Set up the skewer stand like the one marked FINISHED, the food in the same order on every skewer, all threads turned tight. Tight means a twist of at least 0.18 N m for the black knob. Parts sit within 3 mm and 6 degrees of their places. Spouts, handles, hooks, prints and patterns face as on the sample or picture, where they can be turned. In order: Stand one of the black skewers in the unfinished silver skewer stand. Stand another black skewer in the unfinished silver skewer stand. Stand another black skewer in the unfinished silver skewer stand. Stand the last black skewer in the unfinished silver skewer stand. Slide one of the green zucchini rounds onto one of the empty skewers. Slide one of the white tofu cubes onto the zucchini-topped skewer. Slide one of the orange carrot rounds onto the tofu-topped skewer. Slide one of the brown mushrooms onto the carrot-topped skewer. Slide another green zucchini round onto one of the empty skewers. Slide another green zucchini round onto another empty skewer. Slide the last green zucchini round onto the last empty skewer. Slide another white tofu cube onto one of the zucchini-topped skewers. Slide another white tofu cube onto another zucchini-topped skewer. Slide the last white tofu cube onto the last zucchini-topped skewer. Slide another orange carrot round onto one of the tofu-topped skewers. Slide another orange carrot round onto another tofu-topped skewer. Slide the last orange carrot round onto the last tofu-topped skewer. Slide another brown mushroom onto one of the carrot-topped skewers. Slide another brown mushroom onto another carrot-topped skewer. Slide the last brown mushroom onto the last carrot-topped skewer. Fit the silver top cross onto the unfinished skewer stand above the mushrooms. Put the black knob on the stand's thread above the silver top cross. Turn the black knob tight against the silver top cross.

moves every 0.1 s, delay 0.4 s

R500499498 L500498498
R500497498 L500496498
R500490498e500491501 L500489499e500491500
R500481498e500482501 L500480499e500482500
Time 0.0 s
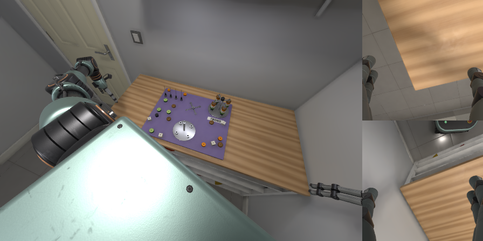C557 R625615244500600500423500563126t500425646i512574647m488574647e612500189 L376651401500600500577500437126t500575645i512426647m488426647e403573329

R500475498e499476500 L500473498e498475499
R500474498e499477499 L500473497e497475498
R500477498e499478500 L501476498e498477499
R500480498e500480502 L501479498e500481500
R500485499e502482505 L500484498e504485502
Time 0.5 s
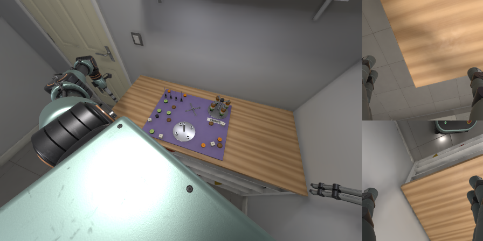C557 R625613244500600500423500563126t500425646i512574647m488574647e611500188 L375650401500600500577500437126t500575645i512426647m488426647e403572329

Re503488506 L500492499e505492502
hold
R501500498
hold
hold
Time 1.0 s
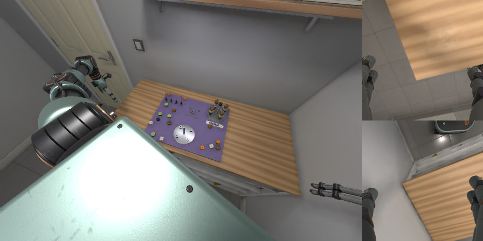C557 R625614245500600500423500563126t500425646i512574647m488574647e612500190 L375651401500600500577500437126t500575645i512426647m488426647e403573329

L505498499t500495500i500505500m500505500
L511500502t500488500i500512500m500512500
L521502506500499500500t500488500i500512500m500512500
L532504510t500490500i500511500m500511500
L540505509500498500500t500493500i500511500m500511500
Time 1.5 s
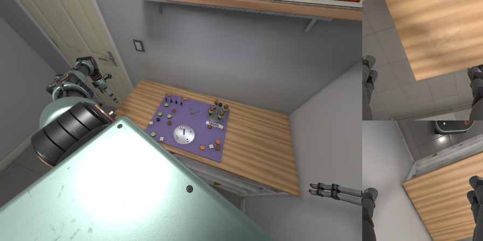C557 R626614244500600500423500563126t500425646i512574647m488574647e612500189 L376651402500600500577500437126t500574646i512427647m488427647e404573329

L544506506t500495500i500511500m500511500
L540507498501498500500t500495500i500511500m500511500
L535507491t500494500i500511500m500511500
L523505488t500492500i500511500m500511500
L513503490500499500500t500492500i500511500m500511500
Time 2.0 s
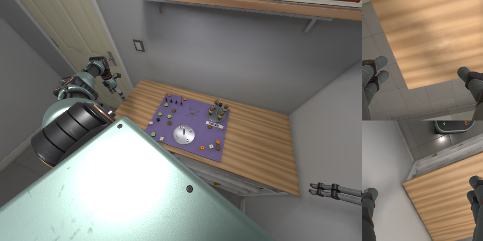C557 R626615244500600500423500563126t500425646i512574647m488574647e612500189 L393654406500600499579500438095t500558646i512446647m488446647e406577329

L506501493t500491500i500512500m500512500
Lt500491500i500512500m500512500
L500499499500500499500t500491500i500512500m500512500
Lt500491500i500511500m500511500
Lt500489500i500506500m500506500
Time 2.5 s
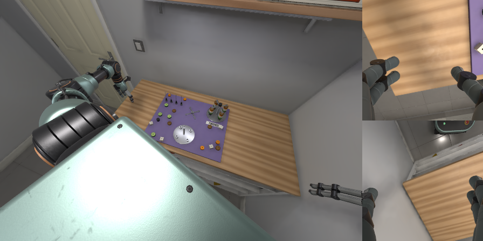C557 R626614245500600500423500563126t500425646i512574647m488574647e612500189 L404657402499600500580501440069t500548646i512462647m488462647e402577326

L500498498t500488500i500505500m500505500
Lt500487500
L500497498t500496499i500505499m500505499
L500497497t500488496i500511497m500511497
L500497497t500497500i500499500m500499500
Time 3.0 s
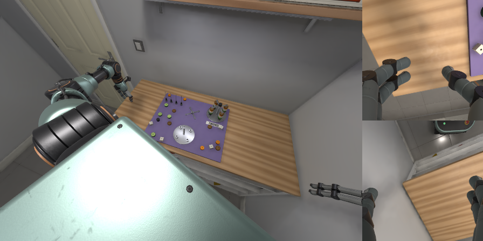C557 R626614244500600500423500563126t500425646i512574647m488574647e612500189 L404657402500600500580500440040t500533646i512476647m488476647e402577325

Li500497501m500497501
hold
Lt500501500
Li500499500m500499500 B500501499
B499504491
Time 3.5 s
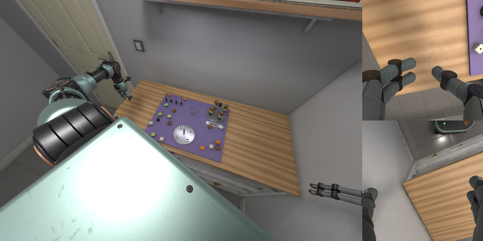C557 R626614244500600500423500563126t500425646i512574647m488574647e612500189 L404656402500600500580500440026t500523645i512480646m488480646e401576325

B498510476
B497516460
B496522447
B495527436
B495529430
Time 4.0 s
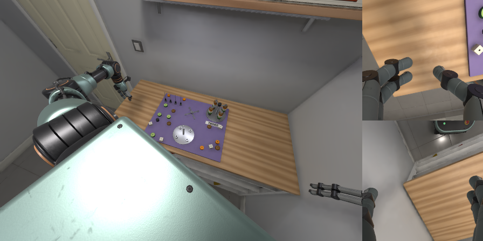C557 R625615245500600500423500563126t500425646i512574647m488574647e611500189 L404656402500600500580500440029t500524645i512478647m488478647e400576325

B496529429
B496529430
B496527436
B496523443
B497517456
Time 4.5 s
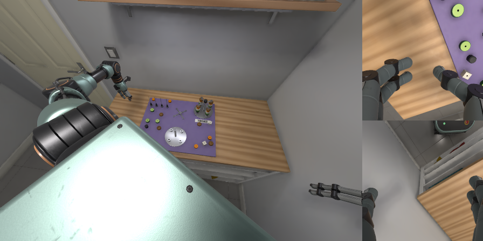C557 R626614245500600500423500563126t500425646i512574647m488574647e612500189 L405656402500600500580500440029t500524645i512477647m488477647e401576325

B498511472
B499505488
hold
hold
hold
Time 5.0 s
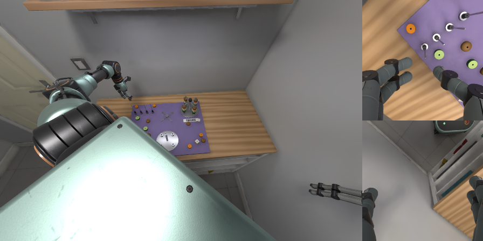C557 R626614244500600500423500563126t500425646i512574647m488574647e613500188 L405657402500600500580500440029t500524645i512477647m488477647e401576325

hold
hold
L498504497
L498510495
L497521492500499500500
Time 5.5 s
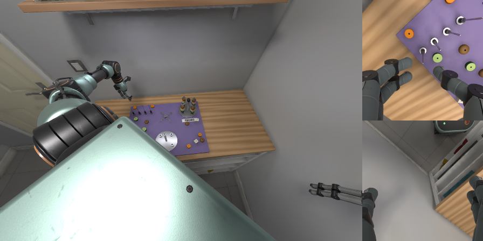C557 R625615244500600500423500563126t500425646i512574647m488574647e611500189 L404656402500600500580500440029t500524645i512477647m488477647e400576325

L496529490
L496535489500499500500
L495534489
L496525491501499500500
L498514494
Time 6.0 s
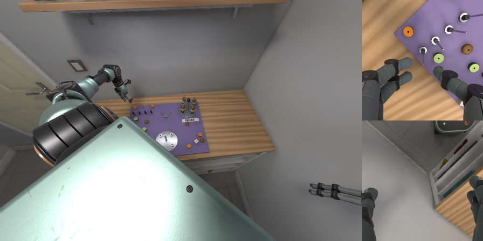C557 R626614244500600500423500563126t500425646i512574647m488574647e612500189 L403665399500600500581500441029t500524645i512477647m488477647e402581324

L499506496
L500501498
hold
hold
hold
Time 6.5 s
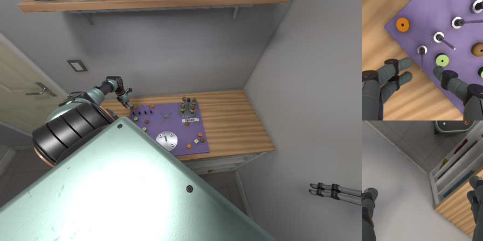C557 R626614244500600500423500563126t500425646i512574647m488574647e612500189 L402677396500600500581500442029t500524645i512477647m488477647e406588322

hold
hold
L500499499
hold
L500499499
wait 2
R500502498 L500501498
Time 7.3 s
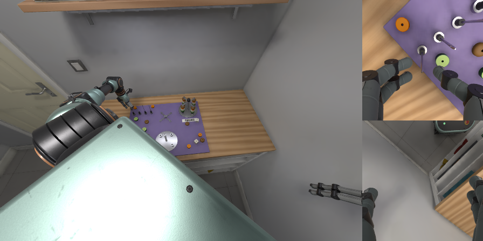C557 R626614244500600500423500563126t500425646i512574647m488574647e612500189 L402677396500600500581500442029t500524645i512477647m488477647e406588323

R500509498e500509502 L500508498e502510501
R500517498e500517502 L500516499e502518501
R500521499e500521502 L500521499e502523501
R500519499e499520501 L500518499e501521501
R500514499e499516499 L500513499e499516500
hold
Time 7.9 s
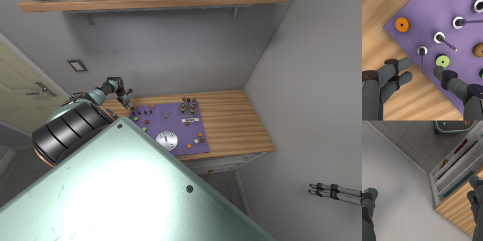C557 R626615244500600500423500563126t500425646i512574647m488574647e612502190 L402678396500600500581500442029t500524645i512477647m488477647e407590323

hold
hold
hold
hold
L500506499t500495500i500505500m500505500
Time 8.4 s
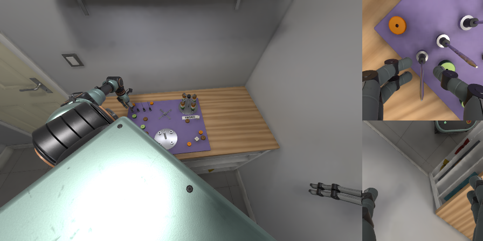C557 R626614244500600500423500563126t500425646i512574647m488574647e612500189 L402677396500600500581500442029t500524645i512477647m488477647e406588322

L500513498
L501517498i500505500m500505500
L500517499500500501500t500495500i500506500m500506500
L500514499i500505500m500505500
L500509499t500496500i500506500m500506500
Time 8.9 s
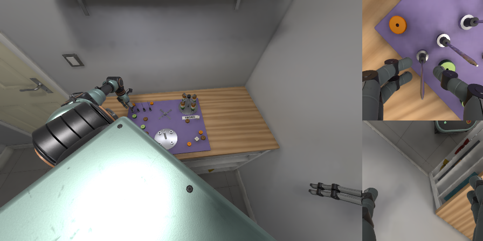C557 R626615245500600500423500563126t500425646i512574647m488574647e612500190 L401679396500600500581500442025t500522645i512479647m488479647e408590323

L500503499t500495500i500506500m500506500
Li500506500m500506500
Lt500495500i500501499m500506499
Lt500498500m500506500
Lt500498499i500505498m500502499
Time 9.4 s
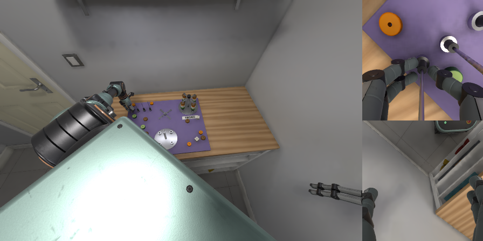C557 R626615245500600500423500563126t500425646i512574647m488574647e612500189 L401686396500600500581500442011t500515645i512487647m488487647e415594325

Lt500496498i500509497m500502498
Lt500494497i500511497m500503498
hold
R500499498
R500494498e500495500 L501494498i500509497e502495501
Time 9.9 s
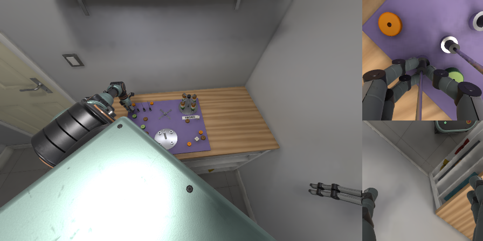C557 R626615245500600500423500563126t500425646i512574647m488574647e612500190 L402686396500600500581500442004t500511645i512487647m488494646e415594325

R500486498e500487500 L501486498e502487501
R500479498e500480501 L500478498i500511496e502480501
R500478498e500478502 L499477498e502478501
R499482498e500481503 L499481498e502482502
R500490498e500489503 L500488499e502490501
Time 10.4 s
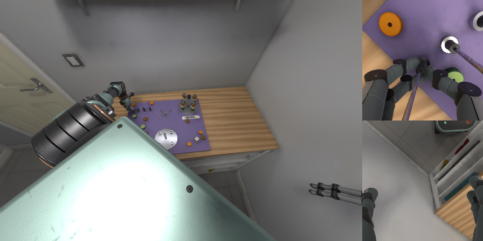C557 R626614244500600500423500563126t500425646i512574647m488574647e612499189 L402686396500600500581500442000t500510644i512488648m488497645e415593325

L501495499
hold
hold
L499498499
hold
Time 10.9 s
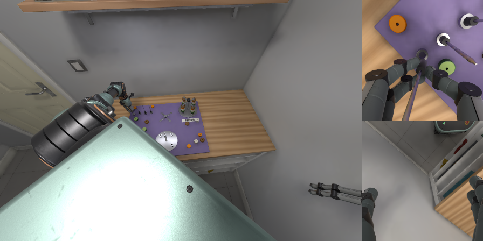C557 R626615245500600500423500563126t500425646i512574647m488574647e612500190 L402687397500600500581500442000t500510644i512488648m488497645e415594326

R499499498 L503498496500501500500
L509498491500504500500
L517498483500507500500
L526498476500509500500
L533497470500511499500
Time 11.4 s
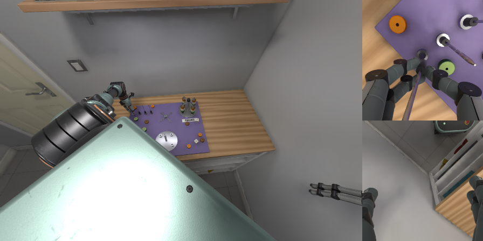C557 R626615244500600500423500563126t500425646i512574647m488574647e612500189 L402687396500600500581500442000t500510644i512488648m488497645e414594325

L538497466500514499500
L542498462500516499500
L544499462500517499500
L544499462499519500500
L543499463499519500500
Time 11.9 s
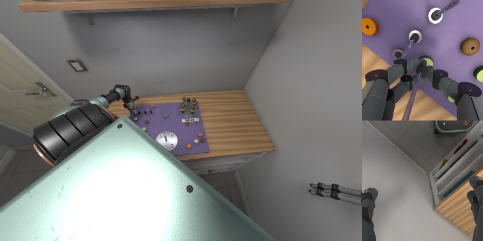C557 R626614244500600500423500563126t500425646i512574647m488574647e612500189 L414686385500600500571500430000t500510644i512488648m488497645e401591314

L542499463500518499500
L543500462500518499500
L542501463500516500500
L539501465500514500500
L533501471499512499500
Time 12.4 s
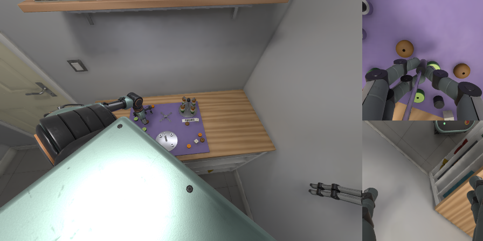C557 R626615245500600500423500563126t500425646i512574647m488574647e612500190 L437686366499600500545500410000t500510644i512488648m488497645e397592306

L523501480499509499500
L514501488500505500500
L505500495500502500500
hold
hold
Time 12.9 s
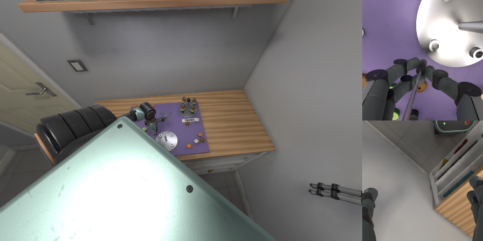C557 R626615245500600500423500563126t500425646i512574647m488574647e612500190 L457687349500600500520500402000t500510644i512488648m488497645e403605295

L499499499
L500501499503500499500
L503504498508500498500
L504506498510500497500
L502507498507500498500
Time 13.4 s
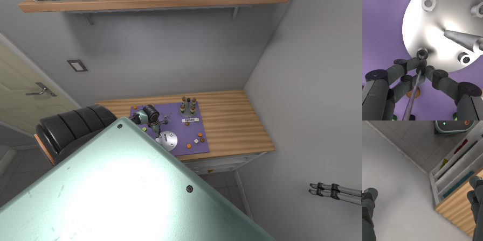C557 R626615245500600500423500563126t500425646i512574647m488574647e612500190 L459687347500600500517500401000t500510644i512488648m488497645e404606294

L500507499t500496499i500511496
L499508500
L500507500
hold
hold
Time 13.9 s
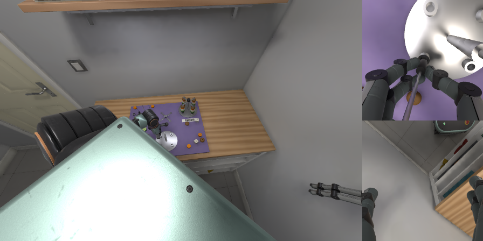C557 R626615245500600500423500563126t500425646i512574647m488574647e612500190 L460690347503599511517510402000t500510644i512488648m488497645e404608288

hold
L499504499t500496498i500507497
L499509499t500498499i500503499
L499507499t500501500i500499500m500499500
L499503499t500502500i500497501m500498500
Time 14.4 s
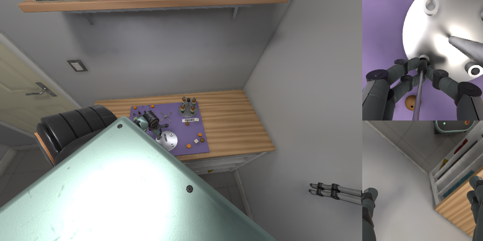C557 R626615245500600500423500563126t500425646i512574647m488574647e612500190 L460693347503599511517510402001t500511645i512489647m488497645e405609287

L499497499498500500500t500503500i500496501m500496500
L499489500497500501500t500504500i500495501m500495500
L499473501497500501500t500511500i500489499m500485501
L499459500t500509500i500491499m500485502
L498451499498500500500m500487501
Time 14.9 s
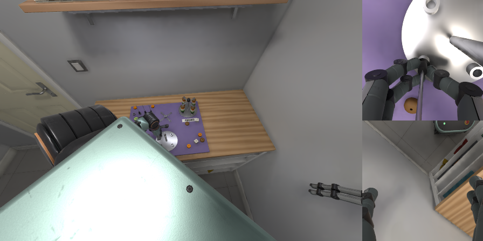C556 R626615245500600500423500563126t500425646i512574647m488574647e611500191 L460694347503599511517510402004t500513645i512488647m488496645e406610288

L499447500497500501500m500493501
L499452506497500501500
L499458512497500501500
L498465521
L497471535498500500500
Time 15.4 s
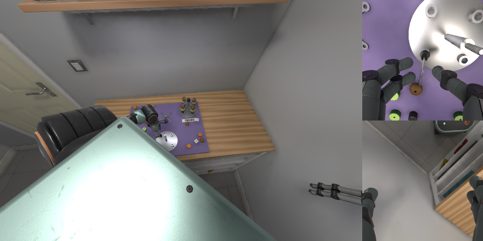C557 R626615245500600500423500563126t500425646i512574647m488574647e612500190 L460676347502600507517506402027t500523645i512477647m488480646e395593302

L495480546498500500500i500501500
L493487552497500501500
L490493550
L486495549
L480494548
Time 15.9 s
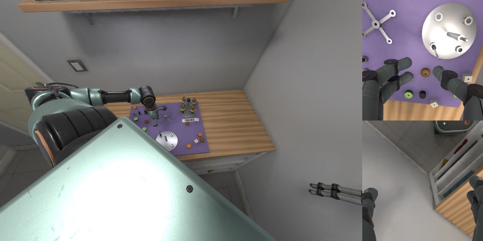C557 R626615245500600500423500563126t500425646i512574647m488574647e611500189 L459657359501600503517503401029t500523645i512477647m488478646e395574319

L474492545
L468493540
L465496532
L467506524
L474524516
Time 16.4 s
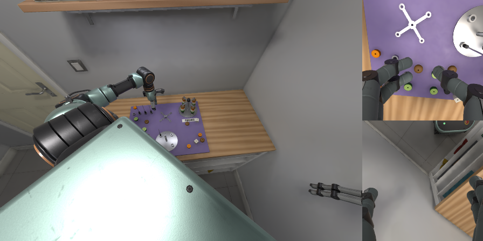C557 R626615245500600500423500563126t500425646i512574647m488574647e612500189 L452653386500600500517500401029t500523645i512478647m488478646e406588323

L484541509
L493550504500500500500
L498552501
L501548499
L501540498
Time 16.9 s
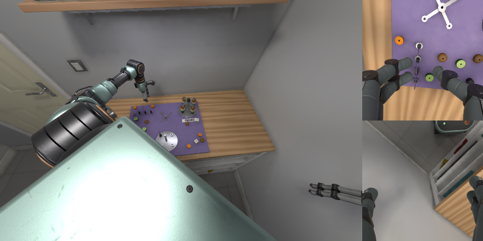C557 R626614244500600500423500563126t500425646i512574647m488574647e612500189 L437659400500600500517500401029t500523645i512478647m488478646e413592326

L500528498
L499514498
L500505498
hold
hold
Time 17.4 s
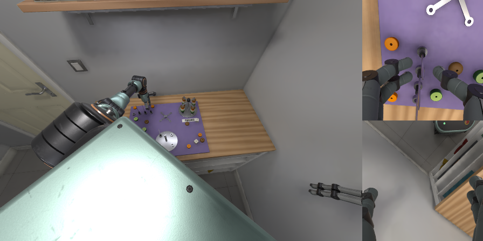C557 R625615244500600500423500563126t500425646i512574647m488574647e611500189 L436684401500600499517499401029t500523645i512478647m488478646e426601326

hold
L499505499t500496500i500505500m500505500
L499513499
L500518499t500496500i500505500
L501519499t500496500i500505500m500505500
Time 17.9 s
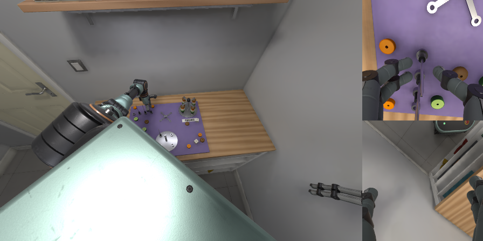C557 R625615244500600500423500563126t500425646i512574647m488574647e612500189 L436686401500600500517500401029t500523645i512478647m488478646e427602326

L500514499t500496500i500505500m500505500
L501509498t500496500i500505500m500505500
L500503498t500496500i500505500m500505500
Lt500496500i500505500m500505500
L499499498t500496500i500500499m500505500
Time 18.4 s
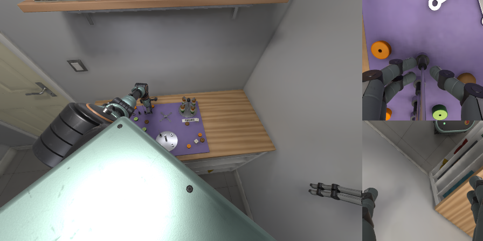C557 R625615244500600500423500563126t500425646i512574647m488574647e611500189 L436695401500600499517499401016t500517645i512485647m488485647e434602329

Lt500496500i500500499m500505500
Lt500496500m500505500
Lt500501500i500502500m500501500
Lt500498499i500505499m500501499
Lt500495498i500508498m500503498
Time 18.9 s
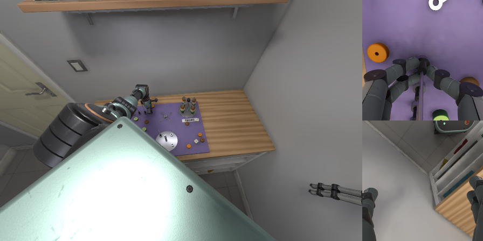C557 R625615244500600500423500563126t500425646i512574647m488574647e612500189 L436696401500600500517500401006t500512645i512486647m488492647e435602330

L500498499t500493497i500507497m500504498
L500493499i500508497
L500484498i500509497m500503499
L501471497501499500500
L504462493
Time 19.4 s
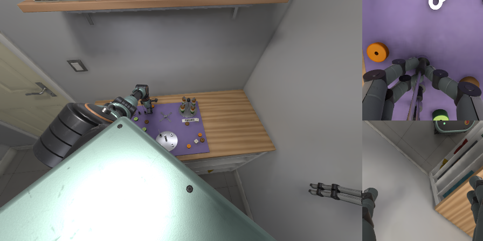C557 R625615244500600500423500563126t500425646i512574647m488574647e612500189 L436696401500600500517500401001t500509645i512487647m488496645e435602329

L512465483500498500500
L520477473499497500500
L529492464500496500500
L533504460500495499500
L534509458500494499500
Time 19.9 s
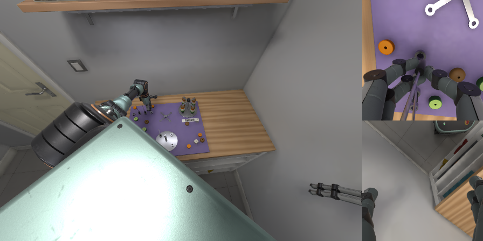C557 R625614244500600500423500563126t500425646i512574647m488574647e612500189 L439683398500600501518501402000t500509644i512487647m488498644e422602323

L535508457499493500500
L535507457499493500500
L534506458500493499500
L533506457500494499500
L533505457500494500500
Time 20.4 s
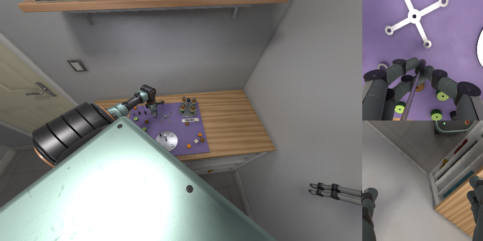C557 R626615245500600500423500563126t500425646i512574647m488574647e612500189 L455683377499600500528500404000t500509644i512487647m488498644e415607311

L531503460500495500500
L529502465499496500500
L522501474499497500500
L513501483500498500500
L505500491
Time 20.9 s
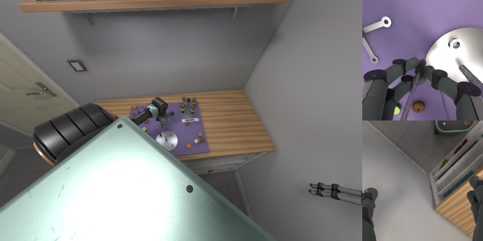C557 R626615245500600500423500563126t500425646i512574647m488574647e612500190 L473686356500600501539501408000t500509644i512487647m488498644e421617296

hold
hold
hold
hold
hold
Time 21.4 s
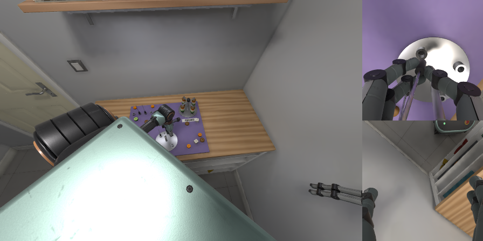C557 R625615245500600500423500563126t500425646i512574647m488574647e611500190 L479687348499600500542500409000t500509644i512487647m488498644e426622289

L499500500
hold
L499500500
hold
hold
hold
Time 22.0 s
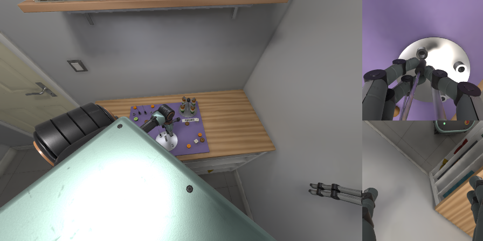C557 R625615245500600500423500563126t500425646i512574647m488574647e611500190 L479687348500600500541500409000t500509644i512487647m488498644e426621289

L504503499506500501500
L507505499511500503500
L505506498508500503500
L501506499
L499508500501500500500
L499509500
hold
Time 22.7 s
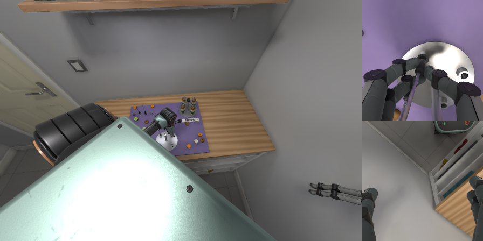C557 R625615245500600500423500563126t500425646i512574647m488574647e611500190 L481689348497599510541510409000t500509644i512487647m488498644e430624283

L499502499
Lt500497499i500509496
hold
L499501500
L499497500
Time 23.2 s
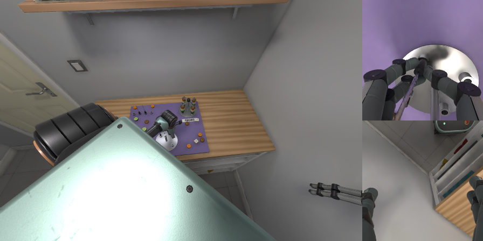C557 R626615245500600500423500563126t500425646i512574647m488574647e612500190 L481692348497599511541511410000t500508644i512487647m488498644e431624283

L499492499
L499489499
L499488499
hold
L499496499
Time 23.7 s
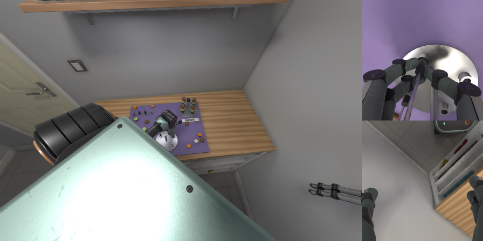C557 R626615245500600500423500563126t500425646i512574647m488574647e611500190 L481691348497599511541511410000t500509644i512487646m488498644e431624283

hold
L499499500
hold
hold
L499502500
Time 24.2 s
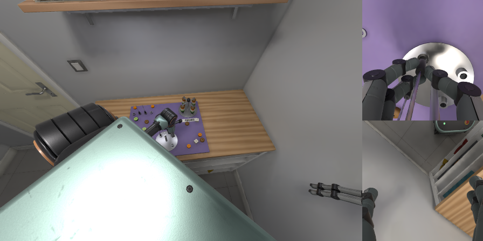C557 R625615245500600500423500563126t500425646i512574647m488574647e611500190 L481688348497599511541511410000t500509644i512487646m488498644e430624283

L498505500
L498507499
L499507499
L500508499
L500508499
L499505499
hold
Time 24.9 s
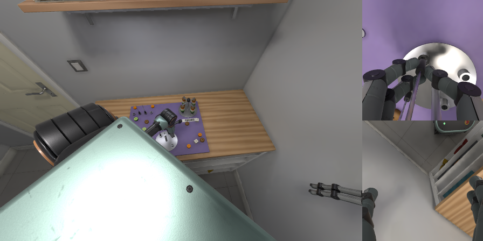C557 R625615245500600500423500563126t500425646i512574647m488574647e611500190 L481690348497599511541511410000t500509644i512487646m488498644e430624283

hold
L499504500t500497499i500506498
L499509500t500499500i500502499
L499507499t500501500i500499500m500499500
Lt500503500i500498500m500497500
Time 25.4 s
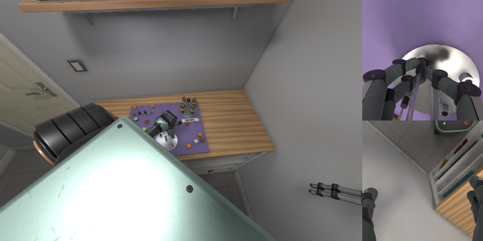C557 R625615245500600500423500563126t500425646i512574647m488574647e611500190 L481693348497599511541511410000t500509644i512487646m488498644e431624282

L499496500499500500500t500504500i500497499m500496500
L499486500498500499500t500506501i500496500m500495501
L499470501497500499500t500512501i500490500m500484502
L498458500497501499500i500493500m500484502
L493452504498502499500i500496500m500487501
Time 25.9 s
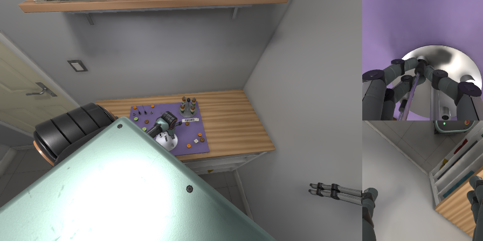C556 R626615245500600500423500563126t500425646i512574647m488574647e611500190 L481695348497599511541511410002t500510644i512485647m488497644e432625283

L487453509498503499500m500493500
L476463520497504500500
L466474530497504500500m500498500
L460482536497505499500
L459485536497505499500t500501500
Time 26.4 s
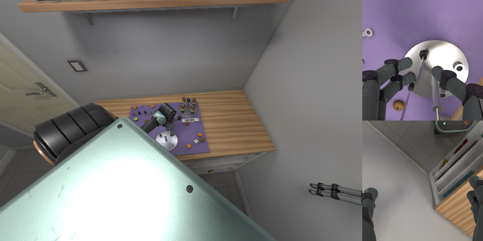C557 R625615245500600500423500563126t500425646i512574647m488574647e611500190 L479676350499600507539507408027t500523645i512477646m488480646e421618293

L459486536497505499500
L459485536498506499500
L460485534499506500500
L459484535500506500500
L460485535500505500500
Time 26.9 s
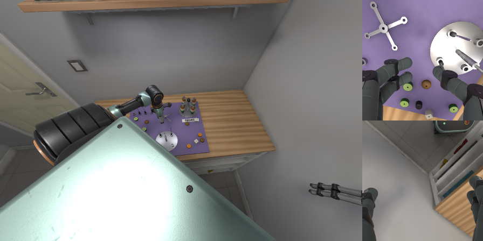C557 R626615244500600500423500563126t500425646i512574647m488574647e612500189 L462664366499600501532502405029t500524645i512477646m488478646e402593313

L459486535500505500500
L459487535500504500500
L462490532501503500500
L469503526501502500500
L478520517501502501500
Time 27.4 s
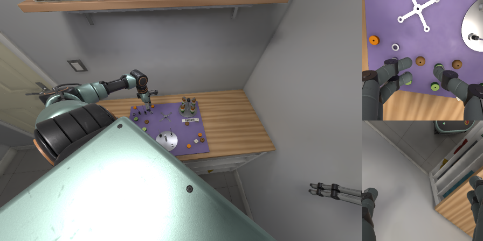C557 R626615245500600500423500563126t500425646i512574647m488574647e612500189 L441657385500600499522499402030t500524645i512477646m488478646e398576322

L488538508
L497549502
L501551499
L501548498
L501534498
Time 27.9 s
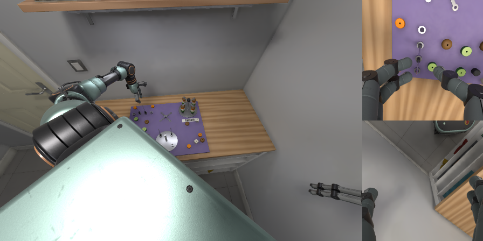C557 R626614245500600500423500563126t500425646i512574647m488574647e612500189 L424660400500600500517500401030t500524645i512477646m488478646e406586324

L501521498
L500509498500500500500
hold
L500499499
hold
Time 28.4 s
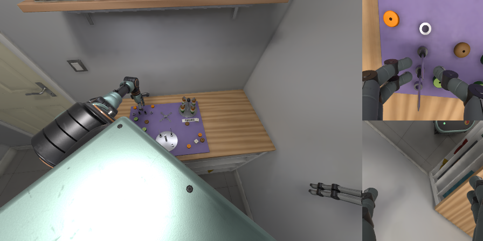C557 R625615244500600500423500563126t500425646i512574647m488574647e611500189 L424683400500600500517500401030t500524645i512477646m488478646e419598325

hold
hold
hold
L500498498
hold
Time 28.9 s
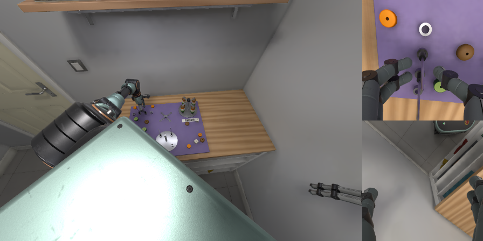C557 R625615244500600500423500563126t500425646i512574647m488574647e612500189 L424685400500600500517500401030t500524645i512477646m488478646e420598325

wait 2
R500501498 L499500499
R500504498e500504501 L500503499e500505500
R500506498e500507501 L500505498e500508500
Re499505501 L500504498e499506500
hold
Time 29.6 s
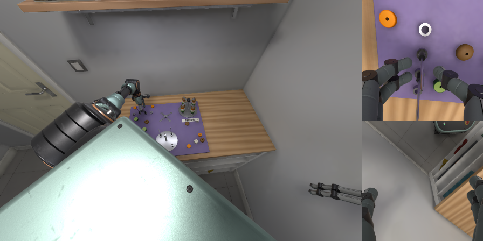C557 R626615244500600500423500563126t500425646i512574647m488574647e612500189 L424685400500600500517500401030t500524645i512477646m488478646e420598325

hold
hold
hold
R500500499 L500505499t500496500i500505500m500504500
L500513499
L500519499t500496500i500505500m500504500
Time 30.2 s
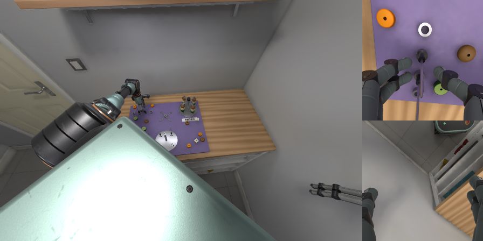C557 R626614244500600500423500563126t500425646i512574647m488574647e612500189 L424684400500600500517500401030t500524645i512477646m488478646e420598325

L500519500t500496500i500505500m500504500
L500515499t500496500i500505500m500504500
L500509499t500496500i500505500m500504500
Lt500496500i500505500m500504500
L499500498t500496500i500505500m500504500
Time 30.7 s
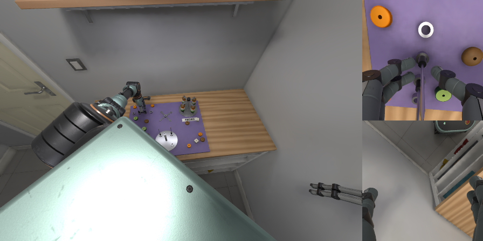C557 R626614245500600500423500563126t500425646i512574647m488574647e612500189 L424692400500600499517499401020t500519645i512483647m488482646e426600328

Lt500496500i500505500m500504500
Lt500496500i500501499m500504500
Lt500496500i500500499m500504500
Lt500501500m500504500
Lm500504500
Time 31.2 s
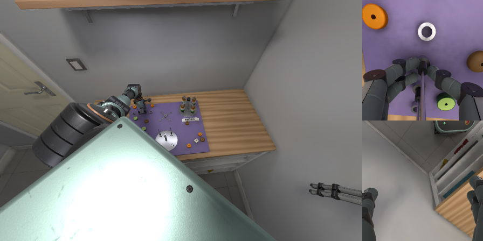C557 R626614244500600500423500563126t500425646i512574647m488574647e611500189 L424694400500600500517500401009t500513645i512487647m488488646e429600329

Lm500504500
R499499498 Lt500498500m500500499
R499496498e500496502 L500496499t500494499i500504499m500501499e501497500
R499493498e500492502 L500492498t500493497i500506498m500502498e501493500
R500492498e500492503 L500491498t500496498i500505498m500502499e501492500
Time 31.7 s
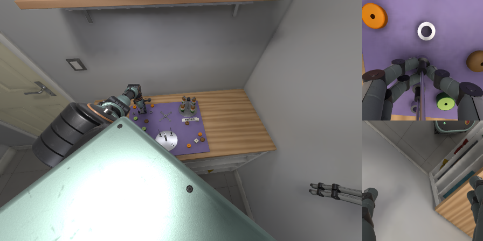C557 R626614244500600500423500563126t500425646i512574647m488574647e611500189 L424694400500600500517500401007t500513645i512486647m488493646e429600329

Lt500496498i500505498
L500499499m500501500
R500500499
hold
hold
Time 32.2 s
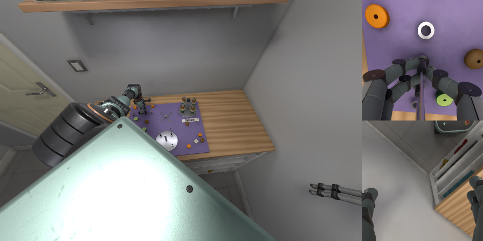C557 R626614244500600500423500563126t500425646i512574647m488574647e612500189 L424694400500600500517500401002t500510645i512487646m488495645e429600329

R499499498 L500492499
L500483498
L500470495501500500500
L503462491
L508461481500501500500i500505498
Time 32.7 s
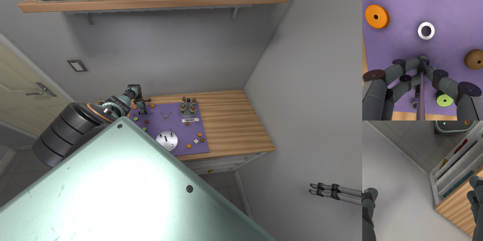C557 R626614244500600500423500563126t500425646i512574647m488574647e611500189 L424694400500600500517500401002t500510645i512487646m488496645e428600328

L514468471t500495498i500506498m500501500
L519479462500501499500t500494498i500507498m500502500
L523488454500502499500
L525495450499502499500
L525496449499502499500
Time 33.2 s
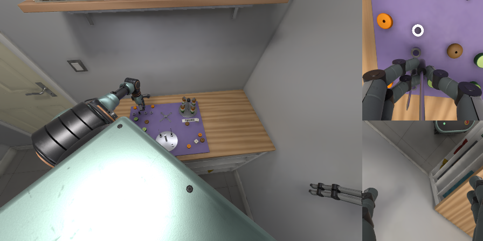C557 R626614244500600500423500563126t500425646i512574647m488574647e612500189 L428677393499600501516501401002t500510645i512487646m488496645e408594319

L525496450499502499500i500508497
L525496450500503500500
L525496450500503500500
L525495450499503499500
L524495451499502499500
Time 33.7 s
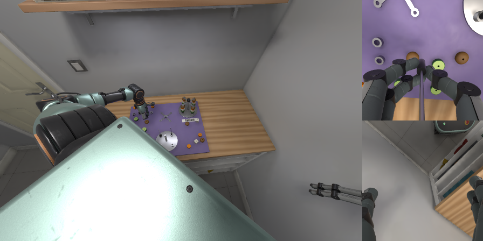C557 R626614245500600500423500563126t500425646i512574647m488574647e612500189 L440674368500600500512500401000t500510645i512487647m488497645e394579315

L524495450500502500500
L522501453500502500500
L520509458500502500500
L517520466499502499500
L511531477
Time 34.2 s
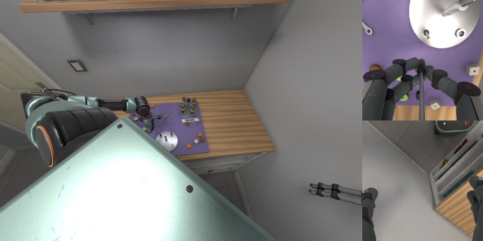C557 R626615244500600500423500563126t500425646i512574647m488574647e612500189 L453672342500600500507500400000t500510645i512487647m488497645e390577310

L506534486500501500500
L503526494
L501514498500501500500
L499505500
hold
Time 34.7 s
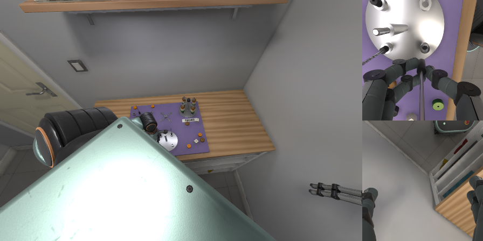C556 R626614245500600500423500563126t500425646i512574647m488574647e612500190 L461684328500600500505500400000t500510645i512487647m488497645e398604283

hold
hold
hold
L503502499
L506505500
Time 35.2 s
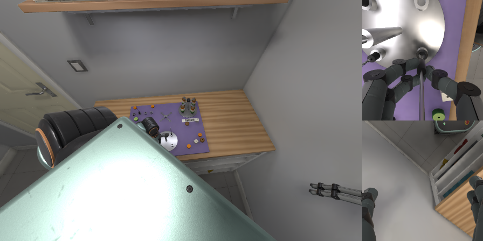C557 R626615245500600500423500563126t500425646i512574647m488574647e612500190 L461688327500600500504500400000t500510645i512487647m488497645e401607279

L505507499
L502507499
L500508499
L499507500
L499505499
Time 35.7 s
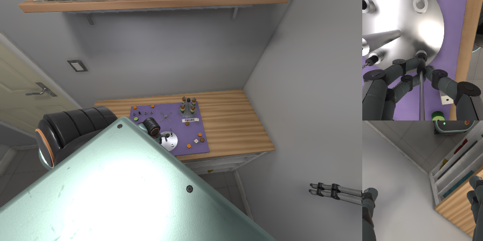C557 R626615245500600500423500563126t500425646i512574647m488574647e612500190 L463690327500600500504500400000t500510645i512487647m488497645e404610277

hold
hold
Lt500497499i500506498m500499500
L499500499t500499500i500504499
L499504499i500501500
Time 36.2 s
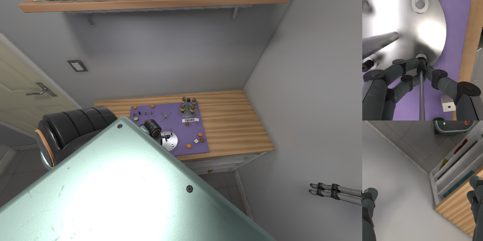C557 R626614245500600500423500563126t500425646i512574647m488574647e612500190 L463693327500600500504500400000t500510645i512487647m488497645e406611276

L500509499t500500499i500499500
L500507499t500502499i500498499m500498500
L499503499t500503499i500496500m500497500
L498497499t500504500i500495501m500495500
L498489500t500511500i500486501m500484501
L499473500500501500500t500510501i500488501m500484502
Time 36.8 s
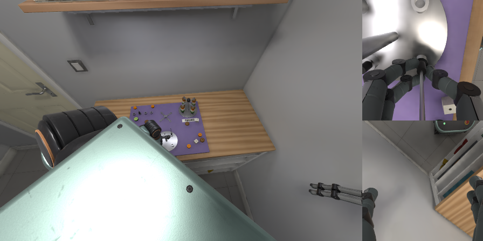C556 R626615245500600500423500563126t500425646i512574647m488574647e612500190 L463694327500600500504500400002t500511645i512487646m488497645e407612275

L499459500i500495501
L498450500500503500500i500501500
L499449502500504500500m500497500
L499457508500505500500t500501500
L498465514499505500500
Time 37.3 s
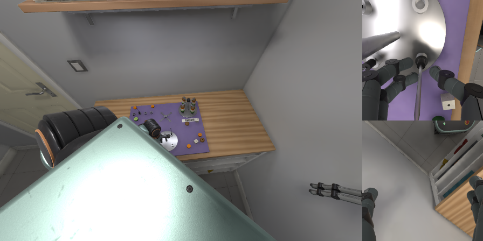C557 R626615245500600500423500563126t500425646i512574647m488574647e611500190 L463687327500600500503500400026t500522645i512475647m488482646e401606280

L497474521499505500500
L495487534500507500500
L494499545500509500500
L493508551500510500500
L492515549500510500500
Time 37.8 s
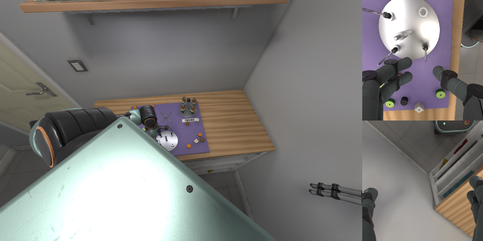C557 R626614245500600500423500563126t500425646i512574647m488574647e612500190 L462665332500600500495500400029t500524645i512477647m488478646e391580308

L490518549501511500500
L487517547501511500500
L481516547501511500500
L475514544501511500500
L469513540501511500500
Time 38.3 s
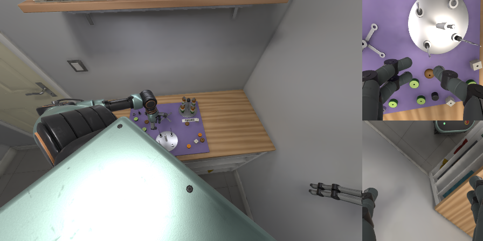C557 R626614245500600500423500563126t500425646i512574647m488574647e612500189 L459667356500600499479499402029t500524645i512477647m488478646e398591310

L462511537501511501500
L457509532501510501500
L454506527501509500500
L452505526501509500500
L453505524501508500500
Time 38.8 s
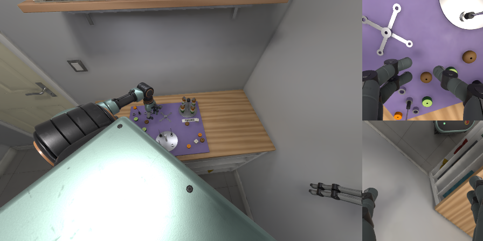C557 R626615244500600500423500563126t500425646i512574647m488574647e611500189 L447675380501600499460500409029t500524645i512477647m488478646e406597315

L455505522501506501500
L461504519501505501500
L472503513500504501500
L483501506
L493500501
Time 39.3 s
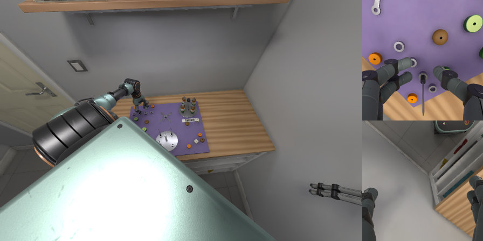C557 R626614244500600500423500563126t500425646i512574647m488574647e612500189 L423679394501600500446500416029t500524645i512477647m488478646e410594321

hold
hold
hold
R500501498 L500500499
R500506499e500506502 L500505499e500506500
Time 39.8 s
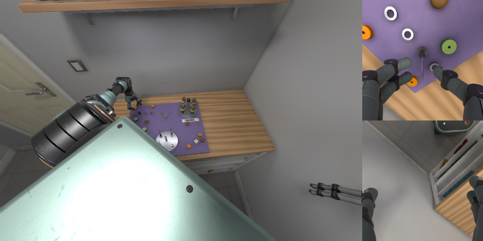C557 R626614244500600500423500563126t500425646i512574647m488574647e612500189 L412681400500600500442500418029t500524645i512477647m488478646e415594325

R500512499e499513502 L500511499e500513500
R500515498e499516501 L500514499e499516500
R500511498e500512501 L500510499e500512500
R499505498e500505501 Le501506500
hold
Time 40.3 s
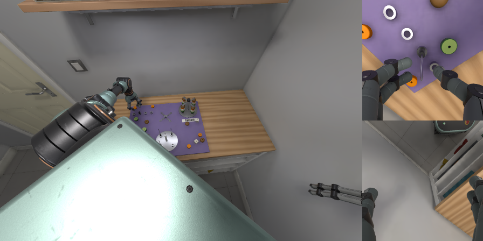C557 R626615245500600500423500563126t500425646i512574647m488574647e612501190 L413681400500600500442500418029t500524645i512477647m488478646e415595325

L499499498
hold
hold
L501506499t500495500i500505500m500504500
L501513499500501500500
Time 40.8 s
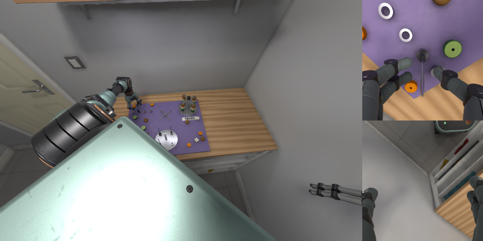C557 R625614244500600500423500563126t500425646i512574647m488574647e612500189 L412680400500600500442500418029t500524645i512477647m488478646e414594325

L500518499t500495500i500505500m500504500
L500518499t500495500i500505500m500504500
L500515499501500500500t500495500i500505500m500504500
L500510498t500495500i500505500m500504500
Lt500495500i500505500m500504500
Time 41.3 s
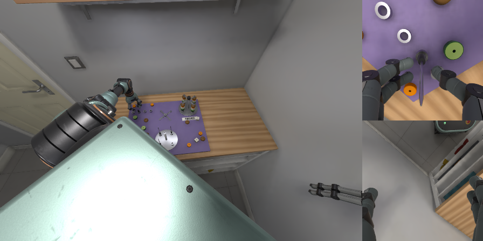C557 R626615244500600500423500563126t500425646i512574647m488574647e612500189 L413685400500600500442500419022t500520645i512481647m488481646e419596327

L500500498t500495500i500505500m500505500
Lt500495500i500500499
Lt500499500i500500499m500505500
Lt500501500m500505500
Lm500505500
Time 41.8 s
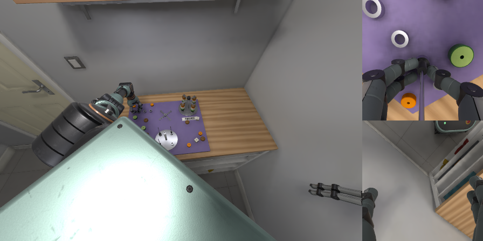C557 R625615244500600500423500563126t500425646i512574647m488574647e612500189 L413691400500600500442500419010t500513645i512487647m488486646e423597329

L500499499m500505500
Lt500497499i500502500m500501500
Lt500493497i500505498m500502498
Lt500491497i500506498m500503498
R500494499e500495502 L500494499i500507497e502495501
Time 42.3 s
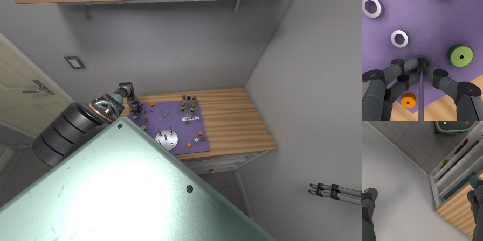C557 R625615244500600500423500563126t500425646i512574647m488574647e612500189 L412691400500600500442500419006t500512646i512486647m488493647e424597329

R500487499e500488502 L500487499t500495498i500506498m500501499e502488501
R500483498e500483502 L500482499t500498499i500505498m500498500e502483501
R499487497e500487502 L500485498t500499500i500504499m500498501e502486501
Lt500499500
hold
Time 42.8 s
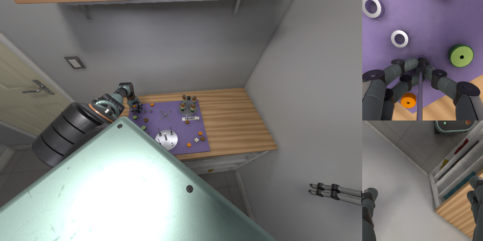C557 R626614244500600500423500563126t500425646i512574647m488574647e611499189 L412691400500600500442500419000t500508645i512486647m488496645e424596329

hold
hold
R500499499
L499497498t500497499i500505499m500501500
R500499498 L499490498
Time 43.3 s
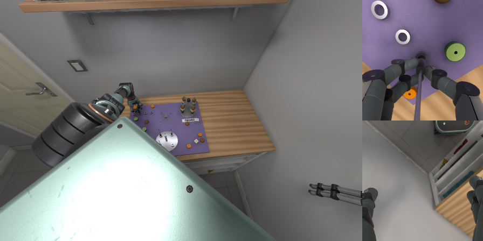C557 R625615244500600500423500563126t500425646i512574647m488574647e612500189 L413691400500600500442500419002t500510645i512486647m488494646e424597329

L500482498i500505498
L504472496t500496499i500506498m500501500
L509464493
L520464487500501499500t500496498
L533471479500502499500t500495498i500506498m500501499
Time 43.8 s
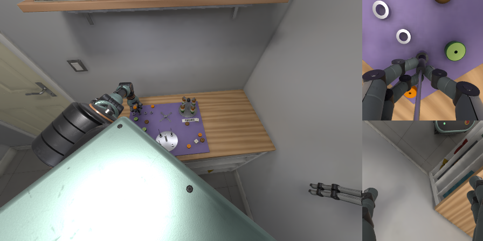C557 R626615244500600500423500563126t500425646i512574647m488574647e612500189 L412688400500600500442500419002t500509645i512486647m488495646e420596327

L542479473499503500500i500507497m500502499
L547484471499504500500t500494498i500508497
L547486470500505499500t500494497m500502499
L547487467500505499500t500493497i500509497m500502499
L545487464500505499500
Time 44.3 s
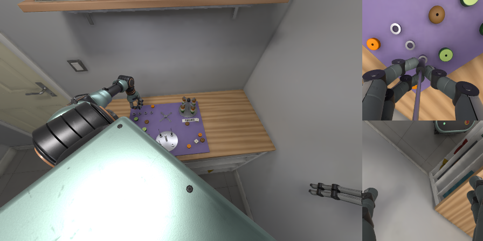C557 R626614244500600500423500563126t500425646i512574647m488574647e612500189 L423673393500600501440500420000t500509645i512486647m488496645e403588319

L543487463500506499500
L541486461499507499500
L538487460499507500500
L536487459500506500500
L535487457500506499500
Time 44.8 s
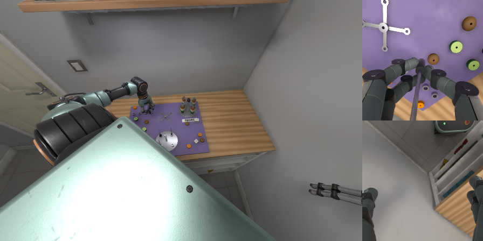C557 R626615244500600500423500563126t500425646i512574647m488574647e612500189 L447667376500600501433500425000t500508645i512486647m488497645e399586316

L534488454500507499500
L531489453499507500500
L529496453499506500500
L527508457500506500500
L522524465500505500500
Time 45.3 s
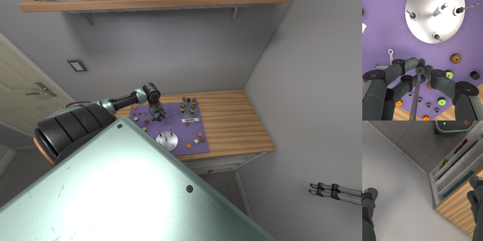C557 R626615244500600500423500563126t500425646i512574647m488574647e612500189 L467660355500600501425501434000t500508645i512486647m488497645e402596309

L515540477500505500500
L507550487499504500500
L502552494500504500500
L499544499
L498530500500502500500
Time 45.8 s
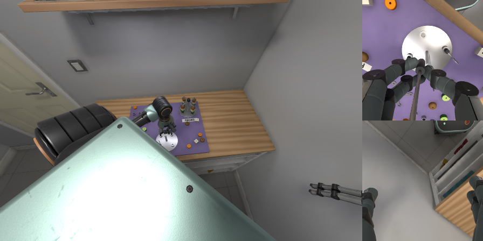C557 R626615245500600500423500563126t500425646i512574647m488574647e611500190 L481665334500600500418501442000t500508645i512486647m488497645e419619284

L499516500
hold
L499500500
hold
hold
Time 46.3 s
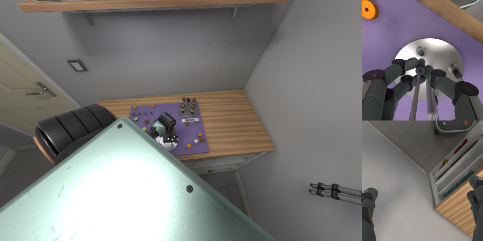C557 R626615245500600500423500563126t500425646i512574647m488574647e612500190 L482687332500600499415499447000t500508645i512486647m488497645e427623275

hold
hold
L499500500t500495498i500510496
hold
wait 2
L501502497500500497500
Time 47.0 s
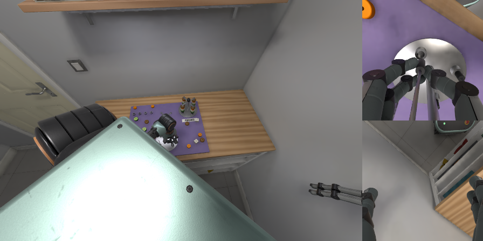C557 R626615245500600500423500563126t500425646i512574647m488574647e612500190 L482687332500600500415500447000t500508645i512486647m488497645e427623275

L502505495500500495500
L501506495
L500506498
L500507499
L499508500
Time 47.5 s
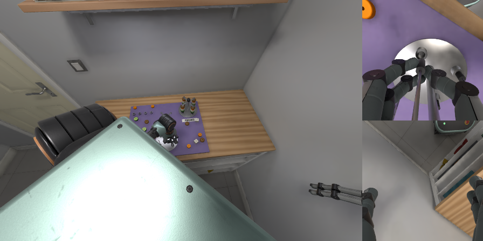C557 R626615245500600500423500563126t500425646i512574647m488574647e611500190 L482688331502600500415502447000t500508645i512486647m488498645e426623274

L499505500
hold
hold
hold
L499505499t500497499i500505498m500501500
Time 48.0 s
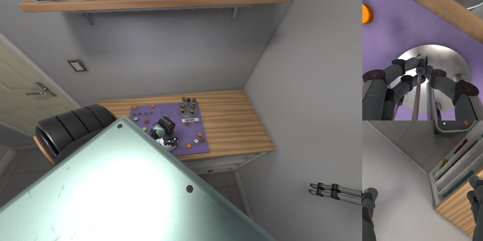C557 R626615245500600500423500563126t500425646i512574647m488574647e611500190 L483692331504600500415503447000t500508645i512486647m488498645e427623273

L499509499t500500499i500501500m500501500
L499507499t500502500i500498500m500498500
L499502499t500503500i500497500m500497500
L499496499t500503500i500495500m500495500
L499487499500500501500t500509500i500491500m500488501
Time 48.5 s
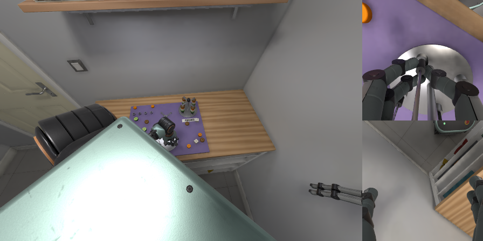C557 R626615245500600500423500563126t500425646i512574647m488574647e612500190 L483694331504600500415503447000t500509646i512486647m488498645e427623273

L499471500t500517500i500484500m500480502
L499458500500500501500t500520500i500482500m500476502
L499450499i500489500m500481501
L498446500500500501500i500496500
L493448504
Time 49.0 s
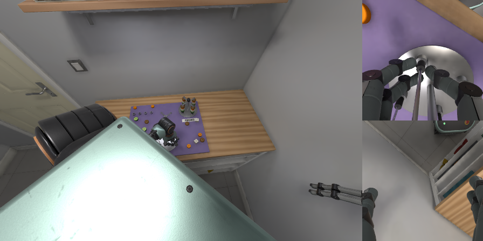C557 R626615245500600500423500563126t500425646i512574647m488574647e611500190 L483691331504600500415503447014t500516645i512480646m488490645e426623273

L486453510500501501500
L477471516500502501500
L469487522500503501500
L463501525499505501500
L460511528500507501500
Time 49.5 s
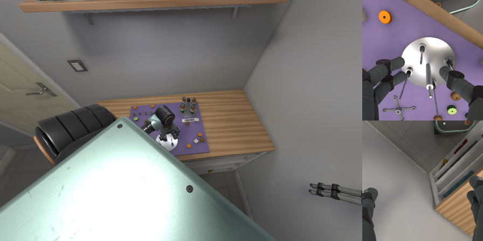C556 R626615245500600500423500563126t500425646i512574647m488574647e611500190 L481665332502600500415502447049t500533645i512467647m488468647e415616287

L458517530500509500500
L458520530500511500500
L459519530500513500500
L458520530501514500500
L457520530501514500500
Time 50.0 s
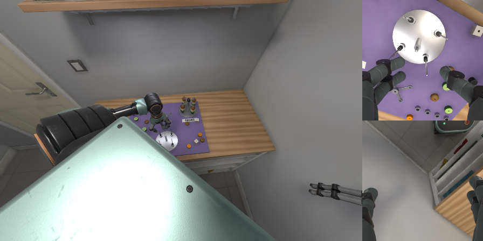C557 R626614244500600500423500563126t500425646i512574647m488574647e612500189 L464663345500600500411500455049t500533645i512467647m488468647e394585310

L458519529500514500500
L457519530500514500500
L458520530501514500500
L459519529501513500500
L459519529501512500500
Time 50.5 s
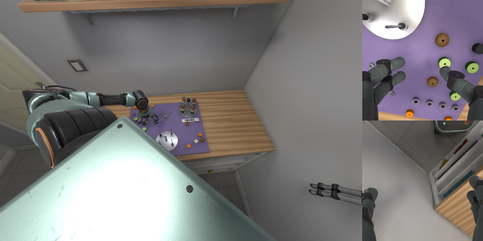C557 R626615244500600500423500563126t500425646i512574647m488574647e612500189 L442674361500600500403500477049t500533645i512467647m488468647e392574315

L459519528501511501500
L463518526500509501500
L470515521500507501500
L481509513501505501500
L489504506501503501500
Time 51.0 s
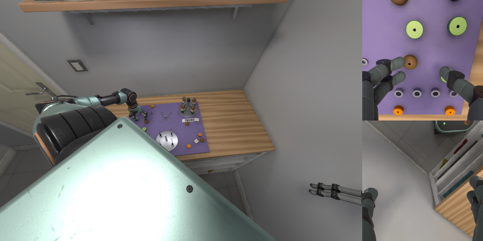C557 R626614245500600500423500563126t500425646i512574647m488574647e612500189 L420684377501600500400501500049t500533645i512467647m488468647e398587313

hold
hold
hold
hold
hold
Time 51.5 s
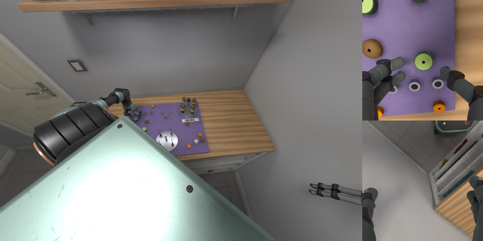C557 R626615244500600500423500563126t500425646i512574647m488574647e612500189 L409691386501600500400501510049t500533645i512467647m488468647e405594316

hold
L501498499
hold
hold
L500500498t500499500i500501500m500501500
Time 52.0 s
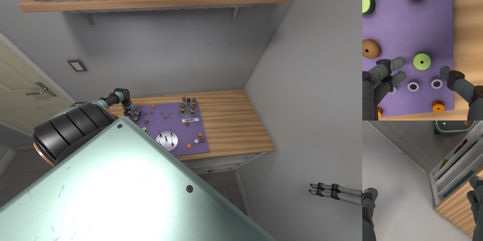C557 R626615244500600500423500563126t500425646i512574647m488574647e612500189 L409690386500600500400500510049t500533645i512467647m488468647e405594316

L500505498t500495500i500505500m500505500
L500511499
L499516499t500495500i500505500m500505500
L499517499t500495500i500505500m500505500
L500513499t500495500i500505500m500505500
L500508498t500495500i500505500m500505500
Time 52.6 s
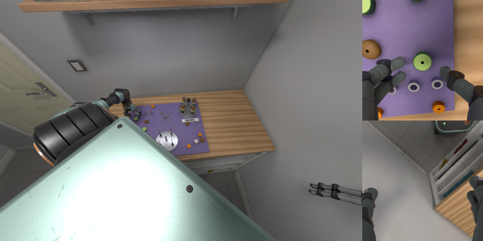C557 R626615245500600500423500563126t500425646i512574647m488574647e612500189 L409692386500600500400500510045t500531645i512469647m488470647e407596316

L500503498t500495500i500505500m500505500
Lt500495500i500505500m500505500
Lt500498500i500505500m500505500
Lt500500499i500506500m500500499
Lt500496499i500503499m500503499
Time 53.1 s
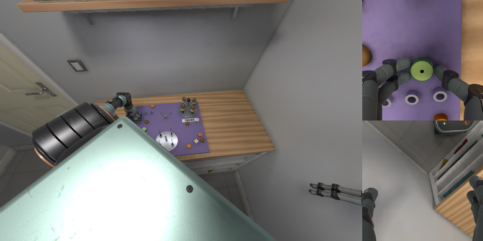C557 R626615244500600500423500563126t500425646i512574647m488574647e612500189 L409699386500600500400500510031t500524646i512476647m488477647e412600317

Lt500492497i500504498m500505498
Lt500488497i500506498m500507498
Li500507498m500507498
L499499499t500491497i500508498m500508498
L499494499
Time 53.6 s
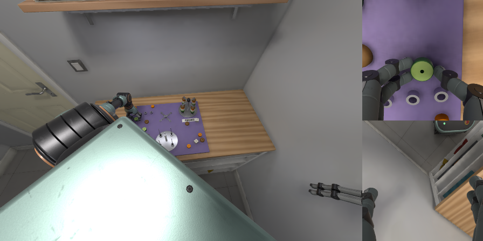C557 R626615245500600500423500563126t500425646i512574647m488574647e611500190 L409699386500600500400500510028t500523646i512478647m488479646e412600317

L500487498
L508479495
L518474491
L531475485
L541478480
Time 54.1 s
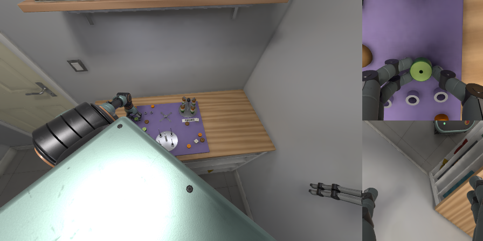C557 R626615244500600500423500563126t500425646i512574647m488574647e612500189 L409697386500600500400500510025t500521645i512479646m488479646e410598316

L546480477
L546480478
L546480479
L545480479
L544481479
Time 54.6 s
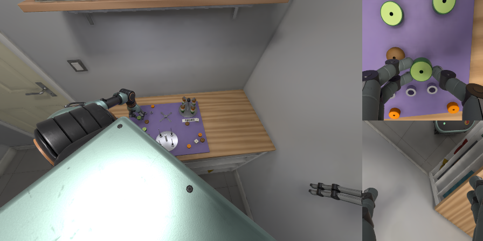C557 R626614245500600500423500563126t500425646i512574647m488574647e612500190 L423686379500600500400500510025t500521645i512479646m488479646e399590312

L544481479
L546480479
L546480479
L546481479
L545481479
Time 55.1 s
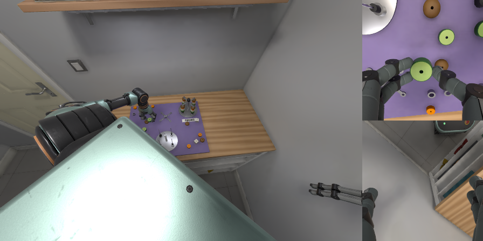C557 R626615244500600500423500563126t500425646i512574647m488574647e612500189 L447676368500600500400500510025t500521645i512479646m488479646e399592310

L542482480
L538483482
L527488487
L516492492
L507496496
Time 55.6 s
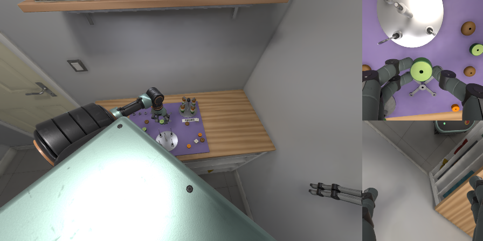C557 R626615245500600500423500563126t500425646i512574647m488574647e612500189 L471666357500600500400500510025t500521645i512479646m488479646e413609304

L501499498
hold
hold
hold
hold
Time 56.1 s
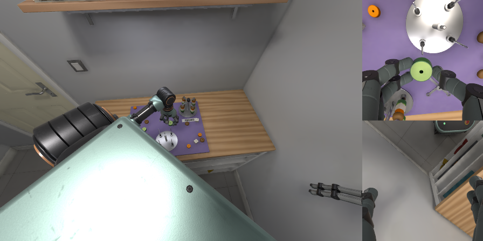C557 R625615245500600500423500563126t500425646i512574647m488574647e611500189 L482662352500600500400500510025t500521645i512479646m488479646e422616301

hold
L498500499
hold
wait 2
L499504494
L499510490
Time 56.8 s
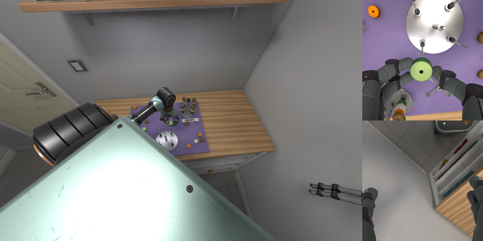C557 R626615245500600500423500563126t500425646i512574647m488574647e611500189 L482662352500600500400500510025t500521645i512479646m488479646e422616301

L499514492
L499513497
L499512499
L500512499
L499515500
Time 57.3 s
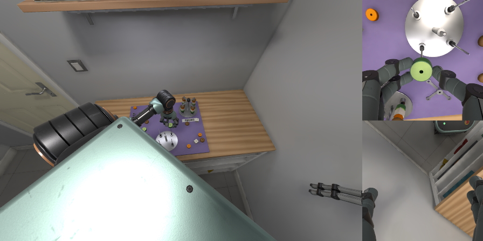C557 R626615244500600500423500563126t500425646i512574647m488574647e611500189 L482666350500600500400500510025t500521645i512479646m488479646e422617298

L499520499
L498530499
L498537499
L498538499
L498535499
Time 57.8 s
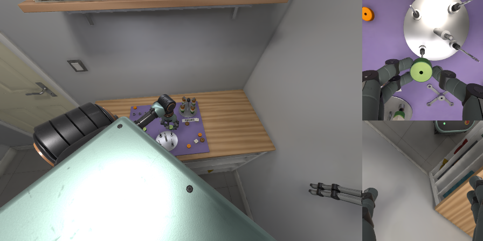C556 R626615245500600500423500563126t500425646i512574647m488574647e611500190 L482673350500600500400500510024t500521644i512479646m488480646e425619295

L498526499
L498516499
L498509499
hold
hold
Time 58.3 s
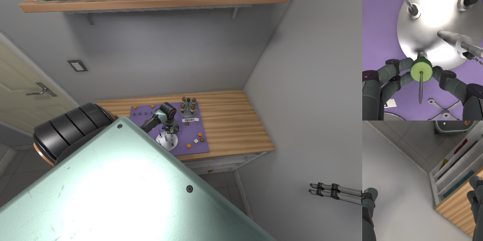C556 R626615245500600500423500563126t500425646i512574647m488574647e611500190 L482688350500600500400500510024t500521644i512480646m488480646e430623291

hold
L499506499t500491498i500507498m500508498
L499508499
Lt500490498
L498506499
hold
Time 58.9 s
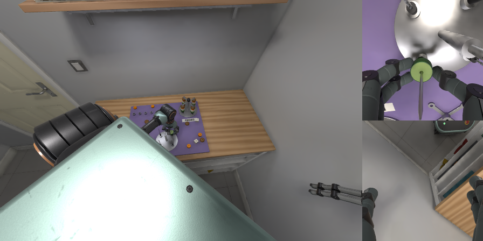C556 R626615245500600500423500563126t500425646i512574647m488574647e612500190 L482689350500600501400500510024t500521644i512480646m488480646e430623290

Lt500490497
L498504499t500492498i500505499m500506499
L498502499t500497500i500502500m500502500
L498500499t500501500i500499500m500499500
Lt500502500i500498500m500498500
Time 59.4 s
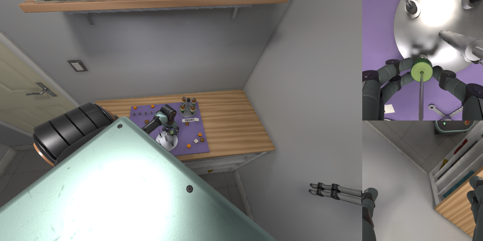C556 R626615245500600500423500563126t500425646i512574647m488574647e611500190 L482690351500600501400500510024t500521645i512480645m488481646e430623290

L499500499t500503500i500497500m500497500
L499494499t500504500i500496500m500496500
L499486499t500506500i500494500m500494500
L499473499t500504500i500496500
L499462500i500498501
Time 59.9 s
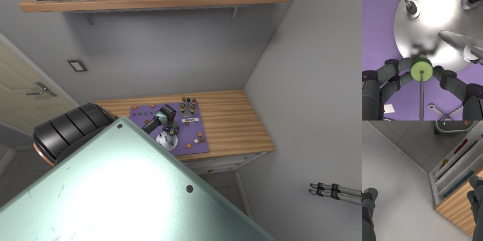C557 R626615245500600500423500563126t500425646i512574647m488574647e611500190 L482690350500600500400500510028t500523645i512478646m488479646e430623290

L500453501
L503451502
L512457507500501500500
L521467514
L532487520
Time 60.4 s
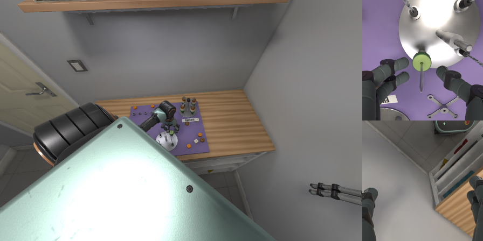C557 R626615245500600500423500563126t500425646i512574647m488574647e611500190 L482677350500600500400500510039t500529645i512472646m488473646e425620294

L538503524499501500500
L541514525
L540518525
L540520524501501500500
L538520524
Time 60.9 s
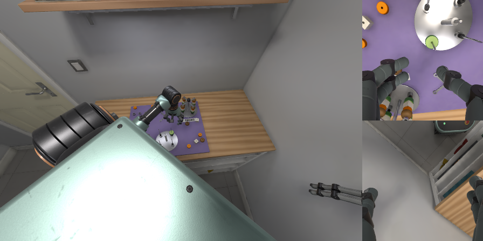C557 R626614245500600500423500563126t500425646i512574647m488574647e612500190 L493662357500600500401500511039t500529645i512473647m488472646e442622302

L539520525501501500500
L539520525
L536519524501501499500
L532517521
L523512515
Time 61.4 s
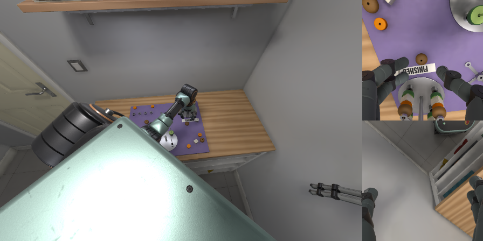C557 R625615244500600500423500563126t500425646i512574647m488574647e611500189 L514672370500600499401500512039t500529645i512473647m488472646e469619308

L513507508
L504502503
L500500500
hold
hold
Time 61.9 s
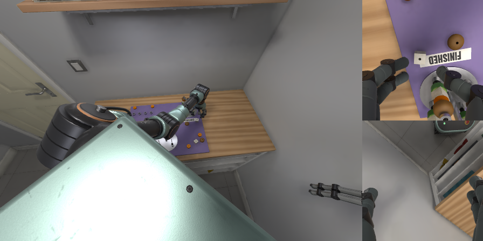C557 R625615244500600500423500563126t500425646i512574647m488574647e611500189 L531681380500600499401500514039t500529645i512473647m488472646e484609318

R499500499
R499504499e500504503 L499504500e501503502
R499512499e500512503 L499512500e501511502
R498518499e499518503 L498518499e501518501
R499517499e499518503 L498517499e501518501
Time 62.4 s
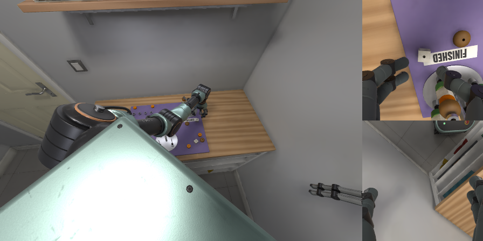C557 R625615244500600500423500563126t500425646i512574647m488574647e611500189 L532682381500600500401500513039t500529645i512473647m488472646e485608318

R499511499e499512502 L498512499e501512501
Re499505502 Le502504502
L499499499
hold
hold
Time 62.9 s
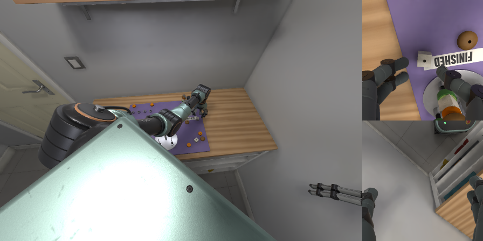C557 R625615244500600500423500563126t500425646i512574647m488574647e611501189 L532682381500600500401500513039t500529645i512473647m488472646e485609318

hold
L498505499500501500500t500495500i500505500m500504501
L498511499500502500500
L497516499t500495500i500505500m500504500
R498499499 L498516499500501500500t500495500i500505500m500505500
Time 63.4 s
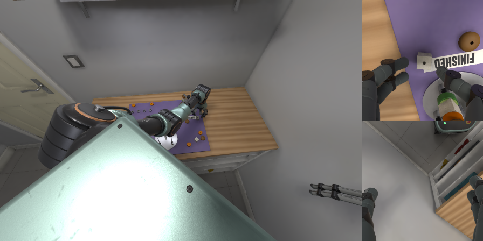C557 R625614244500600500423500563126t500425646i512574647m488574647e611500189 L532682381500600500401500513039t500529645i512473647m488472646e485608318

L498513498t500495500i500505500m500506500
L499507499t500495500i500505500
L499503499t500495500i500505500m500505500
Lt500499500i500501500m500501500
Lt500496499i500503499m500503499
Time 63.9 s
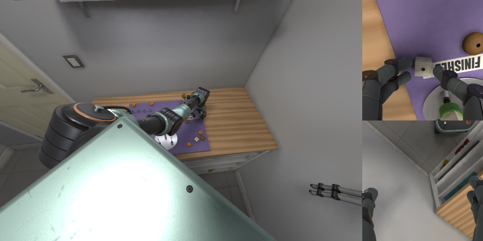C557 R625615244500600500423500563126t500425646i512574647m488574647e611500189 L531689381500600500401500516027t500522645i512479647m488478647e486606320

L498501499t500493497i500505498m500505498
Lm500506498
Lt500492497i500506498m500506498
Lt500493498
hold
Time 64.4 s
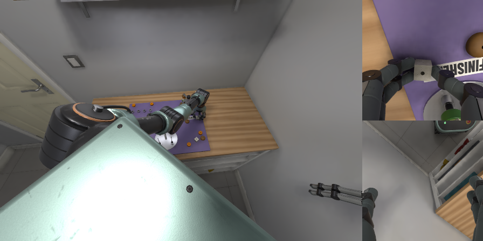C557 R625615244500600500423500563126t500425646i512574647m488574647e611500189 L531690381500600500401500516021t500519646i512482647m488481647e487606320

L498499499
R499494499e500494503 L498494499e501494501
R499486499e500486503 L498487499e501486501
R498480499e500480504 L499480499e502478501
R498480499e500479504 L499480499e502478501
R498486498e500486504 L499485499e502483502
L499493499e502491502
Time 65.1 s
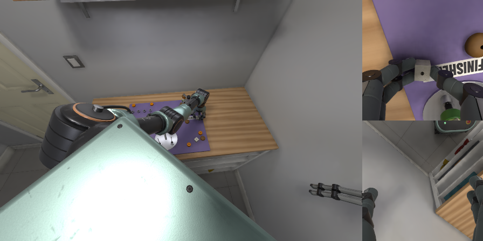C557 R625614244500600500423500563126t500425646i512574647m488574647e611500188 L531690381500600500401500516017t500517645i512483646m488482646e486606320

Le501497501
hold
hold
L498498499
L498496499
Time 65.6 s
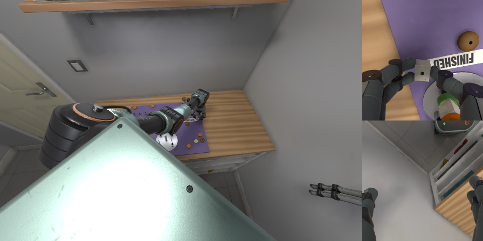C557 R625615244500600500423500563126t500425646i512574647m488574647e611500189 L531690381500600500401500516017t500517645i512483646m488482646e487606320

L498491499
L496485497
L489478493500502500500
L479475487500504500500
L469477481500506500500
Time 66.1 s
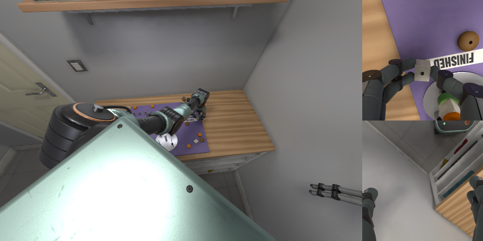C557 R625614244500600500423500563126t500425646i512574647m488574647e611500188 L531689381500600500401500516017t500517645i512483646m488482646e486607319

L461480476500509500500
L458481474500511500500
L457482474500513500500
L457481474499514500500
L457481474499515501500
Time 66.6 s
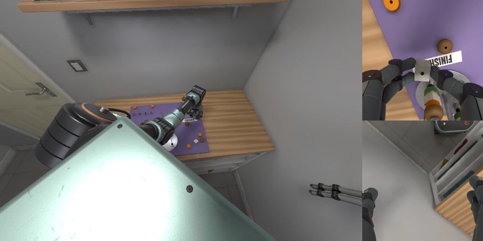C557 R625614244500600500423500563126t500425646i512574647m488574647e611500188 L520677374500600500403500524017t500517645i512483646m488482646e471618309

L458482474499514501500
L458482474499513500500
L461483476500512500500
L466485479500510500500
L476489485499507500500
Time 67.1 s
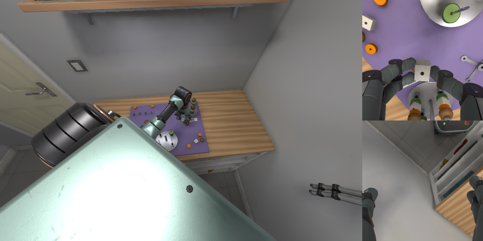C557 R625614244500600500423500563126t500425646i512574647m488574647e611500189 L498668360500600500412500548017t500517645i512483646m488482646e446623301

L486493491499505500500
L494497496
hold
hold
R499499499
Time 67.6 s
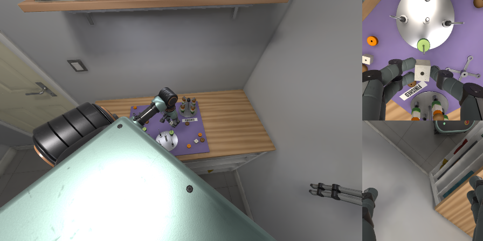C557 R626614244500600500423500563126t500425646i512574647m488574647e612500189 L484661351500600500421500561017t500517645i512483646m488482646e424617300

hold
L498501498
L497506496
L496511495500499500500
L497513496
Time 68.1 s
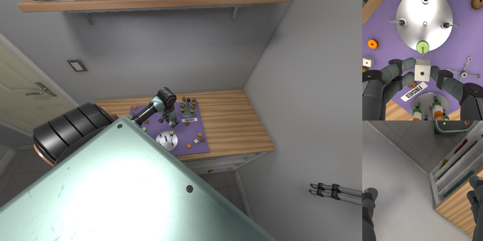C557 R625614245500600500423500563126t500425646i512574647m488574647e611500189 L483661351500600500421500562017t500517645i512483646m488482646e423617300

L498513498
L499512499
L499512499
L499514500
L499518499
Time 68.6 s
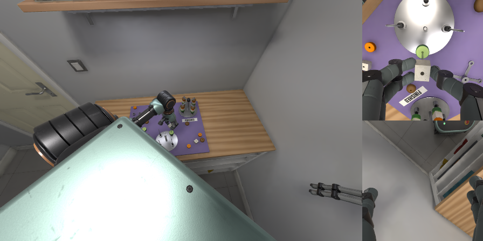C557 R625614245500600500423500563126t500425646i512574647m488574647e611500189 L482667350500600500421500561017t500517645i512483646m488482646e423618297

L499524499
L499529499
L499530499
L498526500
L498517500
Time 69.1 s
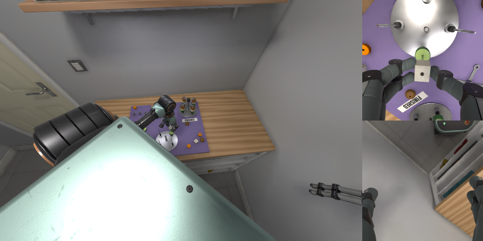C556 R625614245500600500423500563126t500425646i512574647m488574647e611500190 L482675350500600500421500561016t500517645i512483646m488483646e425620294

L498510499
hold
hold
hold
L499504500
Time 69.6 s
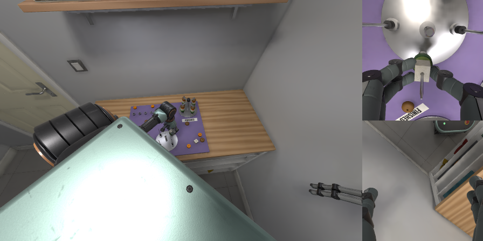C557 R626614245500600500423500563126t500425646i512574647m488574647e611500190 L482685350500600500421500561016t500517645i512483646m488483646e429622291

L499505500
hold
hold
L498501499t500496499i500503500m500503500
L498500499t500499500i500501500m500501500
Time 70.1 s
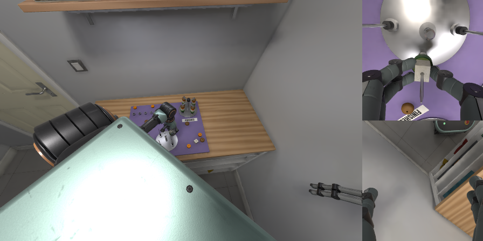C556 R626614245500600500423500563126t500425646i512574647m488574647e611500190 L482686350500600500421500561016t500516645i512483646m488483646e429622291

Lt500501500i500499500m500499500
L499499500t500502500i500498500m500498500
L499494499t500503500i500497500m500497500
L499485499t500504500i500496500m500496500
L499471500500499500500t500511500i500490500m500490500
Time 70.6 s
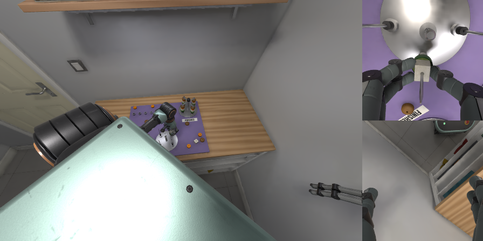C557 R626614245500600500423500563126t500425646i512574647m488574647e611500190 L482685350500600500421500561018t500518645i512483646m488482646e429622291

L499458500500497500500
L499451500500494500500
L501451499500491500500
L508462499500488500500i500498500
L516478500500486500500
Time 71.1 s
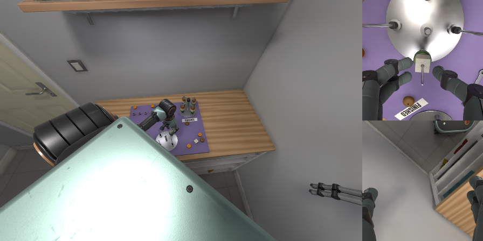C557 R625614245500600500423500563126t500425646i512574647m488574647e611500189 L482674350500600500420500559037t500527645i512474646m488473646e425620294

L528499500499484500500
L537516499499482500500
L543526499500482500500
L545529499501482500500
L545530499501482500500
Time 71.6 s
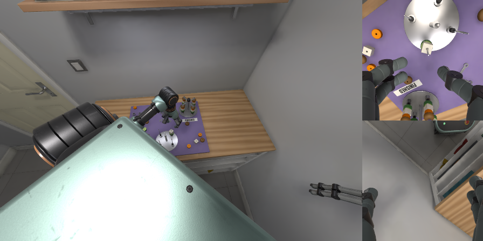C557 R626614245500600500423500563126t500425646i512574647m488574647e612500189 L489660350500600500408500540043t500530645i512470646m488470646e432621298

L544530500501482500500
L543530500500484500500
L543529500500485500500
L541528500501487499500
L537525500501489499500
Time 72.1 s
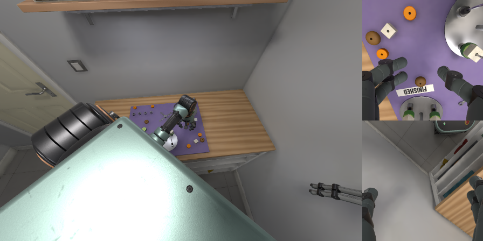C557 R625614245500600500423500563126t500425646i512574647m488574647e611500189 L512675350500600500400500507043t500530645i512470646m488470646e462627289

L527519499501492499500
L515510500501495499500
L506504500
hold
L498499499500500500500
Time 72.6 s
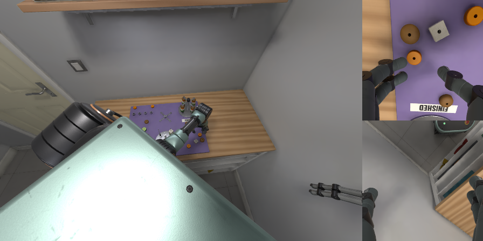C557 R625614244500600500423500563126t500425646i512574647m488574647e611500189 L532689350500600500401500485043t500530645i512470646m488470646e480623290

hold
L499501500t500497500i500504500m500504500
L498506500t500496500
L497511500i500504500m500504500
L496515499t500496500i500504500m500504500
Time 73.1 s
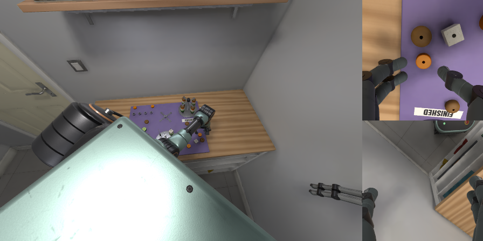C557 R625614244500600500423500563126t500425646i512574647m488574647e611500189 L535690350500600500401500483043t500530645i512470646m488470646e481622291

L496516499t500496500i500504500m500504500
L497514499i500504500m500504500
L498509500t500496500i500504500m500504500
Li500504500m500504500
L499500500t500496501i500504501m500504501
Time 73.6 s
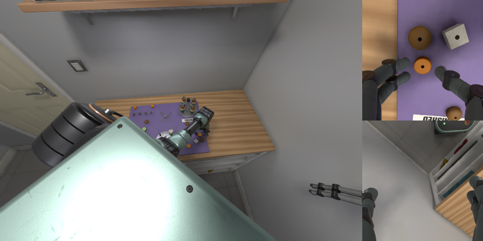C557 R625614244500600500423500563126t500425646i512574647m488574647e611500189 L534696349500600500401500483032t500525645i512476646m488476646e481622291

Li500504500m500504500
Lt500501500i500505500m500501500
Li500505500
L498501500t500496499i500502499m500504499
Lt500488497i500505498m500508498
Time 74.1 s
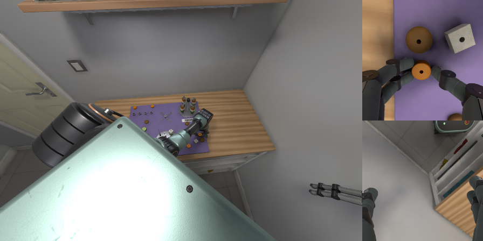C557 R625614245500600500423500563126t500425646i512574647m488574647e611500189 L534699350500600500401500483023t500521646i512481647m488480647e481622292

Lt500483494i500509496m500511496
L498500500t500484494i500510496m500512496
L498495500i500511496
L497488500m500513496
L491478500
L481472499
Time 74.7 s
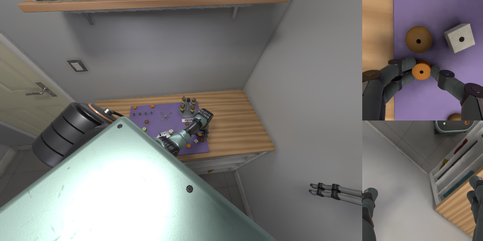C557 R625614245500600500423500563126t500425646i512574647m488574647e611500189 L534699350500600500401500483019t500518645i512483646m488481646e481622292

L468471499
L459472500
L453474501499500500500
L453474501
L453474501
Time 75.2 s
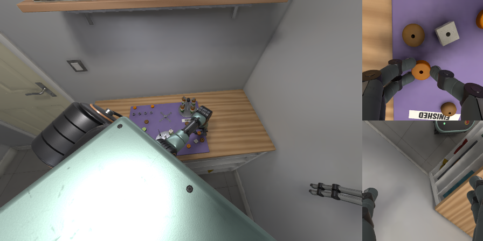C557 R625614244500600500423500563126t500425646i512574647m488574647e611500189 L528690350500600501401500483019t500518645i512483646m488482646e474625289

L455474501
L455474501
L455475501
L458477500
L462479500
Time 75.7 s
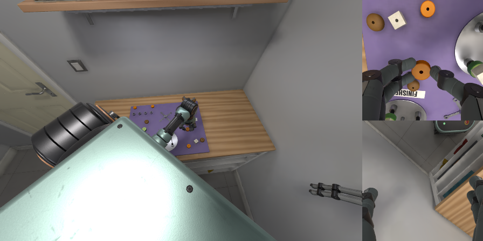C557 R625614244500600500423500563126t500425646i512574647m488574647e611500189 L506676350500600500401500483019t500518645i512483646m488482646e452627290

L472485500
L483490500
L493495500
L498498499
hold
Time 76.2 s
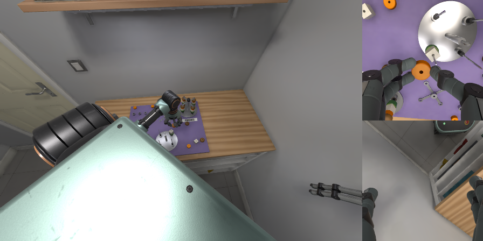C557 R626614245500600500423500563126t500425646i512574647m488574647e612500189 L484664351500600500401500483019t500518645i512483646m488482646e424618299

hold
L499505496
L499510493
L499513494
L499514498
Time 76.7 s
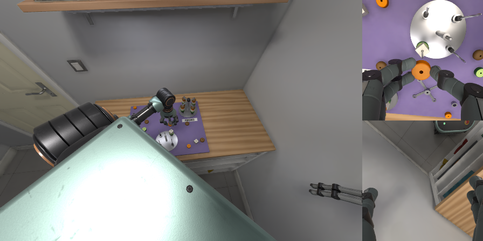C557 R625614245500600500423500563126t500425646i512574647m488574647e611500189 L481662351500600500401500483019t500518645i512483646m488482646e421616300

L500513499
L500511499
L499514500
L498520499
L497527499
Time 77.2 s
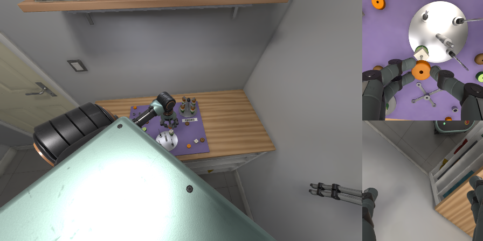C557 R625614245500600500423500563126t500425646i512574647m488574647e611500189 L482668349500600500401500483019t500518645i512483646m488482646e423618296

L496533499
L496530499
L496524500
hold
hold
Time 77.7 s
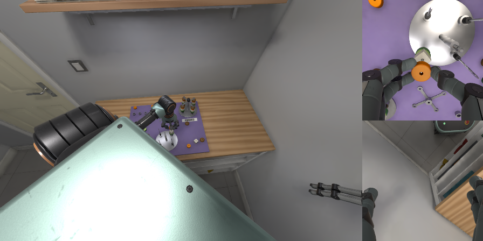C556 R626615245500600500423500563126t500425646i512574647m488574647e611500192 L482675351501600501401501484018t500518644i512484645m488482646e426620295

hold
L496517498t500483494i500512497m500513496
L496522498t500479491i500515495m500517494
L496521499t500478491i500516495
hold
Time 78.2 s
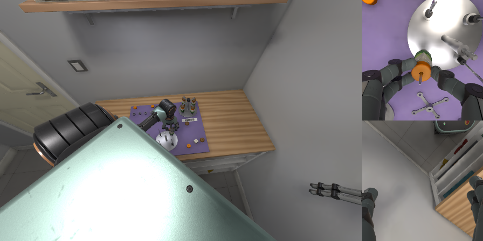C556 R626615245500600500423500563126t500425646i512574647m488574647e611500191 L482679351501600501401501484018t500518644i512484645m488482646e427621293

L496512499t500478491
hold
L496511498t500483493i500512496m500513496
L496506498t500494498i500504499m500505499
L496500498t500501500i500499500m500499500
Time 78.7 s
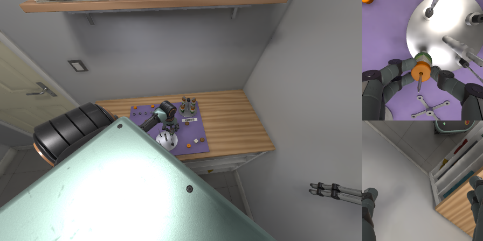C556 R626615245500600500423500563126t500425646i512574647m488574647e611500191 L482682351501600501401501484018t500518644i512484645m488482645e428622292

L497500499t500502500i500498500m500498500
L498500500t500503500i500497500m500497500
L498494499t500504500i500496500m500496500
L499485499t500513501i500486501m500487501
L499471499m500489501
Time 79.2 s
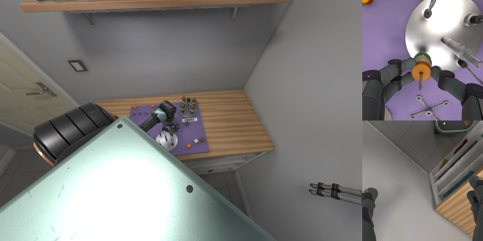C556 R626614245500600500423500563126t500425646i512574647m488574647e611500190 L482681349500600500401500483021t500520644i512482645m488481646e427621292

L500463500
L504465504
L511474510
L520493517
L527511523
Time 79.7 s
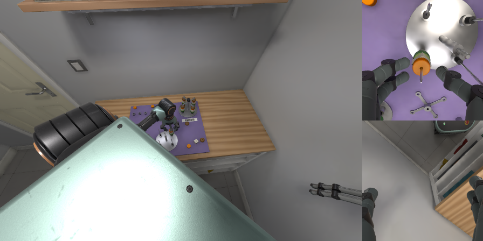C557 R625614245500600500423500563126t500425646i512574647m488574647e611500189 L482673349500600500401500483045t500532645i512470646m488470647e424619295

L533523527
L534527528
L534528528
L532527527
L530528525
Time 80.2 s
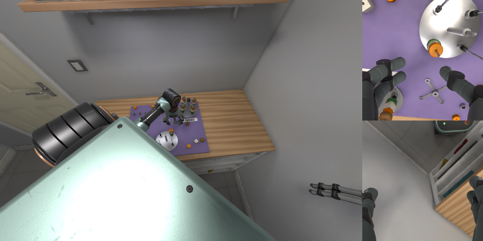C557 R626614245500600500423500563126t500425646i512574647m488574647e611500189 L491669358500600499401500483049t500533645i512468646m488468647e441623300

L525528521
L515524513
L505517505
L499508500
hold
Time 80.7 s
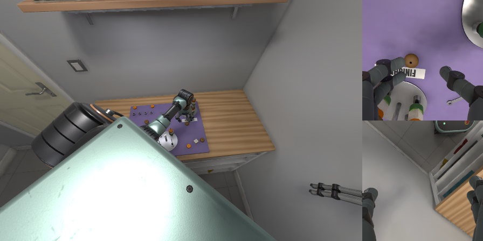C557 R625614244500600500423500563126t500425646i512574647m488574647e611500189 L509684372500600499401500483049t500533645i512468646m488468647e464620308

L498499499
hold
hold
hold
L499499501
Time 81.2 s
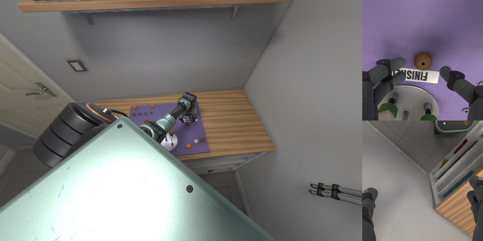C557 R625614244500600500423500563126t500425646i512574647m488574647e611500189 L512690374500600500401500483049t500533645i512468646m488468647e467619309

hold
hold
hold
L498505499t500495500i500504500m500505500
L498512499
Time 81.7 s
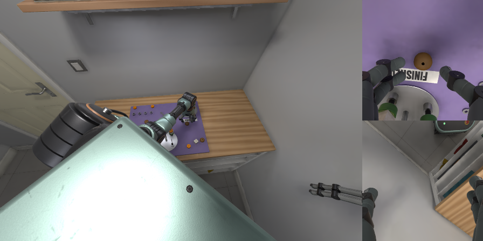C557 R625614244500600500423500563126t500425646i512574647m488574647e611500189 L511690374500600500401500483049t500533645i512468646m488468647e467619309

L498516499i500504500m500505500
L499516500t500496500i500504500m500505500
L499513500t500496500i500504500m500505500
L499508499t500496500i500504500m500505500
L499504499501500500500t500496500i500504500m500505500
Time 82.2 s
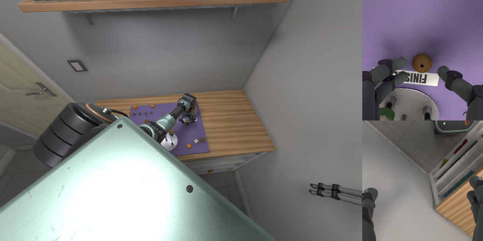C557 R625614244500600500423500563126t500425646i512574647m488574647e611500189 L511695374500600500401500483041t500529645i512471646m488472647e467619310

Lt500496500i500504500m500505500
Lt500496500i500504500m500505500
Lt500501500i500504501m500501500
Lt500499500i500499501
Lt500496499i500501500m500504499
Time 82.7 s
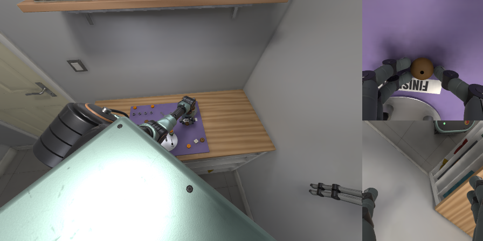C557 R625614244500600500423500563126t500425646i512574647m488574647e611500189 L511699375500600501401500483030t500524645i512477646m488478647e469619310

Lt500491497i500504498m500507498
Lt500489496i500507497m500509497
L498500499t500490497i500507498
L498495499i500507498
L497488498
L493477495
L487470490
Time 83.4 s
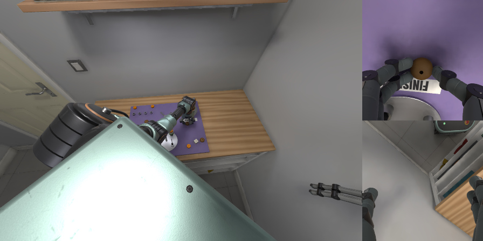C557 R625614244500600500423500563126t500425646i512574647m488574647e611500189 L511699375500600501401500483025t500521645i512479646m488479646e468619310

L478467484
L471467479
L468468476
L468468476
L467468476
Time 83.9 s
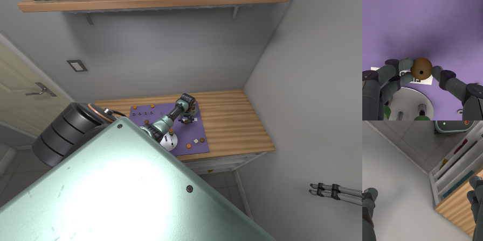C557 R625614244500600500423500563126t500425646i512574647m488574647e611500189 L506687371500600501401500483025t500521645i512479646m488480646e460622305

L468469477
L471471479
L475475482
L481482486
L488489491
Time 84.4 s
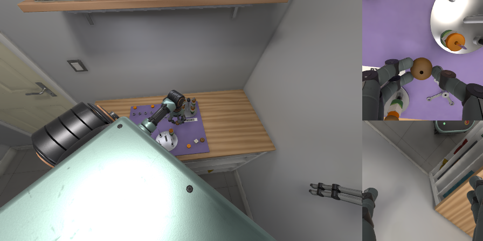C557 R625614244500600500423500563126t500425646i512574647m488574647e611500189 L490670359500600501401500483025t500521645i512479646m488480646e436622300

L495495496
hold
L499499499
hold
L499500498
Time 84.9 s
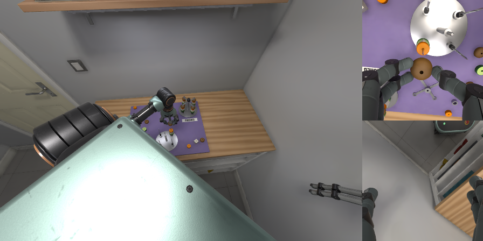C557 R626614245500600500423500563126t500425646i512574647m488574647e612500189 L482662352500600501401500483025t500521645i512479646m488480646e422616301

L500505494
L500510490
L500513492
L500513497
L500513499
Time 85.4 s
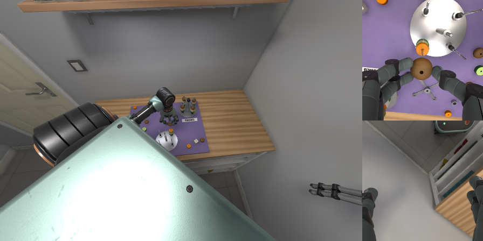C557 R625614244500600500423500563126t500425646i512574647m488574647e611500189 L481663352500600500401500483025t500521645i512479646m488480646e422616300

L499512499
L499513500
L498515499
L498519499
L498521499
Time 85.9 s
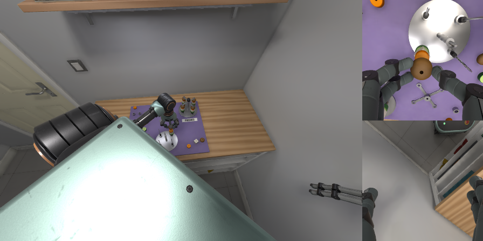C557 R625614245500600500423500563126t500425646i512574647m488574647e611500189 L482670350500600500401500483025t500521645i512479646m488480646e423619296

L499517499
L499510500
L499505500
hold
hold
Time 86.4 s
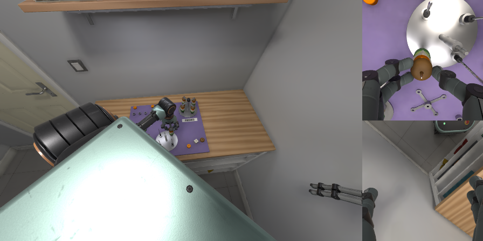C556 R626614245500600500423500563126t500425646i512574647m488574647e611500190 L482678350500600500401500483024t500521645i512479646m488480646e426621293

L498501499t500496499i500503500m500503500
L499500499t500499500i500501500m500501500
L499500500t500502500i500499500m500499500
L499499500t500503500i500497500m500497500
L499495500t500504500i500496500m500496500
L499490499t500505500i500495500m500495500
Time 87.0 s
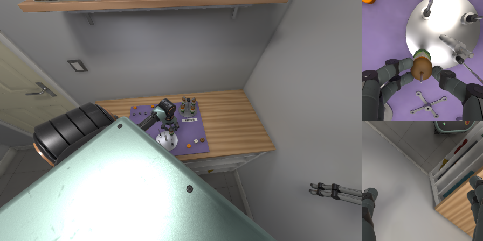C556 R626614245500600500423500563126t500425646i512574647m488574647e611500190 L482678350500600501401500483025t500521645i512479646m488479646e426621293

L499480499m500496500
L499471499t500503500m500497500
L499467500
L499469500
L499476500i500499500
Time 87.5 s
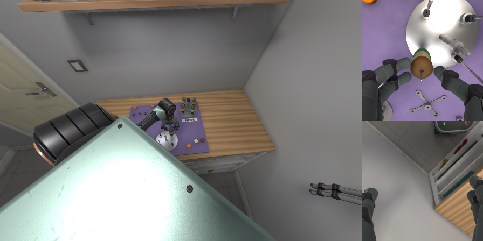C557 R625614245500600500423500563126t500425646i512574647m488574647e611500189 L482676350500600500401500483035t500527645i512474646m488475646e425620294

L499485499m500499500
L499492499
hold
hold
hold
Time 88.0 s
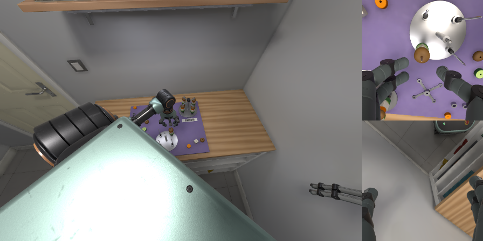C557 R625614245500600500423500563126t500425646i512574647m488574647e611500189 L482661350500600501401500483039t500529645i512473646m488473646e421616300

B496499505
B484496518
B468492535
B456489547
B452488552
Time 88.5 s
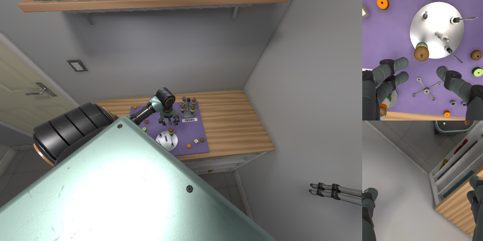C557 R625614244500600500423500563126t500425646i512574647m488574647e611500189 L481660350500600500401500483040t500529645i512472646m488472646e420615300

B459490545
B472493531
hold
hold
hold
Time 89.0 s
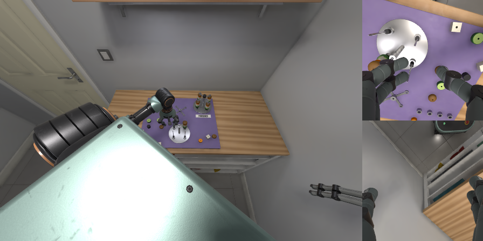C556 R625613245500600500423500563126t500425646i512574647m488574647e613500190 L482660350500600501401500483040t500529645i512472646m488472646e421615302

hold
L496498496
hold
hold
hold
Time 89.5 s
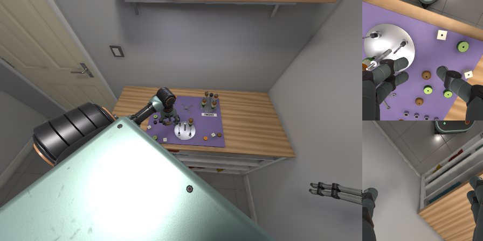C557 R625615244499600499423500563126t500425646i512574647m488574647e609500187 L481661349499600500401499483040t500529645i512472646m488472646e419615298

hold
hold
L497503506t500503500i500498500m500498500
L490506509t500505500i500495500m500495500
L481513516500499500500
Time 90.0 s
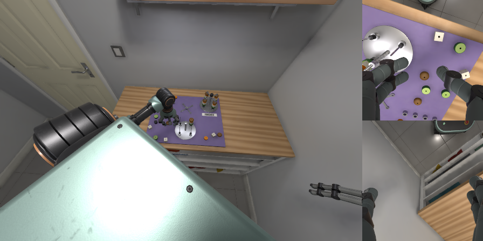C556 R626614245500600500423500563126t500425646i512574647m488574647e612500191 L482660350500600501401500483040t500529645i512472646m488472646e422616301

L475519524
L471523532500498500500
L471525536500498500500
L471526537500498500500
L470526536501498500500
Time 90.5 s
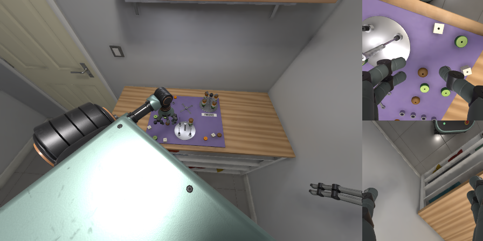C556 R625614245500600500423500563126t500425646i512574647m488574647e611500189 L475666357500600500402500482048t500533645i512468646m488468646e416612304

L469526536501498500500
L470525534501498500500
L471524533501498500500
L474522530
L482515522500499500500
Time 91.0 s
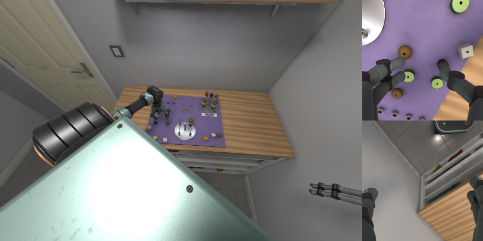C557 R625614244500600500423500563126t500425646i512574647m488574647e611500189 L460680376500600499402499479049t500533645i512467646m488467646e417608311

L488510514
L494504506
hold
L500498498
hold
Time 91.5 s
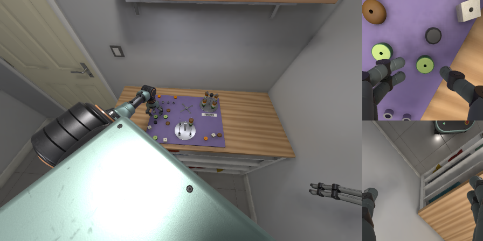C557 R625614244500600500423500563126t500425646i512574647m488574647e611500189 L449690390500600499403500476049t500533645i512467646m488467646e425607318

hold
hold
L500499499
hold
hold
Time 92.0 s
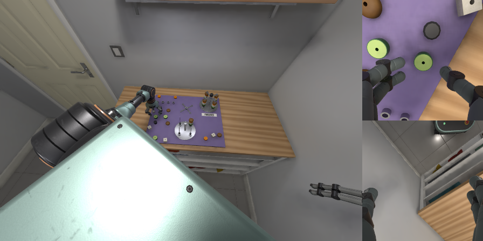C557 R625614244500600500423500563126t500425646i512574647m488574647e612500189 L448690391500600499403500476049t500533645i512467646m488467646e426608319

hold
L498505498t500496500i500504500m500504500
L498511498501500500500
L498516498t500496500m500505500
L499517499t500496500i500504500m500504500
L499513499t500496500m500504500
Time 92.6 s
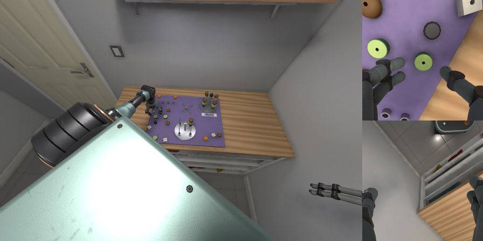C557 R625614244500600500423500563126t500425646i512574647m488574647e611500189 L448690391500600499403500476049t500533645i512467646m488467646e426608319

L500507499t500496500i500504500m500504500
L500503499t500496500i500504500m500504500
Lt500496500m500504500
L499500499t500496500i500503500m500504500
Lt500496500i500503501m500504500
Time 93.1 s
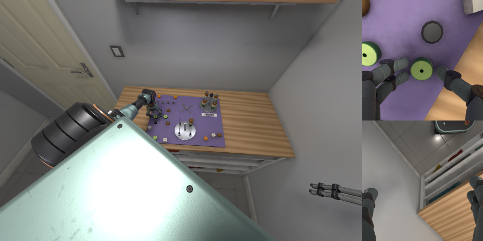C557 R625614244500600500423500563126t500425646i512574647m488574647e611500189 L447698390500600500403500476037t500527645i512473646m488474646e430609319

Lt500495500i500503501m500505500
Lt500499500i500504500
Li500505500m500499500
Li500502500m500499500
Lt500494498i500502499m500504499
L498495499t500490497i500505498m500508498
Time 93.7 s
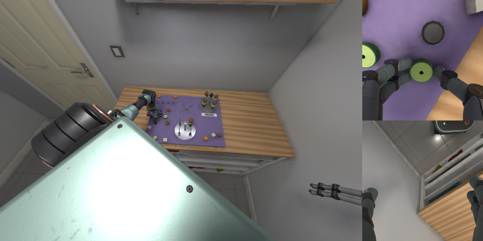C557 R625614245500600500423500563126t500425646i512574647m488574647e611500189 L448699391500600500403500476029t500523646i512478647m488477647e430609319

L500488499500499500500t500487496i500508498m500511497
L507478497i500509497
L516472492500498500500
L527470488500496500500
L536471485500493500500
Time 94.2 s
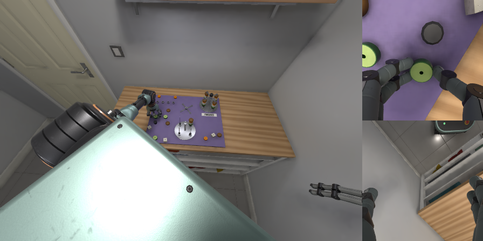C557 R625614244500600500423500563126t500425646i512574647m488574647e611500189 L448697391500600500403500476026t500521645i512479646m488478647e429609318

L542473484499491500500
L542474484499490500500
L541474484500489499500
L542473483500489499500
L540474484500489500500
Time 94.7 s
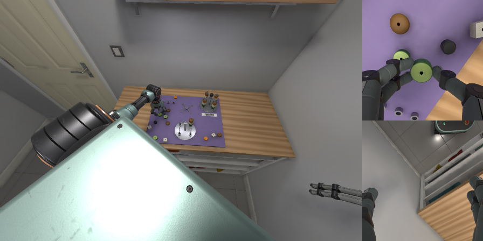C557 R625614245500600500423500563126t500425646i512574647m488574647e612500189 L463682385500600500406500467024t500521645i512480646m488479646e427611315

L540474485500489500500
L537476485500491500500
L534478487499492500500
L523485490499494500500
L515490494500496500500
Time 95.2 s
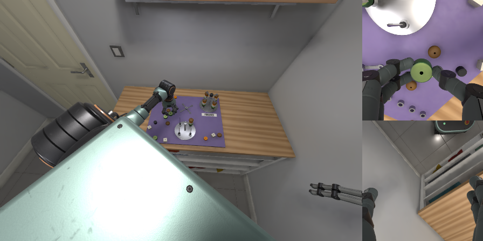C557 R625614244500600500423500563126t500425646i512574647m488574647e611500189 L485669377500600500414500449024t500521645i512480646m488479646e437616312

L506495497
L500498499
hold
hold
hold
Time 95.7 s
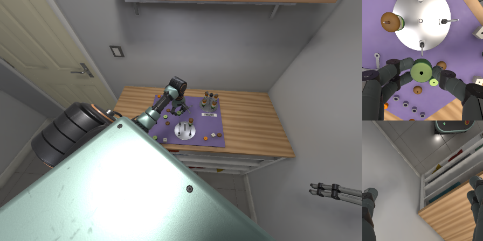C557 R625614244500600500423500563126t500425646i512574647m488574647e611500189 L496662372499600500420500441024t500521645i512480646m488479646e447619311

hold
L502505495
L504510492
L503514493
L500514497
L499513498
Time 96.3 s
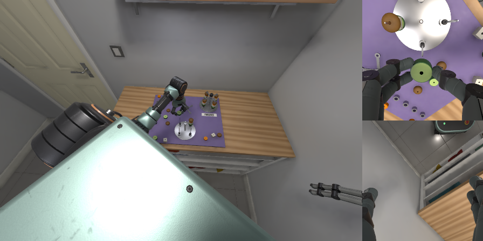C557 R625614244500600500423500563126t500425646i512574647m488574647e611500189 L496662372500600500420500441024t500521645i512480646m488479646e447619311

L499511499
L499515500
L499522499
L499532498
L498540499
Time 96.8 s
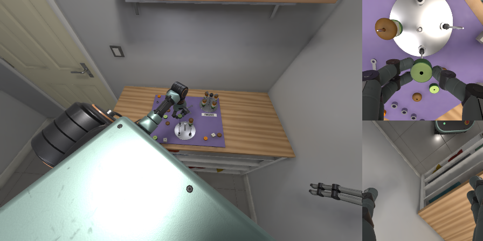C557 R625614244500600500423500563126t500425646i512574647m488574647e611500189 L497669370500600500420500441024t500521645i512480646m488479646e449621308

L498541499
L497538499
L497528499i500506499
L497519498
L498511498
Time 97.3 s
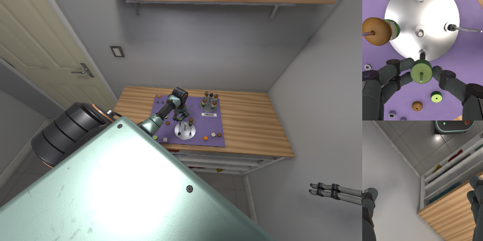C556 R626615245500600500423500563126t500425646i512574647m488574647e611500191 L498681371500600501419500441023t500521645i512481645m488480646e452622307

hold
hold
L498508499
L498509499
hold
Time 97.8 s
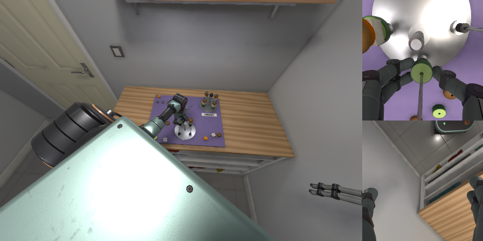C556 R626614245500600500423500563126t500425646i512574647m488574647e611500190 L498689371500600501419500441023t500521645i512481646m488480646e453622306

L499507499
hold
hold
L498503499t500492498i500505499m500506499
L498500499t500497500i500502500m500502500
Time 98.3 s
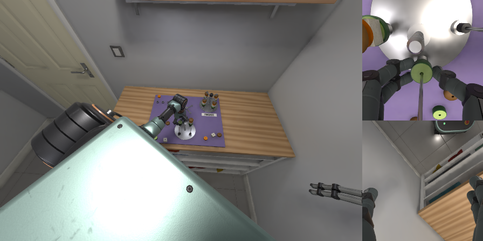C556 R626614245500600500423500563126t500425646i512574647m488574647e611500190 L498690371500600501419500441023t500521645i512481646m488480646e453622306

L498500499t500501500i500499500m500499500
L498500499t500502500i500498500m500498500
L498494498t500503500i500497500m500497500
L498486498t500504500i500496500m500496500
L499471499t500510500i500489500m500489500
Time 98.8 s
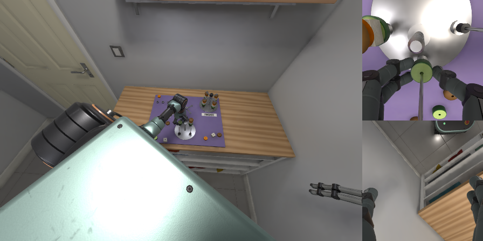C557 R626614245500600500423500563126t500425646i512574647m488574647e611500190 L498690370500600500419500441026t500522645i512480646m488479646e453622305

L499459500m500491500
L498451500500501499500t500506500
L494451499
L489464496499502500500
L483479494499503500500
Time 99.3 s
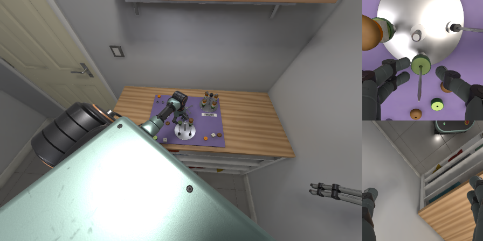C557 R625614244500600500423500563126t500425646i512574647m488574647e611500189 L497679370500600500420500441044t500531645i512471646m488470646e450622306

L475500490
L468516487500502500500
L461524481500503500500
L459525477500503500500
L457524473500503500500
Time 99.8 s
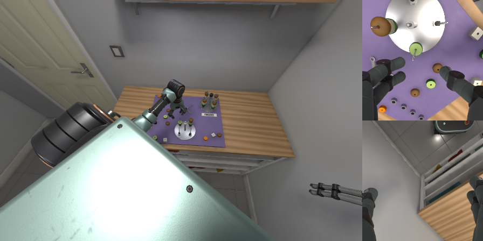C557 R625614244500600500423500563126t500425646i512574647m488574647e611500189 L491664368500600500417500444049t500533645i512467646m488468646e439619308

L458521472500503500500
L457520470500503500500
L459519471
L463520473500502500500
L469521477
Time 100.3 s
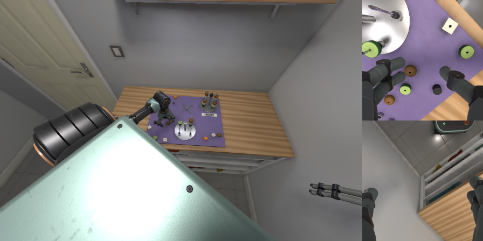C557 R625614244500600500423500563126t500425646i512574647m488574647e612500189 L470677356500600500415500448049t500533645i512467646m488468646e414611300

L481519485499502500500
L492515494
L499508498
hold
hold
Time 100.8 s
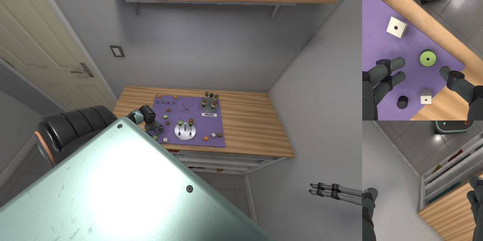C557 R626614245500600500423500563126t500425646i512574647m488574647e612500190 L453688344500600500413500451049t500533645i512467646m488468646e398600294

hold
L499500499
hold
L499503499t500495500i500504500m500504500
L498508499
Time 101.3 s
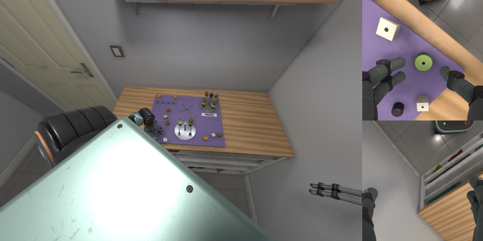C557 R626614245500600500423500563126t500425646i512574647m488574647e611500189 L453690344500600499412500452049t500533645i512467646m488468646e399602293

L498513499t500495500m500504500
L498517499t500495500i500504500m500504500
L499515499501500500500t500495500i500504500m500504500
L499511499t500495500m500504500
L499506499t500495500i500504500m500504500
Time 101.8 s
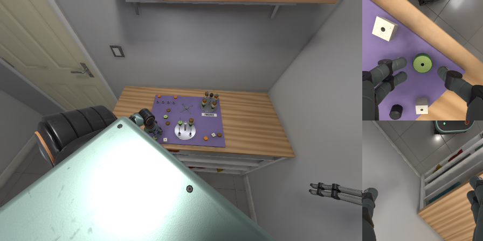C557 R626614245500600500423500563126t500425646i512574647m488574647e612500190 L452694344500600499412499452041t500529645i512471646m488471646e401604291

Lt500495500m500504500
Lt500495500i500504500m500504500
Lt500498500i500504501m500499500
Lt500500499m500499500
Lt500496499i500501500m500502500
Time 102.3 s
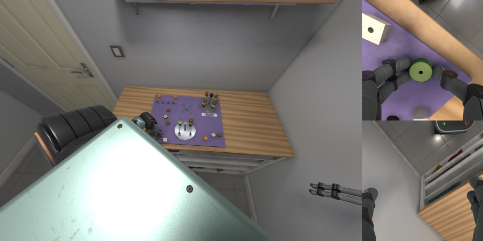C557 R626614245500600500423500563126t500425646i512574647m488574647e611500190 L452699344500600500412500452030t500523646i512476646m488476646e404608289

Lt500491498i500503499m500506499
Lt500487496i500505498m500509498
Lt500487496i500506498
L500497500i500508498m500509498
L500491500
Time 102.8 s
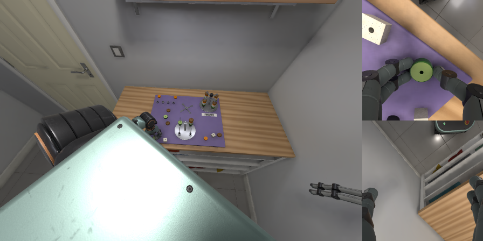C557 R626614245500600500423500563126t500425646i512574647m488574647e611500190 L452699344500600500412500452028t500522646i512478646m488477646e404608289

L505481501500502500500
L514472502500506500500
L526467504500510500500
L536467507500513500500
L543468509500516500500
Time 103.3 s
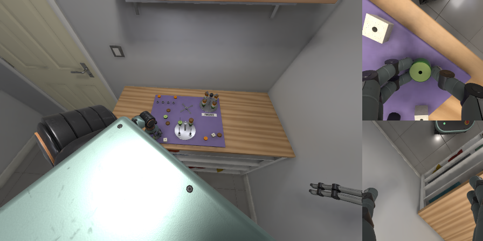C557 R626614245500600500423500563126t500425646i512574647m488574647e612500190 L453695344500600500412500453025t500519645i512478646m488478647e402606290

L545469510500518500500
L546469509500518500500
L545469509500518500500
L542471508500518500500
L539473508500517500500
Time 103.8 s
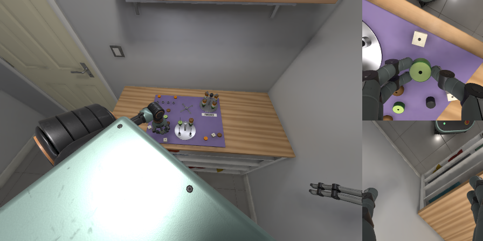C557 R626614245500600500423500563126t500425646i512574647m488574647e612500190 L471678348500600500403500476024t500519645i512478646m488478647e413613294

L532477506500515500500
L522484504500513500500
L510491502500509500500
L503496501
hold
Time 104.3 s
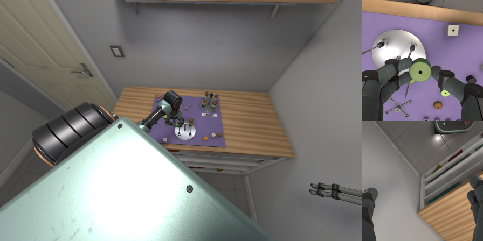C557 R625614245500600500423500563126t500425646i512574647m488574647e611500189 L493664352500600500400500507024t500519645i512478646m488478647e438623297

L498500499
hold
hold
L498505495
L497511490
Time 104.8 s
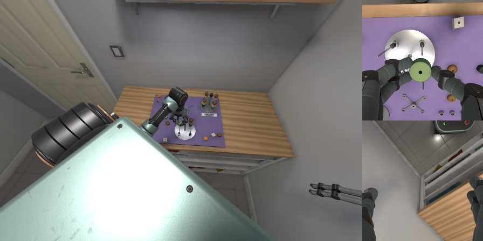C557 R625614244500600500423500563126t500425646i512574647m488574647e611500189 L496662353500600500401500515024t500519645i512478646m488478647e443624297

L498514492
L498514496t500490497i500509497m500509497
L499512499
L499511500
L499515500
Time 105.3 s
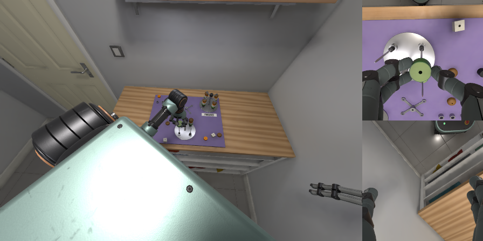C557 R625614244500600500423500563126t500425646i512574647m488574647e611500189 L495666351500600500401500515024t500519645i512478646m488478647e442625294

L499521499
L499531499
L498536499
L498537499
L498534499
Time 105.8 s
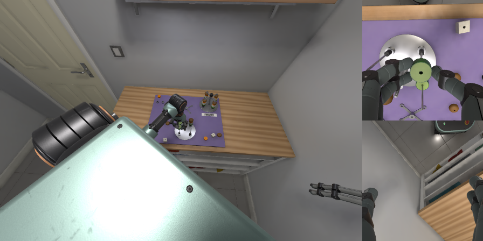C557 R625614245500600500423500563126t500425646i512574647m488574647e611500190 L496674351500600500401500515024t500520645i512479646m488479646e443625292

L498525499
L499514499
L499507499
hold
hold
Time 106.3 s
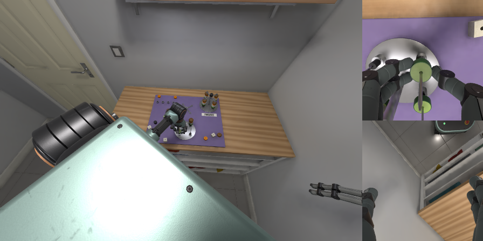C557 R626614245500600500423500563126t500425646i512574647m488574647e611500190 L496689351500600500401500515024t500520645i512479646m488479646e445626289

hold
L498502499t500492498i500505499m500505499
L498500499t500497500i500502500m500502500
L498499499t500501500i500499500m500499500
L499499499t500502500i500498500m500498500
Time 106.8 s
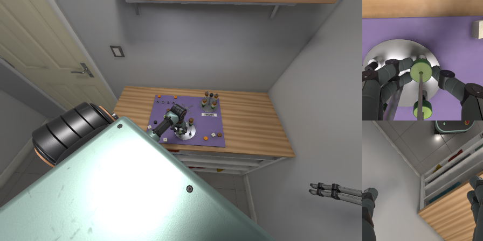C556 R626614245500600500423500563126t500425646i512574647m488574647e611500190 L496690351500600501401500515024t500520645i512479645m488479646e446627289

L499494499t500503500i500497500m500497500
L499486499t500504500i500496500m500496500
L499473499t500512499i500490500m500490500
L499461500t500510499i500492500m500492500
L499453501m500495500
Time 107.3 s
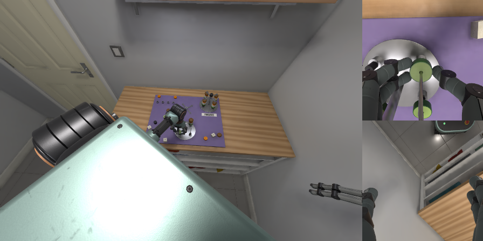C557 R625614245500600500423500563126t500425646i512574647m488574647e611500189 L495689350500600500401500515029t500523646i512477646m488476646e445626289

L498449502t500502500
L494453506
L490465512
L484484521
L479503529
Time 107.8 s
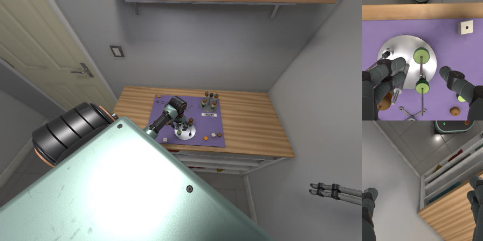C557 R625614245500600500423500563126t500425646i512574647m488574647e611500189 L495668351500600501401500515049t500534645i512468646m488468646e442625293

L475519533
L475528534
L476532533
L476533533
L476532532
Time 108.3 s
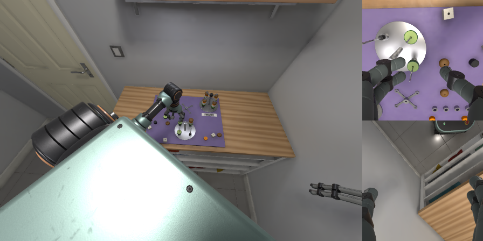C557 R625614244500600500423500563126t500425646i512574647m488574647e611500189 L487663363500600500401500515049t500534645i512468646m488468646e433618306

L476532532
L477530531
L480525527
L485519520
L491511511
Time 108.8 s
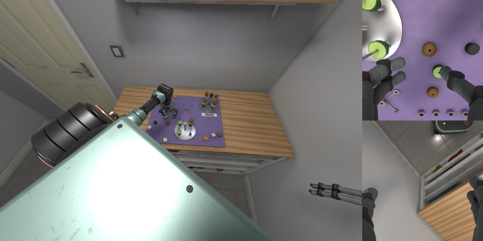C557 R625614244500600500423500563126t500425646i512574647m488574647e611500189 L475681381500600499401500515049t500534645i512468646m488468646e433615313

L496505504
hold
hold
hold
L499505500t500496500i500503500m500504500
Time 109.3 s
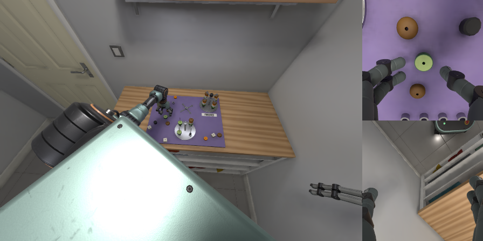C557 R625614244500600500423500563126t500425646i512574647m488574647e611500189 L468690390500600500401500515049t500534645i512468646m488468646e438612318

L498512500t500495500i500504500
L499516500m500504500
L499516499t500495500i500504500m500504500
L499513499t500495500i500504500m500504500
L499508499t500495500i500504500m500504500
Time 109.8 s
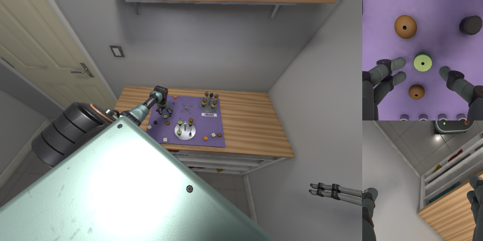C557 R625614244500600500423500563126t500425646i512574647m488574647e611500189 L468693390500600500401500515044t500531645i512470646m488470646e440613319

Lt500495500i500504500m500504500
Lt500495500i500504500m500504500
Lt500495500i500504500m500504500
Lt500499500i500504500m500504500
Lt500497499i500501500m500501500
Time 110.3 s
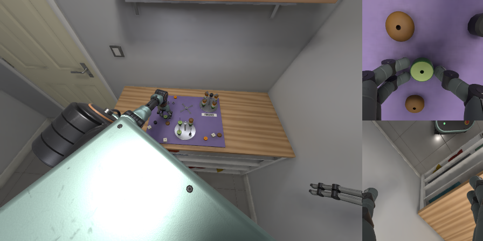C557 R625614244500600500423500563126t500425646i512574647m488574647e611500189 L468699391500600500401500515032t500524645i512475646m488476646e443613320

Lt500493498i500503499m500504499
Lt500488496i500506498m500506498
L499500499500500499500t500488496i500507498m500507498
L499500499t500488496i500508498m500509498
hold
L500499499i500508498
L500493499t500490497
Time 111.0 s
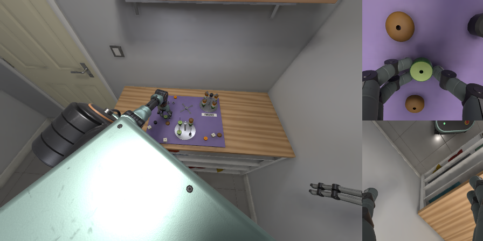C557 R625614244500600500423500563126t500425646i512574647m488574647e611500189 L468699391500600500401500515026t500521645i512478646m488478646e443613320

L499484499
L499469499500499500500
L500457499500498500500
L504449496500496500500t500491497i500507498m500507497
L509448491500495500500t500490496i500508498m500508497
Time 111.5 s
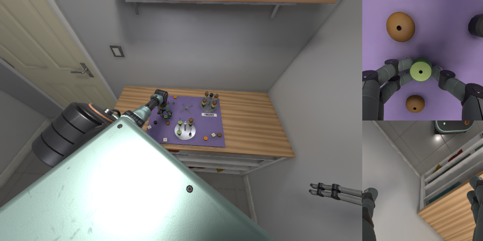C557 R625614244500600500423500563126t500425646i512574647m488574647e611500189 L468697390500600500401500515025t500520645i512478646m488479647e441613319

L519454483500493500500
L529463474499492500500
L538477468499491500500t500490497
L542487465499490500500
L543493464500490500500
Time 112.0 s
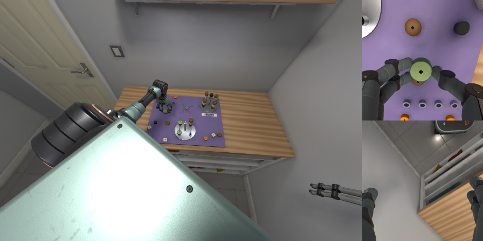C557 R625614244500600500423500563126t500425646i512574647m488574647e612500189 L471674388500600501400500509025t500520645i512478646m488479646e431611318

L542494464500490500500
L543494463500491500500
L542494464500492499500
L540495466499492499500
L535495470499494500500
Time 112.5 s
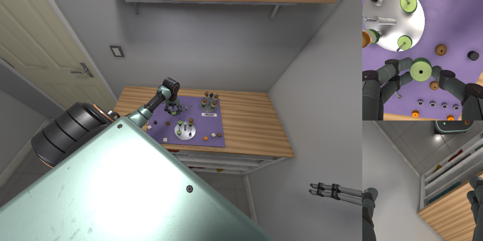C557 R625614244500600500423500563126t500425646i512574647m488574647e611500189 L491665371500600501400500492025t500520645i512479646m488479646e443620308

L527496478500496500500
L517497486500497500500
L507499493
hold
hold
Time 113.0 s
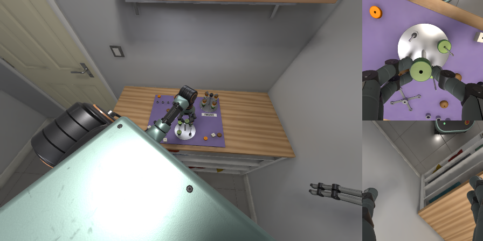C557 R625614244500600500423500563126t500425646i512574647m488574647e611500189 L512662354500600500402500478025t500520645i512479646m488479646e463625294

hold
hold
hold
hold
L498499500
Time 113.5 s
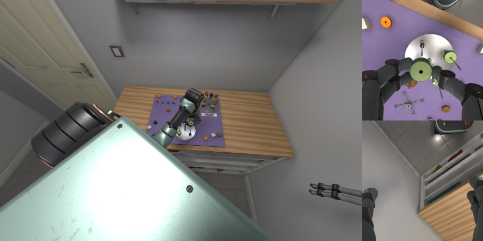C557 R625614244500600500423500563126t500425646i512574647m488574647e611500189 L515662351500600500403500476025t500520645i512479646m488479646e466626292

hold
hold
hold
L500505495
L501510491
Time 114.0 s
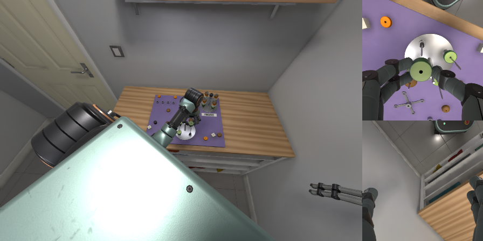C557 R625614244500600500423500563126t500425646i512574647m488574647e611500189 L515662351500600500403500476025t500520645i512479646m488479646e465626293

L501514492
L500514496
L499513499
L499512500
L499515500
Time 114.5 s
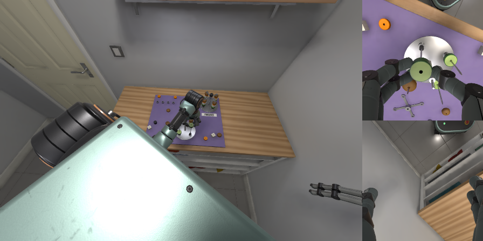C557 R625614244500600500423500563126t500425646i512574647m488574647e611500189 L515666349500600500403500476025t500520645i512479646m488479646e466626290

L498521499
L498532499
L498538499
L498539499
L498535499
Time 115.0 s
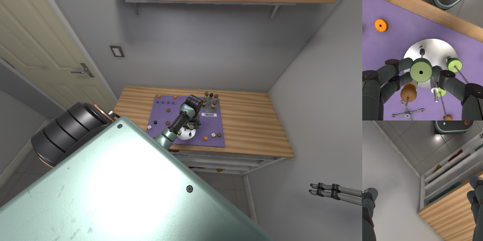C556 R625614245500600500423500563126t500425646i512574647m488574647e611500190 L516673350500600500403501476024t500520645i512479646m488479646e465627289

L498527499
L498516499
L498508499
L498505499
hold
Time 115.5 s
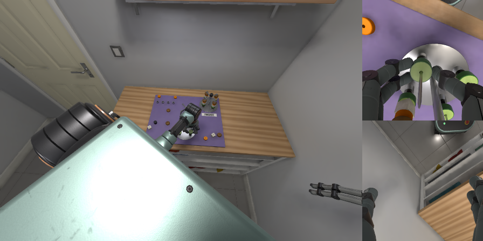C556 R626614245500600500423500563126t500425646i512574647m488574647e611500190 L516689350500600500403500476024t500520645i512479646m488480645e465627288

hold
L498502499t500495498i500504499m500504499
L498500499t500501500i500501500m500501500
L498500499t500501500i500498500m500499500
L498499499t500502500i500497500m500497500
L498493499t500503500i500496500m500496500
L498484500t500506500i500495500m500495500
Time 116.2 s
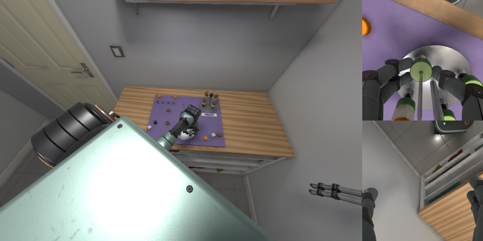C557 R625614245500600500423500563126t500425646i512574647m488574647e611500190 L516690349500600500403500476025t500521645i512479646m488479646e465627288

L499469500m500495500
L498457500t500504500m500497501
L496450499500501500500i500499501
L491448498500502500500
L479460495500503500500
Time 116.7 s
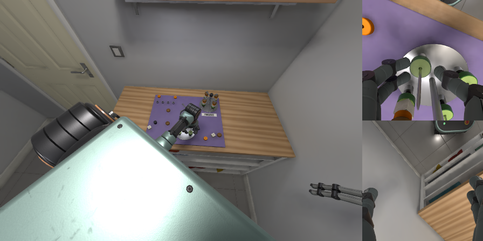C557 R625614244500600500423500563126t500425646i512574647m488574647e611500189 L515683349500600500403500476037t500527645i512473646m488474646e465627287

L466476492500504500500
L455497489499504500500
L449512488499504500500
L447521488499504500500
L448523488500504500500
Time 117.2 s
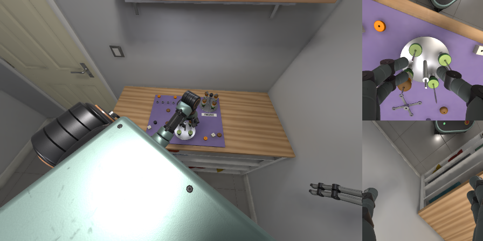C557 R625614244500600500423500563126t500425646i512574647m488574647e611500189 L507661347501600501402501480040t500529645i512472647m488472647e457627289

L452526489500503500500
L456530489500503500500
L466536491500503500500
L477539494
L488532497500502500500
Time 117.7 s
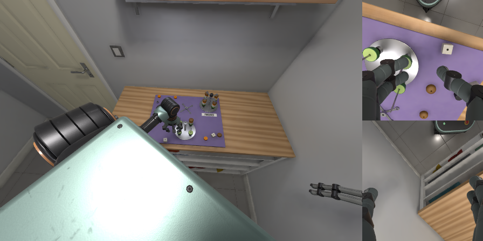C557 R626614245500600500423500563126t500425646i512574647m488574647e612500189 L482671341500600500401500487040t500529645i512472647m488472647e423620289

L496521498
L499510499
hold
hold
hold
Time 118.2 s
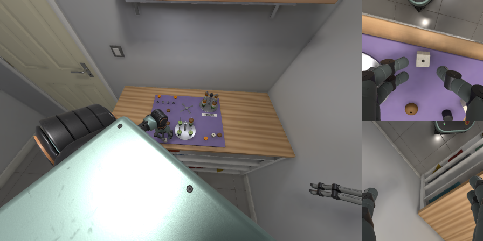C557 R626614245500600500423500563126t500425646i512574647m488574647e612500190 L471688339500600500400500491040t500529645i512472647m488472647e415617284

L499505499t500495500i500506500m500505500
L499512499
L500516500i500506500m500505500
L500516500t500496500i500506500m500505500
L500513500t500496500i500506500m500505500
L499509499t500496500i500506500m500505500
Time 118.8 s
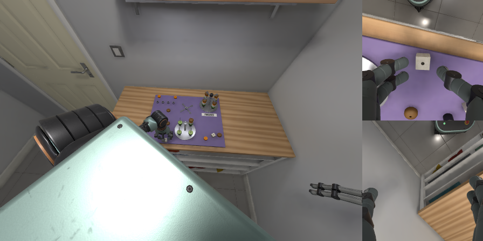C557 R626614245500600500423500563126t500425646i512574647m488574647e612500190 L471691339500600500400500491035t500527645i512475647m488474647e416618283

Lt500496500i500506500m500505500
Lt500501500i500501500m500505500
Lt500498499i500502499m500501499
Lt500494498i500505498m500503498
Lt500491497i500506497m500503498
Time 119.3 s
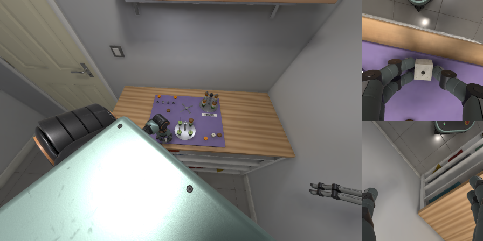C557 R626614245500600500423500563126t500425646i512574647m488574647e611500190 L471698339500600500400500491022t500521645i512482647m488481647e419620282

L499500499i500506498m500504499
hold
Lt500494499
L499499499m500504499
L499494499
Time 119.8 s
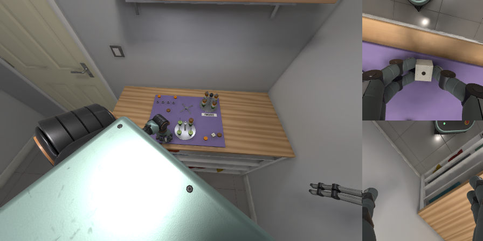C557 R626614245500600500423500563126t500425646i512574647m488574647e611500190 L471698339500600500400500491019t500520645i512484646m488483646e419620281

L500486500
L503474505500496500500t500494498i500506499m500505499
L508465511500491500500
L515464521500487500500
L522466529500485500500
L526470534500484500500
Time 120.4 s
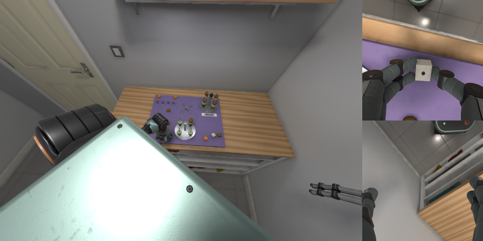C557 R626614245500600500423500563126t500425646i512574647m488574647e611500190 L472692340500600500401500489018t500519645i512484646m488483646e417618283

L528471535500483500500
L527471535500482500500
L526471534500482500500
L524473532500483500500
L522476528500484500500
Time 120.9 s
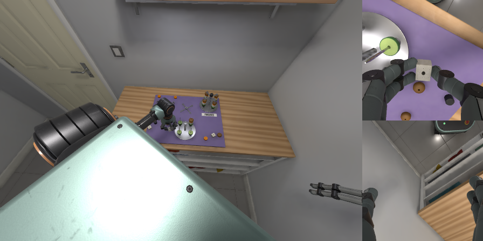C557 R626614245500600500423500563126t500425646i512574647m488574647e611500189 L483675355500600500407500463017t500519645i512485647m488484646e428620297

L515482520501486500500
L509489512501488500500
L503494506501493500500
hold
L499499499
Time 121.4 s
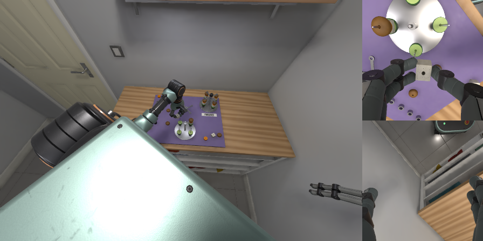C557 R625614244500600500423500563126t500425646i512574647m488574647e611500189 L495662370500600500423500436017t500519645i512485647m488484646e445619310

hold
L500500499
L502505497
L503510495
L502513495
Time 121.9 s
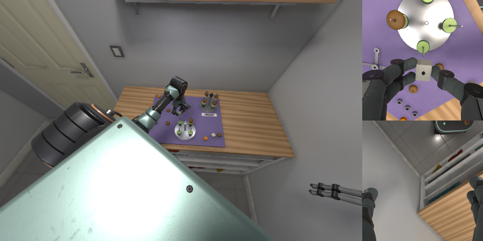C557 R625614244500600500423500563126t500425646i512574647m488574647e611500189 L497661372500600501427500432017t500519645i512485647m488484646e447619311

L500513498
L499512499
L499511499
L499513499
L499517499
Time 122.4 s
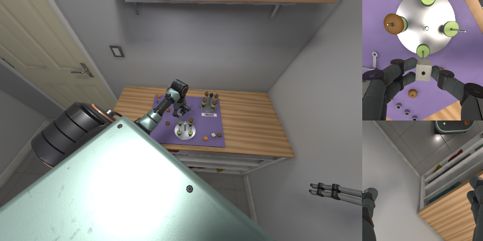C557 R625614244500600500423500563126t500425646i512574647m488574647e611500189 L498666371500600501427500432017t500519645i512485647m488484646e449620309

L499524499
L498528499
L498530499
L498527500
L499519500
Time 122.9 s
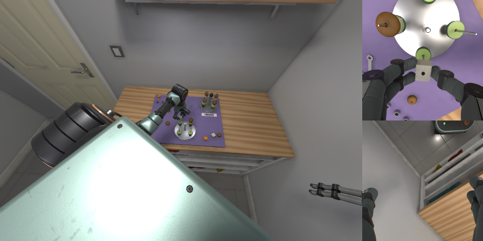C557 R625614245500600500423500563126t500425646i512574647m488574647e611500189 L498674371500600501427501432017t500518645i512485647m488484646e450621307

L499511499
hold
hold
hold
hold
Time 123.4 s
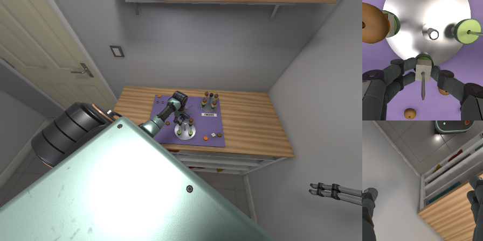C557 R625614245500600500423500563126t500425646i512574647m488574647e611500189 L498685371500600501427500432017t500518645i512485647m488484646e452622305

L498501499499500500500t500495499m500503499
L498499499t500498500i500502500m500501500
Lt500501500i500499500m500499500
L499498499t500502500i500498500m500498500
L499493499t500503500i500496500m500497500
L498486500500499500500t500504500i500496500m500496500
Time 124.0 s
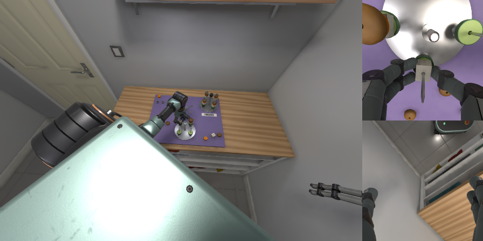C557 R625614245500600500423500563126t500425646i512574647m488574647e611500189 L498685371500600500427500432017t500518645i512485647m488484646e452622306

L496480501500493500500t500509500i500489500m500491500
L493480502500486500500t500507500
L488488504500481500500m500494500
L483499506500481500500m500497500
L476508507500481500500
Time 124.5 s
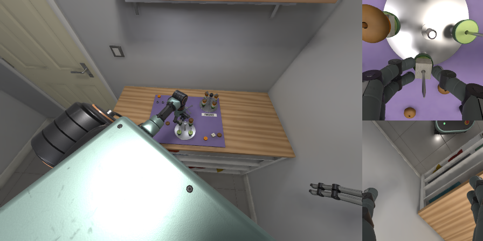C557 R625614244500600500423500563126t500425646i512574647m488574647e611500189 L497681371500600500428500431026t500523645i512481647m488480646e450621306

L470512507500481500500
L466514505500481500500
L463513502500481499500
L462511499500481499500
L461509496500481500500
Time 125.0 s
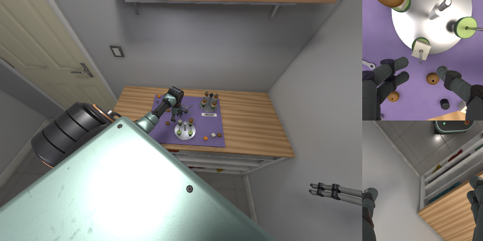C557 R625614244500600500423500563126t500425646i512574647m488574647e611500189 L489680374500600500455500411040t500529645i512472647m488473647e442619309

L460507494500480500500
L462505492501481500500
L463505489500481500500
L461504487500481500500
L462502487500481500500
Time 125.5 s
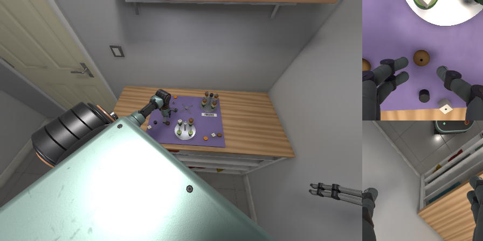C557 R625614244500600500423500563126t500425646i512574647m488574647e611500189 L469686374500600500489500401040t500529645i512472647m488472647e425614308

L464501486500481500500
L469501487500480500500
L475501490500481500500
L483500493500481500500
L489499495500482500500
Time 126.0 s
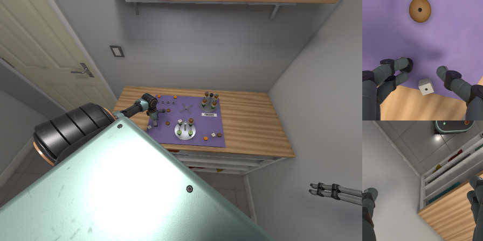C557 R626614244500600500423500563126t500425646i512574647m488574647e612500189 L450689369500600500524500403040t500529645i512472647m488472647e406603305

L495499498500489500500
hold
hold
L500499498500500500500
hold
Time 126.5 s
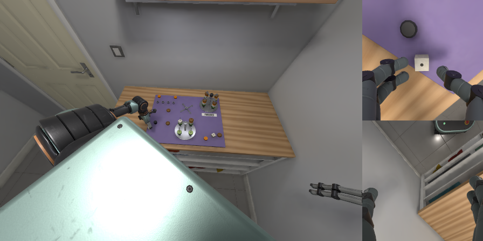C557 R626614245500600500423500563126t500425646i512574647m488574647e612500189 L440689365500600500555500416040t500529645i512472647m488472647e400596305

hold
hold
hold
L499505500t500495500i500506499m500505500
L499512500
L500516499t500495500i500506500m500505500
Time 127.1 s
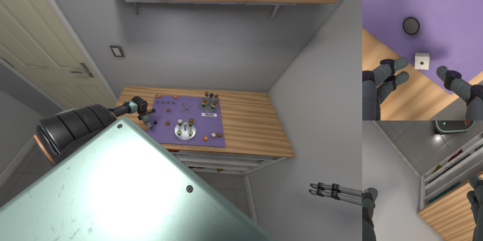C557 R626614245500600500423500563126t500425646i512574647m488574647e612500189 L440689365500600500556500417040t500529645i512472647m488472647e399596305

L499517499t500495500i500505500m500505500
L499513499t500495500i500504500m500505500
L499508500t500495500i500505500m500505500
L500503499t500495500i500505500m500505500
Lt500499500i500501500m500501500
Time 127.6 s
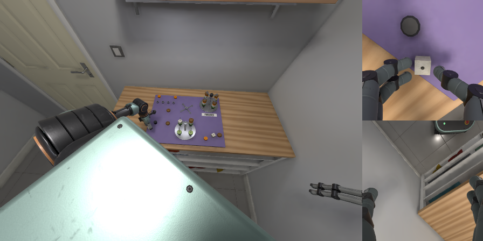C557 R626614245500600500423500563126t500425646i512574647m488574647e612500189 L439696365500600500556500417028t500523645i512478647m488478647e404602303

Lt500497499i500502499m500502499
Lt500494497i500504498m500505498
Lt500493497i500505498
Lt500493498i500506499m500506499
Li500505499
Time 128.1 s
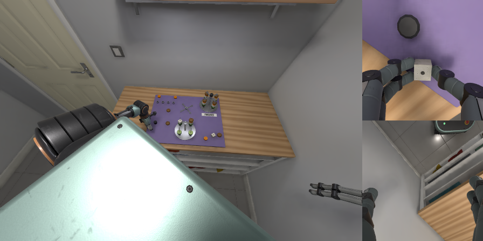C557 R626614245500600500423500563126t500425646i512574647m488574647e611500190 L439698365500600500556500417021t500519645i512481646m488481646e405604303

Lm500505499
L499499499
L499493500
L501486499
L510478497
L521472493500499500500
L533471490500498500500t500494498i500506498m500506498
L542472487500498500500
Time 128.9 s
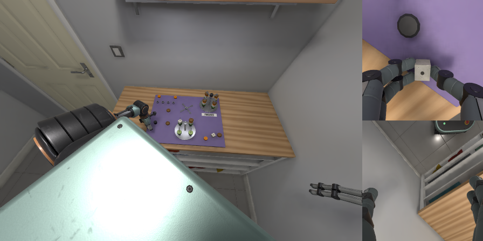C557 R626614245500600500423500563126t500425646i512574647m488574647e611500189 L439696365500600500556500417018t500517645i512483646m488483646e403602303

L546474486500498500500
L548474486500497500500
L546474487500497499500
L545474487500497499500
L545475486500497500500
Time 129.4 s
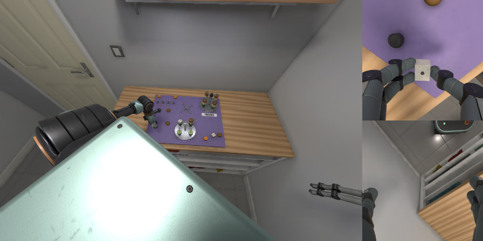C557 R626614245500600500423500563126t500425646i512574647m488574647e612500189 L455683361500600500558500418017t500517645i512483646m488483646e405603303

L545476486500497500500
L543477487
L539478488500498500500
L528483491
L517490494
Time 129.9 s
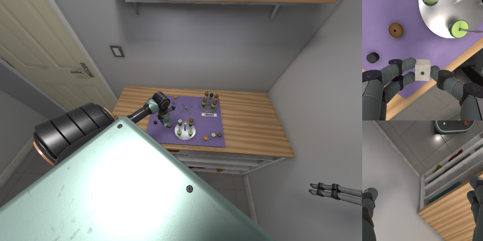C557 R626614245500600500423500563126t500425646i512574647m488574647e612500189 L479669354500600501562500422017t500517645i512483646m488483646e424618299

L507495497
hold
hold
hold
L502505503500499500500
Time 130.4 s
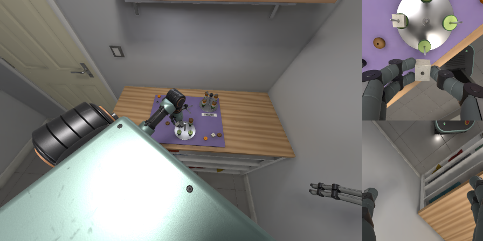C557 R625614245500600500423500563126t500425646i512574647m488574647e611500189 L494661349500600501564500423017t500517645i512483646m488483646e440624295

L505510505
L504514503
L501515501
L498513499
L498511499
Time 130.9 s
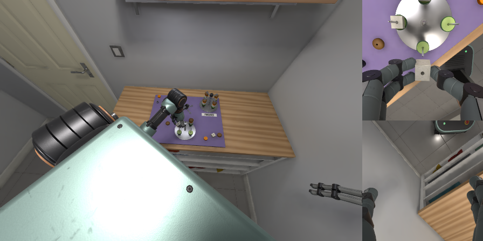C557 R625614245500600500423500563126t500425646i512574647m488574647e611500189 L496662350500600500565500424017t500517645i512483646m488483646e443625295

L498513499
L499517499
L499524499
L499529500
L499529500
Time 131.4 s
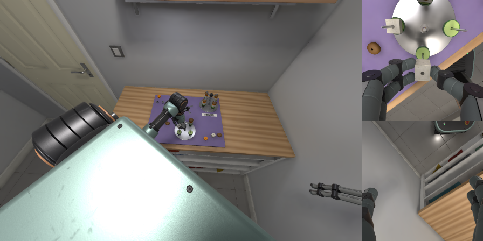C557 R625614244500600500423500563126t500425646i512574647m488574647e611500189 L496670351500600500565500424017t500517645i512483646m488484646e443625292

L498527499
L498519499
L498511499
L499505499
hold
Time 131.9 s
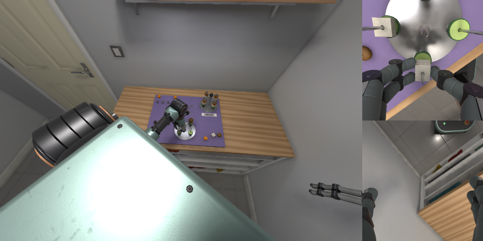C557 R625614245500600500423500563126t500425646i512574647m488574647e611500190 L496682351500600500565500424016t500517645i512483646m488484646e445626290

L499502499
hold
Lt500496499i500503499m500503499
L499500500t500499500i500501500m500501500
L499499499t500501500i500499500m500499500
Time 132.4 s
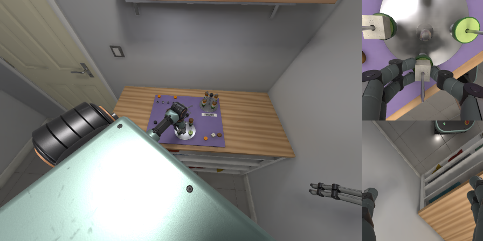C556 R625614245500600500423500563126t500425646i512574647m488574647e611500190 L496685351500600501565501424016t500517645i512483646m488484646e446626289

Lt500502500i500498500m500498500
L498498499t500503500i500497500m500497500
L499493500t500504500i500496500m500496500
L499486500t500504500
L499472500i500497500m500497500
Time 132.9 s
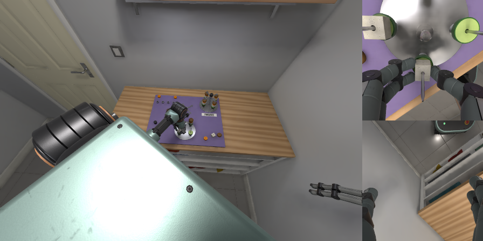C557 R625614245500600500423500563126t500425646i512574647m488574647e611500190 L496685351500600501565501424019t500519645i512482646m488483646e445626289

L499461499t500502500m500497500
L499456500i500498500
L499457499499500500500t500501500
L499466500
L499480500
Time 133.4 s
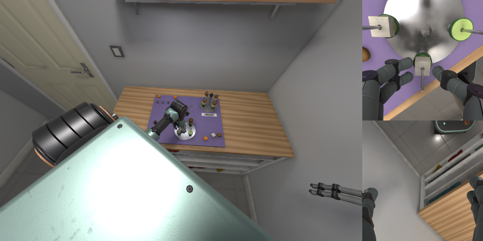C557 R625614245500600500423500563126t500425646i512574647m488574647e611500189 L496677351500600501565501424028t500523645i512478646m488478646e444626291

L499491500
hold
L499499499t500501500
hold
B499500499
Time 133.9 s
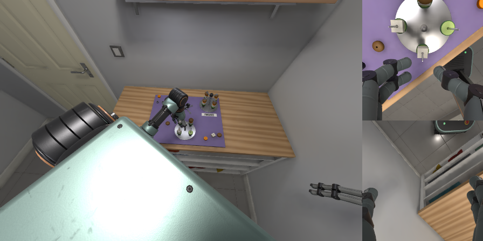C557 R625614244500600500423500563126t500425646i512574647m488574647e611500189 L496660351500600500565500424031t500524645i512476646m488476646e443624296

B497504492
B494512480
B491521465
B488529452
B485536440
B483541433
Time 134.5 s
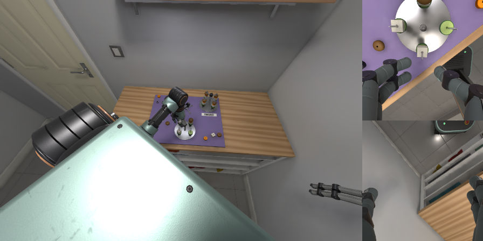C557 R625615244500600500423500563126t500425646i512574647m488574647e609500188 L496660351500600500565500424032t500525645i512476646m488476646e442624297

B482543428
B482545425
B483543427
B484542430
B485536438
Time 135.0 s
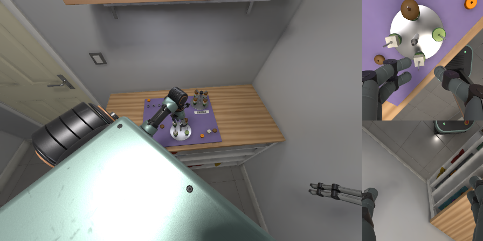C556 R625614245500600500423500563126t500425646i512574647m488574647e608500187 L496660351500600500565500424032t500525645i512476646m488476646e442624299

B487531448
B490523460
B494515475
B497506488
hold
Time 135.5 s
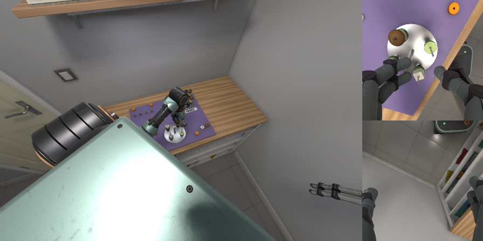C557 R626614245500600500423500563126t500425646i512574647m488574647e610500188 L497660351500600500565500424032t500525645i512476646m488476646e443624297

hold
hold
hold
hold
hold
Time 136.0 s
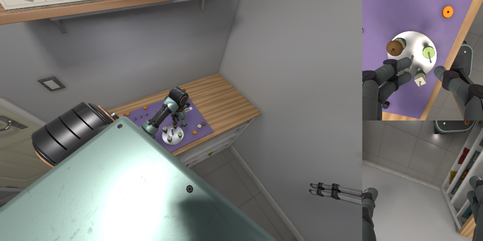C557 R626614245500600500423500563126t500425646i512574647m488574647e612500190 L497660351500600500565500424032t500525645i512476646m488476646e444624296

hold
hold
hold
hold
L504503501500499500500t500504500i500496500m500496500
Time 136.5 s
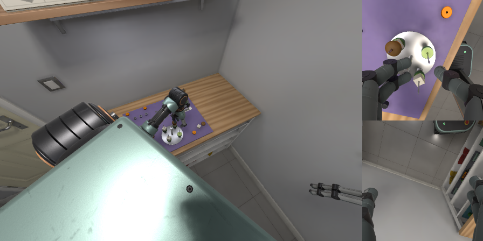C557 R625614244500600500423500563126t500425646i512574647m488574647e612500189 L496660351500600500565500424032t500525645i512476646m488476646e443624296

L510508504500497500500
L520516509500494500500
L530523513500492500500
L538528516500490500500
L540530517501489500500
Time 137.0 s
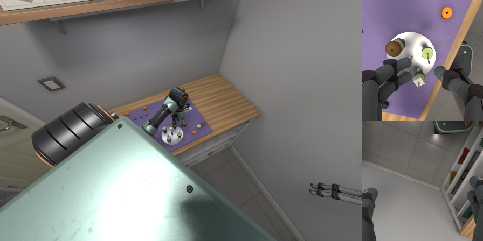C557 R625614244500600500423500563126t500425646i512574647m488574647e611500189 L498661351500600500566500425035t500527645i512475646m488475646e446625296

L540531517501489499500
L539530517501489499500
L537528516501490500500
L534526515501491500500
L524519511501494499500
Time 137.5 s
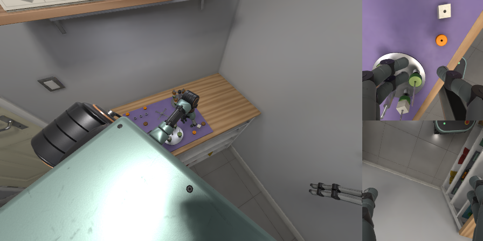C557 R625614244500600500423500563126t500425646i512574647m488574647e611500189 L515675359499600499577500436040t500529645i512472646m488473646e468624298

L515511507501496499500
L506505503
hold
hold
hold
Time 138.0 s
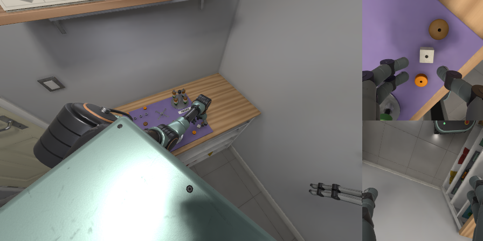C557 R625614244500600500423500563126t500425646i512574647m488574647e611500189 L532688366500600500586500449040t500529645i512472646m488473646e483616306

hold
hold
L499499500
hold
hold
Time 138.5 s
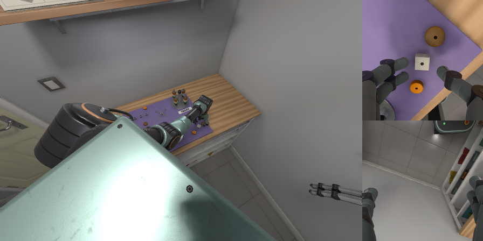C557 R625614244500600500423500563126t500425646i512574647m488574647e611500189 L534689367500600500586500450040t500529645i512472646m488473646e483616306

L498505500t500497500i500503500m500503500
L497511500t500496500i500504500m500504500
L497516499t500496500i500504500
L498517499500501500500t500496500i500504500m500504500
L499513500t500496500i500504500m500504500
L499508500t500496500i500504500m500504500
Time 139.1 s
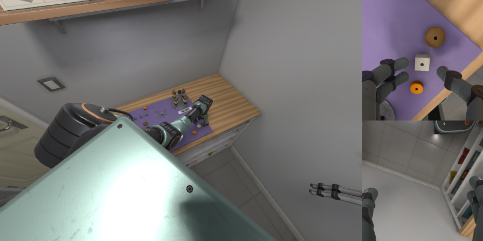C557 R625614244500600500423500563126t500425646i512574647m488574647e611500189 L534691367500600500586500450037t500528645i512474646m488474646e484616307

Lt500496500i500504500m500504500
Lt500496500i500504500m500504500
Lt500496500i500504500m500504500
Lt500500501i500499500m500499500
Lt500497499i500502499m500502499
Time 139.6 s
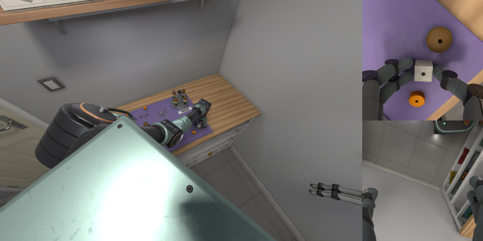C557 R625614244500600500423500563126t500425646i512574647m488574647e611500189 L533698367500600500586500449025t500522645i512479646m488479646e485614309

Lt500494497i500504498m500504498
Lt500493497i500505498
Lt500493498i500506499m500505499
L499499499m500505499
hold
Lm500505499
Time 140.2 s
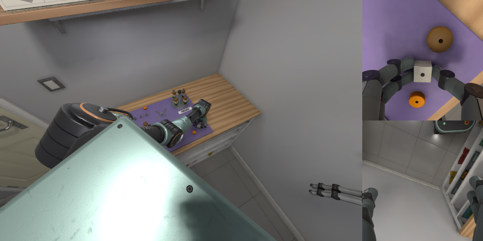C557 R625614244500600500423500563126t500425646i512574647m488574647e611500189 L533698367500600500586500449020t500519645i512481646m488481646e485614309

Lt500494498m500505499
hold
hold
L499493500
L498486499500501500500
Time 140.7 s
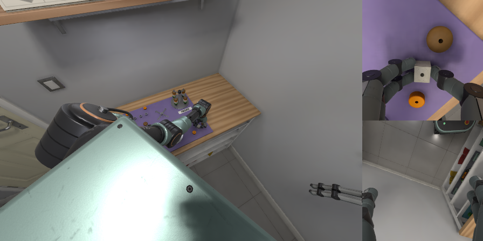C557 R625614244500600500423500563126t500425646i512574647m488574647e611500189 L533698367500600500586500449018t500518645i512483646m488483646e485614308

L495480498500507500500
L491478496500514500500
L485479492500517500500
L480480489500518500500
L477481488499518500500
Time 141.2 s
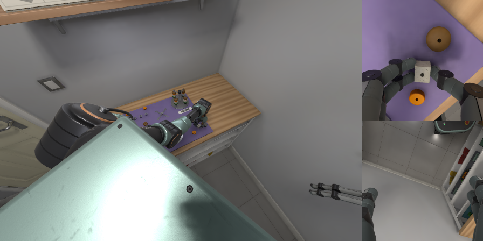C557 R625614244500600500423500563126t500425646i512574647m488574647e611500189 L533694367500600500585500447018t500518645i512483646m488483646e483616307

L476481488499519500500
L476482488500519500500
L476482487500519500500
L476482487499518500500
L476482488499518500500
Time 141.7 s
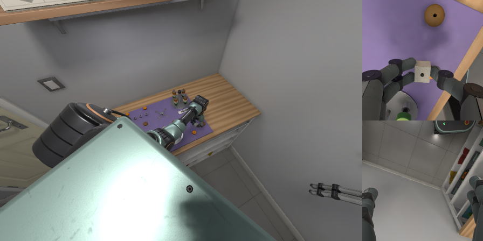C557 R625614244500600500423500563126t500425646i512574647m488574647e611500189 L524684362500600500565500424018t500517645i512483646m488483646e473622300

L476482488500518500500
L475482488500518500500
L476482487500518500500
L476482487499519500500
L477483488499519500500
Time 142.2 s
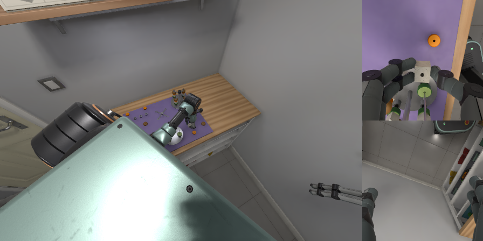C557 R625614244500600500423500563126t500425646i512574647m488574647e611500189 L512674356500600500535500406018t500517645i512483646m488483646e460626294

L479484490500518501500
L483487491500518500500
L487490493500518500500
L490493495500519500500
L494495497500517500500
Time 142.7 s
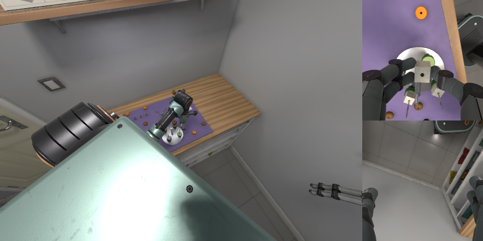C557 R625614244500600500423500563126t500425646i512574647m488574647e611500189 L500665350500600500501500400018t500517645i512483646m488483646e447626292

L497498498499511500500
hold
hold
L503505499
L506510498
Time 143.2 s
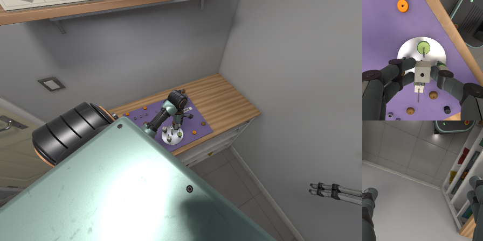C557 R625614245500600500423500563126t500425646i512574647m488574647e611500189 L495661347500600500470500405018t500517645i512483646m488483646e441625293

L505513497
L501513498
L499513499
L498512500
L499513500i500505498
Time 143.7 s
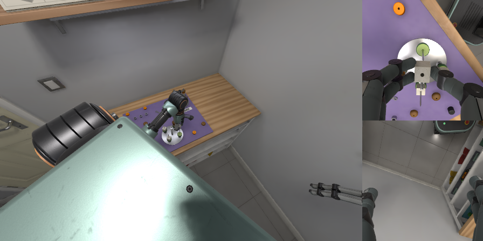C557 R625614244500600500423500563126t500425646i512574647m488574647e611500189 L497664347500600499468499405018t500517645i512483646m488483646e444626291

L499517499
L499523499
L499528499
L499529499
L498526500
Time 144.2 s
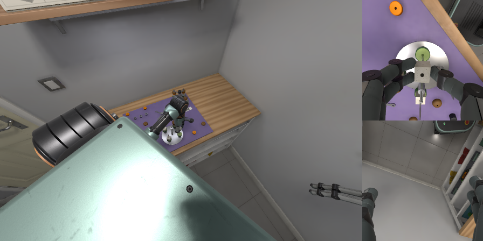C557 R625614245500600500423500563126t500425646i512574647m488574647e611500189 L497672347500600500468500405017t500517645i512483646m488483646e444626288

L498519500
L499511499
L499505499
hold
hold
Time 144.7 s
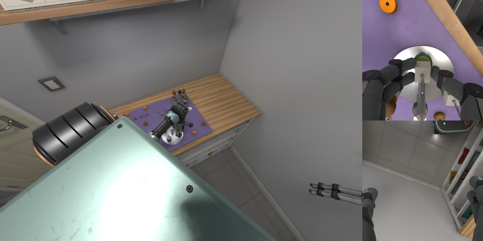C557 R625614245500600500423500563126t500425646i512574647m488574647e611500190 L497684347500600500468500405017t500517645i512484646m488483646e446627286

L499501499t500497499i500502499m500502499
L499500499t500501500i500501500m500501500
Lt500502500i500499500m500498500
L498499499t500503500i500497500m500497500
L498492499t500503500i500496500m500496500
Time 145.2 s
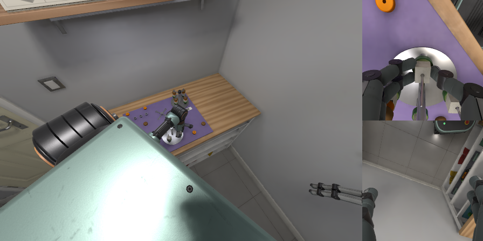C556 R625614245500600500423500563126t500425646i512574647m488574647e611500190 L497686347500600500468500405017t500517645i512483646m488483646e446627286

L499483499t500508500i500491500m500492500
L500468500t500510501i500490501m500490501
L499456501
L496447503
L491446506i500498500
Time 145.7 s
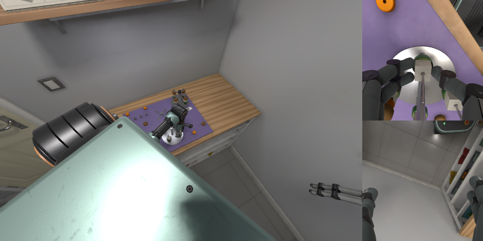C557 R625614245500600500423500563126t500425646i512574647m488574647e611500189 L497683346500600500468500405027t500523645i512479646m488479646e445627286

L480456515500501500500
L469470524i500499500m500499500
L460488532
L455502535500501500500
L455510535
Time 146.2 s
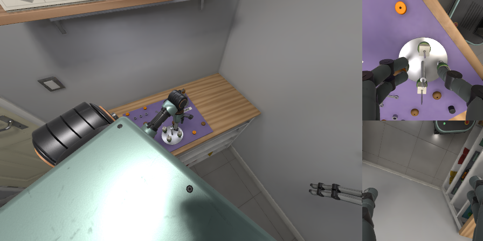C557 R625614245500600500423500563126t500425646i512574647m488574647e611500190 L493658350500600500468500405042t500530646i512471647m488471647e438623297

L455511535500501500500
L455510532
L454510529500501500500
L452509528
L451508526501501500500
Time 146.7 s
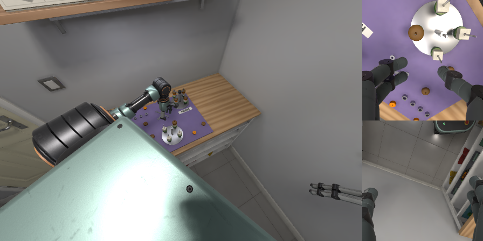C557 R626614244500600500423500563126t500425646i512574647m488574647e612500189 L472658368500600500467500406043t500530646i512471647m488470647e414604313

L448506524501501500500
L447505521
L446504517500501500500
L445503515
L444502513
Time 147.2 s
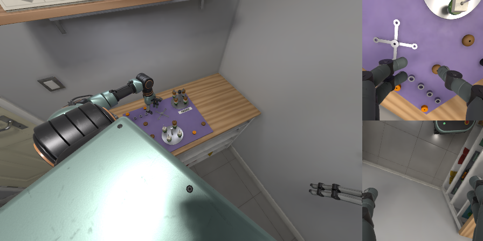C557 R626614244500600500423500563126t500425646i512574647m488574647e612500189 L446663383500600500465500406043t500530646i512471647m488470647e402588319

L444501512501501501500
L443500511
L444500511500501500500
L446501511500501500500
L452501509
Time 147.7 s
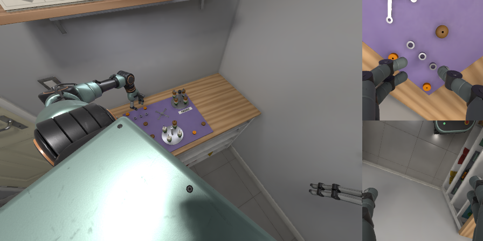C557 R626614244500600500423500563126t500425646i512574647m488574647e612500189 L417665392500600500464500407043t500530646i512471647m488470647e397576321

L464500506
L478500502
L489499500
L497499499
hold
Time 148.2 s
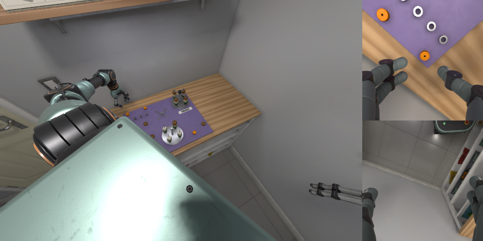C557 R626614244500600500423500563126t500425646i512574647m488574647e612500189 L392666398501600500463500407043t500530646i512471647m488470647e402580324

hold
hold
hold
L500498498
L501498497
hold
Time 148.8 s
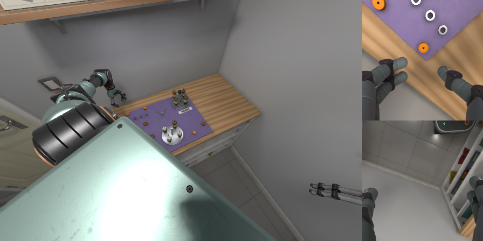C557 R626614244500600500423500563126t500425646i512574647m488574647e612500189 L389666398500600500463500407043t500530646i512471647m488470647e403580325

hold
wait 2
R500504498e500504501 L500503498e500504500
R500511498e500511501 L500510498e500512500
R500519498e500519502 L501518498e502520501
R500525499e501522504 L501524499e504526502
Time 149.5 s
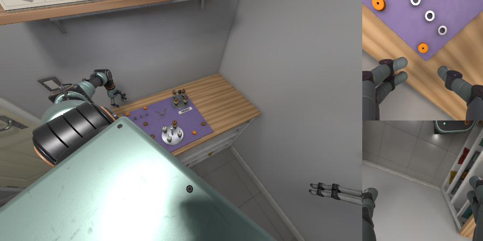C557 R626614244500600500423500563126t500425646i512574647m488574647e612500189 L389666398500600500463500407043t500530646i512471647m488470647e402580324

R500525499e501522504 L500525499e504526502
R500522499e500521502 L499521499e502523501
R500520498e500521501 L499519499e500521501
R500520498e500521500 L500519498e500521500
R500520498e500521501 L500519498e500521500
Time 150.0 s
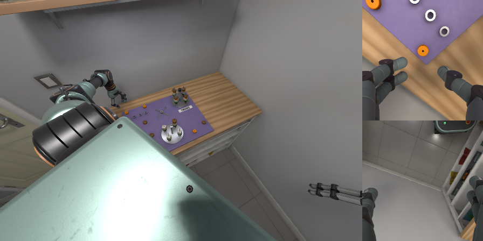C557 R626616245500600500423500563126t500425646i512574647m488574647e612502190 L389668398500600500463500407043t500530646i512471647m488470647e403583325

R500520498e500520501 L500518499e500521500
R500517498e498519499 L500515499e498518500
R500509499e498513497 L500508499e496511499
hold
hold
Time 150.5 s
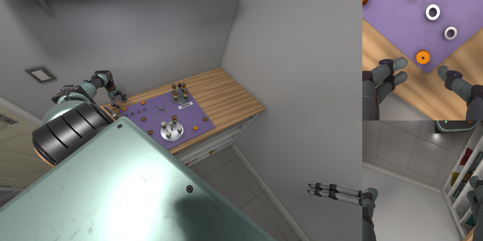C557 R626616245500600500423500563126t500425646i512574647m488574647e612502190 L389668398500600500463500407043t500530646i512471647m488470647e403582325

hold
R500500498
Lt500499500i500501500m500501500
L500503498t500494500i500505500m500505500
L500508497
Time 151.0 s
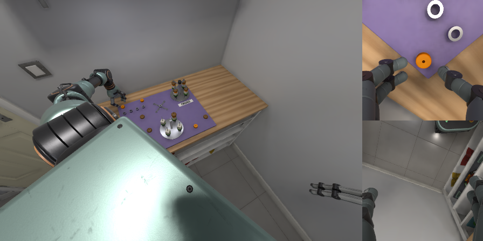C557 R626614245500600500423500563126t500425646i512574647m488574647e612500189 L389666398500600500463500407043t500530646i512471647m488470647e402580324

L500514497t500494500i500505500m500505500
L500516497t500494500i500505500m500505500
L501514498t500494500i500505500m500505500
L500510498t500494500i500505500m500505500
L500505498t500494500i500505500m500505500
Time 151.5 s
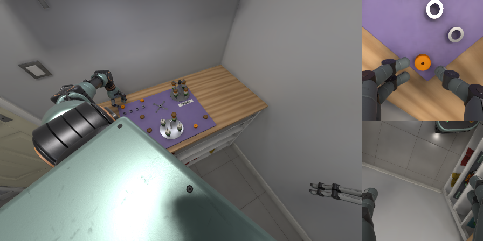C557 R626614245500600500423500563126t500425646i512574647m488574647e612500189 L389670398500600500463500407033t500525646i512475646m488475647e404582325

Lt500499500i500505500m500501500
L500501498t500496498i500503499m500503499
Lt500490495i500507497m500508497
Lt500483493i500511496m500512496
Lm500512496
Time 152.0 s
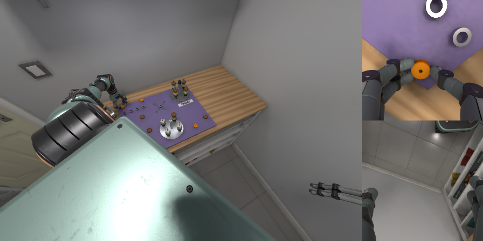C557 R626614245500600500423500563126t500425646i512574647m488574647e611500189 L389674397500600500463500407022t500519646i512480647m488479647e407586326

Li500511496
hold
Li500512496
R499497499 L500498499
R499491499e500492501 L501492499e502493501
R500483498e500483501 L500483498e502484501
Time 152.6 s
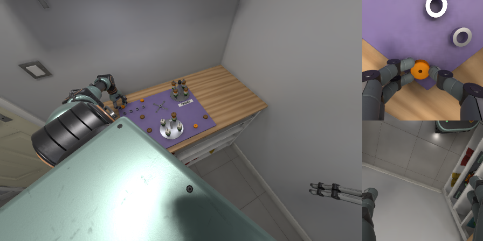C557 R626614245500600500423500563126t500425646i512574647m488574647e612500190 L389674397500600500463500407019t500517645i512481646m488480646e408586326

R500477498e500477501 L500475498e500477500
R500473497e499476499 L500471497e496475498
R500472498e498476499 L500470498e496474499
R500476498e499477501 L500475498e500478500
R500478499e500478502 L500478499e502479501
R500479499e500478502 L501478499e502479501
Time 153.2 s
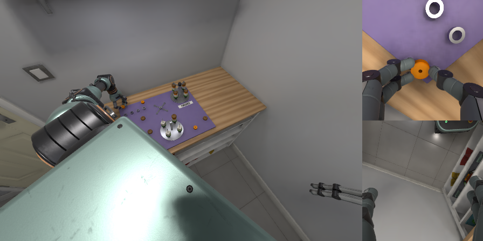C557 R626613244500600500423500563126t500425646i512574647m488574647e611498188 L389674397500600500463500407019t500517645i512481646m488481646e407584325

R500479499e500478502 L500478499e502479501
R500483498e502480504 L500481498e505482502
R500490498e502487505 L500489498e506489503
R500497498
hold
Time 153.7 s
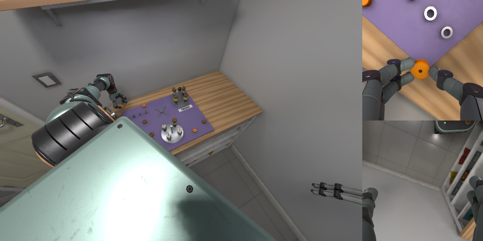C557 R626613244500600500423500563126t500425646i512574647m488574647e611498188 L389673397500600500463500407019t500517645i512481646m488481646e407584325

hold
hold
L501498498
L506497497
L513496496
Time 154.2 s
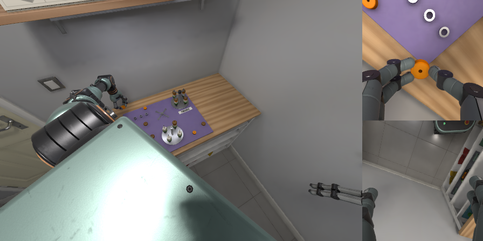C557 R626614245500600500423500563126t500425646i512574647m488574647e612500189 L389675397500600500463500407019t500517645i512481646m488481646e408586326

L524494492
L536493489
L545492486
L549492485
L552491483
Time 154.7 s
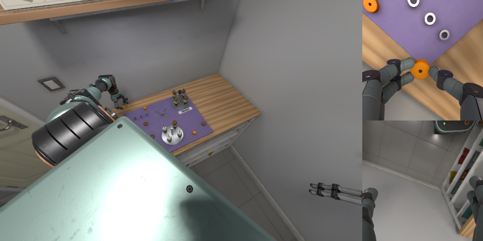C557 R626614244500600500423500563126t500425646i512574647m488574647e612500189 L393674396500600500463500407019t500517645i512481646m488481646e404585323

L550491482
L549491480
L547491478
L545491476
L546491473
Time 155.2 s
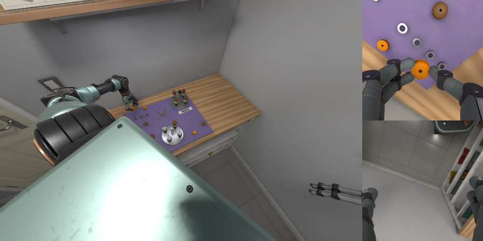C557 R626614245500600500423500563126t500425646i512574647m488574647e612500189 L417671389499600500463500407019t500517645i512481646m488481646e397579319

L544491471
L543491469
L541491467
L539491466
L536492468
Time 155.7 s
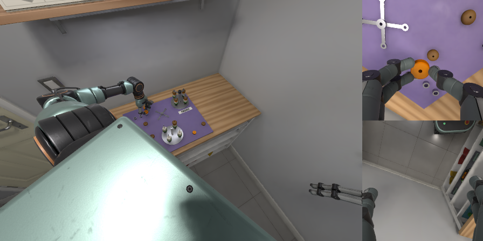C557 R626614245500600500423500563126t500425646i512574647m488574647e612500189 L442667377499600500463500407019t500517645i512481646m488481646e397581317

L532493470
L523494478
L514496486
L505498493
L501499498
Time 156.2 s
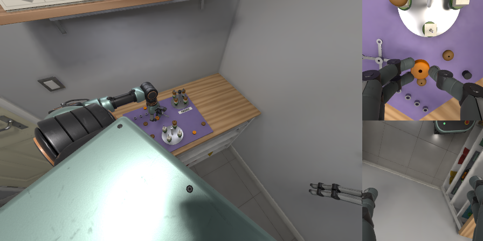C557 R626614245500600500423500563126t500425646i512574647m488574647e611500189 L463663360500600500463500407019t500517645i512481646m488481646e402595310

hold
hold
Lt500486495m500512496
hold
L499500499
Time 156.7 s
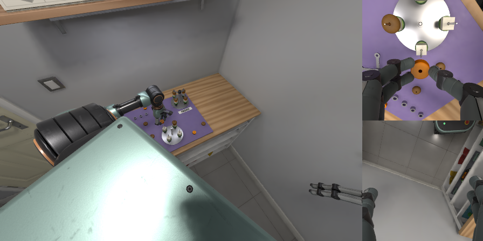C557 R626614245500600500423500563126t500425646i512574647m488574647e611500189 L468662355500600500463500407019t500517645i512481646m488481646e404599308

hold
L499500498
hold
L499499499
hold
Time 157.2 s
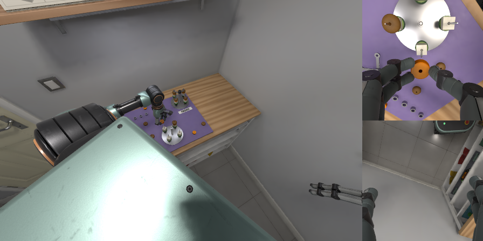C557 R625614245500600500423500563126t500425646i512574647m488574647e611500189 L468662355500600500463500407019t500517645i512481646m488481646e404599308

L501502499
L504507497
L505511497
L503513498
L500512499
L499511499
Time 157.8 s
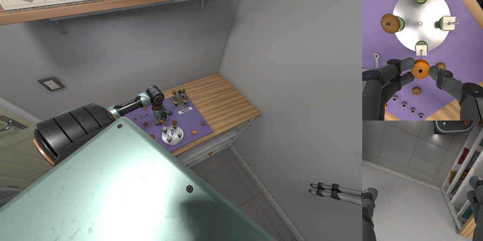C557 R626614245500600500423500563126t500425646i512574647m488574647e612500189 L469663355500600500463500407019t500517645i512481646m488481646e406602307

L499513499
L500518499
L499524498
L498530498499500500500
L497529500
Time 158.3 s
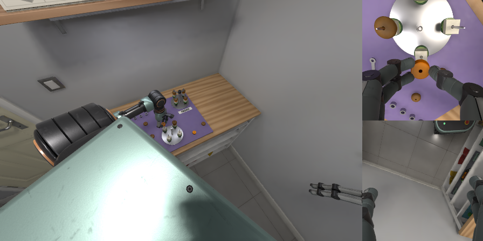C557 R625614245500600500423500563126t500425646i512574647m488574647e611500190 L470670355500600500463500407019t500517645i512481646m488481646e410607303

L497522501
L497515500
L497510499
hold
hold
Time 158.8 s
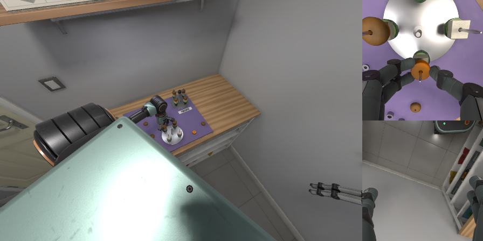C556 R626615245500600500423500563126t500425646i512574647m488574647e611500191 L470679356500600500462500407019t500517645i512482646m488481645e414613299

hold
L498507499
L498508499
L497508499
hold
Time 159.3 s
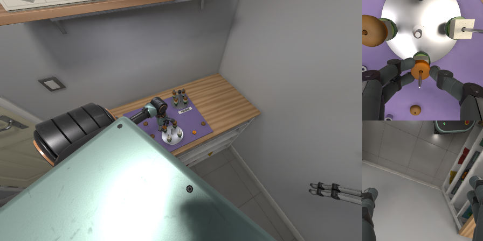C556 R626614245500600500423500563126t500425646i512574647m488574647e611500191 L470681355500600500462500407019t500517645i512482646m488481645e415613299

Lt500485493
hold
Lt500488496i500508498m500508498
L497503499t500496499i500503499m500503499
L497500499t500501501i500499500m500499500
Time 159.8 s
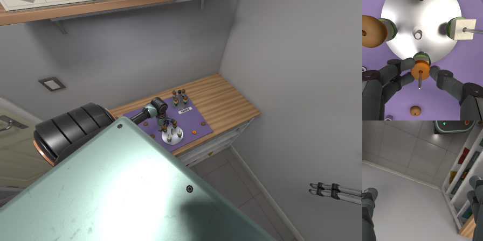C556 R626614245500600500423500563126t500425646i512574647m488574647e611500191 L470681356500600500462500407019t500517645i512482646m488481645e415614299

L498500499t500502500i500498500m500498500
L498499499t500503500i500497500m500497500
L499494499t500504500i500496500m500496500
L499486499500501500500t500511500i500489500m500489500
L498472501500503500500i500492501m500492501
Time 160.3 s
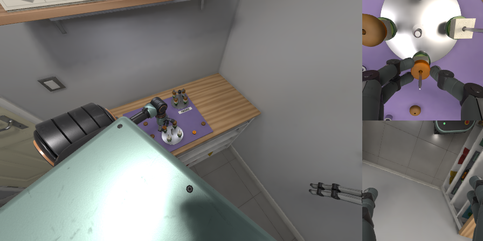C557 R626614245500600500423500563126t500425646i512574647m488574647e611500190 L470681355500600500462500407022t500519645i512480646m488479646e415613298

L496461503500506500500t500507500m500495501
L490457510500509500500
L483459519500511500500
L475469529500514500500
L470483535499515500500
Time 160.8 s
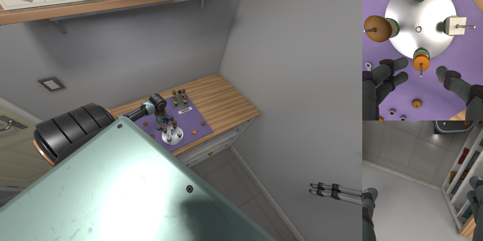C557 R625614245500600500423500563126t500425646i512574647m488574647e611500189 L469670356500600500458500409043t500530645i512471647m488470646e409607303

L468492539500516499500
L466497542500517499500
L467500540500517500500
L467500539500518500500
L466500539501518500500
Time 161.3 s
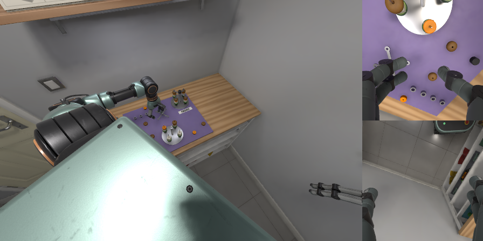C557 R626614245500600500423500563126t500425646i512574647m488574647e612500189 L457657371500600500437500423043t500530645i512470647m488470647e399584318

L466501540501518500500
L466501541501517501500
L467500540501516501500
L469500538501515501500
L472500533501514501500
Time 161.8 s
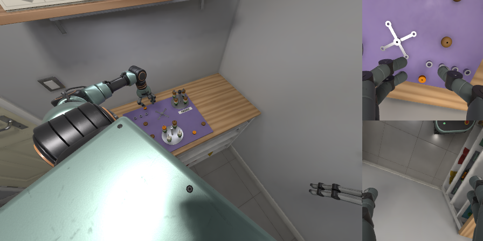C557 R626614245500600500423500563126t500425646i512574647m488574647e612500189 L439658393501600499416500446043t500530645i512470647m488470647e404585323

L480500523501512501500
L487499514501509501500
L494499506501505501500
hold
hold
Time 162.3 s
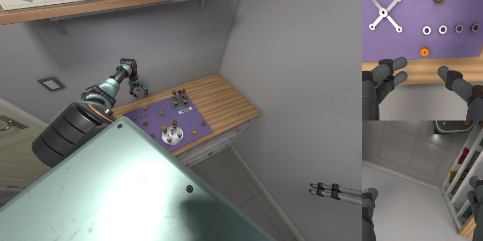C557 R625614244500600500423500563126t500425646i512574647m488574647e611500189 L424658412501600499405501469043t500530645i512470647m488470647e420588333

hold
hold
hold
hold
hold
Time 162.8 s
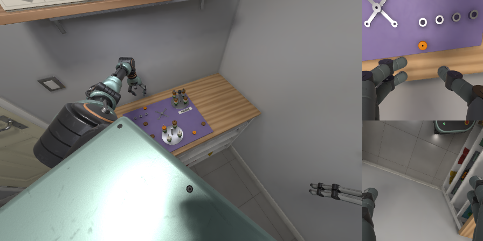C557 R625614244500600500423500563126t500425646i512574647m488574647e612500189 L423658414500600500404500474043t500530645i512470647m488470647e422588335

L500498498
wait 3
R500501498 L500500498
R500506498e500506502 L500505498e503507502
R500513498e500514502 L500513498e503515502
R500520498e500520503 L501520499e504521502
R500524499e501522505 L500524499e505522502
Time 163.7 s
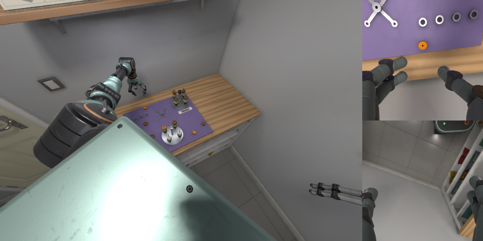C557 R625614244500600500423500563126t500425646i512574647m488574647e612500189 L423658414500600500404500474043t500530645i512470647m488470647e422588335

R500525499e501522505 L500524499e504522502
R500522499e500521503 L500520499e502521501
R499520498e500521501 L500518498e501521501
R499520498e500521501 L499519498e502521501
R499519498e499520501 L499518498e502520501
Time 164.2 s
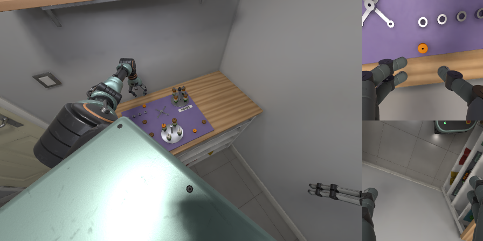C557 R626616244500600500423500563126t500425646i512574647m488574647e612501190 L423660414500600500404500474043t500530645i512470647m488470647e423588335

R500520498e500520502 L500520498e502521501
R500520498e500520502 L500519498e502521501
R500518499e499519502 L500517499e502520501
R500520499e499520502 L500518499e502521501
R500518498e499520500 L500517499e501521501
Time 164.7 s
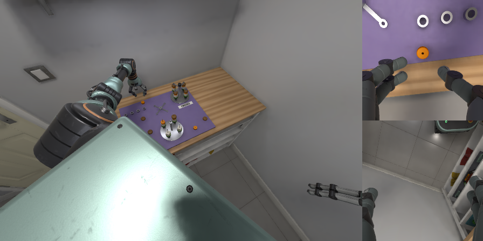C557 R625616244500600500423500563126t500425646i512574647m488574647e612501190 L423660414500600500404500474043t500530645i512470647m488470647e423588335

R500513498e498517497 L500512498e499518500
Re498509498 L500505498e499511500
hold
hold
hold
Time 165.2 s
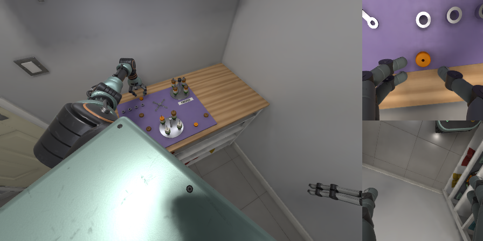C557 R626615244500600500423500563126t500425646i512574647m488574647e612500189 L423659414500600500404500474043t500530645i512470647m488470647e422588335

hold
L499505498t500497500i500504500m500503500
L499512498t500496500i500505500m500505500
R499500498 L499516498t500496500i500505500m500505500
L500516498t500496500i500505500m500505500
L500513498t500496500i500505500m500505500
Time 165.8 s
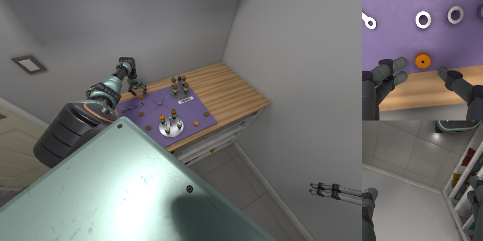C557 R626614244500600500423500563126t500425646i512574647m488574647e612500189 L423658414500600500404500474043t500530645i512470647m488470647e422588335

L500508498t500496500i500505500m500505500
L499503499t500496500i500505500m500505500
Lt500496500i500505500m500505500
Lt500496500i500505500m500505500
Lt500499500i500506499m500502500
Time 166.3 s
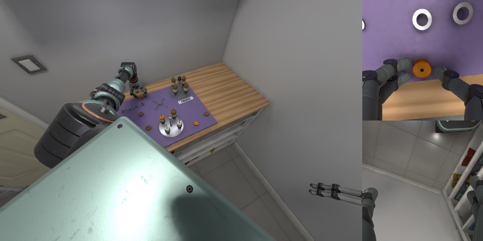C557 R625614244500600500423500563126t500425646i512574647m488574647e612500189 L423666413500600500404500474030t500524645i512478647m488477647e426589336

Lt500501500i500506499m500500499
Li500506500
Lt500497499i500502499m500503499
Lt500490497i500506498m500508498
L498500498t500484495i500511496m500512497
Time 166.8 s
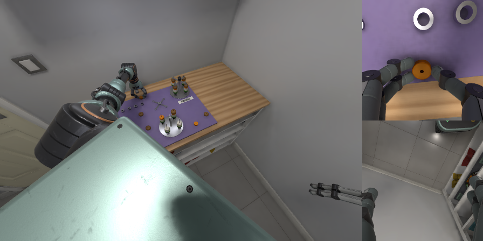C557 R625614244500600500423500563126t500425646i512574647m488574647e611500189 L423667414501600500404501474023t500521646i512481647m488481647e427589336

R499495499e500496502 L499497498t500484494i500513495m500513496e503496502
R499489499e500489502 L499490498e503490502
R500482498e500482502 L500481499t500485494m500514495e503482502
R500477498e499478502 L500475498e501478501
R500471498e498475500 L500470498e499476500
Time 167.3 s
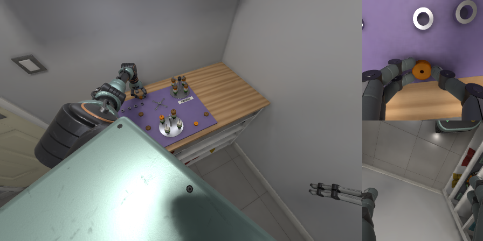C557 R625614244500600500423500563126t500425646i512574647m488574647e611500189 L423667414500600500404500474020t500519645i512483647m488482646e427589336

R500472498e498475500 L500471498e499477500
R499475498e499477501 L499474498e500478501
R500478499e500478503 L500477498e502478501
R500478499e500477503 L500477499e502477501
R500478498e500478503 L500477499e503478502
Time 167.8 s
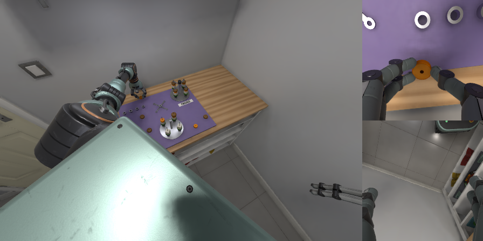C557 R625613244500600500423500563126t500425646i512574647m488574647e611498188 L422665414500600500404500474019t500519645i512483646m488483646e426588336

R500477498e500477502 L500476499e502478501
R499478498e500478502 L500477498e502479501
R499479498e500478503 L500478498e503478501
R500482498e502479505 L500481498e506478503
R500489498e502485506 L500488498e506484503
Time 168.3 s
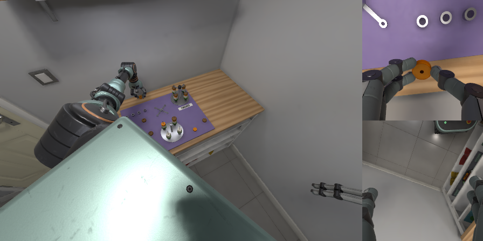C557 R625613244500600500423500563126t500425646i512574647m488574647e611498188 L422665414500600500404500474019t500519645i512483646m488483646e426588336

Le504494502
hold
R500499499
hold
hold
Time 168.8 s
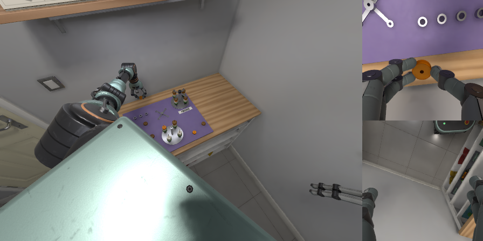C557 R625615244500600500423500563126t500425646i512574647m488574647e612500189 L422667414500600500404500474019t500519645i512483646m488483646e427589336

L503498493
L508498487
L515497479
L520496472
L526496464
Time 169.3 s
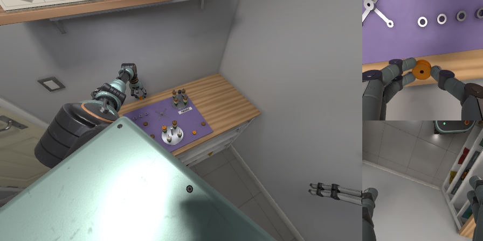C557 R625614244500600500423500563126t500425646i512574647m488574647e612500189 L423667413500600500404500474019t500519645i512483646m488483646e426590335

L529495459
L532495456
L533496456
L534496455
L533496456i500511496
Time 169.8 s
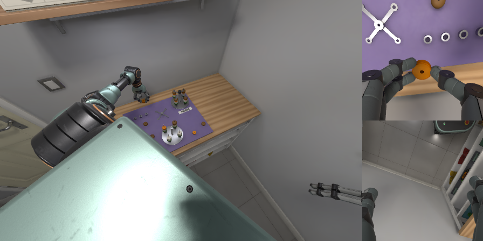C557 R625614244500600500423500563126t500425646i512574647m488574647e612500189 L433666400500600501404500474019t500519645i512483646m488483646e410592323

L532496456
L531495457
L532495457
L532496457
L532496456
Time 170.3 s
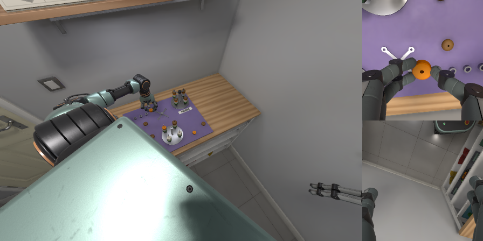C557 R626614245500600500423500563126t500425646i512574647m488574647e612500189 L450665377500600501404500474019t500519645i512483646m488483646e400588316

L531496457499501500500
L531496458
L528496462
L522497470
L514498480
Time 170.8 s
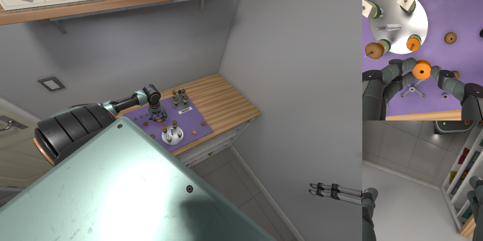C557 R625614245500600500423500563126t500425646i512574647m488574647e612500190 L467663355500600501404500474019t500519645i512483646m488483646e403600306

L507499489i500511497m500515494
hold
hold
hold
hold
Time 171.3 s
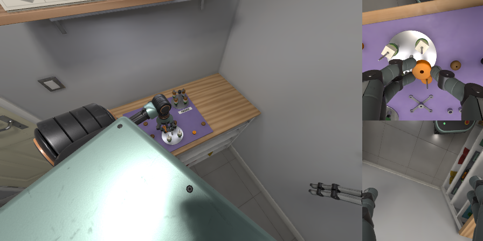C557 R625615245500600500423500563126t500425646i512574647m488574647e611500190 L478662339500600500403500474019t500519645i512483646m488483646e414614294

hold
L498500500
hold
hold
L500505495
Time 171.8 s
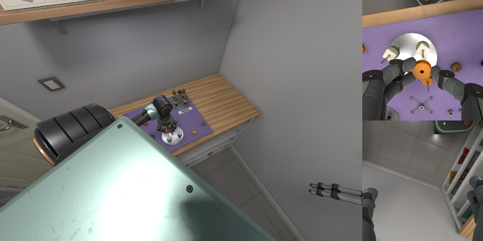C557 R626614245500600500423500563126t500425646i512574647m488574647e612500190 L479662339500600500403500474019t500519645i512483647m488483646e414614293

L500510492
L500513494
L500513497
L500513499
L499512499
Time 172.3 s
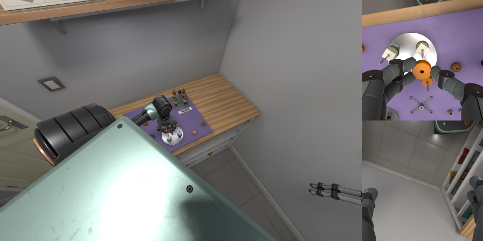C557 R625614245500600500423500563126t500425646i512574647m488574647e612500189 L478664338500600499403500474019t500519645i512483647m488483646e415615291

L499515500
L498520499
L498528499
L497532499i500511495m500512496
L497527500
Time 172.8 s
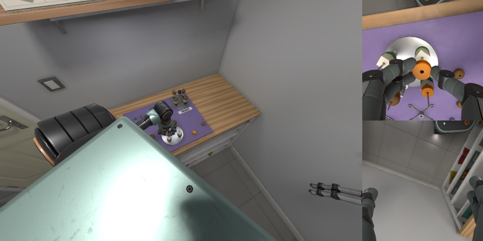C557 R625615245500600500423500563126t500425646i512574647m488574647e611500190 L479670337500600500403500475019t500519645i512483647m488483646e417618287

L497519500
hold
hold
L497507499
hold
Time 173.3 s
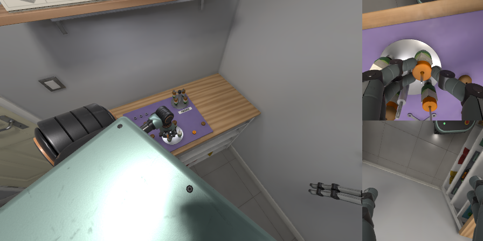C556 R626615245500600500423500563126t500425646i512574647m488574647e611500191 L479680338500600500403500475019t500519645i512484645m488483645e421620284

hold
L497508499
L497510499
hold
hold
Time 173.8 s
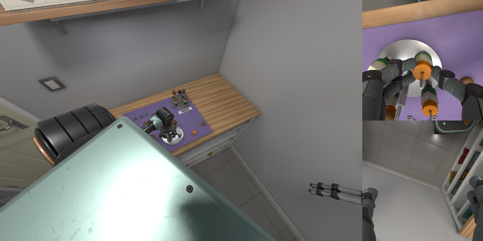C556 R626615245500600500423500563126t500425646i512574647m488574647e611500191 L479681338500600500403500475019t500519645i512484645m488483645e421620283

hold
L497503499t500492498i500506499m500506499
L497499499t500501500i500501500m500501500
Lt500502500i500499500m500499500
L498499499t500502500i500498500m500497500
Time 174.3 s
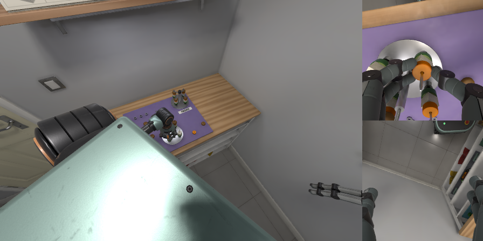C556 R626615245500600500423500563126t500425646i512574647m488574647e611500191 L479682338500600500403500475019t500519645i512484645m488483645e422621283

L498493499t500503500i500496500m500496500
L499484499t500508500i500490500m500490500
L499468499t500508500i500489500m500490500
L500456500
L506452502i500496501m500496501
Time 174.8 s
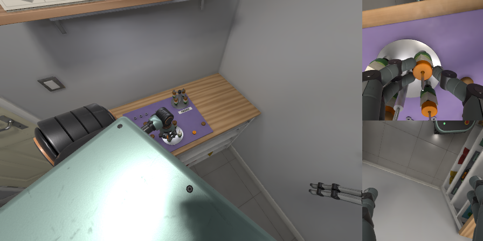C557 R625614245500600500423500563126t500425646i512574647m488574647e611500189 L479681337500600500403500474024t500522645i512482646m488481646e421620283

L514456506i500498501
L527474511500499500500
L539493515
L546511516
L547521516
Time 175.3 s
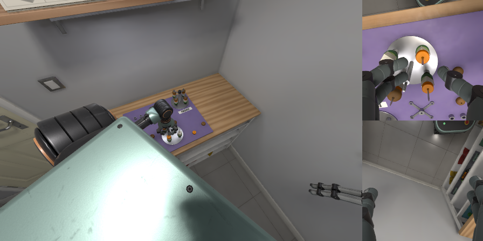C557 R626614245500600500423500563126t500425646i512574647m488574647e612500190 L481662338500600500403500474043t500530645i512471646m488471646e419617292

L546527516
L545528517
L544530518
L540533516
L530538512
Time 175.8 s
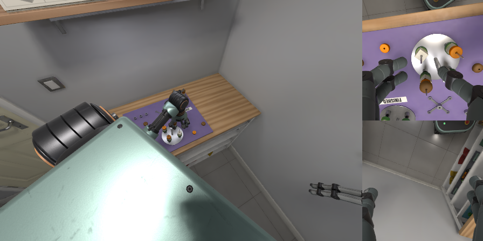C557 R625615245500600500423500563126t500425646i512574647m488574647e611500190 L502664346500600499404500474043t500531645i512470647m488470647e453627290

L520541508
L509534504
L501522502
L498511500
hold
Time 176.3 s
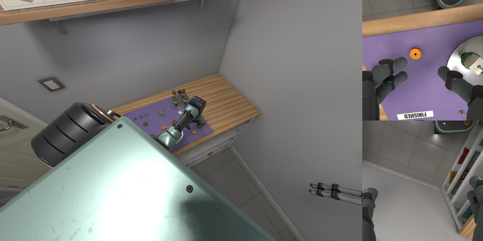C557 R625615244500600500423500563126t500425646i512574647m488574647e611500189 L522682354499600499403499474043t500531645i512470647m488470647e473624293

hold
hold
L498505500t500497500i500504500m500505500
L497512500t500496500i500505500
L497516500t500496500i500505500m500505500
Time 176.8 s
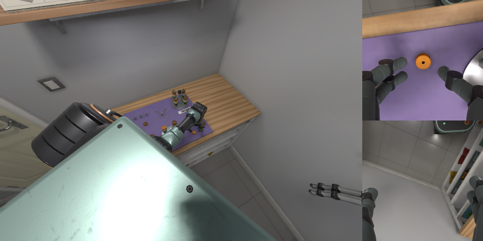C557 R625614244500600500423500563126t500425646i512574647m488574647e611500189 L524690354500600500404500474043t500531645i512470647m488470647e474624293

L497517500t500496500i500505500m500505500
L498513500t500496501i500505500m500505500
L498508499t500496501i500505500m500505500
L499503499t500496500i500505500m500505500
L499501499t500494500i500505500m500505500
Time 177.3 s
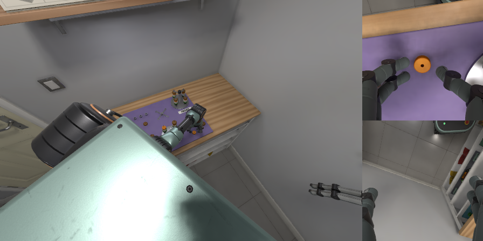C557 R625615244500600500423500563126t500425646i512574647m488574647e611500189 L524695354500600500404500474035t500527645i512475647m488475647e473624294

Lt500494500i500505500m500505500
Lt500497500i500505500m500506500
Li500502499m500502499
Lt500492497i500506498m500505498
Lt500485494i500510496m500509496
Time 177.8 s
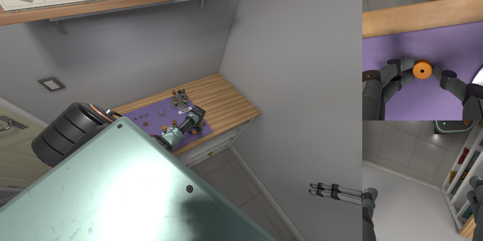C557 R625615245500600500423500563126t500425646i512574647m488574647e611500189 L524699355500600500404500474023t500521646i512481647m488481647e474624295

Lt500481492i500513495m500512495
L499499499t500483493
L499493499m500512496
L498485499
L495470499500498500500
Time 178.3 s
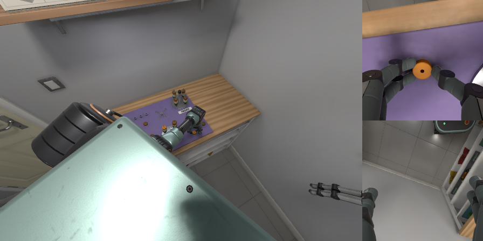C557 R625615245500600500423500563126t500425646i512574647m488574647e611500189 L524699355500600500404500474019t500520645i512483646m488483646e474624295

L491459498500495500500
L483453496500492500500
L474454493500489500500
L465458491500486500500
L458463490500484500500
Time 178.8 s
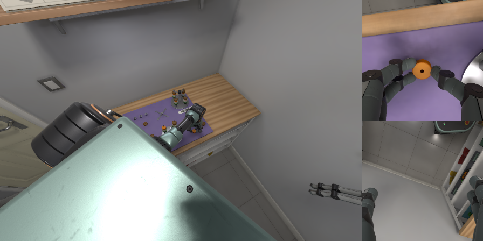C557 R625615244500600500423500563126t500425646i512574647m488574647e611500189 L522687354500600500405500470019t500519645i512483646m488484646e471625292

L457471490499485500500
L459476490499486500500
L469483493499490500500
L481490495499493500500
L490495497
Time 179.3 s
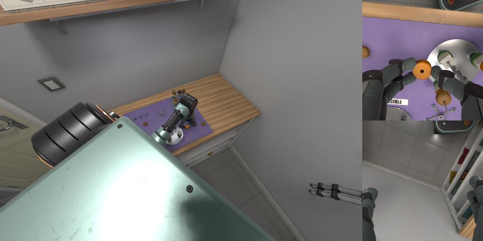C557 R625615245500600500423500563126t500425646i512574647m488574647e611500189 L504667350500600501415501448019t500519645i512483646m488484646e453627291

hold
hold
hold
L501505497
L503511495
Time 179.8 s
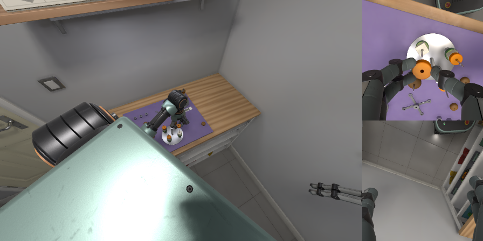C557 R625614245500600500423500563126t500425646i512574647m488574647e611500190 L495662348500600500421500439019t500519645i512483646m488484646e441625293

L503514496
L501514498
L499513499
L499512500501500500500
L499515500
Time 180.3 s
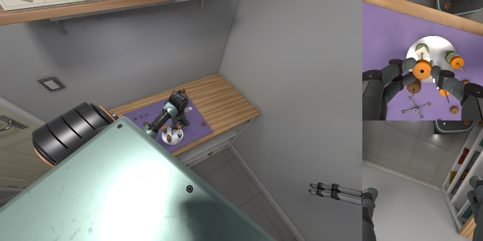C557 R625614245500600500423500563126t500425646i512574647m488574647e611500189 L497666346500600500421500439019t500519645i512483646m488484646e443626291

L498521499
L497528498
L497534499
L497531500
L497523500
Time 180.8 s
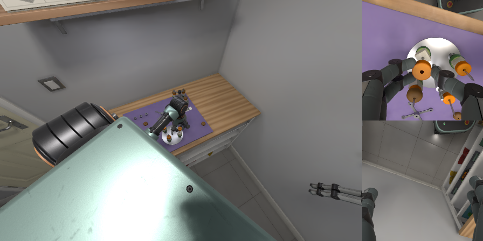C556 R625615245500600500423500563126t500425646i512574647m488574647e611500190 L497672347501600501421501439018t500519645i512483646m488484646e444626289

hold
hold
hold
L496512498
L496515498
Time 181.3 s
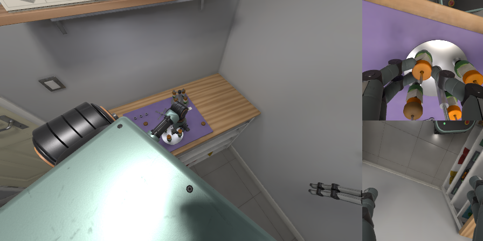C556 R626615245500600500423500563126t500425646i512574647m488574647e611500191 L497680348501600501421501439019t500519645i512483646m488484646e445627287

L496515498
hold
hold
hold
L497504499t500492497i500506498m500506498
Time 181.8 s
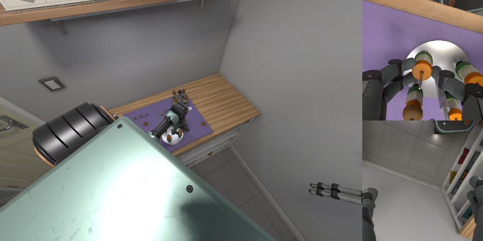C556 R626615245500600500423500563126t500425646i512574647m488574647e611500191 L497682348501600501421501439018t500519645i512483646m488484646e445627287

L497500499t500501500i500501500m500501500
L497500499t500501500i500499500m500499500
L497499499t500502500i500497500m500497500
L498494498t500503500i500496500m500496500
L498486498t500508500i500491500m500490500
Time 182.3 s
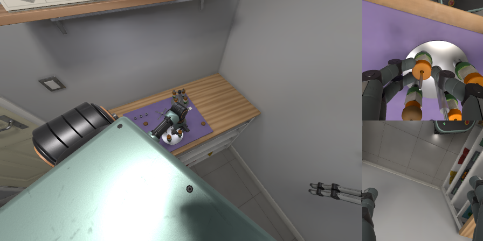C556 R626615245500600500423500563126t500425646i512574647m488574647e611500190 L497681347500600501421501439020t500520645i512482646m488483646e445627287

L497471499t500512500i500487500m500486500
L493460500t500509500m500489500
L483459500
L470465501
L458480501
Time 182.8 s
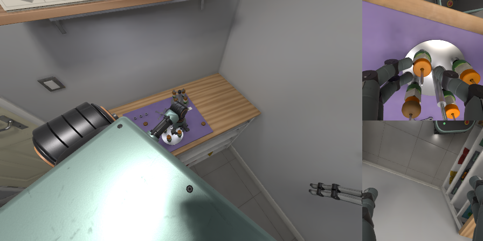C557 R625614245500600500423500563126t500425646i512574647m488574647e611500190 L496675346500600501421500439037t500528645i512474646m488474646e443627287

L450495500t500500501
L449506499
L450509500
L451512500
L452516500
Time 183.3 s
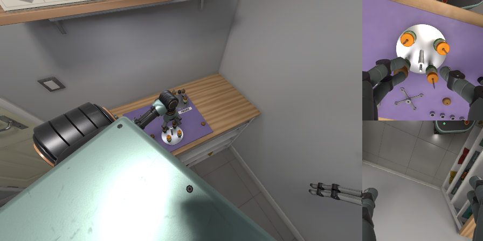C557 R625614244500600500423500563126t500425646i512574647m488574647e611500189 L480662347500600501421500439049t500533645i512467646m488468646e417615298

L456523500
L462532500i500500501
L471539500
L481542500
L492535499
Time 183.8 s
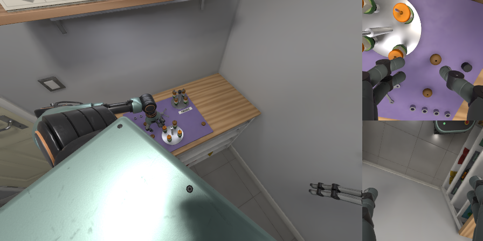C557 R626614245500600500423500563126t500425646i512574647m488574647e612500190 L455670347500600500421500439049t500533646i512467646m488468646e392580310

L498525497
L500513498
L500504500
hold
hold
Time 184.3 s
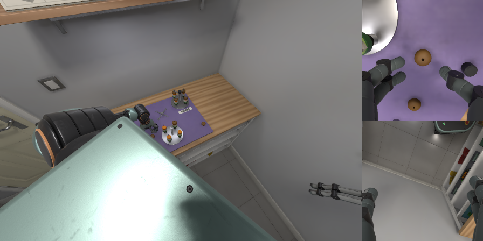C557 R626614245500600500423500563126t500425646i512574647m488574647e612500190 L447689347500600500421500439049t500533646i512467647m488468646e395595298

L499500499t500499500i500501500
L499505498t500494500i500506500m500504501
L499511498
L499516499t500494499i500506499m500505500
L499517499t500494500i500506500m500506500
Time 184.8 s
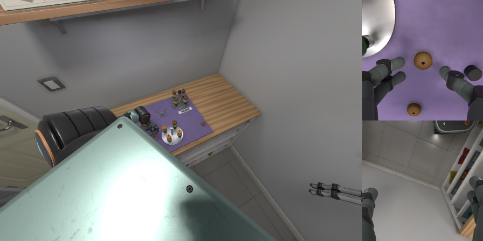C557 R626614245500600500423500563126t500425646i512574647m488574647e612500190 L446690347500600500421500439049t500533646i512467647m488468646e396596297

L499513499t500495500i500506500m500506500
L499508499t500495500i500505500m500505500
L499504499t500495500i500506500m500506500
Lt500499500i500501500m500506500
hold
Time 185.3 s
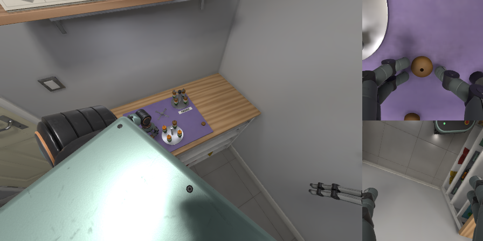C557 R626614245500600500423500563126t500425646i512574647m488574647e611500190 L446698347500600500421500439032t500524646i512476647m488475647e400603293

Lt500497499i500503499m500502499
L499501499t500492497i500506498m500504498
Lt500488496i500508497m500507497
Li500509498m500508498
Lm500508498
L499499499
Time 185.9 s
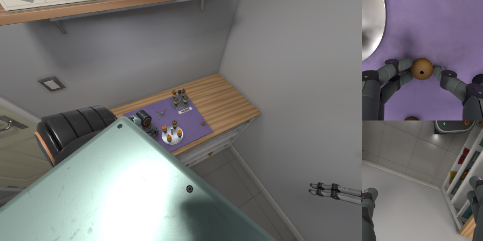C557 R626615245500600500423500563126t500425646i512574647m488574647e611500190 L446699347500600500421500439026t500522645i512479646m488478647e401604292

L499494499
L499486500500499500500
L501474501500498500500
L504463501500496500500
L511455504500492500500
L517453506499488500500
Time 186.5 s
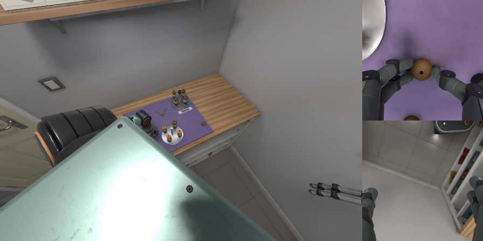C557 R626614245500600500423500563126t500425646i512574647m488574647e612500190 L446696347500600500421500439024t500521645i512479647m488479646e399602293

L524456510499486500500
L530461513500485500500
L532467514500485500500
L531472513500486500500
L524481509500489500500
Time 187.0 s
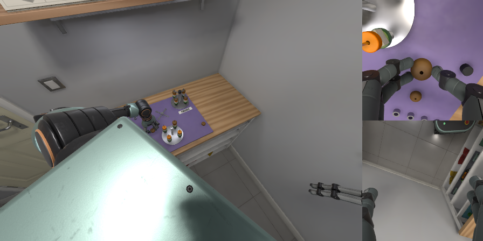C557 R626614245500600500423500563126t500425646i512574647m488574647e612500190 L453675350500600500432500427024t500521645i512479647m488479646e394587307

L515488505500493500500
L506494502
L501498500500499500500
hold
hold
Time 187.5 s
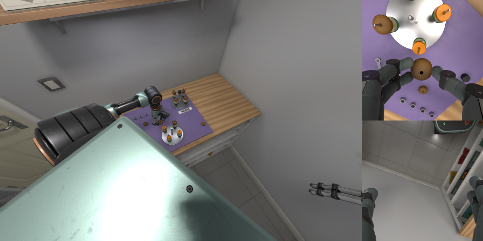C557 R625614245500600500423500563126t500425646i512574647m488574647e611500189 L467662356500600500450500414024t500521645i512479647m488479646e403598309

L503505497
L507511495
L506514495
L502514497
L499513499
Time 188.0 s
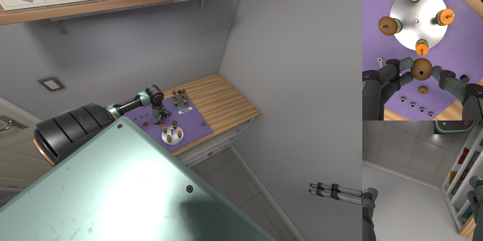C557 R625614245500600500423500563126t500425646i512574647m488574647e612500189 L468663356500600500450500413024t500521645i512479647m488479646e405600308

L499511499
L499512499
L499515499
L499519499
L499519500
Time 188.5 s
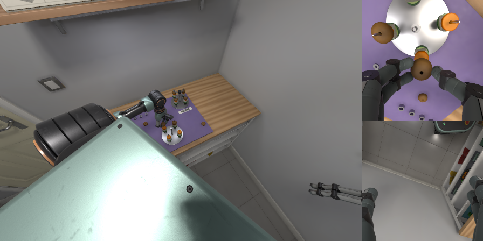C557 R625614245500600500423500563126t500425646i512574647m488574647e611500190 L470670355500600500450500413024t500521645i512479647m488479646e410607303

L499516500
L498510500
hold
hold
hold
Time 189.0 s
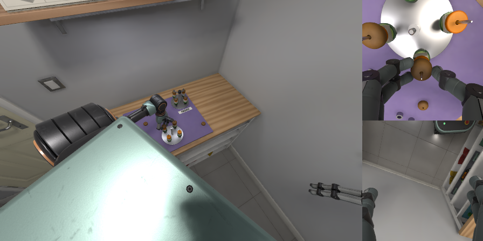C557 R625615245500600500423500563126t500425646i512574647m488574647e611500190 L470678355500600500450500413024t500521645i512479647m488480646e414612299

L498501499t500493498i500506498m500505499
L499499499t500498500i500502500m500502500
Lt500501500i500499500m500499500
L499498500t500502500i500498500m500498500
L498493499t500503500i500497500m500497500
L499484499t500504500i500496500m500496500
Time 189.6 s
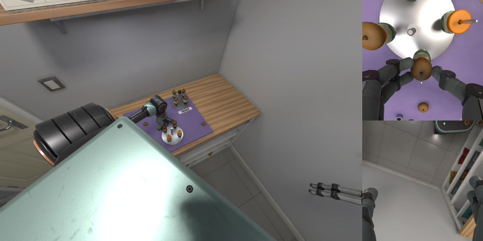C557 R626615245500600500423500563126t500425646i512574647m488574647e611500190 L470678355500600500450500413025t500521645i512479646m488479646e414612299

L500468499500501500500t500510500i500490500m500490500
L502456500500502500500
L511455503500504500500
L522461506500506499500
L535479509500507499500
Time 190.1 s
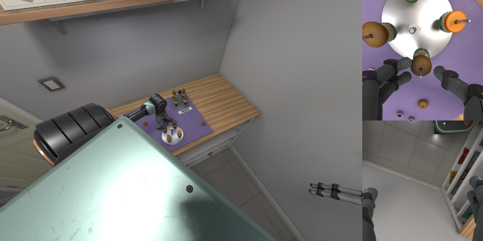C557 R625614245500600500423500563126t500425646i512574647m488574647e611500189 L470671355500600500450500413036t500527645i512474647m488474647e410608302

L544497511500508500500
L550510511500509501500
L552516512500511501500
L551519512501512500500
L550520512501512500500
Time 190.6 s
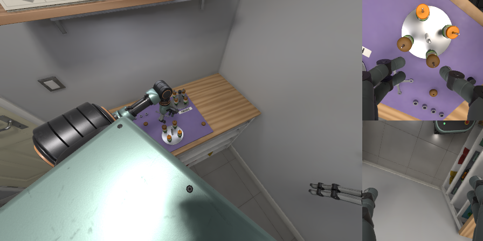C557 R626614245500600500423500563126t500425646i512574647m488574647e612500190 L484657359501600500441500419049t500533645i512467647m488467647e425615307

L550521512501512500500
L551520513501511499500
L550520513501510499500
L550520513501510500500
L549519512501509500500
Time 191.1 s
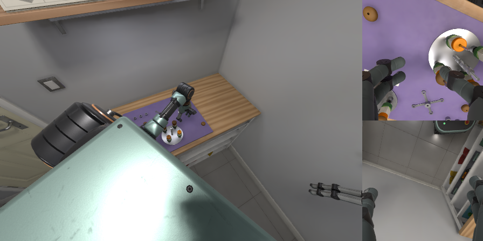C557 R625614244500600500423500563126t500425646i512574647m488574647e611500189 L511667366500600500425499433049t500533645i512467647m488467647e462622304

L544517511500507499500
L534513509500505499500
L520508505501503499500
L508504502
L501501500
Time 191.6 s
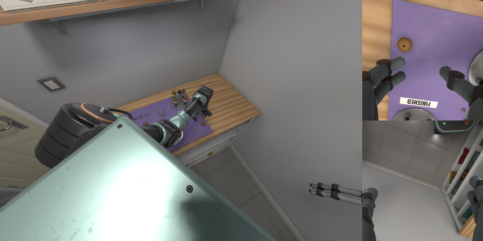C557 R625615244500600500423500563126t500425646i512574647m488574647e611500189 L537678372500600500415499447049t500533645i512467647m488467647e486612311

L499499500500500500500
hold
hold
hold
R499503499e500504502 L498503499e500504501
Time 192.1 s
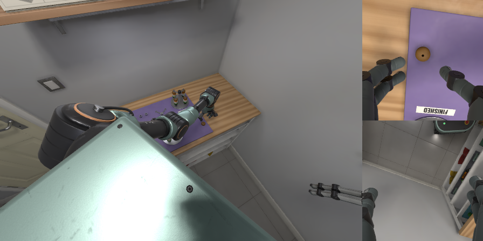C557 R625614244500600500423500563126t500425646i512574647m488574647e611500189 L543680374500600500414500449049t500533645i512467647m488467647e492607314

R498510499e500512502 L498511499e500512501
R498518499e500519503 L498518499e500519501
R498520499e499521503 L499520500e501521502
R499518499e500519503 L499518500e501518502
R499511499e500511502 L499511500e501510501
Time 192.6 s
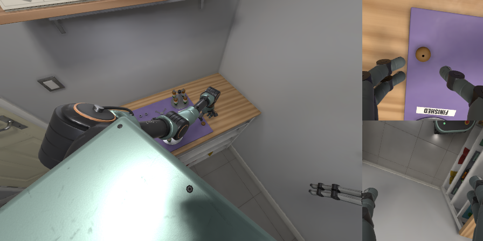C557 R625615244500600500423500563126t500425646i512574647m488574647e611500189 L543680374500600500414500450049t500533645i512467647m488467647e492607314

hold
hold
hold
R498499499
hold
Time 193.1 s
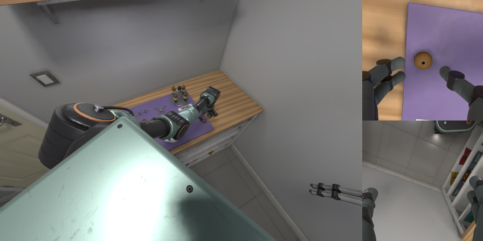C557 R625614244500600500423500563126t500425646i512574647m488574647e611500188 L543680374500600500414500450049t500533645i512467647m488467647e492607314

L499502499t500495500i500505500m500505500
L498508499
L497514499t500495500i500505500m500505500
L497517499t500495500i500505500m500505500
L498515499t500495500i500505500m500505500
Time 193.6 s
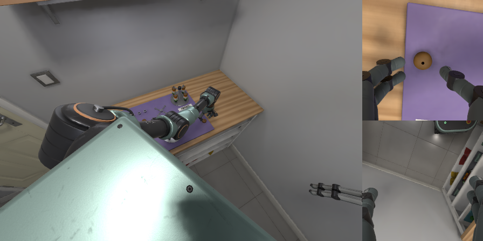C557 R625614244500600500423500563126t500425646i512574647m488574647e611500189 L543680374500600500414500450048t500533645i512468647m488468647e492607314

L499511499t500495500i500505500m500505500
L499506500t500495500i500505500m500505500
Lt500495500i500505500m500505500
Lt500499500i500505500m500500501
Li500506500m500499500
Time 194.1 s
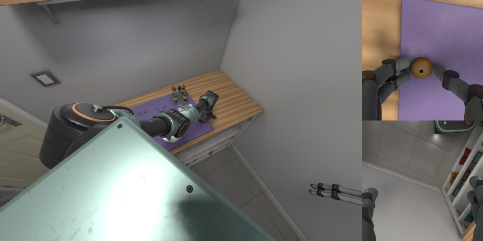C557 R625614244500600500423500563126t500425646i512574647m488574647e611500189 L543688374500600500414500450032t500524645i512476647m488476647e493605316

hold
Lt500496499i500502499m500503499
Lt500492497i500504498m500507498
Lt500488496i500507497m500509497
Li500509498
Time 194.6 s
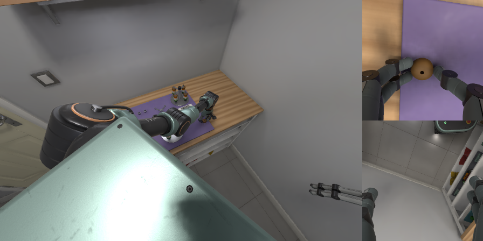C557 R625614244500600500423500563126t500425646i512574647m488574647e611500189 L543688374500600500414501449029t500524646i512479647m488477647e494604317

R498496500 L497498498i500509498m500508498e500497501
R498490500e500490503 L497492498e500490501
R498482499e500483503 L497483499e500482501
R498477498e500479502 L498477499t500490497e501477501
R498478498e501478504 L498477498e501476502
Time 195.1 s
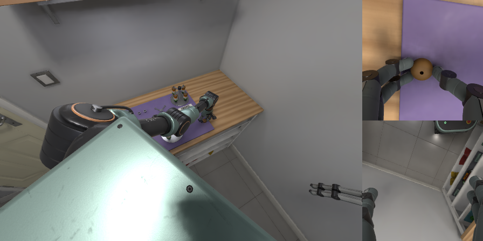C557 R625614244500600500423500563126t500425646i512574647m488574647e611500189 L543689374500600500414500449025t500521645i512480646m488479646e493604317

R498485499e501483506 L498484498e502480502
R499493499e501491506 L499492499e502488503
hold
hold
hold
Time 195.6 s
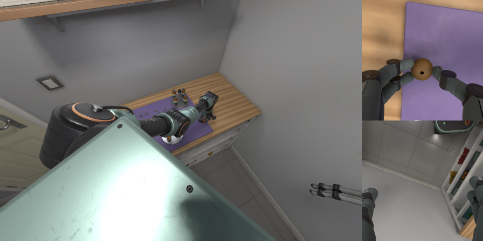C557 R625614244500600500423500563126t500425646i512574647m488574647e611500189 L543689374500600500414500450024t500521645i512480646m488480646e493605316

hold
L493496496
L487492493
L478488489
L472484486
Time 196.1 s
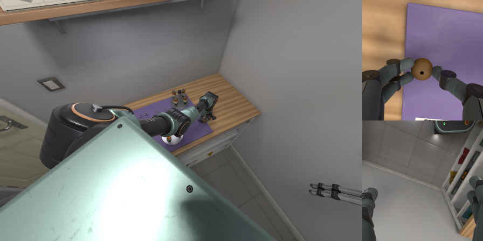C557 R625614244500600500423500563126t500425646i512574647m488574647e611500189 L543689374500600500414500450024t500521645i512480646m488480646e493605316

L464481481
L459477479
L456475477
L456475477
L456476477
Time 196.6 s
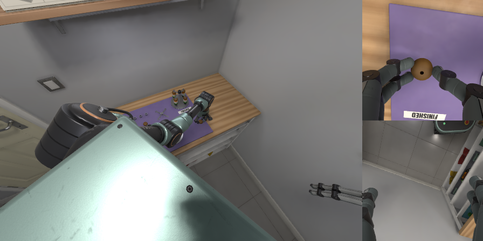C557 R625614244500600500423500563126t500425646i512574647m488574647e611500188 L532683368500600501414500450024t500521645i512480646m488480646e481617306

L455476477
L457476478
L460478479
L469483484
L478488489
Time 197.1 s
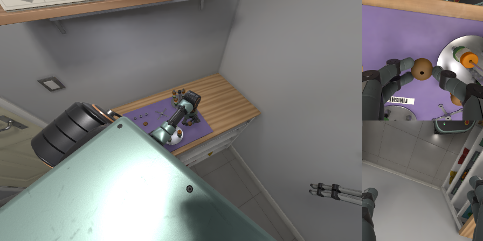C557 R625614244500600500423500563126t500425646i512574647m488574647e611500189 L509670356500600501414501450024t500521645i512480646m488480646e459626295

L489493494
L495497498
hold
hold
L500501498
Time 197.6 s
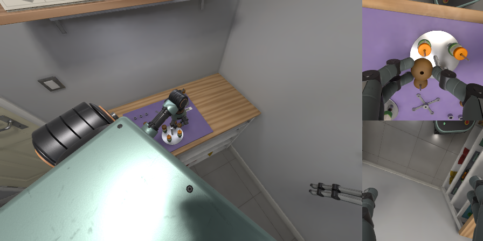C557 R626614244500600500423500563126t500425646i512574647m488574647e612500189 L496662349500600500414500450024t500521645i512480646m488480646e442625294

L502505495
L503510492
L503513493
L501514497
L499513499
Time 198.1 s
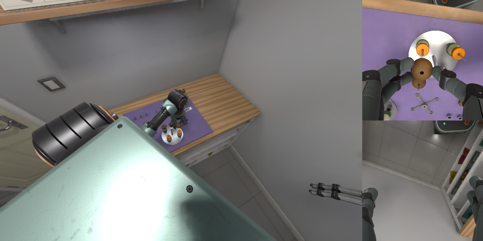C557 R625614244500600500423500563126t500425646i512574647m488574647e611500189 L496663348500600500414500449024t500521645i512480646m488480646e442625293

L499512500
L499512500
L498516499
L498521499
L498522499
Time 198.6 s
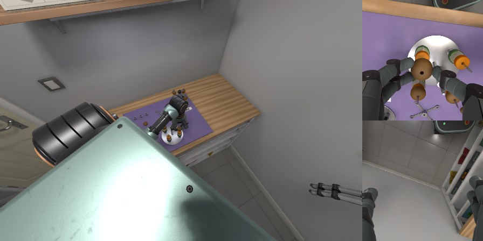C557 R625614244500600500423500563126t500425646i512574647m488574647e611500189 L497670347500600500414500450024t500521645i512480646m488480646e443626289

L498518499
L498513499
hold
hold
hold
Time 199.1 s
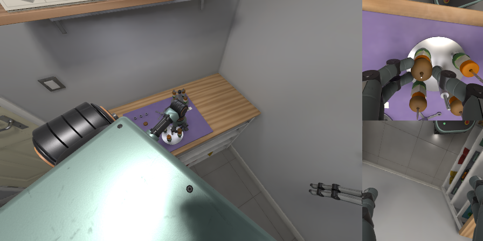C556 R625614245500600500423500563126t500425646i512574647m488574647e611500190 L497677347500600500414500450024t500521645i512480646m488480646e444627287

L498501499t500496499i500504499m500504499
L498500499t500499500i500501500m500501500
L498500500t500501500i500498500m500498500
L498499500t500502500i500497500m500497500
L498493500t500503500i500496500m500496500
L498485500t500508500i500491500m500492500
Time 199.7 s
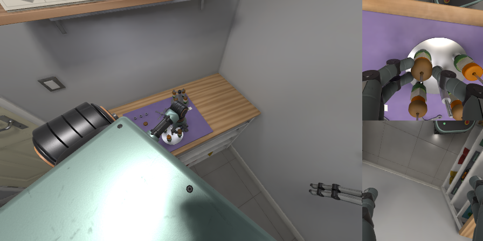C556 R625614245500600500423500563126t500425646i512574647m488574647e611500190 L497678347500600500414500450025t500522645i512480646m488480646e444627287

L496471502500503499500t500509500i500490500m500491500
L492462505500506500500
L483466513500509500500t500504500m500496500
L474479521500511500500
L464497528500513500500
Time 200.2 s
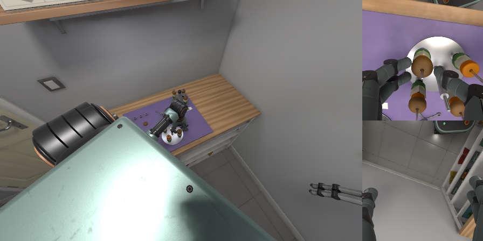C557 R625614244500600500423500563126t500425646i512574647m488574647e611500189 L496674347500600500413500450037t500528645i512473647m488473646e442626289

L459512531499515500500
L456519529499516500500
R499499499 L455519525500517499500
L453519520501518499500
L451519517501519500500
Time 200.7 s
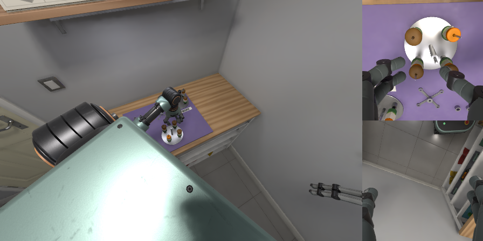C557 R625614244500600500423500563126t500425646i512574647m488574647e611500189 L484664357500600500405500468048t500533645i512467647m488468646e425616304

L449519515500519500500
L449518512500518500500
L448517510501517500500
L449518507501516500500
L453519506500515500500
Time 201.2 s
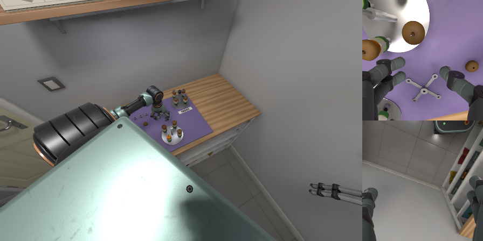C557 R625614244500600500423500563126t500425646i512574647m488574647e611500189 L460675369500600500400500500049t500533645i512467647m488468646e407601310

L460519504500513500500
L475518501500511501500
L490515499501508501500
L499509499501504500500
hold
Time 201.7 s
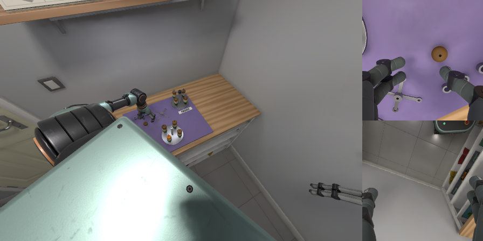C557 R626614245500600500423500563126t500425646i512574647m488574647e612500189 L434685374501600499404501529049t500533645i512467647m488468646e400593311

hold
hold
hold
hold
hold
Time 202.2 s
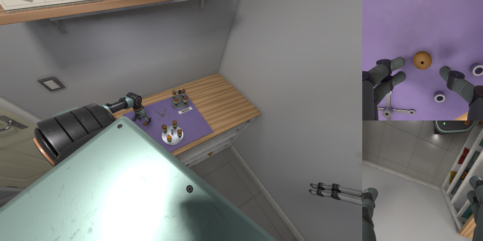C557 R626614245500600500423500563126t500425646i512574647m488574647e611500189 L430690375500600500407500538049t500533645i512467647m488468646e402596309

L500498499
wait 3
L500505499t500495500i500505500m500505500
L499512499
L499516499i500505500
L499517498t500495500i500505500m500504500
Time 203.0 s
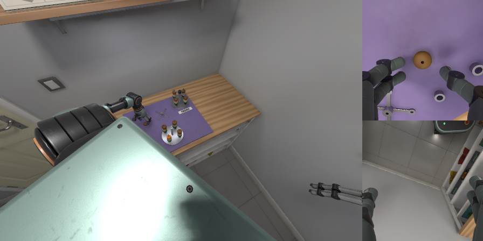C557 R626614245500600500423500563126t500425646i512574647m488574647e612500189 L430690375500600500407500538049t500533645i512467647m488468646e401595309

L500513499t500495500i500505500m500504500
L500508499i500505500m500504500
L500503499t500496500i500505500m500504500
Lt500496500i500505500m500504500
Lt500496500i500505500m500504500
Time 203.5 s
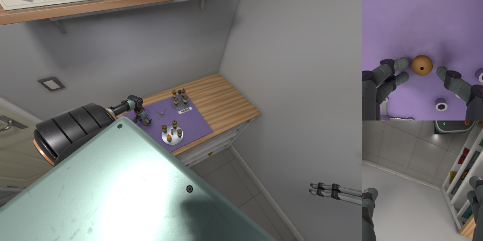C557 R626614245500600500423500563126t500425646i512574647m488574647e612500189 L429697374500600500407500538036t500527645i512474647m488474646e407602308

Lt500501500i500505500m500499500
Lt500497499i500503499m500501499
Lt500493498i500505498m500504499
Lt500489496i500508497m500508498
hold
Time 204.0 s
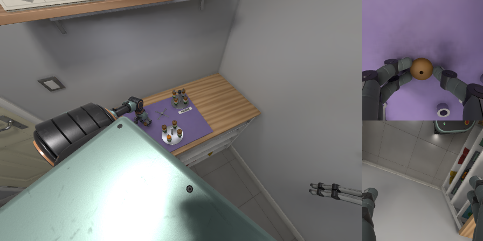C557 R625614245500600500423500563126t500425646i512574647m488574647e611500190 L430698375501600500407500538028t500523646i512478647m488478647e407602308

L499499499i500508498
L499493499m500507498
L500485499
L504471497
L510462492
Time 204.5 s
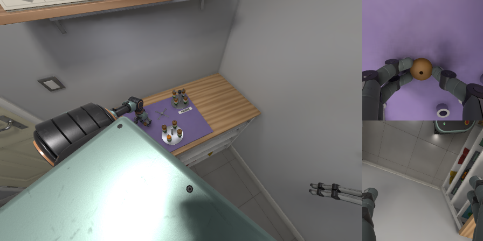C557 R626614245500600500423500563126t500425646i512574647m488574647e612500189 L430699375500600500407500538025t500521645i512479646m488479646e407602308

L521460485
L532465477
L537471473
L540474471
L541476471499500500500
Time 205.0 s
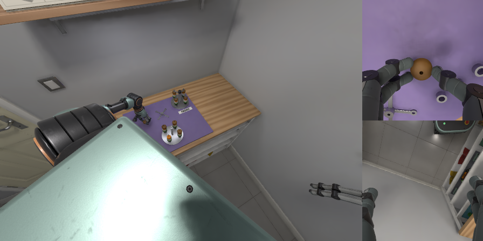C557 R626614244500600500423500563126t500425646i512574647m488574647e612500189 L433686373500600500407500538025t500521644i512479646m488479646e398590310

L541476471
L541476471
L541476471
L541476471
L538478473
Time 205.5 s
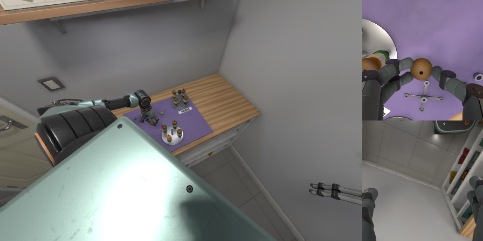C557 R626614245500600500423500563126t500425646i512574647m488574647e611500189 L453672359500600500407500538025t500521644i512479646m488479646e396588310

L533484476
L526492481
L515502489
L505509495
L500508498
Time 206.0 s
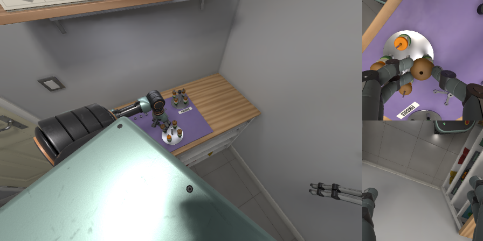C557 R626614245500600500423500563126t500425646i512574647m488574647e611500189 L474660344500600500407500538025t500521644i512479646m488479646e409608300

hold
hold
hold
L497505495
L496511491
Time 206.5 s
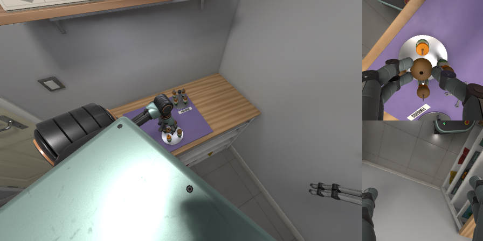C557 R625614245500600500423500563126t500425646i512574647m488574647e611500189 L480662340500600500407500538025t500521644i512479646m488479646e416615294

L497514492
L498514496
L499513499
L499512500
L499512499
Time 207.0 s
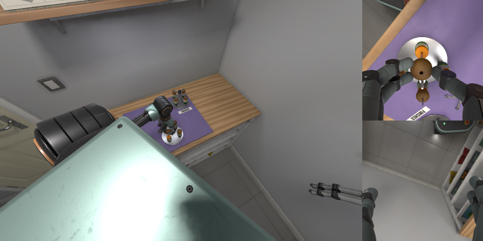C557 R625614245500600500423500563126t500425646i512574647m488574647e611500189 L479665338500600499407500538025t500521644i512479646m488479646e415616290

L499516499
L498520499
L498522500
L498518500
L498512499
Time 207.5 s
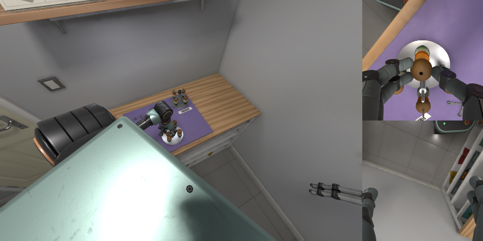C556 R626614245500600500423500563126t500425646i512574647m488574647e611500190 L479671338500600500408500538024t500520644i512479646m488479646e418618287

L498507499
hold
hold
hold
L498504499
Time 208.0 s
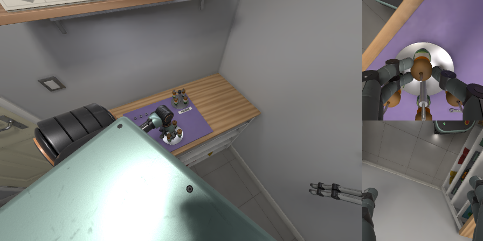C556 R626614245500600500423500563126t500425646i512574647m488574647e611500190 L479678338500600500408500538024t500520644i512480646m488480646e420620284

L498505499
hold
hold
L497501500t500494499i500505499m500505499
L497499500t500498500i500502500m500502500
Lt500501500i500499500m500499500
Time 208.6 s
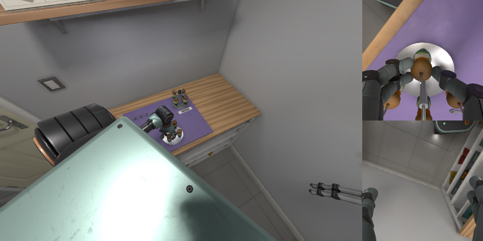C556 R626614245500600500423500563126t500425646i512574647m488574647e611500190 L479679338500600500408500538024t500520644i512480646m488480646e420620284

L499499499t500502500i500498500m500498500
L499493499t500503500i500497500m500497500
L499484499i500497500m500497500
L498469501i500497500
L497459506t500502500m500498500
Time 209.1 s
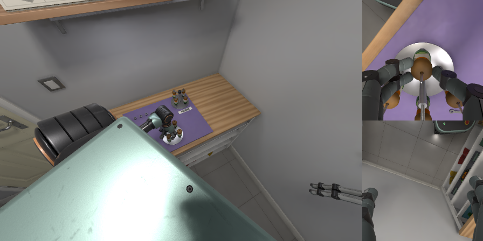C557 R626614245500600500423500563126t500425646i512574647m488574647e611500190 L479678338500600500407500538027t500522645i512478646m488479646e420619284

L494463517500501500500t500502500i500498500m500498500
L490475529t500502500
L487497540500502500500
L485513546t500501500i500499500
L484523548500502499500
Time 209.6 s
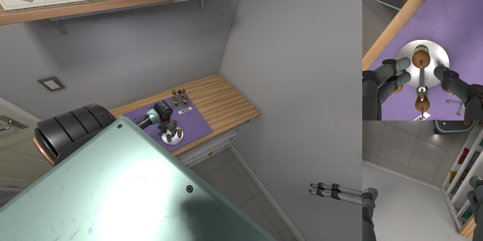C556 R625614245500600500423500563126t500425646i512574647m488574647e611500190 L478665340500600500408500538034t500526645i512475646m488475646e413613295

L485525547
L485526546501502500500
L485526545501502500500
L485527547501502500500
L486527547501502500500
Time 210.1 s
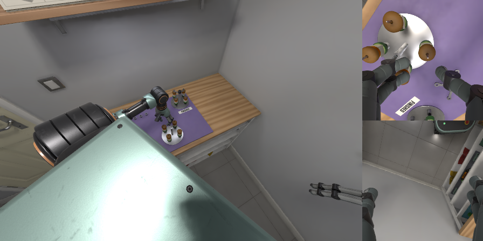C557 R626614244500600500423500563126t500425646i512574647m488574647e611500189 L471668362500600499409501541037t500527645i512473646m488474646e415609308

L486526545501502501500
L487523540501502501500
L491517528
L495510517501501500500
L497504507
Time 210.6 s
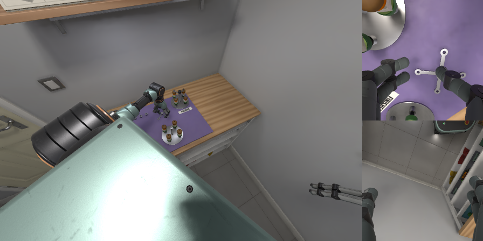C557 R625614244500600500423500563126t500425646i512574647m488574647e611500189 L464682387501600499410501544037t500527645i512473646m488474646e431610319

hold
L499500499
hold
hold
hold
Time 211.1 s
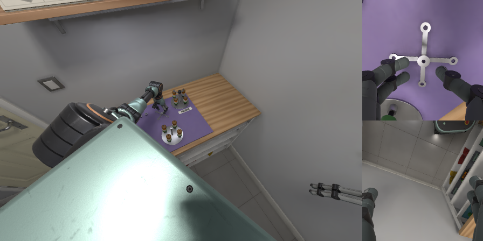C557 R625614244500600500423500563126t500425646i512574647m488574647e611500188 L460689399501600499411501545037t500527645i512473646m488474646e439607325

hold
L499505499t500496500i500505500m500504500
L498511499
L499515499
L499516499t500496500i500505500m500504500
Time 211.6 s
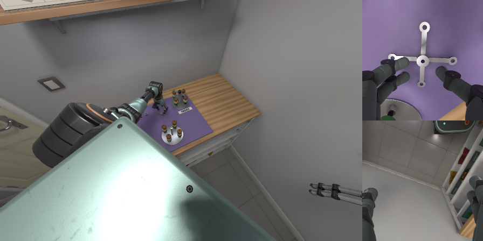C557 R625614244500600500423500563126t500425646i512574647m488574647e611500189 L460689399500600500411500545037t500527645i512473646m488474646e440608325

L499513499t500496501m500504501
L500508499i500504501
L499503499t500496500i500505500m500504500
Lt500495500i500505500m500505500
Lt500495500i500506500m500505500
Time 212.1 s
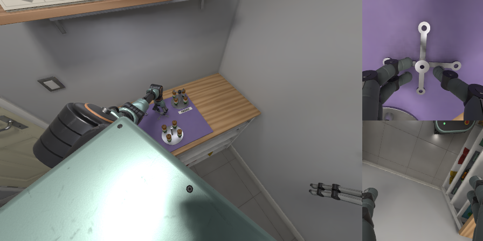C557 R625614244500600500423500563126t500425646i512574647m488574647e611500189 L460696399500600499411501545026t500522645i512479646m488479646e445607327

Lt500496500i500501500m500505500
Lt500499500i500502499m500501500
L499500498500500500500t500494498i500506498m500505498
Lt500488495i500511496m500509496
Lt500485493i500513495m500511495
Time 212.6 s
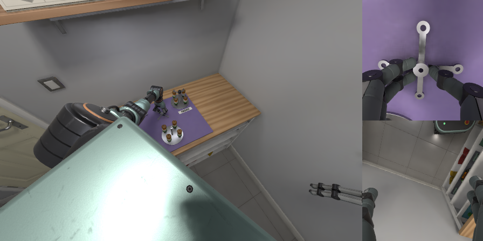C557 R625614244500600500423500563126t500425646i512574647m488574647e611500189 L460698399500600500411500545016t500517646i512484647m488484647e445607328

L499499499
L499493499t500486494i500513495m500511496
L500484499
L500469498500499500500
L502456494
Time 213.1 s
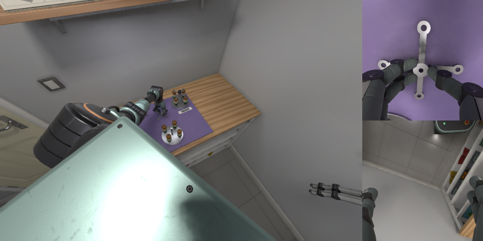C557 R625614244500600500423500563126t500425646i512574647m488574647e611500189 L460698399500600500411500545013t500515645i512485647m488486646e445607327

L506450486500498500500
L512453477500497500500
L518460467500497500500
L523468459500496499500
L526477454499496499500
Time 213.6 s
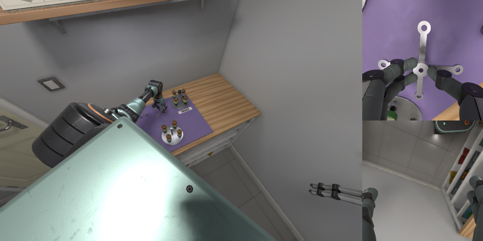C557 R625614244500600500423500563126t500425646i512574647m488574647e611500189 L461681396500600500410500544013t500515645i512485647m488486646e434608323

L527482453499496500500
L528484452499495500500
L528485453500495499500
L525485456500496499500
L523486459499497500500
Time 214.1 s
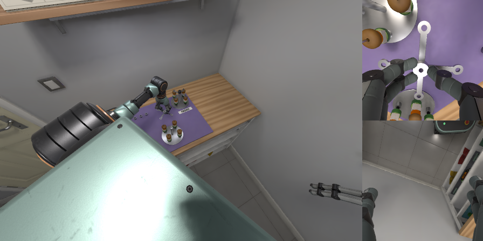C557 R625614244500600500423500563126t500425646i512574647m488574647e611500189 L473666376500600500407499538013t500515645i512485647m488486646e423610314

L516490470499498500500
L511493480
L504497491
hold
hold
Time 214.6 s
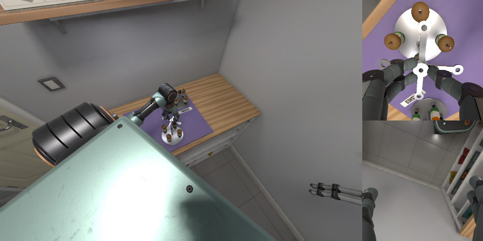C557 R625614245500600500423500563126t500425646i512574647m488574647e611500189 L485659354500600500405500531013t500515645i512485647m488486646e427618303

hold
hold
hold
L492504497500499500500
L486510496500498500500
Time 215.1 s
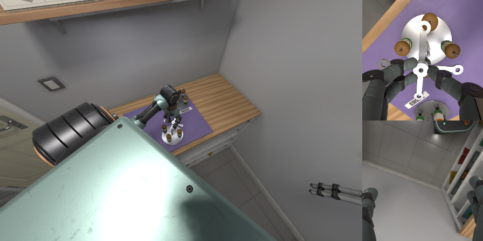C557 R625614244500600500423500563126t500425646i512574647m488574647e611500189 L486658352500600500405500531013t500515645i512485647m488486646e428619301

L488515496500498500500
L495516498
L499515499
L500511499
L500506499
hold
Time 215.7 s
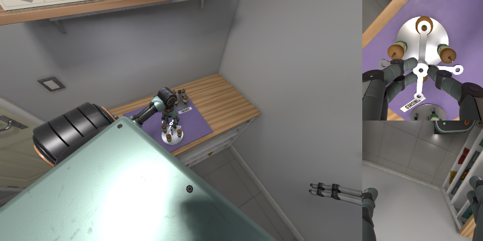C557 R625614244500600500423500563126t500425646i512574647m488574647e612500189 L483663351500600500404500529013t500515645i512485647m488486646e424618299

hold
hold
L499501499
L499504500
L499508500
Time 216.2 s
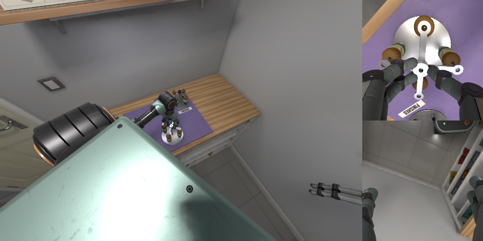C557 R625614244500600500423500563126t500425646i512574647m488574647e611500189 L483668351500600500404500529013t500515645i512485647m488486646e425619297

L500509499
L500507499
L499505499
hold
L499500499
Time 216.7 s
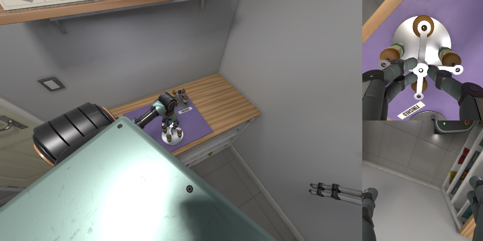C557 R625614245500600500423500563126t500425646i512574647m488574647e611500189 L483670351500600500404500529013t500515645i512485647m488486646e426619296

hold
hold
Lt500493498i500507498m500505499
L499499499t500499500i500501500m500501500
Lt500502500i500498500m500499500
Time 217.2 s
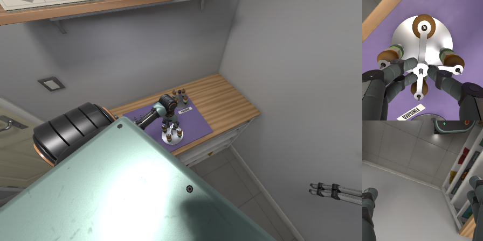C557 R625614245500600500423500563126t500425646i512574647m488574647e611500189 L483672351500600500404500529014t500516645i512485647m488485646e426620296

L499498500t500503500i500497500m500497500
L499494500t500503499i500496499m500496499
L499488500t500504500i500495500m500495500
L499479499
L499473499i500498500
L499476499t500502500
L499483499m500499500
L499491499
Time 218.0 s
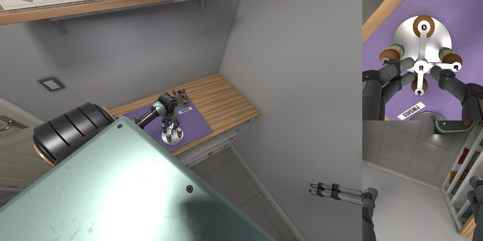C557 R625614245500600500423500563126t500425646i512574647m488574647e611500189 L483667351500600500404500529024t500521645i512479647m488480646e425618297

hold
hold
B500500501
B498497511
B494491528
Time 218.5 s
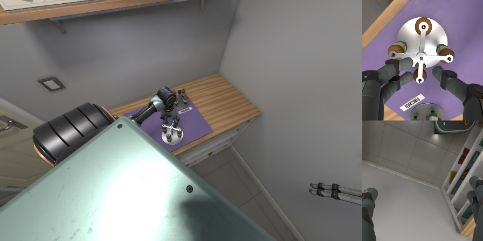C557 R625614245500600500423500563126t500425646i512574647m488574647e611500189 L483660351500600500404500529027t500523645i512479647m488479646e423616301

L499499499 B491486545
B490484552
B491485550
B493488539
B496494521
hold
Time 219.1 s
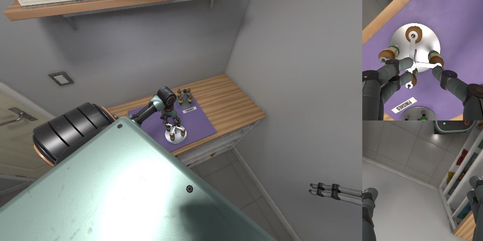C557 R625614244500600500423500563126t500425646i512574647m488574647e612500189 L483660351500600500404500529027t500523645i512479647m488479646e421616298

hold
hold
hold
hold
hold
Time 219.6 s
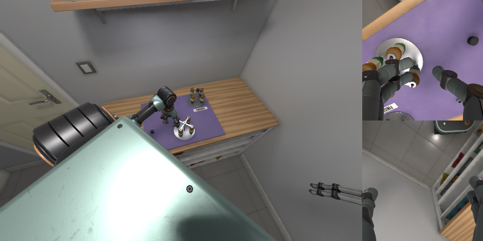C556 R626614245500600500423500563126t500425646i512574647m488574647e611500190 L483660352500600500404500529027t500523645i512479647m488479646e423616302

hold
hold
hold
hold
L494503500500496500500t500507500i500493500m500493500
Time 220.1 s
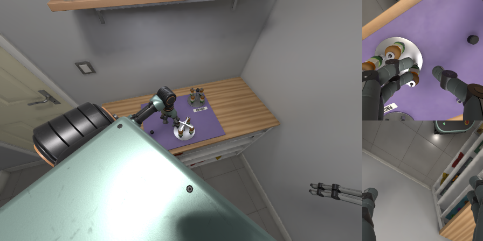C557 R625614245500600500423500563126t500425646i512574647m488574647e611500189 L483660351500600500404500529027t500523645i512479647m488479646e423616301

L487507500500491500500
L477515501500488500500
L468523502500486500500
L461529503500484500500
L458530504500483499500
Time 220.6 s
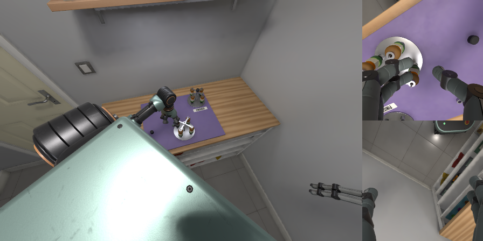C557 R625614244500600500423500563126t500425646i512574647m488574647e611500189 L481661351500600500403500525033t500526645i512476647m488476647e420615301

L456531504500482499500
L458530504501482500500
L460529503501483500500
L466525502500485500500
L474519502500487500500
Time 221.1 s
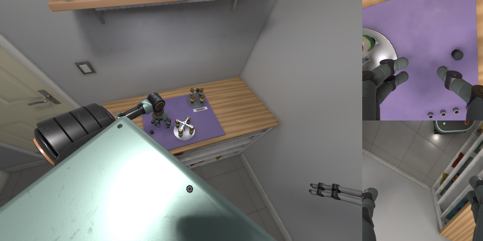C557 R626614245500600500423500563126t500425646i512574647m488574647e612500189 L463675353500600500400500498041t500530645i512472647m488472647e403602302

L484511501500490500500
L492504500500494500500
hold
hold
L499505498t500497500i500504500m500504500
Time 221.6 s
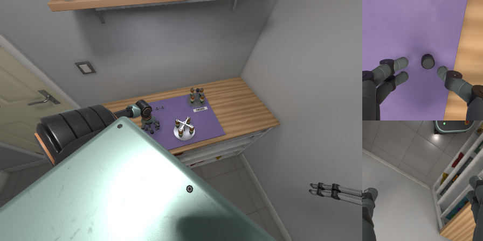C557 R626614245500600500423500563126t500425646i512574647m488574647e612500189 L446688355500600500405500470041t500530645i512472647m488472647e398597301

L499512498501500500500t500496500i500505500m500505500
L499516499i500505500m500505500
L499517499t500496500i500505500m500505500
L499514499t500496500i500505500m500505500
L500509499t500496500i500505500m500505500
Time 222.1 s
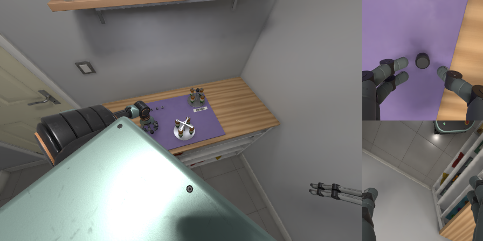C557 R626614245500600500423500563126t500425646i512574647m488574647e611500189 L445690355500600500406500467038t500528645i512473647m488473647e399598300

Lt500496500i500505500m500505500
L499500499t500496500i500505500m500505500
Lt500496500i500505500m500505500
Lt500501500i500505500m500501500
Lt500497499i500502499m500503499
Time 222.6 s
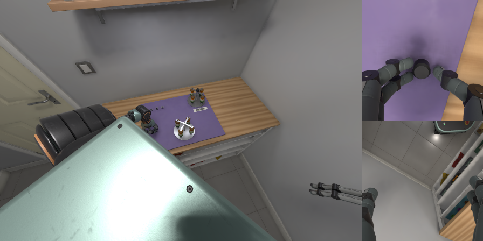C557 R626614245500600500423500563126t500425646i512574647m488574647e612500189 L445698355500600500406500467025t500522645i512481647m488481647e403604297

Lt500491497i500506497m500507497
Lt500486495i500508496m500510496
Lt500489496i500506497m500507497
L500498499i500507498m500508498
L500492499t500489497
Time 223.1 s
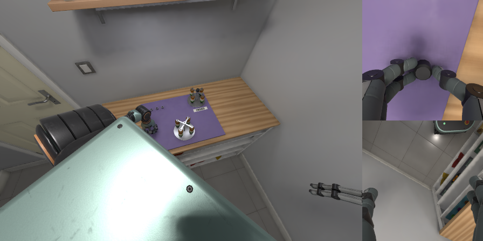C557 R626614245500600500423500563126t500425646i512574647m488574647e612500189 L445698355500600500406500467020t500521645i512484647m488484647e403604297

L501485499500499500500
L511477500500494500500t500489496i500508497m500509496
L525470501500488500500m500510496
L538470501500484500500i500509497
L547472501500482500500t500488496
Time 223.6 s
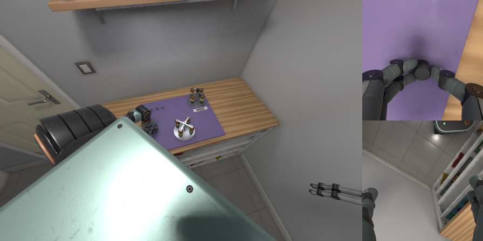C557 R626614245500600500423500563126t500425646i512574647m488574647e611500189 L445696355500600500406500467018t500519645i512485646m488484647e401602298

L550473501500482500500t500488495
L551473501500481500500
L550473501500481500500t500487495i500509497
L550473502500481500500
L550473502500481500500i500510496m500511496
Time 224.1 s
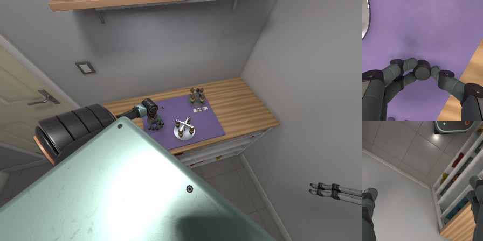C557 R626614245500600500423500563126t500425646i512574647m488574647e612500189 L462682356500600500417500444018t500519645i512485646m488484646e410608300

L550474501500481500500t500487495
L547475501500482500500
L543477501500482500500t500486495
L531483500500483500500
L518490500500482500500
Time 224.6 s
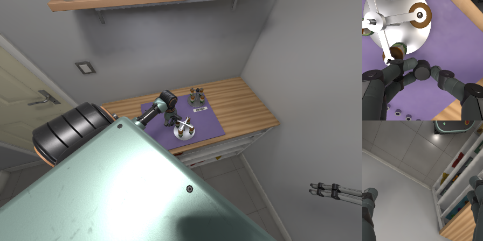C557 R625614245500600500423500563126t500425646i512574647m488574647e611500189 L489668357500600500441500419017t500519645i512485646m488484646e438622300

L508495500500468499500
L501498500500453499500
L498499500501446500500
L498499500500444500500
L499499499500443500500
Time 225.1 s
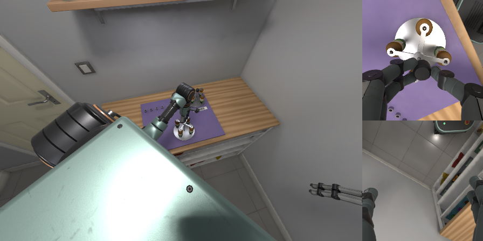C557 R625614244500600500423500563126t500425646i512574647m488574647e611500189 L506659358499600500473500404017t500519645i512485646m488484646e456624300

L499499500500442500500
L500499499500443500500
L499499499500443500500
L499500499501443500500
L498500500501443500500
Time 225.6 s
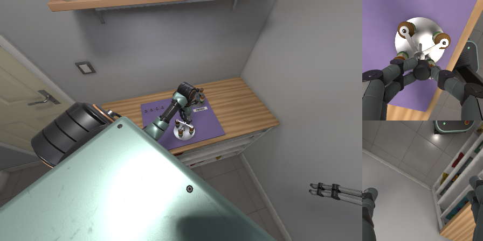C557 R625614244500600500423500563126t500425646i512574647m488574647e611500189 L506659358499600500567500425017t500519645i512485646m488484646e456624300

L499499500500442500500
L499499500500447500500
L499499499500467500500
L499499499500487500500
hold
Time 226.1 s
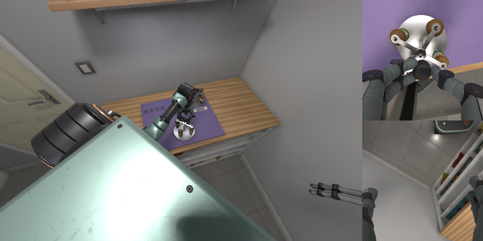C557 R625614244500600500423500563126t500425646i512574647m488574647e611500189 L506659358500600500598500520017t500519645i512485646m488484646e456624300

hold
L497505503
L496511506
L496515504
L498516501
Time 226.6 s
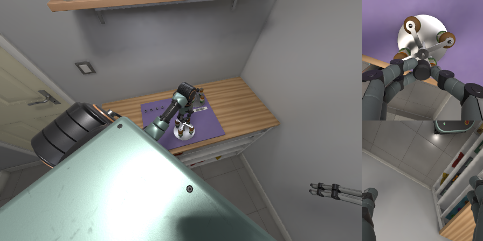C557 R625614244500600500423500563126t500425646i512574647m488574647e611500189 L506659358500600500582501557017t500519645i512485646m488484646e456624300

L499514499
L499510499
L499505499
hold
hold
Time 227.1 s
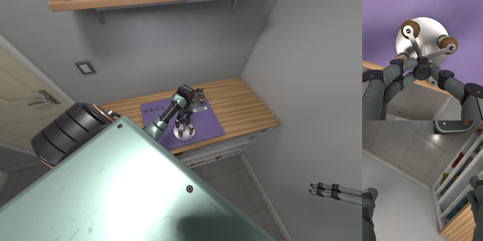C557 R625614244500600500423500563126t500425646i512574647m488574647e611500189 L505665359500600500582501557017t500519645i512485646m488484646e455624300

L499501500
L499503500500504499500
L499502499500523499500
L500501499500544500500
L500501498500556500500
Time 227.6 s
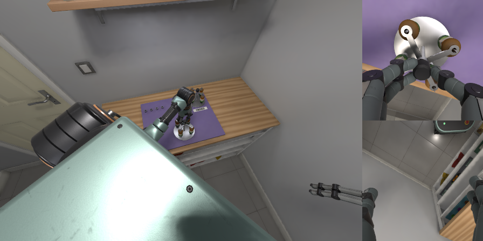C557 R625614244500600500423500563126t500425646i512574647m488574647e611500189 L505668359500600500583500556017t500519645i512485646m488484646e455624299

L499500498500557500500
L499500498500557500500
L499500498500558500500
L499500499500558500500
L498500499500558500500
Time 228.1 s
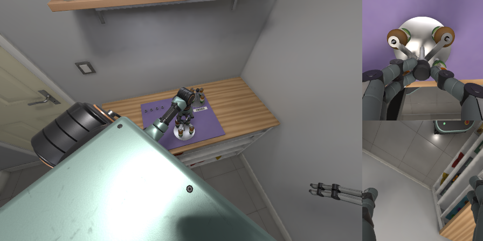C557 R625614244500600500423500563126t500425646i512574647m488574647e611500189 L506668359500600500600500497017t500518645i512484646m488484646e455624299

L498500499500559500500
L498501499500557500500
L498501499500558500500
L498500500500557500500
L498500500500558500500
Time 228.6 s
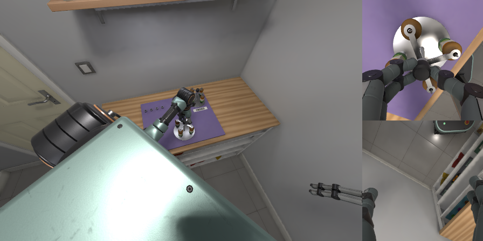C557 R625614244500600500423500563126t500425646i512574647m488574647e611500189 L505668359500600500547500412017t500518645i512485646m488484646e455624299

L498500500500558500500
L498501500500558500500
L498501500500557500500
L499500500500558500500
L499500501500558500500
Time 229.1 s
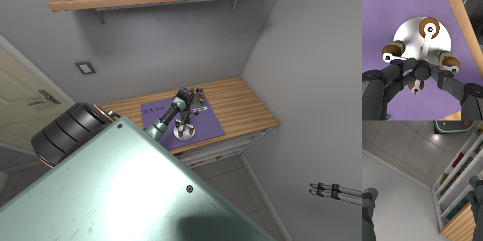C557 R625614245500600500423500563126t500425646i512574647m488574647e611500189 L505669359500600500447500415017t500518645i512485646m488484646e455624299

L499501501500558500500
L499501501500558499500
L499500500500558499500
L500500500500557500500
L500501500500558500500
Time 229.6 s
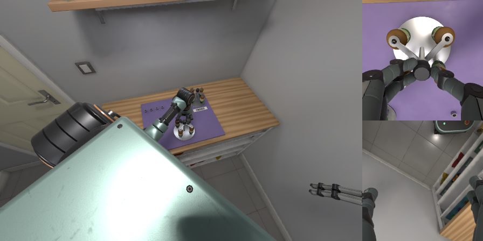C557 R625614245500600500423500563126t500425646i512574647m488574647e611500189 L505669359499600500400499503017t500518645i512485646m488484646e455624299

L500501500500557500500
L500500500500558500500
L500500500500558500500
L500501500500558499500
L500501499500553499500
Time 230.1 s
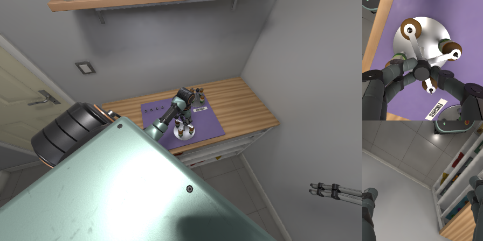C557 R625614245500600500423500563126t500425646i512574647m488574647e611500189 L505669359500600500453500588017t500518645i512485646m488484646e455624299

L500500499500534500500
L500500499500513500500
hold
hold
Lt500490496i500507498m500509497
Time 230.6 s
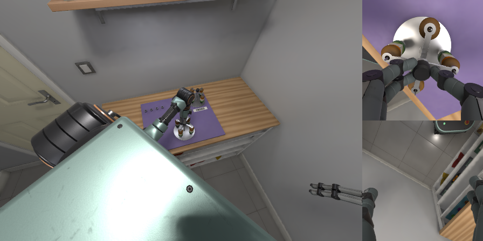C557 R625614245500600500423500563126t500425646i512574647m488574647e611500189 L505669360500600500547500588017t500518645i512485646m488484646e455624299

Lt500496499i500503499m500503499
Lt500501500i500499500m500499500
L499499499499496500500t500502500i500498500m500498500
L499499500499477500500t500503500i500497500m500497500
L499499500500455500500t500503500i500497500m500497500
L499498499500444500500i500497500m500497500
L499498499500443500500t500501500i500497500
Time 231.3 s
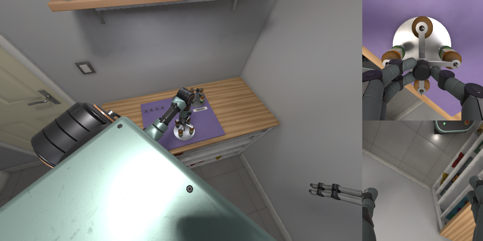C557 R625614245500600500423500563126t500425646i512574647m488574647e611500189 L505669360500600500551500586020t500520645i512483646m488483646e455624299

L499498499500442500500i500497500m500498500
L499499500500442500500
L498499499500443500500t500501500
L498499499500442500500m500499500
L498499499500442500500
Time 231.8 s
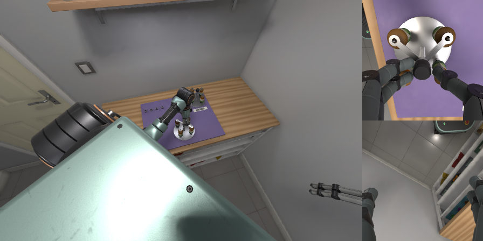C557 R625614244500600500423500563126t500425646i512574647m488574647e611500189 L505668359500600500461500592027t500523645i512479646m488479647e455624299

L499499499500441500500
L499499499500442500500
L499500499500442500500
L499500499500442500500
L500499499500442500500
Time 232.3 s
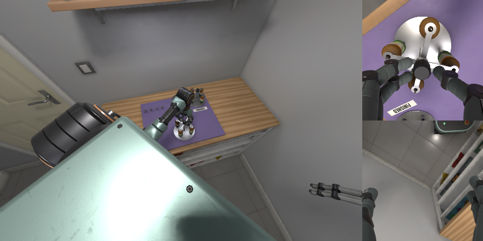C557 R625614244500600500423500563126t500425646i512574647m488574647e611500189 L505668359500600500401500513029t500524645i512478646m488478647e454624299

L500499499500443500500
L499499499500442500500
L499499499500443500500
L499499499500443500500
L500499500500443500500
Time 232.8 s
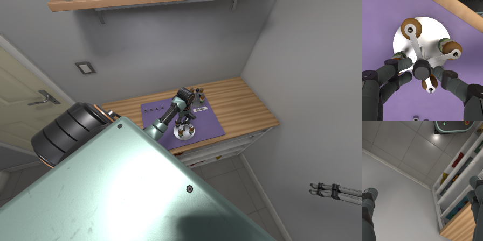C557 R625614244500600500423500563126t500425646i512574647m488574647e611500189 L505668359500600500440500420029t500524645i512478646m488477647e455624299

L500499500500443500500
L500499500500442500500
L499500499500442500500
L499500500500442500500
L499499500500443500500
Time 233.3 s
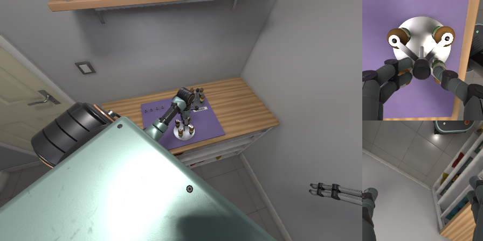C557 R625614244500600500423500563126t500425646i512574647m488574647e611500189 L505668359500600499538500408029t500524645i512478646m488477647e455624299

L499499500500442500500
L499499500500442501500
L499499500500443501500
L499499500500446500500
L499500499500466500500
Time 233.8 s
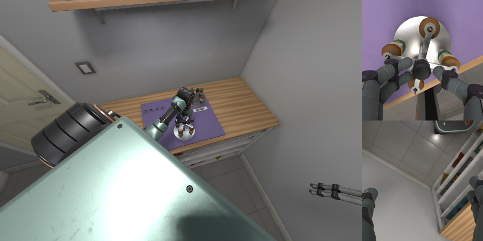C557 R625614244500600500423500563126t500425646i512574647m488574647e611500189 L505668359500600499599500488029t500524645i512478646m488477647e455624299

hold
L499499499500498500500
hold
L499499500t500497500i500503500m500504500
L499500500t500496500i500504500m500505500
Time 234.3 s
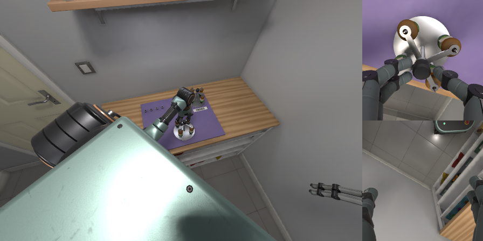C557 R625614244500600500423500563126t500425646i512574647m488574647e611500189 L505668359500600499583501557029t500524645i512478646m488477647e455624299

Lt500496500i500504500m500505500
Lt500496500i500504500m500505500
Lt500496500i500504500m500505500
L499500499t500499500i500501500m500501500
L499501499501504500500t500496499i500503499m500503499
L499501499500523500500t500492497i500506498m500506497
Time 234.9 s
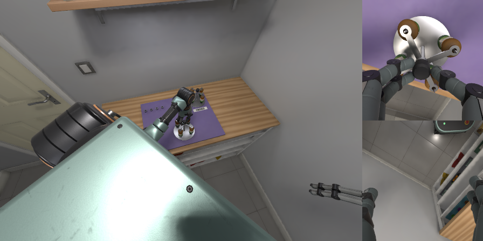C557 R625614244500600500423500563126t500425646i512574647m488574647e611500189 L505668359500600499583500556021t500520645i512481647m488482647e455624299

L499501499500544500500t500490496i500507497m500508497
L499501499500555500500
L499501499500557500500t500490497i500508498m500508498
L499501499500558500500t500490497
L499501499500559500500
L498501499499558499500
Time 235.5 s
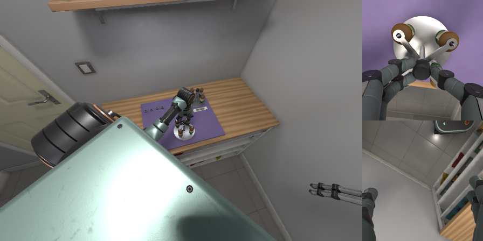C557 R625614244500600500423500563126t500425646i512574647m488574647e611500189 L505669359500600500598500518018t500518645i512483646m488484646e455625299

L498501500499557500500
L498501500500558500500
L499501499500557500500
L499501500499558500500
L499501500499557500500
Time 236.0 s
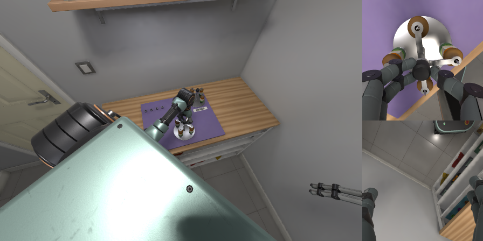C557 R625614245500600500423500563126t500425646i512574647m488574647e611500190 L505669359500600500564500423017t500518645i512483646m488484646e455625299

L499501500499558499500
L499501500500558499500
L499501500500558500500
L499501500500558500500
L499501500500557500500
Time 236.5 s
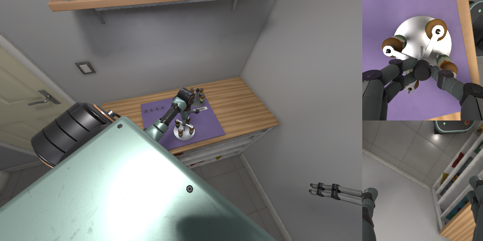C557 R625614245500600500423500563126t500425646i512574647m488574647e611500189 L505669359499600500466500406017t500518645i512484646m488485646e455625299

L499501500500557500500
L499501500500558500500
L499501500499558500500
L499501500500558500500
L499501500500558500500
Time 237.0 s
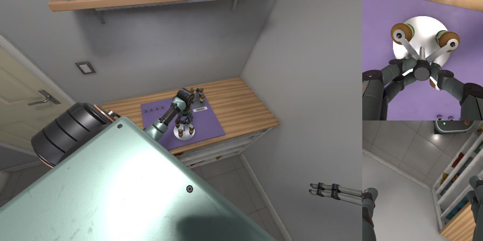C557 R625614245500600500423500563126t500425646i512574647m488574647e611500189 L505669359500600501402500482017t500518645i512484646m488485646e455625299

L499501500500558500500
L500501500500558501500
L500501499500558500500
L499501499500558500500
L499501499500558500500
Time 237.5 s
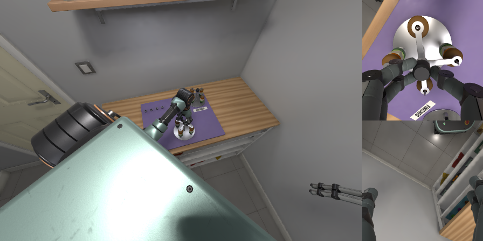C557 R625614245500600500423500563126t500425646i512574647m488574647e611500189 L505669360500600500435500576017t500518645i512484646m488485646e454624299

L499501499500553500500
L499501499500535500500
L499501500500513500500
hold
hold
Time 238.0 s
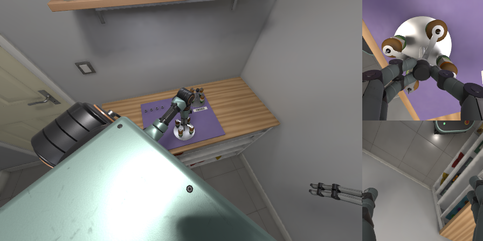C557 R625614245500600500423500563126t500425646i512574647m488574647e611500189 L505669360500600500533500594017t500518645i512484646m488485646e455624299

L499500499t500492497i500505498m500505498
Lt500497499i500502499m500502499
Lt500501500i500499500m500499500
L499499499500496500500t500502500i500498500m500498500
L498499500500476500500t500503500i500497500m500497500
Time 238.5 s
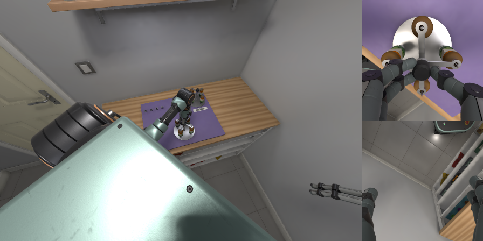C557 R625614245500600500423500563126t500425646i512574647m488574647e611500189 L505669360500600500552500585017t500518645i512483646m488485646e455624299

L498499500500455500500t500504500i500496500m500496500
L498498500500444500500i500496500
L499497499500442500500i500498500m500496500
L499498499500443500500i500499500
L499499499501443500500
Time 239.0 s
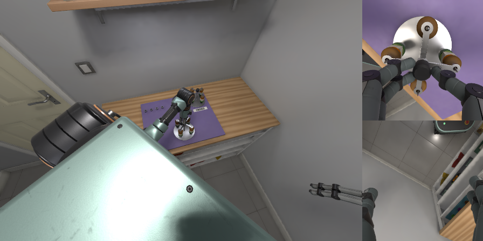C557 R625614244500600500423500563126t500425646i512574647m488574647e611500189 L505669360500600500523500597024t500522645i512480646m488481646e455624299

L498499500501441500500
L498499499500442500500
L499499499500443500500i500499500
L499499499500444500500
L499499499500443500500
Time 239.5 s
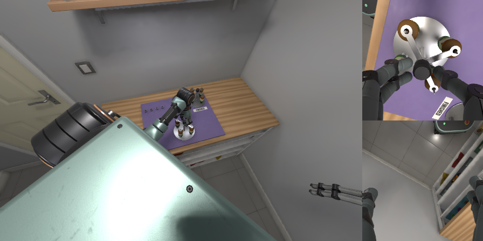C557 R625614244500600500423500563126t500425646i512574647m488574647e611500189 L505669359500600500426499568029t500524645i512478646m488477646e455624299

L499499499500442500500
L499499499501442500500
L499499499501442500500
L500499499500443500500
L500499499500443499500
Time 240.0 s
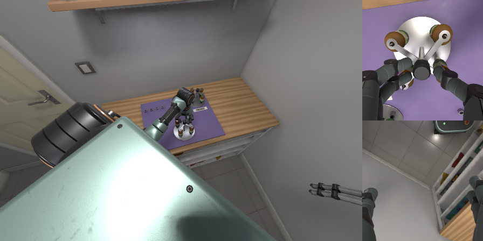C557 R625614244500600500423500563126t500425646i512574647m488574647e611500189 L505669359499600500404499471029t500524645i512477646m488477647e455624299

L500500499500442500500
L499500500500443500500
L499499500500442500500
L499499500501442500500
L499499499501442500500
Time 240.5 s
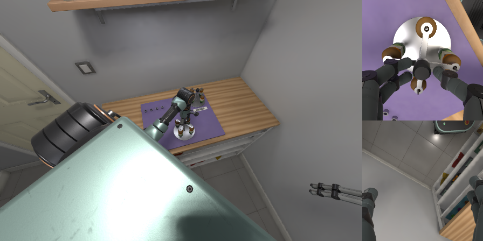C557 R625614244500600500423500563126t500425646i512574647m488574647e611500189 L505669359499600500477499403029t500524645i512477646m488477647e455625299

L500499499500443500500
L500499500500442500500
L499499500500443500500
L499500500500442500500
L499500500500443500500
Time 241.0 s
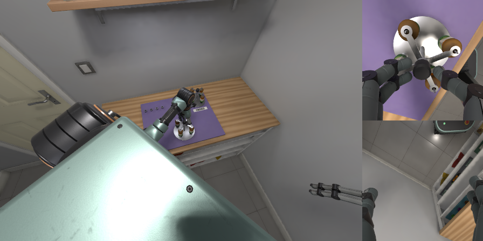C557 R625614244500600500423500563126t500425646i512574647m488574647e611500189 L505668359500600500573500432029t500524645i512477646m488477647e455624299

L499499500500442500500
L498499500500446500500
L499499500500466500500
hold
hold
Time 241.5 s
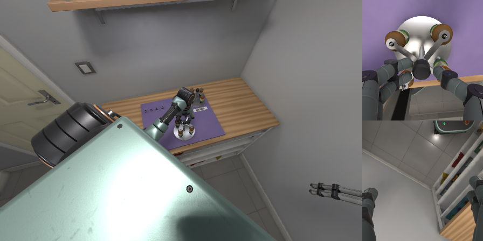C557 R625614244500600500423500563126t500425646i512574647m488574647e611500189 L506669359500600499595500530029t500524645i512477646m488477647e455624299

hold
L499500499t500495500i500504500m500505500
hold
L498500499t500495500m500505500
Lt500495500i500504500m500505500
Lt500501500i500504500m500505500
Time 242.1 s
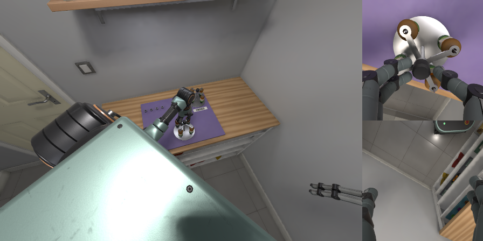C557 R625614244500600500423500563126t500425646i512574647m488574647e611500189 L506669359500600499583500556028t500523645i512478646m488478646e455624299

L499501499500502500500m500500499
L499501499500515500500t500496499i500501500m500502499
L499501500500530500500t500490497i500503499m500504498
L499501500500544500500t500486496i500506498m500508498
L499501499500552500500
L498501499500555500500t500489496i500507498
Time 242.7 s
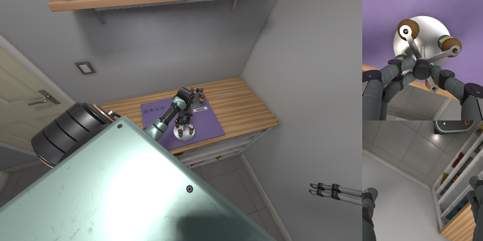C557 R625614244500600500423500563126t500425646i512574647m488574647e611500189 L505669359500600499584500554021t500521646i512483646m488483646e455624299

L498501499500558500500i500508497m500508497
L498501499500558499500
L498501500500557499500
L498501500500557500500
L498501500500558500500
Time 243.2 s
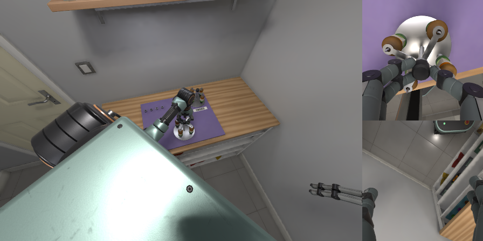C557 R625614245500600500423500563126t500425646i512574647m488574647e611500189 L505669359499600499595500470018t500517645i512482646m488483646e456624299

L498501500500558500500
L498501500500557500500
L499501500500557500500
L499501500500557500500
L499501500500557500500
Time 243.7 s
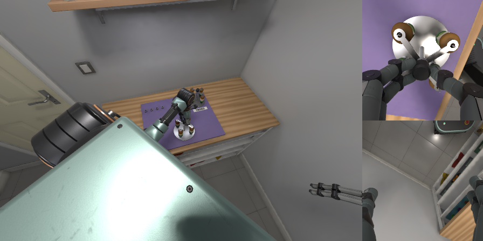C557 R625614245500600500423500563126t500425646i512574647m488574647e611500190 L505669359500600500522500402017t500518645i512483646m488484646e455625299

L499501500500558500500
L499501500499558500500
L500501500499558500500
L500501500500558500500
L500501500500558499500
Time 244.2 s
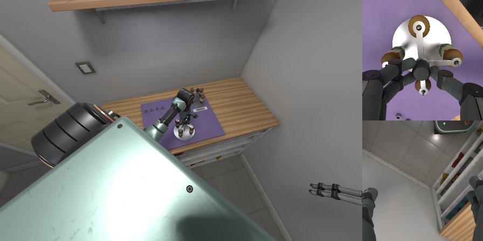C557 R625614245500600500423500563126t500425646i512574647m488574647e611500189 L505669359499600500427500432017t500518645i512483646m488484646e455625299

L500501499500557500500
L500501499500558500500
L500501499499557500500
L500501499499559500500
L500501499500557500500
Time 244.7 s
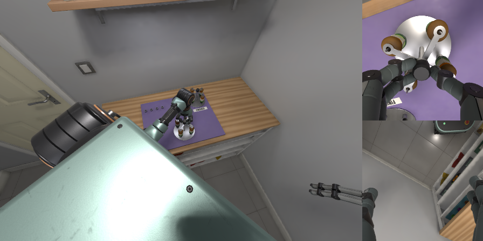C557 R625614245500600500423500563126t500425646i512574647m488574647e611500189 L505669360500600500405500530017t500518645i512483646m488484646e455625299

L499501499500556500500
L499501499500549500500
L499501499500540500500
L499501499500524500500
hold
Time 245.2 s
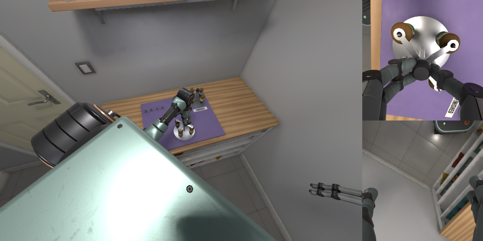C557 R625614244500600500423500563126t500425646i512574647m488574647e611500189 L505669360500600500477500597017t500518645i512483646m488484646e455624299

hold
hold
L498500499t500495498i500504499m500503499
Lt500501500i500501500m500501500
Lt500501500i500498500m500498500
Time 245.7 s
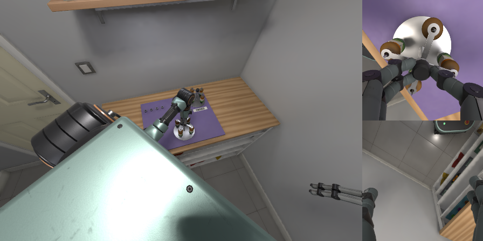C557 R625614245500600500423500563126t500425646i512574647m488574647e611500189 L505669360500600500525500597018t500518645i512483646m488484646e455624299

L499500499500497500500t500502500i500497500m500497500
L498499499500484500500t500503500i500496500m500496500
L498498499500470500500
L498498500500456500500t500502500i500499500
L499498500500447500500t500502500
L499498500500443500500i500499500m500498500
L499499499500442500500
L499499499500442500500
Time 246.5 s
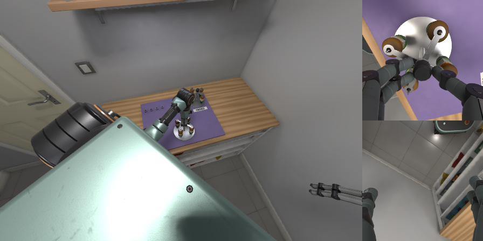C557 R625614244500600500423500563126t500425646i512574647m488574647e611500189 L505669359500600500495500600026t500522645i512479646m488480646e455625299

L498499499500442500500
L499499499501443500500
L499499499501443500500
L499499499500442499500
L499499499500443499500
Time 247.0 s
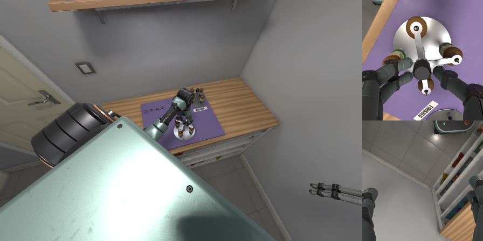C557 R625614244500600500423500563126t500425646i512574647m488574647e611500189 L505669359499600500412500547029t500524646i512478646m488478646e455624299

L499500499500442500500
L499499499500442500500
L499499499500442500500
L500499499500443500500
L500500499500443500500
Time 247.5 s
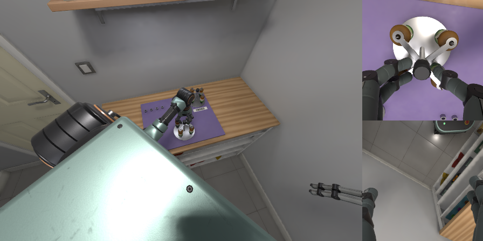C557 R625614244500600500423500563126t500425646i512574647m488574647e611500189 L505669359500600500415500448029t500524646i512478646m488478646e455625299

L500499500500443500500
L499499500500449500500
L499499499500461500500
L499499499500477500500
hold
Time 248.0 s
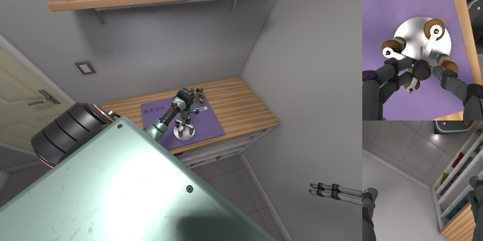C557 R625614244500600500423500563126t500425646i512574647m488574647e611500189 L505669359500600500503500400029t500524646i512478646m488478646e455624299

hold
hold
hold
hold
L499500500
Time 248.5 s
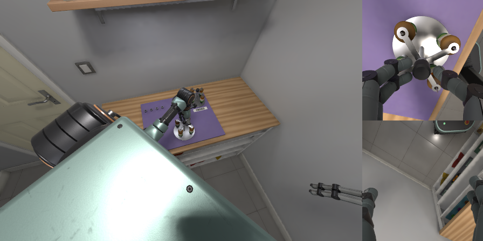C557 R625614244500600500423500563126t500425646i512574647m488574647e611500189 L505669359500600499548499413029t500524646i512478646m488478646e455624299

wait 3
L498500499t500495500i500504501m500504501
hold
L499500500t500495500i500504500m500504500
L499500500i500506500m500506500
Lt500500499i500506500m500506500
Li500502500
L499501500t500493498i500504498m500504498
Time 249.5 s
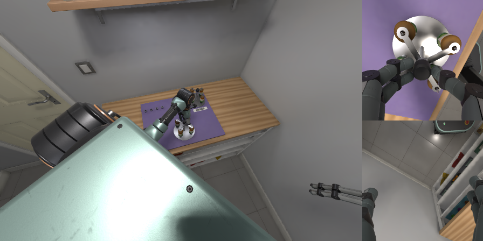C557 R625614244500600500423500563126t500425646i512574647m488574647e611500189 L505669359500600499548499412022t500520646i512481647m488481647e455624299

L499502499500503500500t500482493i500512495m500511495
L499502499500523500500t500472488i500519492m500518492
L499502499500544500500t500471486i500521491m500520491
L498502500500555500500
L498502500500554500500
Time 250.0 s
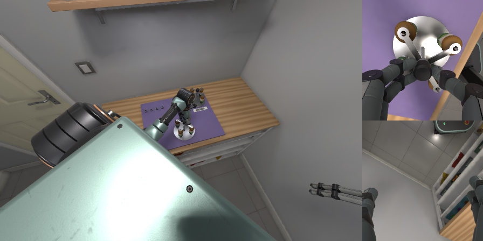C557 R625614244500600500423500563126t500425646i512574647m488574647e611500189 L505670359500600499547500412017t500519645i512484646m488485646e455624299

L498502500500534500500
L499502500500513500500
hold
hold
L499502500499515500500
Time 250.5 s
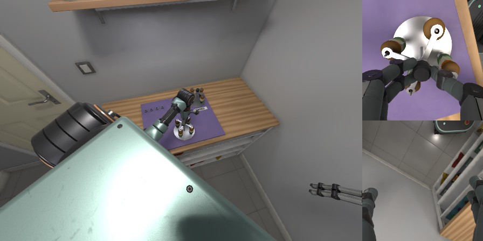C556 R625614245500600500423500563126t500425646i512574647m488574647e611500190 L505670359499600500470500404015t500517645i512484646m488486646e455625299

L499502500499530500500
L498502500500537500500
L499502500500534500500
L499502500499522500500
hold
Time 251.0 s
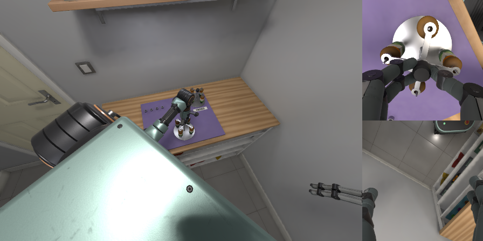C556 R625614245500600500423500563126t500425646i512574647m488574647e611500190 L505670359499600500450500414015t500517645i512484646m488486646e455625299

L499502500500503500500
hold
Lt500474487i500522490
Lt500480491i500517493m500514494
L499501500t500493497i500506498m500505498
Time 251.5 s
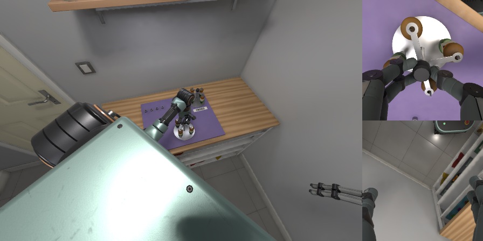C556 R625614245500600500423500563126t500425646i512574647m488574647e611500190 L505670359500600500425500434014t500517645i512484646m488486646e455625299

L499500500t500501500i500499500m500499500
Lt500502500i500498500m500498500
L499499500t500503500i500497500m500497500
L499494499t500503500i500496500m500495500
L499487499t500513500i500487500m500483501
L500478499500500500500t500520500i500480500m500472500
L501473501500499500500t500520500i500479500m500475500
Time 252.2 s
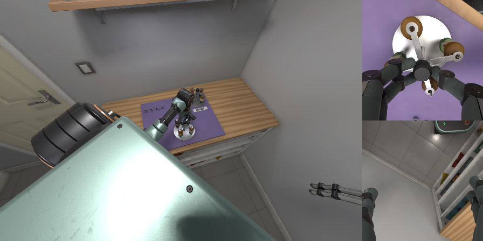C557 R625614244500600500423500563126t500425646i512574647m488574647e611500189 L505670359499600500425500434020t500520645i512482646m488485645e455625299

L505476507500497500500t500513500m500485500
L509482513500494500500m500495500
L516484520500493500500
L519483524500493500500
L516486520500494500500
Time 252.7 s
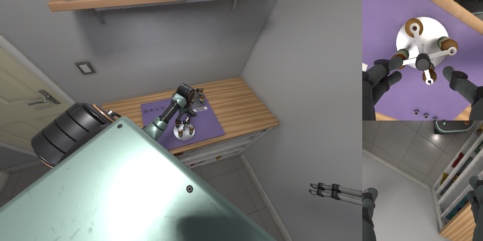C557 R625614245500600500423500563126t500425646i512574647m488574647e611500189 L506660361499600500426500433066t500542645i512460647m488458646e456623302

L510490513500496499500
L504495505
hold
L498499499500500500500
hold
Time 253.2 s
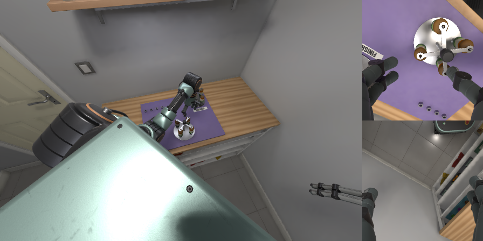C557 R625614244500600500423500563126t500425646i512574647m488574647e611500189 L514653370499600500434499425070t500544645i512457646m488457646e466618311

hold
hold
hold
hold
hold
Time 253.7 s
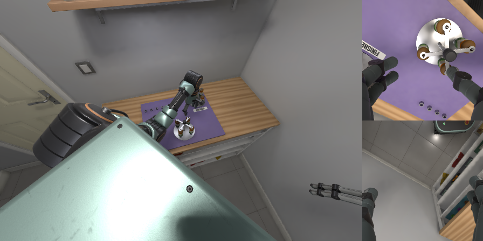C557 R625614244500600500423500563126t500425646i512574647m488574647e611500189 L514652371500600500434500425070t500544645i512457646m488457646e467618312

hold
L499500499
hold
hold
hold
hold
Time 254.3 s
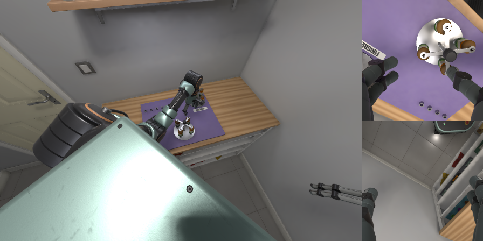C557 R625614244500600500423500563126t500425646i512574647m488574647e611500189 L514652371500600500434500425070t500544645i512457646m488457646e467618311

hold
hold
hold
hold
hold
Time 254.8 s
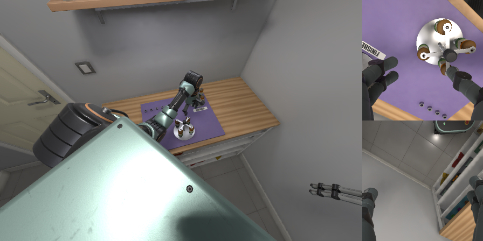C557 R625614244500600500423500563126t500425646i512574647m488574647e611500189 L514653371500600500434500425070t500544645i512457646m488457646e467618311

done
